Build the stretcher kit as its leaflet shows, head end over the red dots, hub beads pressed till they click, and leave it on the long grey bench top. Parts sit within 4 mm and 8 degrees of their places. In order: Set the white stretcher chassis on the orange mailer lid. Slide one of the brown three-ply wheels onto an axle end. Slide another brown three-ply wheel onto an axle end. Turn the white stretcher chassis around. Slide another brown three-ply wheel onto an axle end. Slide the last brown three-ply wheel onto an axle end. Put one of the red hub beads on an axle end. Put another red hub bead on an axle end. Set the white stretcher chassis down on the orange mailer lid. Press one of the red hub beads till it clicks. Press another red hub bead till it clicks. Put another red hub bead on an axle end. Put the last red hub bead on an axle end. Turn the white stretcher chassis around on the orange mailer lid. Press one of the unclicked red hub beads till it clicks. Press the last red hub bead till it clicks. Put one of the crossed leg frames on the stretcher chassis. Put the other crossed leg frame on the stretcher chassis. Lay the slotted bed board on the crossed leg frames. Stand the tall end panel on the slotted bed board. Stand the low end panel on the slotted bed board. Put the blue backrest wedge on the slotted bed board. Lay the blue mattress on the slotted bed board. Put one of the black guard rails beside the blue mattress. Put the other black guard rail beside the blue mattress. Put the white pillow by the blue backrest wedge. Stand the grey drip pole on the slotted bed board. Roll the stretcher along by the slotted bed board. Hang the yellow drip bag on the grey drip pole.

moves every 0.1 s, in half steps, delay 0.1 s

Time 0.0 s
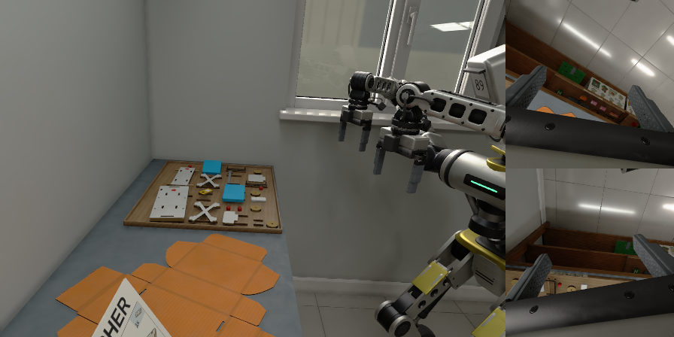C521 R591579522500600500535500406110e645537567 L593578438500600500535500406110e644536388

hold
R500496500 L500496500
R500488500e500488500 L500488500e500488500
R500478500e500476500 L500478500e500476500
R500468500e500466500 L500468500e500466500
R500460500e500460500 L500458500e500462500
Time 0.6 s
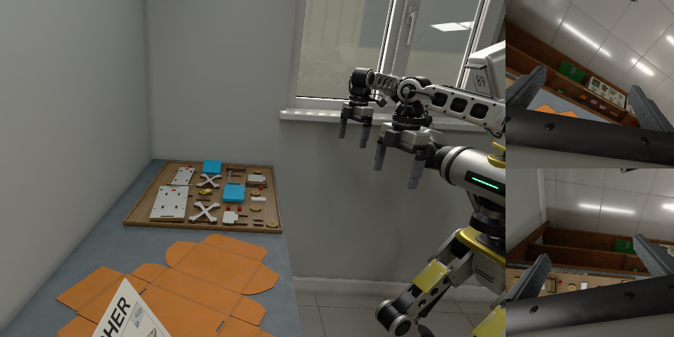C521 R591576522500600500535500406110e645534567 L593575438500600500535500406110e644534388

R500450500e500456498 L500450500e500456502
R500450500e500456498 L500452500e500456502
R500454500e500456498 L500454500e500458502
R500458500e500458500 L500458500e500458500
R500458500e500458500 L500458500e500458500
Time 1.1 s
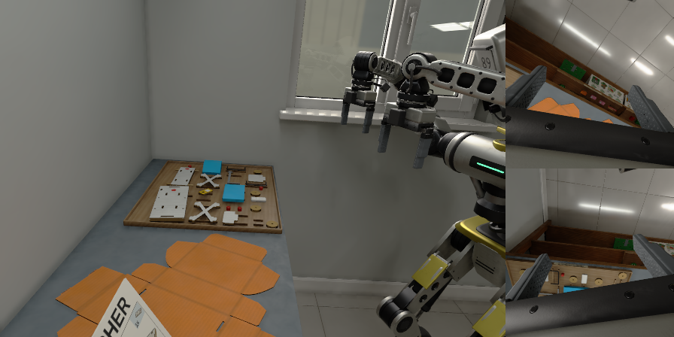C521 R591563522500600500535500406110e645522567 L593561438500600500535500406110e644522389

R500458500e500458500 L500458500e500458500
R500462500e500460500 L500462500e500460500
R500462500e500460500 L500462500e500460500
R500458500e500460500 L500458500e500460500
R500460500e500460500 L500460500e500460500
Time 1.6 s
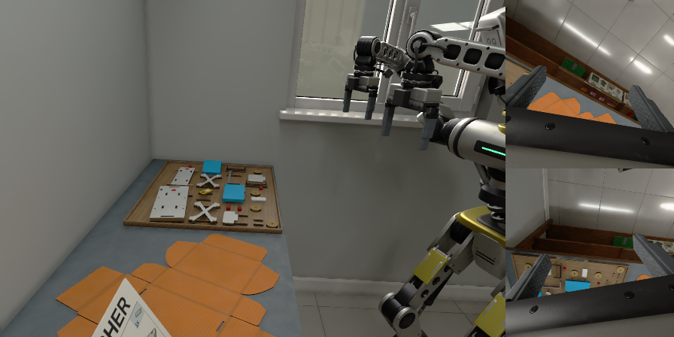C521 R591551522500600500535500406110e645511567 L593550438500600500535500406110e644511389

R500462500e500462500 L500464500e500460500
R500462500e500462500 L500462500e500462500
R500462500e500462500 L500462500e500462500
R500462500e500462500 L500462500e500462500
R500464500e500462500 L500464500e500462500
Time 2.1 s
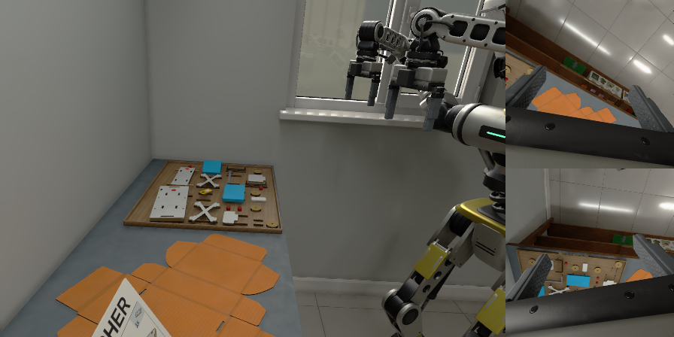C521 R591541522500600500535500406110e645500567 L593539438500600500535500406110e644500389

R500462500e500462500 L500462500e500462500
R500464500e500462500 L500462500e500462498
R500470500e498464502 L500468500e498464496
R500480500e498472504 L500482500e498470496
L500492500
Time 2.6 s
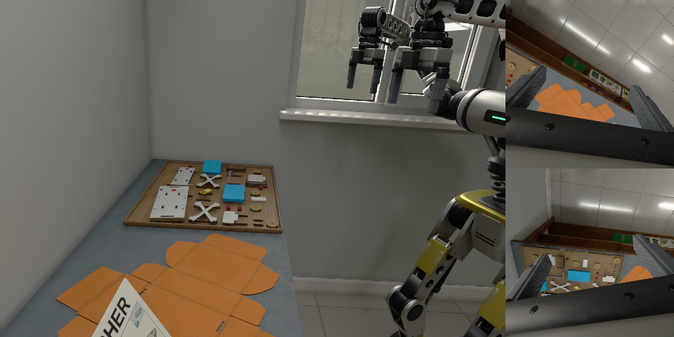C521 R591531522500600500535500406110e645490567 L593530438500600500535500406110e644489388

L500498500
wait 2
R500498500
hold
B500500494
B500500482
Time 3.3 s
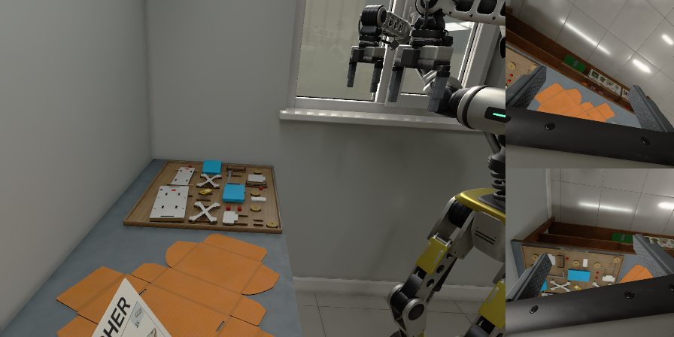C521 R591531522500600500535500406110e645488567 L593530438500600500535500406110e644487388

B500500468
B500500456
R502500502 L500500502 B500500446
R502500502 L500500502 B500500437
B500500431
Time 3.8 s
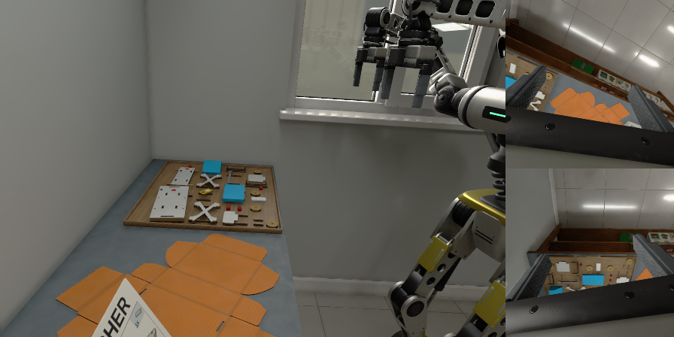C521 R600531535500600500522500402110e660488573 L591530451500600500522500402110e634487395

R500500502 B500500428
B500500427
B500500429
B500500433
B500500440
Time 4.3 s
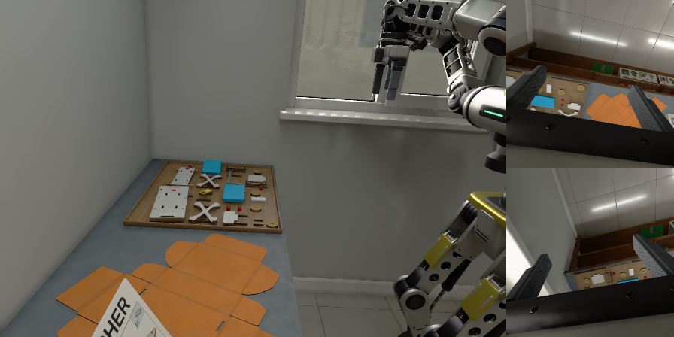C521 R623531557500600500495500400110e691488577 L592530479500600500495500400110e618487413

B500500449
B500500460
B500500473
R498498498 B500500486
L498500498 B503500497
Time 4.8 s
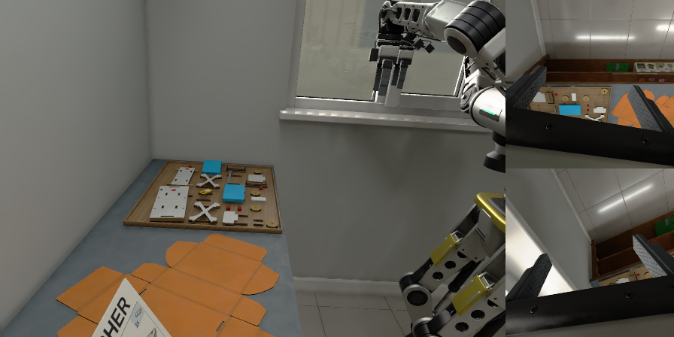C521 R640531568500600500477500403110e711489576 L596530497500600500477500403110e610487427

R498500498 B510500501
B520500501
B530500500
B539500500
B547500500
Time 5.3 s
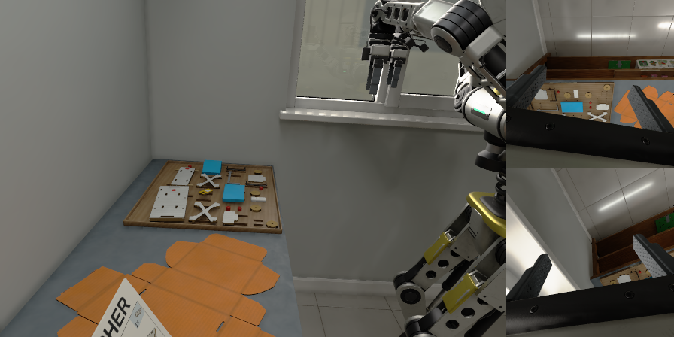C521 R633531570500600500476500403110e704488577 L588529499500600500477500403110e602487429

B554500500
L498500500 B559500500
B563500501
B566500501
B567500501
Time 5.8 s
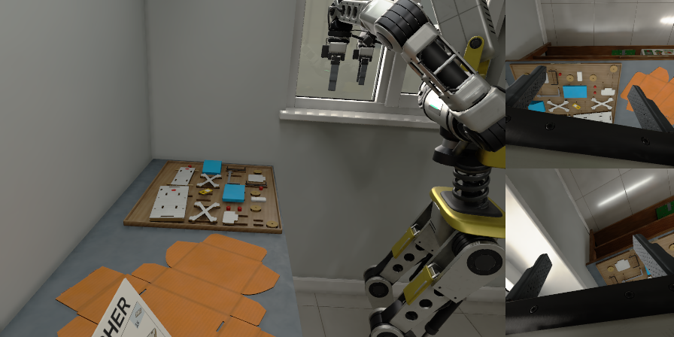C521 R603531577500600500477500403110e674488584 L559530506500600500477500403110e573487436

B567500500
B565500500
B561500501
B556500501
B550500500
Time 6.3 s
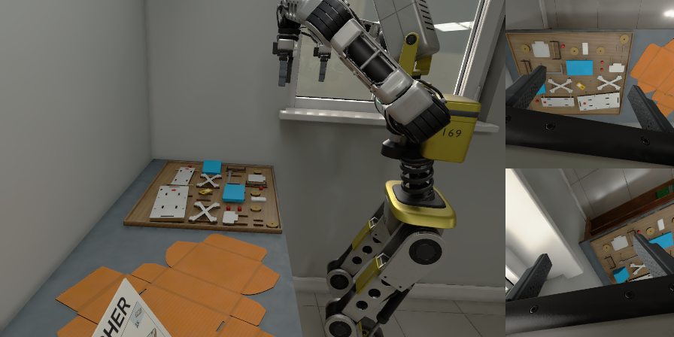C521 R567531585500600500477500403110e638488593 L523530514500600500477500403110e538487445

B543500500
B534500501
B525500501
B516500500
B507500501
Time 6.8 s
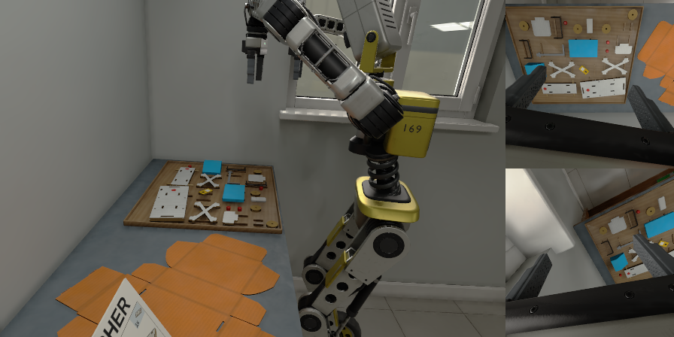C521 R546531590500600500477500403110e617488598 L502530519500600500477500403110e517487449

B501500508
B499500518
B499500522
B500500515
hold
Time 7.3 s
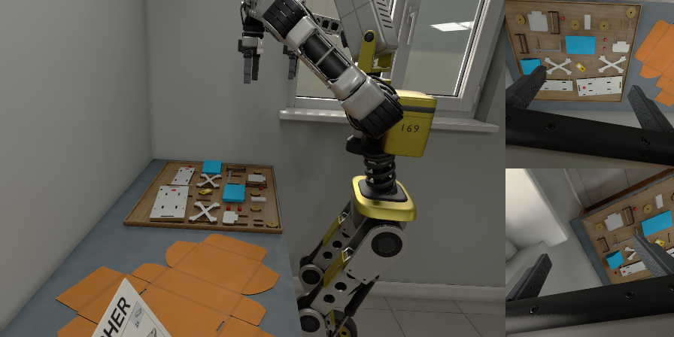C521 R540531588500600500481500402110e610488599 L499529515500600500481500402110e517487446

hold
hold
hold
hold
B493500500
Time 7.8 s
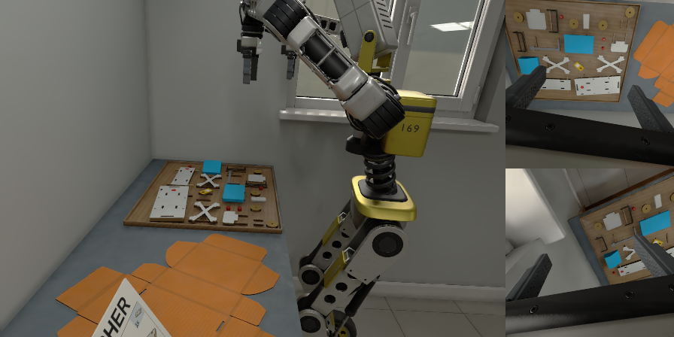C521 R539531588500600500482500402110e609488599 L499530514500600500482500402110e517487446

B479500500
B464500500
B453500500
B448500500
B450500500
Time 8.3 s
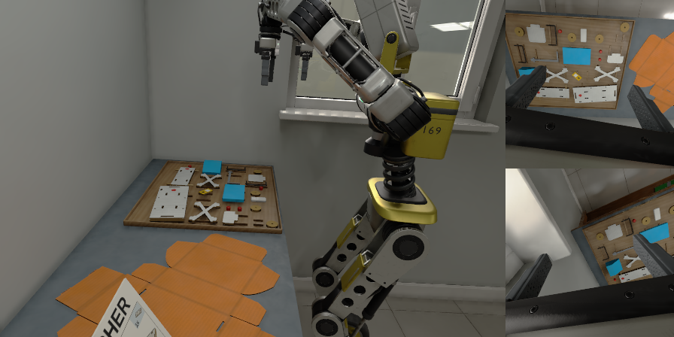C521 R556531585500600500482500402110e623488597 L515529511500600500482500402110e531487443

B459500500
B472500500
B488500500
B499500504
B502500512
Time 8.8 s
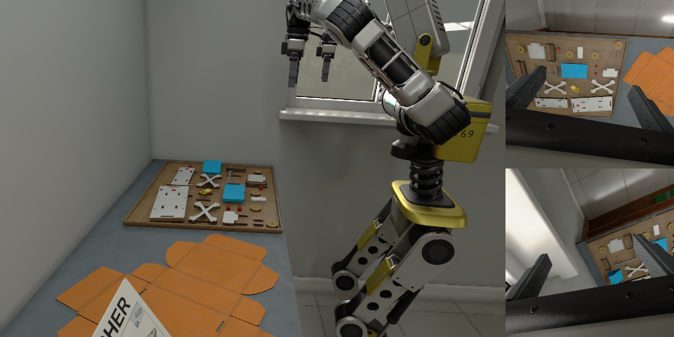C521 R572531582500600500482500402110e642488593 L532529508500600500482500402110e550487440

B501500522
B500500531
R500500498 B500500539
L498500498 B500500547
B499500555
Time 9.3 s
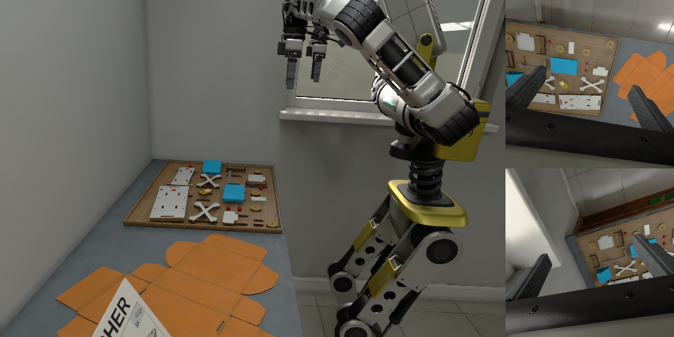C521 R560531575500600500493500400110e631488594 L528529497500600500493500400110e553487433

R500498498 B499500562
B500500567
B500500571
B500500575
R500500500 L502500498 B500500578
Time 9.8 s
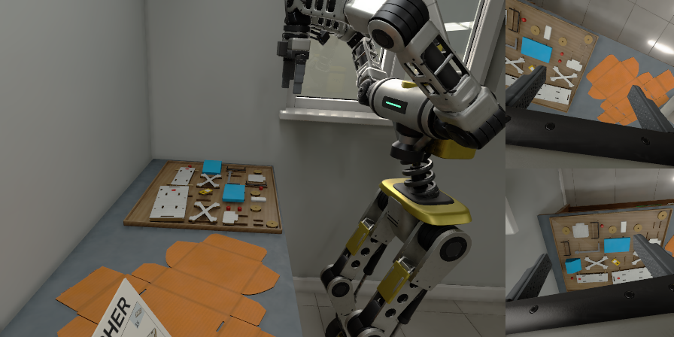C521 R538531555500600500518500402110e603488591 L527530472500600500519500402110e567487416

B500500580
B500500580
B500500579
B500500577
B500500574
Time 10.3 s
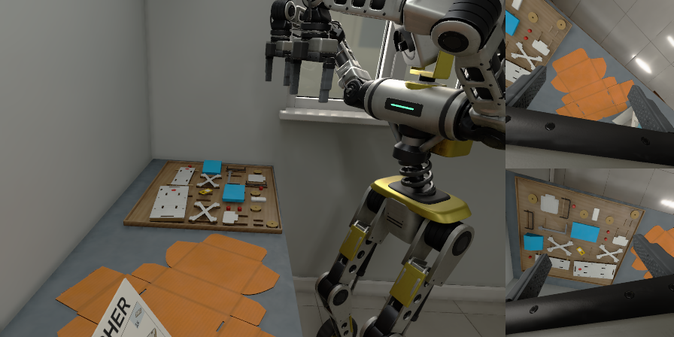C521 R520531524500600500547500412110e571488579 L535529441500600500547500412110e589487400

B500500570
B500500565
L500500502 B500500559
B500500552
R500500502 B500500544
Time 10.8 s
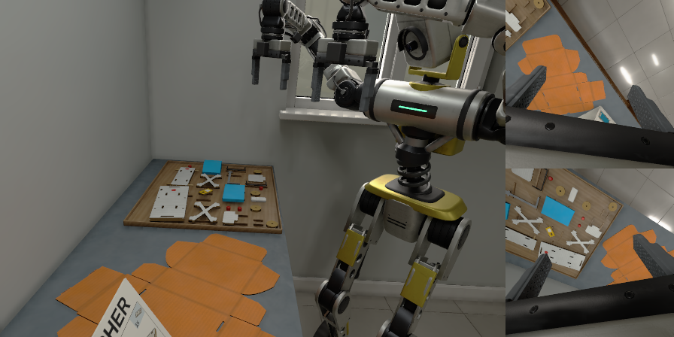C521 R513531496500600500568500426110e547488560 L547530420500600500568500427110e611487393

B500500536
L498500500 B500500528
B500500519
B500500509
R500500502 L500500502 B503500498
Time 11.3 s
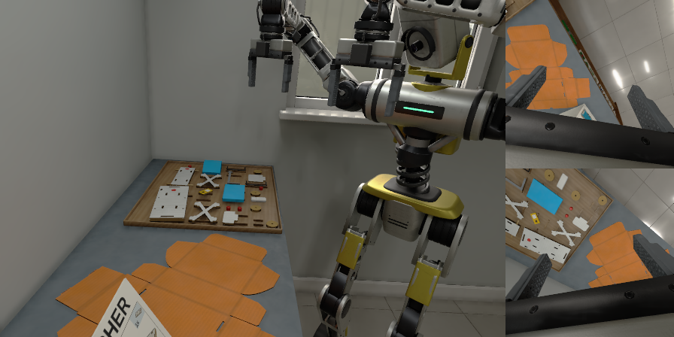C521 R512531483500600500576500434110e538488550 L554530411500600500576500435110e623488392

B511500483
B522499467
R496502500 L494502498 B532499453
B539498442
B543498435
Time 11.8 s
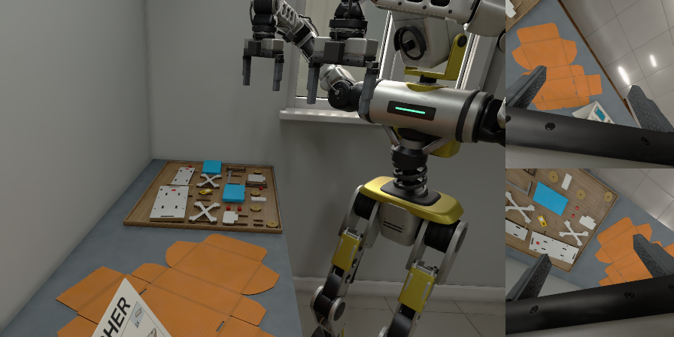C521 R505531489500600500568500426110e538488551 L539529412500600500568500427110e609487386

L500500502 B545497432
B544497433
B540497439
B533498449
B525499461
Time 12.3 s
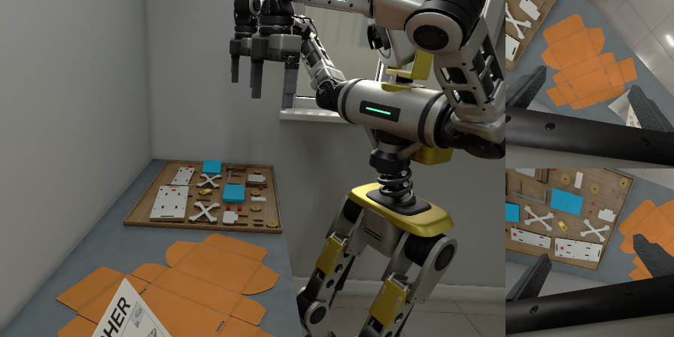C521 R493531503500600500548500412110e541488556 L508530420500600500548500412110e568488378

B515500476
hold
R502500498 L504498498
hold
hold
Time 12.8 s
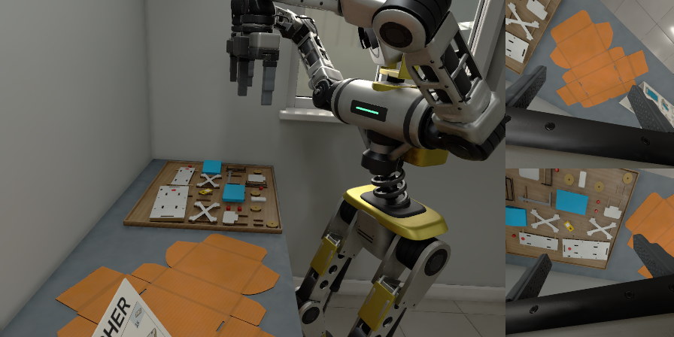C521 R492531507500600500542500409110e542488557 L501529423500600500542500409110e555488378

R498500500
hold
L500500500
hold
hold
hold
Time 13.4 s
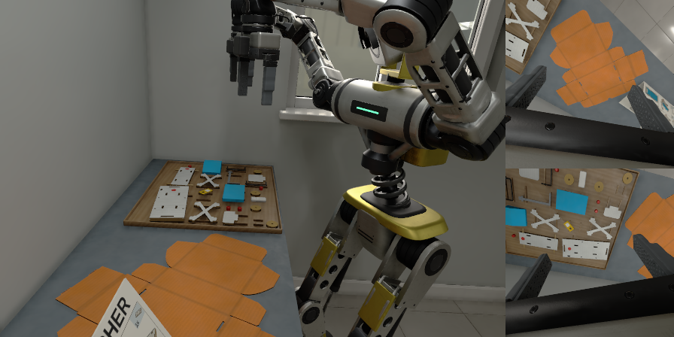C521 R492531507500600500542500409110e542488557 L501529423500600500542500409110e556488378

hold
R498500500
R490502503498504502500
R482504505494508504500
R477506508492510507500
R469506512491512509500
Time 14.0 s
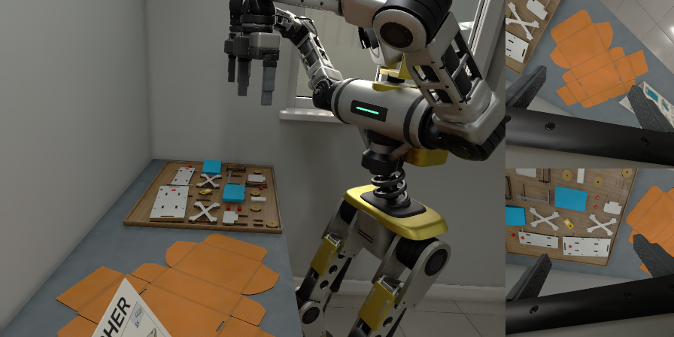C521 R489531508498600497539498408110e542489557 L501529423500600500542500409110e556488378

R459508515489516513500
R451510520489520513500e503516512
R446514524487522515500e503516512
R438516529485526517500
R433518535483528517500
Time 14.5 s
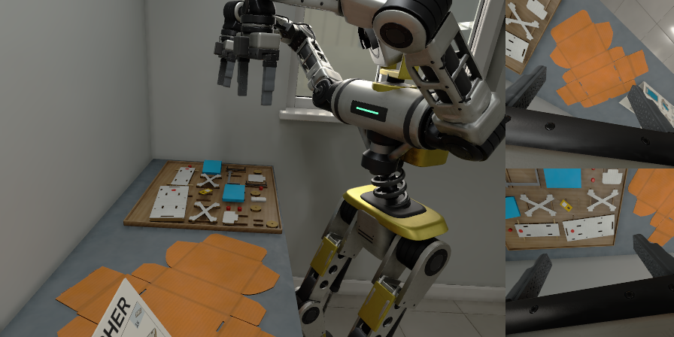C521 R476534513484598488522492403110e542494561 L501529423500600500542500409110e556488378

R427522542483528519500
R421528546483530519500
R420532552484532521500
R418538557486534521500
R416544561486534521500
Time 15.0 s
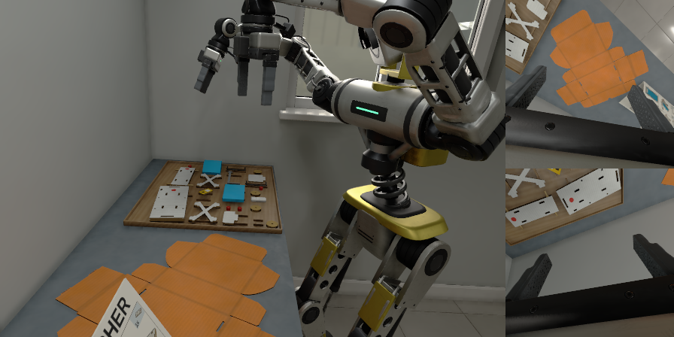C521 R455542526462590480496478403110e540504566 L501529423500600500542500409110e556488378

R415552563486534523500e487546513
R417558563488532523500e487552513
R418564561490530523500e485552509
R422570554492528525500e480556506
R425576546494524525500e478556502
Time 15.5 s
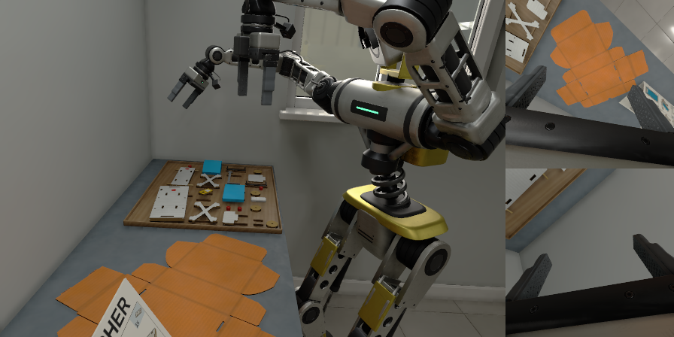C521 R433558543439578485474463411110e536518570 L501529423500600500542500409110e556487378

R429578536496518524500e472552496
R432580523498514524500e467552493
R434580507500508526500e465552487
R439576487502500526500e462552481
R445574466502492526500e460548477
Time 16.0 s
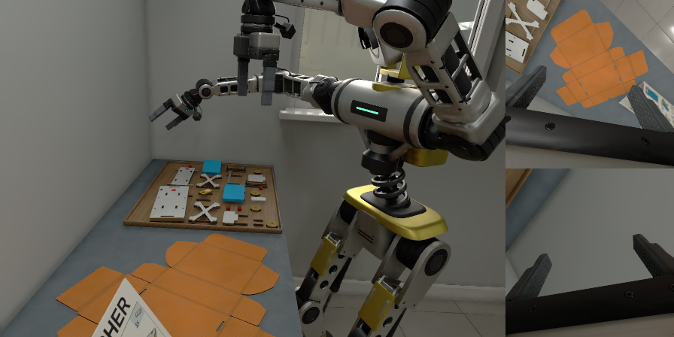C521 R414579549422562492473454415110e528533568 L501529423500600500542500409110e556488378

R450566448500486528500e458542473
R459550437490482529500e460536471
R472528444476484528500e472528478
R485508467466490527500e487522485
R493482485466488531500
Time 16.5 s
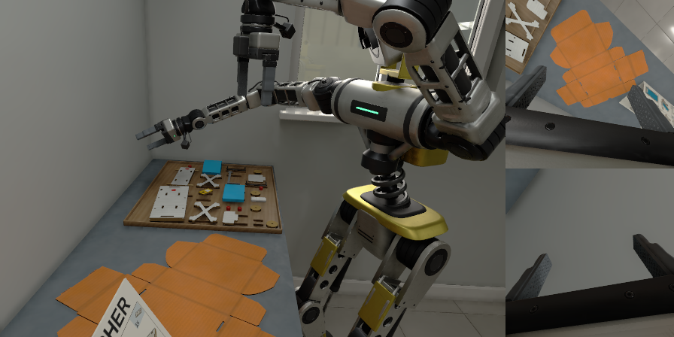C521 R403593536410537476497441420110e518544561 L501529423500600500542500409110e556487378

R499456482479478538500
R503440466503466542500
R508444451525460538500
R514456447537458533500
R520472446540458529500
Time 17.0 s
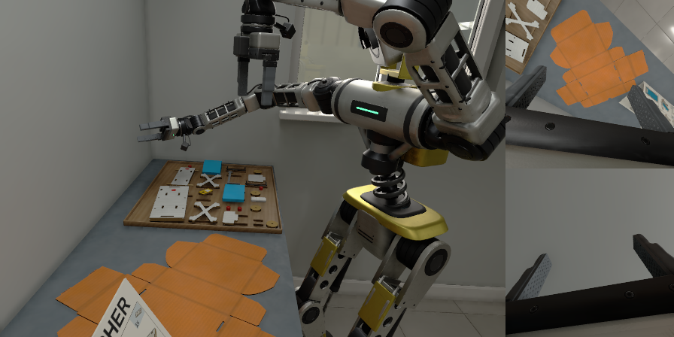C521 R403581527414508449539446425110e516546559 L501529423500600500542500409110e556488378

R524486450540460525500
R529498456542460521500
R531508463544460519500
R534518471543462515500e494500494
R535526481545464511500
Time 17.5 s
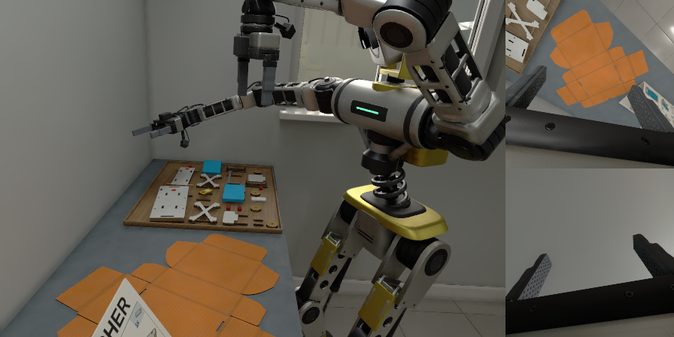C521 R411579515437518424575488435110e513544558 L501529423500600500542500409110e556488378

R536534493545464507500
R534536503544466503500
R533542513544470501500
R530542524544472499500
R529540534544474497500
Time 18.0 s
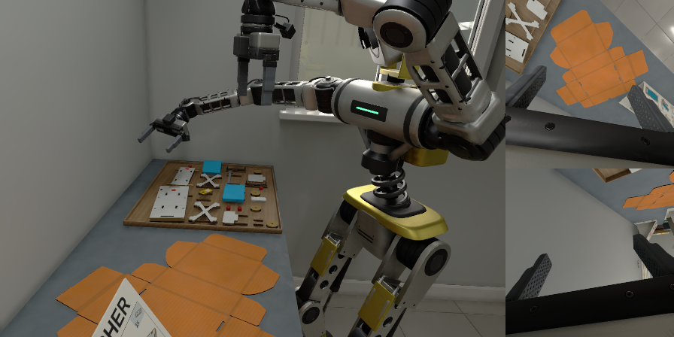C521 R420589515461549422592513462110e511543556 L501529423500600500542500409110e556488378

R525538542544478495500
R524534548544482493500e496498496
R522530552541484491500
R521526559539486491500
R519520561539488491500
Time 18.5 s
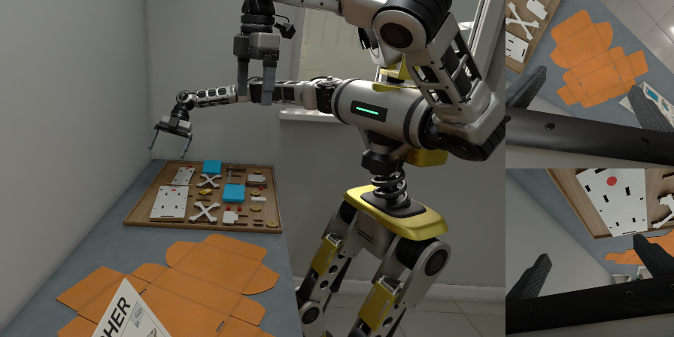C521 R427598528479579443598517487110e510541555 L501529423500600500542500409110e556488378

R517516561537492489500
R515510559533494489500
R515506559531494492500
R515502557531496492500
R514500553529498492500
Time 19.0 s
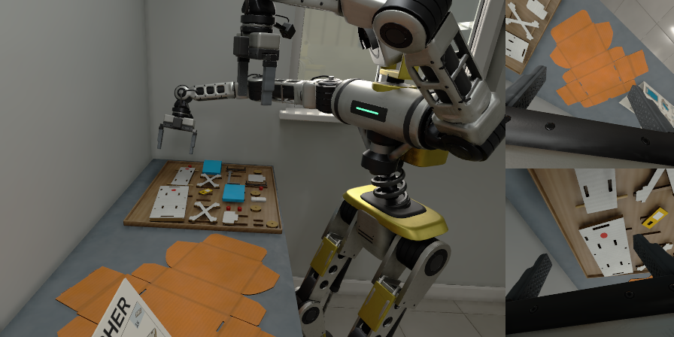C521 R432601544490595471600510498110e508539554 L501529423500600500542500409110e556488378

R512496547525500492500
R509494543521500492500
R509494539520500494500
R507494534518500495500e498504498 Le500500498
R506494528514500495500
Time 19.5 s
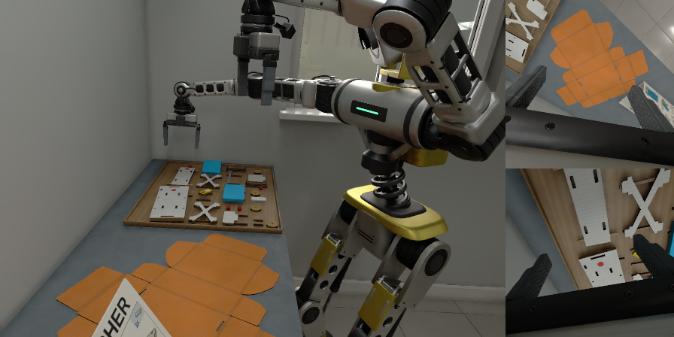C521 R435600557497600492600503500110e508537553 L501529423500600500542500409110e556488378

R506496522510500495500
R503496516508500497500
R503498510506500500500
hold
hold
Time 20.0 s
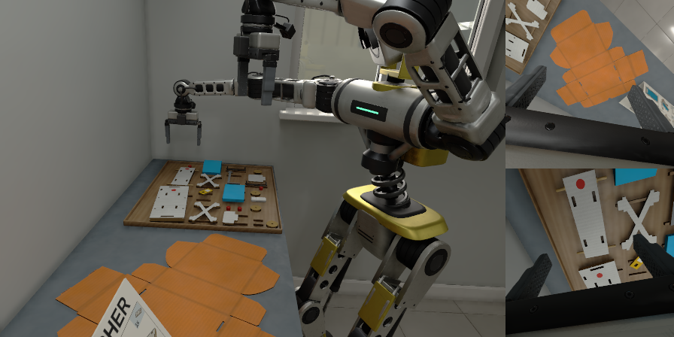C521 R436599561500600500600500500110e507537553 L501529423500600500542500409110e555488378

hold
B500500505
B500500520
L500500498 B500500536
R498498496 B500500545
B500500541
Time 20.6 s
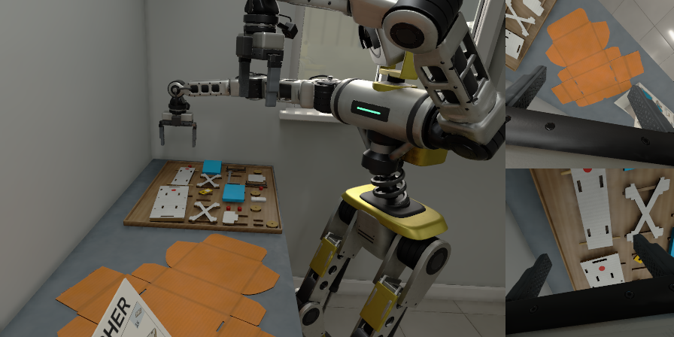C521 R430599552500600500600500506110e502537548 L503529418500600500548500412110e560488376

B500500527
hold
R502502504
L500500502
hold
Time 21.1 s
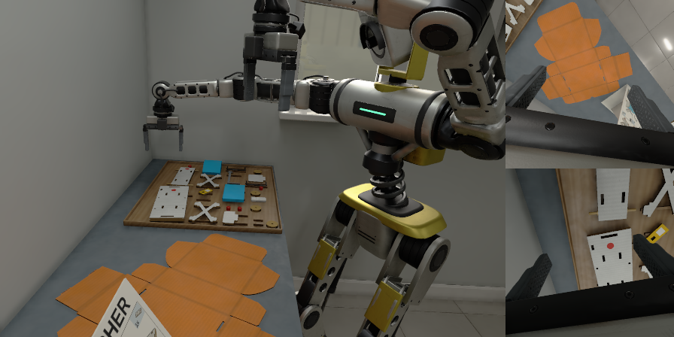C521 R423599538500600500599500514110e495537539 L507529410500600500555500416110e567488373

hold
R507516513500502500472
R516536531500506500500
R528562554500510500500
R538584569500512500500
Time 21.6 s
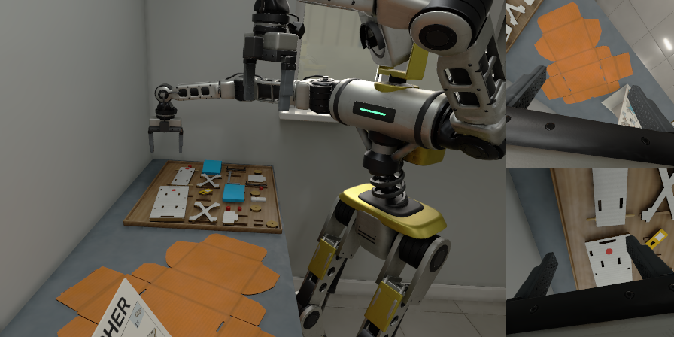C521 R425603541500600500599500512082e496538541 L507529410500600500555500416110e567488373

R542596577500512500500
R540592575500512500500
R531568558500510500500
R519542537500506500500
R509520515
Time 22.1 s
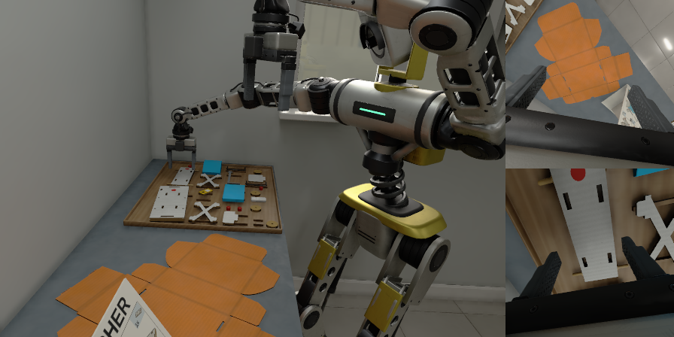C521 R435626559500600500600500501082e501544546 L507529410500600500555500416110e567488373

R502506504
hold
hold
R500508498
R498518498
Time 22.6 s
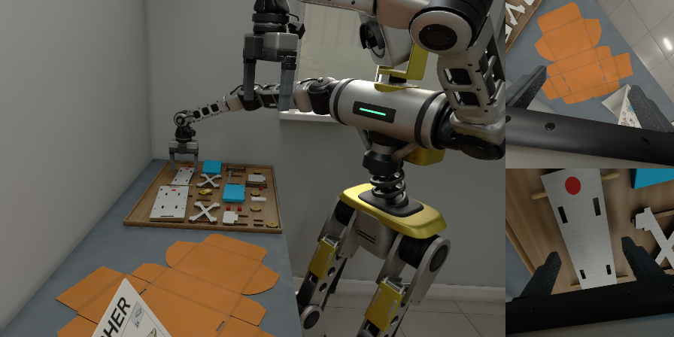C521 R436628562500600500600500500082e501546546 L507529410500600500555500416110e567488373

R498528498
R498532498
R498526498
R500518500
R500508500
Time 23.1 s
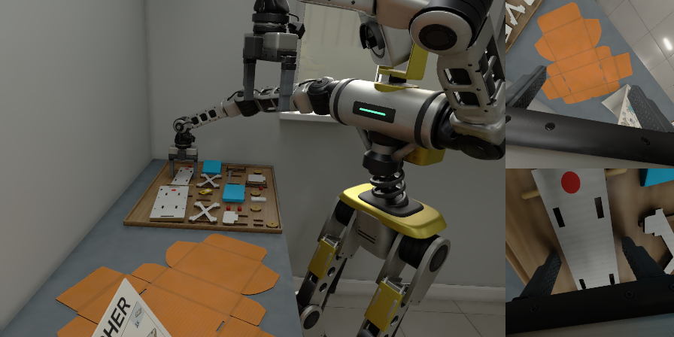C521 R436635561500600500600500500082e499550542 L507529410500600500555500416110e567488373

hold
hold
R500500500500500500479
hold
hold
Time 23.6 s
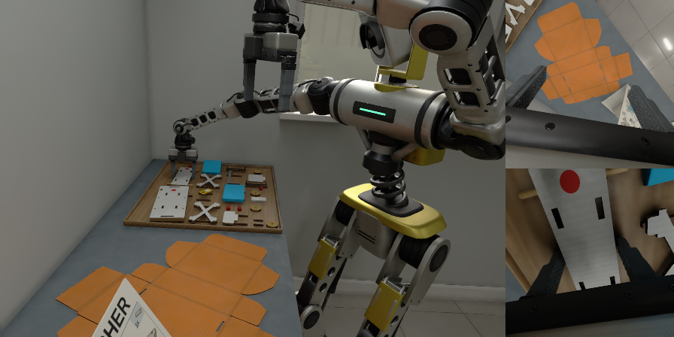C521 R436636561500600500600500500063e498551541 L507529410500600500555500416110e567488373

hold
R500498500
R500490500
R500478502
R500462502
R500452500
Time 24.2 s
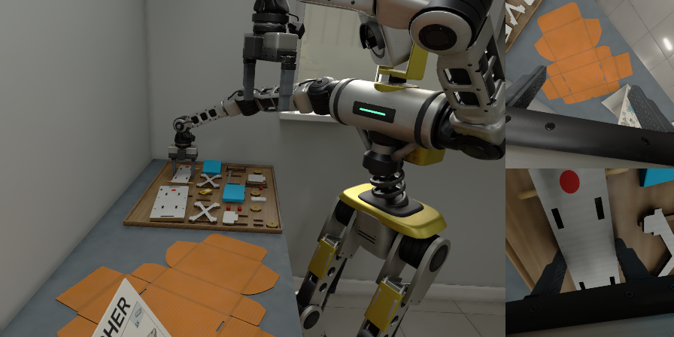C521 R436633561500600500600500500063e499549542 L507529410500600500555500416110e567488373

R502460500
R500474498
R500486500
hold
R500500500
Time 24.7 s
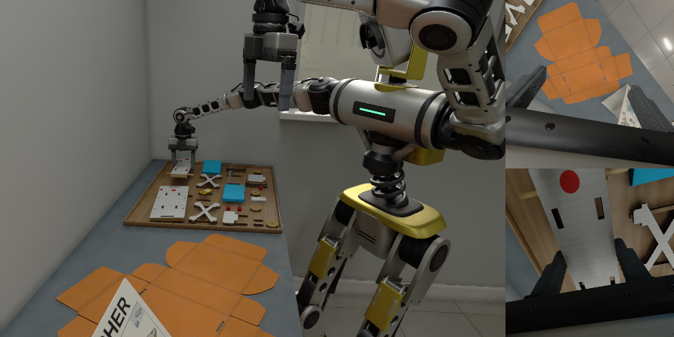C521 R436625561500600500600500500063e502544547 L507529410500600500555500416110e567488373

hold
R502500498
R507500483500494500500
R515500463500488500500
R529502432500476500500
R541504405500466500500
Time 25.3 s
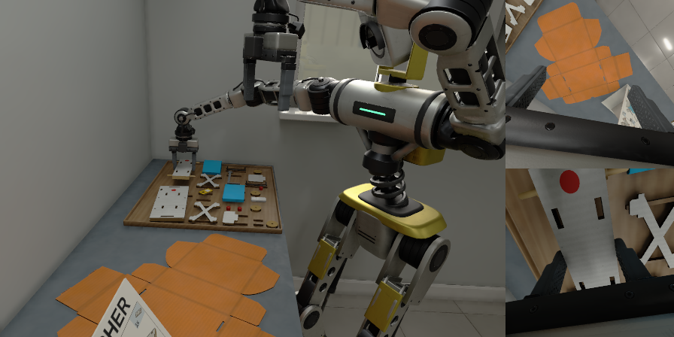C521 R438625555500600500600500507063e504542549 L507529410500600500555500416110e567488373

R547504388500462500500
R551504382500460500500
R551504380498458500500
R551504380498458498500
R551504380500458498500
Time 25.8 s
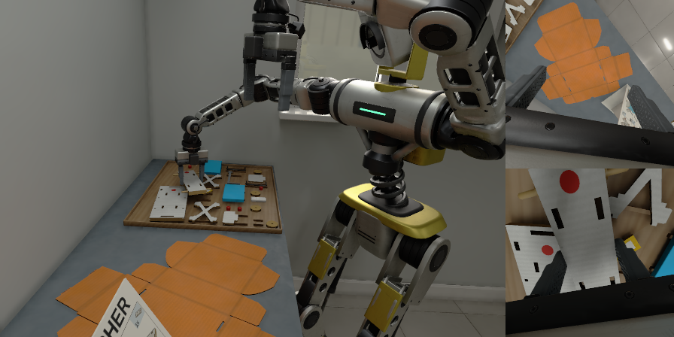C521 R451626524499600500590501544063e509539554 L507529410500600500555500416110e567488373

R551506380500458498500
R551504382500458498500e470514470
R551504382500460500500e463512461
R551504380498460500500
R551504382498458498500
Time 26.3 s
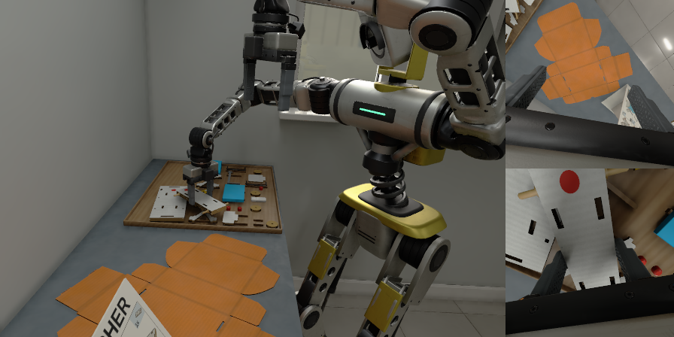C521 R465627491500600500566500575063e502542547 L507529410500600500555500416110e567488373

R551504382500458500500
R551504382500458500500
R551504380500460500500
R551504382498460500500e462522405
R549506384498460498500e468516396
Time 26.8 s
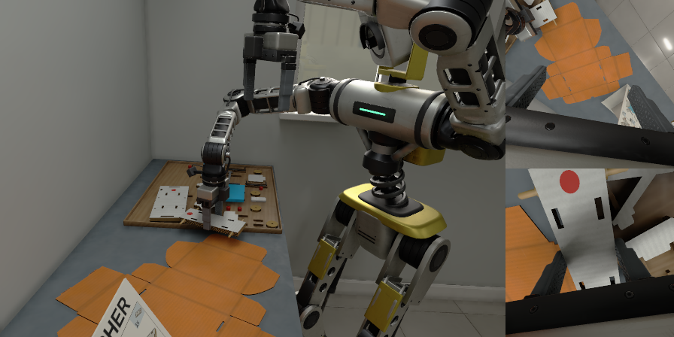C521 R479629457500600500532500595063e490550528 L507529410500600500555500416110e567488373

R546508390500462498500e478520397
R537518415500470500500
R526528444498480500500
R512530473498490500500
R503528492
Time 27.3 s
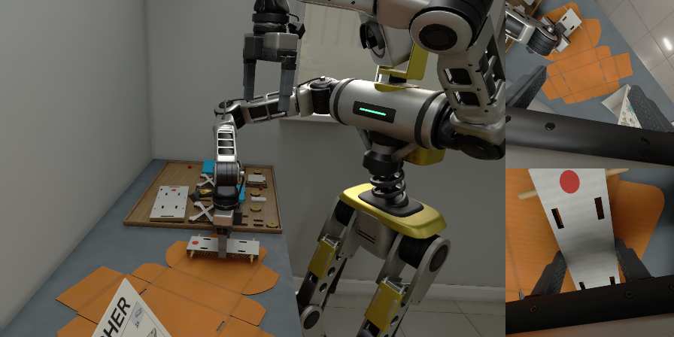C521 R488633434501600500504500600063e485555504 L507529410500600500555500416110e567488373

R500518500
R500510500
hold
hold
hold
R500504500500500500519
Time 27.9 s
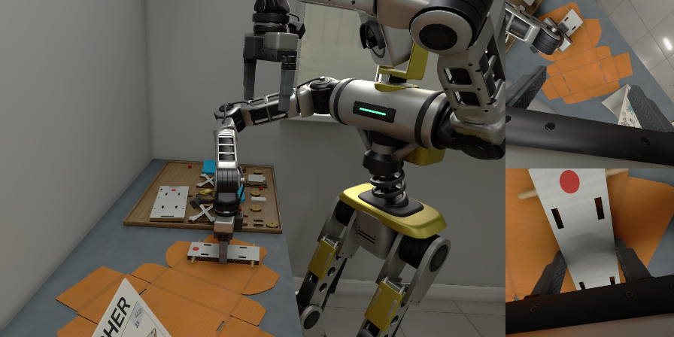C521 R488637434500600500504500600063e485557502 L507529410500600500555500416110e567488373

hold
hold
hold
R498496502
R498490502
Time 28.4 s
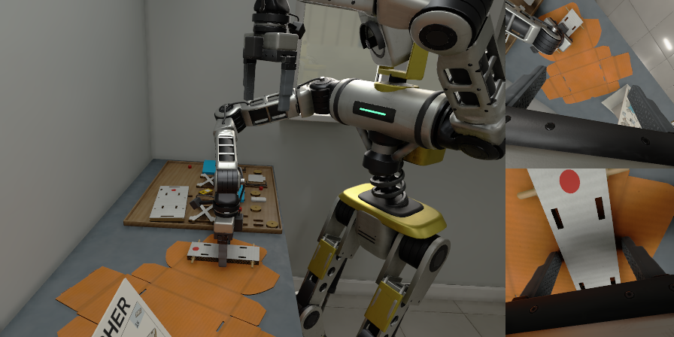C521 R488637434500600500504500600082e485558502 L507529410500600500555500416110e567488373

R500476500
R502460500
R500450500
R498448500
R500458500
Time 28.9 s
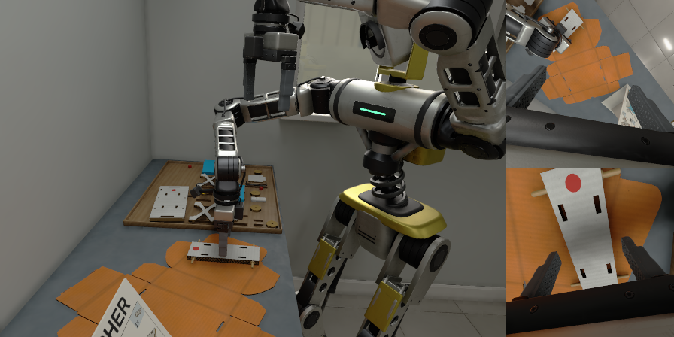C521 R488627434500600500504500600082e484554504 L507529410500600500555500416110e567488373

R500472498
R500484500
R500494500
hold
hold
hold
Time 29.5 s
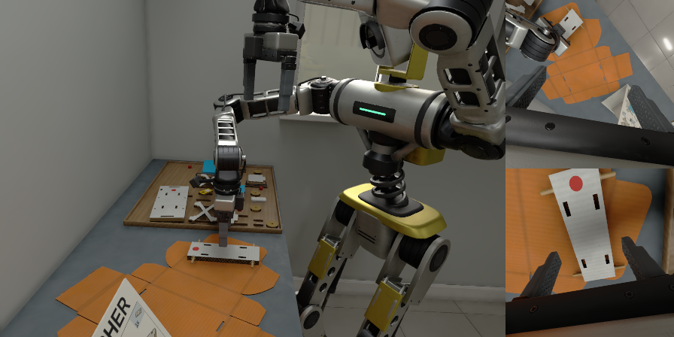C521 R488622434500600500504500600082e484551505 L507529410500600500555500416110e567488373

B500500495
B500500482
B500500465
L498500502 B500500450
R500500502 B500500441
R500500502 L500500502 B500500439
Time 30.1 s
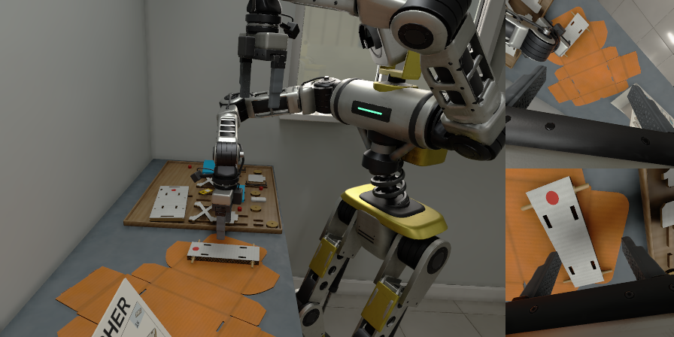C521 R487622445500600500513500599082e489551515 L503529419500600500546500411110e559488376

B500500445
B500500456
B500500473
B500500490
R500500496 L500500496
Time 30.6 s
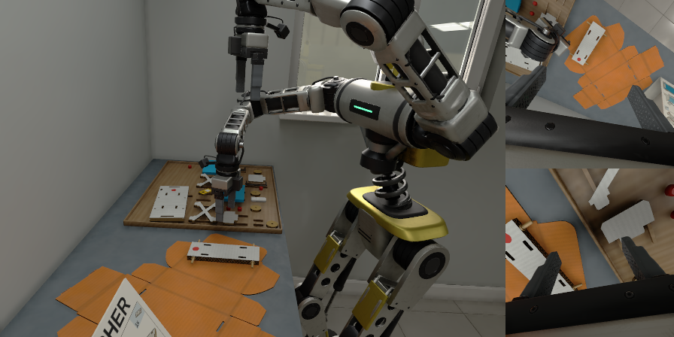C521 R486622465500600500531500595082e501551534 L497529437500600500529500404110e545488385

hold
R500500500
hold
hold
hold
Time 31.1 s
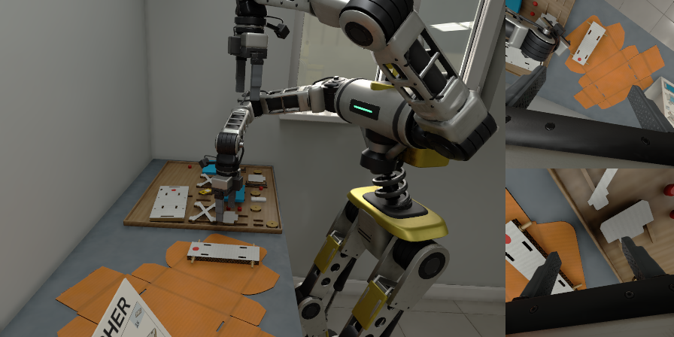C521 R486622465500600500531500595082e501551534 L497529437500600500529500404110e545488384

R505502514500494500470 L498512500500512500472
R513504533500488500500 L498530500500530500500
R521506563500478500500 L496554498500554500500
R531508588500468500500 L494576496500576500500e478540478
R536510603500462500500 L492588497500588500500e476548478
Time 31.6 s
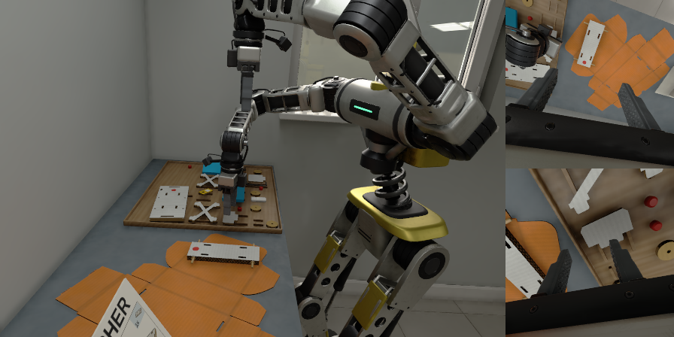C521 R490623475500600500519500598052e504550541 L497538437500600500499500400082e542492382

R539510611500460500500 L492592497500594500500e474556478
R539510613500460500500 L492594497500596500500e475558482
R541512613500460500500 L492596499500596500500e477558486
R541512613502460500500 L492596497500596500500e479560488
R539510611502460500500 L492594497500598500500e481562489
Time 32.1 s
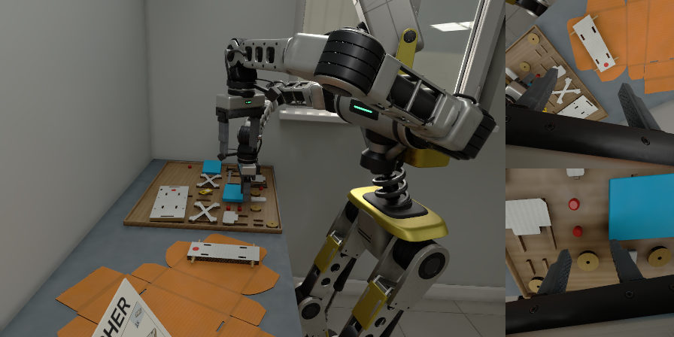C521 R501626506500600499481500598052e524544566 L494564436500600500421500439082e536507377

R536510605500460498500 L492594495500596500500e483560493
R534510596500464498500 L492596497500596500500e488558495
R524508570500474500500 L492596497500596500500e490554499
R516504545502484500500 L492594497500596500500
R508502521502492500500 L492594497500596502500
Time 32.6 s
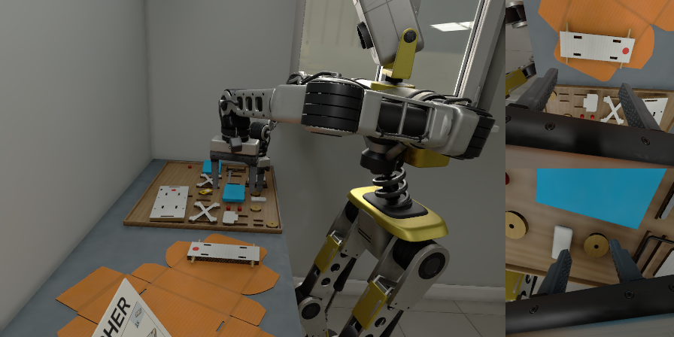C521 R510628530500600499452501588052e548536578 L492591435501600500403501526082e531523375

L492594497502598502500
L492594497500598500500e497552508
L492594497500596500500e495548516
L492590499500592500500e497550518
L492582497500584502500e501546514
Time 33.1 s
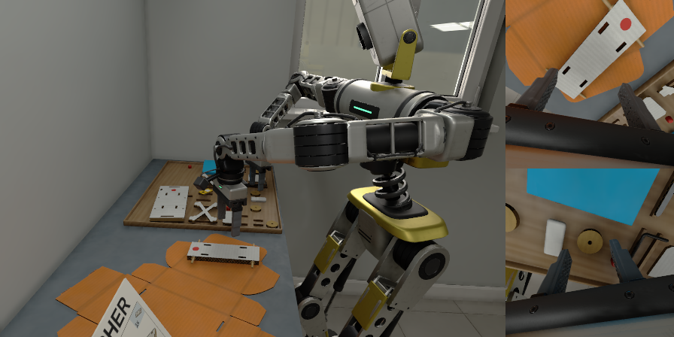C521 R511628532500600500450500587052e550535578 L490617434501600500462500592082e530539378

L494562498500562502500e503534510
L496538498500540500500e501522510
L500516500500520500500
L500504500
hold
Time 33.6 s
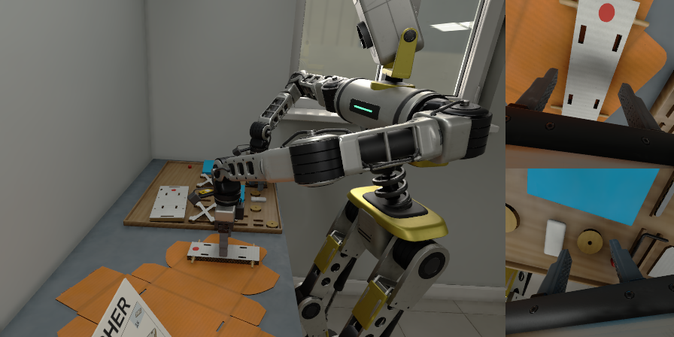C521 R511628531500600500450500587052e549535578 L489629434500600500504500600082e530547381

hold
R500506500 L500506500
R500514500 L498514500
R500526500 L498526500
R500534500 L498532500
R500530502 L498528500
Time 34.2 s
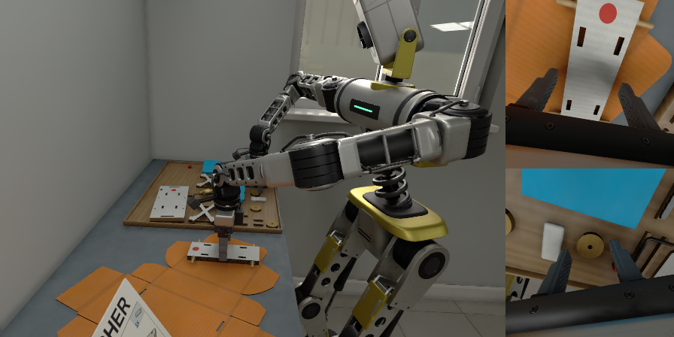C521 R511633532500600500450500587052e548536578 L488633434500600500504500600082e530549382

R500518500 L498518500
R500508500 L500508500
hold
hold
R500500500500500500482 L500500500500500500479
hold
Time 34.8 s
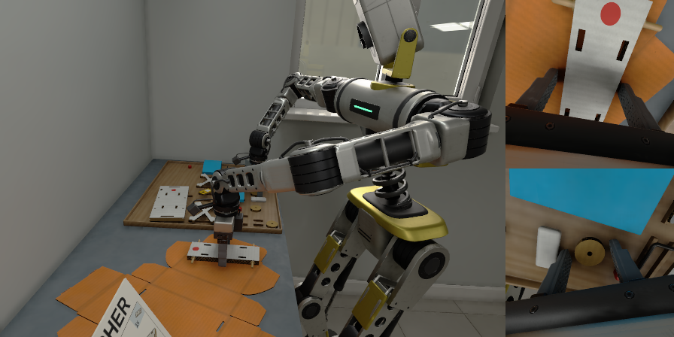C521 R511636532500600500450500587052e545537577 L488637434500600500503500600082e530552383

hold
hold
R500498500 L500498500
R500490500 L500488500
R500478500 L500474500
R500462500 L500454504500496500500
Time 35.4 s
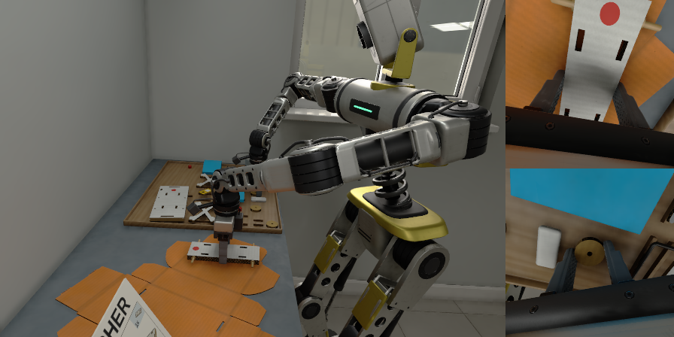C521 R511635532500600500450500587037e546537577 L488636434500600500504500600063e530552383

R500452500 L498434506500490500500
R502460500 L499422512500484500500e494452494
R500474500 L497416516500480500500e494448498
R500488500 L497414518500478500500e496452500
L498414520500476498500e496452504
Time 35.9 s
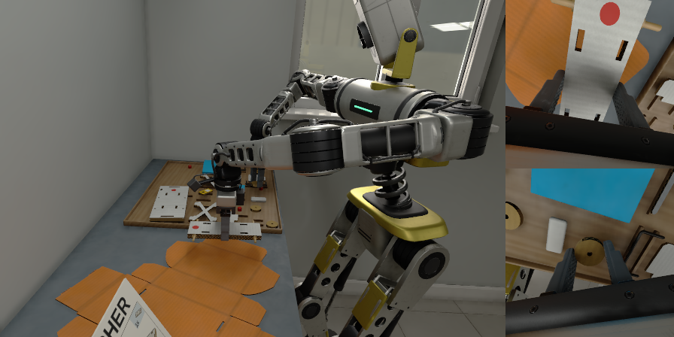C521 R511625532500600500450500587037e551534579 L488618436500600500492500600063e529541381

R500500500 L497416518500476498500
L497422518500480500500
L499442512500486500500
L499466508500490500500
L498484504
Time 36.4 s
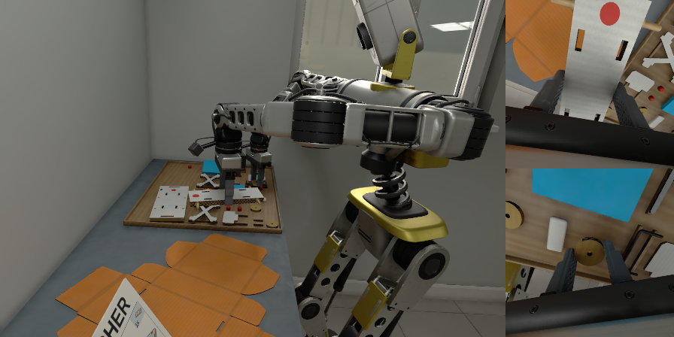C521 R511625532500600500450500587037e552534579 L487596441500600500473500596063e528530383

hold
hold
hold
R492496481492492499500
R484490453480482496500
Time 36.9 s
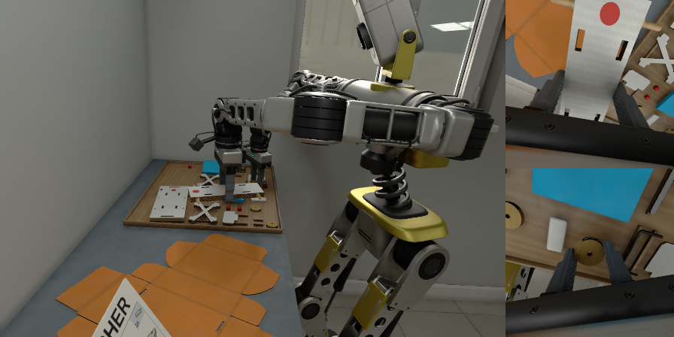C521 R511625531500600499450501586037e552534579 L487594441500600500471500596063e528529383

R469480416465470493500
R457470385451458492500
R449464368440452497500
R445460362434452501500
R443456366430454507500e425520460
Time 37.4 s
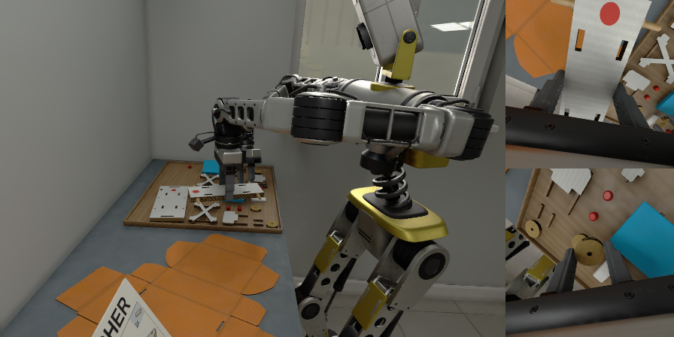C521 R500618503512591460424534556037e540538575 L487594441500600500471500596063e528529383

R440456374429456512500e428526453
R437454385429462518500e434538449
R437456393427466522500
R430454403426472526500
R427452415424476528500
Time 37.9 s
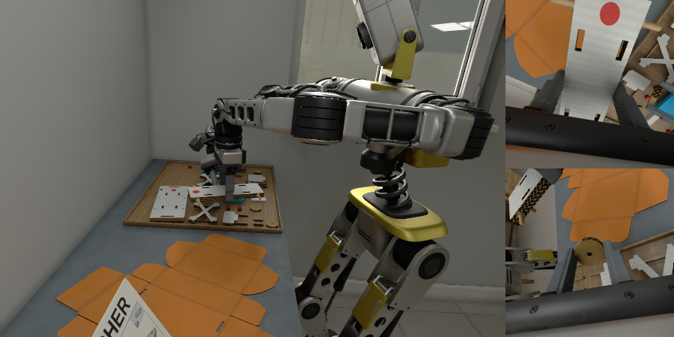C521 R482605471525551418408538496037e520548562 L487594441500600500471500596063e528529383

R426452430426482530500
R431456441430490528500
R448466450446496522500
R469478458465500515500
R488488469483500507500
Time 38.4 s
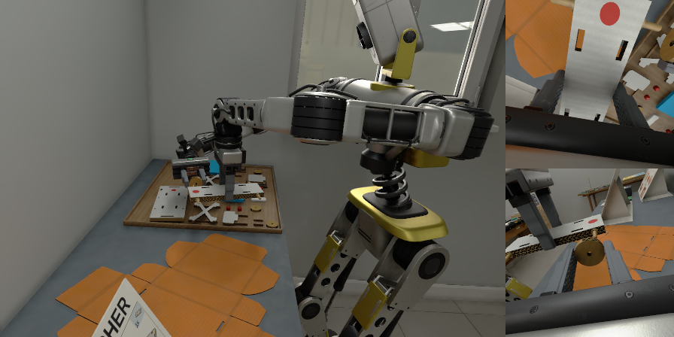C521 R465594454529503404404503471037e509566539 L487594441500600500471500596063e528529383

R500498480494500502500
R503500490
hold
hold
hold
R502502498502500500500
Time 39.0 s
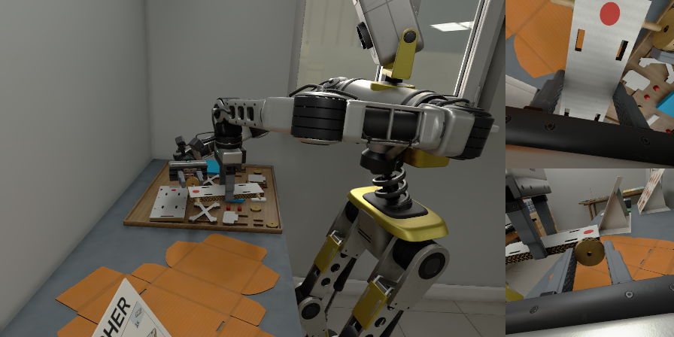C521 R464593450529499404404499471037e508568534 L487594441500600500471500596063e528529383

R504502496
R504502494502500500500
R503502490
R505500484
R506500479
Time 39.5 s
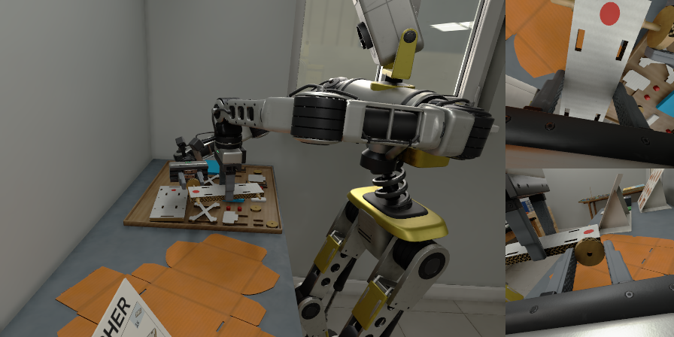C521 R465593448529500404404500471037e508568534 L487594441500600500471500596063e528529383

R507500481
R505500486
hold
hold
hold
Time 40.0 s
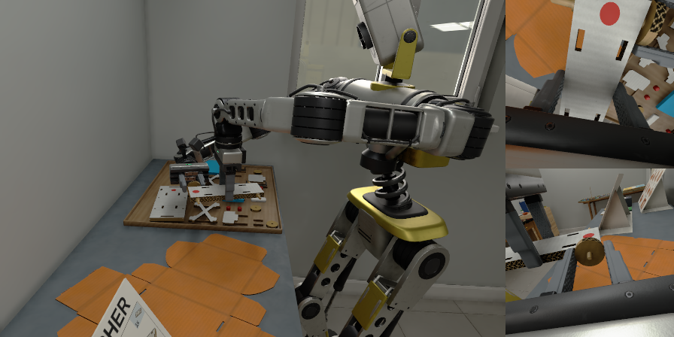C521 R466593444529500404404500471037e508569533 L487594441500600500471500596063e528529383

R500500500500500500515
hold
hold
hold
R498500506
R495500516
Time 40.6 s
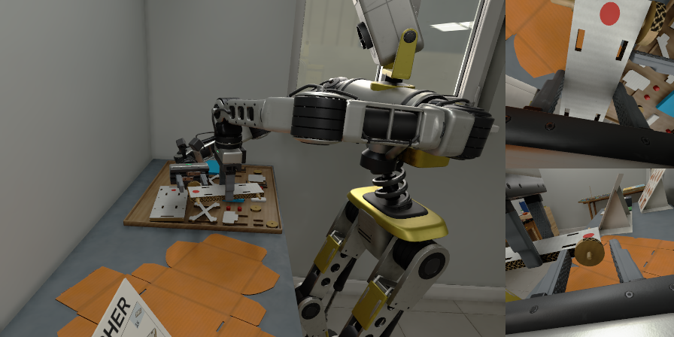C521 R466593444529500404404500471052e508569533 L487594441500600500471500596063e528529383

R494502531502500500500
R497506542508500501500
R515518541522498502500e505468544
R544532527544496505500e509450560
R568546521563498507500
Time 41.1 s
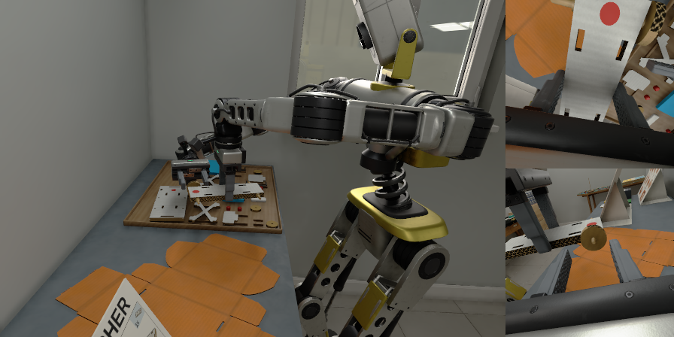C521 R467595453529508405404502471052e509565539 L487594441500600500471500596063e528529383

R582554526573498508500
R584558542579500508500
R579556556581502510500
R572554573581504512500
R565552585579506514500
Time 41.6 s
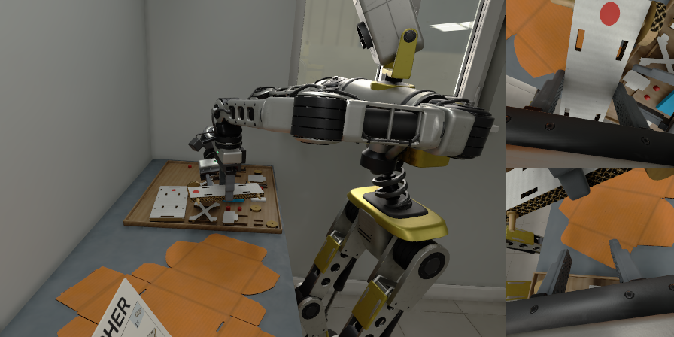C521 R488610462527568432404514476052e513547554 L487594441500600500471500596063e528529383

R560550598579508516500
R556548606580508518500e491474493
R551544608578508520500
R544538607576508522500
R535530590564508521500
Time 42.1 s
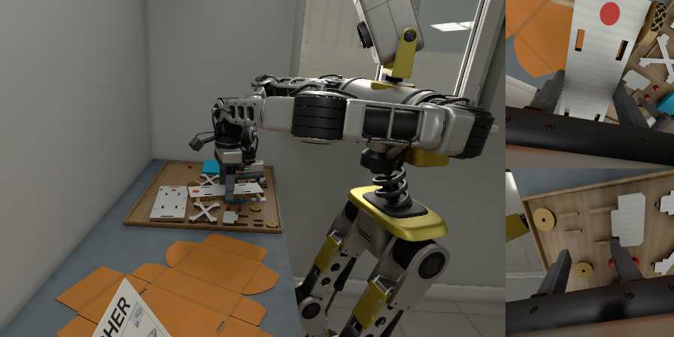C521 R505623488511599495401510493052e512539555 L487594441500600500471500596063e528529383

R523520560545506515500
R513510535527502508500
hold
R502500504
hold
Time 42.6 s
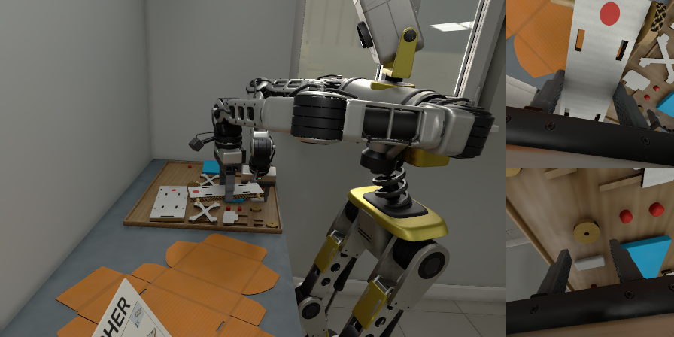C521 R510627503500595530400500499052e508541550 L487594441500600500471500596063e528529383

hold
R500508500
R500516500
R500528502
R500534502
R502530502e493510487
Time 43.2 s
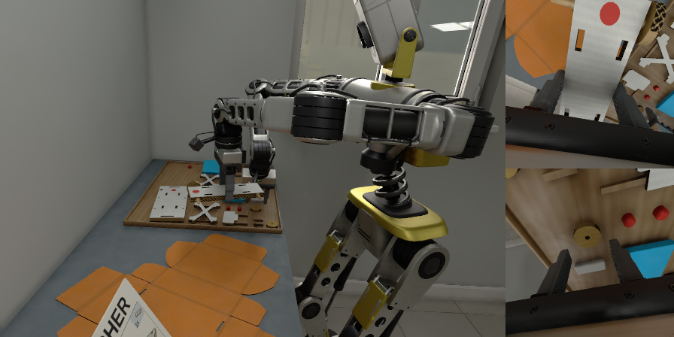C521 R510631503500595531400500499052e508543549 L487594441500600500471500596063e528529383

R500518500500502500500
R498508498
R500502500500500500500
hold
R500500500500500500482
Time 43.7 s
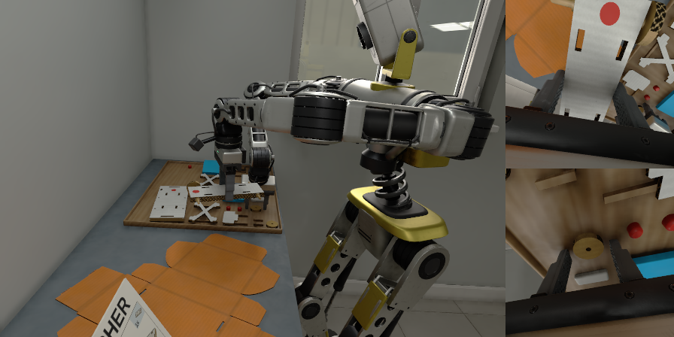C521 R510635503500595531400500500052e507545547 L487594441500600500471500596063e528529383

hold
R500500500
hold
R500498500
R500490500
R500478500
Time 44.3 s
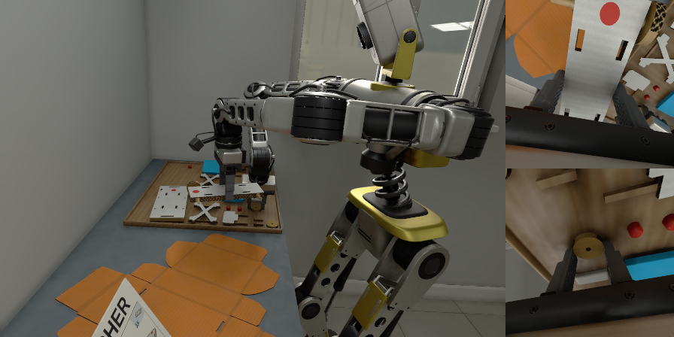C521 R511635503500595531400500500037e507544547 L487594441500600500471500596063e528529383

R500464500
R500454500
R500458500
R500472500
R500488500
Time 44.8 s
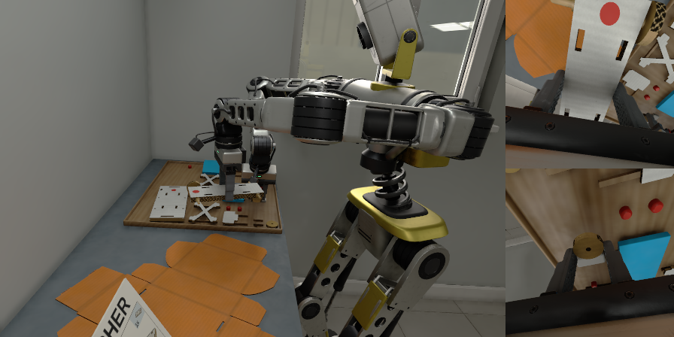C521 R511625503500595531400500500037e509540550 L487594441500600500471500596063e528529383

hold
hold
R481494485492502497500
R457488465479502492500
R429480435463504483500
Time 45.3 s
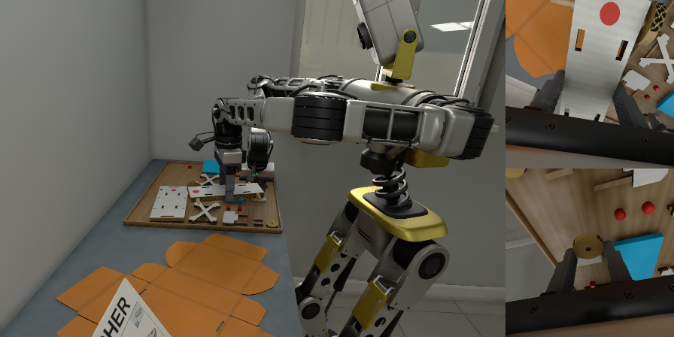C521 R508623501502596526400502501037e509539551 L487594441500600500471500596063e528529383

R413472411446506474500
R416464402436508471500
R432458403432508471500
R457452411430510471500
R482450423429510469500
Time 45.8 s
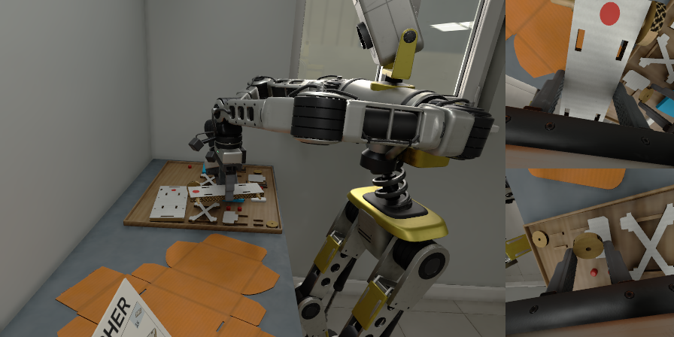C521 R487614477526593472404527499037e509539551 L487594441500600500471500596063e528529383

R506450443429508469500e517530517
R527450460429508469500
R549448480434510471500
R564450495438510473500
R560460495450506478500
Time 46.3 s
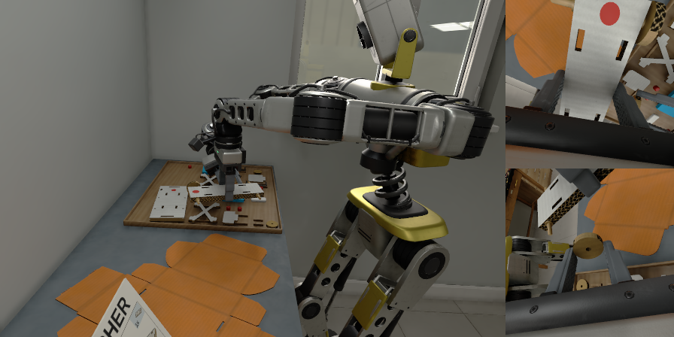C521 R493600466541547422413547483037e515548557 L487594441500600500471500596063e528529383

R549474490467504485500
R533486485483502491500
R517494487
R507500491
R502502496
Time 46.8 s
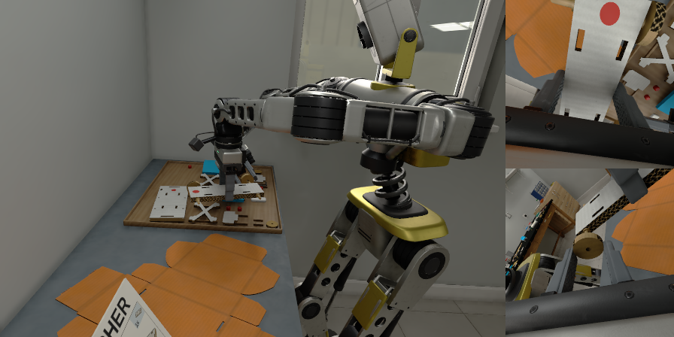C521 R502595463542526413417550475037e522551562 L487594441500600500471500596063e528529383

hold
hold
R502500498
R504500494
R505500492
R505500490
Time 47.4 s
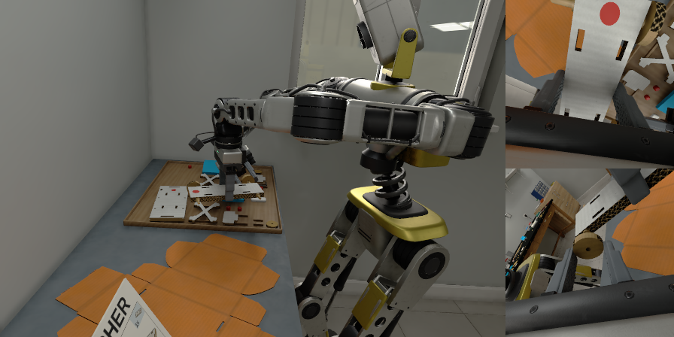C521 R503595462542526413417550475037e521552561 L487594441500600500471500596063e528529383

R505500484
R506500479
R507500481
R505500486
hold
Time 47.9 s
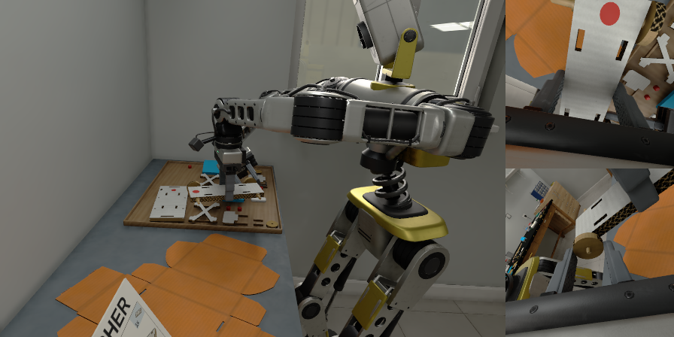C521 R504595457542526413417550475037e520553560 L487594441500600500471500596063e528529383

hold
hold
R500500500500500500515
hold
hold
hold
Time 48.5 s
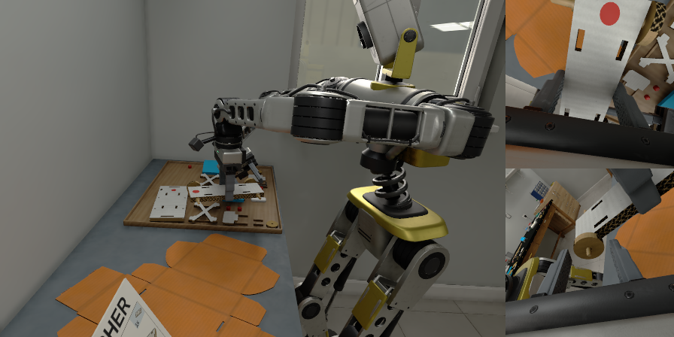C521 R504595456542526413417550475052e519553559 L487594441500600500471500596063e528529383

R498498504
R493496513
R488494525502500500500
R485492537506500498500
R495502537519502490491
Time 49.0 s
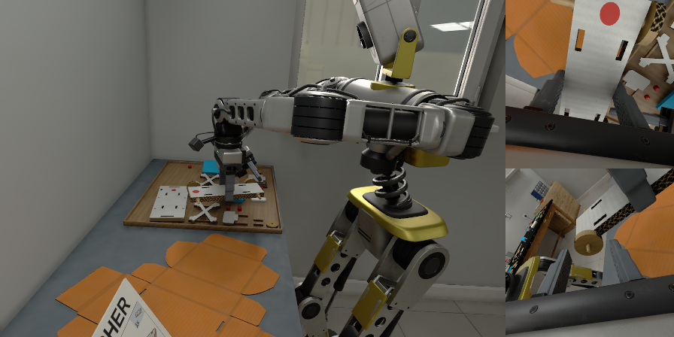C521 R503594459542526413417550475052e520552560 L487594441500600500471500596063e528529383

R516520521538504479500
R535538507556510470500e492472501
R546550500570516466500
R548554500578522466500
R546556504578528468500
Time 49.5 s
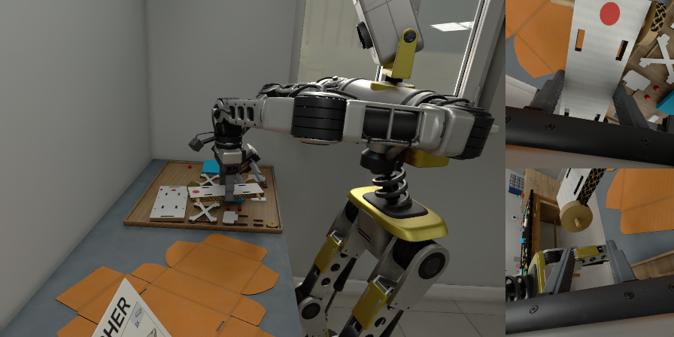C521 R509601464544550426430571506043e520546562 L487594441500600500471500596063e528529383

R541554513578534474500
R537552517579538480500
R534552521577544486500
R530552526578548492500e453472443
R524550528574550496500
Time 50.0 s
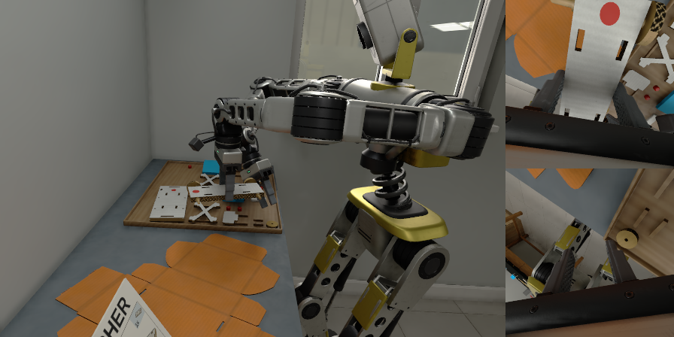C521 R520616468541583461461554574043e511540553 L487594441500600500471500596063e528529383

R520546529568550503500
R516536525555542506500
R509524517537530507500
R505514510522516504500e490512479 L500500500500496500500
R502506504510506501500e497512492 L500500500500492500500
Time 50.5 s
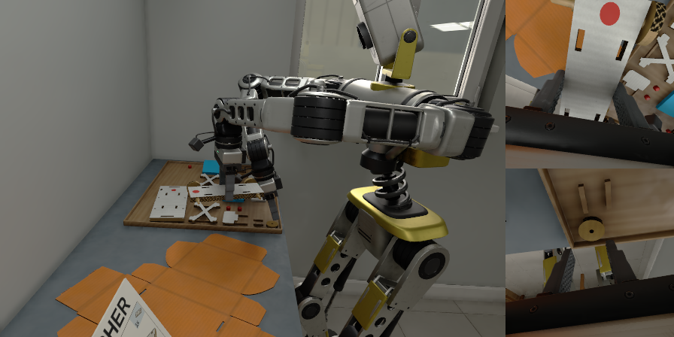C521 R525627474531595497497504600043e501537537 L487594441500600500471500596063e528529383

L500500500500486500500
L500500500500476500500
L500500500500464500500
L500500500500452500500
L500500500500444500500e500494502
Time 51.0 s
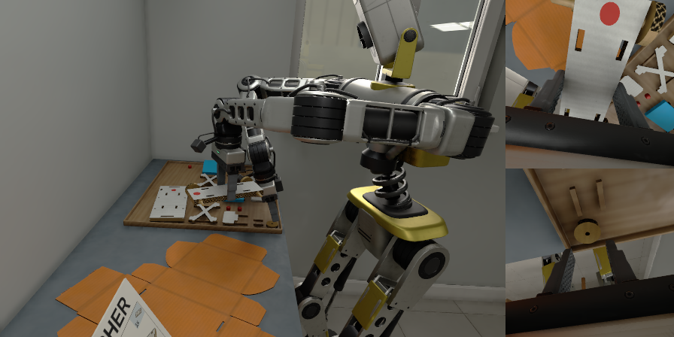C521 R525628475531595501500500600043e500539536 L487594441500600500453500588063e528529383

L500500500500438500500
L500500500500432500500
L500500500500430500500e500492502
L500500500500432500500
L500498500500432500500
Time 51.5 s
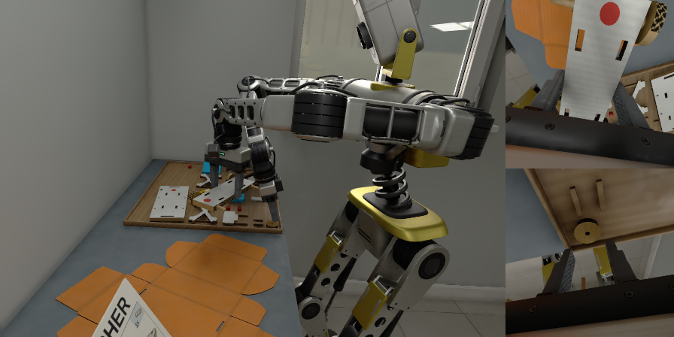C521 R525628475531595500500500600043e500539536 L487595441500600500411500546063e528527383

L502500500500430500500
L500500500500430500500e500494502
L500500500500432500500
L500498500500432500500
L500500500500430500500e500490504
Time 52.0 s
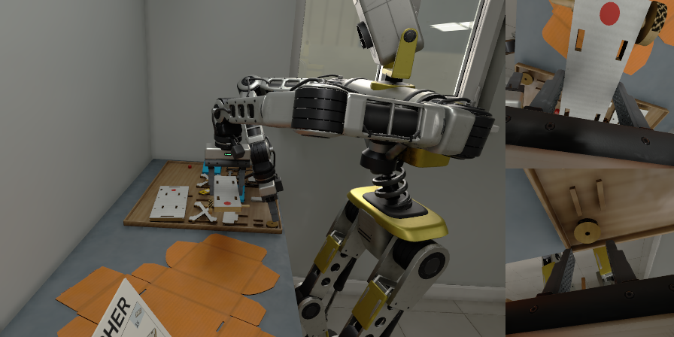C521 R525628475531595500500500600043e500539536 L487594441500600500402500482063e528526384

L500500500500430500500
L500500500500432500500
L500500500500432500500
L500500500500430500500e500490504
L500498500500430500500
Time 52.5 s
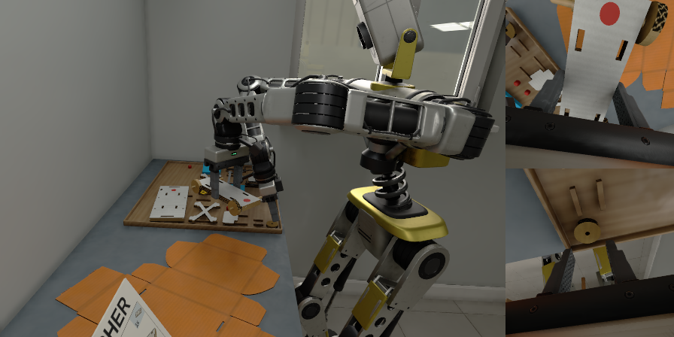C521 R525628475531595500500500600043e500539536 L487595441500600500434500425063e528525384

L500498500500430500500
L500500500500432500500
L500500500500436500500e500490504
L500500502500440500500
L500500502500448500500
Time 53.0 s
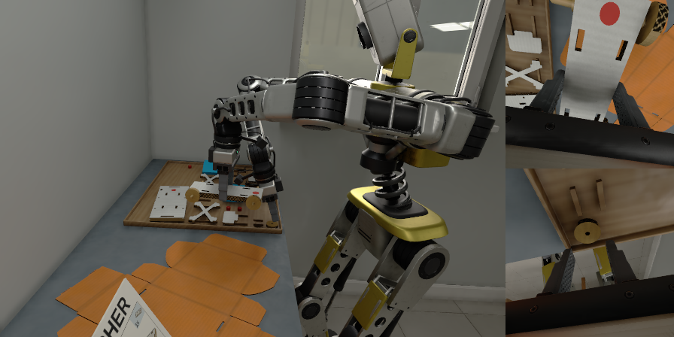C521 R525628475531595500500500600043e500539536 L487594441500600500493500400063e529522385

L500500500500460500500
L500500500500470500500
L502500500500480500500
L502500500500490500500
hold
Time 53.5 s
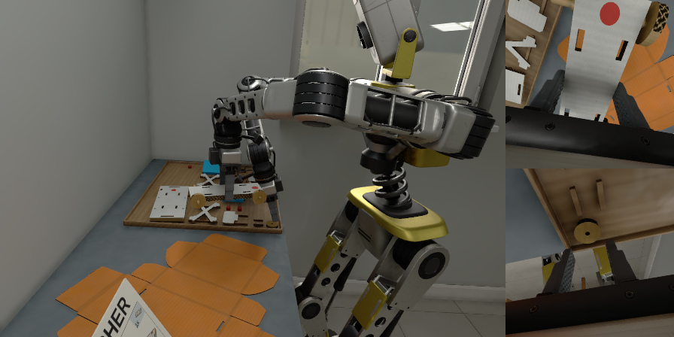C521 R525628475531595500500500600043e500539536 L487594442500600500528500404063e529522385

hold
R500506500
R502514500
R502526502
R498534500
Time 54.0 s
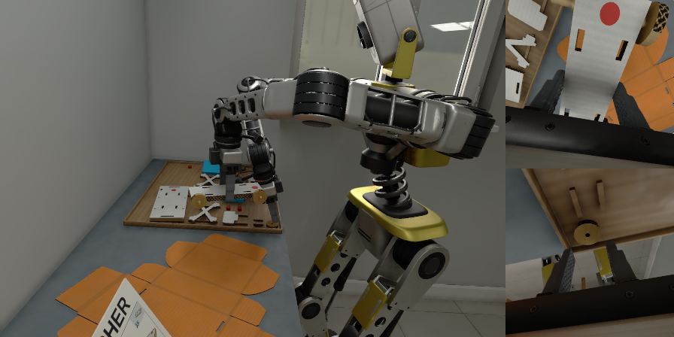C521 R526629475531595501500500600043e500540536 L487594441500600500529500404063e529522385

R498530500
R500518500
R500508500
hold
R500500500
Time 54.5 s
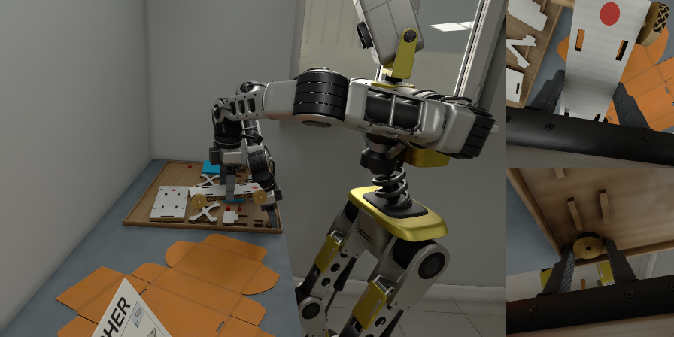C521 R525635475531595501500500600043e500543534 L487594441500600500529500404063e529522385

R500500500498500500491
hold
hold
hold
R500498500
R500490500
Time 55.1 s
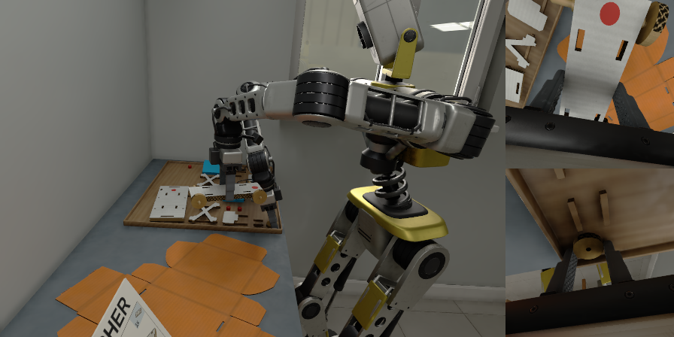C521 R525635475531595500500500600037e500543535 L487594441500600500529500404063e529522385

R500480500
R500464500
R500452500e500466506
R500458500e500470504
R500472500e502486506 Le500496502
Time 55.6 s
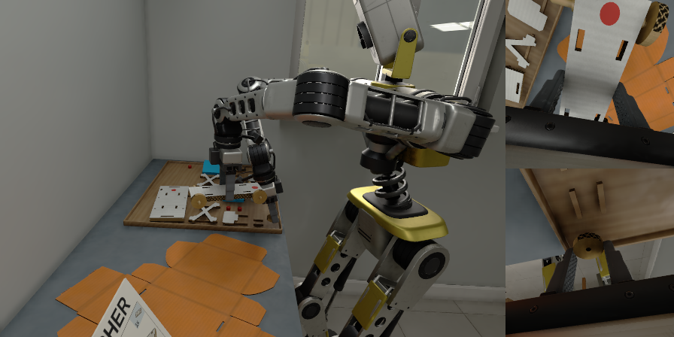C521 R525628475531595500500501600037e500538537 L487594441500600500529500404063e529522385

hold
R502496500
hold
R500500500
hold
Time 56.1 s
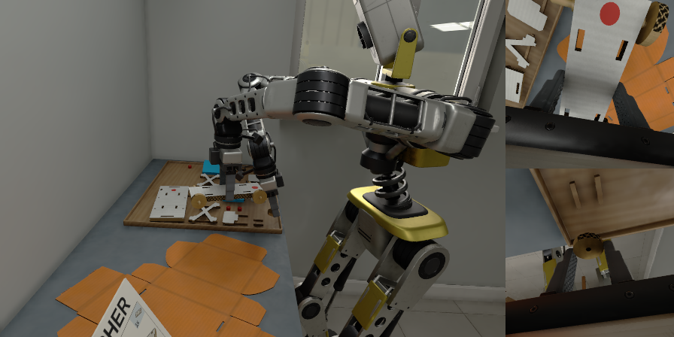C521 R526624475531595500500500600037e501537538 L487594441500600500529500404063e529521386

R498494496490492497500
R493486489478482496500
R488476481457468493500
R484466473439456493500
R478460474428450500500
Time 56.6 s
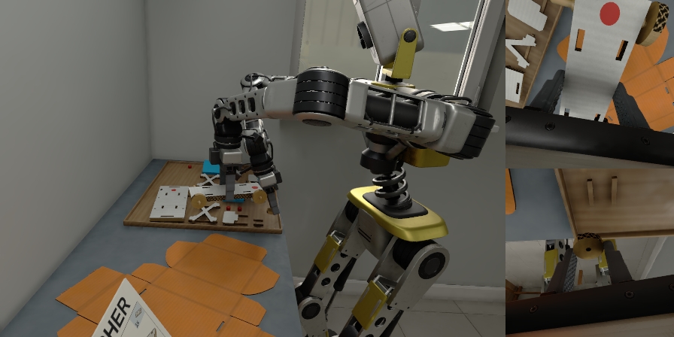C521 R524621473535593487486518597037e504537544 L487594441500600500529500404063e529521385

R474458474424450506500e551534564
R470456476421454512500e557550560
R465456483419456516500e554554548
R459454489418462525500e549546536
R455454493418468528500e538538523
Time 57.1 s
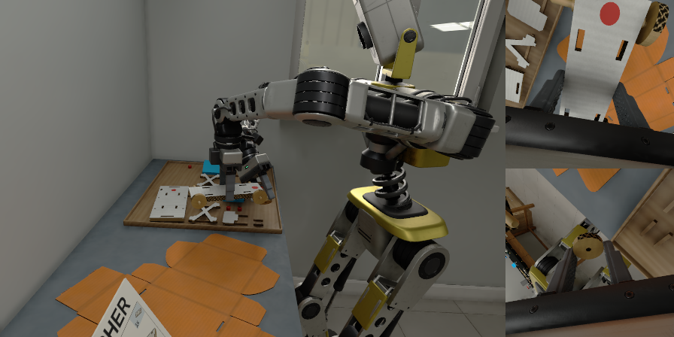C521 R516609466544571445447570547037e518547560 L487594441500600500529500404063e529521385

R452454500420474534500e527528514
R450454504421478538500e517522507
R458460497433486535500
R473470488452494526500
R489484483473496516500
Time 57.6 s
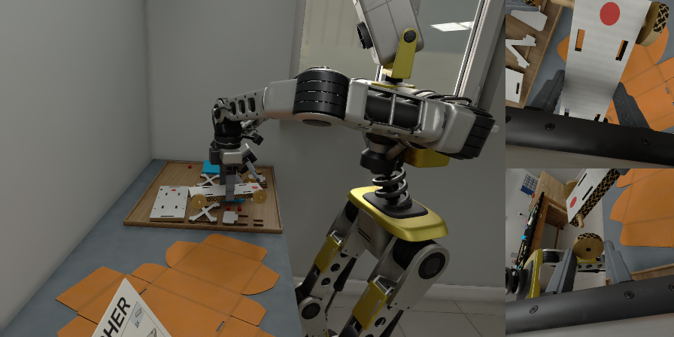C521 R503597466543533416421558483037e525554563 L487594442500600500529500404063e529521385

R501494482
R503498486498500500500
hold
hold
hold
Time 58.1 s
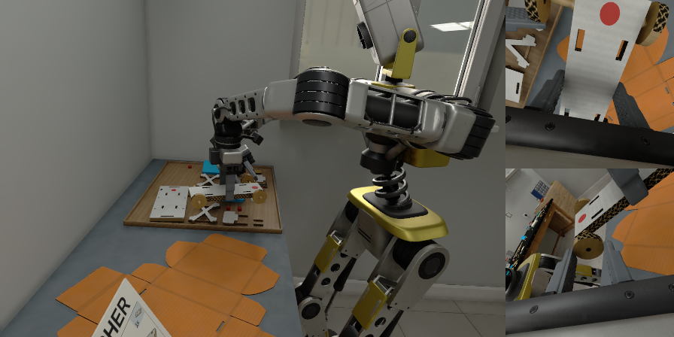C521 R502595462542526413417550475037e524557562 L487594441500600500529500404063e529521385

R504502500
R506502498500498500500
R506502494
R505500490
R507500483
R506500479
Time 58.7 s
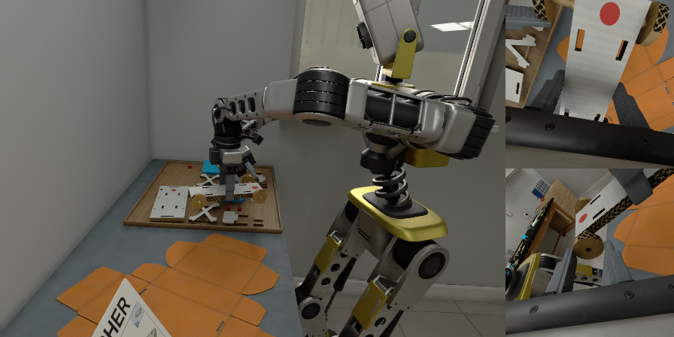C521 R503595461543526413417550474037e524557561 L487594441500600500529500404063e529521385

R507500481
R505500486
hold
hold
R500500500
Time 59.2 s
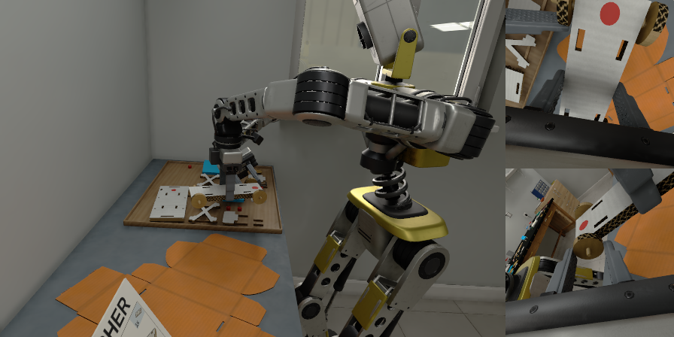C521 R505595457543526413417550474037e522559560 L488594441500600500529500404063e529521385

hold
R500500500500500500511
hold
hold
R495496508
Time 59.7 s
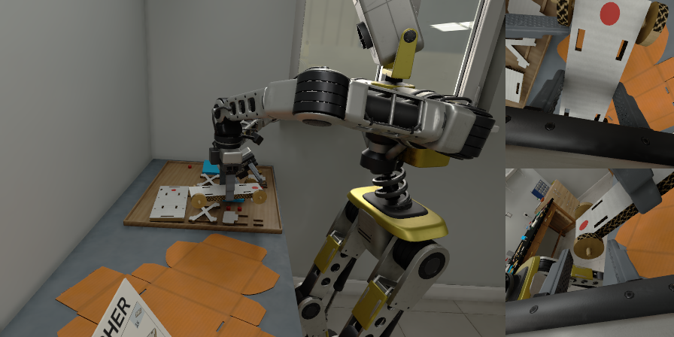C521 R505595457543526413417550474048e522559560 L487594441500600500529500404063e529521385

R490494523
R485492543502500502500
R483496562506500504504
R494508579515500509500
R507524594525500514500
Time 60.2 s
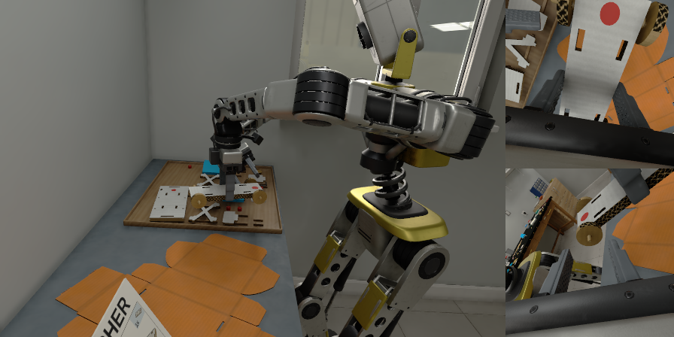C521 R502594466542528414417550476052e525555563 L487594441500600500529500404063e529521385

R518536605531498518500
R523542613534498519500
R521544619536498521500
R520542625538498521500
R518542629538496519500
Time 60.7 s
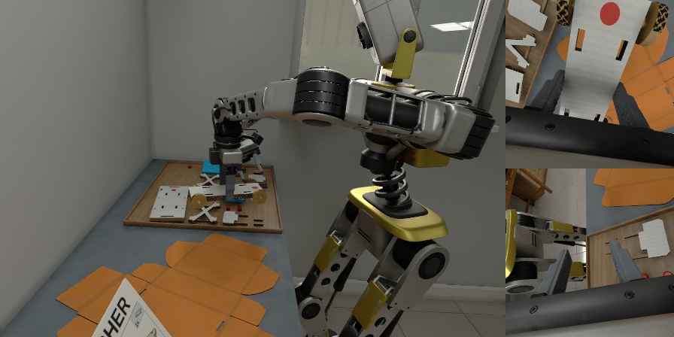C521 R506603495535558427409540488052e539540575 L487594441500600500529500404063e529521385

R514542631536496519500
R513542635536498519500
R511540640538498521500e549456508
R509540644538496521500
R505538646538496519500
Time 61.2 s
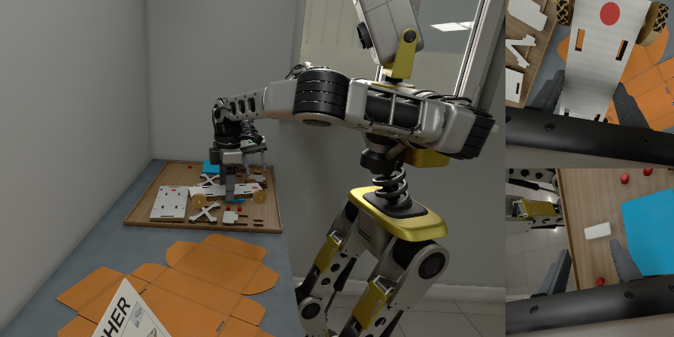C521 R511615532523585453403525498052e553526579 L487594441500600500529500404063e529521385

R508538648538498519500
R506536648538498519500
R503534646536498519500
R503532636533498517500
R504524602525498512500
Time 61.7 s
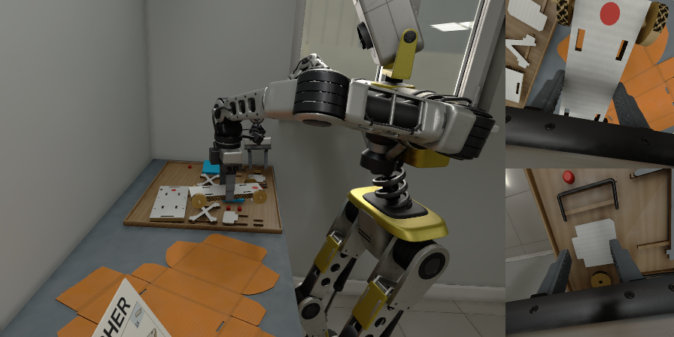C521 R513625573507599486400507501052e559518578 L487594441500600500529500404063e529521385

R503516564517498509500
R498508530
R499502508504500502500
hold
R500500498
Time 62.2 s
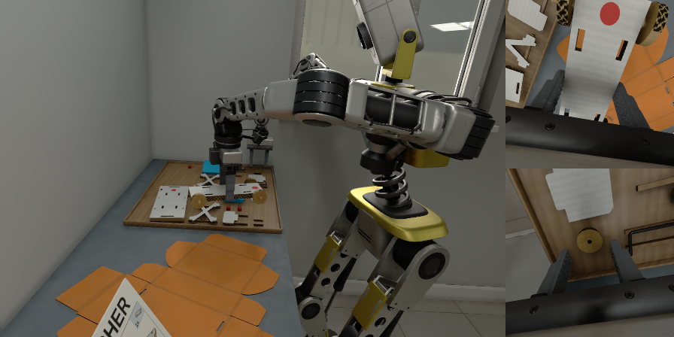C521 R514628589500600500400500499052e559518578 L487594441500600500529500404063e529521385

hold
hold
R500506498
R500514498
R500526500
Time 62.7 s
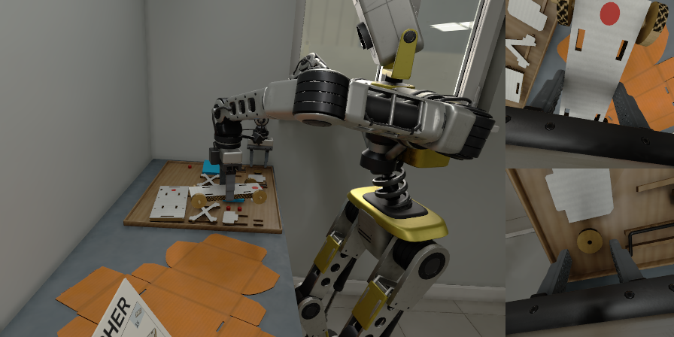C521 R514629589500600500400500500052e559518578 L487594441500600500529500404063e529521385

R500534500
R500530500
R500520500
R500510500
hold
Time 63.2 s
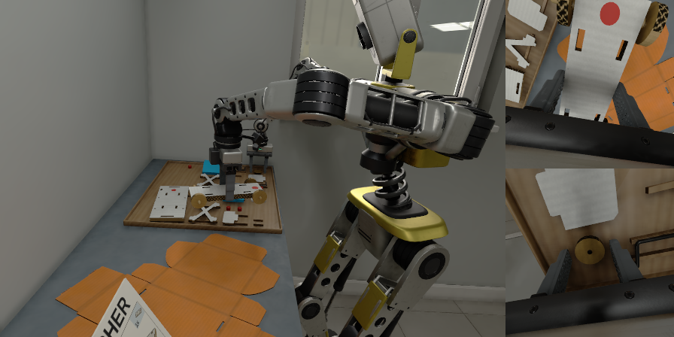C521 R514636589500600500400500500052e555523579 L487594441500600500529500404063e529521385

hold
R500500500500500500482
hold
hold
hold
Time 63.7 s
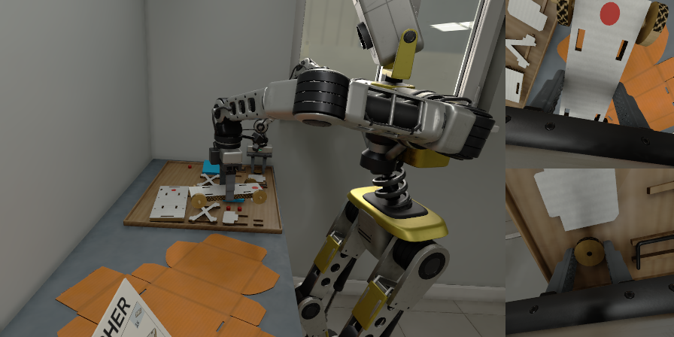C521 R514636589500600500400500500037e555523579 L487594441500600500529500404063e529521385

R500498500
R500490500
R500480500e516494503
R500464500e524486502
R500452498e524474498
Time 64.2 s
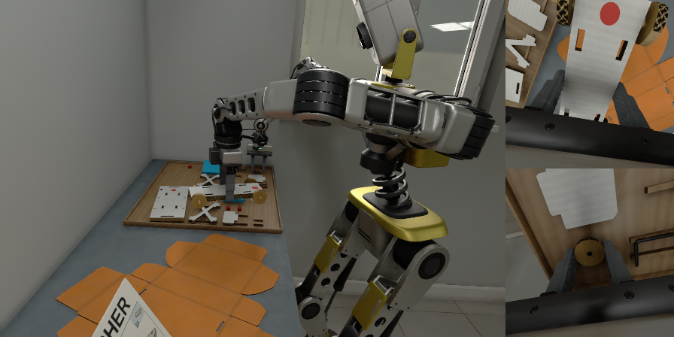C521 R514634589500600501400500500037e557522579 L487594441500600500529500404063e529521385

R502458500
R500472500
R498486500
R500496500
hold
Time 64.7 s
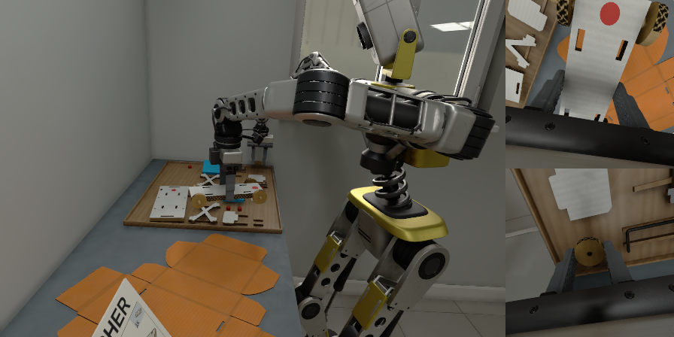C521 R514625589500600500400500500037e561517578 L488594441500600500529500404063e529521385

hold
hold
R494496478494500498500
R488492451486498495500
R477488410475496492500
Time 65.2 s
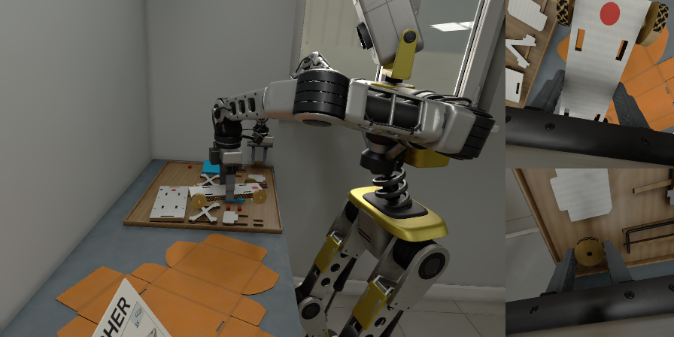C521 R513625587500600499400500500037e562517578 L487594441500600500529500404063e529521385

R468482374467494491500
R465476358461492489500
R462474352459492489500
R460474351457492491500
R460474353457492491500
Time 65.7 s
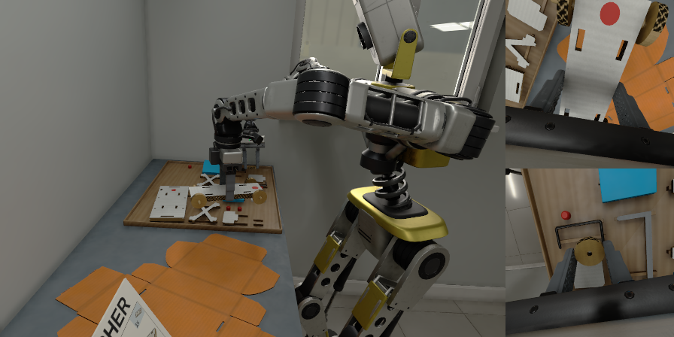C521 R504619554510594468401508493037e556523579 L487594441500600500529500404063e529521385

R461472357457494491500
R459470361457494491500
R457470365457494491500
R455470367457494491500
R454468373455496493500
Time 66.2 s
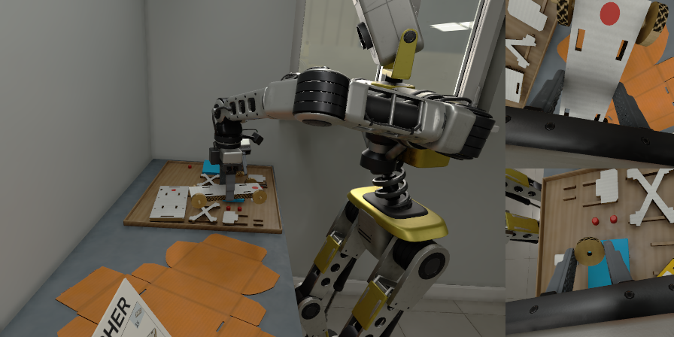C521 R493611515520573435402511482037e541538575 L487594441500600500529500404063e529521385

R452468377456496495500e434550455
R451468383458496495500e436552447
R449466390458498495500
R450468396457498493500
R446468402457498493500
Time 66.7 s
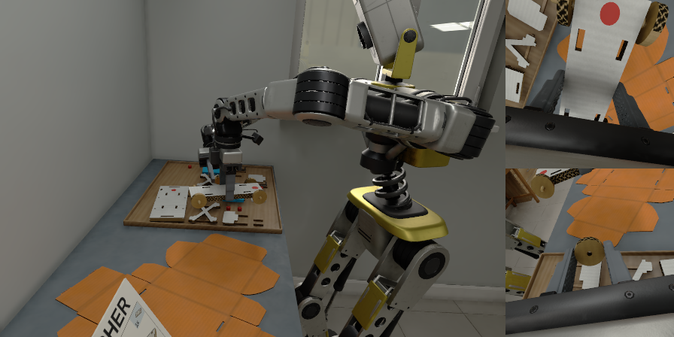C521 R479602481527540412404507474037e523555562 L487594441500600500529500404063e529521386

R445468408458500495500
R449470414459500495500
R462476425468500497500
R477484438478502498500
R493492458490502499500
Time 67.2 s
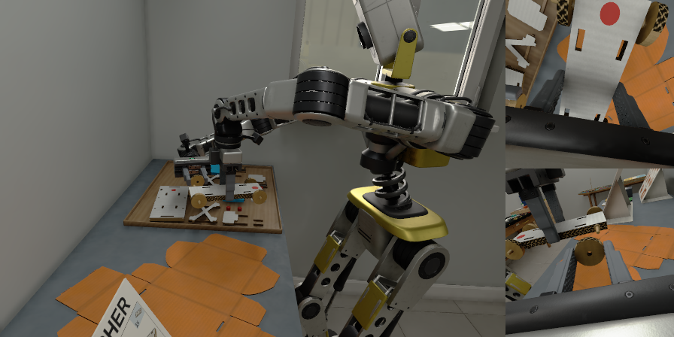C521 R465594457529503405404501471037e511569539 L487594441500600500529500404063e529521386

R502498478
R503500490
hold
hold
hold
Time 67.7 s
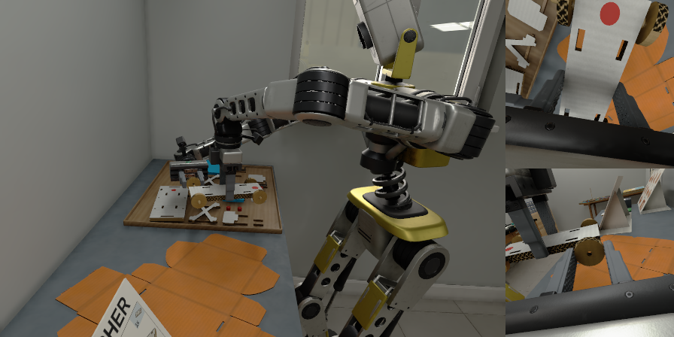C521 R465593450529499404404500471037e510571534 L487594441500600500529500404063e529521386

R500500498
R502500496
R501500492
R503500488
R505500484
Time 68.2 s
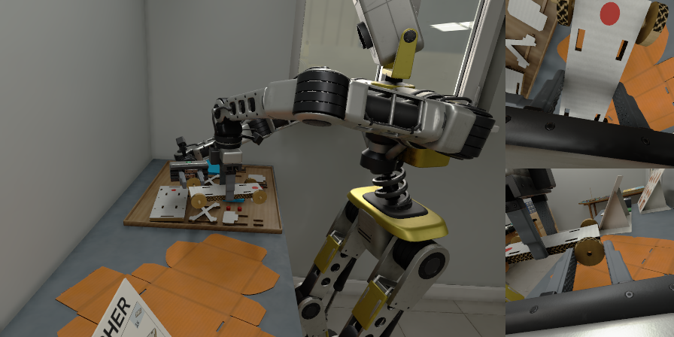C521 R465593450529499404404500471037e510571534 L487594441500600500529500404063e529521385

R506500479
R507500481498500500500
R505500486 L500500500
hold
hold
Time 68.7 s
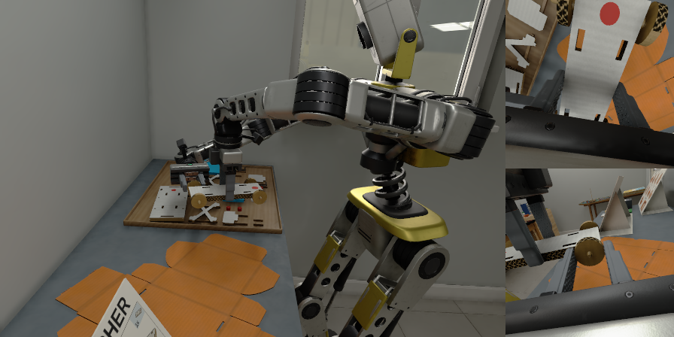C521 R466593445529498404404500471037e510572533 L487594441500600500529500404063e529521385

hold
hold
R500500500500500500515
hold
hold
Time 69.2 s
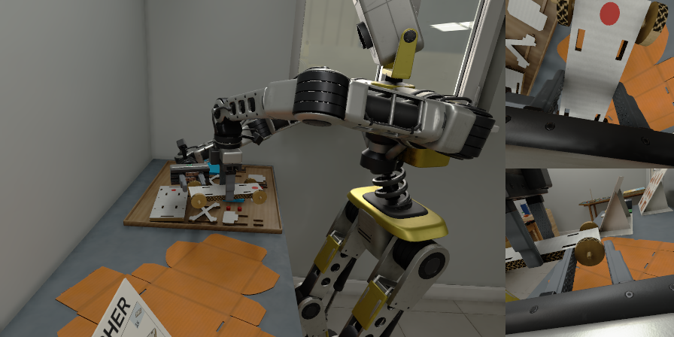C521 R466593445529498404404500471051e510572533 L487594441500600500529500404063e529521385

hold
R498500504
R495500514
R492502529502500502500
R493508543508500501500
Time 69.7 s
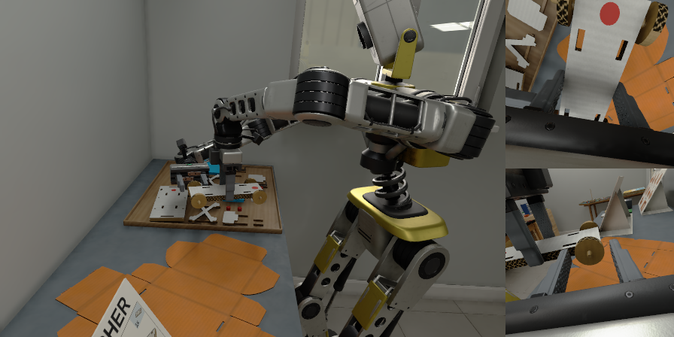C521 R466593446529498404404500471052e510572533 L487594441500600500529500404063e529521385

R504518546522500502477e503472540
R525536534542500505500e507456558
R540552527561502507500
R547562532573504510500
R546566549579506512500
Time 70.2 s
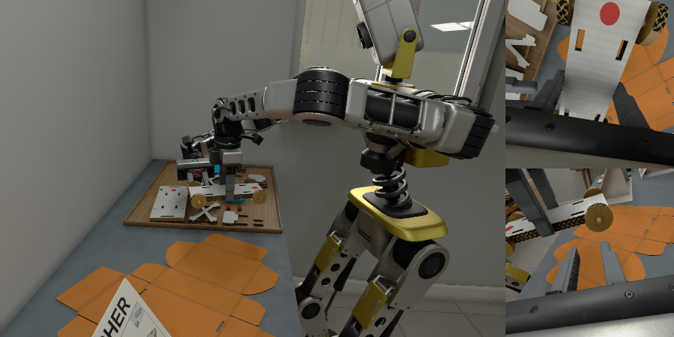C521 R470601456528528408404505473029e512563545 L487594441500600500529500404063e529521385

R543564567579508512500
R539562583579510512500
R534562598579512514500
R529558608578514518500
R525552612576514518500
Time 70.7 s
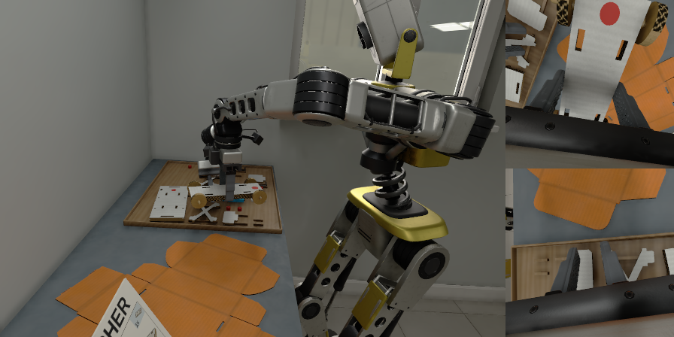C521 R482618475515586451401510487029e515547556 L487594441500600500529500404063e529521385

R518542601566512517500
R510528573547508512500
R505516544527506508500
R503508518512502503500
hold
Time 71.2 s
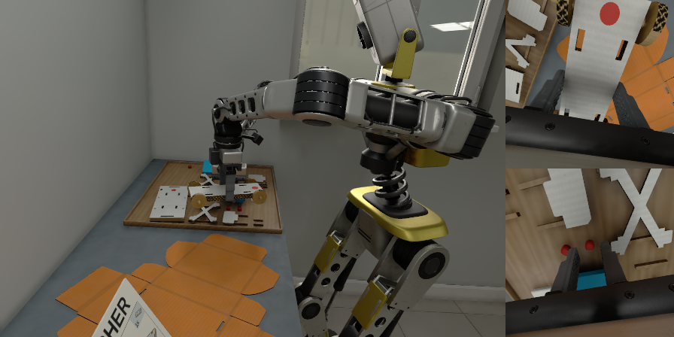C521 R486628497500600498400500500029e516544558 L487594441500600500529500404063e529521385

hold
hold
hold
R500506500
R500516502
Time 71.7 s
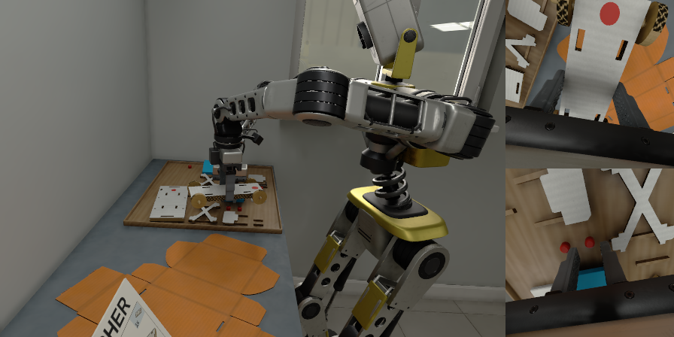C521 R487628498500600500400500500029e515544558 L487594441500600500529500404063e529521385

R500528502e493504492
R500534502
R498528500
R500520500
R500510500
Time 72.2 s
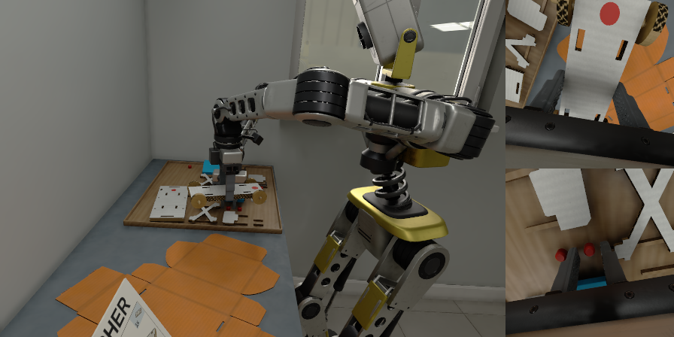C521 R486635498500600500400500500029e514546556 L487594441500600500529500404063e529521385

hold
hold
R500500500500500500481
hold
hold
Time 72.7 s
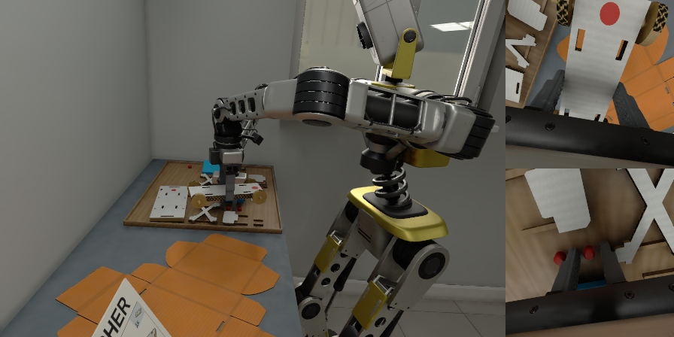C521 R486636498500600500400500500014e514547556 L487594441500600500529500404063e529521385

hold
R500498500500500500495
R500490500
R500478500
R500462500
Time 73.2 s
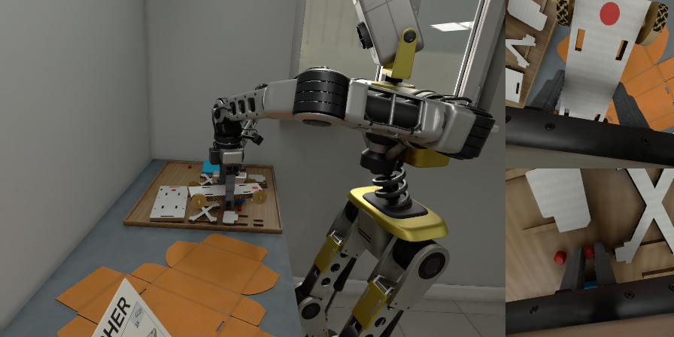C521 R486636498500600500400500500014e514546556 L487594441500600500529500404063e529521385

R500452500
R500460500
R502474502
R500486500
hold
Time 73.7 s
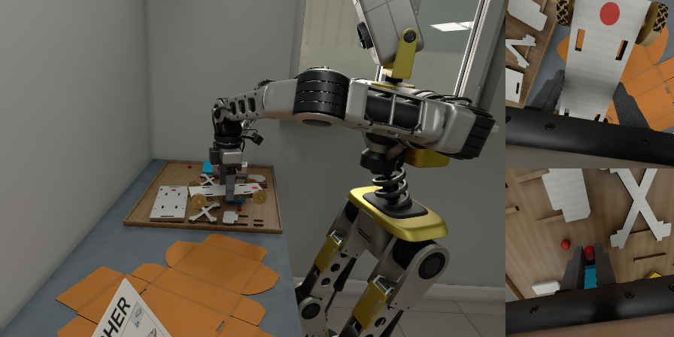C521 R487626499500600500400500500014e516543559 L487594441500600500529500404063e529521385

hold
hold
R502500498498500498500
R505496486490498497500
R512488471479496494500
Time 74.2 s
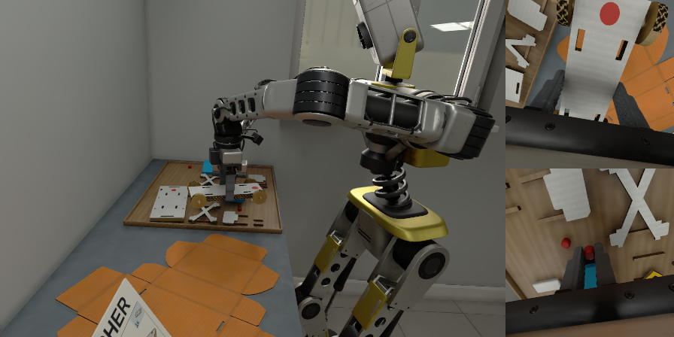C521 R487625498500600499400500500014e516543559 L487594441500600500529500404063e529521385

R522478446461492489500
R530466423443490484500
R533456415432488483500
R534452417428486484500
R532448423425488486500
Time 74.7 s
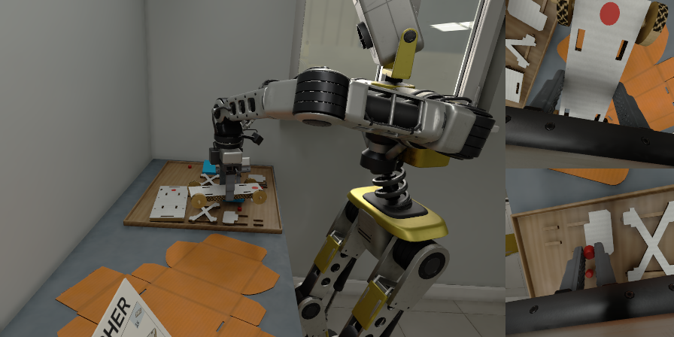C521 R493618482512591460401509490014e521543563 L487594441500600500529500404063e529521385

R527446434423490486500
R522444450423492488500
R515444465425492490500
R511444481427494490500
R507446491429496492500e506534494
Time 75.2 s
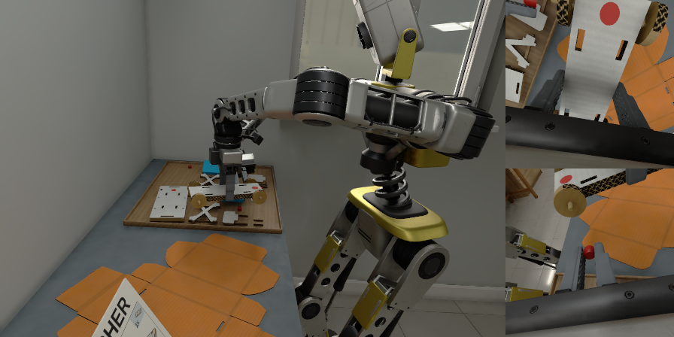C521 R499603466527542413404507474014e526550565 L487594441500600500529500404063e529521385

R507456491443500494500
R507472485463500495500
R507486483482500497500
R507496485
R505500492
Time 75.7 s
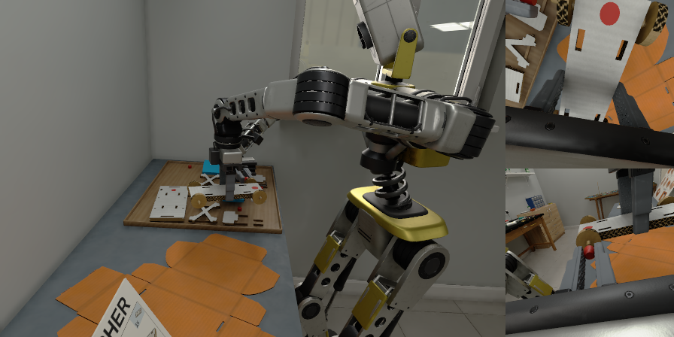C521 R501593463529500404404499471014e526557563 L487594441500600500529500404063e529521385

R502500498
hold
R500500500
hold
R500500498
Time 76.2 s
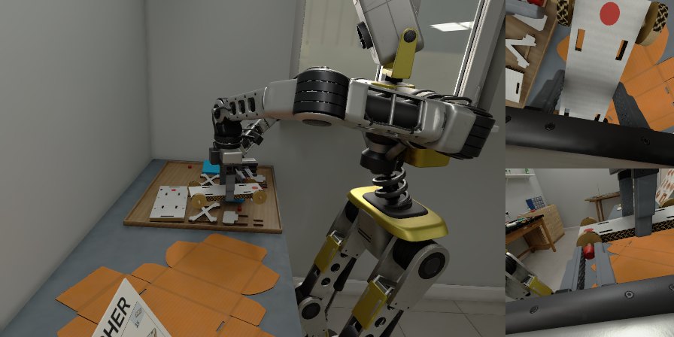C521 R502593462529500404404499471014e526558563 L487594441500600500529500404063e529521385

R502500496
R503500492
R503500490
R503500488
R505500488
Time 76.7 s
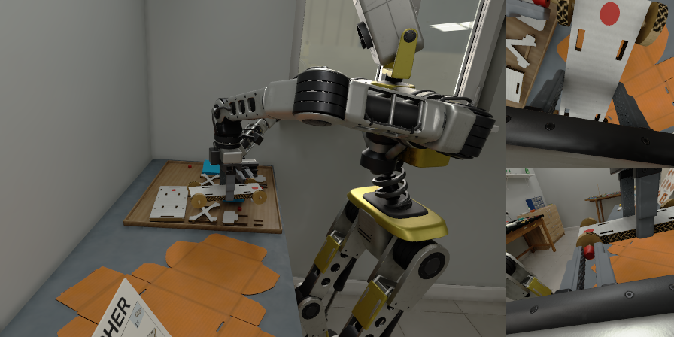C521 R502593460529500404404499471014e526558563 L487594441500600500529500404063e529521385

R503500490
R502500494
R500500498
hold
hold
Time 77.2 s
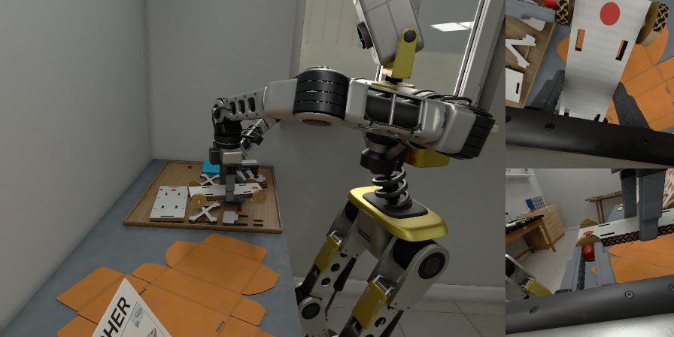C521 R503593458529500404404499471014e525559562 L487594441500600500529500404063e529521385

hold
hold
hold
R500500498500500500515
hold
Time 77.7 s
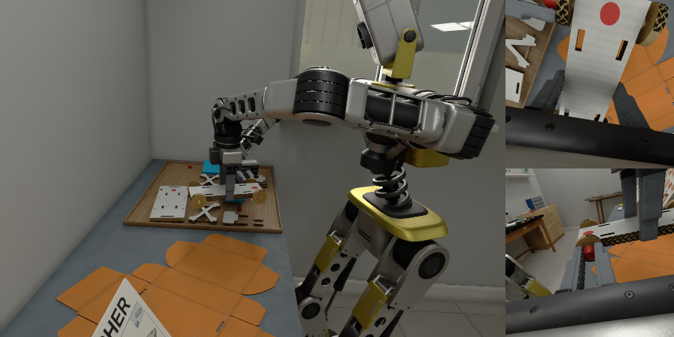C521 R503593458529500404404499471014e525559562 L487594441500600500529500404063e529521385

hold
hold
R500500502
R497500510
R494500523
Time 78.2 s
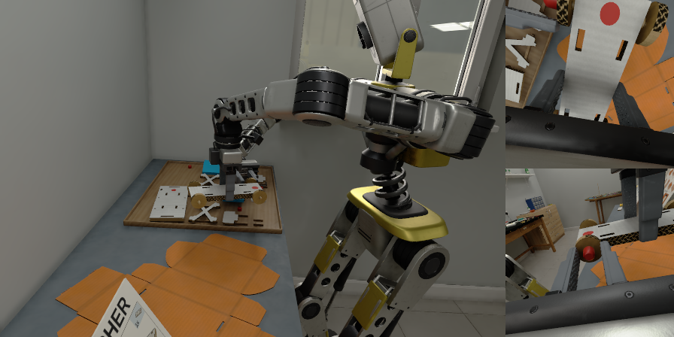C521 R503593458529500404404499471029e525559562 L487594441500600500529500404063e529521385

R491504535504500500500
R489512541514500501500
R494530531534500503500
R503546514553500506500
R507558510567502509500
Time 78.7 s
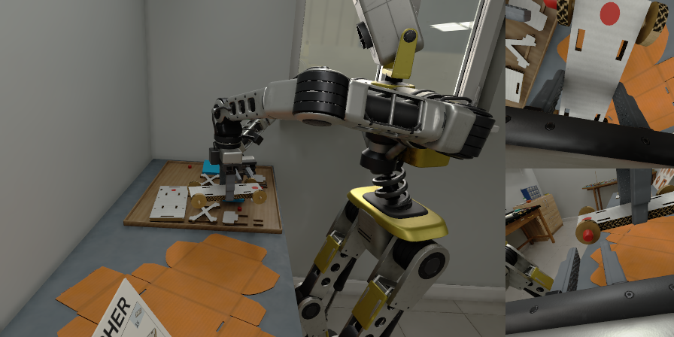C521 R501597466529513405404502471029e528554565 L487594441500600500529500404063e529521385

R505562518573504510500
R499562532575508510500
R494562549577510512500
R489560563577512514500
R484560577577514516500e477478486
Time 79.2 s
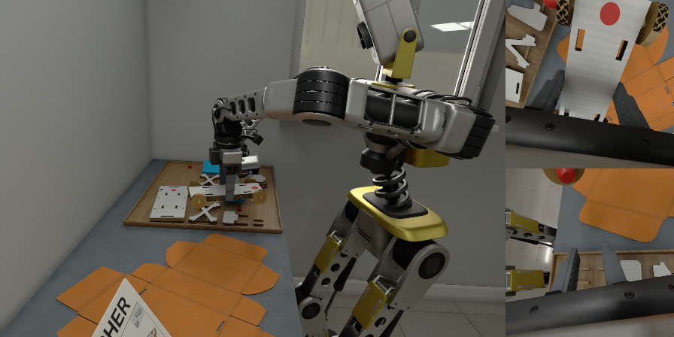C521 R502613473521572434402511481029e525545566 L487594441500600500529500404063e529521385

R479556588578514518500e475490482
R477550590574514520500e472500476
R482538572557512516500
R488524549537508511500
R494512527521504506500
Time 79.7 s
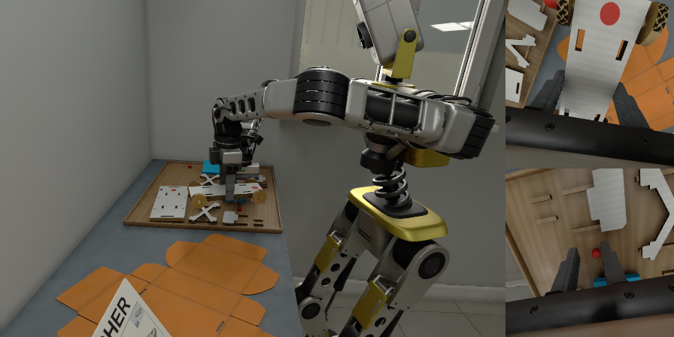C521 R497627495503600491400502498029e519543561 L487594441500600500529500404063e529521385

R499504510
hold
hold
R500508500
R500516500
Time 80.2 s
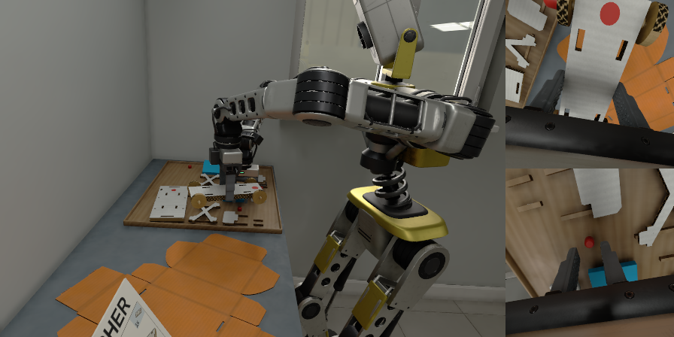C521 R496628498500600500400500500029e518544560 L487594441500600500529500404063e529521385

R502526500
R502534500
R500530500
R500520502
hold
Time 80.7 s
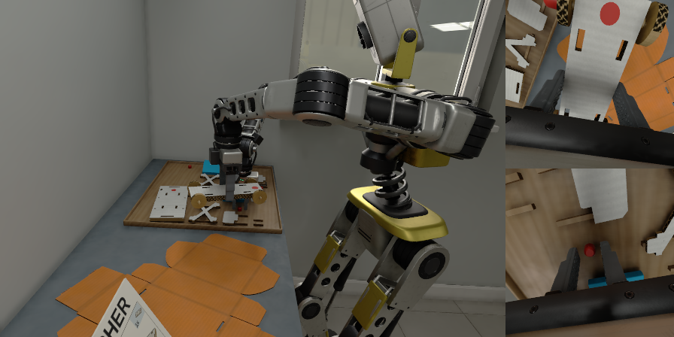C521 R496635498500600500400500500029e517547559 L487594441500600500529500404063e529521385

R500502500
R500500500500500500480
hold
R500500500
hold
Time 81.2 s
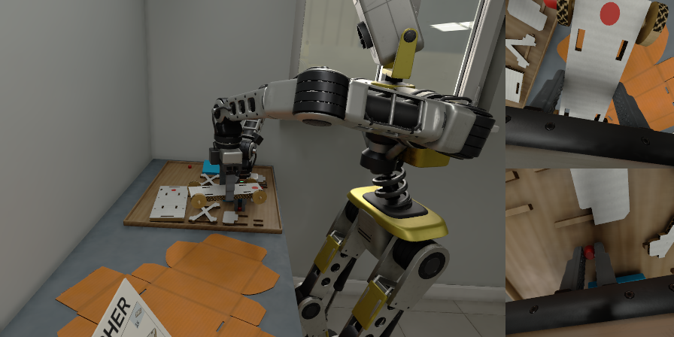C521 R496636498500600500400500500014e517547559 L487594441500600500529500404063e529521385

hold
R500490500
R500478500
R500462500
R500452500
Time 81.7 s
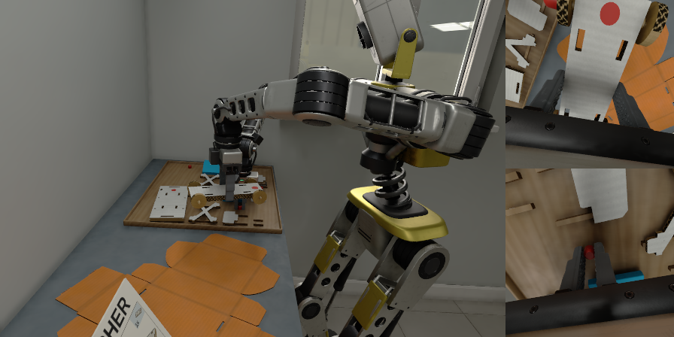C521 R496634498500600500400500500014e517546559 L487594441500600500529500404063e529521385

R500460500
R500474500
R500488500
hold
hold
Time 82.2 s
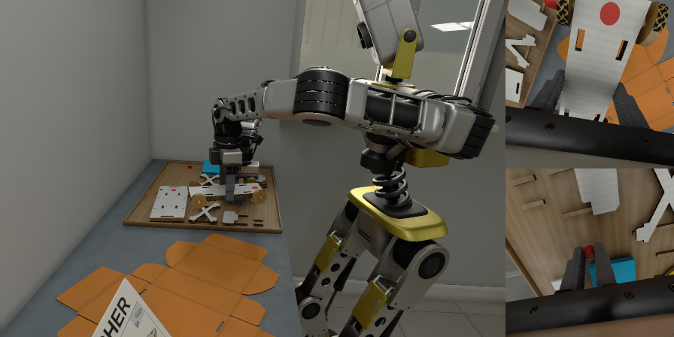C521 R496625498500600500400500500014e519543561 L487594441500600500529500404063e529521385

hold
R495494484490498497500
R487486463477494494500
R479476435461492487500
R469466408445490484500
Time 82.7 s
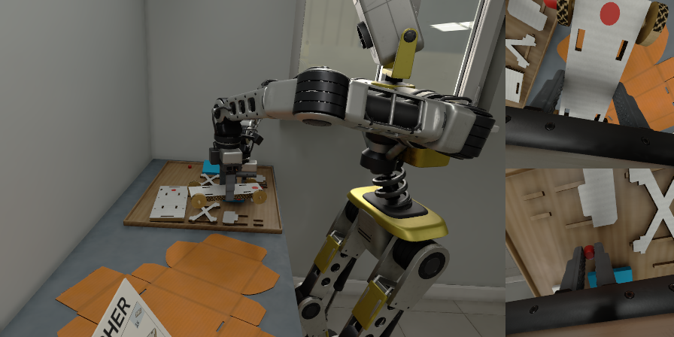C521 R495623493504599488400503497014e519543561 L487594441500600500529500404063e529521385

R462458397432488483500
R458452397427488484500
R452448405425490486500
R447446416425490488500
R444444430423492490500
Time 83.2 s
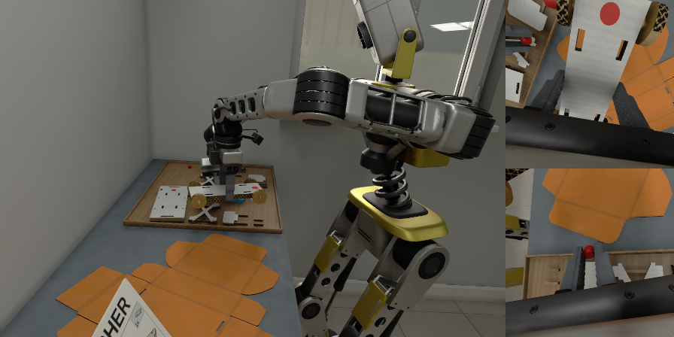C521 R483611466521571432402511481014e516548557 L487594441500600500529500404063e529521385

R441444444423494490500
R437444463425496490500
R440448475431496491500e480558429
R456460479447498494500e481540435
R474472478465500495500
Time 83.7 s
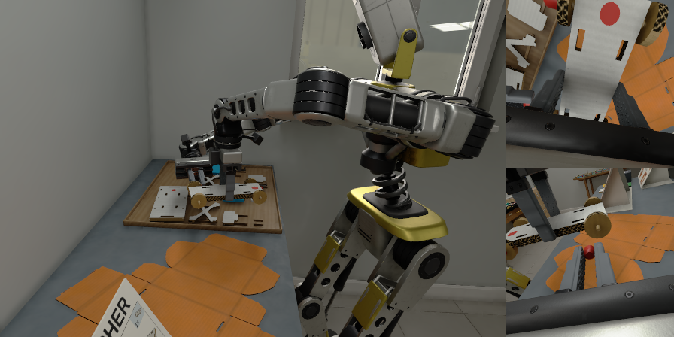C521 R466596455529511405404502471014e511565542 L487594441500600500529500404063e529521385

R492486479482500497500
R501496482
R503500490
hold
hold
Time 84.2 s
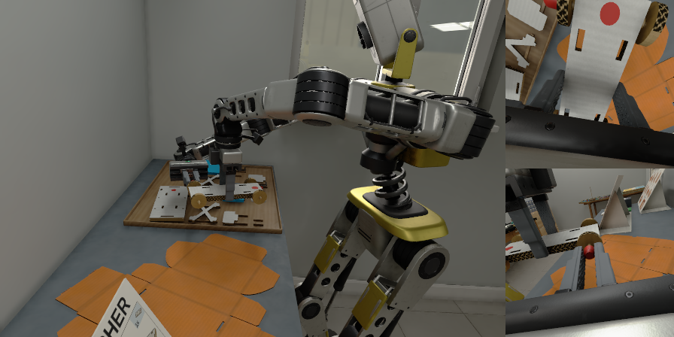C521 R465593450529499404404500471014e509569535 L487594441500600500529500404063e529521385

hold
R500500498
R502500494502500500500
R503500490
R503500488
R503500488
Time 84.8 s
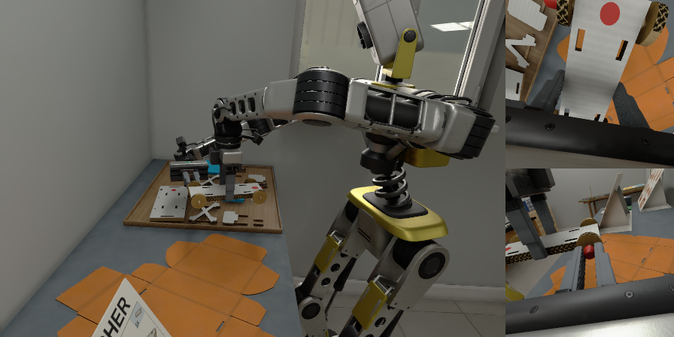C521 R465593449529500404404500471014e509569535 L487594441500600500529500404063e529521385

R503500488
hold
hold
hold
hold
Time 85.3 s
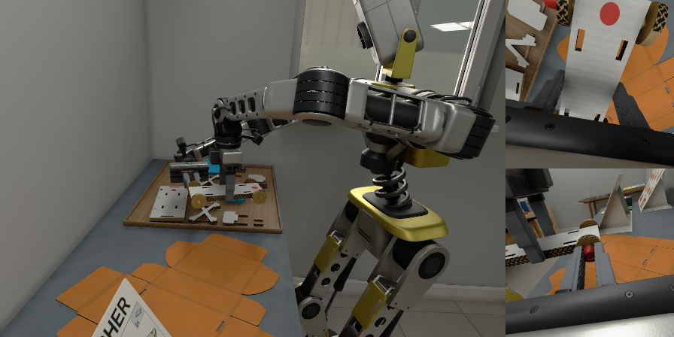C521 R465593447529500404404500471014e508569534 L487594441500600500529500404063e529521385

R500500500500500500515
hold
hold
hold
R500500502
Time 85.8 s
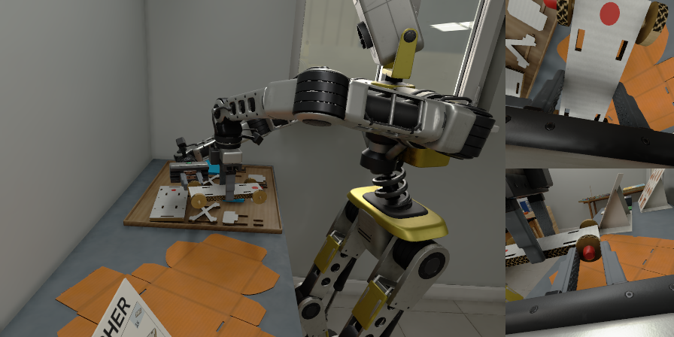C521 R465593447529500404404500471029e508569534 L487594441500600500529500404063e529521385

R497500510
R494500523
R493502541504500500500 L500506494500496500500
R498508554510500501500 L499512488500492500500
R521520561524502500500 L500524478500484500500
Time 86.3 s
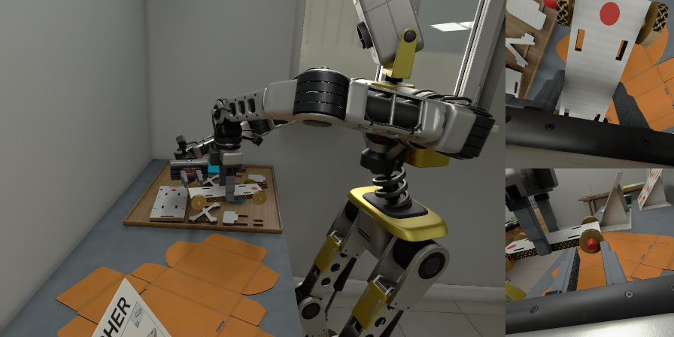C521 R464594454529502404404501471029e509568536 L487595441500600500531500405063e529521385

R547532563538502501500 L501536468500476500500
R565542567548502502500 L503546458500470500500
R576548572556504502500 L500550454500468500500
R577550584560506501500 L500554450500466500500e508514471
R572548595558506503500 L500554450500464500500
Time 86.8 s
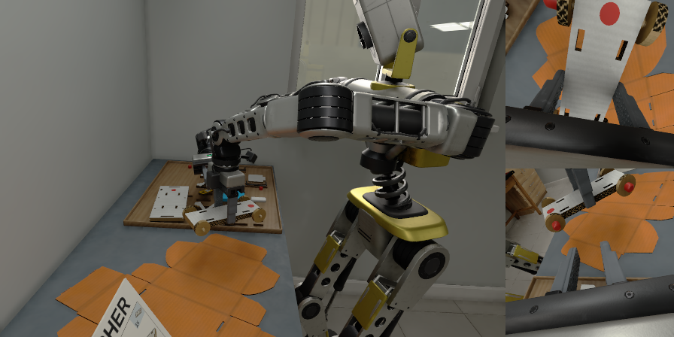C521 R480604472525542413403511477029e519557557 L487607430500600500554500416063e530526379

R568546605559508505500 L502552452500464500500
R567546613559510505500 L502554450500466500500
R566546619559510505500 L500554452500466502500
R562544628559512505500 L500552454500468502500
R559544636557514508500 L501550462500474500500
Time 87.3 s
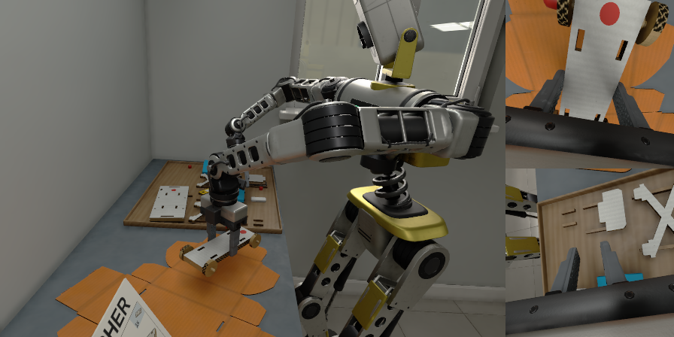C521 R499617503515583447401515494029e537540574 L488622417500600500579500439063e532532372

R557542638557514510500 L502546470500480500500
R555538638555514512500e561460515 L499538482500486500500
R550534628551514512500e553466510 L499530492
R536524598537510509500e537476505 L500522498
R521516563525506506500 L500514500e498500506
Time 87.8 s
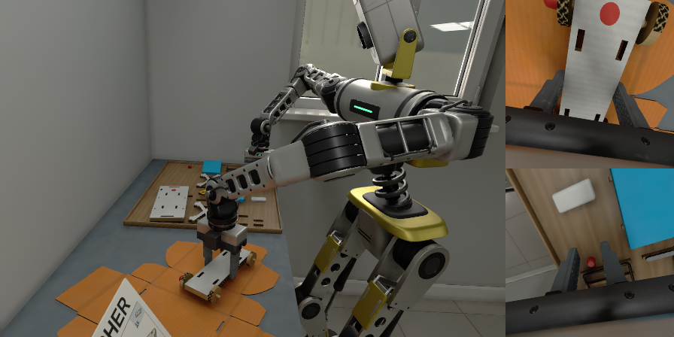C521 R514627539502600492401503513029e555528579 L488633411500600500587500450063e533539369

R510508531 L500506500e498496504
L500504500
L498504500
L498504500500500500540
L498504502500500500540
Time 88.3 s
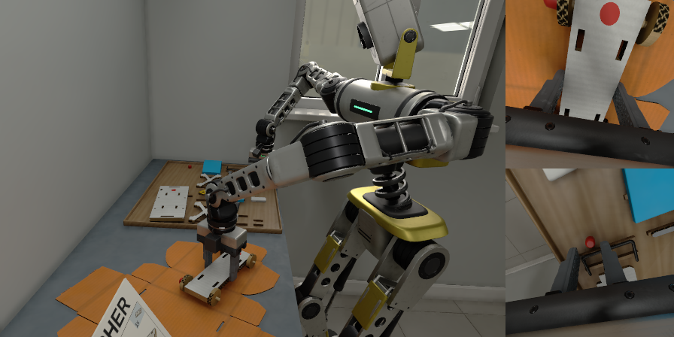C521 R516628544500600499401500515029e558526579 L487634411500600500587500450064e532540370

L498502500500500500532
hold
L500498502
L503492508
L507482517
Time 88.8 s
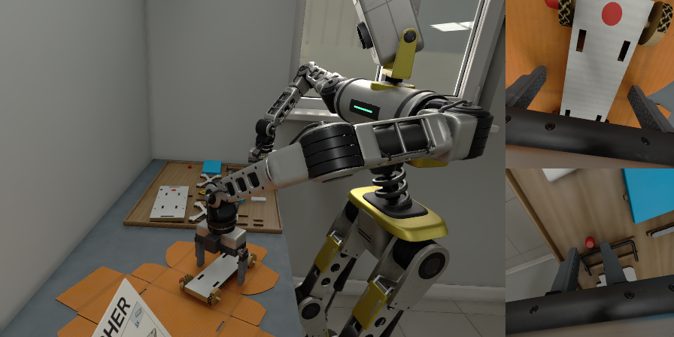C521 R516628544500600499401500515029e558526579 L487634411500600500587500450110e532540371

L512472529
L519470543
L526478554
L533488558
L528496550
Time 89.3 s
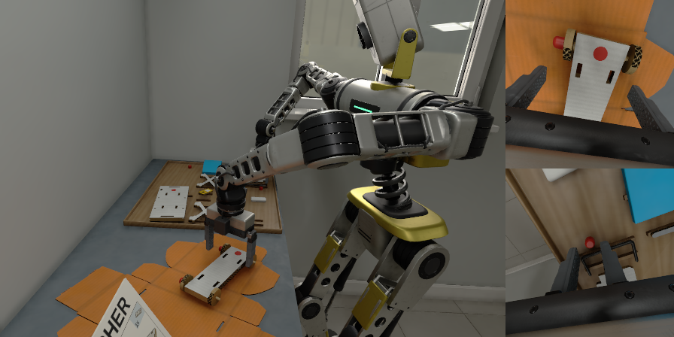C521 R516628544500600499401500515029e558526579 L493628422500600500587500450110e531536373

L519498537e492494521
L510500519e497492512
hold
L502502500500500500500
hold
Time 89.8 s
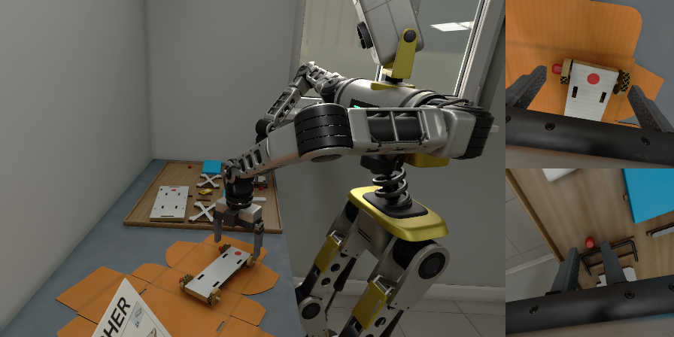C521 R516628544500600499401500515029e558526579 L496627429500600500587500450110e530534377

L500500500
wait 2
L500504498
L498508500498500498500
L496512502498500496500
L494512504496500494500
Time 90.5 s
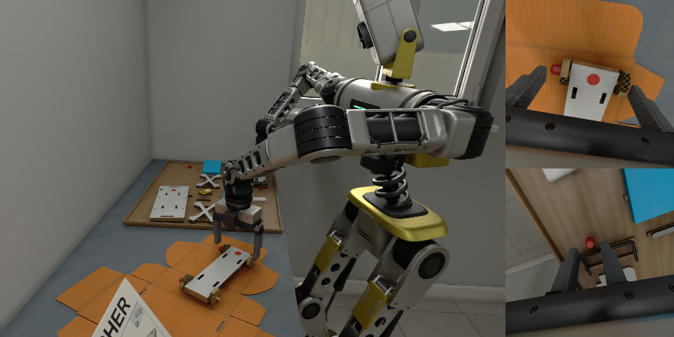C521 R516628544500600499401500515029e558526579 L496629429501600499587499450110e529535378

L494510502493500490500
L498508502495500490500
L502506500495500492500
L502504498498500494500
hold
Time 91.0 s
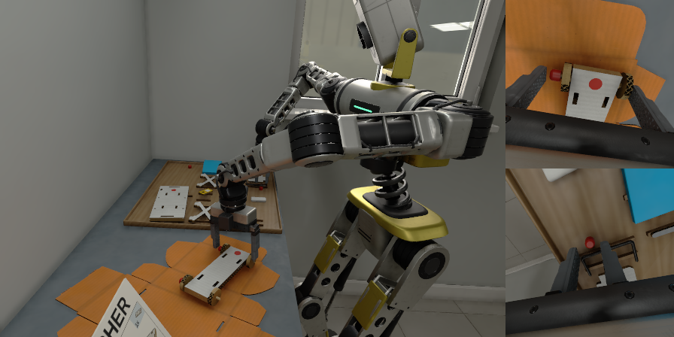C521 R516628544500600499401500515029e558526579 L496631429509599495586490450110e528539383

L500500500
L500500500500500500487
hold
hold
L500500500
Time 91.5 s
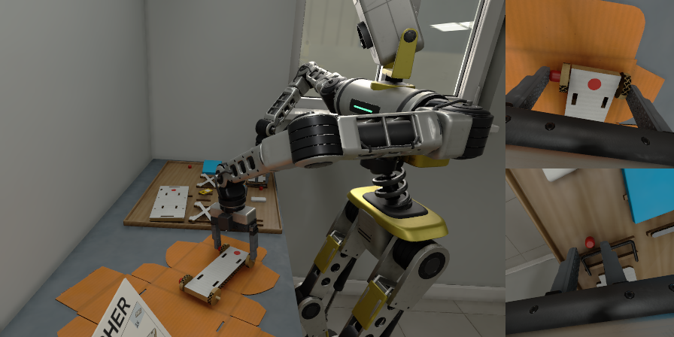C521 R516628544500600499401500515029e558526579 L496631429509599495586489450102e528539383

hold
hold
L500500500500500500505
hold
hold
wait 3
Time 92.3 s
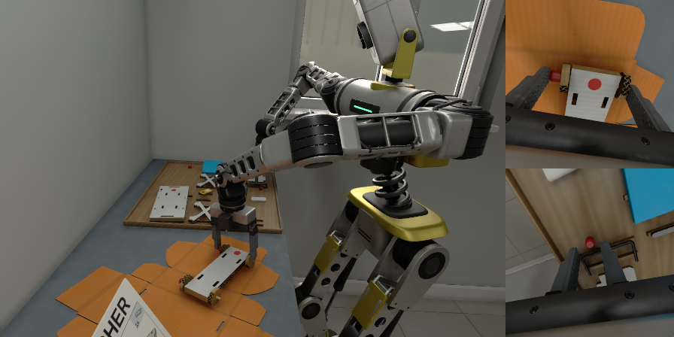C521 R516628544500600499401500515029e558526579 L496631429510599495586489450101e528539383

hold
hold
hold
hold
hold
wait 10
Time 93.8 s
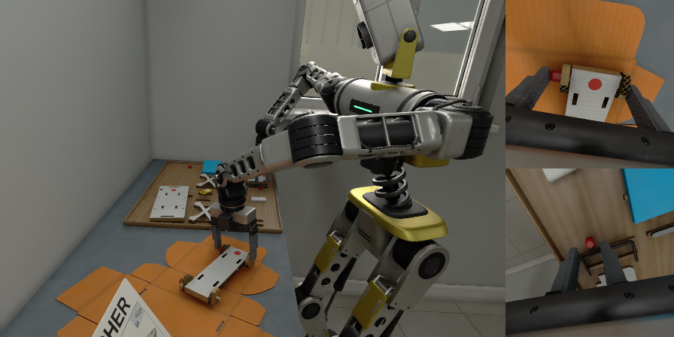C521 R516628544500600499401500515029e558526579 L496631429510599495586489450101e528539383

hold
hold
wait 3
L500500500500500500510
hold
hold
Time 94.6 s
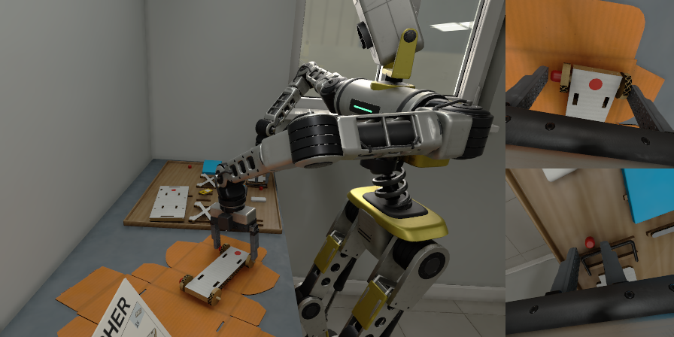C521 R516628544500600499401500515029e558526579 L496631429510599495586489450110e528539383

hold
L500496500
L500490500
L495482492500500502500
L488478479
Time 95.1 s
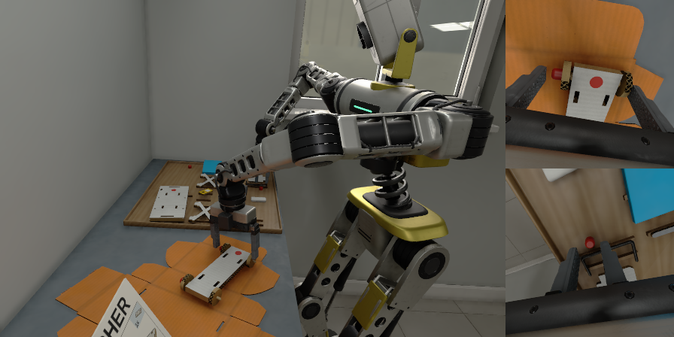C521 R516628544500600499401500515029e558526579 L496630429510599495586489450110e528539383

L479482460500498504500
L467492436502498506500
L460500423504500506500
L460502419504500506500e515498461
L460500419502500506500
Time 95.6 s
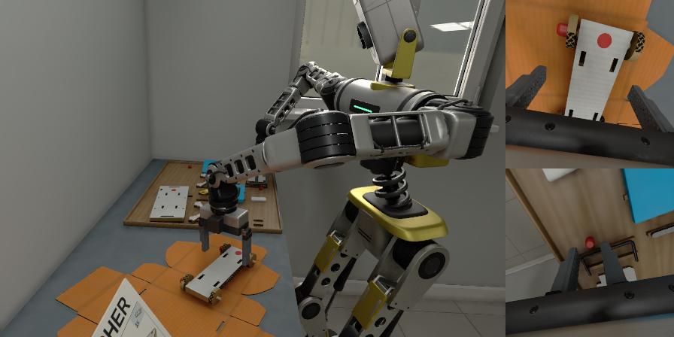C521 R516628544500600499401500515029e558526579 L488627416505600497587494451110e531537374

L458498419502498506500
L462504429502498504500
L470508446502500504500
L480512470500500502500
L489512491498500498500
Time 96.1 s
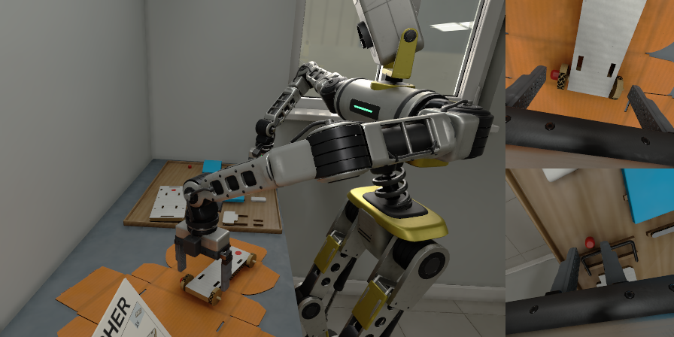C521 R516628544500600499401500515029e558526579 L478627396501600500587499451110e534539367

L492510503496500494500
L494510502495500492500
L498510502495500490500
L500506500495500492500
L502504502496500494500
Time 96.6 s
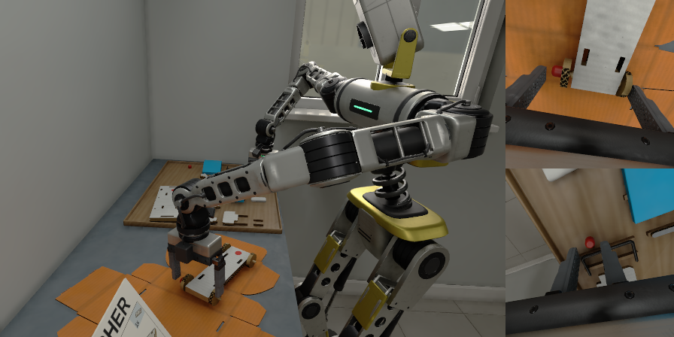C521 R516628544500600499401500515029e558526579 L476630395507600496587492451110e532544372

hold
hold
hold
L500498498500500500486
hold
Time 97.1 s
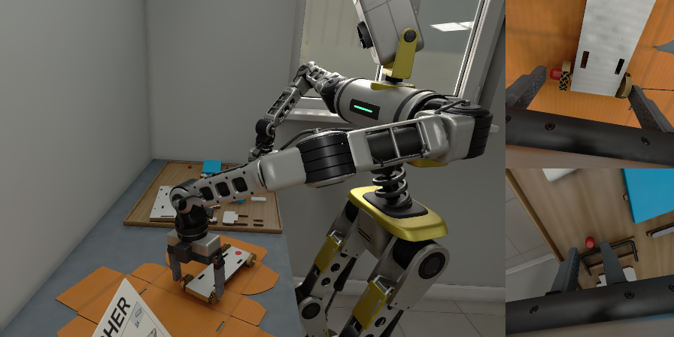C521 R516628544500600499401500515029e558526579 L476631395509599495587489452110e531544375

L500500500
hold
hold
hold
R500508500 L500502500500500500510
R500516500 L500500500
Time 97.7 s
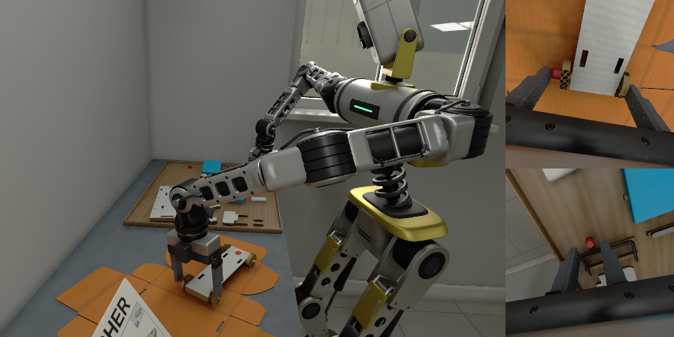C521 R516628544500600499401500515029e558526579 L476631395509599495587489452100e531544374

R500526502 L500492500
R500534502 L500482502
R500530500 L511480517502500504500
R500518500502500500480 L525484538504500506500
R500508500 L539492557505502510500e505468482
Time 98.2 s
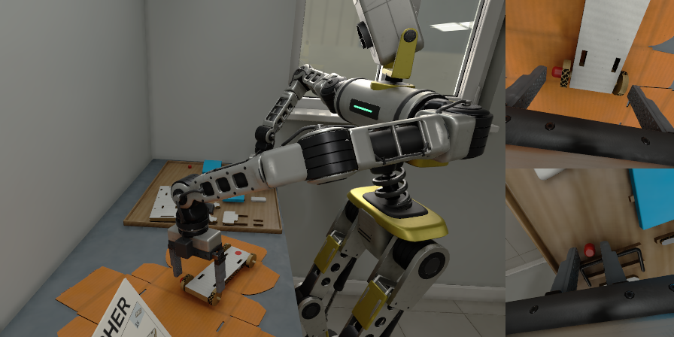C521 R516635544500600499401500515029e554529579 L477628397508600495587490451110e532542372

L547502567505502512500e505470486
R500492502 L541516557505500508500e502490496
R500480502 L525526536504500504500e496506506
R500462500 L513530517e498512506
R500452498 L504524506502500500460e498518504
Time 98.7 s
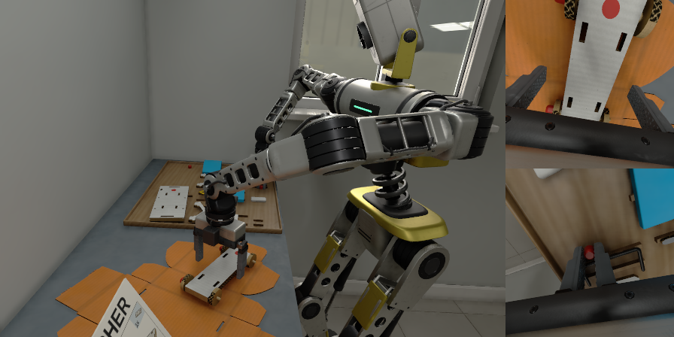C521 R516634545500600500401500515014e554529579 L487630411501600499587499450110e532537370

R500458500 L500514500500500500460
R500474500 L500502500500500500460
R500488500 L500492500500500500485
L500484500500502500500
L498474502500510500500
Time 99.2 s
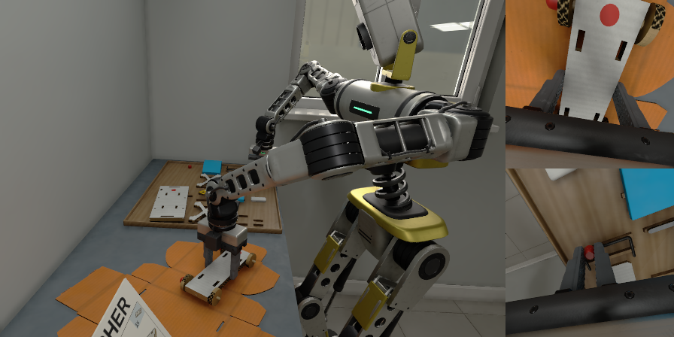C521 R516625545500600500401500515014e560525579 L488633411501600500587499450064e532539370

R500500500 L498464506500520500500
L499462510500536500500
L501466514500552500500
L499472516500566500500e498484504
L500476520500574500500e497486508
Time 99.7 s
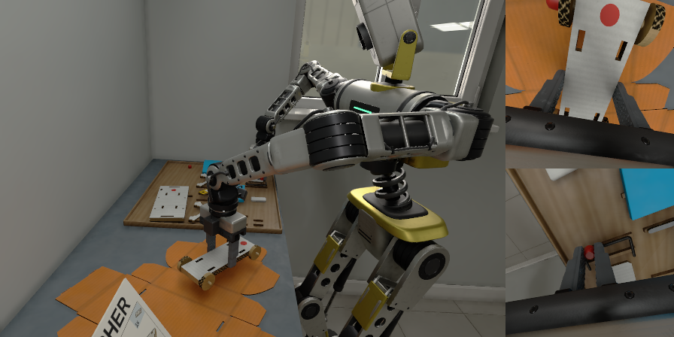C521 R516625544500600500401500515014e560525580 L488624414500600500570500429063e533535369

L500478522500578500500e497492508
L500478520500578500500e497492508
L498478520500578500500
L500478522500578498500
L500478522500578498500
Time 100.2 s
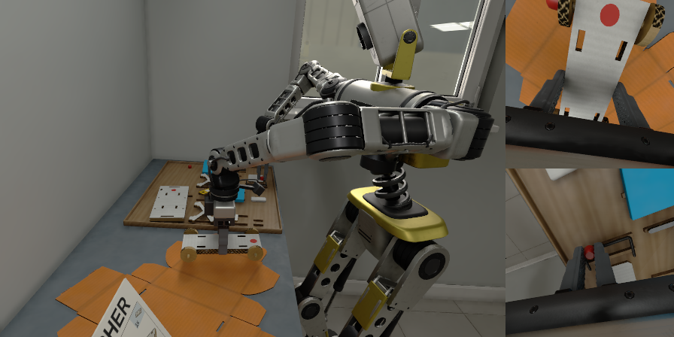C521 R516625544500600500401500515014e560525579 L487618419500600500505500400063e532532371

L500478520500578500500e497494508
L500478520502578500500e498490506
R500500500 L500478520500578500500e495492512
L500480522500578500500e497494510
L500478522500578500500e497494510
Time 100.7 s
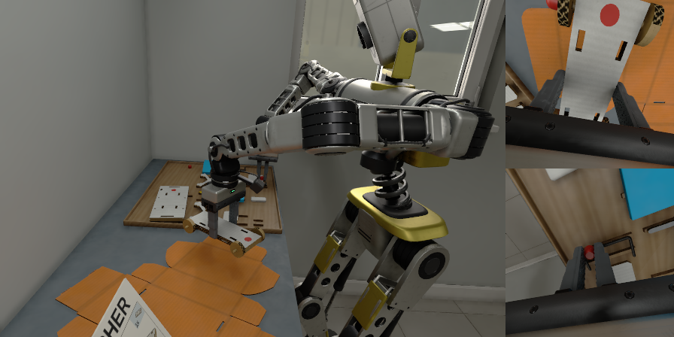C521 R516625544500600500401500515014e559525579 L487612425500600500435500424063e531530374

L500478520500578500500e497494510
L500478520500578500500e497494510
L498478520500578500500e497496510
L498478520500578500500e497498510
L500480522500578500500e497494512
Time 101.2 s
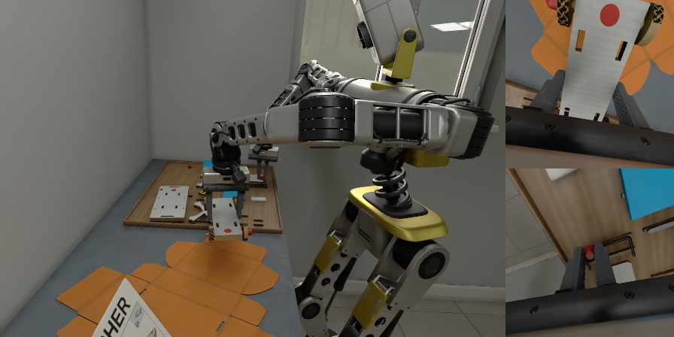C521 R516625544500600500401500515014e559525579 L487605431500600500401500488063e530529377

L500478522500578500500e497496512
L500478520500578500500e497494512
L500478520500578500500e497494512
L500478520500578500500e497496512
L500480520500578500500e497498512
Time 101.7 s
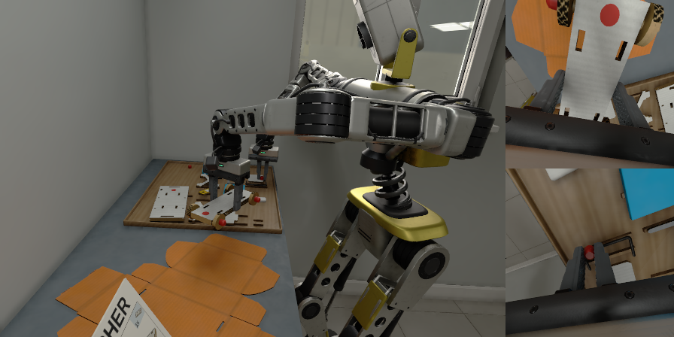C521 R516625544500600500401500515014e559525579 L487599436500600500419500559063e529528380

L499480518500570500500e497498512
L499484516500558500500e497498512
L501488512500540500500e499496508
L500492506500524500500e498494506
L500496502500512500500e498498504
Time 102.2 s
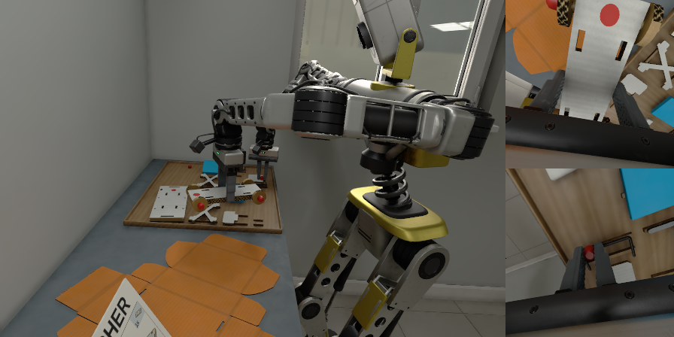C521 R516625544500600500401500515014e559525579 L487595441500600500466500594063e528527383

hold
hold
hold
R492496481492498499500
R484490455484496495500
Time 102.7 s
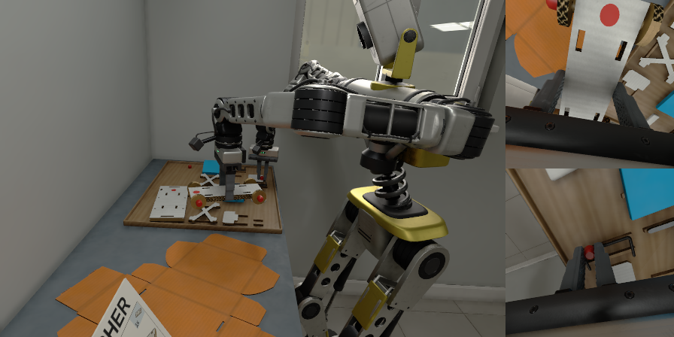C521 R516625544501600500401501515014e559525579 L487594441500600500471500596063e528527384

R470482420471492492500
R459476389459488489500
R452470369449486488500
R447466364445484490500
R443464366445486492500
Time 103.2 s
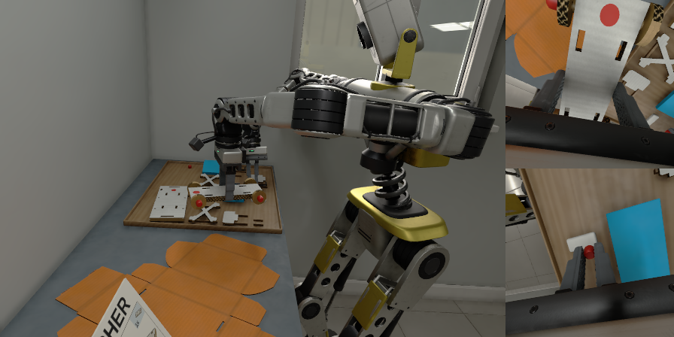C521 R506619517511593465401512502014e549532578 L487594441500600500471500596063e528527384

R444464370445488492500
R442462376443488492500
R439460382443490494500e428546453
R437460391444490496500
R436460399444492496500
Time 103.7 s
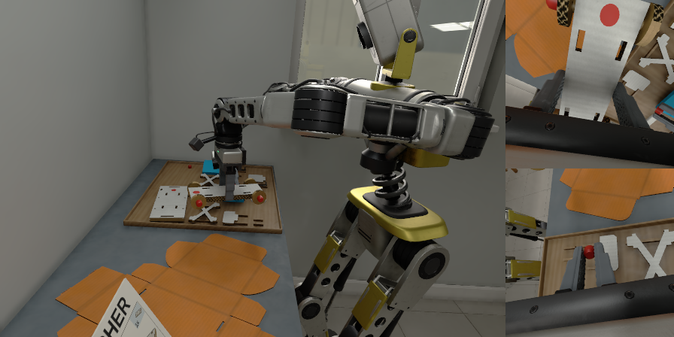C521 R489608483523562425403515483014e529546569 L487594441500600500471500596063e528527384

R433460409444494496500
R429458419444496496500
R430460427444496498500
R433462437448498500500
R452472446462500499500
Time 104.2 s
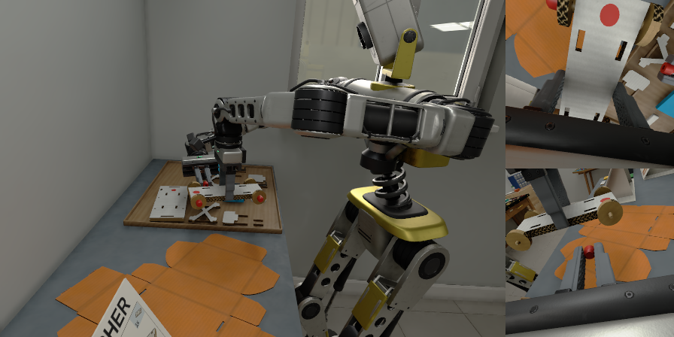C521 R470597460529515406404504471014e514563548 L487594441500600500471500596063e528527384

R472482454476502498500
R490490469488502499500
R499498482496500500500
R501500492
hold
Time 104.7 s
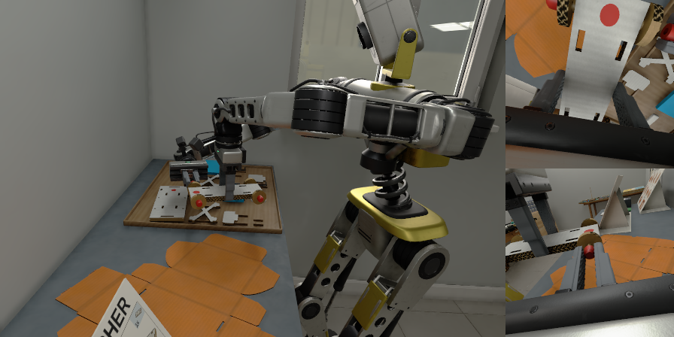C521 R464593451529499404404499471014e509570535 L487594441500600500471500596063e528527384

hold
hold
R500502498
R502504494
R503504490
R505502490500502498500
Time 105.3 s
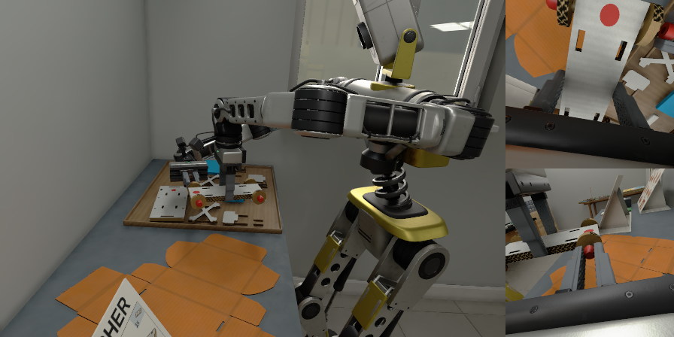C521 R465594450529499404404499471014e509570534 L487594441500600500471500596063e528527384

R505500488
R503500490
R501500492
hold
hold
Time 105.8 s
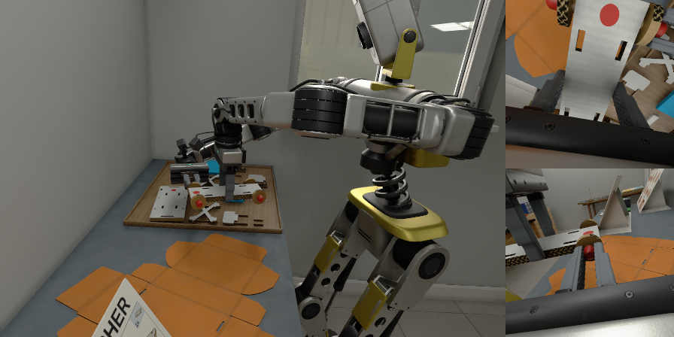C521 R465594447528499404404500472014e509570534 L487594441500600500471500596063e528527384

hold
hold
hold
R500500502500500500515
hold
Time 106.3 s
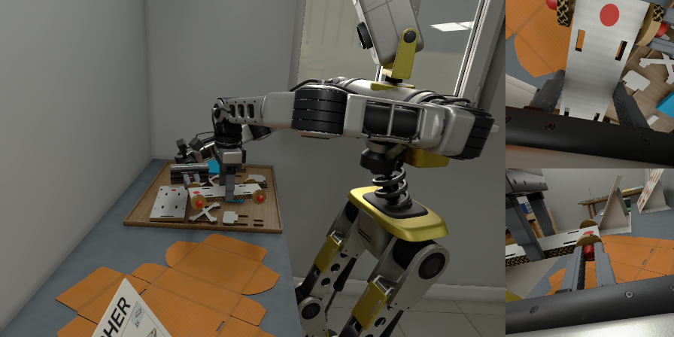C521 R465594447528499404404500472014e509570534 L487594441500600500470500596063e528527384

hold
hold
R500500502
R497500510
R494500523
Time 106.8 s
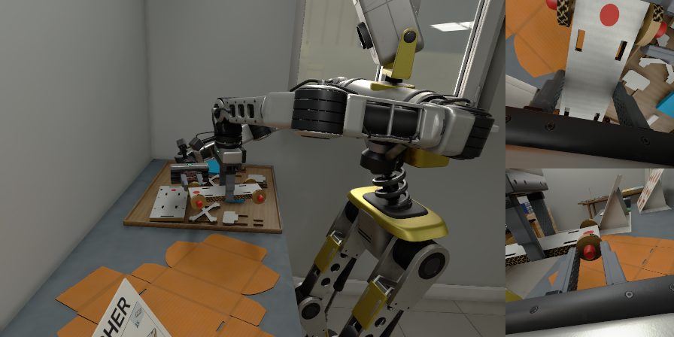C521 R465594448528499404404500472029e509570534 L487594441500600500471500596063e528527384

R487502541504500502500e497484512
R482506558508500505500
R481516566521502512500
R483528570533504517500
R482534578544504523500
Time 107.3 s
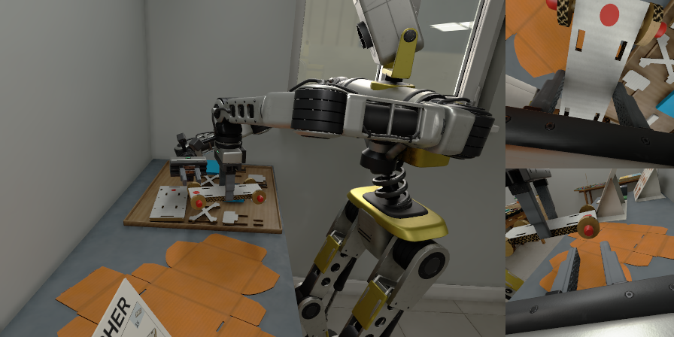C521 R462596462527512404404497473029e509566539 L487594441500600500471500596063e528527384

R481538586550502526500
R477540596552502526500
R474540608554502526500
R473538618554500526500
R470538627554500526500
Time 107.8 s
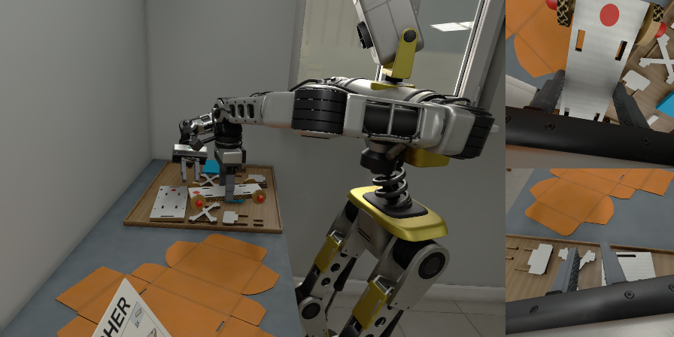C521 R456607488516560422405488471029e513554551 L487594441500600500471500596063e528527384

R468538635554500524500e512466525
R467536643554498522500e512470519
R468532651554496522500e507476515
R466532657556496522500
R466530661556498522500
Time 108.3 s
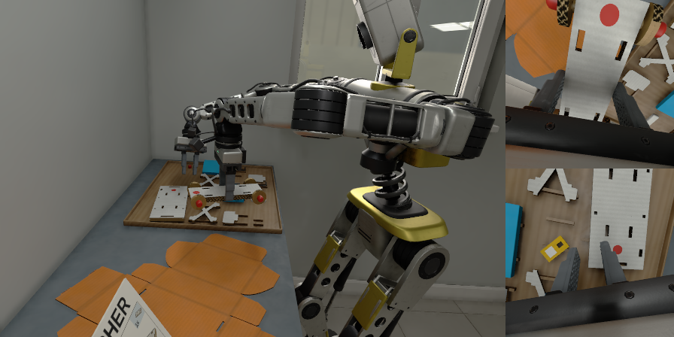C521 R447617528500593462409484462029e516546558 L487594441500600500471500596063e528527384

R466530661556496520500
R467528665558496518500
R469526665558496518500
R472524657555496516500
R475522642551498514500
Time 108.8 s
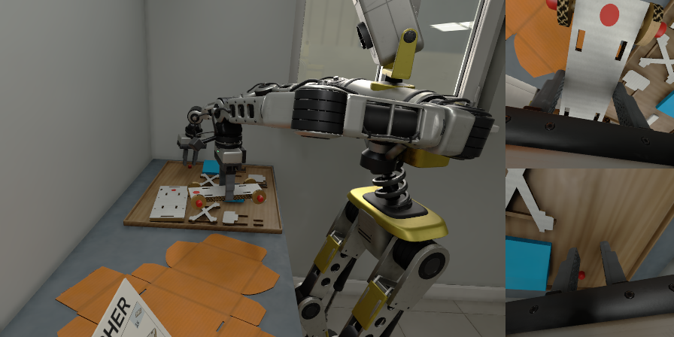C521 R439624573484598514413492452029e516546558 L487594441500600500471500596063e528527384

R482516608539498509500
R489510567527498506500
R494504529 L500500500
R496504506504500502500
hold
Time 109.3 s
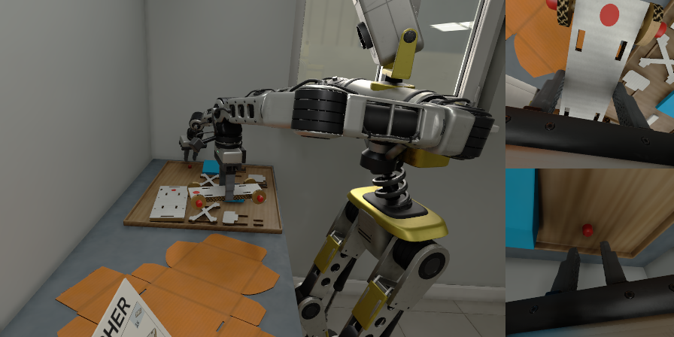C521 R436627594478590538414500450029e513551553 L487594441500600500471500596063e528527384

R500502498
hold
hold
R500506500
R498516502502500502500
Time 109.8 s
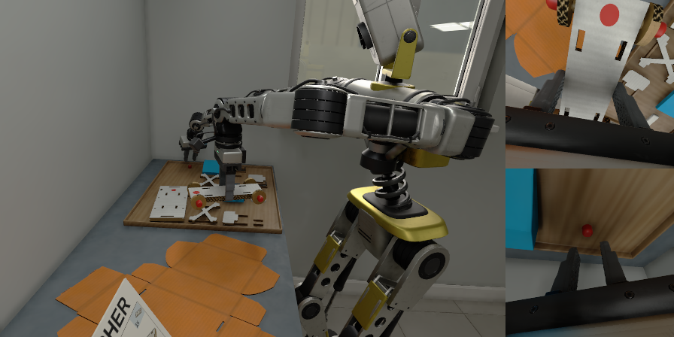C521 R436627594478589539413500450029e512551552 L487594441500600500471500596063e528527384

R498528502506500504500
R498534502506500504500
R498528502504500504500
R498520500504500502500
R500510500
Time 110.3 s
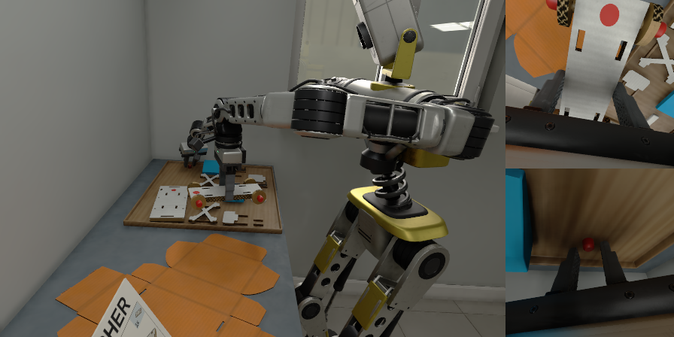C521 R436634594475587543413500450029e511556549 L487594441500600500471500596063e528527384

hold
hold
R500500502500500502481
R500500500
hold
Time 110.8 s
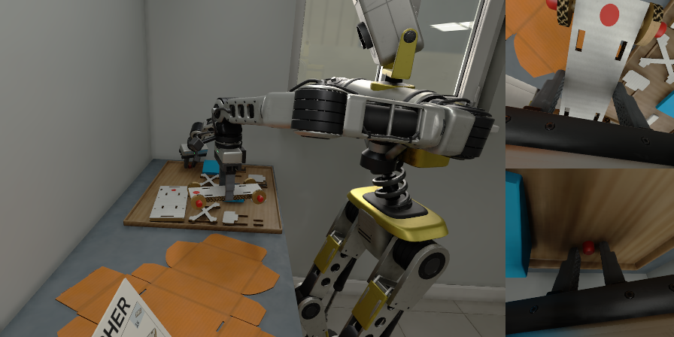C521 R436635594474586543413500450014e511557548 L487594441500600500471500596063e528527384

hold
R500498500
R500490500500500498496
R500478500500500498505
R498462500
R500452500
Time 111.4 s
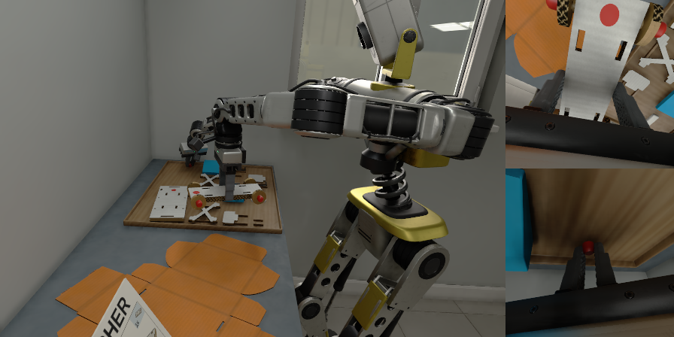C521 R435633594475587543414500450014e511555550 L487594441500600500471500596063e528527384

R502460500
R502472500
R500486500
hold
hold
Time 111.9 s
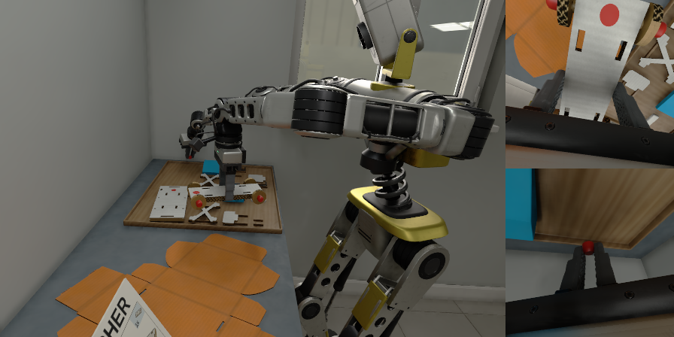C521 R436624594475587543413500450014e514549556 L487594441500600500471500596063e528527384

hold
hold
R509498483494502498500
R519494462488504495500
R539488431477508490500e522468530
R554484401467512485500 L500500500
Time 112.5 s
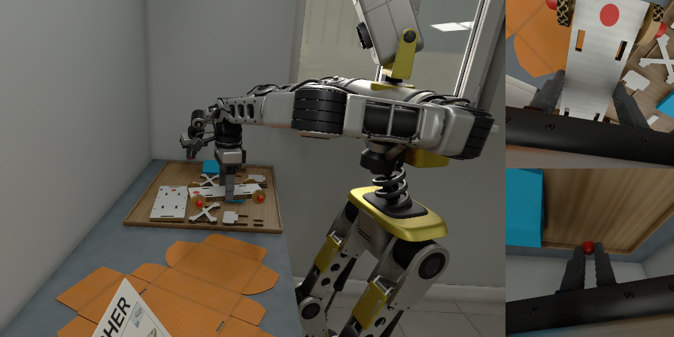C521 R438623588478590538412499452014e516547558 L487594441500600500471500596063e528527384

R565482385462514479500
R568480374460514477500
R570478370458516475500
R572476370460516475500
R572476370462516473500
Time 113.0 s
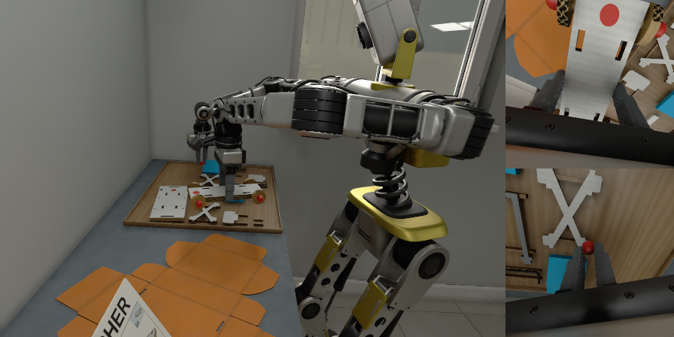C521 R456617555499600505407501464014e524540565 L487594441500600500471500596063e528527384

R570476370462516473500
R570474370462514473500
R568472372462514471500e500498500
R566472374461514469500e492498495
R564470375463514469500
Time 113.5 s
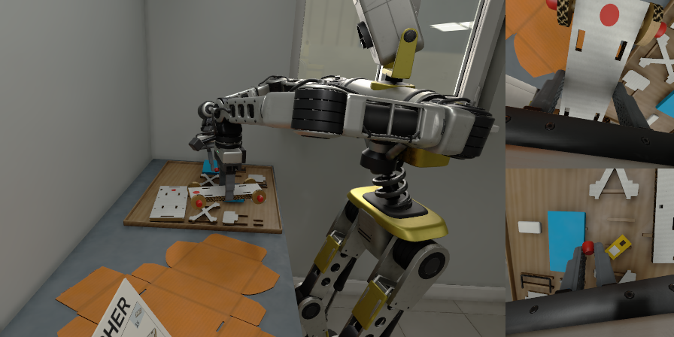C521 R475610520522593469404514475014e526540567 L487594441500600500471500596063e528527384

R563470377465514469500
R561468381465514467500
R559468385465512467500
R554468389465512467500
R550468396467512466500
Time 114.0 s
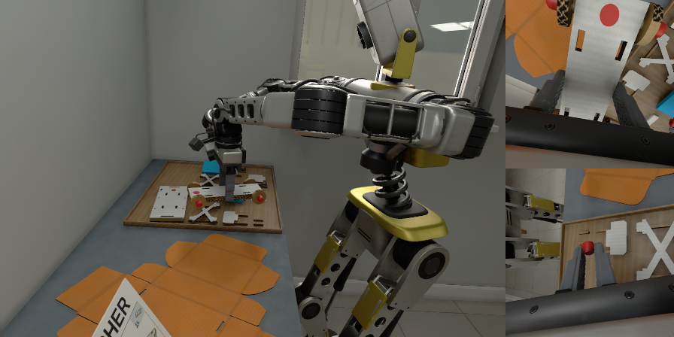C521 R492602488541568440409535478014e523542565 L487594441500600500471500596063e528527384

R545468404469510468500e480518479
R538474417476506474500e480516479
R527484432483504483500e482514481
R517492455491504491500
R508496475
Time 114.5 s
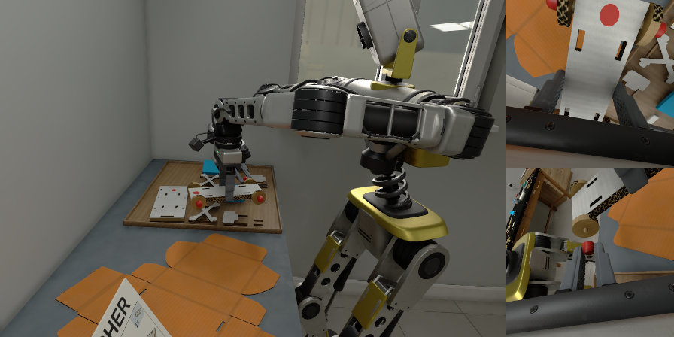C521 R502595465549543424417550474014e518547560 L487594441500600500471500596063e528527384

R503500490500500500500
hold
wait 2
R502500498
R502498494
R503498490
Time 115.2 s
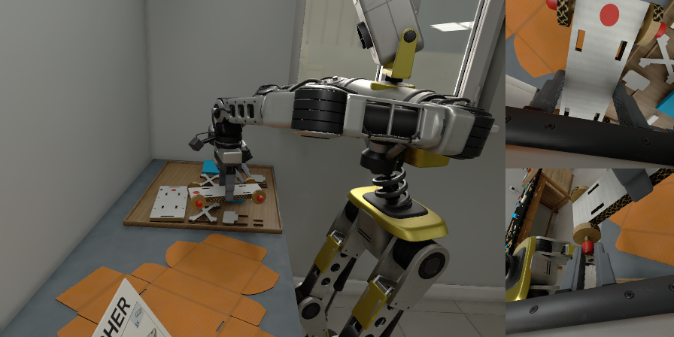C521 R502595463549542424417550475014e517548558 L487594441500600500471500596063e528527384

R503500488
R503500488
R503500488
hold
hold
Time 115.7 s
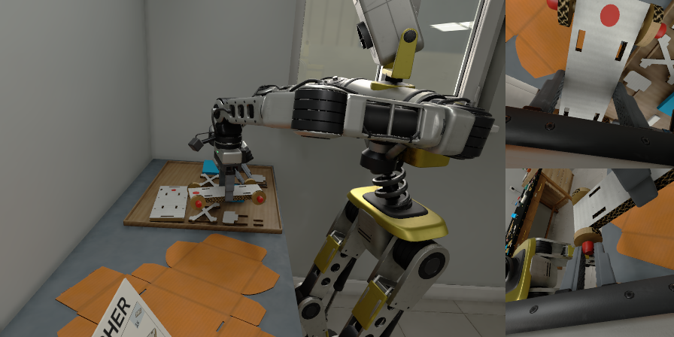C521 R503595460549543424418551475014e516548557 L487594441500600499471501596064e528527384

hold
hold
R500500500
R498500504498502500500
R496500506498504500500
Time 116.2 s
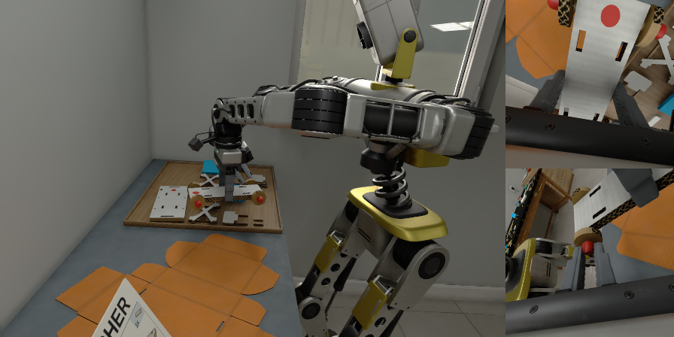C521 R503595460549543424418550474014e516548557 L487594441500600499472501596063e528527384

R496500506
R498502506
hold
R500500502
hold
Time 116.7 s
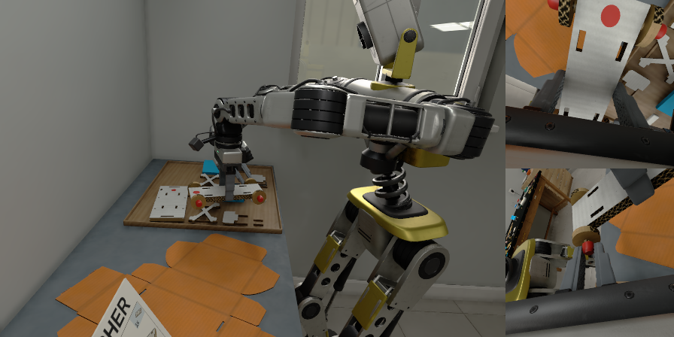C521 R503595462548542423417550475014e517548558 L487594441500600500471500596063e528527384

hold
R500500500502500500500
R502500498
R504500494502500500500
R505500490
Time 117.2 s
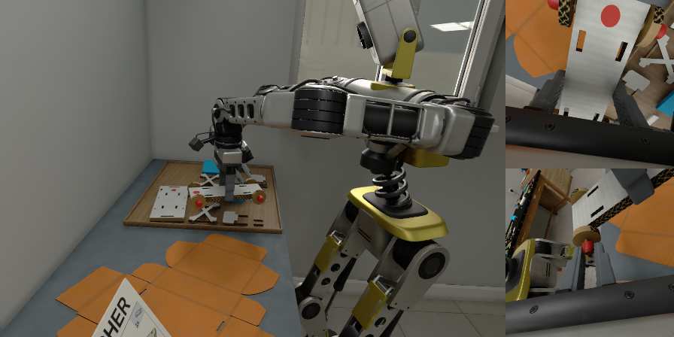C521 R503595462548542423417550476014e517548558 L487594441500600500471500596063e528527384

R503500490
R503498490
R503498492
L500498506502498500500
hold
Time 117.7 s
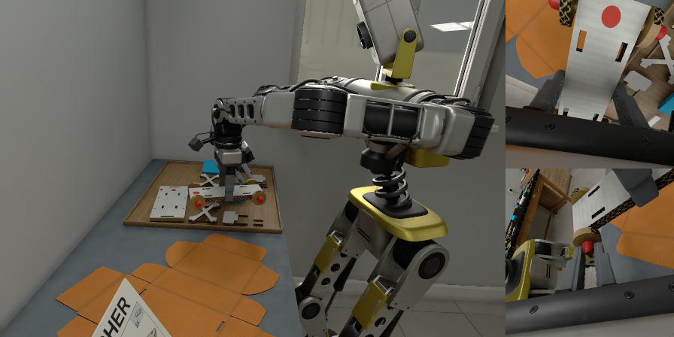C521 R503595460548543424417551476014e516548558 L487594441500600499472501596064e528527384

L500500506
hold
hold
R500500498
R500500502500502500500
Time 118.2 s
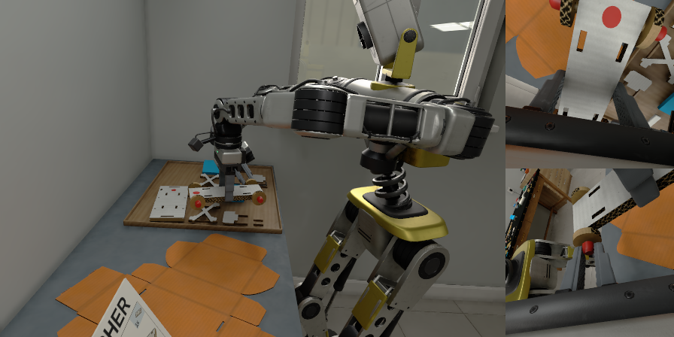C521 R503595460548543424417551476014e516548558 L487595441500600499472501596064e528527384

R498500506500504500500
R499500508
R498500506500502500500
R498500504
hold
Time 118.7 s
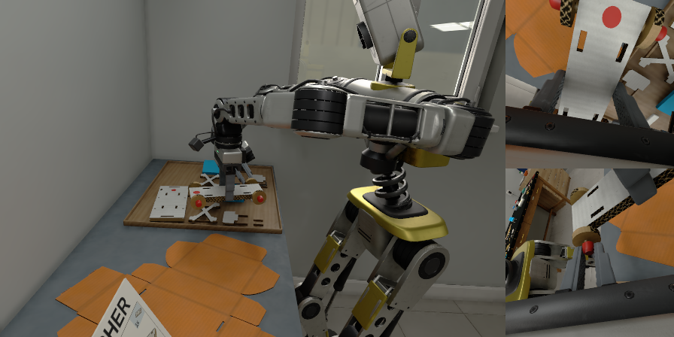C521 R503595461547543423417551478014e518548559 L487594441500600500471500596064e528527384

hold
hold
R502500500
hold
R504500496502500498500
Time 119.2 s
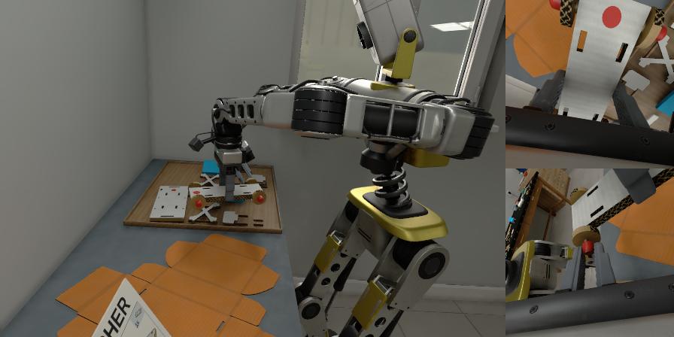C521 R503595462547543423417551478014e518547559 L487594441500600500471500596064e528527384

R503500490
R503498488
R503498490
hold
hold
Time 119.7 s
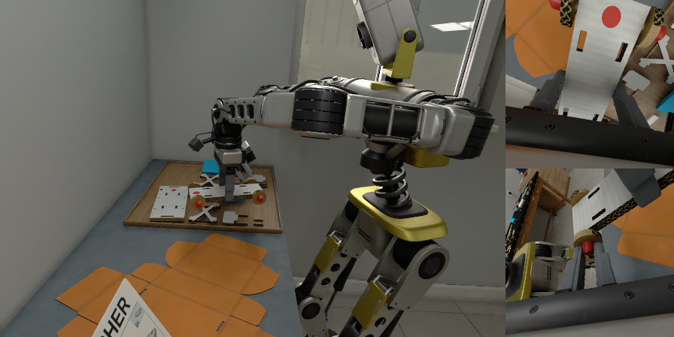C521 R504595459547543423417552479014e517548558 L487594441500600500471500596064e528527384

hold
hold
R500500498
R500500498500500500515
R500500498
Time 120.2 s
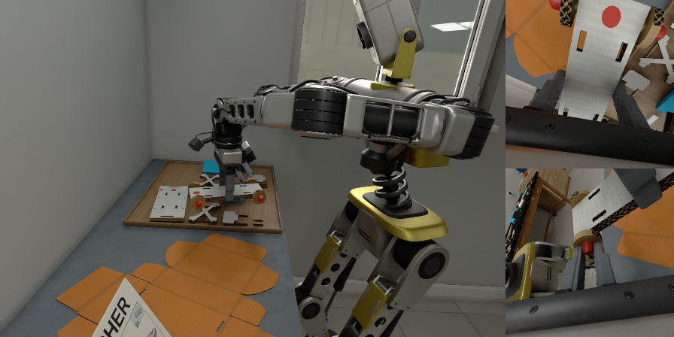C521 R504595459547543423417552478014e517548558 L487594441500600500471500596064e528527384

hold
hold
R500500502
R495494508
R487490519
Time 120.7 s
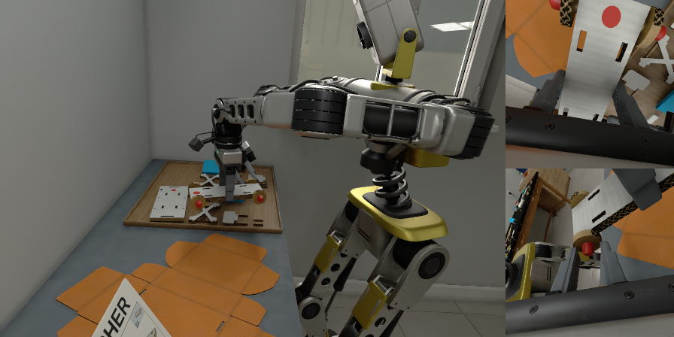C521 R504595459547543423417552478029e517548558 L487594441500600500471500596064e528527384

R476486530506502498500 L500508498500502500500
R465486535516506495540 L500518496500506500500
R456498526535518489540 L501536490500510500500
R449516512557530484540 L501554486500512502500
R442528505569540481540e465464469 L501566482500516502500
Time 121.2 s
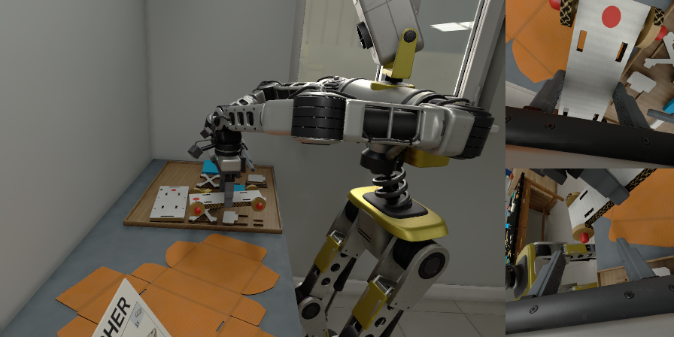C521 R495593467543555428420560498080e517544559 L487600440500600500476500597064e528529383

R434534503575550482530 L503572482500520502500
R429536510573558486500 L503576482500520502500
R427534516572564492500 L503576482500518502500e504536494
R423532522568568499500 L501570484500516502500e502532500
R422530524562572503500 L501564486500514502500
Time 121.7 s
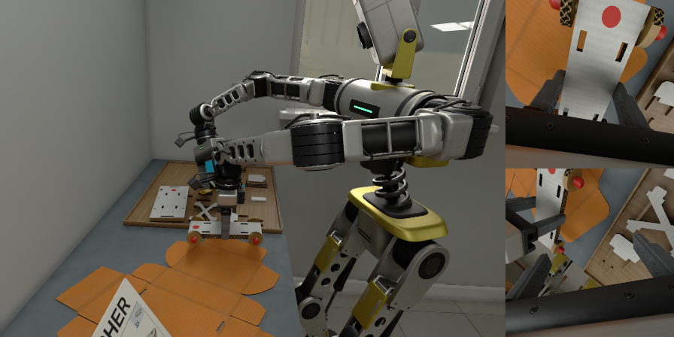C521 R476602469523589461448545572110e507535548 L488621435498600500493500600064e529540381

R422528526557574510500 L501554492500508500500
R426526526549568516500 L500542494500504500500
R444518522535552515500 L500526500
R465512515523534510500e489488465 L500516500
R485506507510516505500e494490480 L500508500
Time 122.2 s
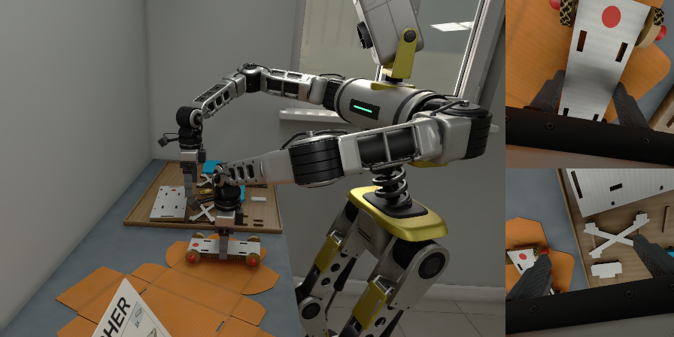C521 R458609476502600497499503600110e499528532 L488632433498600500499500600064e530548382

R496502500 L500504500
hold
R500502500500500500500 L500502502500500500519
hold
L500502502
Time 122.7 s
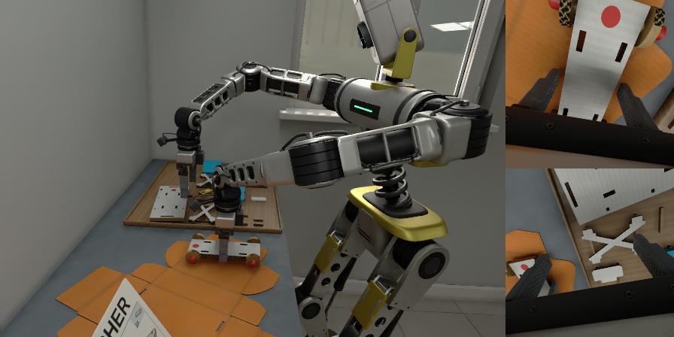C521 R456609477500600500503500600110e498527529 L488633433498600500499500600083e530548382

hold
R502500498 L500498500
R505502488 L500490500
R508508475 L500478500
R515514455 L500458498502498500500
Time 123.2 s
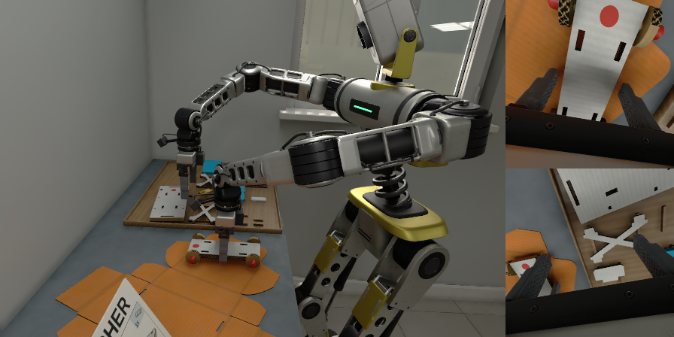C521 R457609475500600500503500600110e498527529 L488632434498600500499500600083e530548382

R521520434 L503438492502494502528e500458476
R524524422 L508422477506482504500e510444451
R526524418 L513410465510470505500
R525524416 L516402453514462505500
R527526416 L520398446518456505500
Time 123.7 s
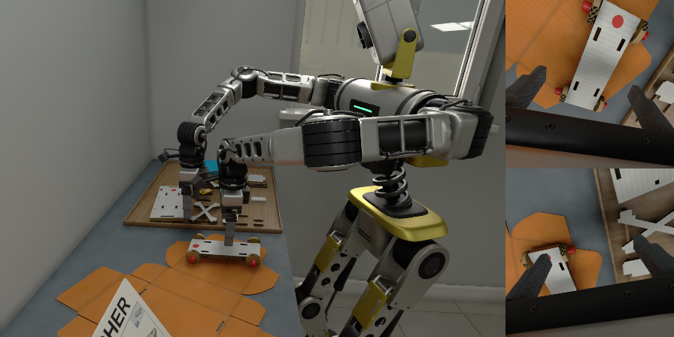C521 R463615456500600500503500600110e495530515 L490612428494600506483493598110e532536371

R526526420 L520398442520452504500e559448413
R522522428 L522398442522452502500e568450418
R516514449 L522396442524452500500
R511508467 L522394442524452500500
R505504486 L522396442524452498500
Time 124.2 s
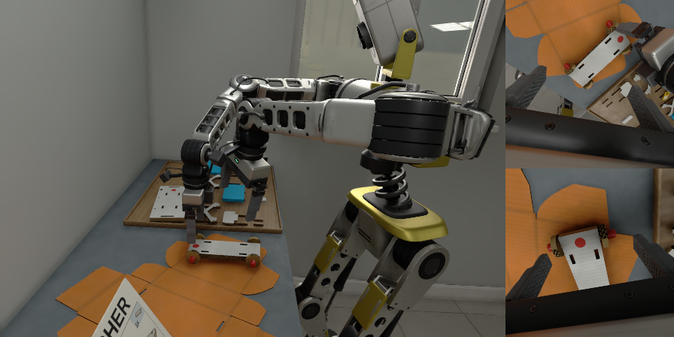C521 R469621437500600500503500600110e494535498 L495583412484596522442473577110e549523348

R502502496 L521396440524454496500
L520400442526458496500e575476460
L518410448524462496500
L515434461518470495500
L508458477512482495500
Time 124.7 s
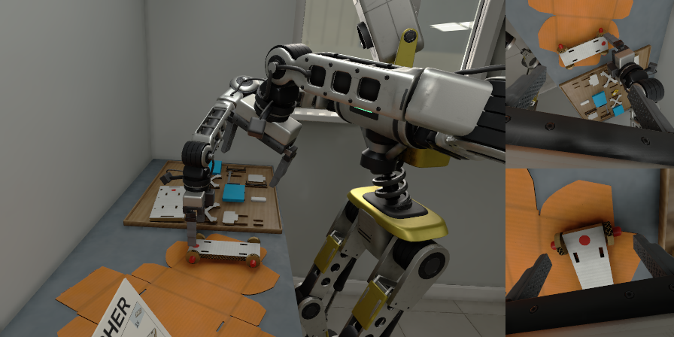C521 R469621436500600500503500600110e495536496 L501557397475590534417461541110e569517334

L503480490506492498500
hold
hold
hold
R500510500
R500520498
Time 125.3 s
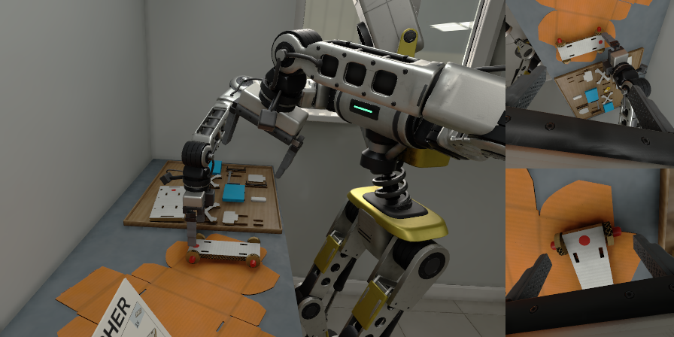C521 R469622436500600500503500600110e494536496 L502553395474589537414461535110e573517333

R500530496498500500500
R500534496494498500500
R500530500490498501500
R498520504488500501500
R498514502488500501500
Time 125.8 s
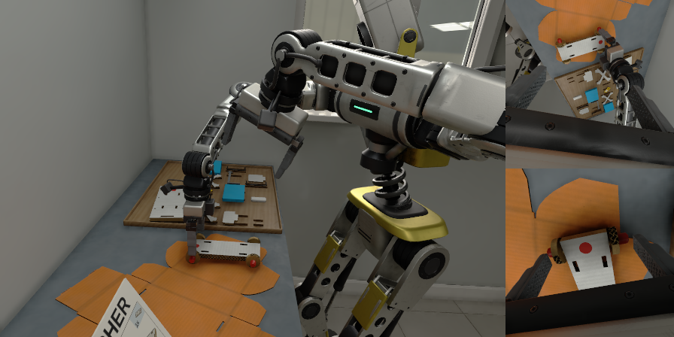C521 R469629436500600496502504600110e495541497 L502553395474590537415461535110e573517333

R500510502492500501500
R500504500496500500500
R500500500
hold
R500500500500500500486
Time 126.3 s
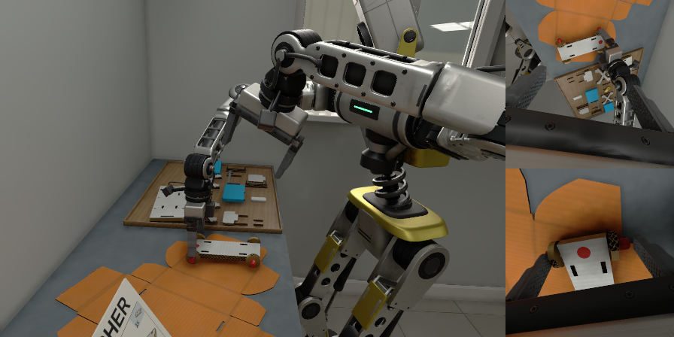C521 R469631436500599489502511599110e494542500 L502553395474590537415461535110e573517333

hold
hold
hold
hold
R500500502500500500507
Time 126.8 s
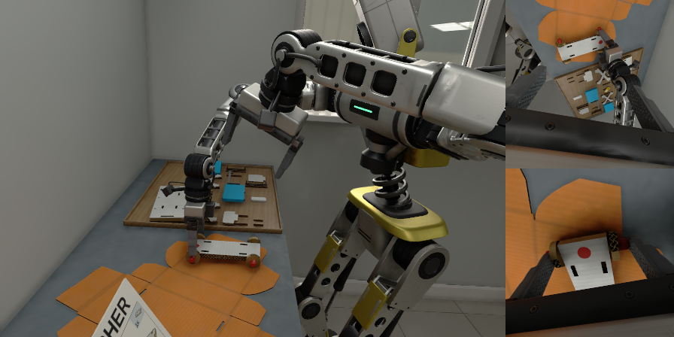C521 R469631436499599489502511599100e494542500 L502553395474590537415461535110e573517333

hold
hold
hold
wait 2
R500500500500500500510
hold
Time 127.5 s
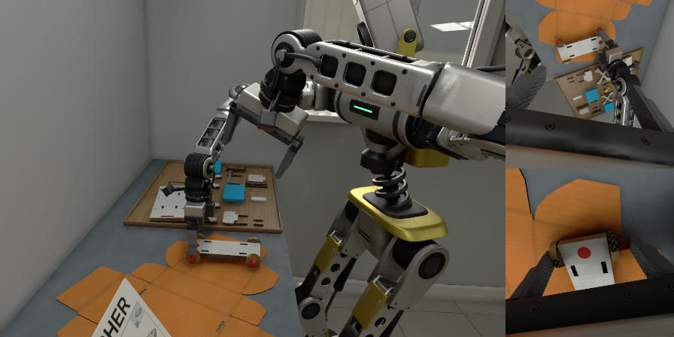C521 R469631436499599489503511599100e494542500 L502553395474590537415461535110e573517333

hold
hold
R500496500
R500490500
R508484499
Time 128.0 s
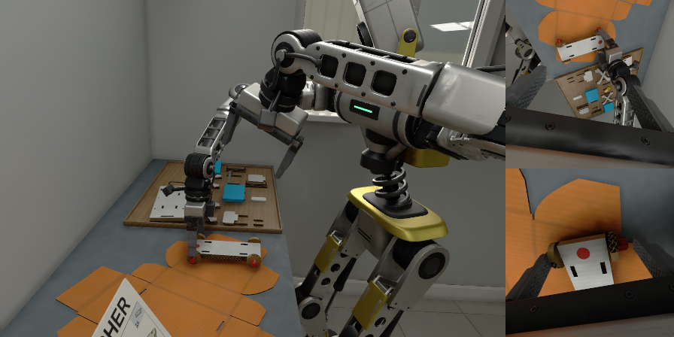C521 R469631436499599489503511599110e494542500 L502553395474590537415461535110e573517333

R520480498502500500500
R542484499504500500500
R568492499506500500500e498468496
R586498497506500500500e499470486
R590500497508500499500e501482488
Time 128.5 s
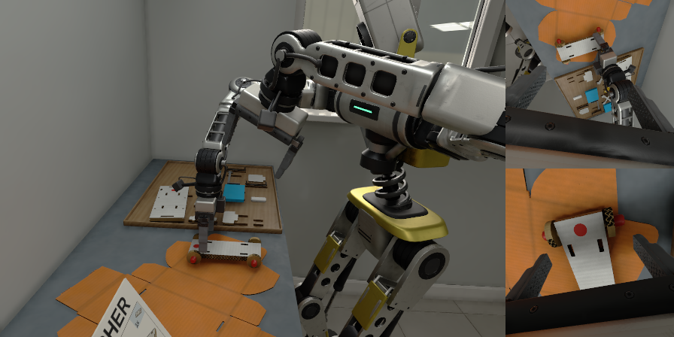C521 R478627436499600492503508600110e494536501 L502553395474590537415461535110e573517333

R590500497508500499500e502488480
R590504499508500499500e504488472
R580504498
R566506499
R542510501496500498500
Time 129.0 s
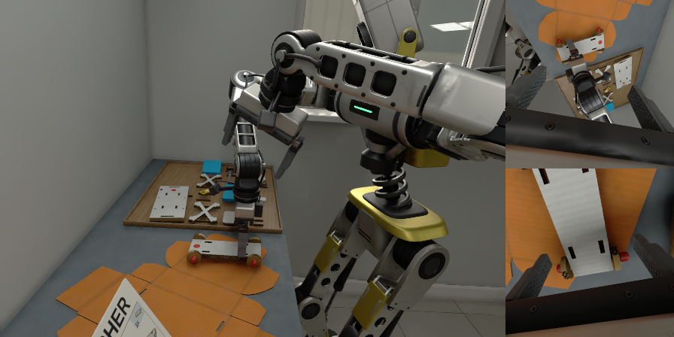C521 R502627435499600498503502600110e495532495 L502553395474590537415461535110e573517333

R518516503490500499500
R504516504488500499500
R500512502490500501500
R500508500494500500500
hold
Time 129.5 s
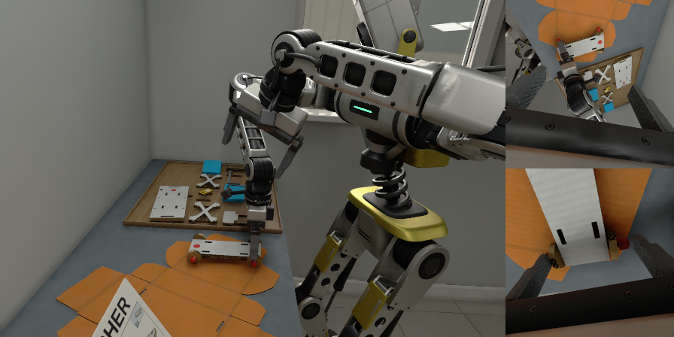C521 R508631435499600490503510599110e494534498 L502553395474590537415461535110e573517333

hold
R500500500500500500486
hold
hold
hold
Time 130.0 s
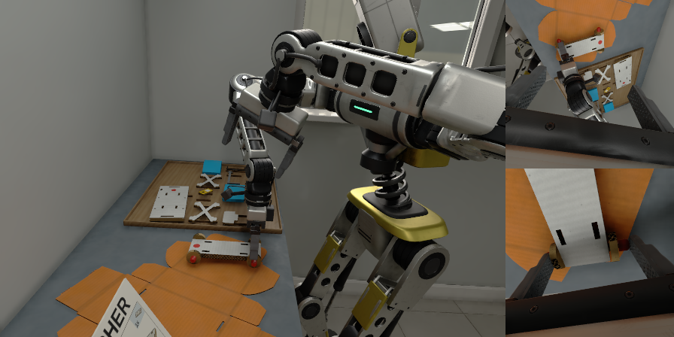C521 R508631435499599489503511599100e494535498 L502553395474590537415461535110e573517333

hold
hold
R500500500500500500510
hold
hold
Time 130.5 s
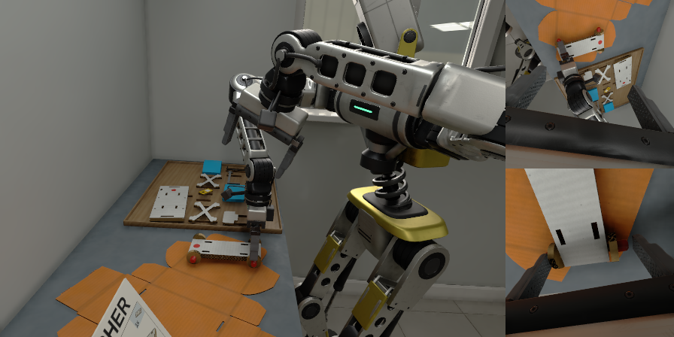C521 R508631435499599489503511599110e494535498 L502553395474590537415461535110e573517333

hold
R500494500
R500486502
R498474504
R497458508
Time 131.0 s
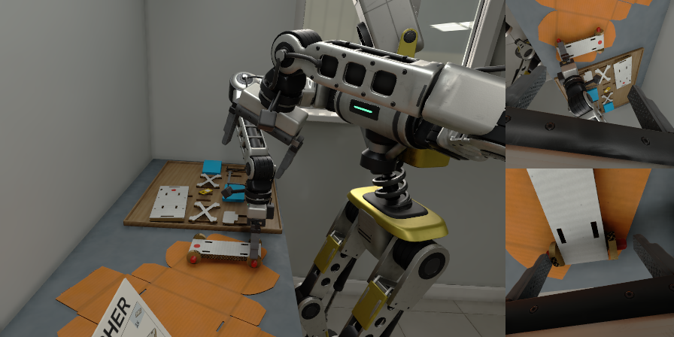C521 R508629436499599489503511599110e494534499 L502553395474590537415461535110e573517333

R486456523502500496460
R467470545501500492460
R449488566503498488460
R434502583505498484462
R425510594504498480500e510512579
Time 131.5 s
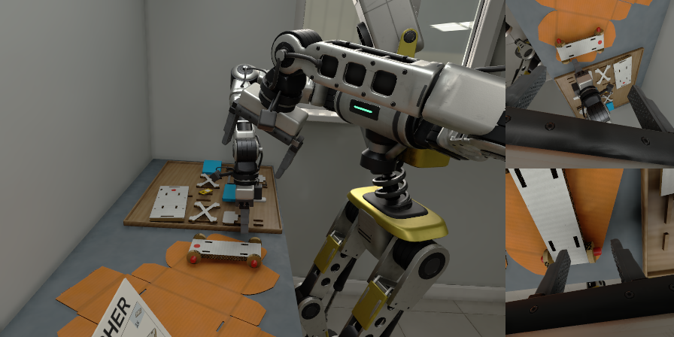C521 R499621447506599491503509600041e494529511 L502553395474589537415461535110e573517333

R423512596504498480500e511516567
R421510596505496482500
R421512596505496482500
R421514596506496479500
R421512596507496481500
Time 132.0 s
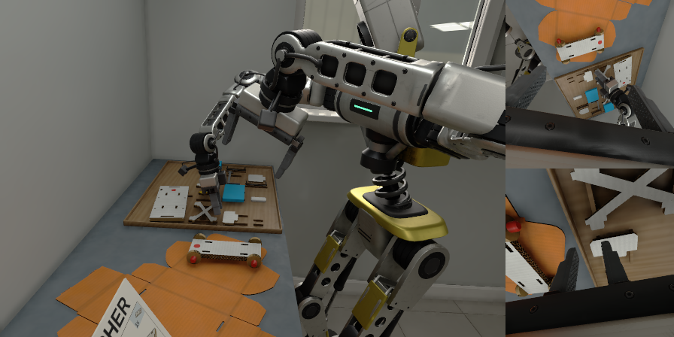C521 R478624474526597495502505600032e497534529 L502553395474590537415461535110e573517333

R427510592505498484500
R432508584505498484500
R439508571505498486500
R454506552503498492500
R471504534502498496500
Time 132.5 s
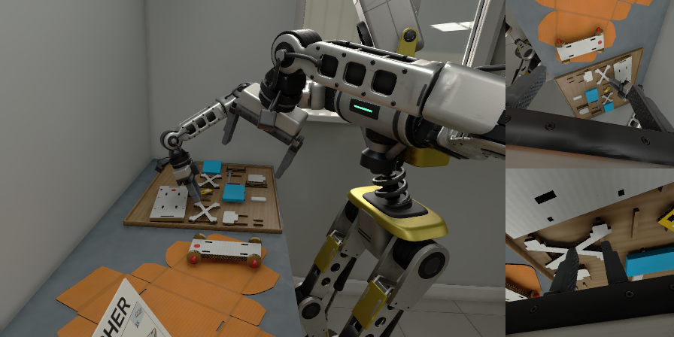C521 R460627497541591499501501600032e497543525 L502553395474590536415461535110e573517333

R487502515 L500500500
hold
hold
hold
R498506502
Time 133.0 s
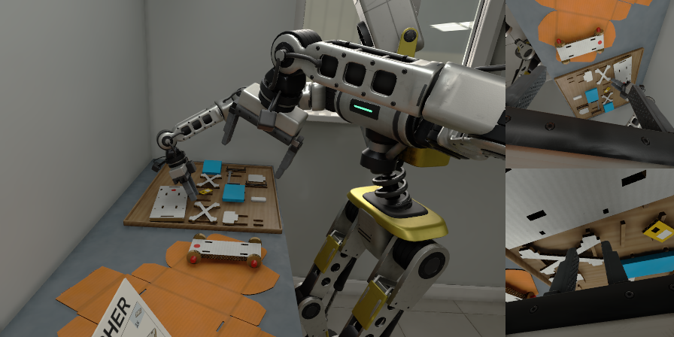C521 R458627500542591500500500600032e496546521 L502553395474590537415461535110e573517333

R498516502
R500526500
R500532500
R500530500
R500520500
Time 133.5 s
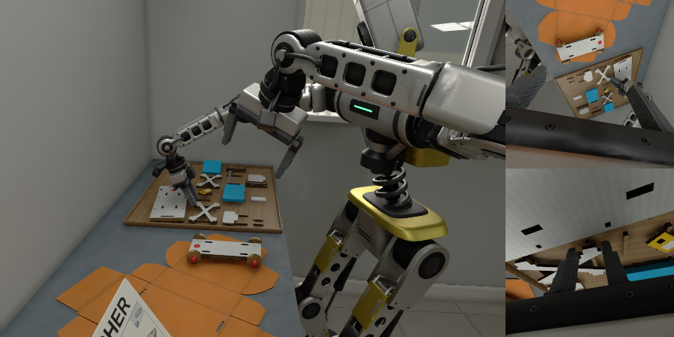C521 R458633500542591500500500600032e497550518 L502553395474590537415461535110e573517333

hold
R498502500
R498500500500500500485
hold
hold
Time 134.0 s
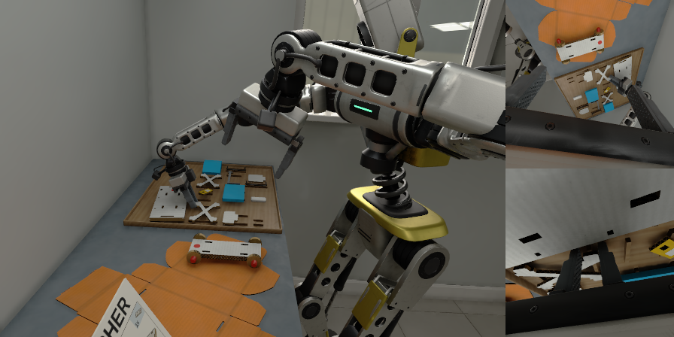C521 R457635500542591500500500600019e497553516 L502553395474590537415461535110e573517333

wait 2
R500492500
R500478500
R500462500
R500452500
R500458502
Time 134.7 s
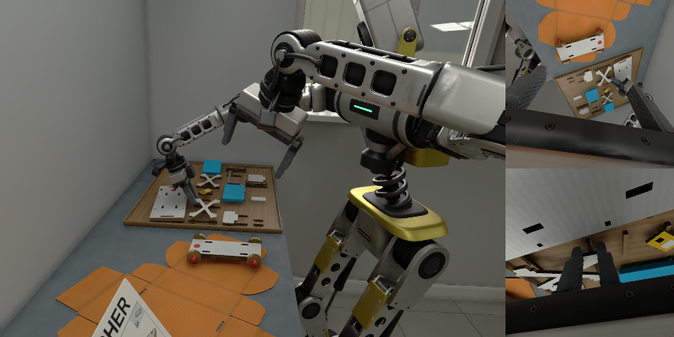C521 R457630500542591500500500600019e497549519 L502553395474590537415461535110e573517333

R500472500
R500486500
R500496500
hold
hold
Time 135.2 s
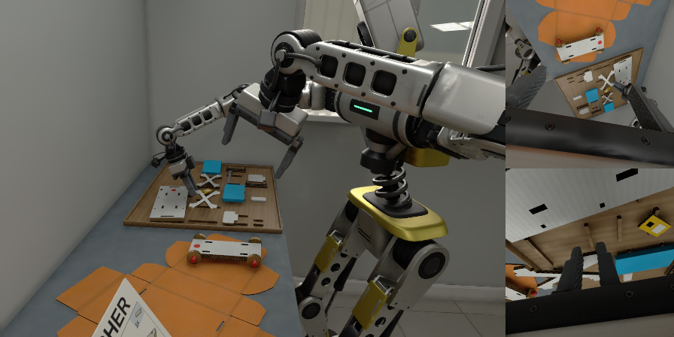C521 R457624500542591500500500600019e496544523 L502553395474590537415461535110e573517333

R507496483490494501500
R513492463478486504500
R521486432461474509500
R529480405445462514500e511482541
R534474391436456523500
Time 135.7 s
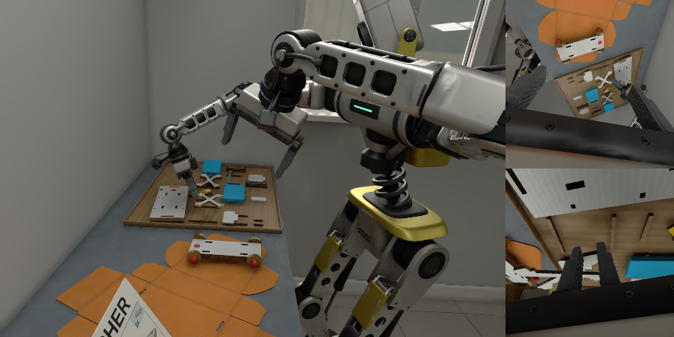C521 R461622489538591485484522596019e497543528 L502553395474590537415461535110e573517333

R533470385432456529500
R531470385433456535500
R529470389435456541500
R526468394437458547500
R524466396440462553500
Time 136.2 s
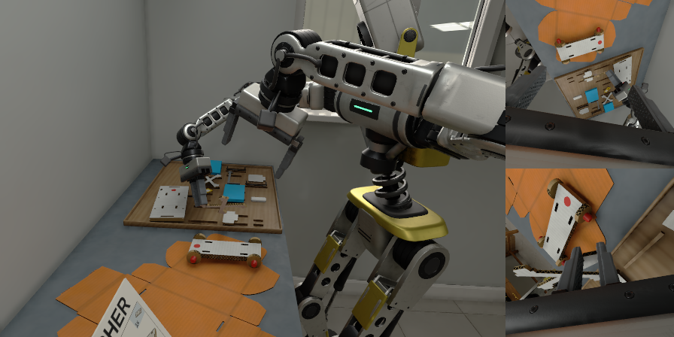C521 R469613458524580445436555553019e502544538 L502553395474589537415461535110e573517333

R522468402442468559500
R521468408445470563500
R518468418451474566500
R516474428457482564500
R512490449466488551500
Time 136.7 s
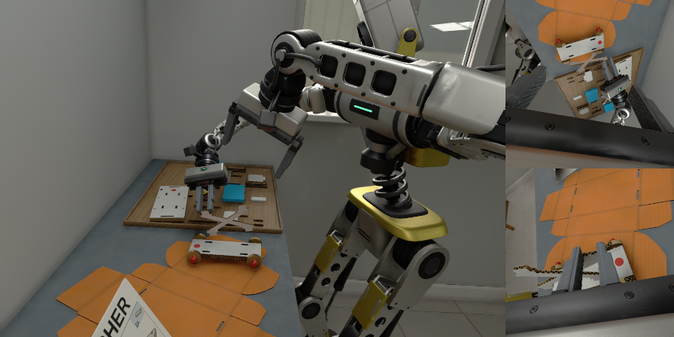C521 R475604433505554416403521508019e506555541 L502553395474590537415461535110e573517333

R508508469479494534500
R503516486489498517500
R502516496
R502510498
hold
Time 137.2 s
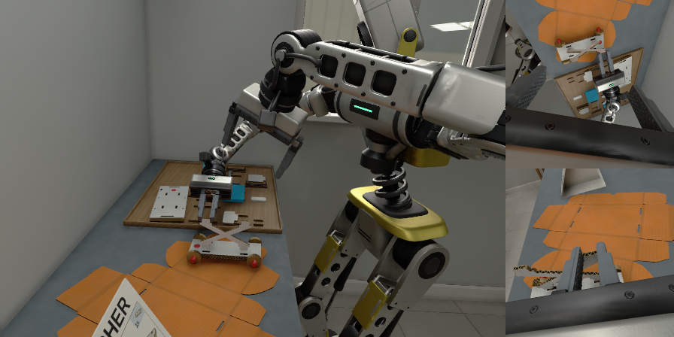C521 R476606427498542409400500502019e509565540 L502553395474590537415461535110e573517333

R500502500
hold
hold
R500502500
R500506500
R502510500
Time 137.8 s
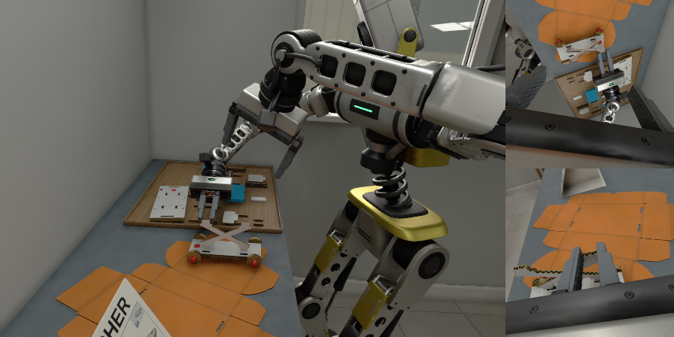C521 R476607427498542409400500502019e509565539 L502553395474590537415461535110e573517333

R502512500
R500512500
R500510500
R500508500
R500506500
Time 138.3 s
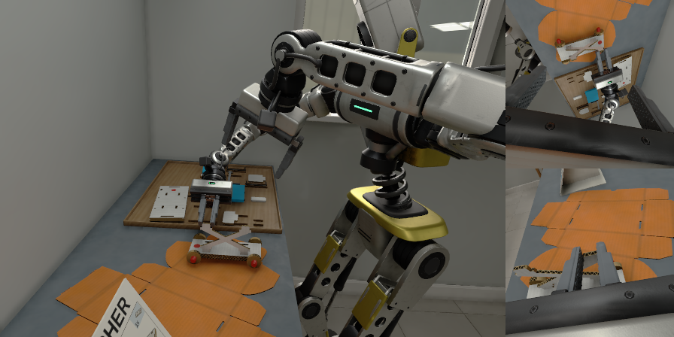C521 R477610427498542409400500502019e510567539 L502553395474590537415461535110e573517333

hold
hold
hold
R500504500
R500506500
R500508500
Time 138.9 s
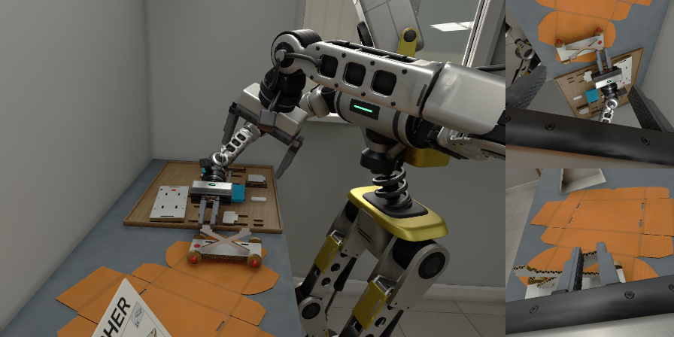C521 R476611427498542409400500502019e510568538 L502553395474590537415461535110e573517333

R500508500500500500513
hold
hold
hold
R500500502
R501496510
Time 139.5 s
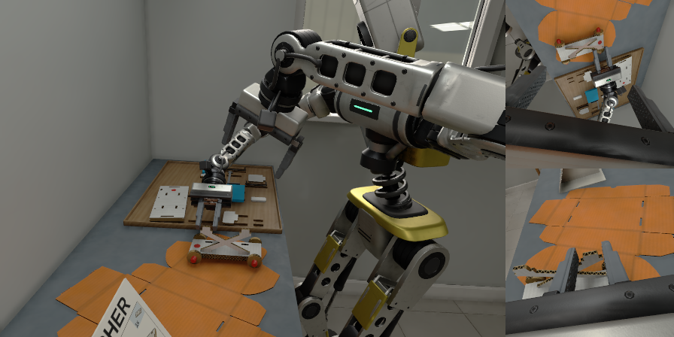C521 R477612427498542409400500502032e511569538 L502553395474590537415461535110e573517333

R502492520e501486518
R499486540502500504500
R499482558505498512500
R496494577516494527500
R493508591525490542500
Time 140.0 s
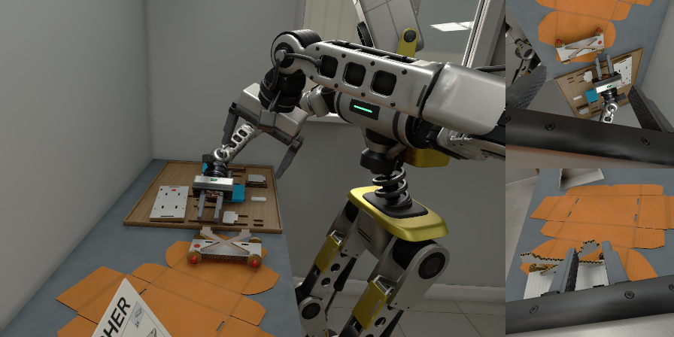C521 R477610436497544410400496502032e513565545 L502553395474589537415461535110e573517333

R488518603536484553500
R487526611543478559500
R487528619547474559500
R492528625551470556500
R492526629554466552500
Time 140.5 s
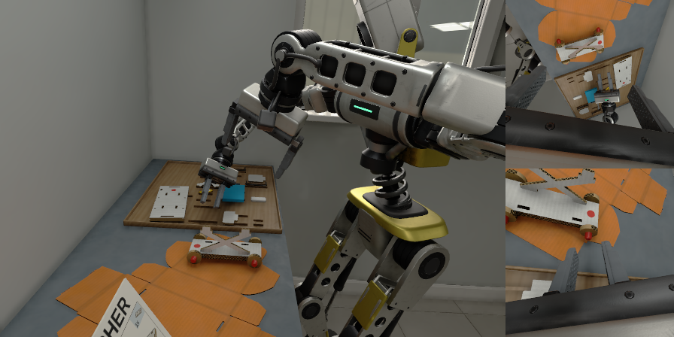C521 R474615465482568428415453476032e520551561 L502553395474589537415461535110e573517333

R492526633556464548500
R493526637558462544500
R495526641559460537500
R497524643561458531500
R499524644562458527500
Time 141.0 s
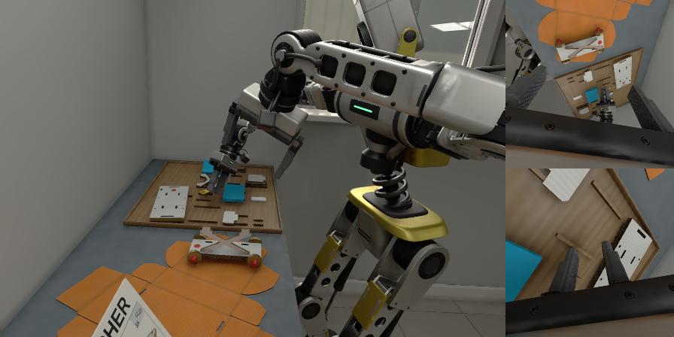C521 R473622502467586462457450424032e534542572 L502553395474589537415461535110e573517333

R503522642562458523500
R504518630558460518500
R504514596543472509500
R503508560528484504500
R502504530514492501500
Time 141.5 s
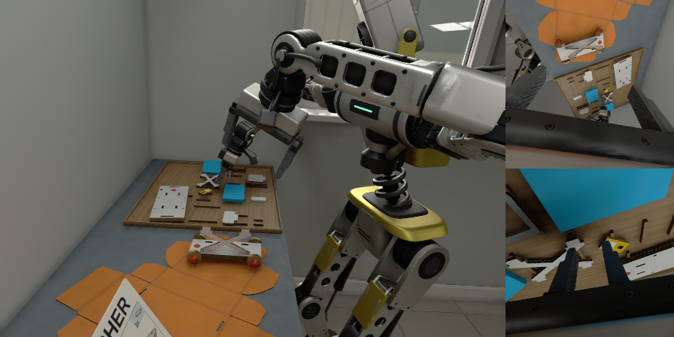C521 R474627537458591496497494400032e544537576 L502553395474589537415461535110e573517333

hold
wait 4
R500500498
hold
R500500498
hold
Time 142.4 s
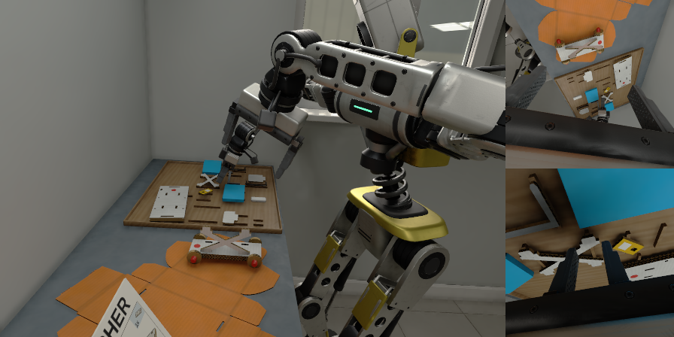C521 R474627541458591500500500400032e544536577 L502553395474590537415461535110e573517333

hold
R500506500
R500514500
R500526500
R500534502
R500530502
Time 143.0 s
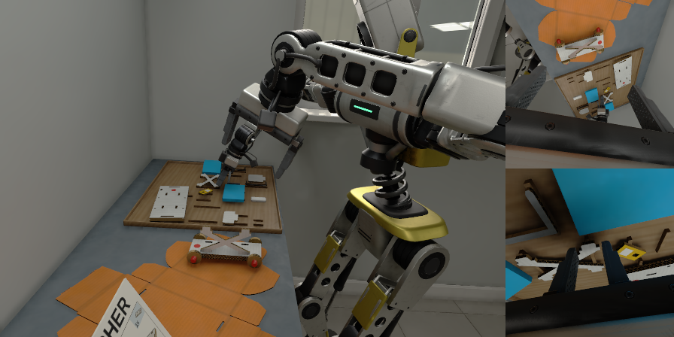C521 R474631541458591500500500400032e543538576 L502553395474590537415461535110e573517333

R500518502500500502500
R500508500
hold
hold
R500500500500500500485
hold
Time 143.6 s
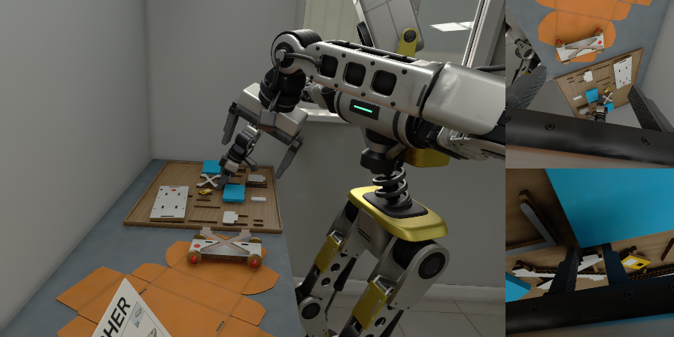C521 R474635541457591500500500400032e541539575 L502553395474590537415461535110e573517333

hold
hold
R500498500
R500490500
R500478500
R500464500
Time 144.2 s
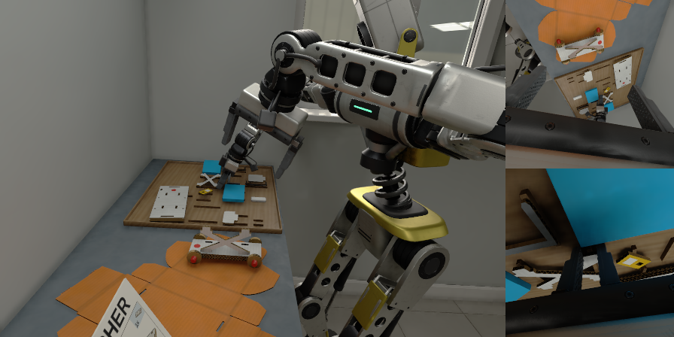C521 R474634541457591500500500400019e542539576 L502553395474590537415461535110e573517333

R500452500
R500458500
R500472500
R500488500
hold
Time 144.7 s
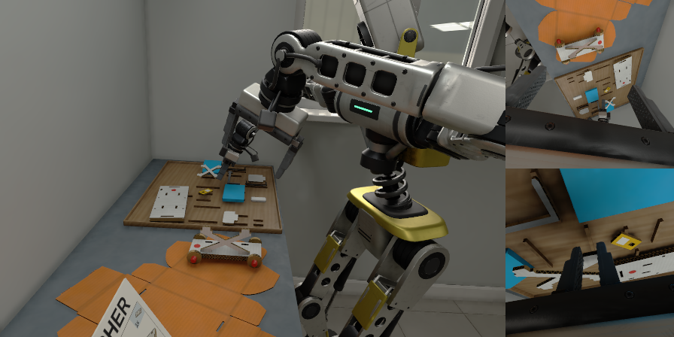C521 R474624541457591500500500400019e546535577 L502553395474590537415461535110e573517333

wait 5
R498500502
hold
R500500500
hold
R500492498
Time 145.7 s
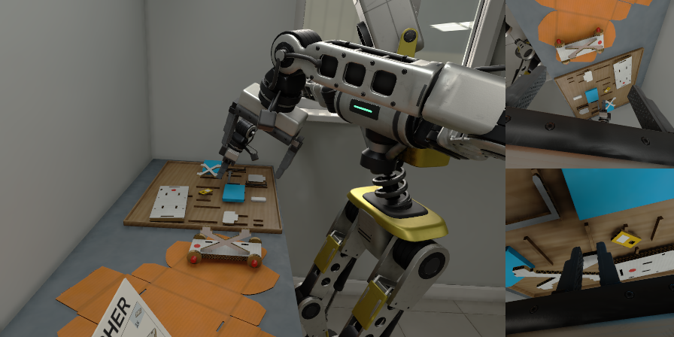C521 R474624541457590500500500400019e546535577 L502553395474590537415461535110e573517333

R498478498
R487462483492506499500
R468452456478516496500
R450454424461528491500
R435464393447536486500
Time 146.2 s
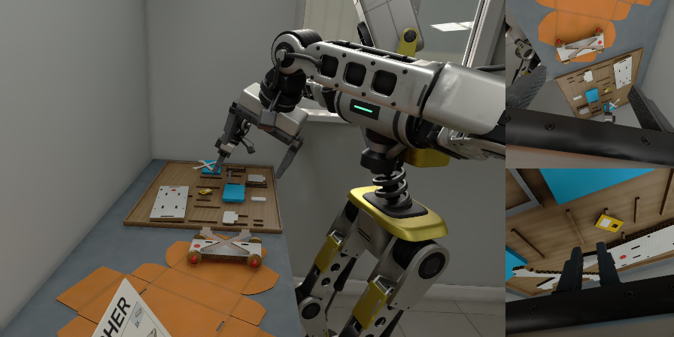C521 R469615534459591493491488401019e546535577 L502553395474590537415461535110e573517333

R438472374440542481500e427528468
R450474370438542475500e429522461
R464472368439542469500e437518461
R482474367441540464500
R496474366443538460500
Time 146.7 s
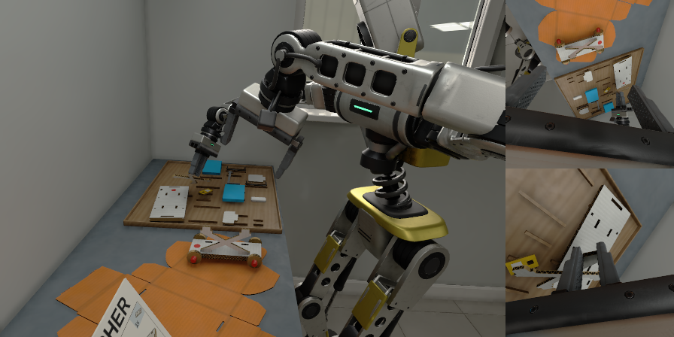C521 R455607500470585456448447433019e528541568 L502553395474590536415461535110e573517333

R510474369446536456500
R524472370448534452500
R538470371450532448500
R554470371451528444500e471518466
R566468372453524439500
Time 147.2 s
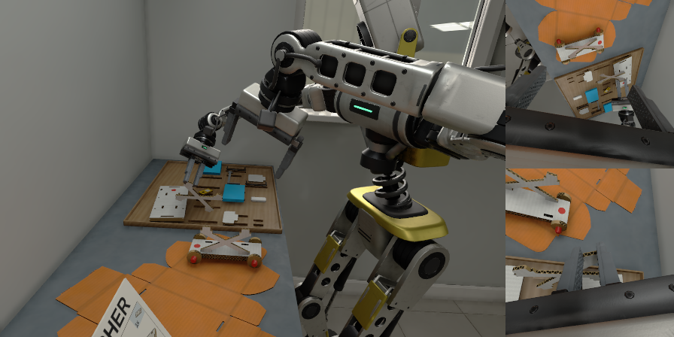C521 R461599463485565425410459483019e517548558 L502553395474590536415461535110e573517333

R569480388459518443500
R565502409468512452500
R547526440479508466500
R526550470491504483500
R509554491496500496500
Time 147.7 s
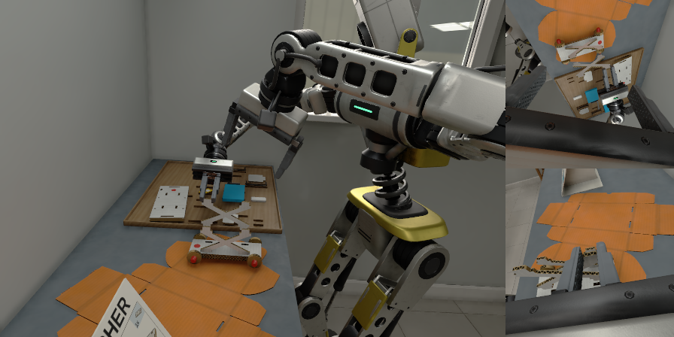C521 R476600439497544410400499503019e512557549 L502553395474590537415461535110e573517333

R502538500
R500520502500500500500
hold
R500502500
hold
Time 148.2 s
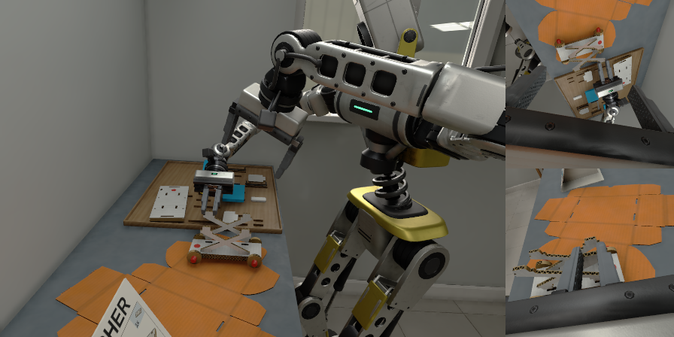C521 R477607438498543410400500503019e513563547 L502553395474590537415461535110e573517333

hold
R500502500
R500506500
R500510500
R500512500500500502500
R500510500
R500508500
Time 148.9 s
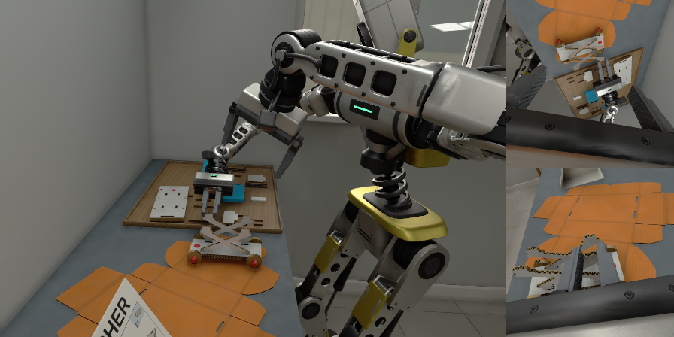C521 R477609438497543410400500503019e513564547 L502553395474590537415461535110e573517333

R500506500
R500506500
hold
hold
hold
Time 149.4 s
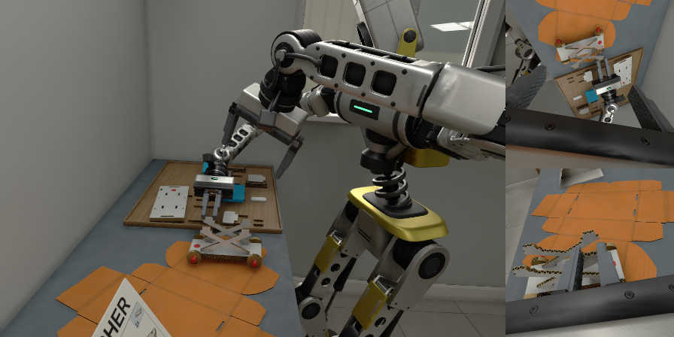C521 R477611438497543410400499503019e514565547 L502553395474590537415461535110e573517333

R500502500
R498506500
R500508500
R500508500500500500513
hold
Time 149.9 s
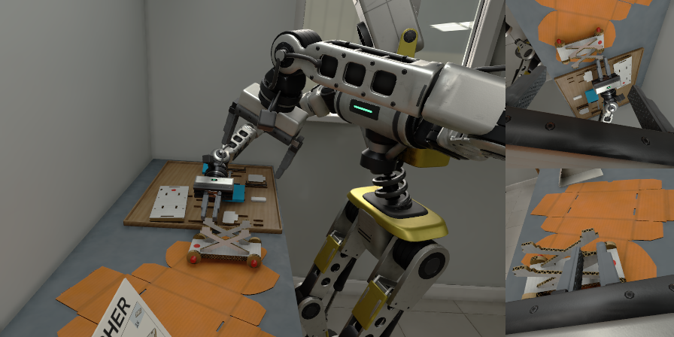C521 R477612438497543410400499503025e514566546 L502553395474590537415461535110e573517333

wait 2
R500500502
R501496510
R500490522
R495486542504500500500
R485488559512500501540
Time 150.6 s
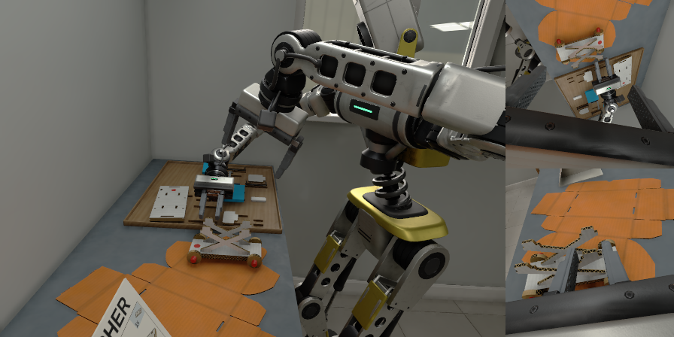C521 R477611440497543410400499503032e515565548 L502553395474590537415461535110e573517333

R463504567530498504540
R440524575548494504540
R423538588561494505537
R415544599569494505500e459452465
R412544611571494504500e456458453
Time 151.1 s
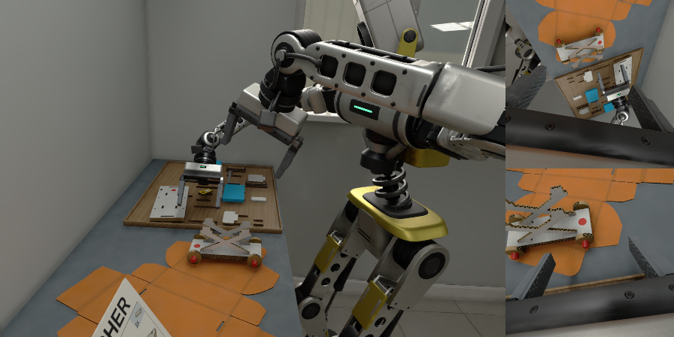C521 R465615460498570429400496499110e512554550 L502553395474590537415461535110e573517333

R411542619571492504500
R415540623570492503500
R421534619564492501500
R441524591548492500500
R464516559532494499500
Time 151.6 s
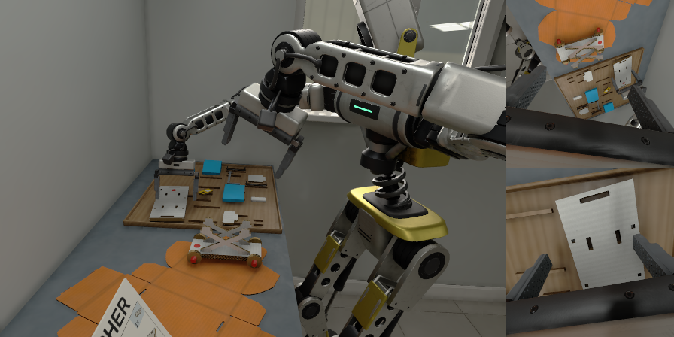C521 R442626493500599485401498490110e501547535 L502553395474590536415461535110e573517333

R484508527516498501500
R494504506
hold
hold
hold
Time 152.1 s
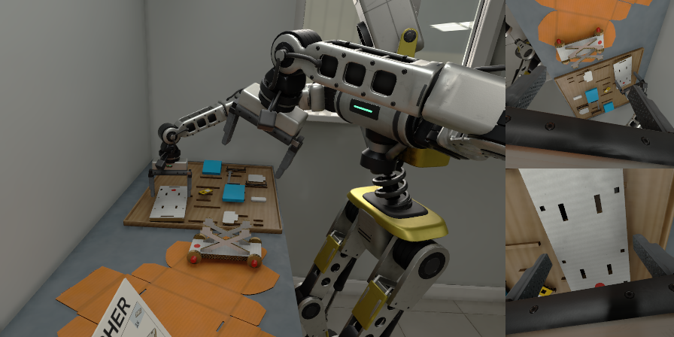C521 R437628501500600500401500487110e499548529 L502553395474590537415461535110e573517333

hold
R502500498
hold
hold
R500500500
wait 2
R500508500
R500518500
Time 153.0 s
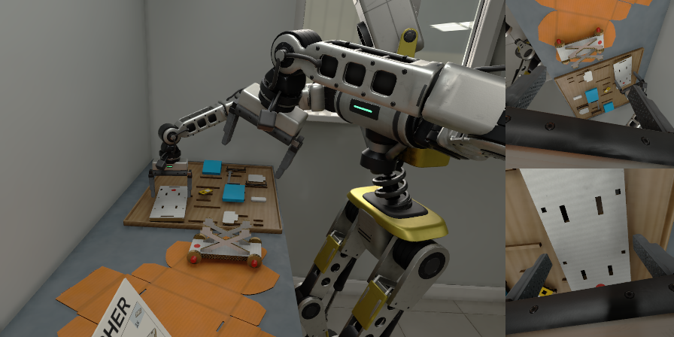C521 R437628501500600500401500487110e499548529 L502553395474590537415461535110e573517333

R500528500
R500532500502502500500
R498526502
R500518500
hold
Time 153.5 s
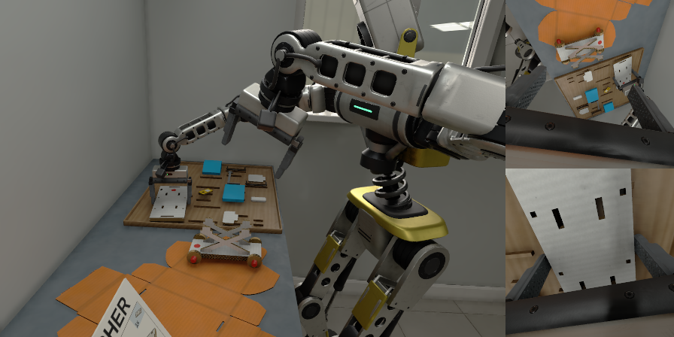C521 R437635501500600501401500488110e499552526 L502553395474590537415461535110e573517333

hold
hold
R498500500500500500494
hold
hold
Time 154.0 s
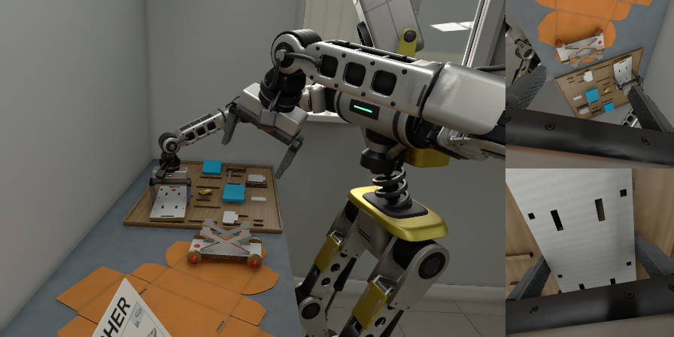C521 R437635501500600501401500488106e499552525 L502553395474590537415461535110e573517333

hold
R502496500
R502486500
R500470502
R498454500
R500454500
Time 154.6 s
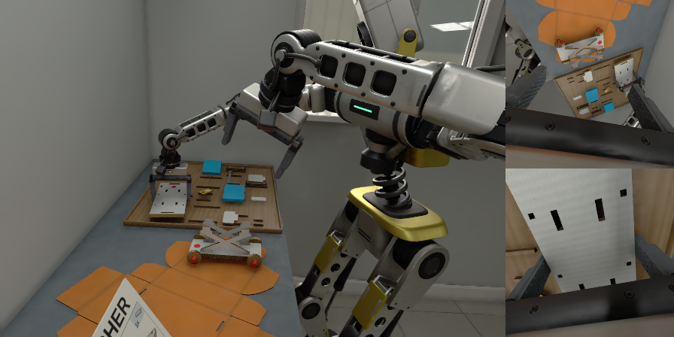C521 R437631501500600501401500488106e499550527 L502553395474590537415461535110e573517333

R500464500
R500480500
R500492500
hold
hold
hold
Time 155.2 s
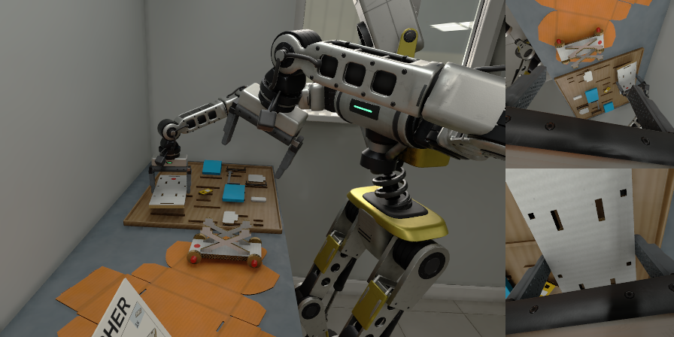C521 R437624501500600501401500488106e499546530 L502553395474590537415461535110e573517333

hold
hold
R500500502
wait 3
R509494487500492500500
R522488472498484500500
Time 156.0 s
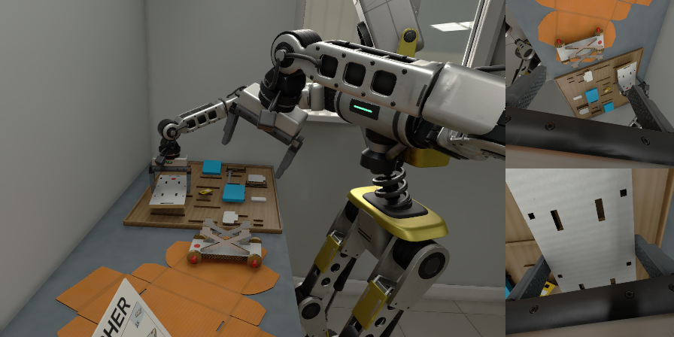C521 R437624501500600501401500487106e499546530 L502553395474590537415461535110e573517333

R540478449500470500500
R556470427500456500500
R568464416500448500500e498470504
R571462412500446500500
R571462408500444500500
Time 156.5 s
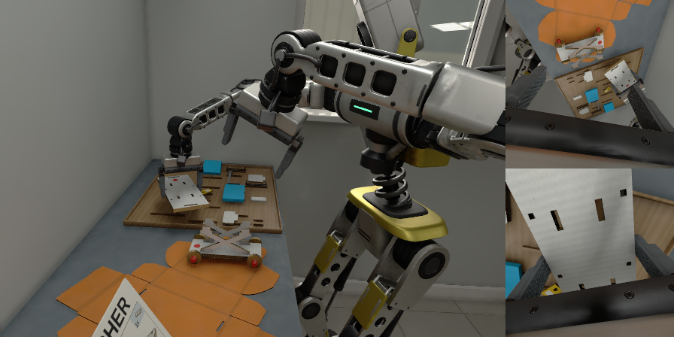C521 R451617483500600500412500452106e499541533 L502553395474590537415461535110e573517333

R571462408500444500500
R573462410500444498500
R573460408498444498500
R573462408500444500500
R571462410500444500500
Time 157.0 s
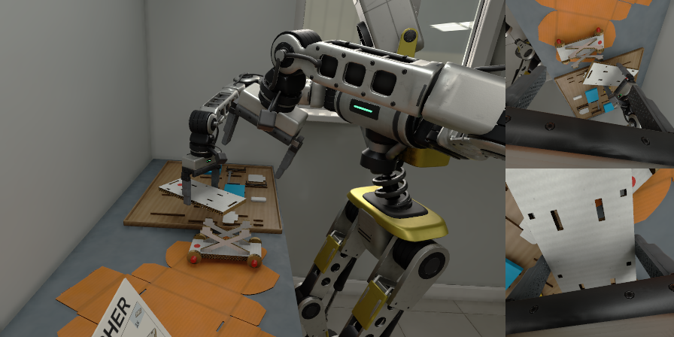C521 R471606457499600500449499414106e496536525 L502553395475590537415461535110e573517333

R571464410500446498500e491478435
R568470416500448500500
R555494434500458500500
R538520453500472500500
R518544475498486498500
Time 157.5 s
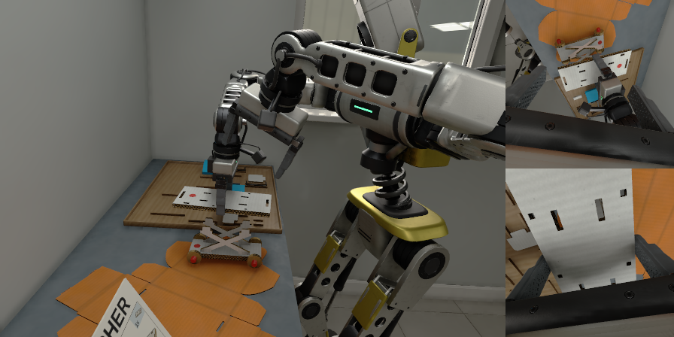C521 R488600436499600500493500400106e494532508 L502553395474590537415461535110e573517333

R505554492
R500542500500500500500
R500522500
R500510500
hold
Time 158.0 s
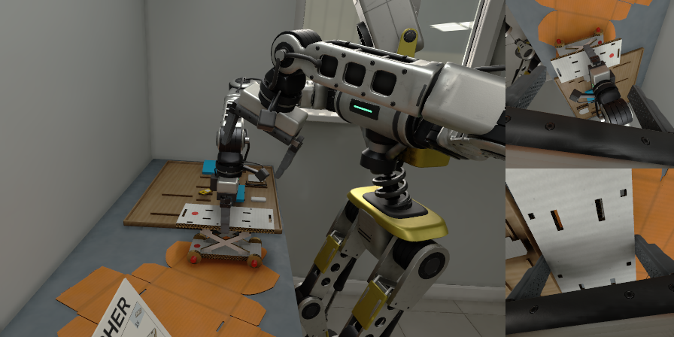C521 R489610434499600500497500400106e494538504 L502553395474590537415461535110e573517333

hold
R500498500
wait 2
R500502500
R500504500
R500508500
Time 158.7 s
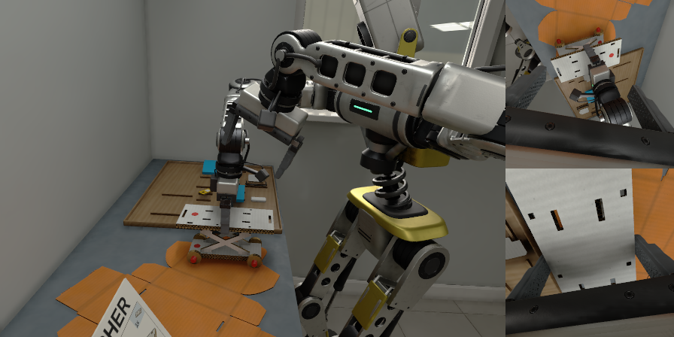C521 R489611434499600500497500400106e494538504 L502553395474590537415461535110e573517333

R500510498500498500500
R500510498
R500508500
R500506500
R500506500
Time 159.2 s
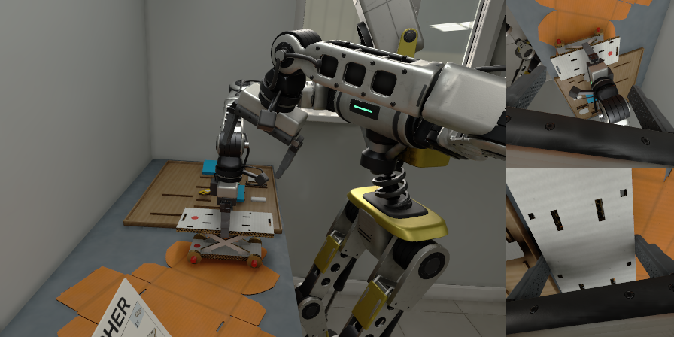C521 R489613434499600500498500400106e494539503 L502553395474590537415461535110e573517333

hold
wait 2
R500502500
R500506500
R500508500
R500508500500500500504
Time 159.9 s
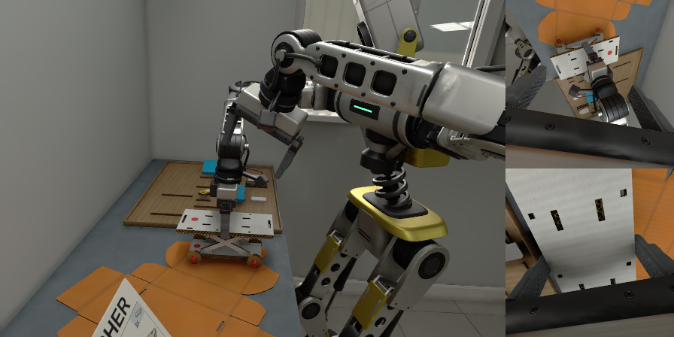C521 R489614434499600500498500400106e494540503 L502553395474590537415461535110e573517333

hold
hold
hold
R500498500
R500490500
R500478500
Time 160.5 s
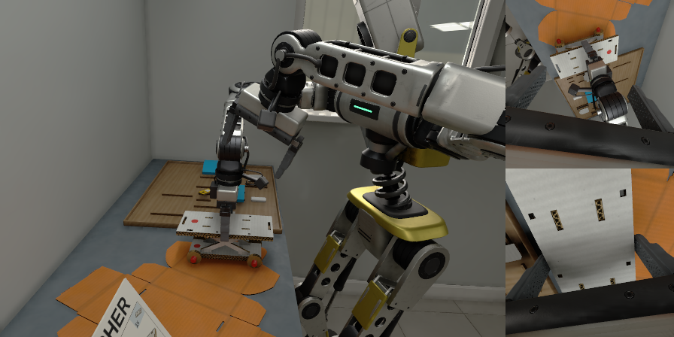C521 R489615434500600500498500400110e494541503 L502553395474590537415461535110e573517333

R502462506500504500500
R503454518500512498480
R508466548500532496500
R514488579501550492500
R518506605503566490500
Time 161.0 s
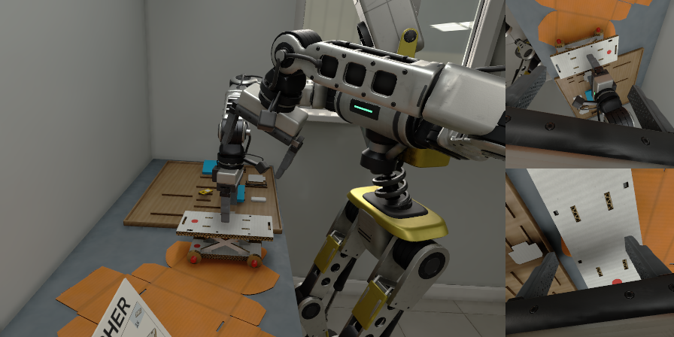C521 R491606441501600499481500402090e494536509 L502553395474589537415461535110e573517333

R519518619503576488500e521498611
R522522623505580488500e533500612
R522520623509582487500
R522520623511580487500
R522522623511580487500
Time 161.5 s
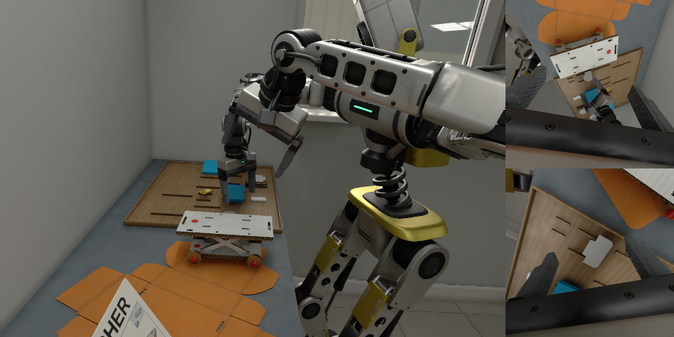C521 R497611474512599499420509440090e502536539 L502553395474589537415461535110e573517333

R522522623513580487500
R522522625517578487500
R522520625519578488500
R522520623519578488500
R520520623521578488500
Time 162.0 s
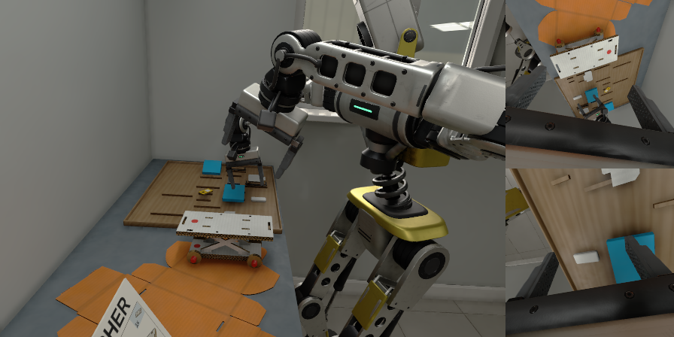C521 R503617508523597499404523514090e522538565 L502553395474589537415461535110e573517333

R520520623523576488500
R520520623525576488500
R520520623525576488500
R520520623527574488500
R520520623529574490500
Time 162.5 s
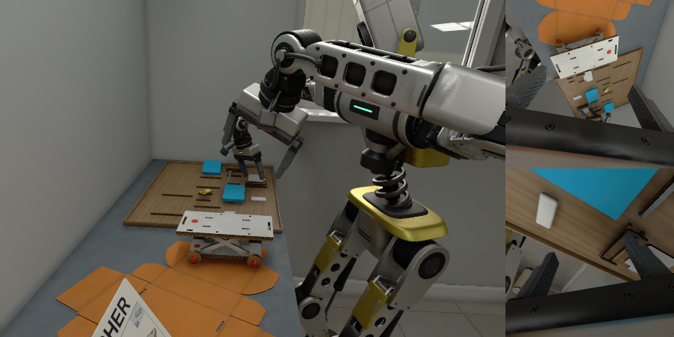C521 R509622542534594499443522579090e542537576 L502553395474589537415461535110e573517333

R519520617531570490500
R518518607529564490500
R512512579521548492500
R508506550514530495500
R502504524508512497500
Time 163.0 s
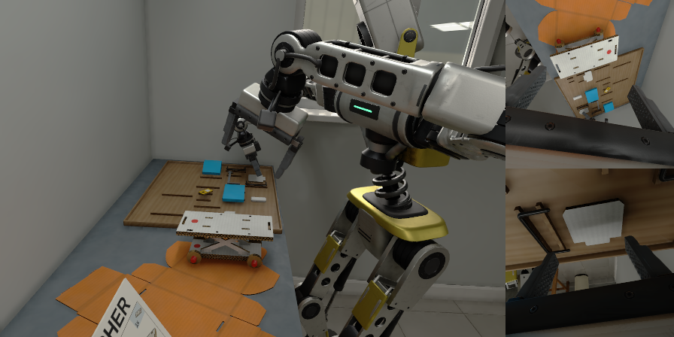C521 R514627569543590499498502600090e549536578 L502553395474590537415461535110e573517333

hold
hold
hold
hold
R500502498500500494500
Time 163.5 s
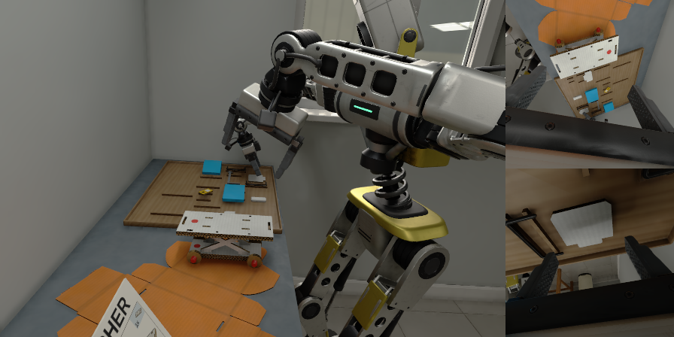C521 R514627571543590500501500600090e549536578 L502553395474590537415461535110e573517333

R502506500501500484500
R502512500501500468500
R500518500501500460500
R498524498499500464500
R498526498500500474500
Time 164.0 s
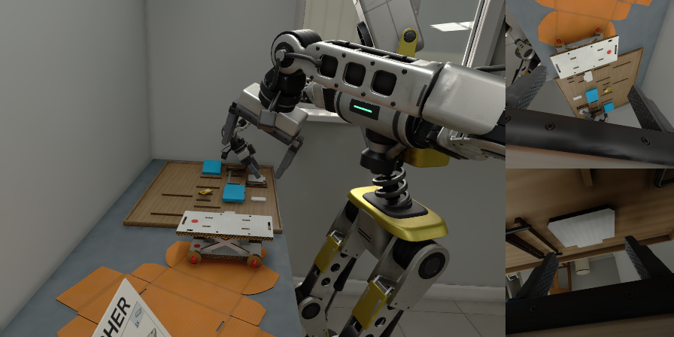C521 R514630571564577500501500600090e536540573 L502553395474590536415461535110e573517333

R500522500501498486500
R500516502500498496483
hold
R500502500
hold
R500500500
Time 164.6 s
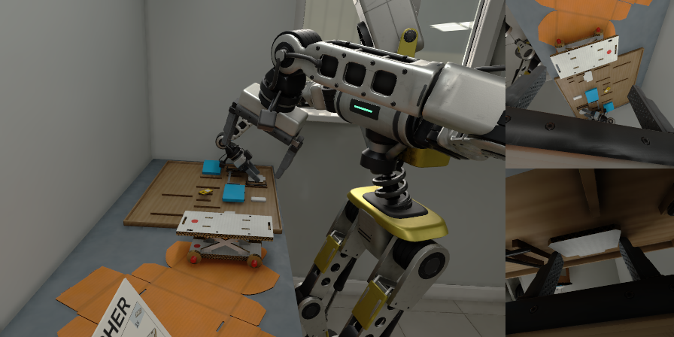C521 R514634571571571500500500600075e527546567 L502553395474590537415461535110e573517333

R500492500
R500480500
R500462500
R500452500
R500458500
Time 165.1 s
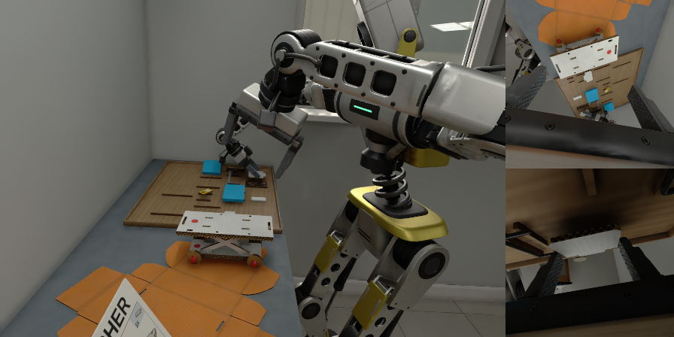C521 R514628571570571500500500600075e530544569 L502553395474590537415461535110e573517333

R500472500
R500488500
hold
R500500500
hold
R500500496500500502500
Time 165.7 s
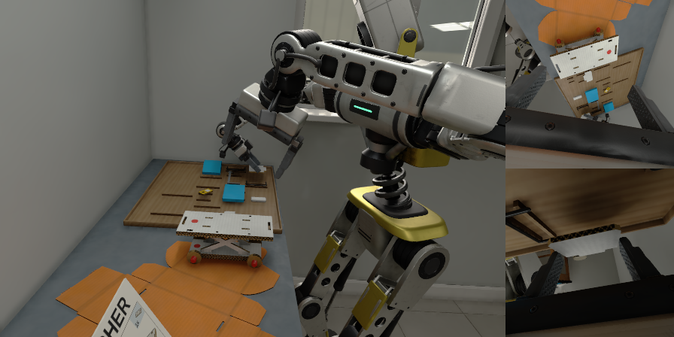C521 R514623571571571500500500600075e533541571 L502553395474590537415461535110e573517333

R491498483501500508500
R479496464499500518500
R461492433499500534500
R444488404498502548500
R431484387498502554500
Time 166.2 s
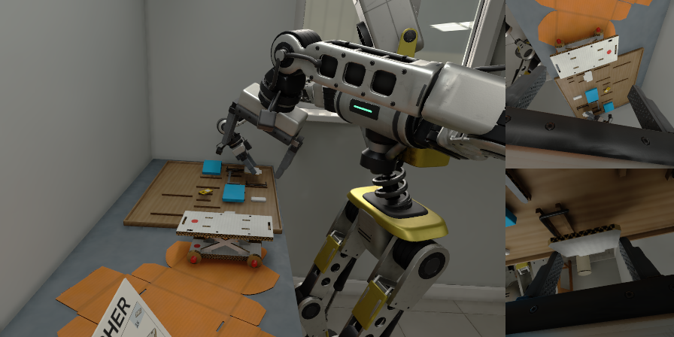C521 R507622559555583500500500600075e536539573 L502553395474590537415461535110e573517333

R427482381498502556500
R424482378496502554500
R426480377496502552500
R430478379498500550500
R434478381498500546500e448498472
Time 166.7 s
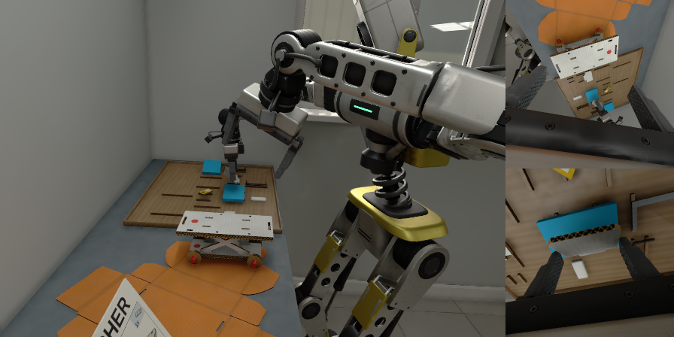C521 R487617527507600498501502600075e536538573 L502553395474590537415461535110e573517333

R440476380497502544500
R445474382499502542500
R453476383499502540500
R457476383499502538500
R463474385499502534500
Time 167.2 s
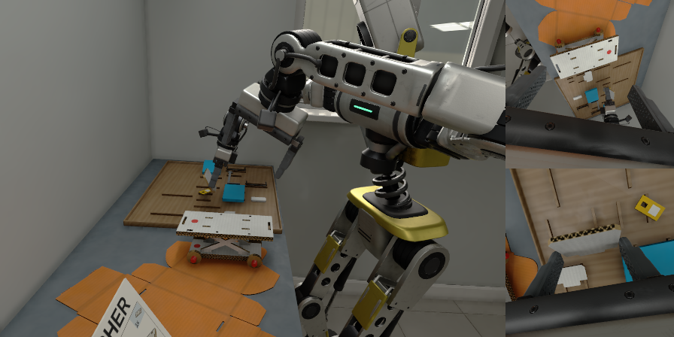C521 R472610494467594498501502600075e518539561 L502553395474590536415461535110e573517333

R469472384501502532500e431504409
R475474386500502530500
R479472387500502528500
R485474387500502524500
R489474387502500522500
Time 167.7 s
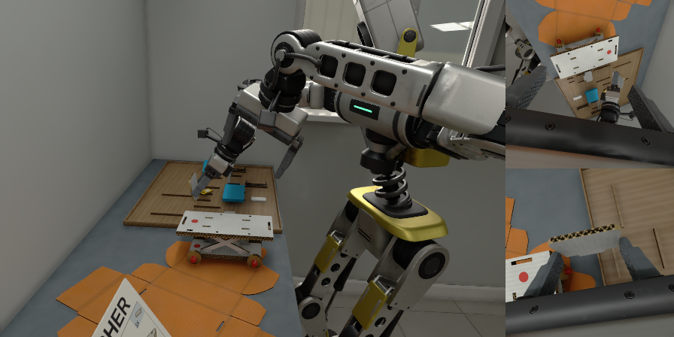C521 R464603462442581500502502600075e500541536 L502553395474590536415461535110e573517333

R495476390502500520500e475498386
R500480398501500518500
R502496422501500512500
R502512448500500506500
R500518476
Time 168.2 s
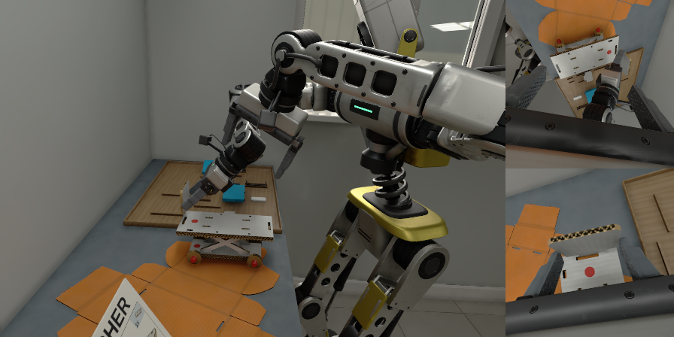C521 R463599436430572501502501600075e494543507 L502553395474590536415461535110e573517333

R501516492
R500510500
hold
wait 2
R500502500
R500506500
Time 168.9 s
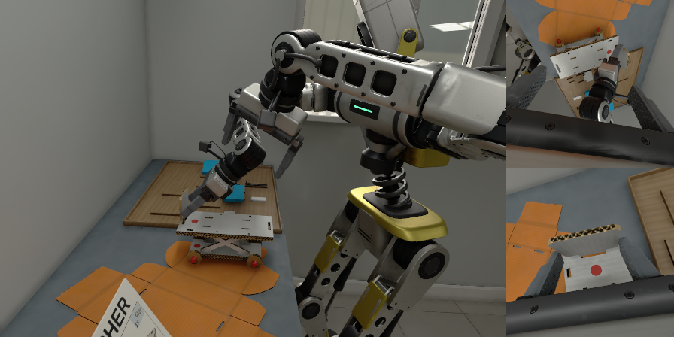C521 R463602434430571501502501600075e495545503 L502553395474590537415461535110e573517333

R502510500502498502500
R502512500
R500512500
R500510500
R500508500
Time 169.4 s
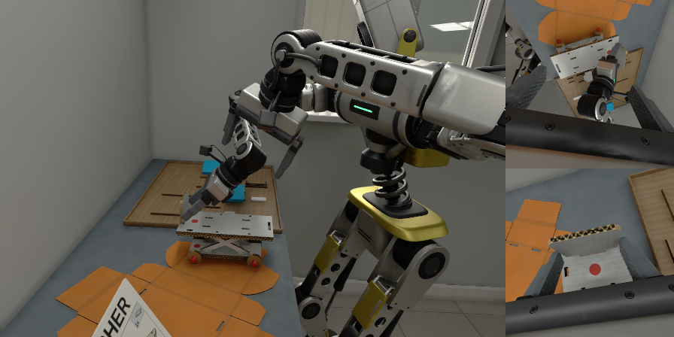C521 R463604434429571501501500600075e495546503 L502553395474590537415461535110e573517333

R500506500
hold
hold
hold
R500502500
R500506500
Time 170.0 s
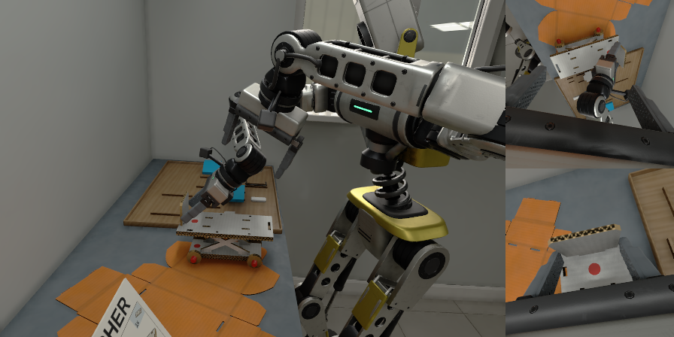C521 R463606434429571501501500600075e495547503 L502553395474590537415461535110e573517333

R500508500
R500506500500500500515
R500504500
hold
hold
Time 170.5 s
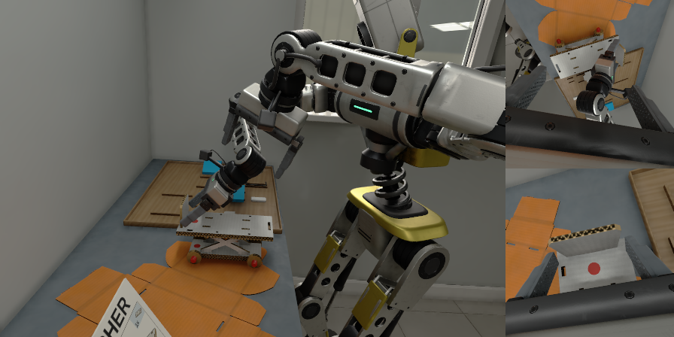C521 R463607434429571501501500600090e495548503 L502553395474590537415461535110e573517333

R502498500
R506492500
R514484501
R526470500
R534456501500500498500
R529450508500500494500
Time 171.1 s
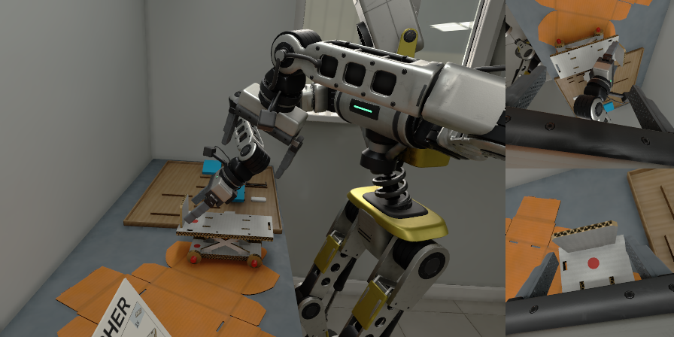C521 R466603434429571501501500600090e495547503 L502553395474590537415461535110e573517333

R522456520501502486491
R518486545501502466500
R517520567500500448500e502490582
R525546584499500434500e511506593
R535556592500500428500e519518595
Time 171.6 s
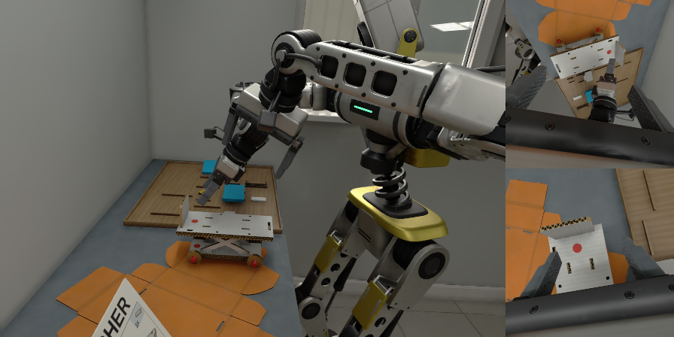C521 R473597443449586501502499600081e495542514 L502553395474589537415461535110e573517333

R542560595500500426500
R546558595500500424500
R545554593500500426500
R541554587499500432500
R531558566500500448500
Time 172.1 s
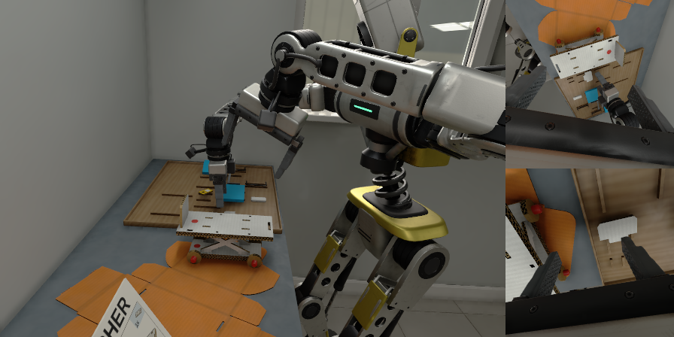C521 R484613469516599500501499600081e501548535 L502553395474589537415461535110e573517333

R520560545501498464500
R510548523501498482500
R505532508500500494500
R500516500
R500506500
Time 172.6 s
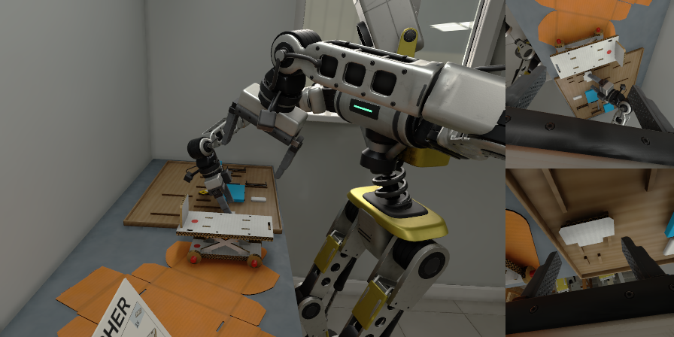C521 R489626480544590499501500600081e504555537 L502553395474590537415461535110e573517333

hold
hold
R498506500502500494500
R498514500501500486500
R500526500500500480500
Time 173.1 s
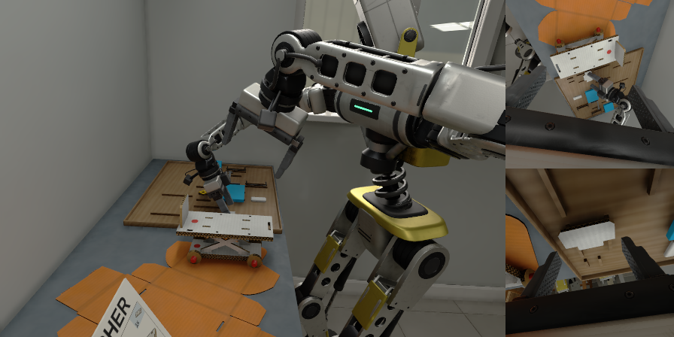C521 R489628480547588500501500600081e504556536 L502553395474590537415461535110e573517333

R500532500498500480500
R502528500499500488500
R500518500
R500510500
hold
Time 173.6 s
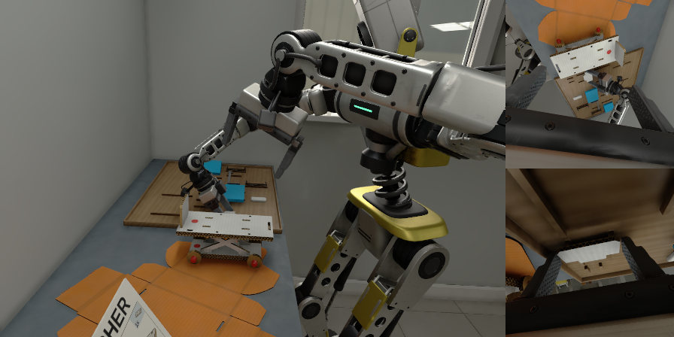C521 R489634480557582499501500600081e503561529 L502553395474590537415461535110e573517333

hold
R500500500500500500492
hold
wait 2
R500498500
R500490500
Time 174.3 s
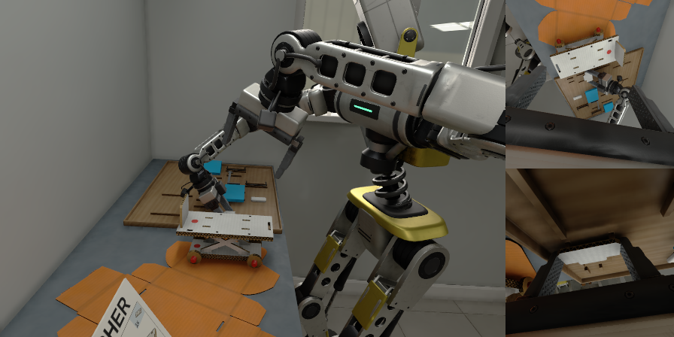C521 R489635480557582499501500600075e503561529 L502553395474590537415461535110e573517333

R500478500
R500462500
R500452500
R500458500
R500472500
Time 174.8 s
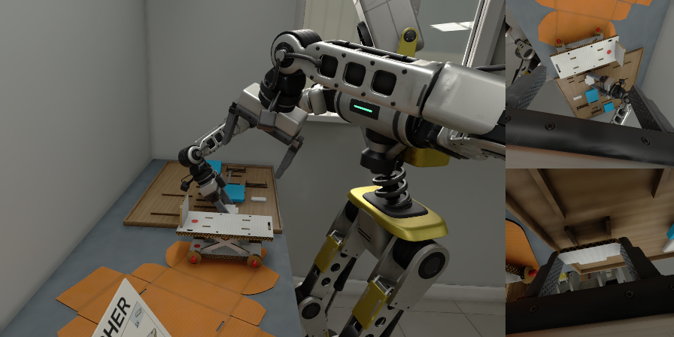C521 R489627480557582499501500600075e502558532 L502553395474590537415461535110e573517333

R500488500
hold
hold
R500486500
R502468498498496498500
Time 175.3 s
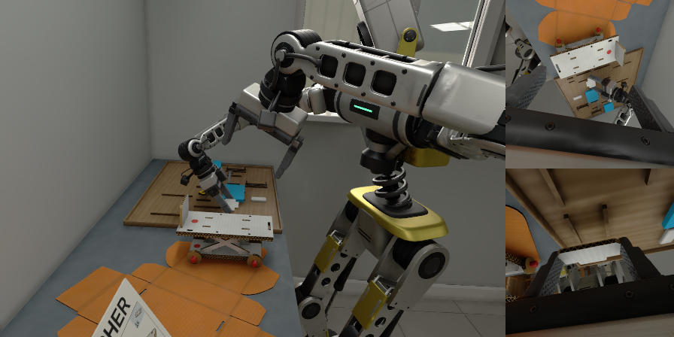C521 R489623480557582499501500600075e502556533 L502553395474590537415461535110e573517333

R507454487488480497500
R516448477473462494500
R525454462457444491500
R532466453445430490500
R534472449439422489500
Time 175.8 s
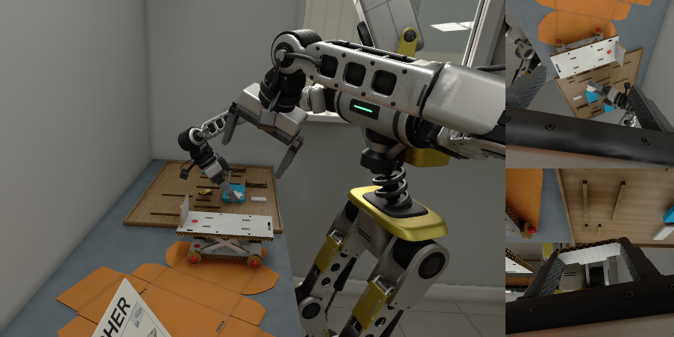C521 R492612475560580499474520595075e501554532 L502553395474590537415461535110e573517333

R534472449437422487500
R534472447433424487500
R534470447431426487500
R532472449431428489500
R532472449429430490500e491496465
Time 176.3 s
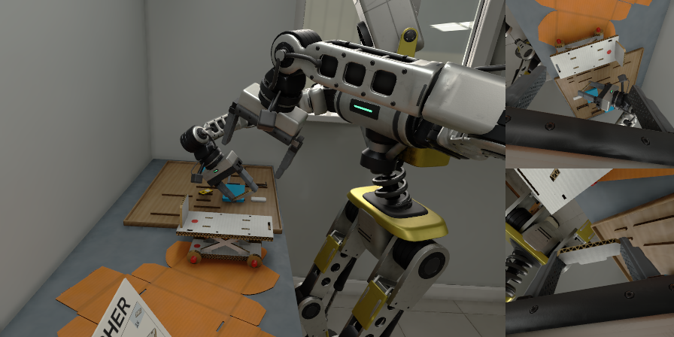C521 R502604460569573499430566528075e500558523 L502553395474590537415461535110e573517333

R532472447427430488500e491492463
R532470447425432488500e495502460
R532470449425434488500e495500460
R530472449423436490500e499506460
R530472447421438490500e499502458
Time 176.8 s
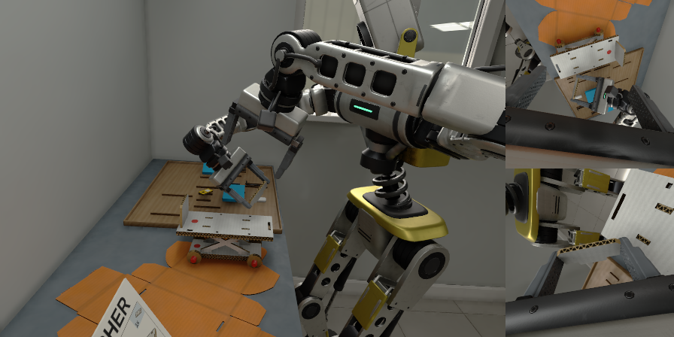C521 R510596446576564499450559437075e498558513 L502553395474590537415461535110e573517333

R530476449423440488500e501500458
R525494458433450491500
R520518468449464494500
R511542483472480496500
R504556494488492499500
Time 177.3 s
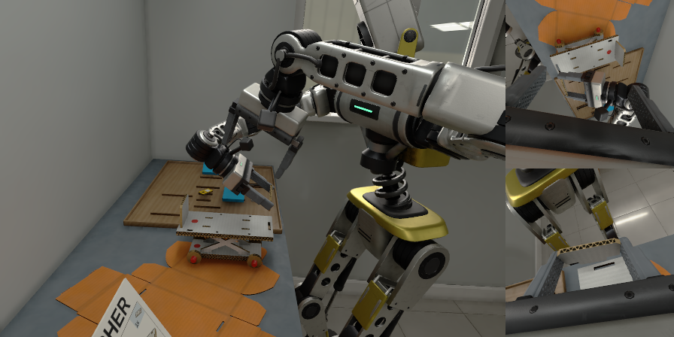C521 R518593434582558499495505400075e499561502 L502553395474590537415461535110e573517333

R500546500
R500526500
R500512500
hold
hold
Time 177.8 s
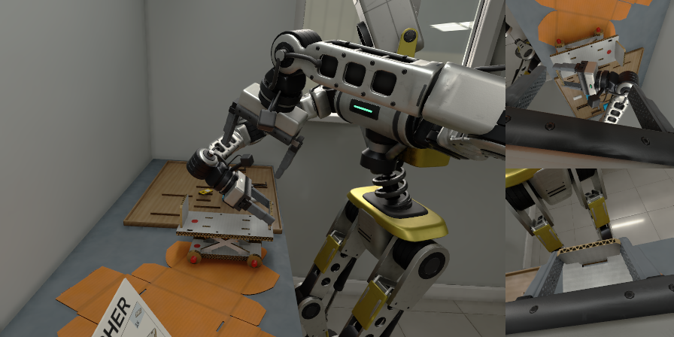C521 R518603433582557499499500400075e501565500 L502553395474590537415461535110e573517333

R500500500
hold
R500502500
R500506500
R500510500
R500510498500500498500
R500510498
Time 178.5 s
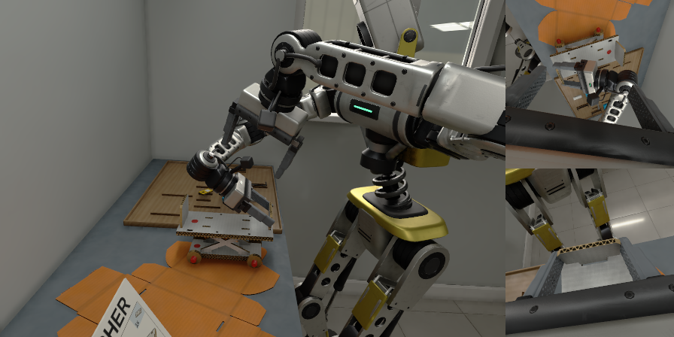C521 R518604433582557499499500400075e501566500 L502553395474590537415461535110e573517333

R500510500
R500508500
R500506500
hold
hold
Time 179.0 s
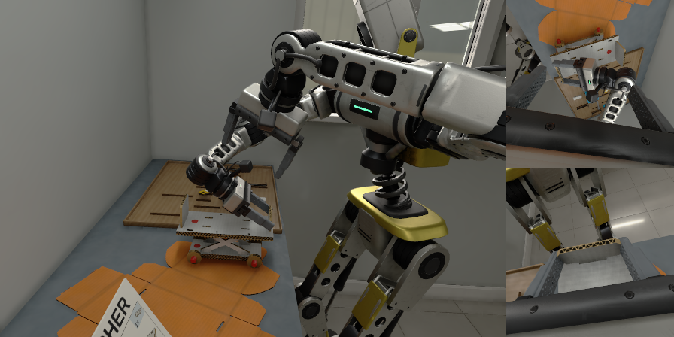C521 R518606433583556499499500400075e502567499 L502553395474590537415461535110e573517333

hold
R500502500
R500506500
R500508500
R500506500500500500511
R500504500
R498500500
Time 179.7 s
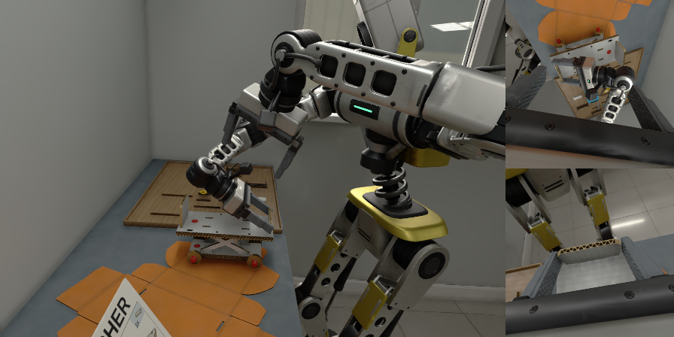C521 R518608433583556499499500400086e502567499 L502553395474590537415461535110e573517333

R492494501
R480486502500500502500
R462480507500500506500
R445476518503504512500
R430486550510510529500
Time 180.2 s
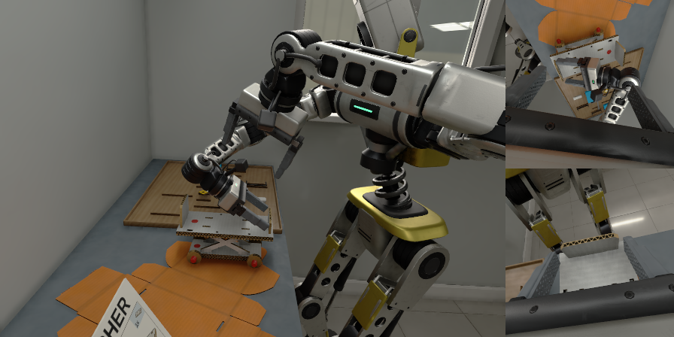C521 R513605434581558499499500400086e501565498 L502553395474590537415461535110e573517333

R416500581518516547500
R406510606520522557500
R399514618521528561500
R397516624519532561500
R399514624516532557500
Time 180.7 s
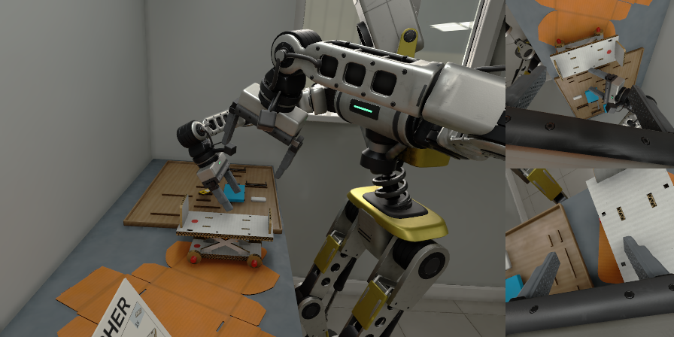C521 R490605457549587499478511403086e498554521 L502553395474589537415461535110e573517333

R405512624512534551500
R413510623508534546500
R421510625505534540500
R429508624503536536500
R439508623501536532500e552478572
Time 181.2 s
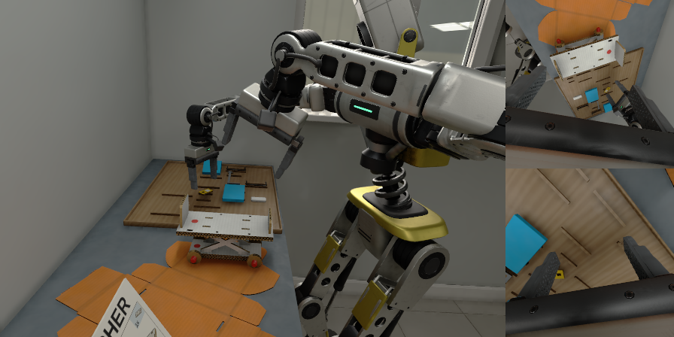C521 R465609492504600500444503417086e508547547 L502553395474589537415461535110e573517333

R449506622498536526500e553482564
R460506624496536520500e552490554
R468508623495534516500e550490546
R475508622495534512500e547486540
R488508623492534507500
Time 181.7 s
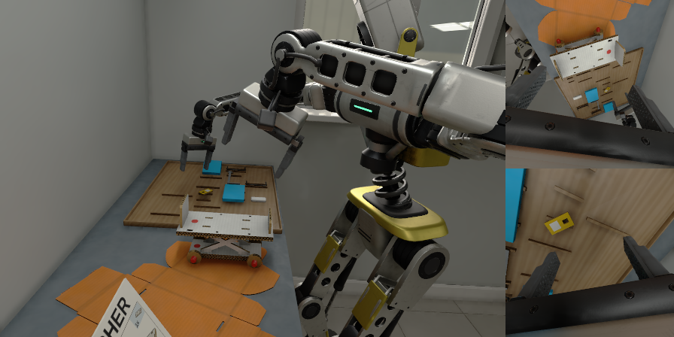C521 R452611526481598501421485441086e522543564 L502553395474589537415461535110e573517333

R498506623492536501500
R506508622494536496500
R514508621493534492500
R523510621493534487500
R533512620495534482500
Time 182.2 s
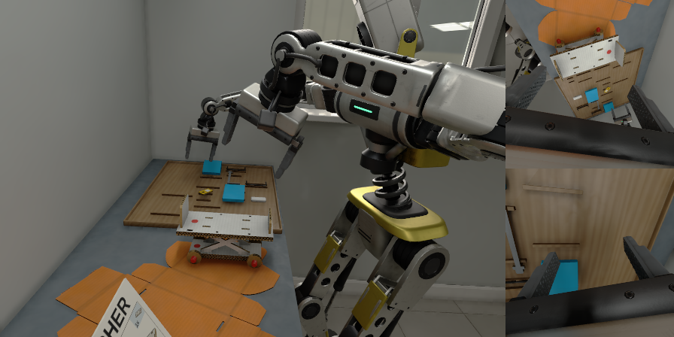C521 R452613560482598501406483471086e531541571 L502553395474589537415461535110e573517333

R539514613496534480500
R535526590498528480500
R529540560499518484500
R516540531501508492500
R505532512
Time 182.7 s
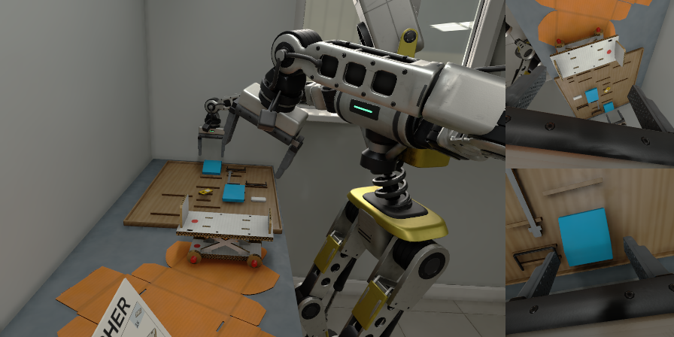C521 R462619586499600499400499498086e529543569 L502553395474589537415461535110e573517333

R500518500
R500506500500500500500
hold
hold
hold
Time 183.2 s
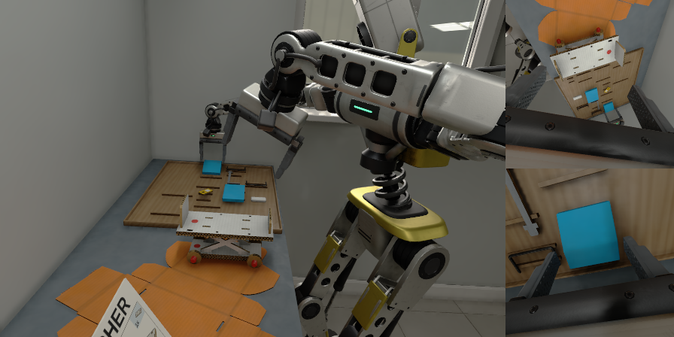C521 R463624588500600500400500500086e528545568 L502553395474590537415461535110e573517333

hold
R498500498
hold
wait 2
R500510502
R500524502
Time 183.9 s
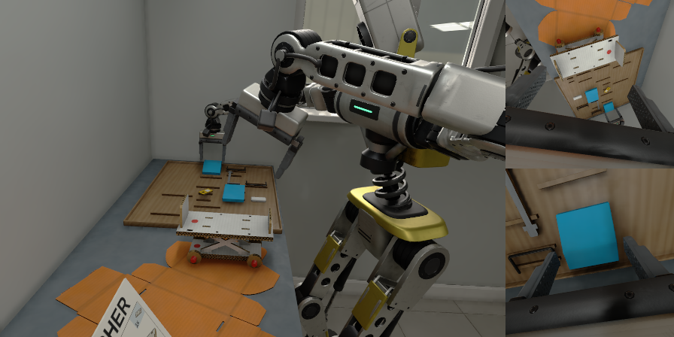C521 R462624588500600500400500500086e528545568 L502553395474590537415461535110e573517333

R500540500
R502546502
R500538500
R500524500
R500510500
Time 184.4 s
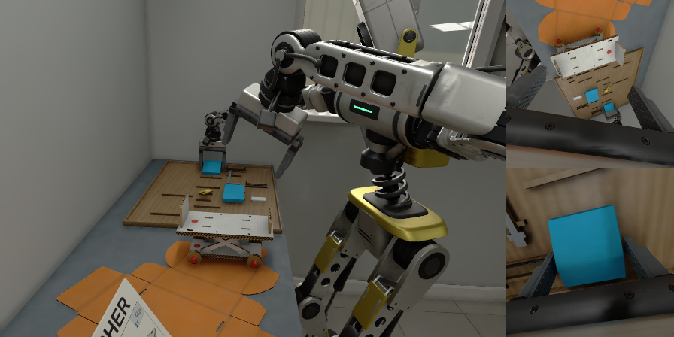C521 R462634588500600500400500499086e525550565 L502553395474590537415461535110e573517333

hold
hold
R500500500500502500497
R500500500500502500496
hold
R500500500500500500497
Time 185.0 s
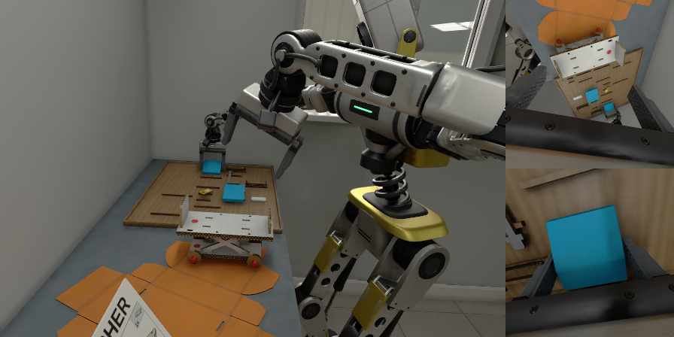C521 R462634588500600500400500500082e525551564 L502553395474590537415461535110e573517333

hold
R500500500500500500497
hold
hold
R500498500
R500490500
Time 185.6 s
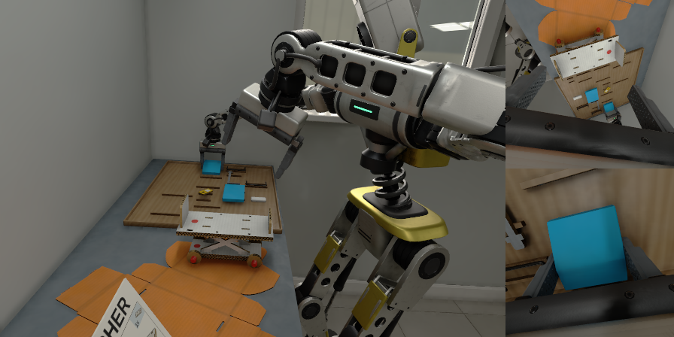C521 R462634588500600500400500500077e525551564 L502553395474590537415461535110e573517333

R500480500
R500464500
R500452500
R500458500
R500472500
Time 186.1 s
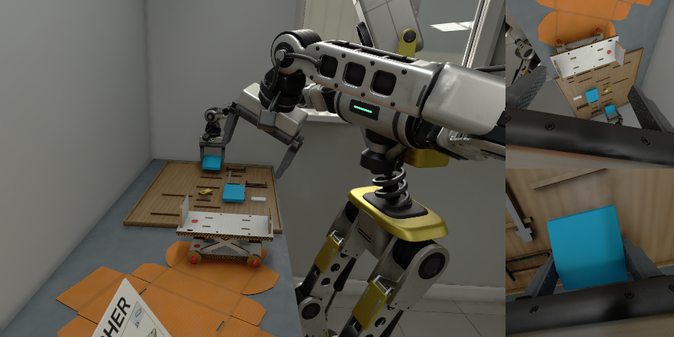C521 R462627588500600500400500500077e527547567 L502553395474590537415461535110e573517333

R500486500
R500496500
hold
hold
R500486498
R497470492500498500500
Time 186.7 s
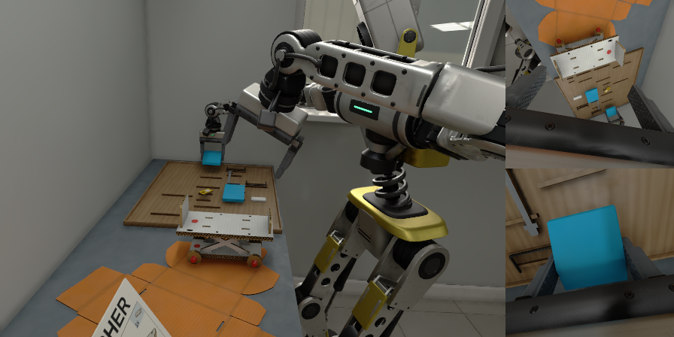C521 R462623588500600500400500500077e528545568 L502553395474590537415461535110e573517333

R492456473500490504500
R486452445501484510500
R479460413501476514500
R475472388501468518500
R476478375503464518500
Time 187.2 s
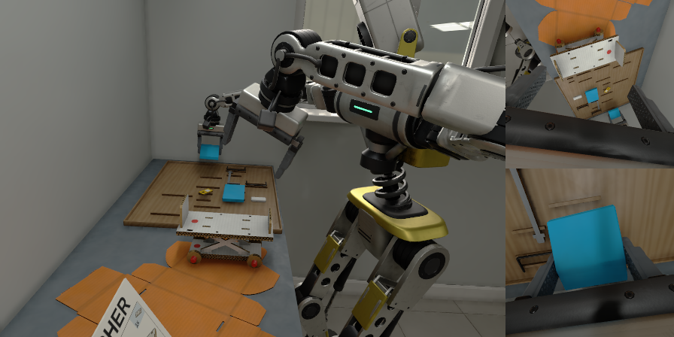C521 R459613576493600500401493488077e533541571 L502553395474590537415461535110e573517333

R480480375505464516500
R484480373505464514500e483498491
R488480373505464512500e473502484
R494480372507464510500e466506479
R498480374509464507500e460508473
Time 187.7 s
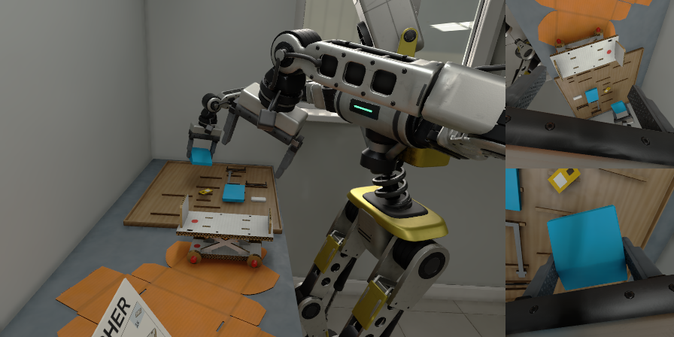C521 R454607541478598500413481455077e531540570 L502553395474590537415461535110e573517333

R502480375508464503500
R504480375508464501500
R508480373508466501500
R514480373508466499500
R518480374508464495500
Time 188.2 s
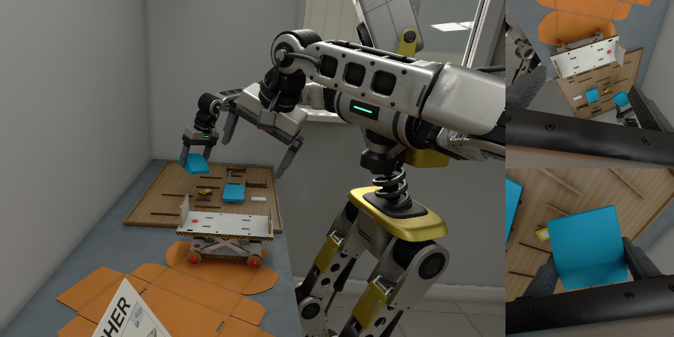C521 R454601507474597500434483427077e517543559 L502553395474590537415461535110e573517333

R522480376508464493500
R526480376507464491500
R530480373507464489500
R534480373507464487500
R538482375505464486500
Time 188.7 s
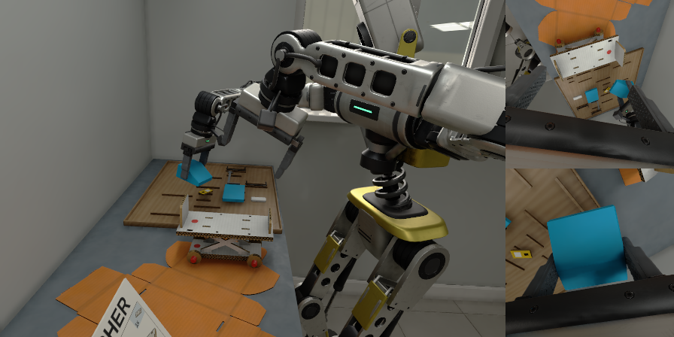C521 R460595472481598500462492408077e501544537 L502553395474590536415461535110e573517333

R542482376503464484500
R545484380503466482500
R540502401503472484500
R530526427501478488500
R515546461499488492500
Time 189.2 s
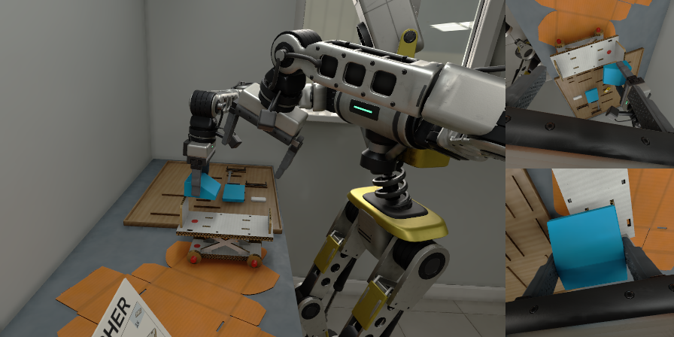C521 R471592439496600500493500400077e494543508 L502553395474590536415461535110e573517333

R501554486
R494544498
R494526500
R496510500
hold
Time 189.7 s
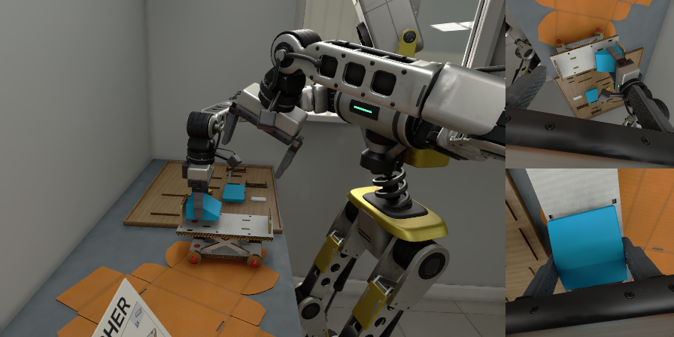C521 R472603434500600500498500400077e495548502 L502553395474590537415461535110e573517333

R500500500
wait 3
R498506500
R496514500
R494522500
R492526501
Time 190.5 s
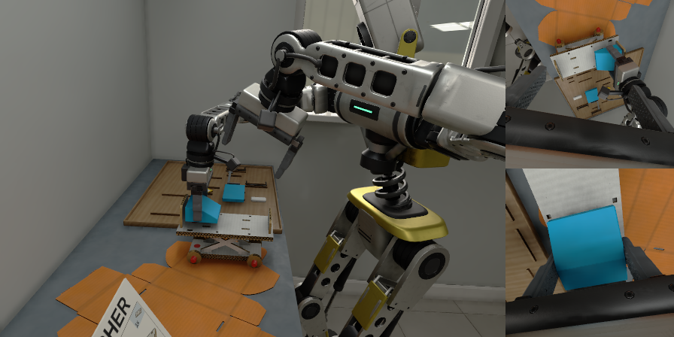C521 R472605434500600500498500400077e495549502 L502553395474590537415461535110e573517333

R494522500
R496514500502500500511
hold
R500500500500500500500
hold
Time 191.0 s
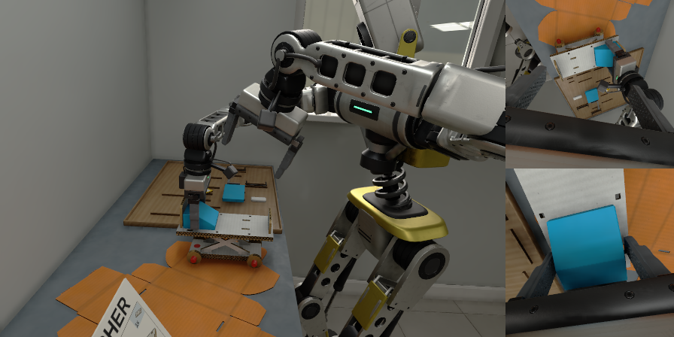C521 R470610434500600501498501400088e496551501 L502553395474590537415461535110e573517333

R500498500
R500490500
R500474500
R500452500
R500434504500500500497
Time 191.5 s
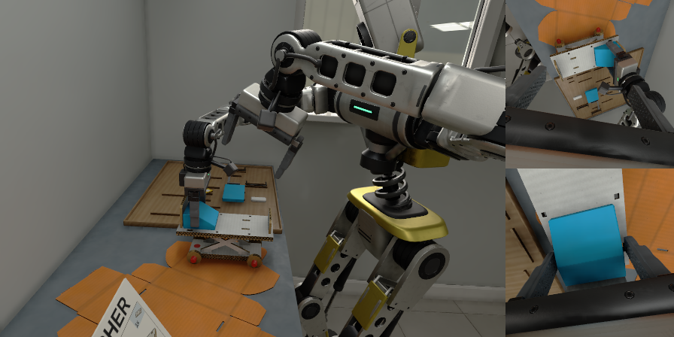C521 R471607434500600500498500400088e495549501 L502553395474590537415461535110e573517333

R503432518500508500500
R507446538500518500500
R513478569500534498500
R520510599500548498500
R523530619500556500500
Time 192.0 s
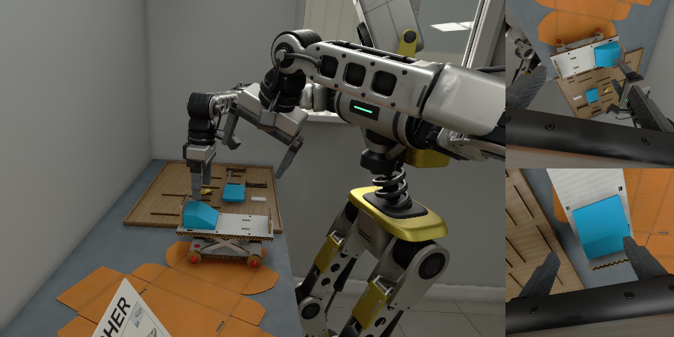C521 R472593443500600500483500401085e494543511 L502553395474589537415461535110e573517333

R526536624500560500500
R526540624500560498500
R526540624502560498500
R524538625502560500500
R524538625500560500500
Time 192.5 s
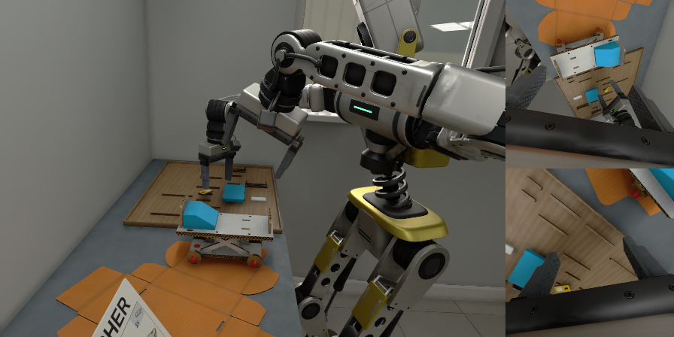C521 R479602476500600500433500425085e505548544 L502553395474589537415461535110e573517333

R526538624500560500500
R526538624502560500500
R526538622500558498500
R523540617500556498500
R519548595500546500500
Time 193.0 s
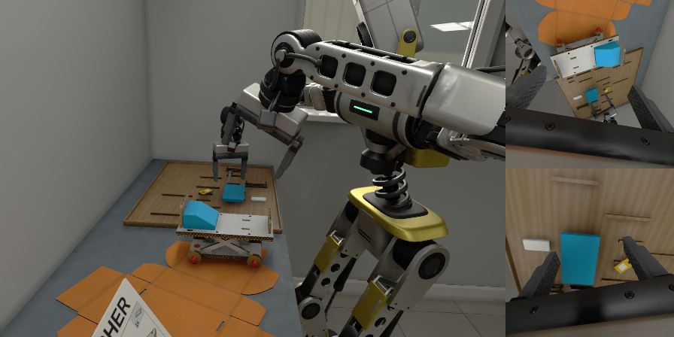C521 R487613510500600500404500474085e528544568 L502553395474589537415461535110e573517333

R513554567502532500500
R507548536502516500500
R501536512500506500500
R500520502
hold
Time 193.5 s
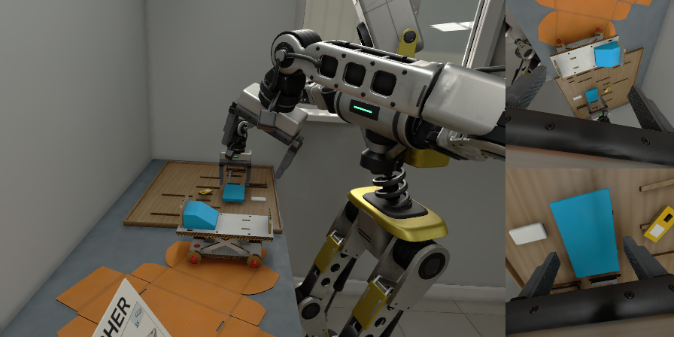C521 R490625526500600500400500500085e536542573 L502553395474590537415461535110e573517333

hold
hold
R500508500
R500516500
R500526500
R498532500
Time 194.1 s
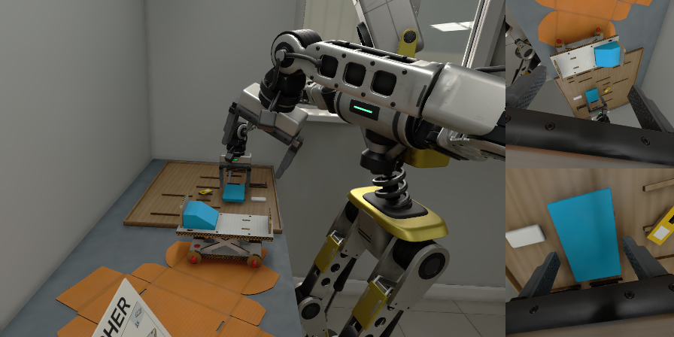C521 R490628526500600500400500500085e536542573 L502553395474590537415461535110e573517333

R500528500
R500518500
hold
R500502500
R500500500500500500497
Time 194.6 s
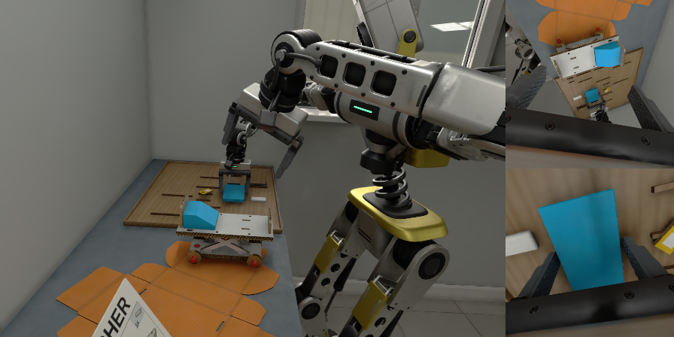C521 R490634526500600500400500500085e534545572 L502553395474590537415461535110e573517333

hold
hold
R500500500500500500497
hold
R500500500500500500497
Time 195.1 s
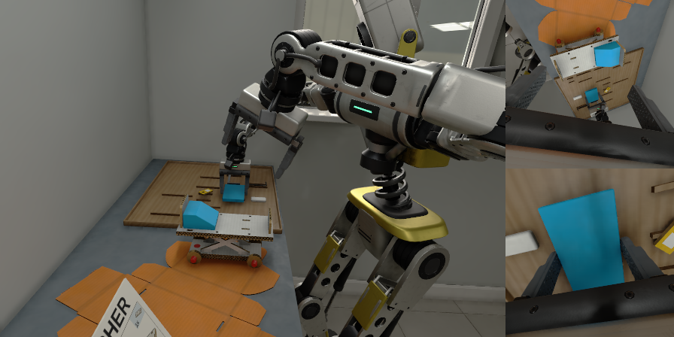C521 R490634526500600500400500500079e534545572 L502553395474590537415461535110e573517333

hold
hold
R500498500
R500490500
R500478500
R500462500
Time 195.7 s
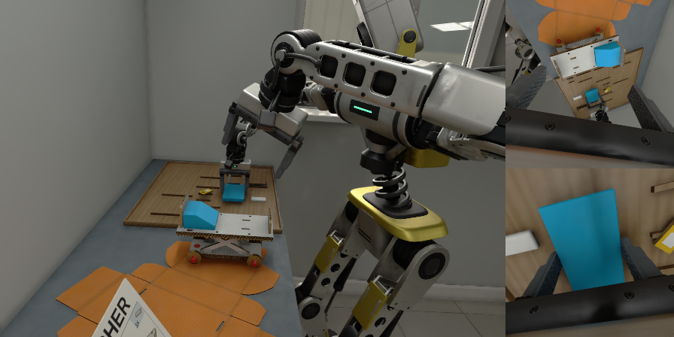C521 R490633526500600500400500500078e534544572 L502553395474590537415461535110e573517333

R500452500
R500460500
R500474500
R500486500
hold
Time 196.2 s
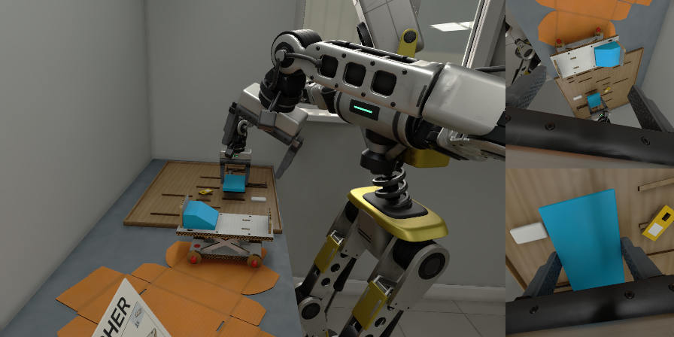C521 R490623526500600500400500500078e537541573 L502553395474590537415461535110e573517333

hold
hold
R492496479498490506500
R482488451497480512500
R471476414498466520500e460512477
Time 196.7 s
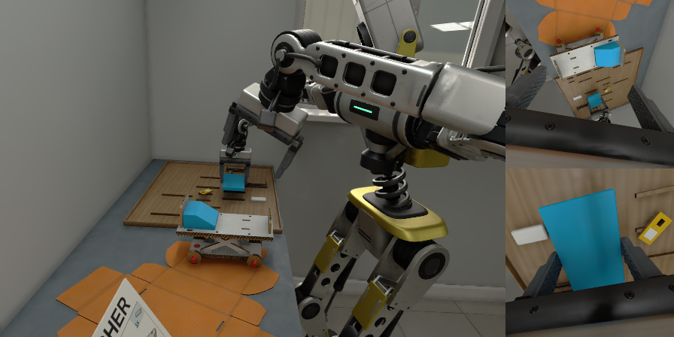C521 R489622523497600499400497495078e537541573 L502553395474590537415461535110e573517333

R463468385498452526500
R468462368502442526500
R477462365506440522500
R486460367507442517500
R498462370509442511500
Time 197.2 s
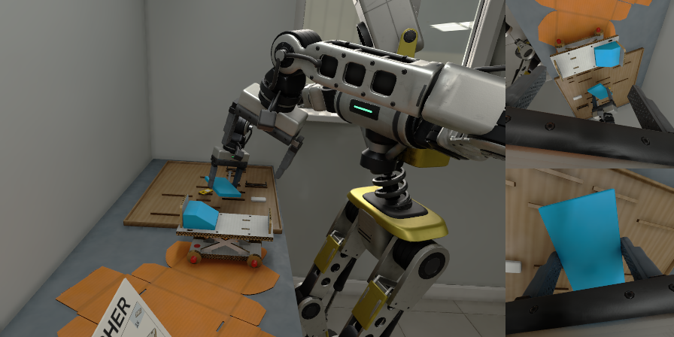C521 R481613490478597494417478448078e521547562 L502553395474590536415461535110e573517333

R510462373512442505500
R520462376514442501500e431498391
R531462381516442495500e439486384
R541462384517442489500
R553464387515442483500
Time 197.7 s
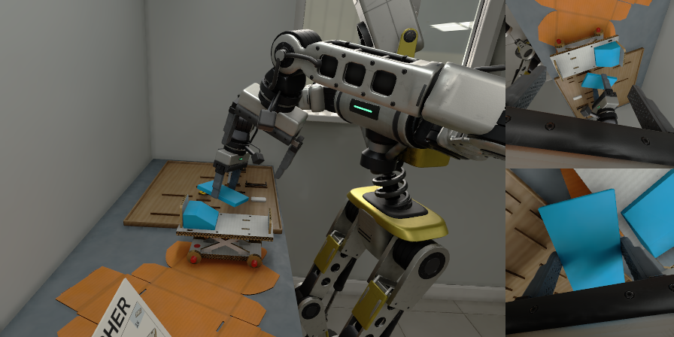C521 R485602456481598495458487410078e501549534 L502553395475590536415462535110e573517333

R560468395512444477500
R554486420510456477500
R542504447507470483500
R522514474501484492500
R507516491500494496500
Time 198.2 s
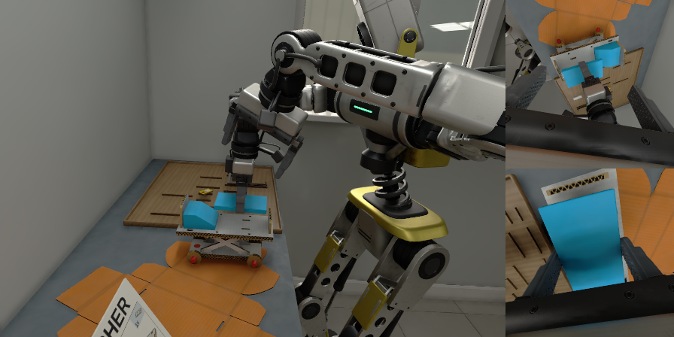C521 R499598434499600501497501400078e495547506 L502553395474590536415461535110e573517333

R502512500
hold
hold
hold
R500504500
R500510500
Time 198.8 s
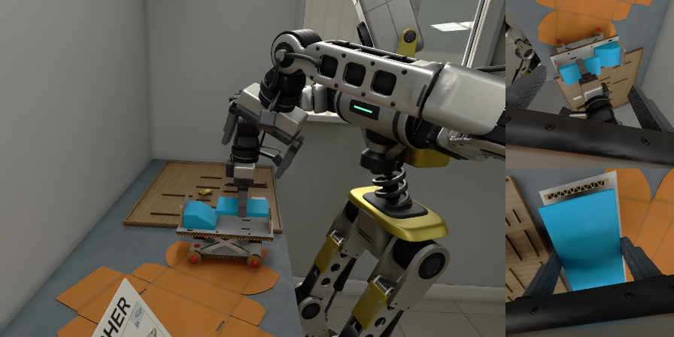C521 R499600433500600500498500400078e495548505 L502553395474590537415461535110e573517333

R500518500
R500524500
R502528500
R502530502
R502528502
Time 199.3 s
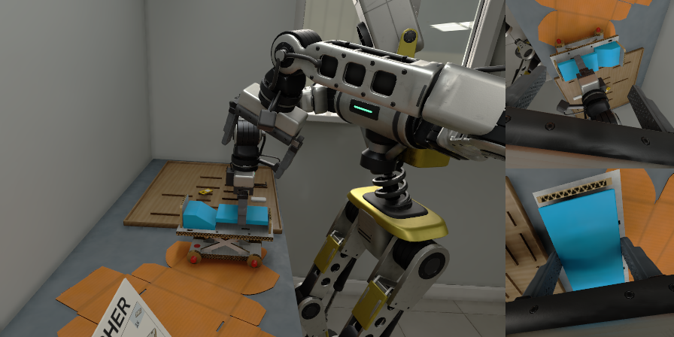C521 R499606433500600500498500400078e496550505 L502553395474590537415461535110e573517333

R502526500
R502518500
R500510500500500500510
R500504500
hold
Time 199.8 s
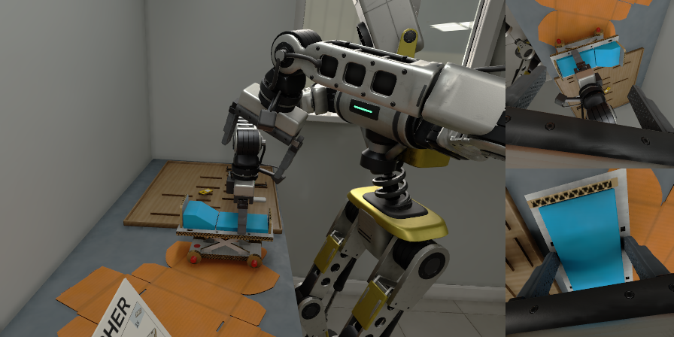C521 R499611434500600500498500400088e496553505 L502553395474590537415461535110e573517333

hold
R500498500
R500490500
R500478500500502502500
R494462506
R483454519500506504512
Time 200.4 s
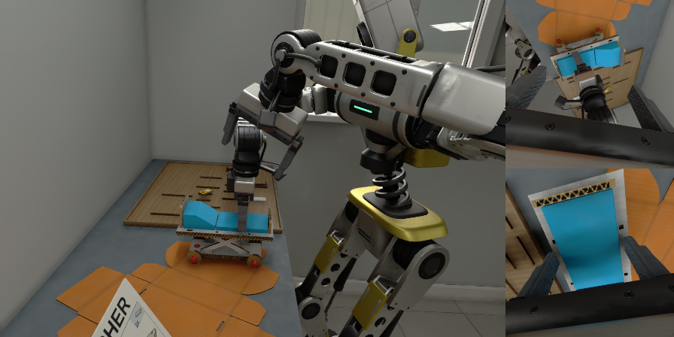C521 R500608434499600500497500400088e496552505 L502553395474590537415461535110e573517333

R460468549501518512500
R436492583504528520500
R424510610502538524500
R424520626502544524500
R434526632502546524500
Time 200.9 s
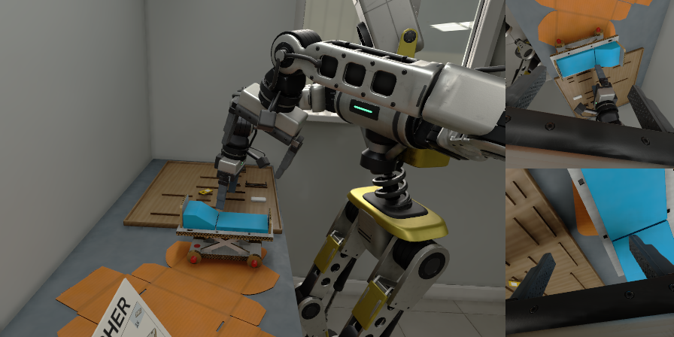C521 R485604454484599504473499404100e497547521 L502553395474589537415461535110e573517333

R448526628500546522500
R464526625499546518500
R476524624499546514500
R490526623499546510500
R504526622499544510500
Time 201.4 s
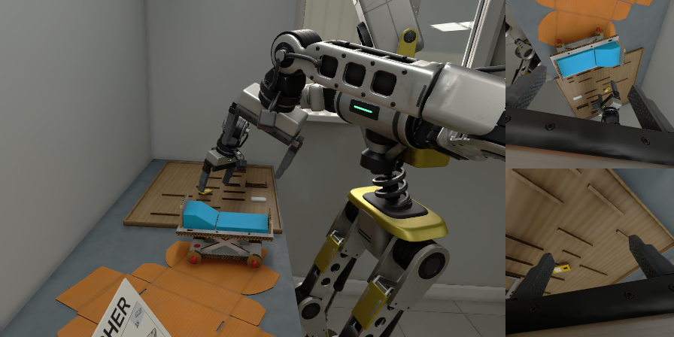C521 R474611490471595514435491425100e508548548 L502553395474589537415461535110e573517333

R517526619501544508500
R531526616502546504500
R547526615504546500500
R559526614506544498500
R573528611508544495500
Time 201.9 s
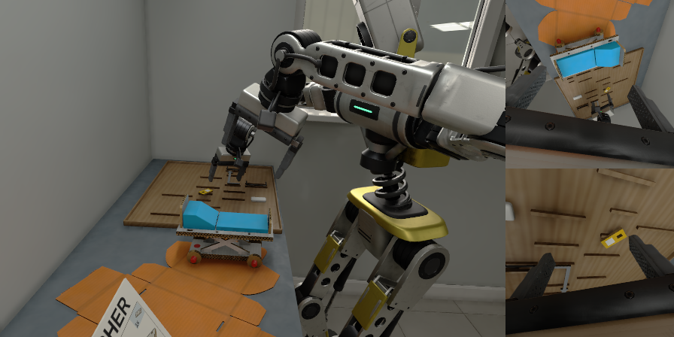C521 R483618522476593527410489459100e526545567 L502553395474589537415461535110e573517333

R585526608510542493500
R592524603513540491500
R596522593513538489500
R575516566511528491500
R549510540508516493500
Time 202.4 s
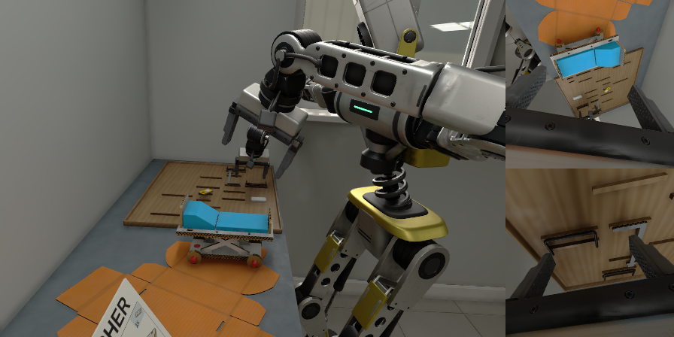C521 R507625550496591542400498495100e543537576 L502553395474589537415461535110e573517333

R523504518504508498500
R506502506
hold
R500500500
R500500500502500498500
R500506500508500499500
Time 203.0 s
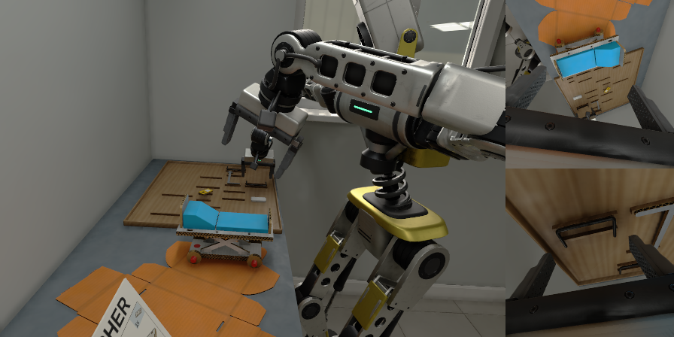C521 R511626553500590544400500500100e546536577 L502553395474590537415461535110e573517333

R498516500514500501500
R500526500518498501500
R500532500520500500500
R500528498514500501500
R500518498
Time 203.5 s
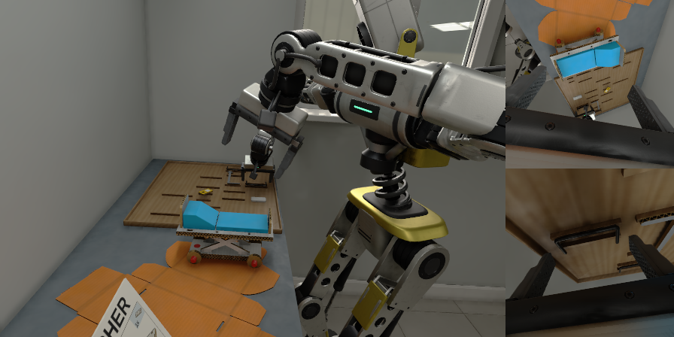C521 R511631553500583556400500500100e539542574 L502553395474590537415461535110e573517333

R500508500
hold
hold
R500500500500500498481
hold
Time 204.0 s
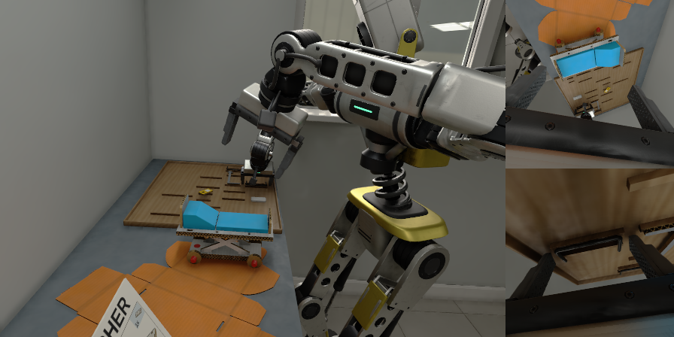C521 R511634553499582558400500500100e537545573 L502553395474590537415461535110e573517333

hold
hold
hold
hold
R500490500
R500478500
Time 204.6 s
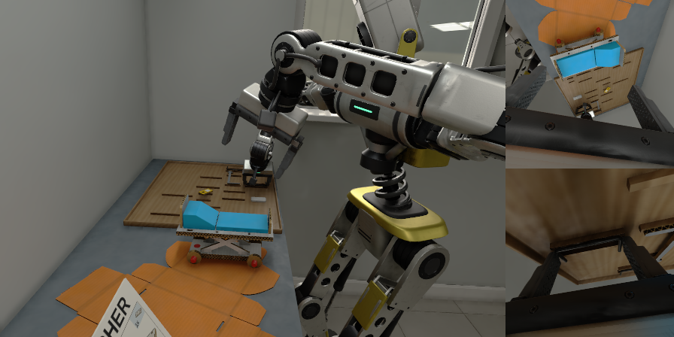C521 R511633553500582558400500500084e537545573 L502553395474590537415461535110e573517333

R500462500
R500452500
R500458500
R500474502
R500488502
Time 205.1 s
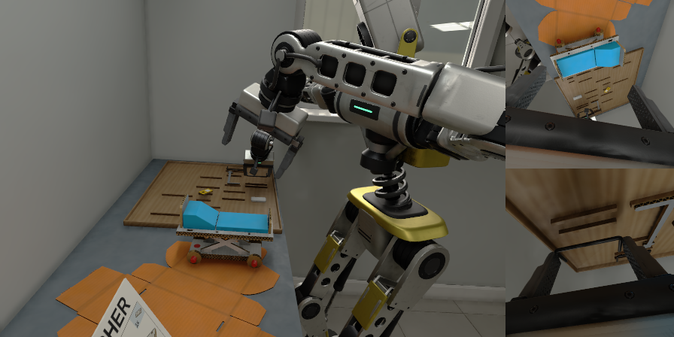C521 R511623553500582557400500500084e540540575 L502553395474590537415461535110e573517333

R500496500
hold
hold
R487498483492500501500
R473494462482500501500
R454490431470500500500
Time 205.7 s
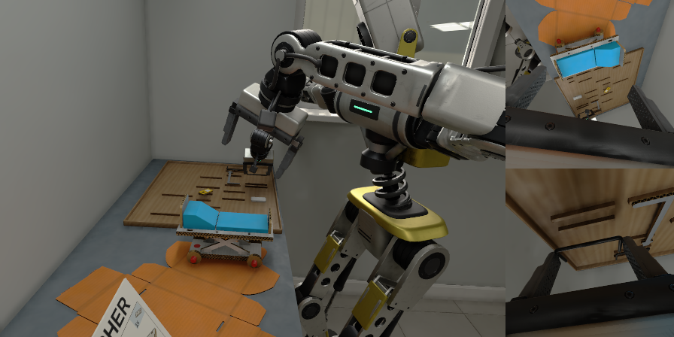C521 R510622552500583556400500500084e541539575 L502553395474590537415461535110e573517333

R438484403458500501500
R437480383450502500500e465502485
R442478372446502500500
R449476366446500500500
R459476363446500500500
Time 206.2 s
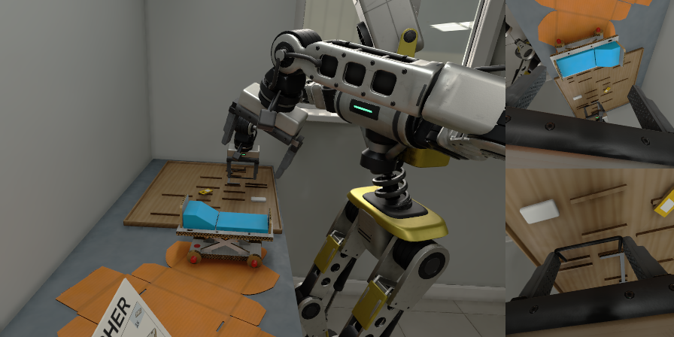C521 R495617525500598519400499501084e533541571 L502553395474590536415461535110e573517333

R467472362444500502500
R477472361444500500500
R489472360446500500500
R497470362446502500500
R510470367446502500500
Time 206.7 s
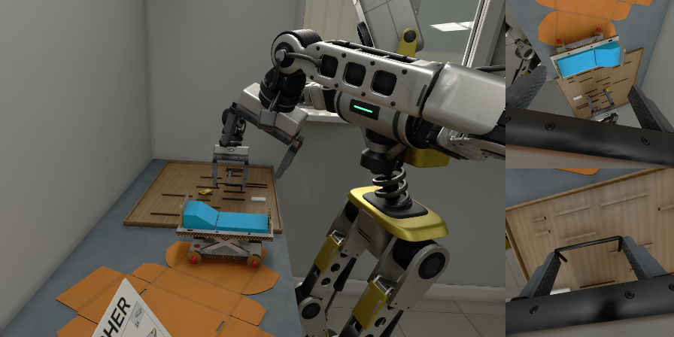C521 R487610487499595469400499501084e524545565 L502553395474590536415461535110e573517333

R518468372446500500500e480520477
R527468378446500498500e482520479
R531472387448500498500e486530479
R529490415460500499500
R524506446472500500500
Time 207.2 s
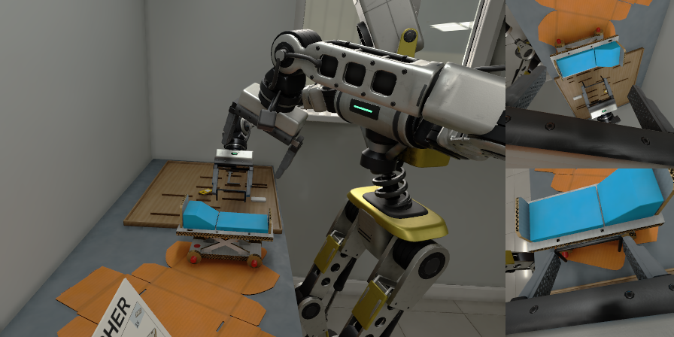C521 R491601452499568427400500502084e518551559 L502553395474590537415461535110e573517333

R516518473
R507520491496500500500
R502512500
hold
hold
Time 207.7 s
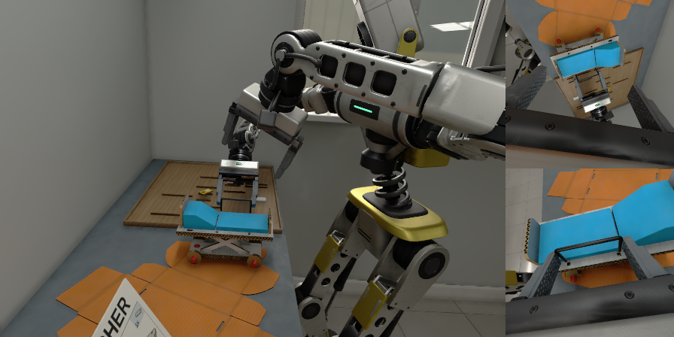C521 R494604445499558419400500502084e518556556 L502553395474590537415461535110e573517333

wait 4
R500504502
R502506502
R502510500
R500512500498502500500
R500512500
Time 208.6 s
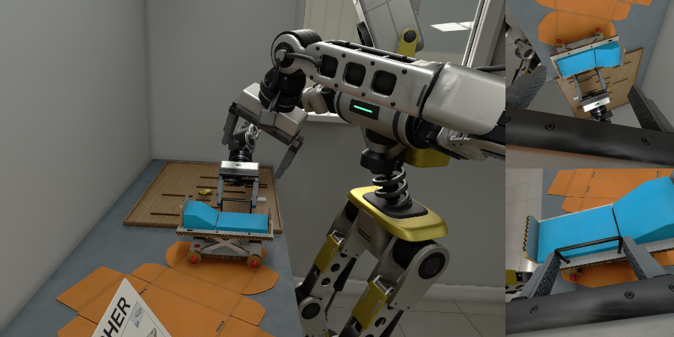C521 R495605445499558419400500502084e518557556 L502553395474590537415461535110e573517333

R500510500
R500506500
R500504500
R500504500
R500502500
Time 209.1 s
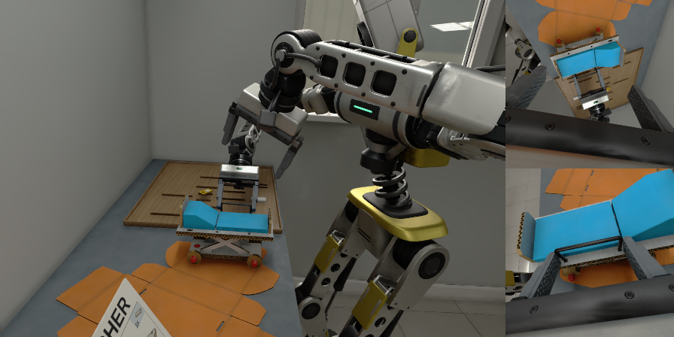C521 R495607445498558418400500503084e518558556 L502553395474590537415461535110e573517333

hold
hold
R500502500
hold
R500504500
R500504500500500500516
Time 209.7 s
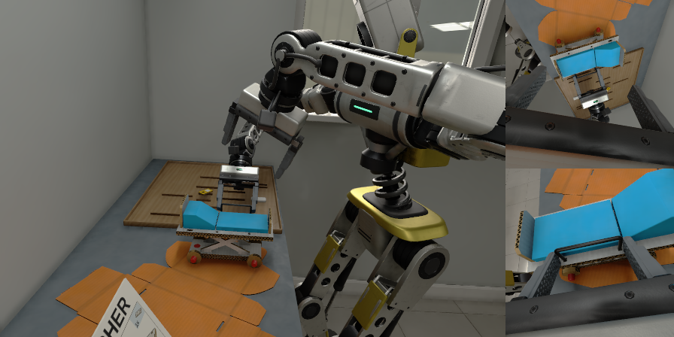C521 R495608445498558418400500502084e518558556 L502553395474590537415461535110e573517333

hold
hold
hold
R500500502
R501494510
R500486520
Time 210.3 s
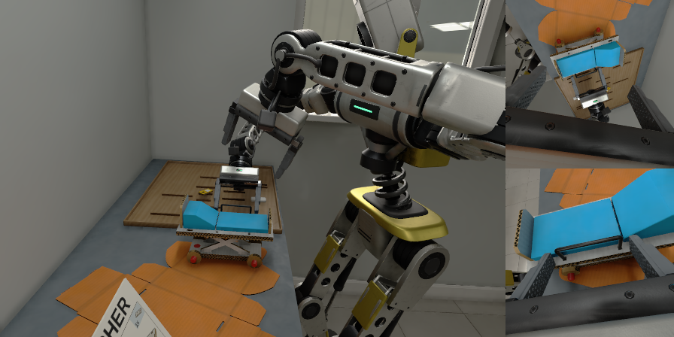C521 R495608445498558418400500502100e518558556 L502553395474590537415461535110e573517333

R499478538502500500500
R501476558506500500500
R498490580516498501500
R496506597526498500500
R493518611534500499500
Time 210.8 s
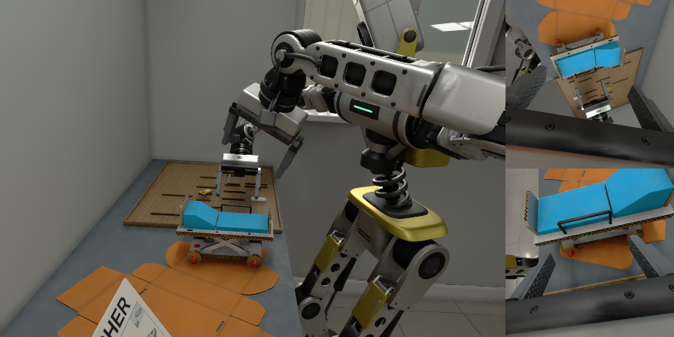C521 R494605461498565424400499502100e525551565 L502553395474589537415461535110e573517333

R491524621538500501500
R492526627540500501500
R492528631540500499500
R491528635540500499500
R493528637542498501500
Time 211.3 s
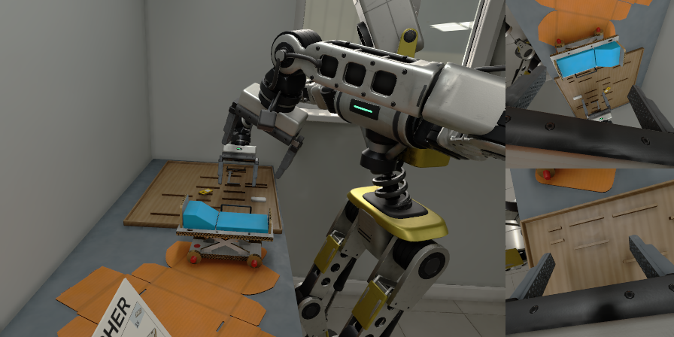C521 R493611496498587451400499502100e537540574 L502553395474589537415461535110e573517333

R493526641542498501500
R491524643540500499500
R491524643540500499500
R491524643542500501500
R493522645542500501500
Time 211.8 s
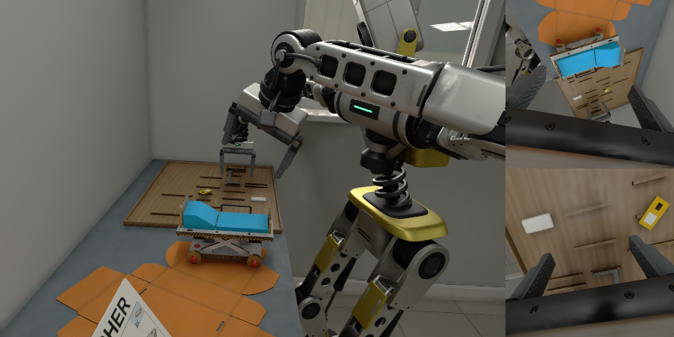C521 R491618535499599487400499501100e546534577 L502553395474589537415461535110e573517333

R493522647542500501500
R493522645542500499500
R491520643540500499500
R493518637540498501500
R494516625536498501500
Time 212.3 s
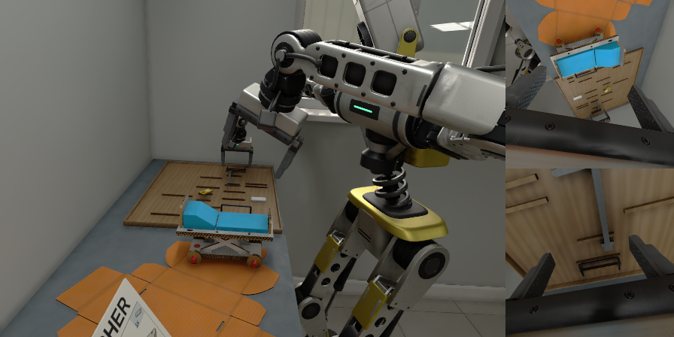C521 R490623574500597526400500500100e548532578 L502553395474589537415461535110e573517333

R493512593528500500500
R494508557518500501500
R498506524
R501502508
R500500500502500500500
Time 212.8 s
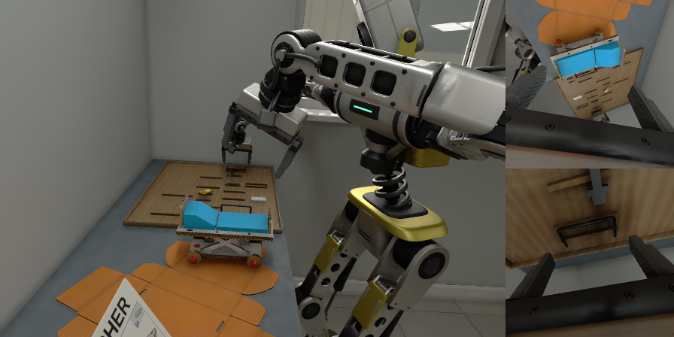C521 R489626592500591542400500500100e547533577 L502553395474590537415461535110e573517333

hold
hold
R498504500508500501500
R500508502516500501500
R500514502530500500500
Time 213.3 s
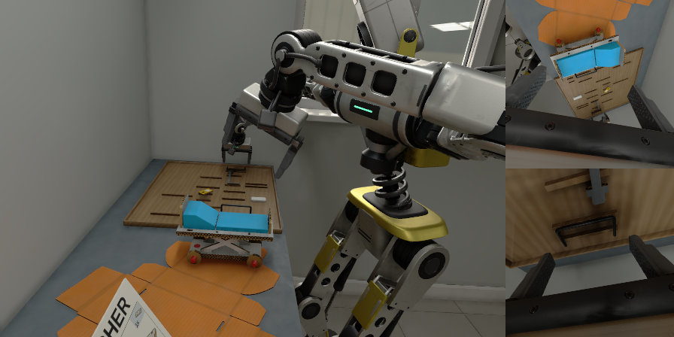C521 R489626593499588547400500500100e546534577 L502553395474590537415461535110e573517333

R500518500540500499500
R500524498536500501500
R500526496526500502500
R500522498514500501500
R500516500506500500481
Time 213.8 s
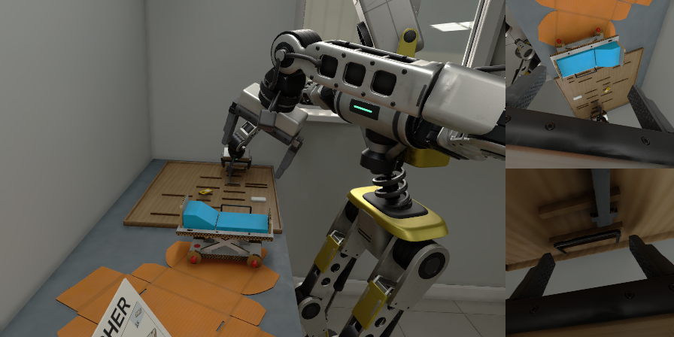C521 R489632592500572570400500500100e539543574 L502553395474590537415461535110e573517333

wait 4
R500500500500500500496
hold
hold
R500490498
R500478498
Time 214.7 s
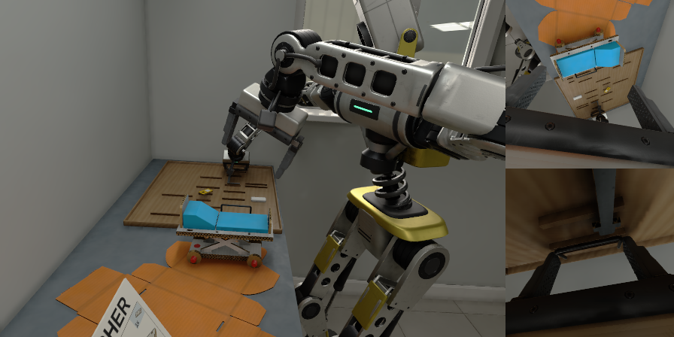C521 R489633592500570571400500500084e538545573 L502553395474590537415461535110e573517333

R500458500
R500442502
R500434500
R500436500
R500452500
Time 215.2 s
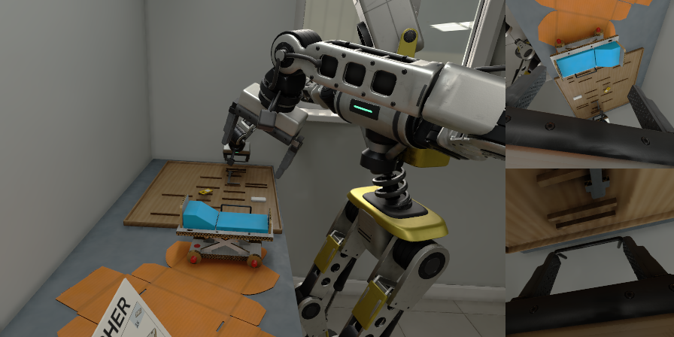C521 R489621592499571571400500499084e542539576 L502553395474590537415461535110e573517333

R500472502
R500486502
hold
hold
hold
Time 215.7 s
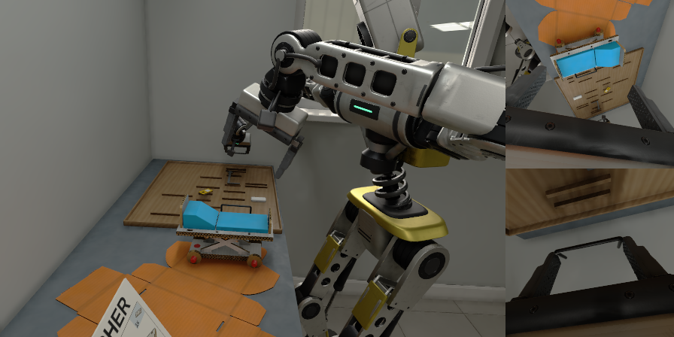C521 R489613592500570571400500500084e545535577 L502553395474590537415461535110e573517333

B500500503
B500500511
B500500522
R498500498 B500500534
L502500498 B500500545
B500500554
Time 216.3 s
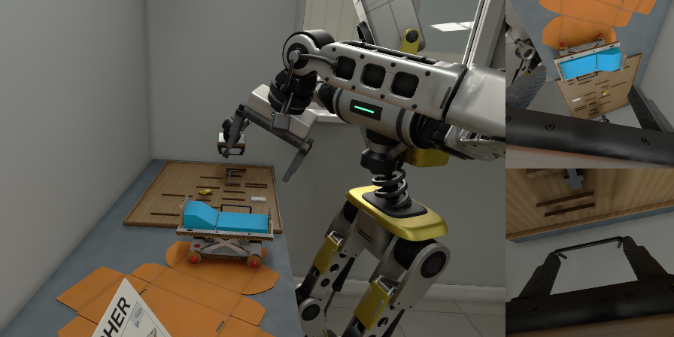C521 R481613585495570571400500493084e537535573 L506553389472590535413461529110e581517332

R500498498 B500500562
B500500568
R500500498 B500500572
R500500498 B500500575
B500500577
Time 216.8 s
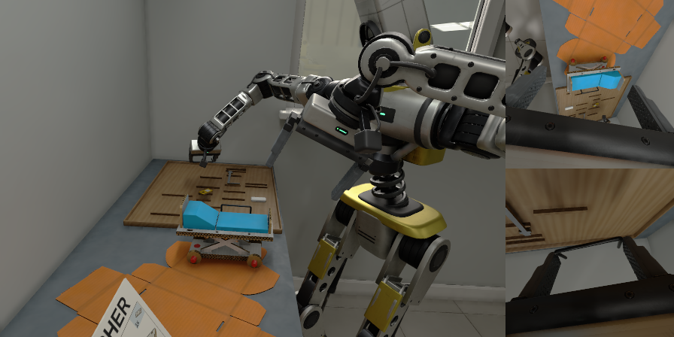C521 R453613553478570568405500470084e511535555 L525553369465589527408461507110e612517332

B500500576
B500500572
B500500567
L500500500 B500500561
B500500553
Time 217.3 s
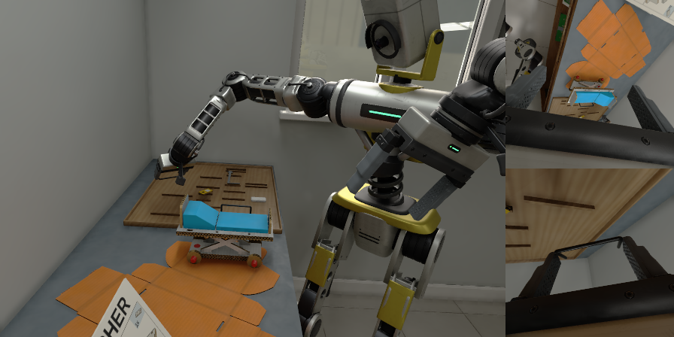C521 R432613509460570559417500444084e486535527 L552553352458589516410461481110e646517341

B500500544
R500502502 B500500534
B500500523
R500500504 L498500500 B500500511
hold
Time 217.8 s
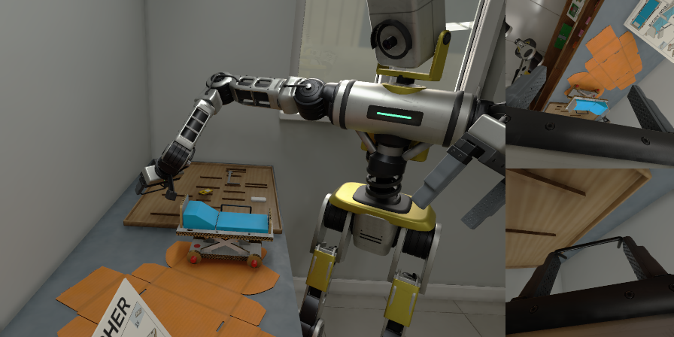C521 R425613483452570552427500432084e477535510 L569553347456589510414461468110e663517350

hold
hold
hold
R500486500
R500468500
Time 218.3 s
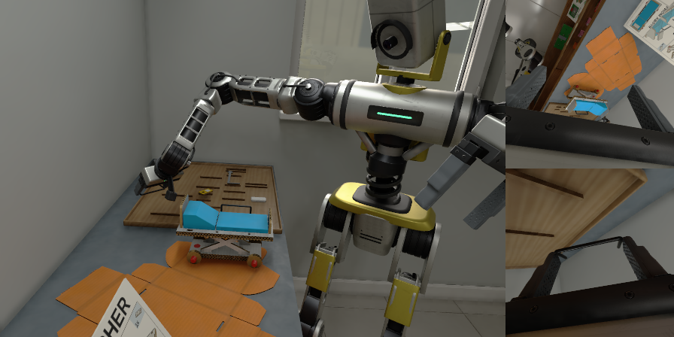C521 R425613483451570552427500432084e477535509 L569553347456590509414461467110e664517350

R500442496500498500500
R497424484502496498500
R493430458506486496500
R489450431510474493500
R491470406515462489500
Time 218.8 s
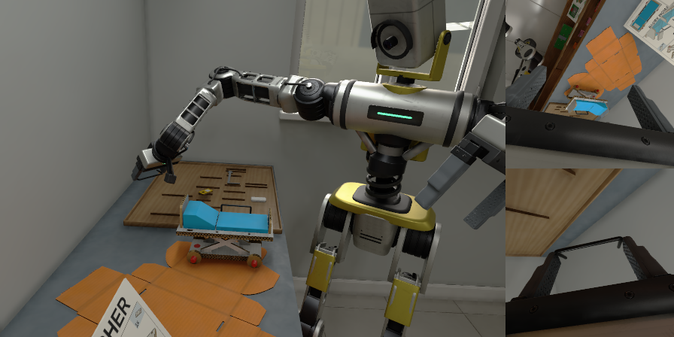C521 R425598478450571550431502428084e478531512 L569553347456590509414461467110e664517350

R498484392523454482500
R510488393528452476500
R524490400532450471500
R539490409535448465500
R550492418537448461500
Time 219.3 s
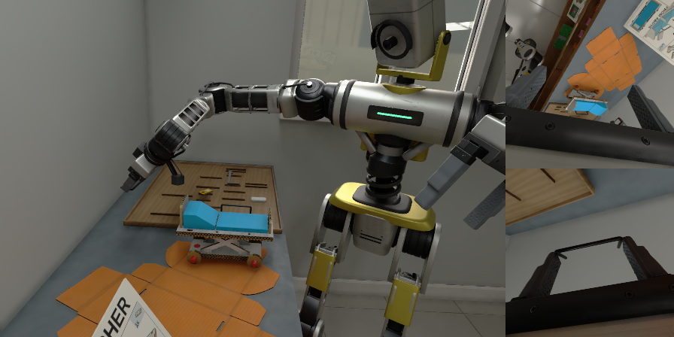C521 R426593451444571543469531410084e472543497 L569553347456590509414461467110e664517350

R553494436535456461500
R554494452531462463500e490494449
R557494457529464464500e488464451
R569494460533462457500e490448445
R581494464534458449500e493444438
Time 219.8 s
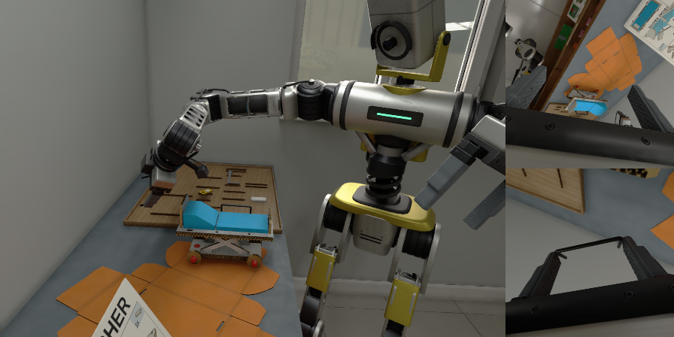C521 R440591433453576544523559423084e469544481 L569553347456590509414461467110e664517350

R598492466537456441500e499444436 Le500500500
R622492470540450427500e504446427 Le500502500
R643492477543448414500e512450419
R653494484541450409500e519452414
R640506491535458415500e524466418
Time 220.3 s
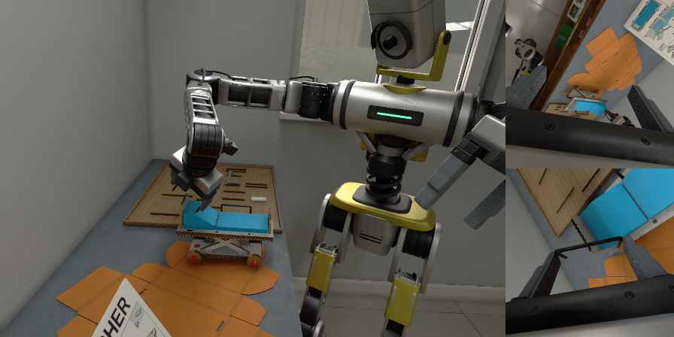C521 R470588425479579558584544469084e469529462 L569553347456590509414461467110e664517350

R602532496523472436500e517500440
R562556497513486461500e511528459
R528568500505494482500
R508562499
R500542500
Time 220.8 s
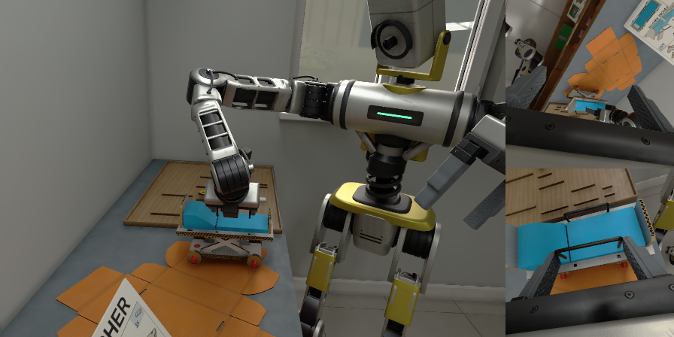C521 R494598423502571571600500497084e473530447 L569553347456590509414461467110e664517350

R500522500
R500508500
hold
R500504500
hold
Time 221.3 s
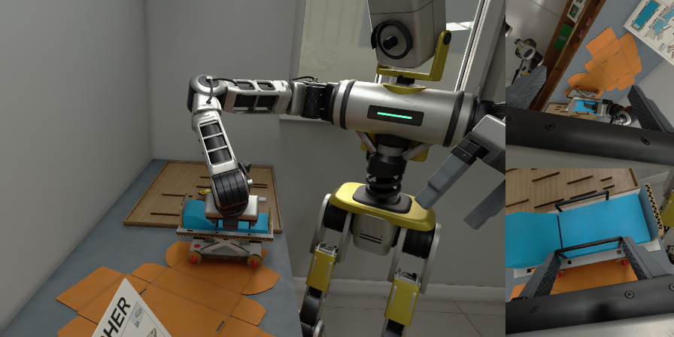C521 R494604423502571570600500497084e473533446 L569553347456589509414461467110e664517350

hold
R500504500502500502500
R502506496506500502500
R502508494510500501500
R502510494512500501500
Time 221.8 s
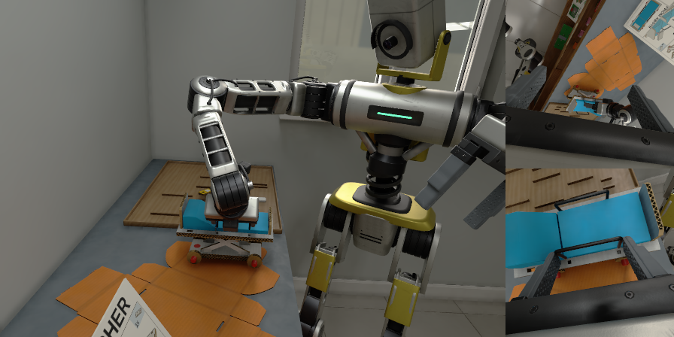C521 R494604422502569572600500497084e474533444 L569553347456590509414461467110e664517350

R500514496
R500518500502500500500
R500520504
R498520506
R498510502
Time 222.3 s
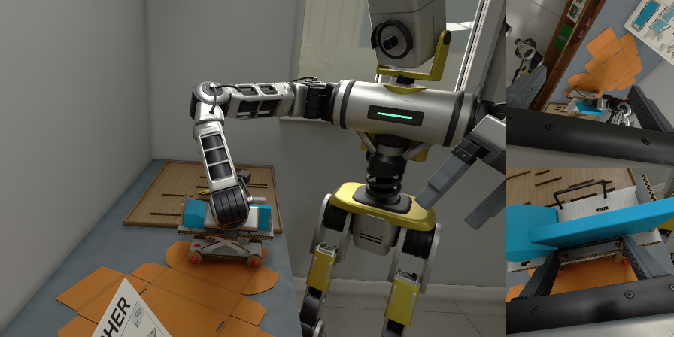C521 R494607421502565576600500497084e476536440 L569553347456590509414461467110e664517350

R500510502
hold
hold
hold
hold
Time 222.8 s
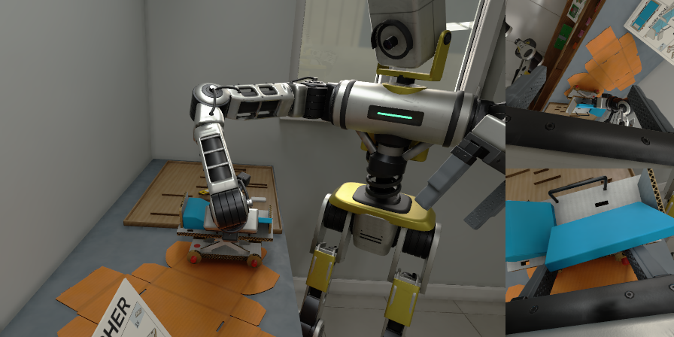C521 R494608421502565576600500497084e476537440 L569553347456589509414461467110e664517350

R500504502
R500502502
R500498502
R500496500
R500496498
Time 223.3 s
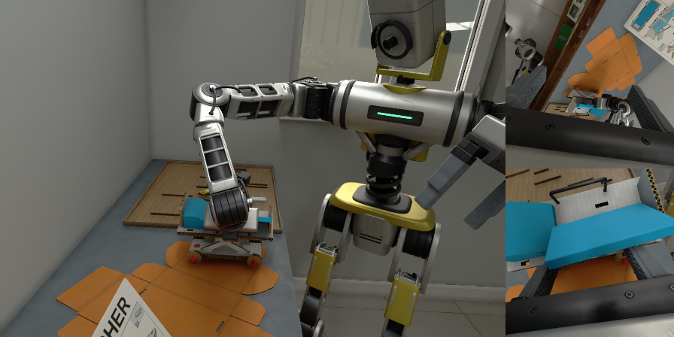C521 R494607421502565576600500497084e476537440 L569553347456590509414461467110e664517350

R500496498
R500496498
R500496500
R500496500
hold
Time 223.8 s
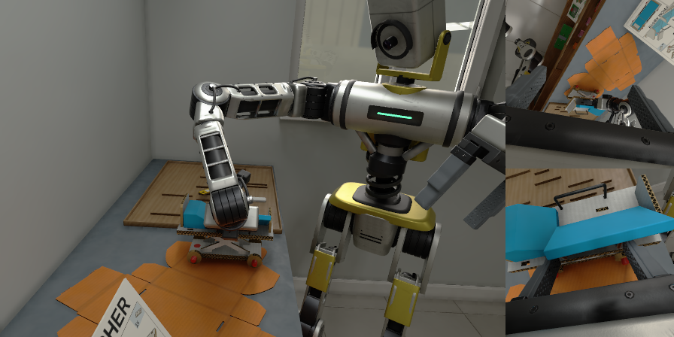C521 R494606421502565576600500497084e476536440 L569553347456590509414461467110e664517350

hold
hold
R500500498498500500500
R500500496496500500500
R499500492492500501500
R499500490490500501500
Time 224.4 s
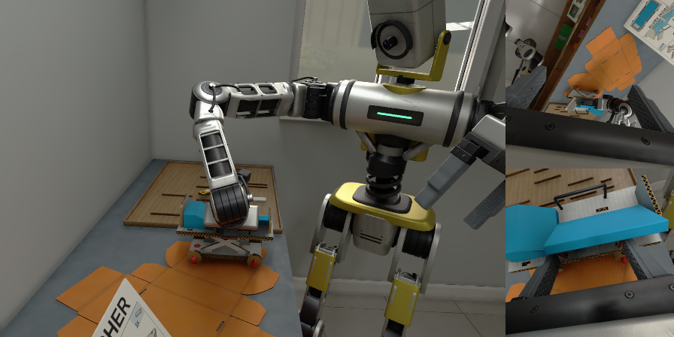C521 R494606420502567574600500497084e475536441 L569553347456590509414461467110e664517350

R499504490492500501500
R499510490494500500500
R501516490
R501520492
R500522494
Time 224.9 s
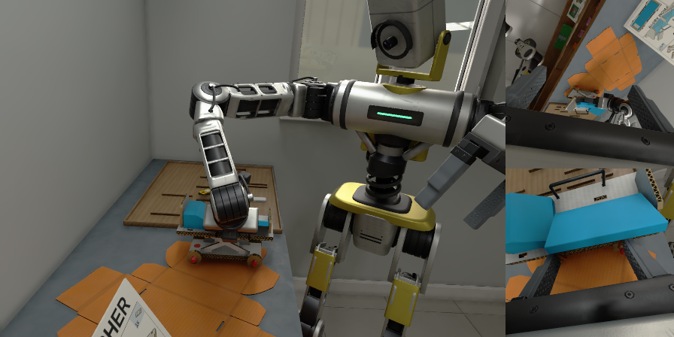C521 R494609418502571570600500497084e475536441 L569553347456590509414461467110e664517350

R500524496
R500524496
R500522496
R500522498
R500522500e505504492
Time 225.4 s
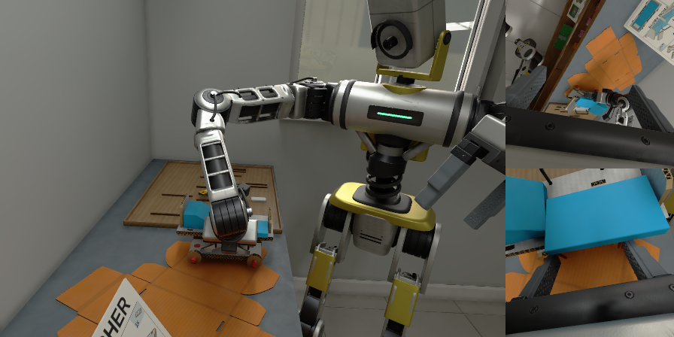C521 R494615416502571571600500497084e477540438 L569553347456590509414461467110e664517350

R500518500
R500512500
hold
hold
hold
R500500494
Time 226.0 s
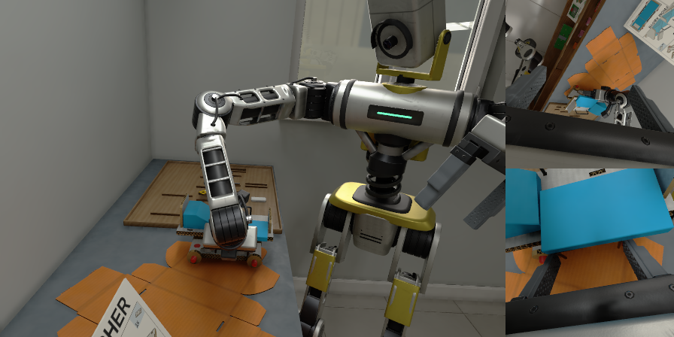C521 R494618416502571570600500497084e478541437 L569553347456590509414461467110e664517350

R501498486
R500496478
R500492474
R500482480498498498500
R501470488
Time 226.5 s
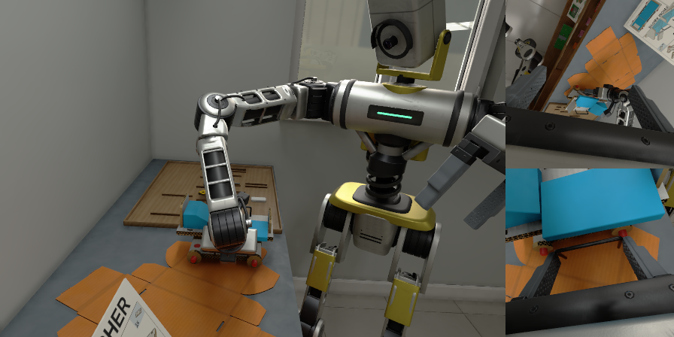C521 R494617412502571570600500497084e480541434 L569553347456590509414461467110e664517350

R500462496500500500500
R500458498
R500462504
R499470510
R499484516
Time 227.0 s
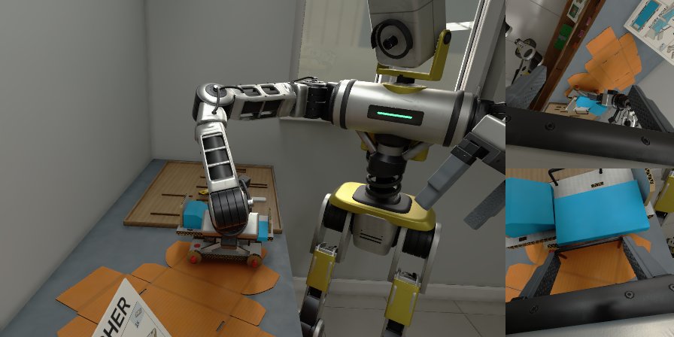C521 R494607411502572570600500498084e478536435 L569553347456589509414461467110e664517350

R500494520
R500498520
R502500520
R501500518
R499500518
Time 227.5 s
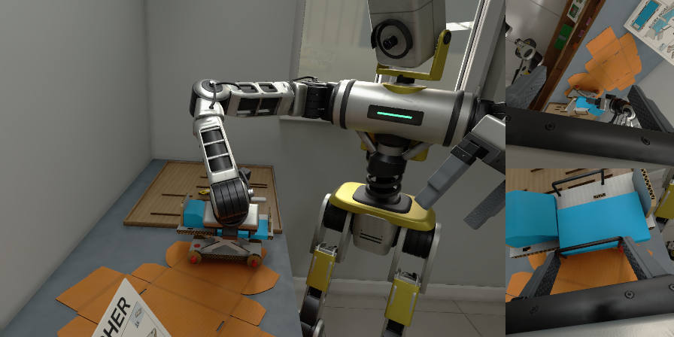C521 R494605416502571570600500498084e476534440 L569553347456590509414461467110e664517350

R499500518
R501500518
R501500516
R499500516
R499500514
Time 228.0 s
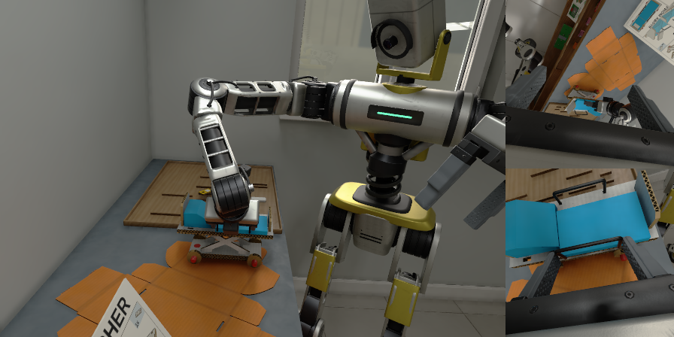C521 R494605421502571570600500498084e474534444 L569553347456590509414461467110e664517350

R499500508
hold
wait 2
R502502498
R502502496
R500500496
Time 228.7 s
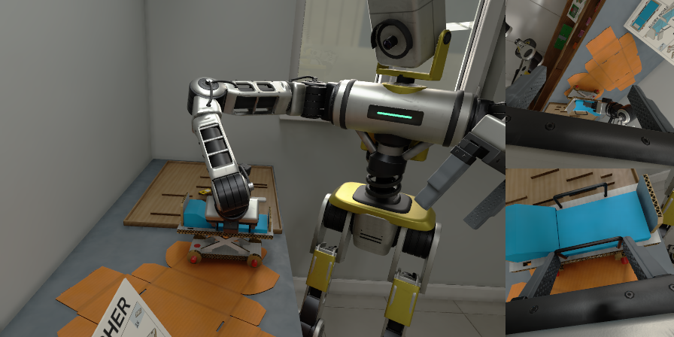C521 R494606422502571570600500498084e473534445 L569553347456590509414461467110e664517350

hold
hold
R500500502
R500500504
R501500508
R501500512502500500500
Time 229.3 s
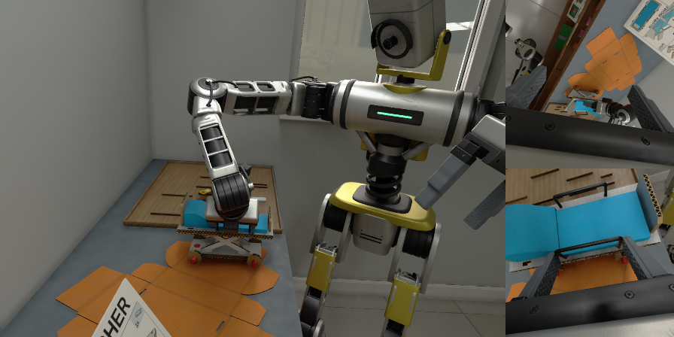C521 R494605423502571570600500498084e473534445 L569553347456590509414461467110e664517350

R499500510
R499500508
R500500504
hold
R500502498
R500502496
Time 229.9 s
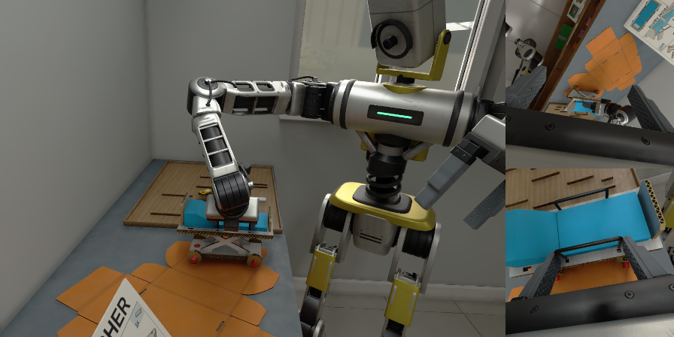C521 R494605425502571571600500498084e473534447 L569553347456590509414461467110e664517350

R500502494
hold
R500500496
R500500498
Re502494496 Le500502500
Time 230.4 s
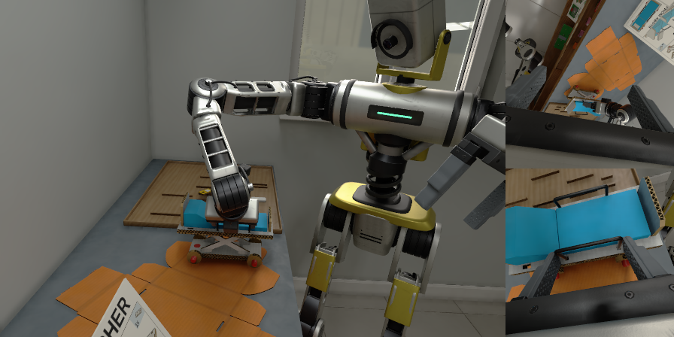C521 R494606424502571571600500498084e473534446 L569553347456590509414461467110e664517350

hold
hold
hold
R502502500502502500500
R502506500
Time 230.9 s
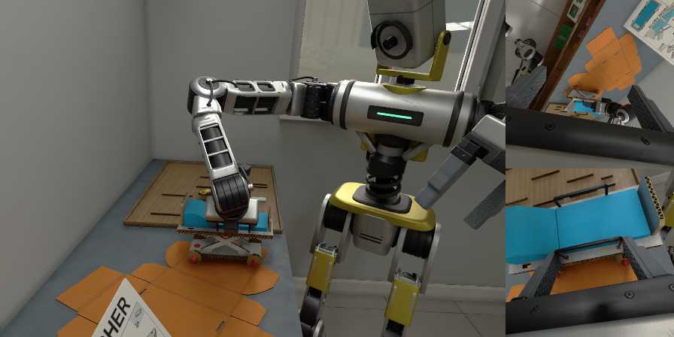C521 R494606424502571571600500497084e473534446 L569553347456589509414461467110e664517350

R500508502502500500500
R500506502
R500504500
hold
R500502500
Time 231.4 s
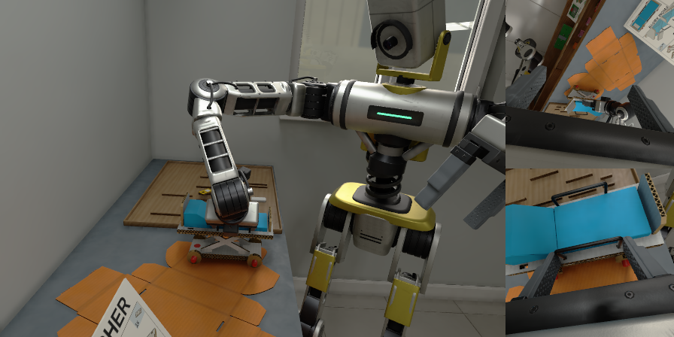C521 R494607424502570572600500497084e473535445 L569553347456590509414461467110e664517350

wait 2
R500500498
hold
R500502496
R500502494
R500502494
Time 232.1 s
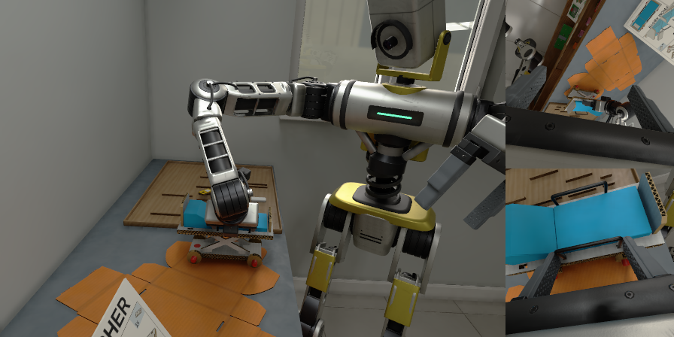C521 R494608423502570572600500497084e474535444 L569553347456590509414461467110e664517350

R500502496
R500502496
hold
hold
hold
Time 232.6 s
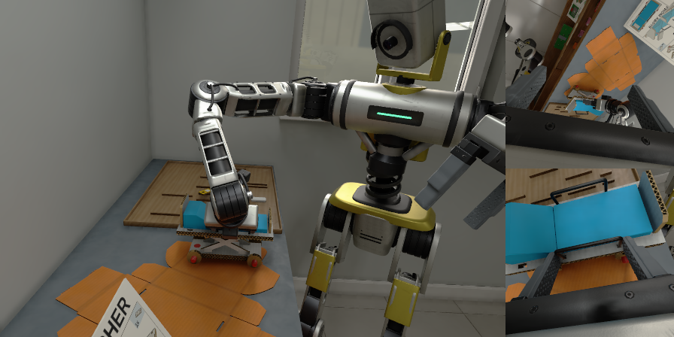C521 R494608422502570572600500497084e474535443 L569553347456590509414461467110e664517350

hold
R500502500498498500500
hold
hold
R500500500500500502516
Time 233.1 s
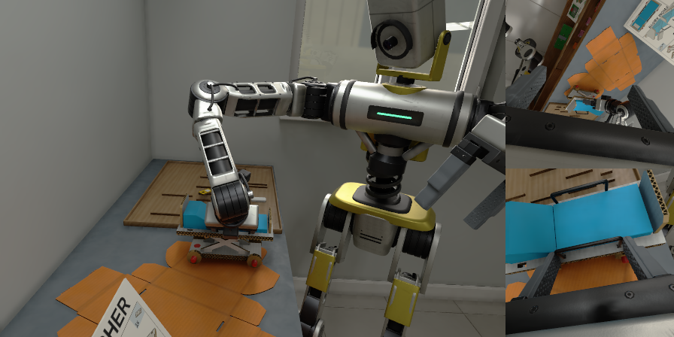C521 R494608422502570571600500498084e474535443 L569553347456590509414461467110e664517350

hold
hold
hold
R500500498
R501494492
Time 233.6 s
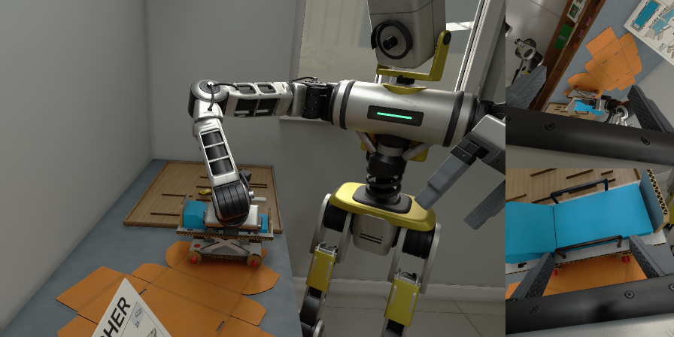C521 R494608422501570571600501498100e474535443 L569553347456590509414461467110e664517350

R501486486
R500472474
R499458466
R500444470
R500436480
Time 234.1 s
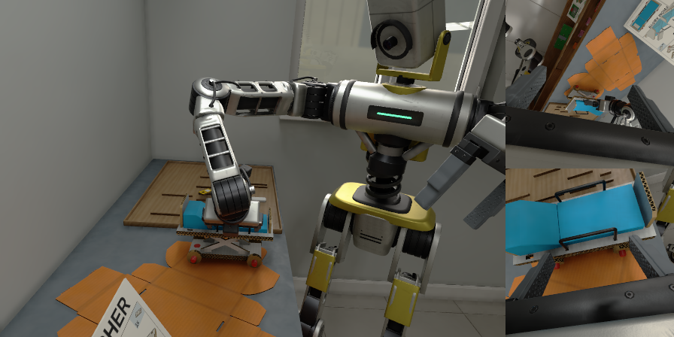C521 R494602417501570571600501498100e476533440 L569553347456590509414461467110e664517350

R501448490
R500466498
R500482500
R500494500
hold
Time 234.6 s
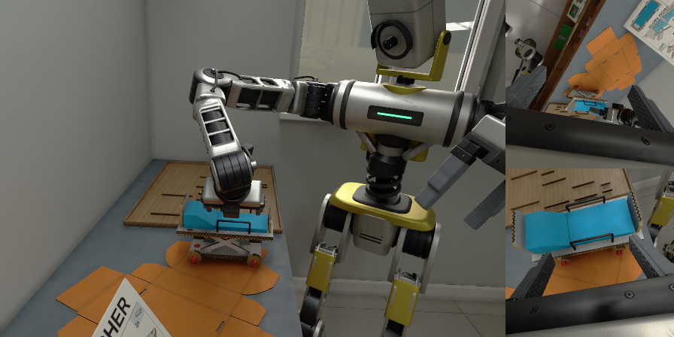C521 R494591414501570571600501498100e476528441 L569553347456590509414461467110e664517350

hold
B500500497
B500500489
B500500477
R498502502 L498500500 B500500464
B500500453
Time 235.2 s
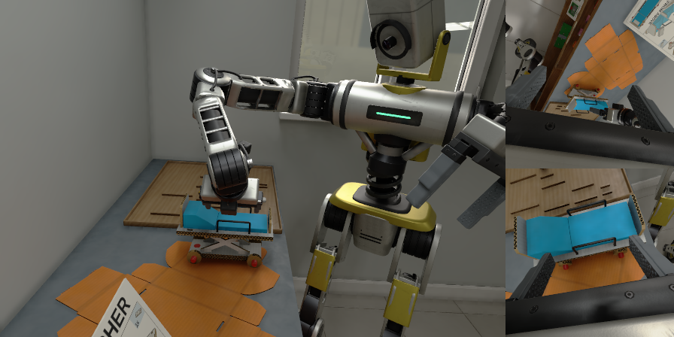C521 R493590417503570571600501494100e475528445 L566553348457589511413461470110e660517348

L498500502 B500500444
B500500437
R500500502 L498500500 B500500431
B500500427
B500500425
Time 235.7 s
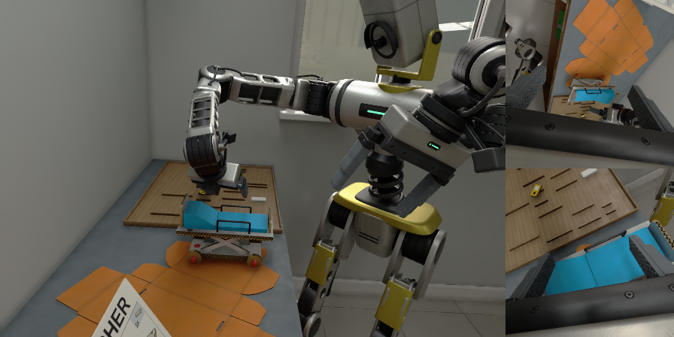C521 R486591442519570569596501473100e476528472 L542553357460590520408461490110e634517336

B500500424
B500500426
B500500431
B500500438
B500500445
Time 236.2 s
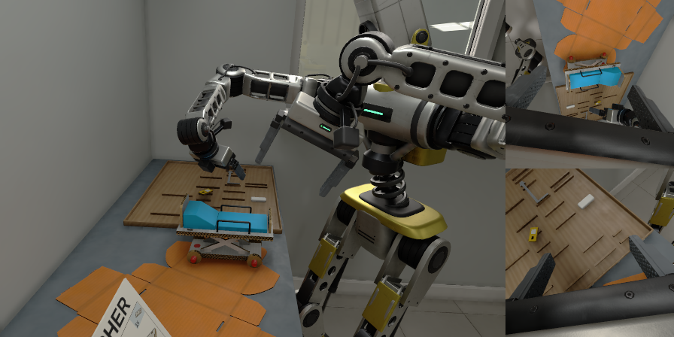C521 R487591473538570560585501447100e485528505 L516553377468590530409462516110e599517331

B500500454
B500500465
R500498498 L502500498 B500500477
Re500494496 B500500489
R500500496 L502500498
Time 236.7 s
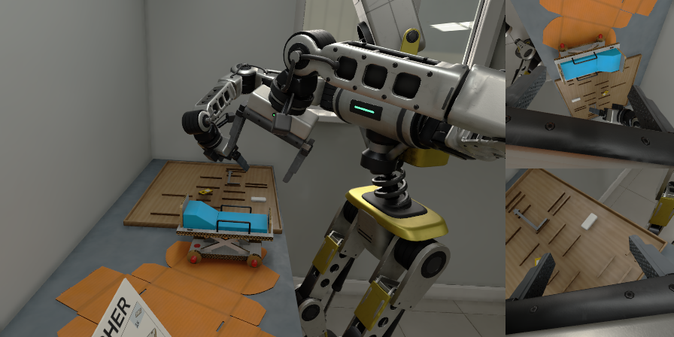C521 R491591490547570554575501434100e494528523 L505553390473590535413462531110e579517332

hold
R500500500
hold
hold
hold
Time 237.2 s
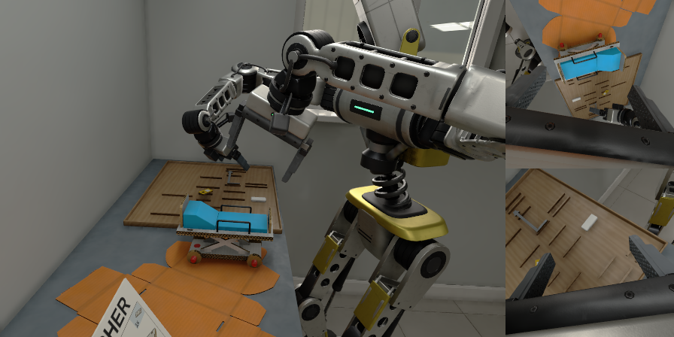C521 R491591491547570554575501434100e494527522 L505553391473590535413461531110e578517332

R490506499501506516463
R478516500501514536500
R465528513499530562500
R454536528496548583500
R451540536491558589500
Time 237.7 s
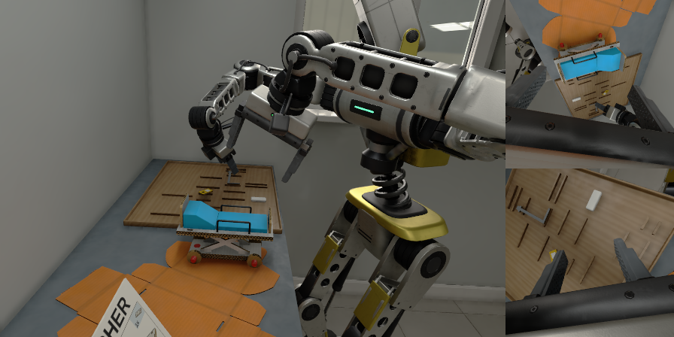C521 R485595492528583548558525422063e496526527 L504553390473589535413461531110e578517332

R453542536484560583500
R462540533476560574500e540510577
R474538532471562564500e546514579
R489536533466562553500
R501538532461560543500
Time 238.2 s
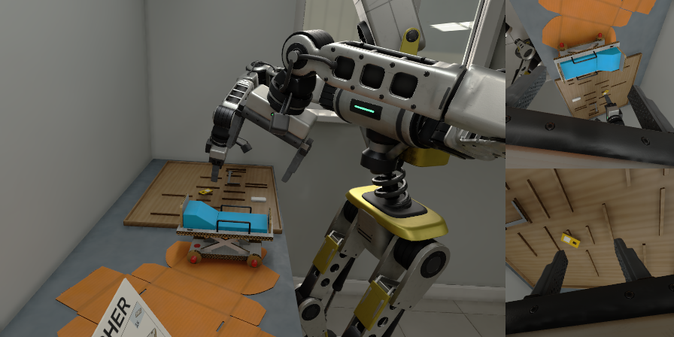C521 R475606502484595527483524404063e506527548 L505553391473589535413461531110e578517332

R516538531458560531500
R530538530457560519500
R544538529456562507500
R560538527456562497500
R576538528457564485500
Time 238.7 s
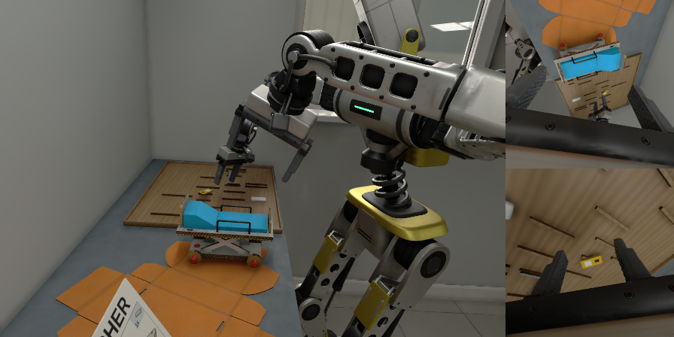C521 R483617510473596502431482430063e525535567 L504553391473589535413461531110e578517332

R589540529458566475500
R598538526463564465500
R600534524469560460500
R580524518477546466500
R553516512486530475500
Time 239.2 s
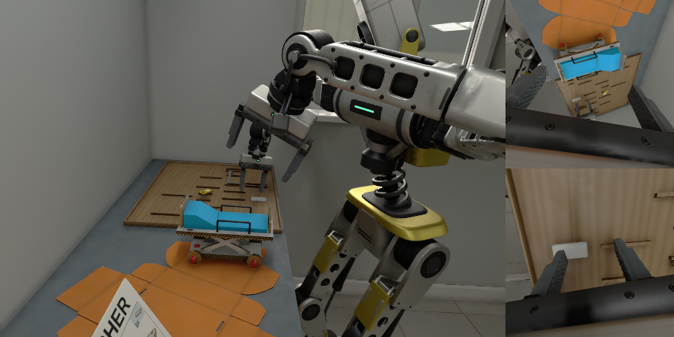C521 R508627517494597478401491489063e549537577 L505553391473589535413461531110e578517332

R527508506493514487500
hold
R500500500
R500500500502500500500
hold
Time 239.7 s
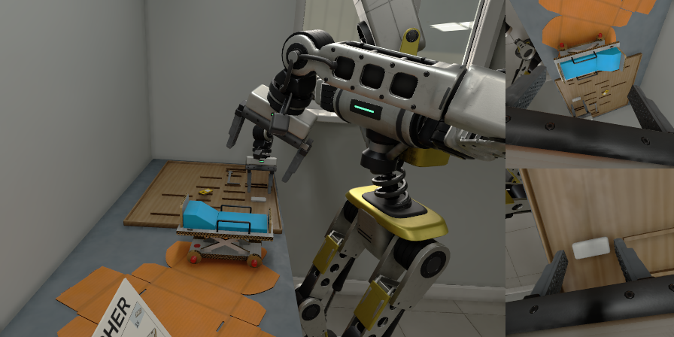C521 R513628518500597474400499499063e553536578 L505553391473590535413461531110e578517332

hold
R498506500
R500516500
R500528500
R500534500
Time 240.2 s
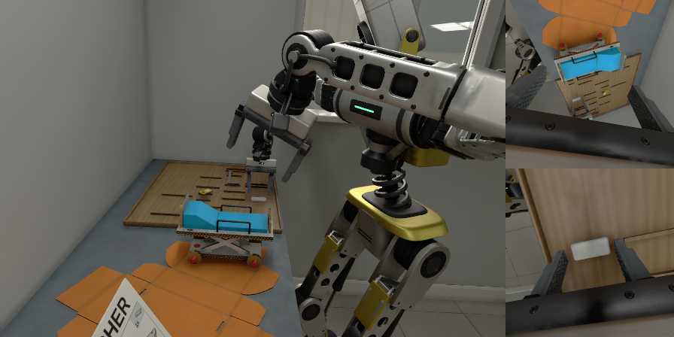C521 R513630518500597475400499499063e552536578 L504553391473590535413461531110e578517332

R500528502
R500518502
R500508500
hold
R500500500500500500497
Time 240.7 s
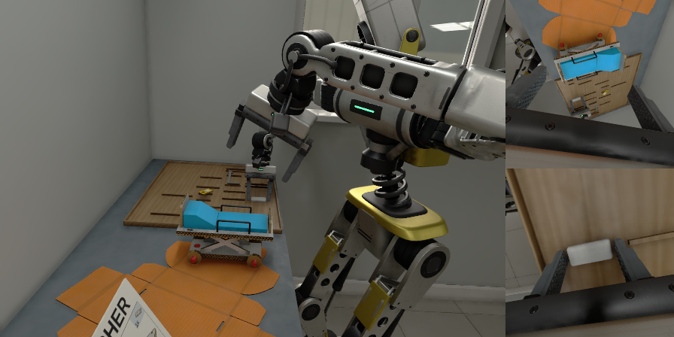C521 R513636518500597475400499499063e547537577 L505553391473590535413461531110e578517332

R500500500
R500500500498500500497
hold
R500500500500500500497
hold
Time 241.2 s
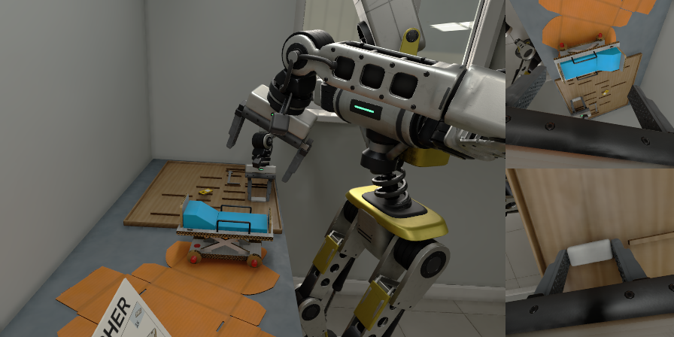C521 R513636518500597474400500499055e547537577 L505553391473590535413461531110e578517332

hold
R500492500e500496502
R500478500e510492505
R502462500
R500452500
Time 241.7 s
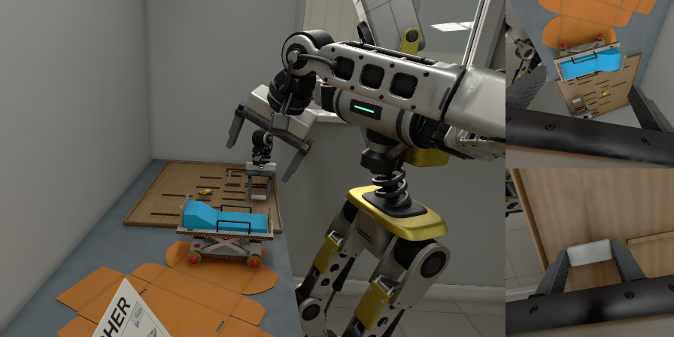C521 R513632518500597474400500499056e548536577 L504553391473590535413461531110e578517332

R500460500
R500474500
R498486500
R500496500
hold
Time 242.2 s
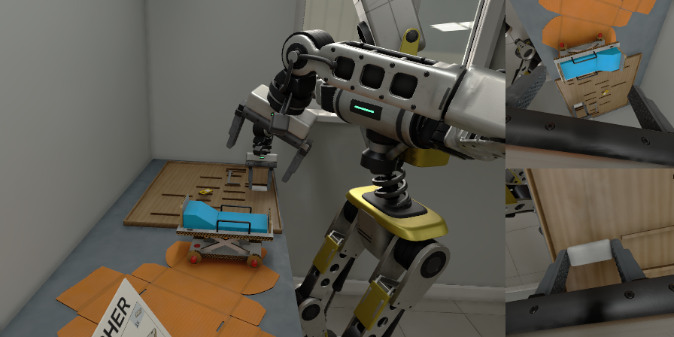C521 R513624518500597474400499499056e554534578 L504553391473590535413461531110e578517332

hold
R493496487502508500500
R484488469502516498500
R469478442504530498500
R458470419506544498500
R450464404506552498500
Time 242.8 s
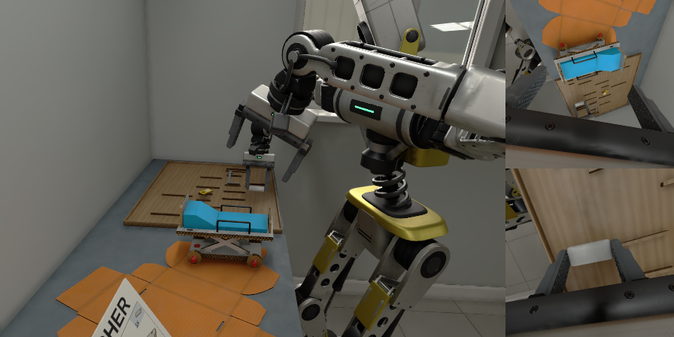C521 R509622511498597476401501512056e547535577 L505553391473590535413461531110e578517332

R448462400504556498500
R448460398504556500500
R448460398504556500500e389498418
R446460398500558502500e398488404
R446460398500558502500e412490399
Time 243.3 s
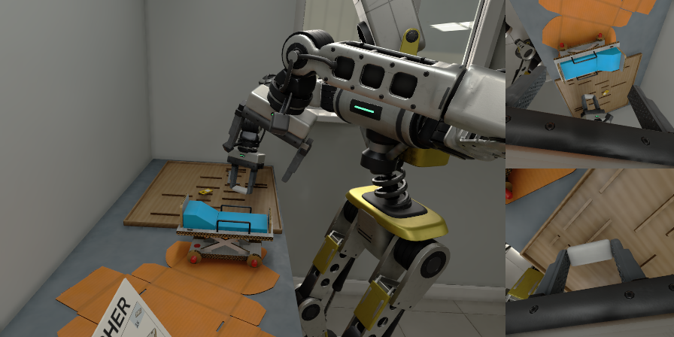C521 R495612484489598484419500559056e517538560 L504553391473590535413461531110e578517332

R448460398500556502500e424490396
R450462398498556502500
R448460400496556504500
R448460400496556506500
R450464402496554506500
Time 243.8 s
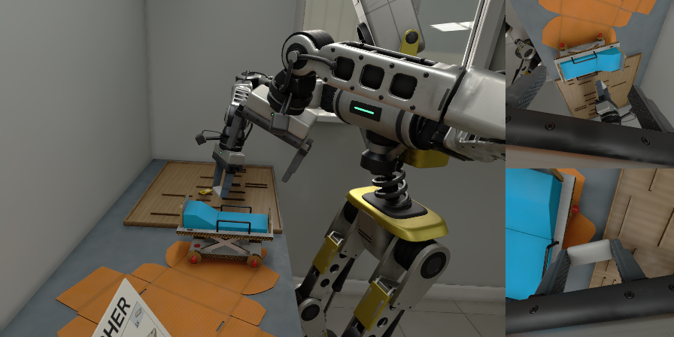C521 R480601456480598492461499592056e497535531 L504553391473590535413461531110e578517332

R453470409494550506500
R460486431494538506500
R470504456496524504500
R482516479498512502500
R490516495
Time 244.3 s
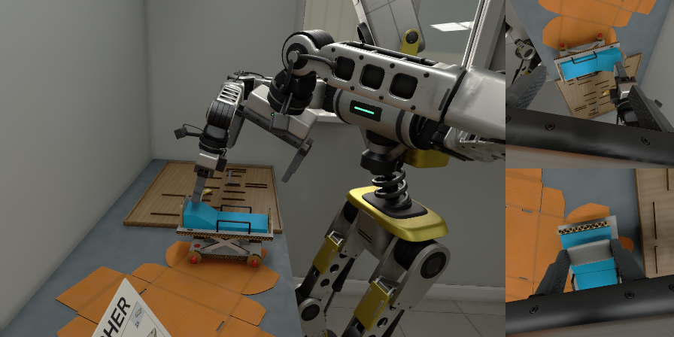C521 R468595435474597498500502600056e492534507 L505553390473590535413461531110e578517332

R496510500
hold
hold
hold
R498504502502500502500
R496508502504502502500
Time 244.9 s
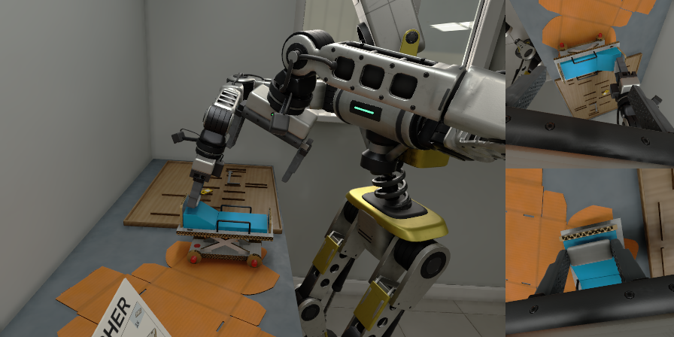C521 R467597434473596499502502600056e492535506 L505553391473590535413461531110e578517332

R494514502
R494518500
R496514500
R498506500502500500510
hold
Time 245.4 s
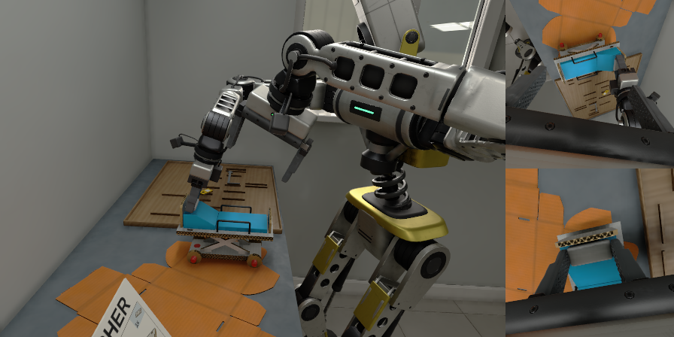C521 R466601435473596501503500600056e492537505 L504553391473590535413461531110e578517332

hold
R500500500
hold
R502492500
R506480502
R510464505500498498500
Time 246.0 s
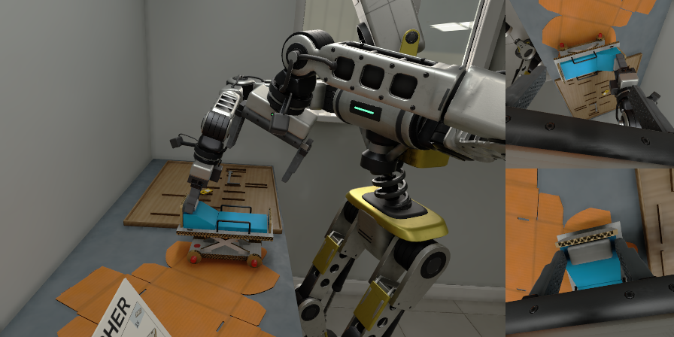C521 R466600435473596501503499600066e492536504 L504553390473590535413461531110e578517332

R515456515502494498497
R516470545510486497500
R514492575516476495500e505480560
R512512601519466492497
R511522617521460490500
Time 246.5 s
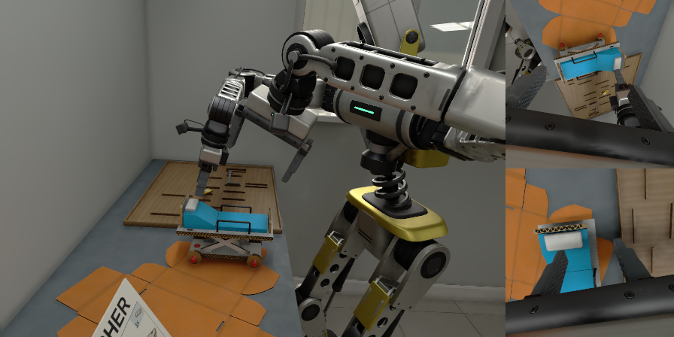C521 R470593447475597505488492599060e492531513 L504553390473589535413461531110e578517332

R512528625523458488497
R512528625523458486500
R512528623523458486497
R512528623521458484500
R512528623521458484497e546500581
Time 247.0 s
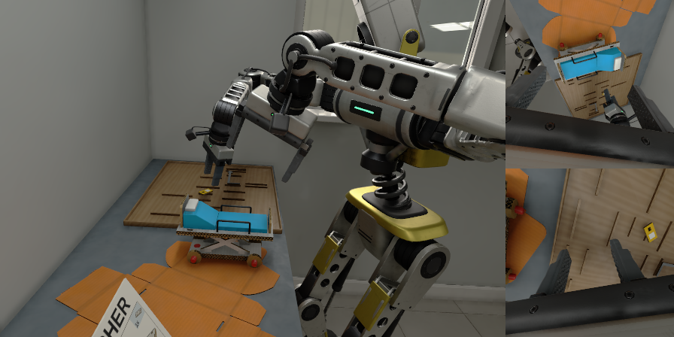C521 R474601481482597517449476582054e500532538 L504553391473589535413461531110e578517332

R514528623521458482500
R514526623521458482497
R514526623519458480500
R512526623518458478497
R512528623518458478500
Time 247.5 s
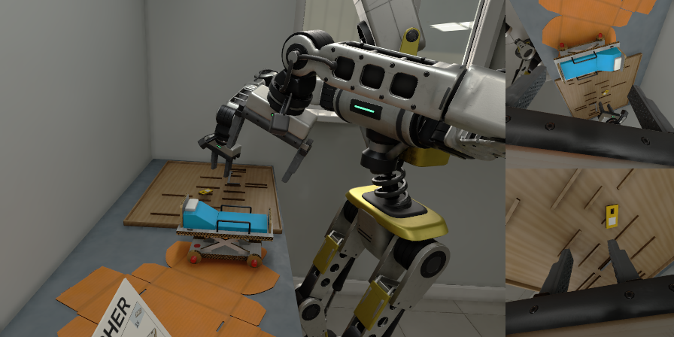C521 R478608515490595528417476551045e515534559 L505553391473589535413461531110e578517332

R514528621516458479497
R514526621514460477500
R511526619514460477497
R513530611514462477500
R511542585511470481497
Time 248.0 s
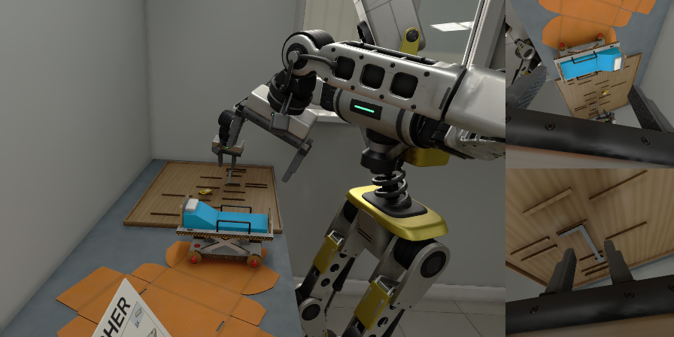C521 R482616549497592539401492512039e531536571 L505553391473589535413461531110e578517332

R507550558507480487500
R502542530504490494497
R501530508
R500516498500500500497
hold
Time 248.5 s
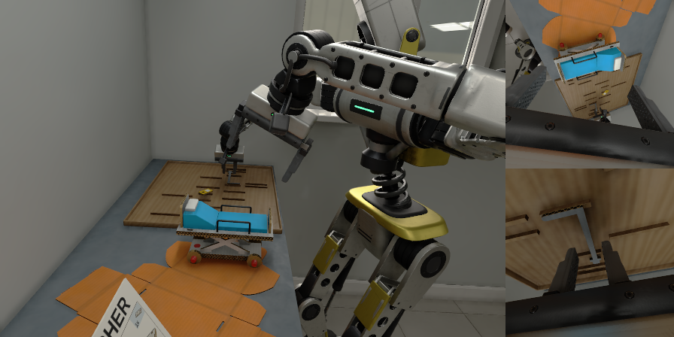C521 R483626560500590543400500499030e533537571 L505553391473590535413461531110e578517332

R500500500500500500497
hold
R500500500502500500500
R500502502508500501500
R500506502518500501500
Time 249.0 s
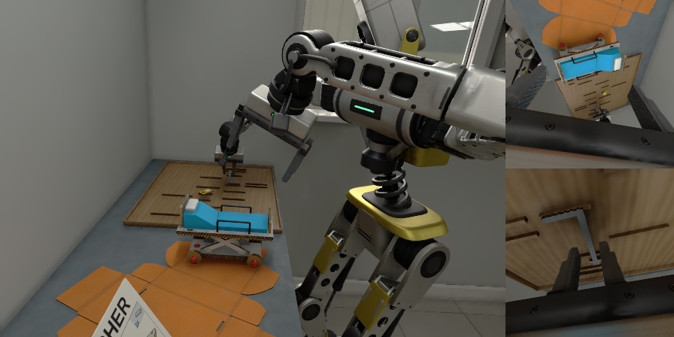C521 R483627560500590544400500500027e532537571 L505553391473590535413461531110e578517332

R500514502530500502500
R500520502540500501497
R500524498536500501500
R500526498526500500500
R500522498514500499500
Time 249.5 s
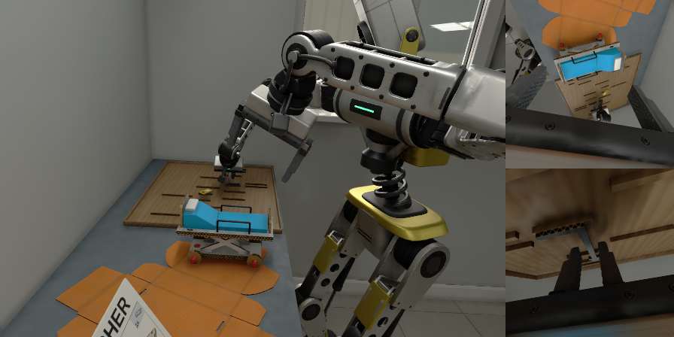C521 R483632560499573568400499499024e520542563 L504553390473590535413461531110e578517332

R500516498504500500485
hold
R502502502500500500497
R502494502
R502482500
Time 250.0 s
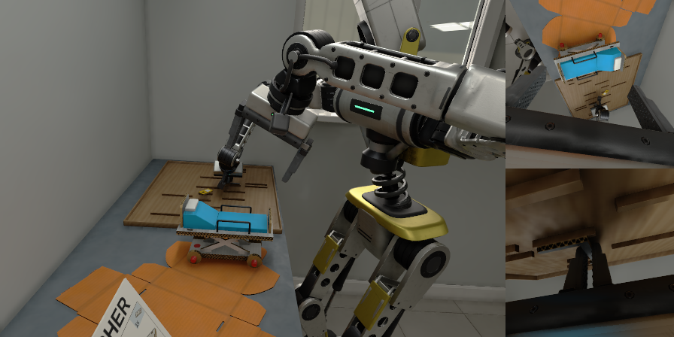C521 R483634560499570571400500500008e516544559 L505553390473590535413461531110e578517332

R500462500
R498450500
R500458500
R500474500
R500488500
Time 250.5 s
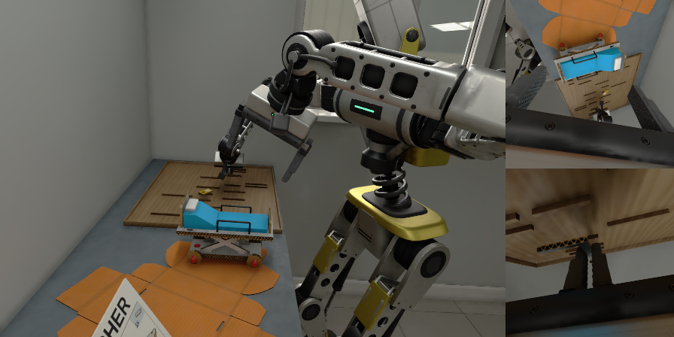C521 R483624560499571571400500499008e520541563 L505553391473590535413461531110e578517332

R500496500
hold
hold
R500486500
R500468498
R495446486494500502500
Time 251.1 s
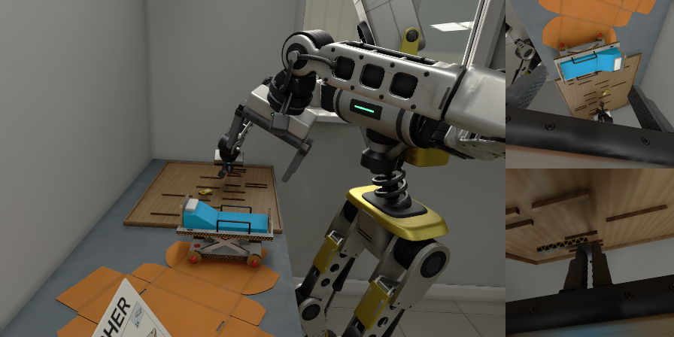C521 R483622560500570571400500500008e521540564 L504553391473590535413461531110e578517332

R486432469487500507500
R473434438477500514500
R463444409467498517500
R455450387461496517500e481482489
R454454375457496517500e472480480 Le502498500
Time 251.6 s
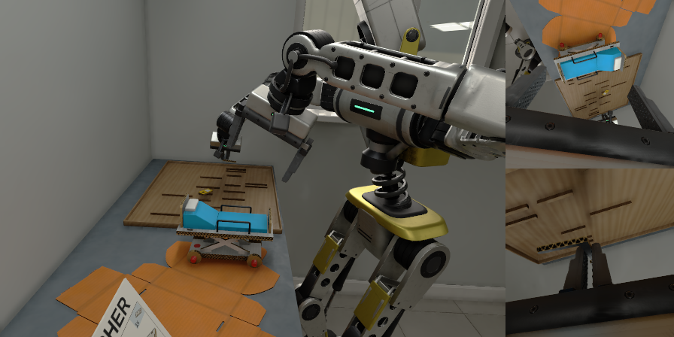C521 R477606547492581558400490499008e525536567 L505553391473590535413461531110e578517332

R456454371457494515500e470482476
R460454371457494513500e468484472
R464452368457492509500
R469452366458490507500
R477450365458490505500
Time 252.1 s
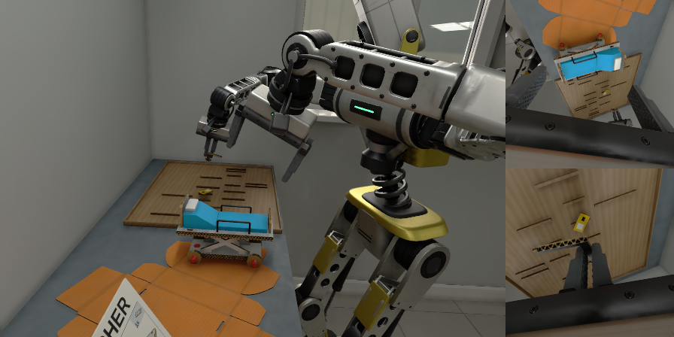C521 R466593511477595521403477501008e516531560 L504553391473590535413461531110e579517332

R482450367458492503500
R488450369460492499500
R494450368460490497500e466484454
R502448369459490495500
R506446373459492493500
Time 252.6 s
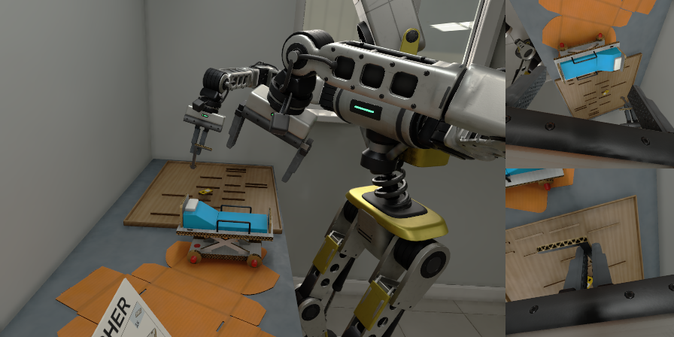C521 R461579474476595482403476502008e507527549 L504553391473590535413461531110e578517332

R510448375459492489500
R514446376461492487500
R519446382461494485500
R521448388460496481500e478506452
R520466402466498481500e483508457
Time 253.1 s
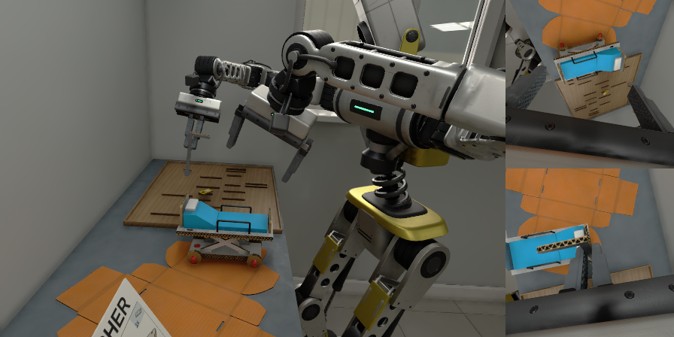C521 R464563440488583446401487502008e499527535 L504553390473590535413461531110e578517332

R516490423473498484500
R508530453481500491500
R502566480492500497500
R502586496496500498500
R500592500
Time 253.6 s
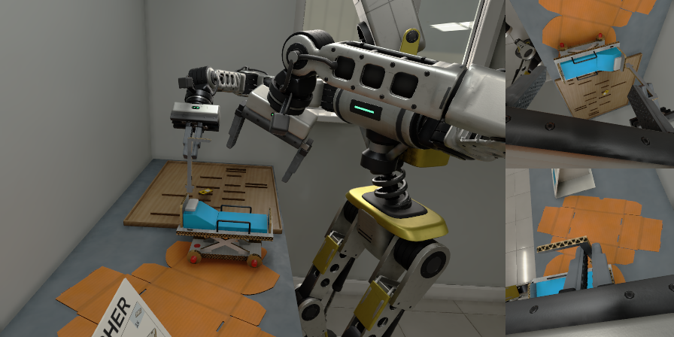C521 R467566422498571430400499503008e495533528 L505553391473590535413461531110e579517332

R500584500
R500570500
R500546502
R500526502
hold
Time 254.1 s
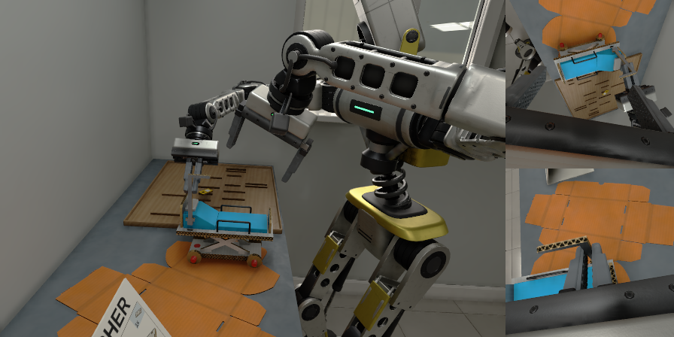C521 R467586422498570429400500503008e496543528 L504553391473590535413461531110e579517332

R500504500
hold
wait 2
R498502502502500500500
R498506502
R498508502502500500500
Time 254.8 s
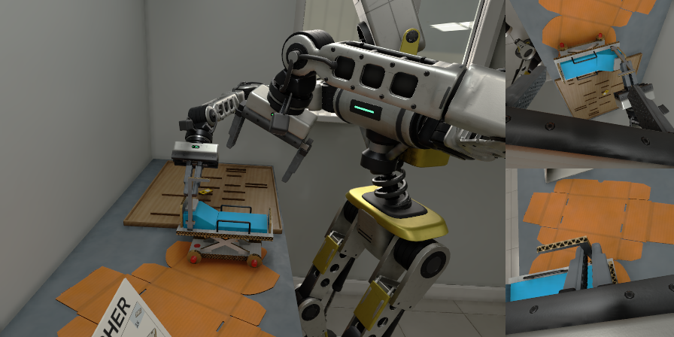C521 R467588422498571429400500503008e496544528 L505553391473590535413461531110e579517332

R500508502
R500504502
R500502502
hold
hold
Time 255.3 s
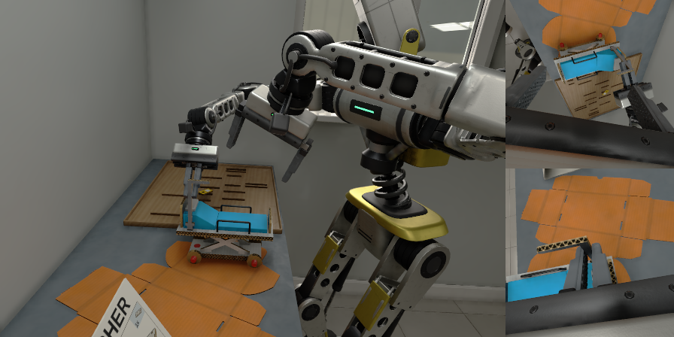C521 R467589423498571430400500503008e496544528 L505553391473590535413461531110e579517332

R500502500
hold
R500504500
R500508500
R500508500
R500506500
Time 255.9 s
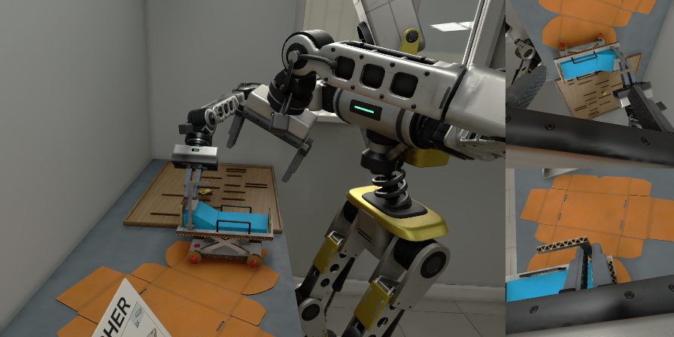C521 R467590423498571430400500503008e496545528 L505553391473590535413461531110e579517332

hold
hold
hold
R500502500
R500506500
R500508500
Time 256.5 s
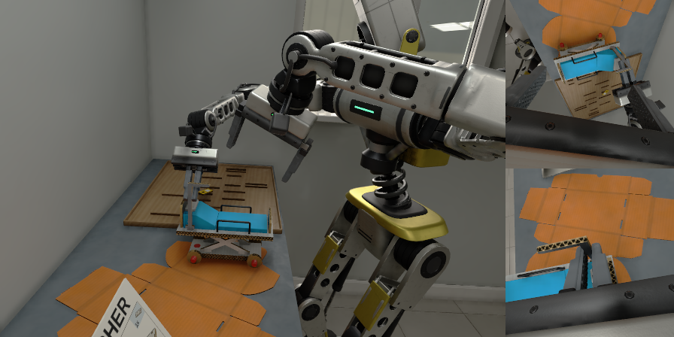C521 R467591423498571430400500503008e496545528 L505553391473590535413461531110e579517332

R500506500500500498516
R500504500
R500502500500500500500
hold
R500498502
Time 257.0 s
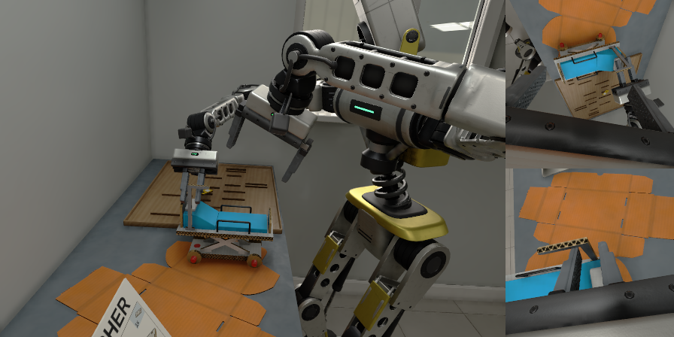C521 R467593423498571430400500503024e496546528 L504553391473590535413461531110e579517332

R501490508
R501482516
R506474528504506498500
R513470535507514491540e506466528
R530482524517530483540
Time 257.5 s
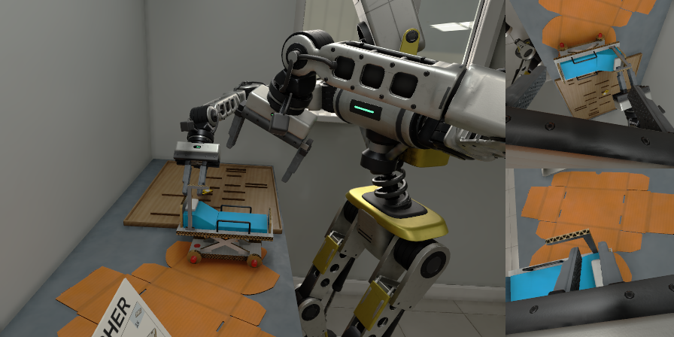C521 R468588428497573431400502506024e497544531 L504553391473590535413461531110e579517332

R545500511524546474540
R552512504526556472540
R554516504526560474538
R558518503526564476500e485490457
R565520505529572480500e484512443
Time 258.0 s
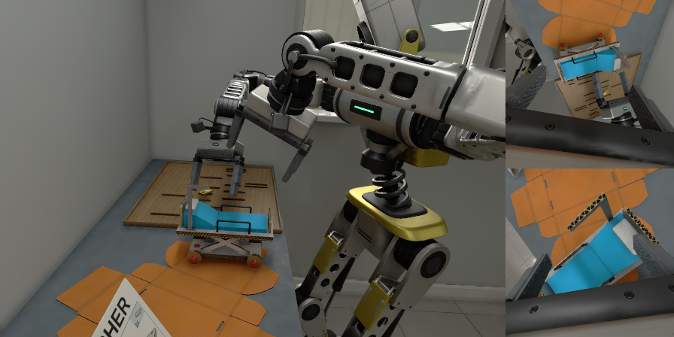C521 R481589430488587453417517553110e496534529 L504553391473590535413461531110e579517332

R569522507529580482500e482512429
R571522508525586488500e484500419
R573520510524588494500
R567532513520576498500
R551546510514560501500
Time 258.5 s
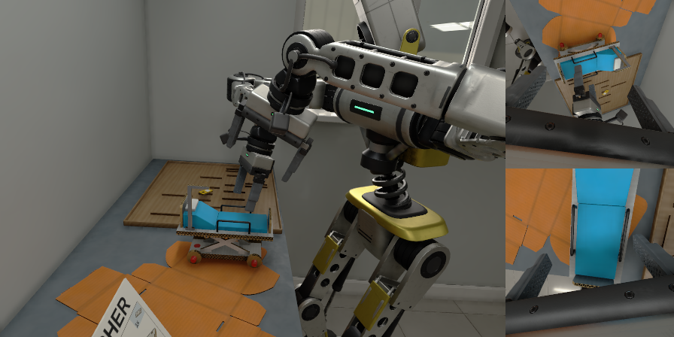C521 R500595433476596489479506598110e492535509 L505553391473590535413461531110e578517332

R531546506508536501500
R512540503504516500500
R502524502
hold
hold
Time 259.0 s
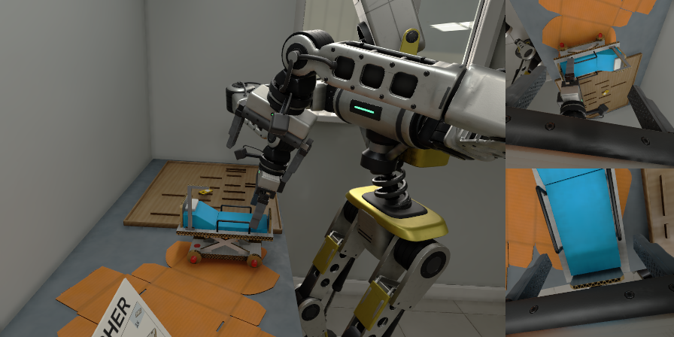C521 R506605434474597501503500600110e492541499 L504553391473590535413461531110e578517332

R500506498
R498514498
R494522498500498500500
R492528499
R492530501
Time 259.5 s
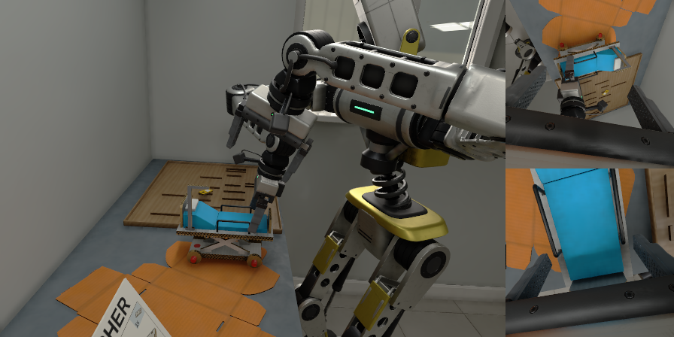C521 R505609433474597500502500600110e492542499 L505553391473590535413461531110e579517332

R494528500
R494522500
R496514500
R498506500
hold
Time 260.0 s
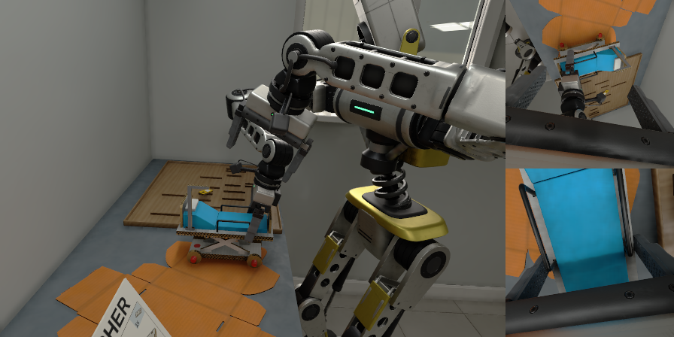C521 R504615434474597501502500600110e493546499 L504553391473590535413461531110e579517332

hold
R500500500500500500493
hold
hold
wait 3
R494500500
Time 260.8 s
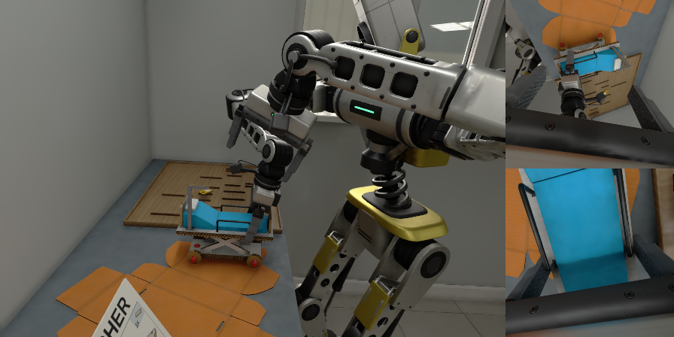C521 R504615434474597501502500600106e493546499 L505553391473590535413461531110e579517332

R488500501
R476500500
R466500501
R458500501e497486512
R452500500
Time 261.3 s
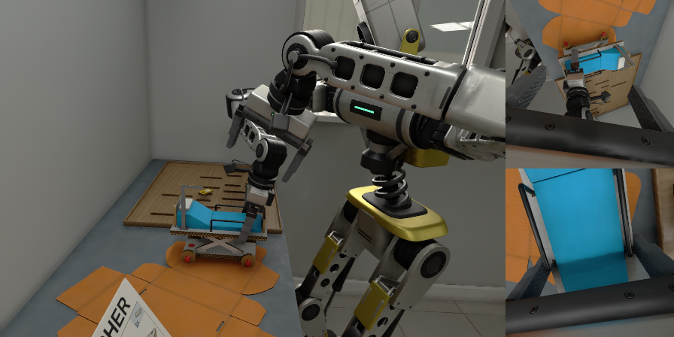C521 R499615434474597501502500600106e493545501 L505553391473590535413461531110e579517332

R452498500
R452498502
R454500502
R458500499500500498500
R458500499
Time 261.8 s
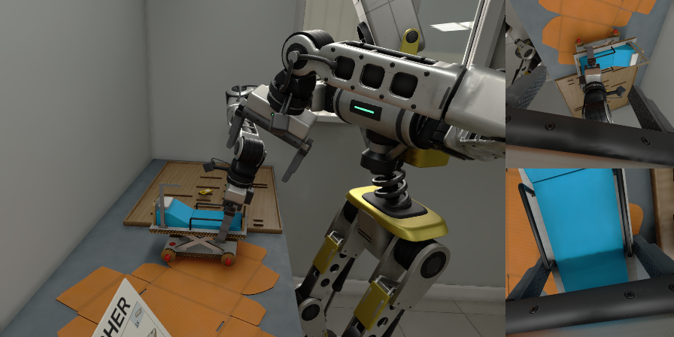C521 R486615434474597501502500600106e492543503 L504553391473590535413461531110e579517332

R456500501
R452498502
R448498500
R446498500
R446500500
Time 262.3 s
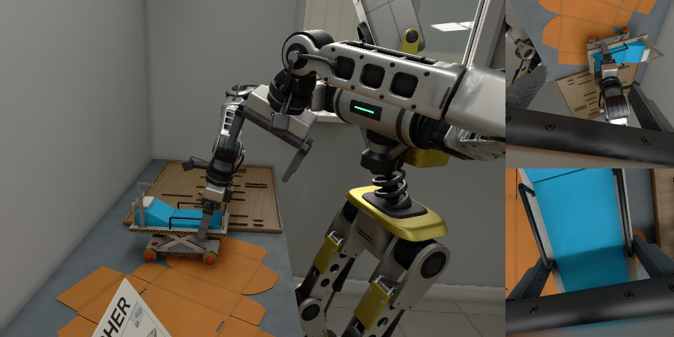C521 R473615434476597501502500600106e492543504 L504553391473590535413461531110e579517332

R446500500
R446500500
R448498500
R448498500
R448500502
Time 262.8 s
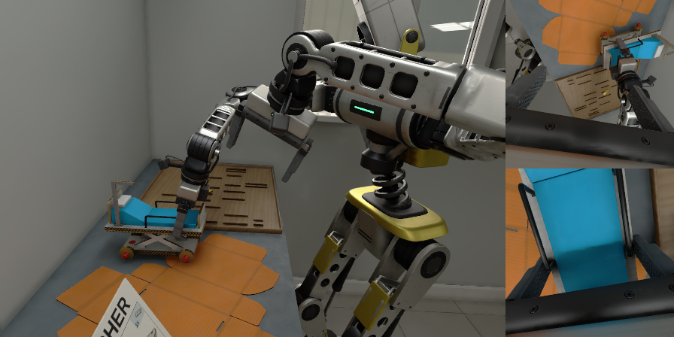C521 R458615435476597501502500600106e492544501 L504553391473590535413461531110e578517332

R448500502
R454500502
R460502499
R466502501500500504500
R474502500
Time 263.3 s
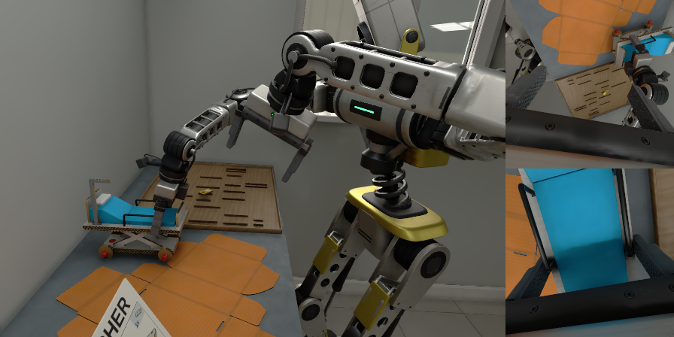C521 R445615435476597501502500600106e493545496 L505553391473590535413461531110e578517332

R482500499
R490500499
hold
R498498500
hold
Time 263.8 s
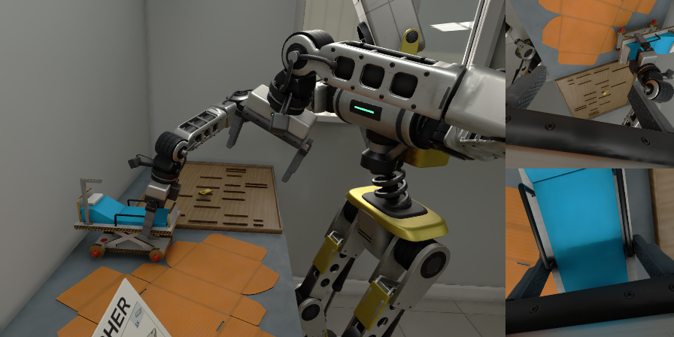C521 R440615435475597501502500600106e493546493 L504553391473590535413461531110e578517332

hold
R500500500
hold
L494502500
L482504501502500500500
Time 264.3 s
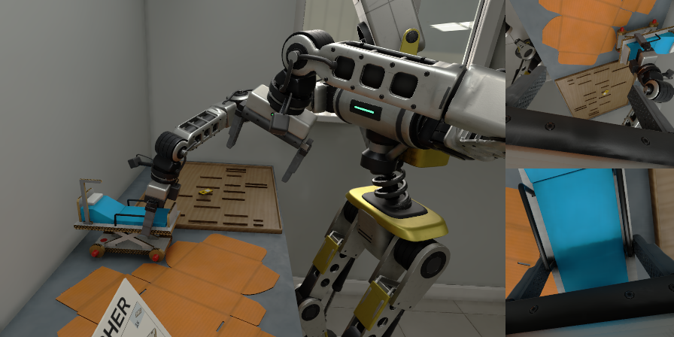C521 R440615435475597501502500600106e493546493 L504553391473590535413461531110e578517332

R500500500500500502504 L460508503506500500500
L438512505508498501500
R500498500 L422516506510498501500
R502492500 L414518507510498501500
R506480500 L412518505510498501500
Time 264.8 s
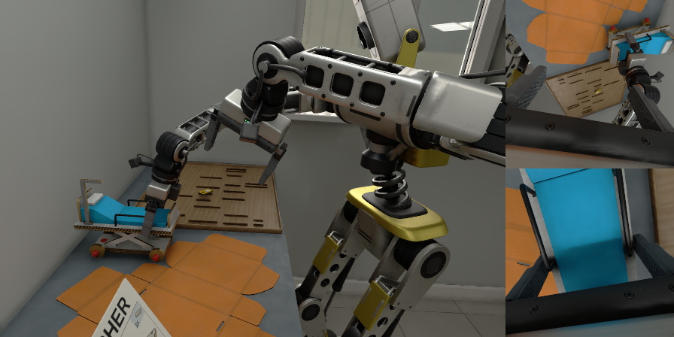C521 R440615435474596501502500600110e493546493 L492555392473587540413460528110e569519336

R508468499 L412518505512498503500e439512537
R512454501 L414516507512498503500
R514442501 L416516505510498501500
R512426499 L432514503508498501500
R508412499 L452508504506498502500
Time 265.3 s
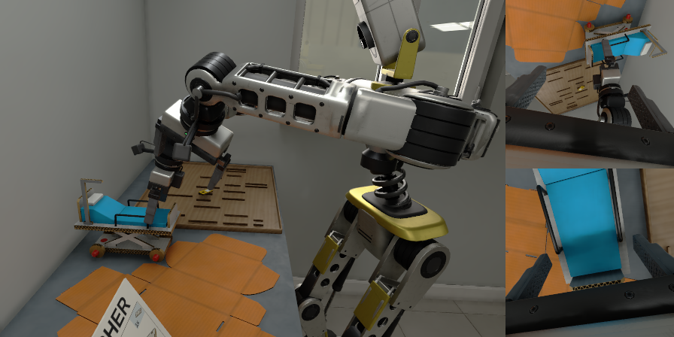C521 R443605435473596501502500600110e492540497 L468560393472582549413457523110e552524347

R501414510500498502460 L474504500
R488434529502492506460 L490502501
R472468556507484510460
R464504583511478511465e501490568
R468530603515474509500
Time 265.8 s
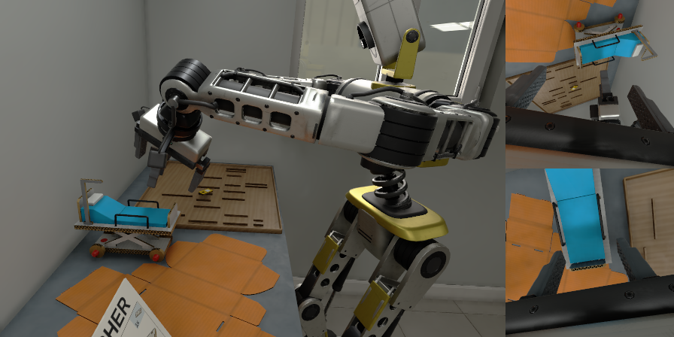C521 R441586442469595501495497600068e492531505 L461562394471581551413456521110e547526352

R477540612516470503500
R491544619520470494500
R506544624521472486500
R520544625522472478500
R534544630524470468500
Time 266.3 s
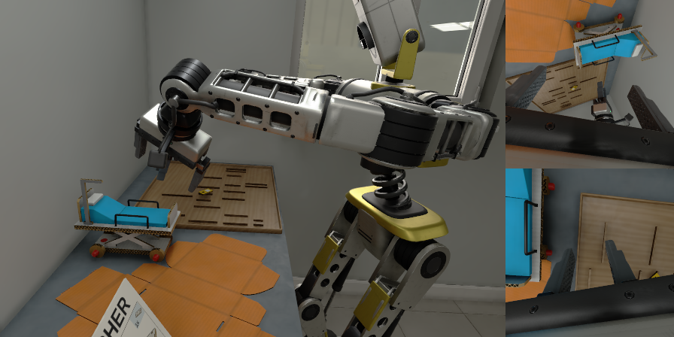C521 R437596473469595508469482593042e495533527 L461562394471581551413456521110e547526352

R549544633523470460500
R563542638522470452500
R575542637522470444500
R583544632519472440500e516510531
R573552609516478447500
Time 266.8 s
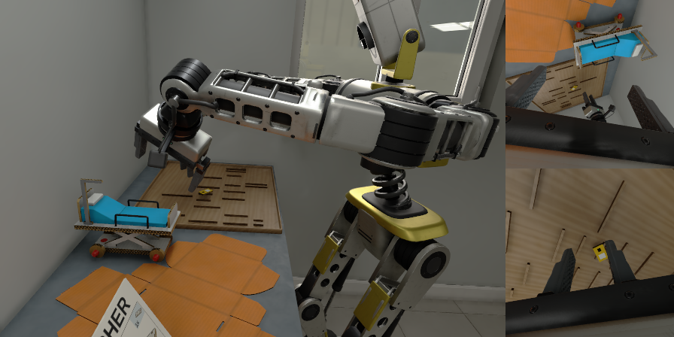C521 R452608510504597523436484575042e502536543 L461562394471581551413456521110e547526352

R550564570511486463500
R527564536506492479500
R509548513
R500528502500500498500
R498512498
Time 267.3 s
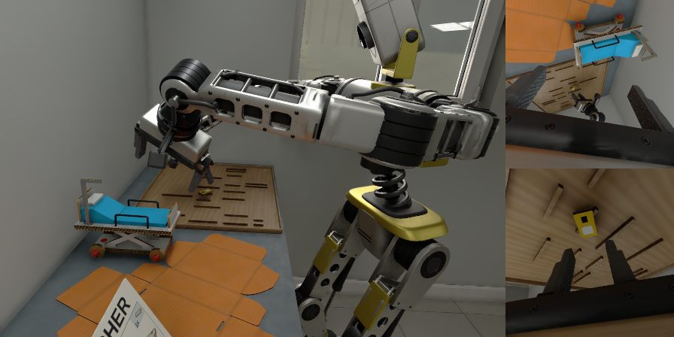C521 R464623527529590533425500566042e503542543 L461562394471581551413456521110e547526352

hold
hold
hold
hold
R500506502506500496500
R500516502511500491500
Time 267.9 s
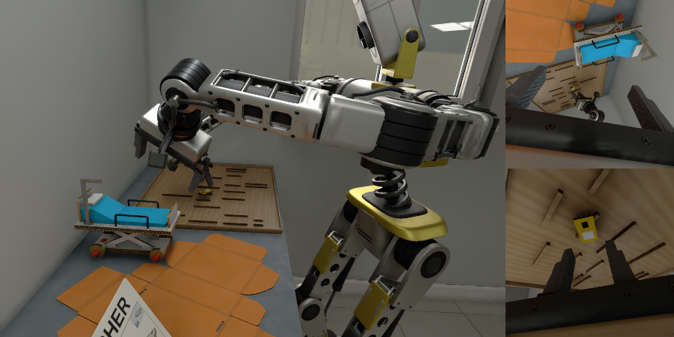C521 R464625527530589533425500566042e502543543 L461562394471581551413456521110e547526352

R502528500515502487500
R502532500515502487500
R500528500510500493500
R500518500504500498500
R500510500
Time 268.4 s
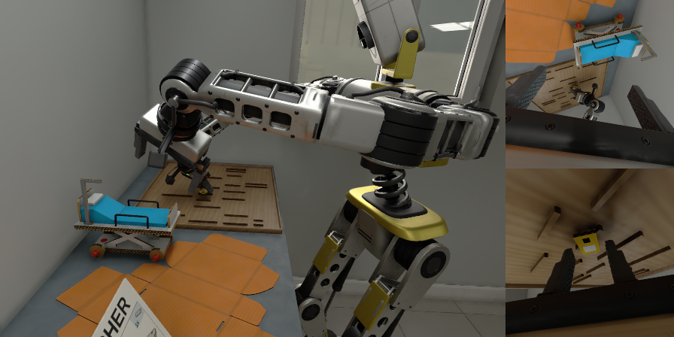C521 R464632527538582542426500567042e498549532 L461562394471581551413456521110e547526352

hold
hold
R500498500500500500481
hold
hold
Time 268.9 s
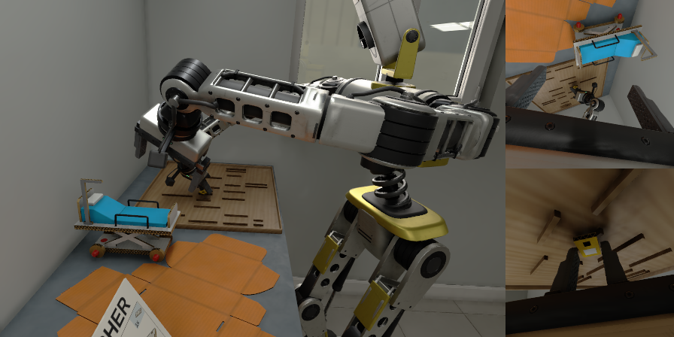C521 R464633527538582542426500567025e498550531 L461562394471581551413456521110e547526352

hold
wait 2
R500492500
R500480500
R500462500
R500452502
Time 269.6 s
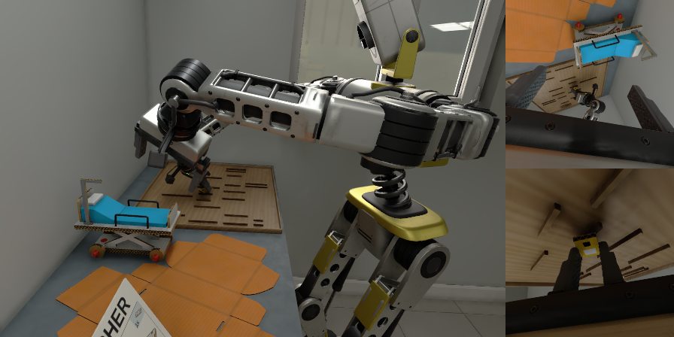C521 R464630527538582543426500567025e498549532 L461562394471581551413456521110e547526352

R500458502
R500472500
R500486498
hold
hold
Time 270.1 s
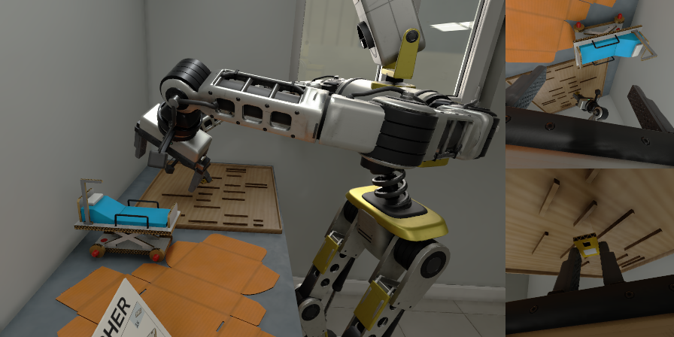C521 R464621527538582542426500567025e499544536 L461562394471581551413456521110e547526352

hold
R493496489501502508500
R484488471501504518500
R468476444501508532500
R456468421499512542500
R446462404496514550500
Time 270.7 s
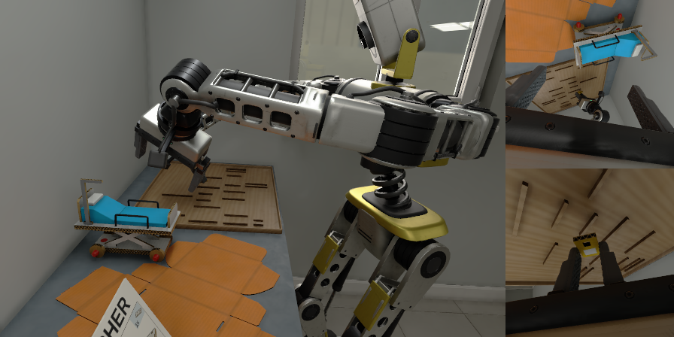C521 R459618518525587542430487570025e499542535 L461562394471581551413456521110e547526352

R444460398492516553500
R442458394490518553500e487472465
R441456392488518553500
R443456388484518553500
R443456386482518552500
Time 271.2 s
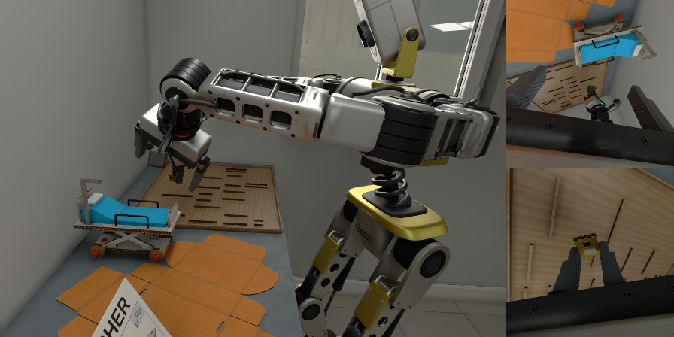C521 R443606490485593533456463582025e495535526 L461562394471581551413456521110e547525352

R445454384478516550500
R449452384476516550500
R451452383472516548500
R452452379470514549500
R458452377468512547500
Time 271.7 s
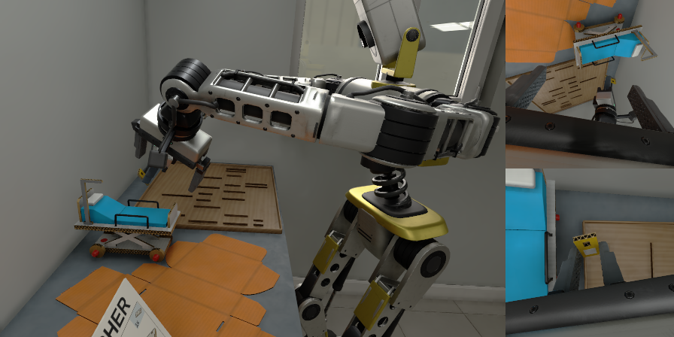C521 R428593457447582519487470594025e492533510 L461562394471581551413456521110e547526352

R464452378467510545500
R469458388467508541500
R476470402469506535500
R485496433478504524500
R491520465489502513500
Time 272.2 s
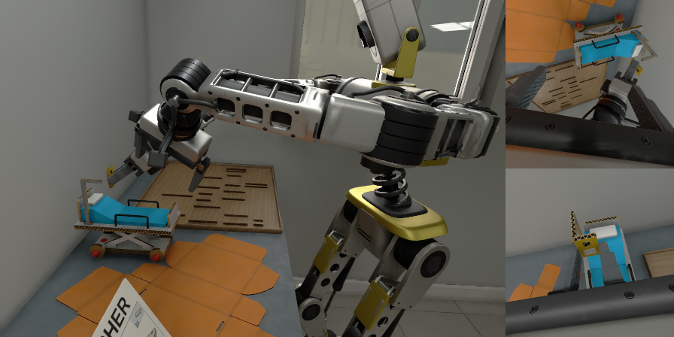C521 R419582427421561503502497600025e493535491 L461562394471581551413456521110e547525352

R495526488
R498520498498500502500
R500510502
R500504502
hold
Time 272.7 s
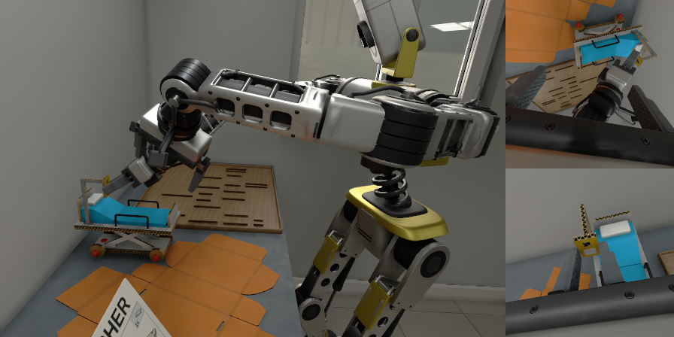C521 R419587424418557502503500600025e494539487 L461562394471581551413456521110e547526352

hold
R498502500
R494502500
R492502499
R490500499
R488500501500502500500
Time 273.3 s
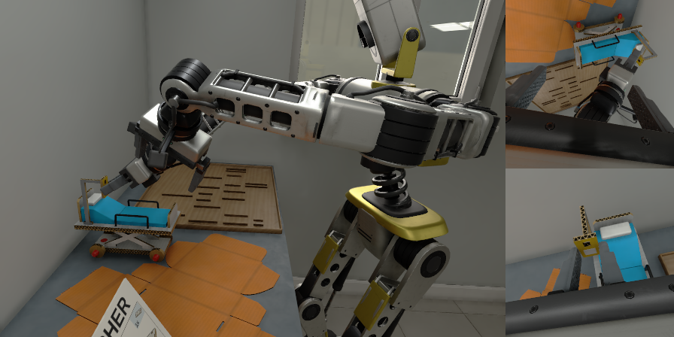C521 R417587424418558502502500600025e494539486 L461562394471581551413456521110e547526352

R488500501
R490500501
R492500501
hold
hold
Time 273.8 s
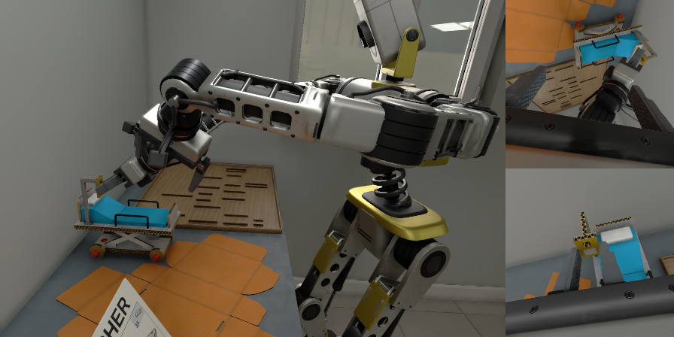C521 R414587425418558502503500600025e495540484 L461562394471581551413456521110e547526352

hold
R494500500
R488500501
R482500499
R476498500
R474500500
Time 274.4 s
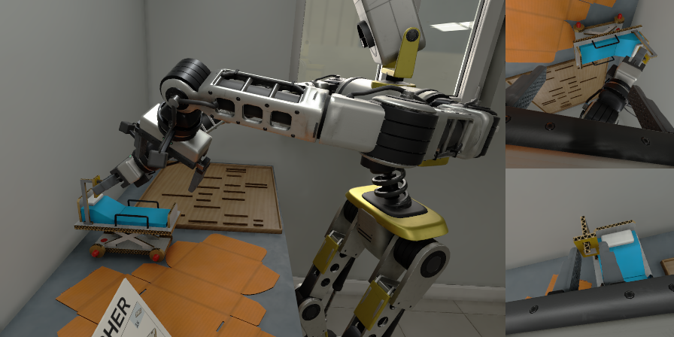C521 R412587425418557503503500600025e495540482 L461562394471581551413456521110e547526352

R472500500
R474498500
R480500500
R486500499
R492498501
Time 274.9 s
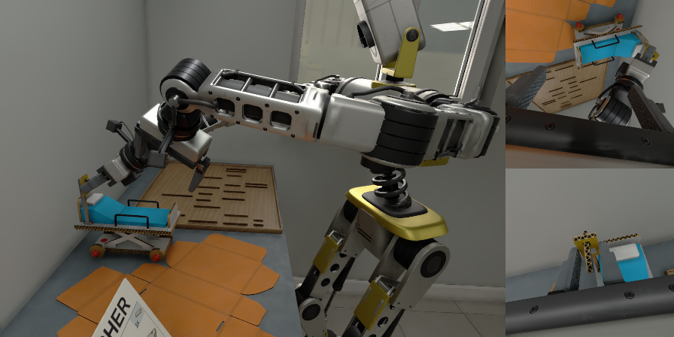C521 R405587425418558503503500600025e498542475 L461562394471581551413456521110e547526352

R498498502
R506500502
R512500499
R514500499
R514500499
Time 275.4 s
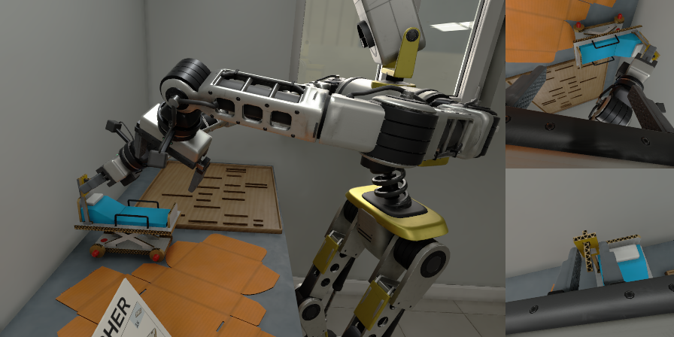C521 R405587425418558502503500600025e498542476 L461562394471581551413456521110e547526352

R514500501500500498500
R518502501
R520500500
R516500501
R512500499
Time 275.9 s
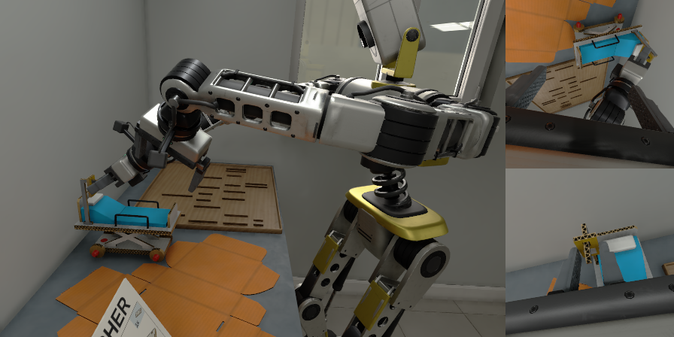C521 R410587425419558502503500600025e496541481 L461562394471581551413456521110e547526352

R506502500
R502502500500500500506
R500502500
hold
hold
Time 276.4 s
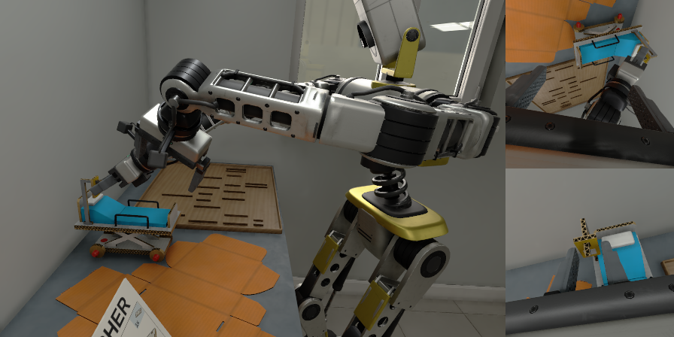C521 R412588425419558502503500600031e496541482 L461562394471581551413456521110e547526352

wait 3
R504498500
R508494499
R518486501e495478514
R528480502e491474519
R540472501
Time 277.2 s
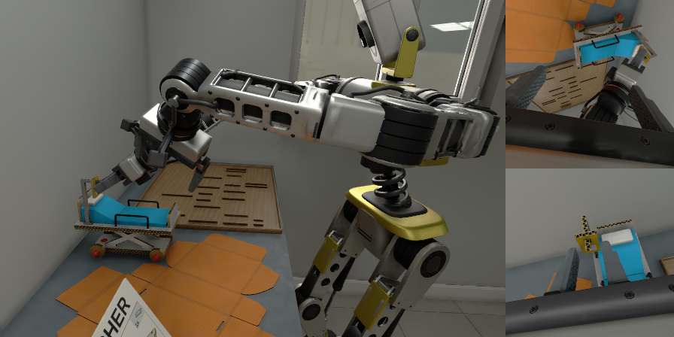C521 R415585424419558502503500600031e495539484 L461562394471581551413456521110e547525352

R550468504
R560464519
R567466539
R575470560
R576476572
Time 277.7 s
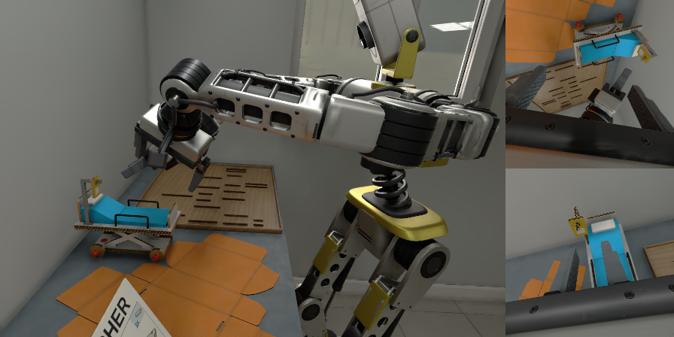C521 R431577430418558502503500600031e492531496 L461562394471581551413456521110e547526352

R557482562
R535490539
R518496519
hold
hold
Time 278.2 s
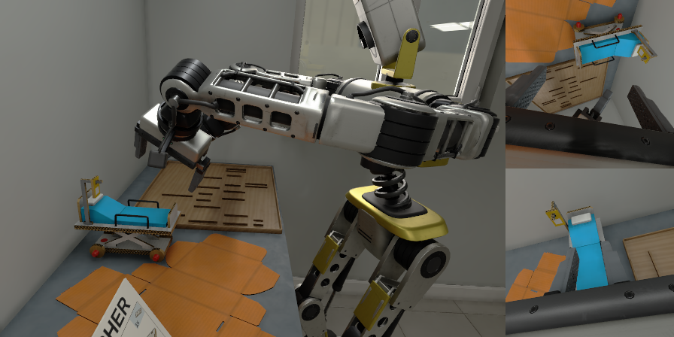C521 R442573442419558502503500600031e492527511 L461562394471581551413456521110e547526352

hold
hold
hold
hold
hold
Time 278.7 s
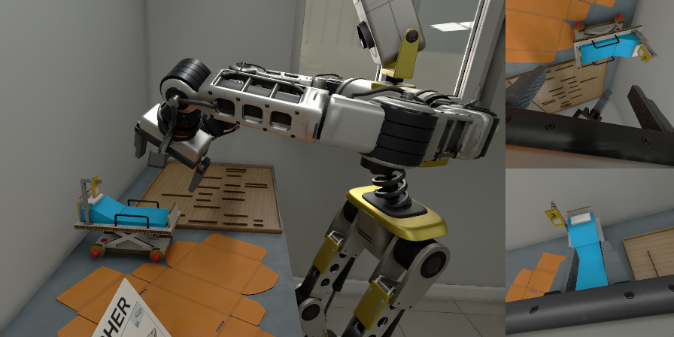C521 R442573442419558502503500600031e492527511 L461562394471581551413456521110e547526352

hold
hold
hold
hold
hold
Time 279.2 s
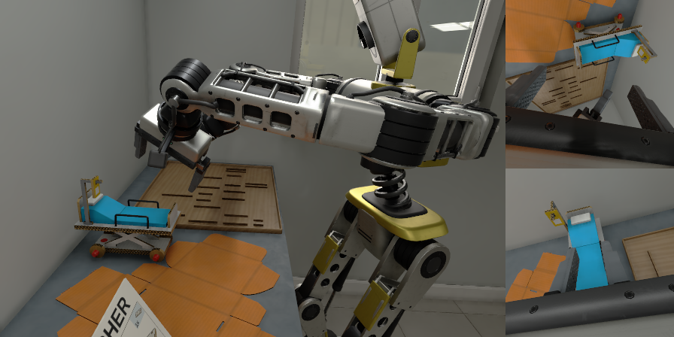C521 R442573442419558502503500600031e492527511 L461562394471581551413456521110e547526352

done
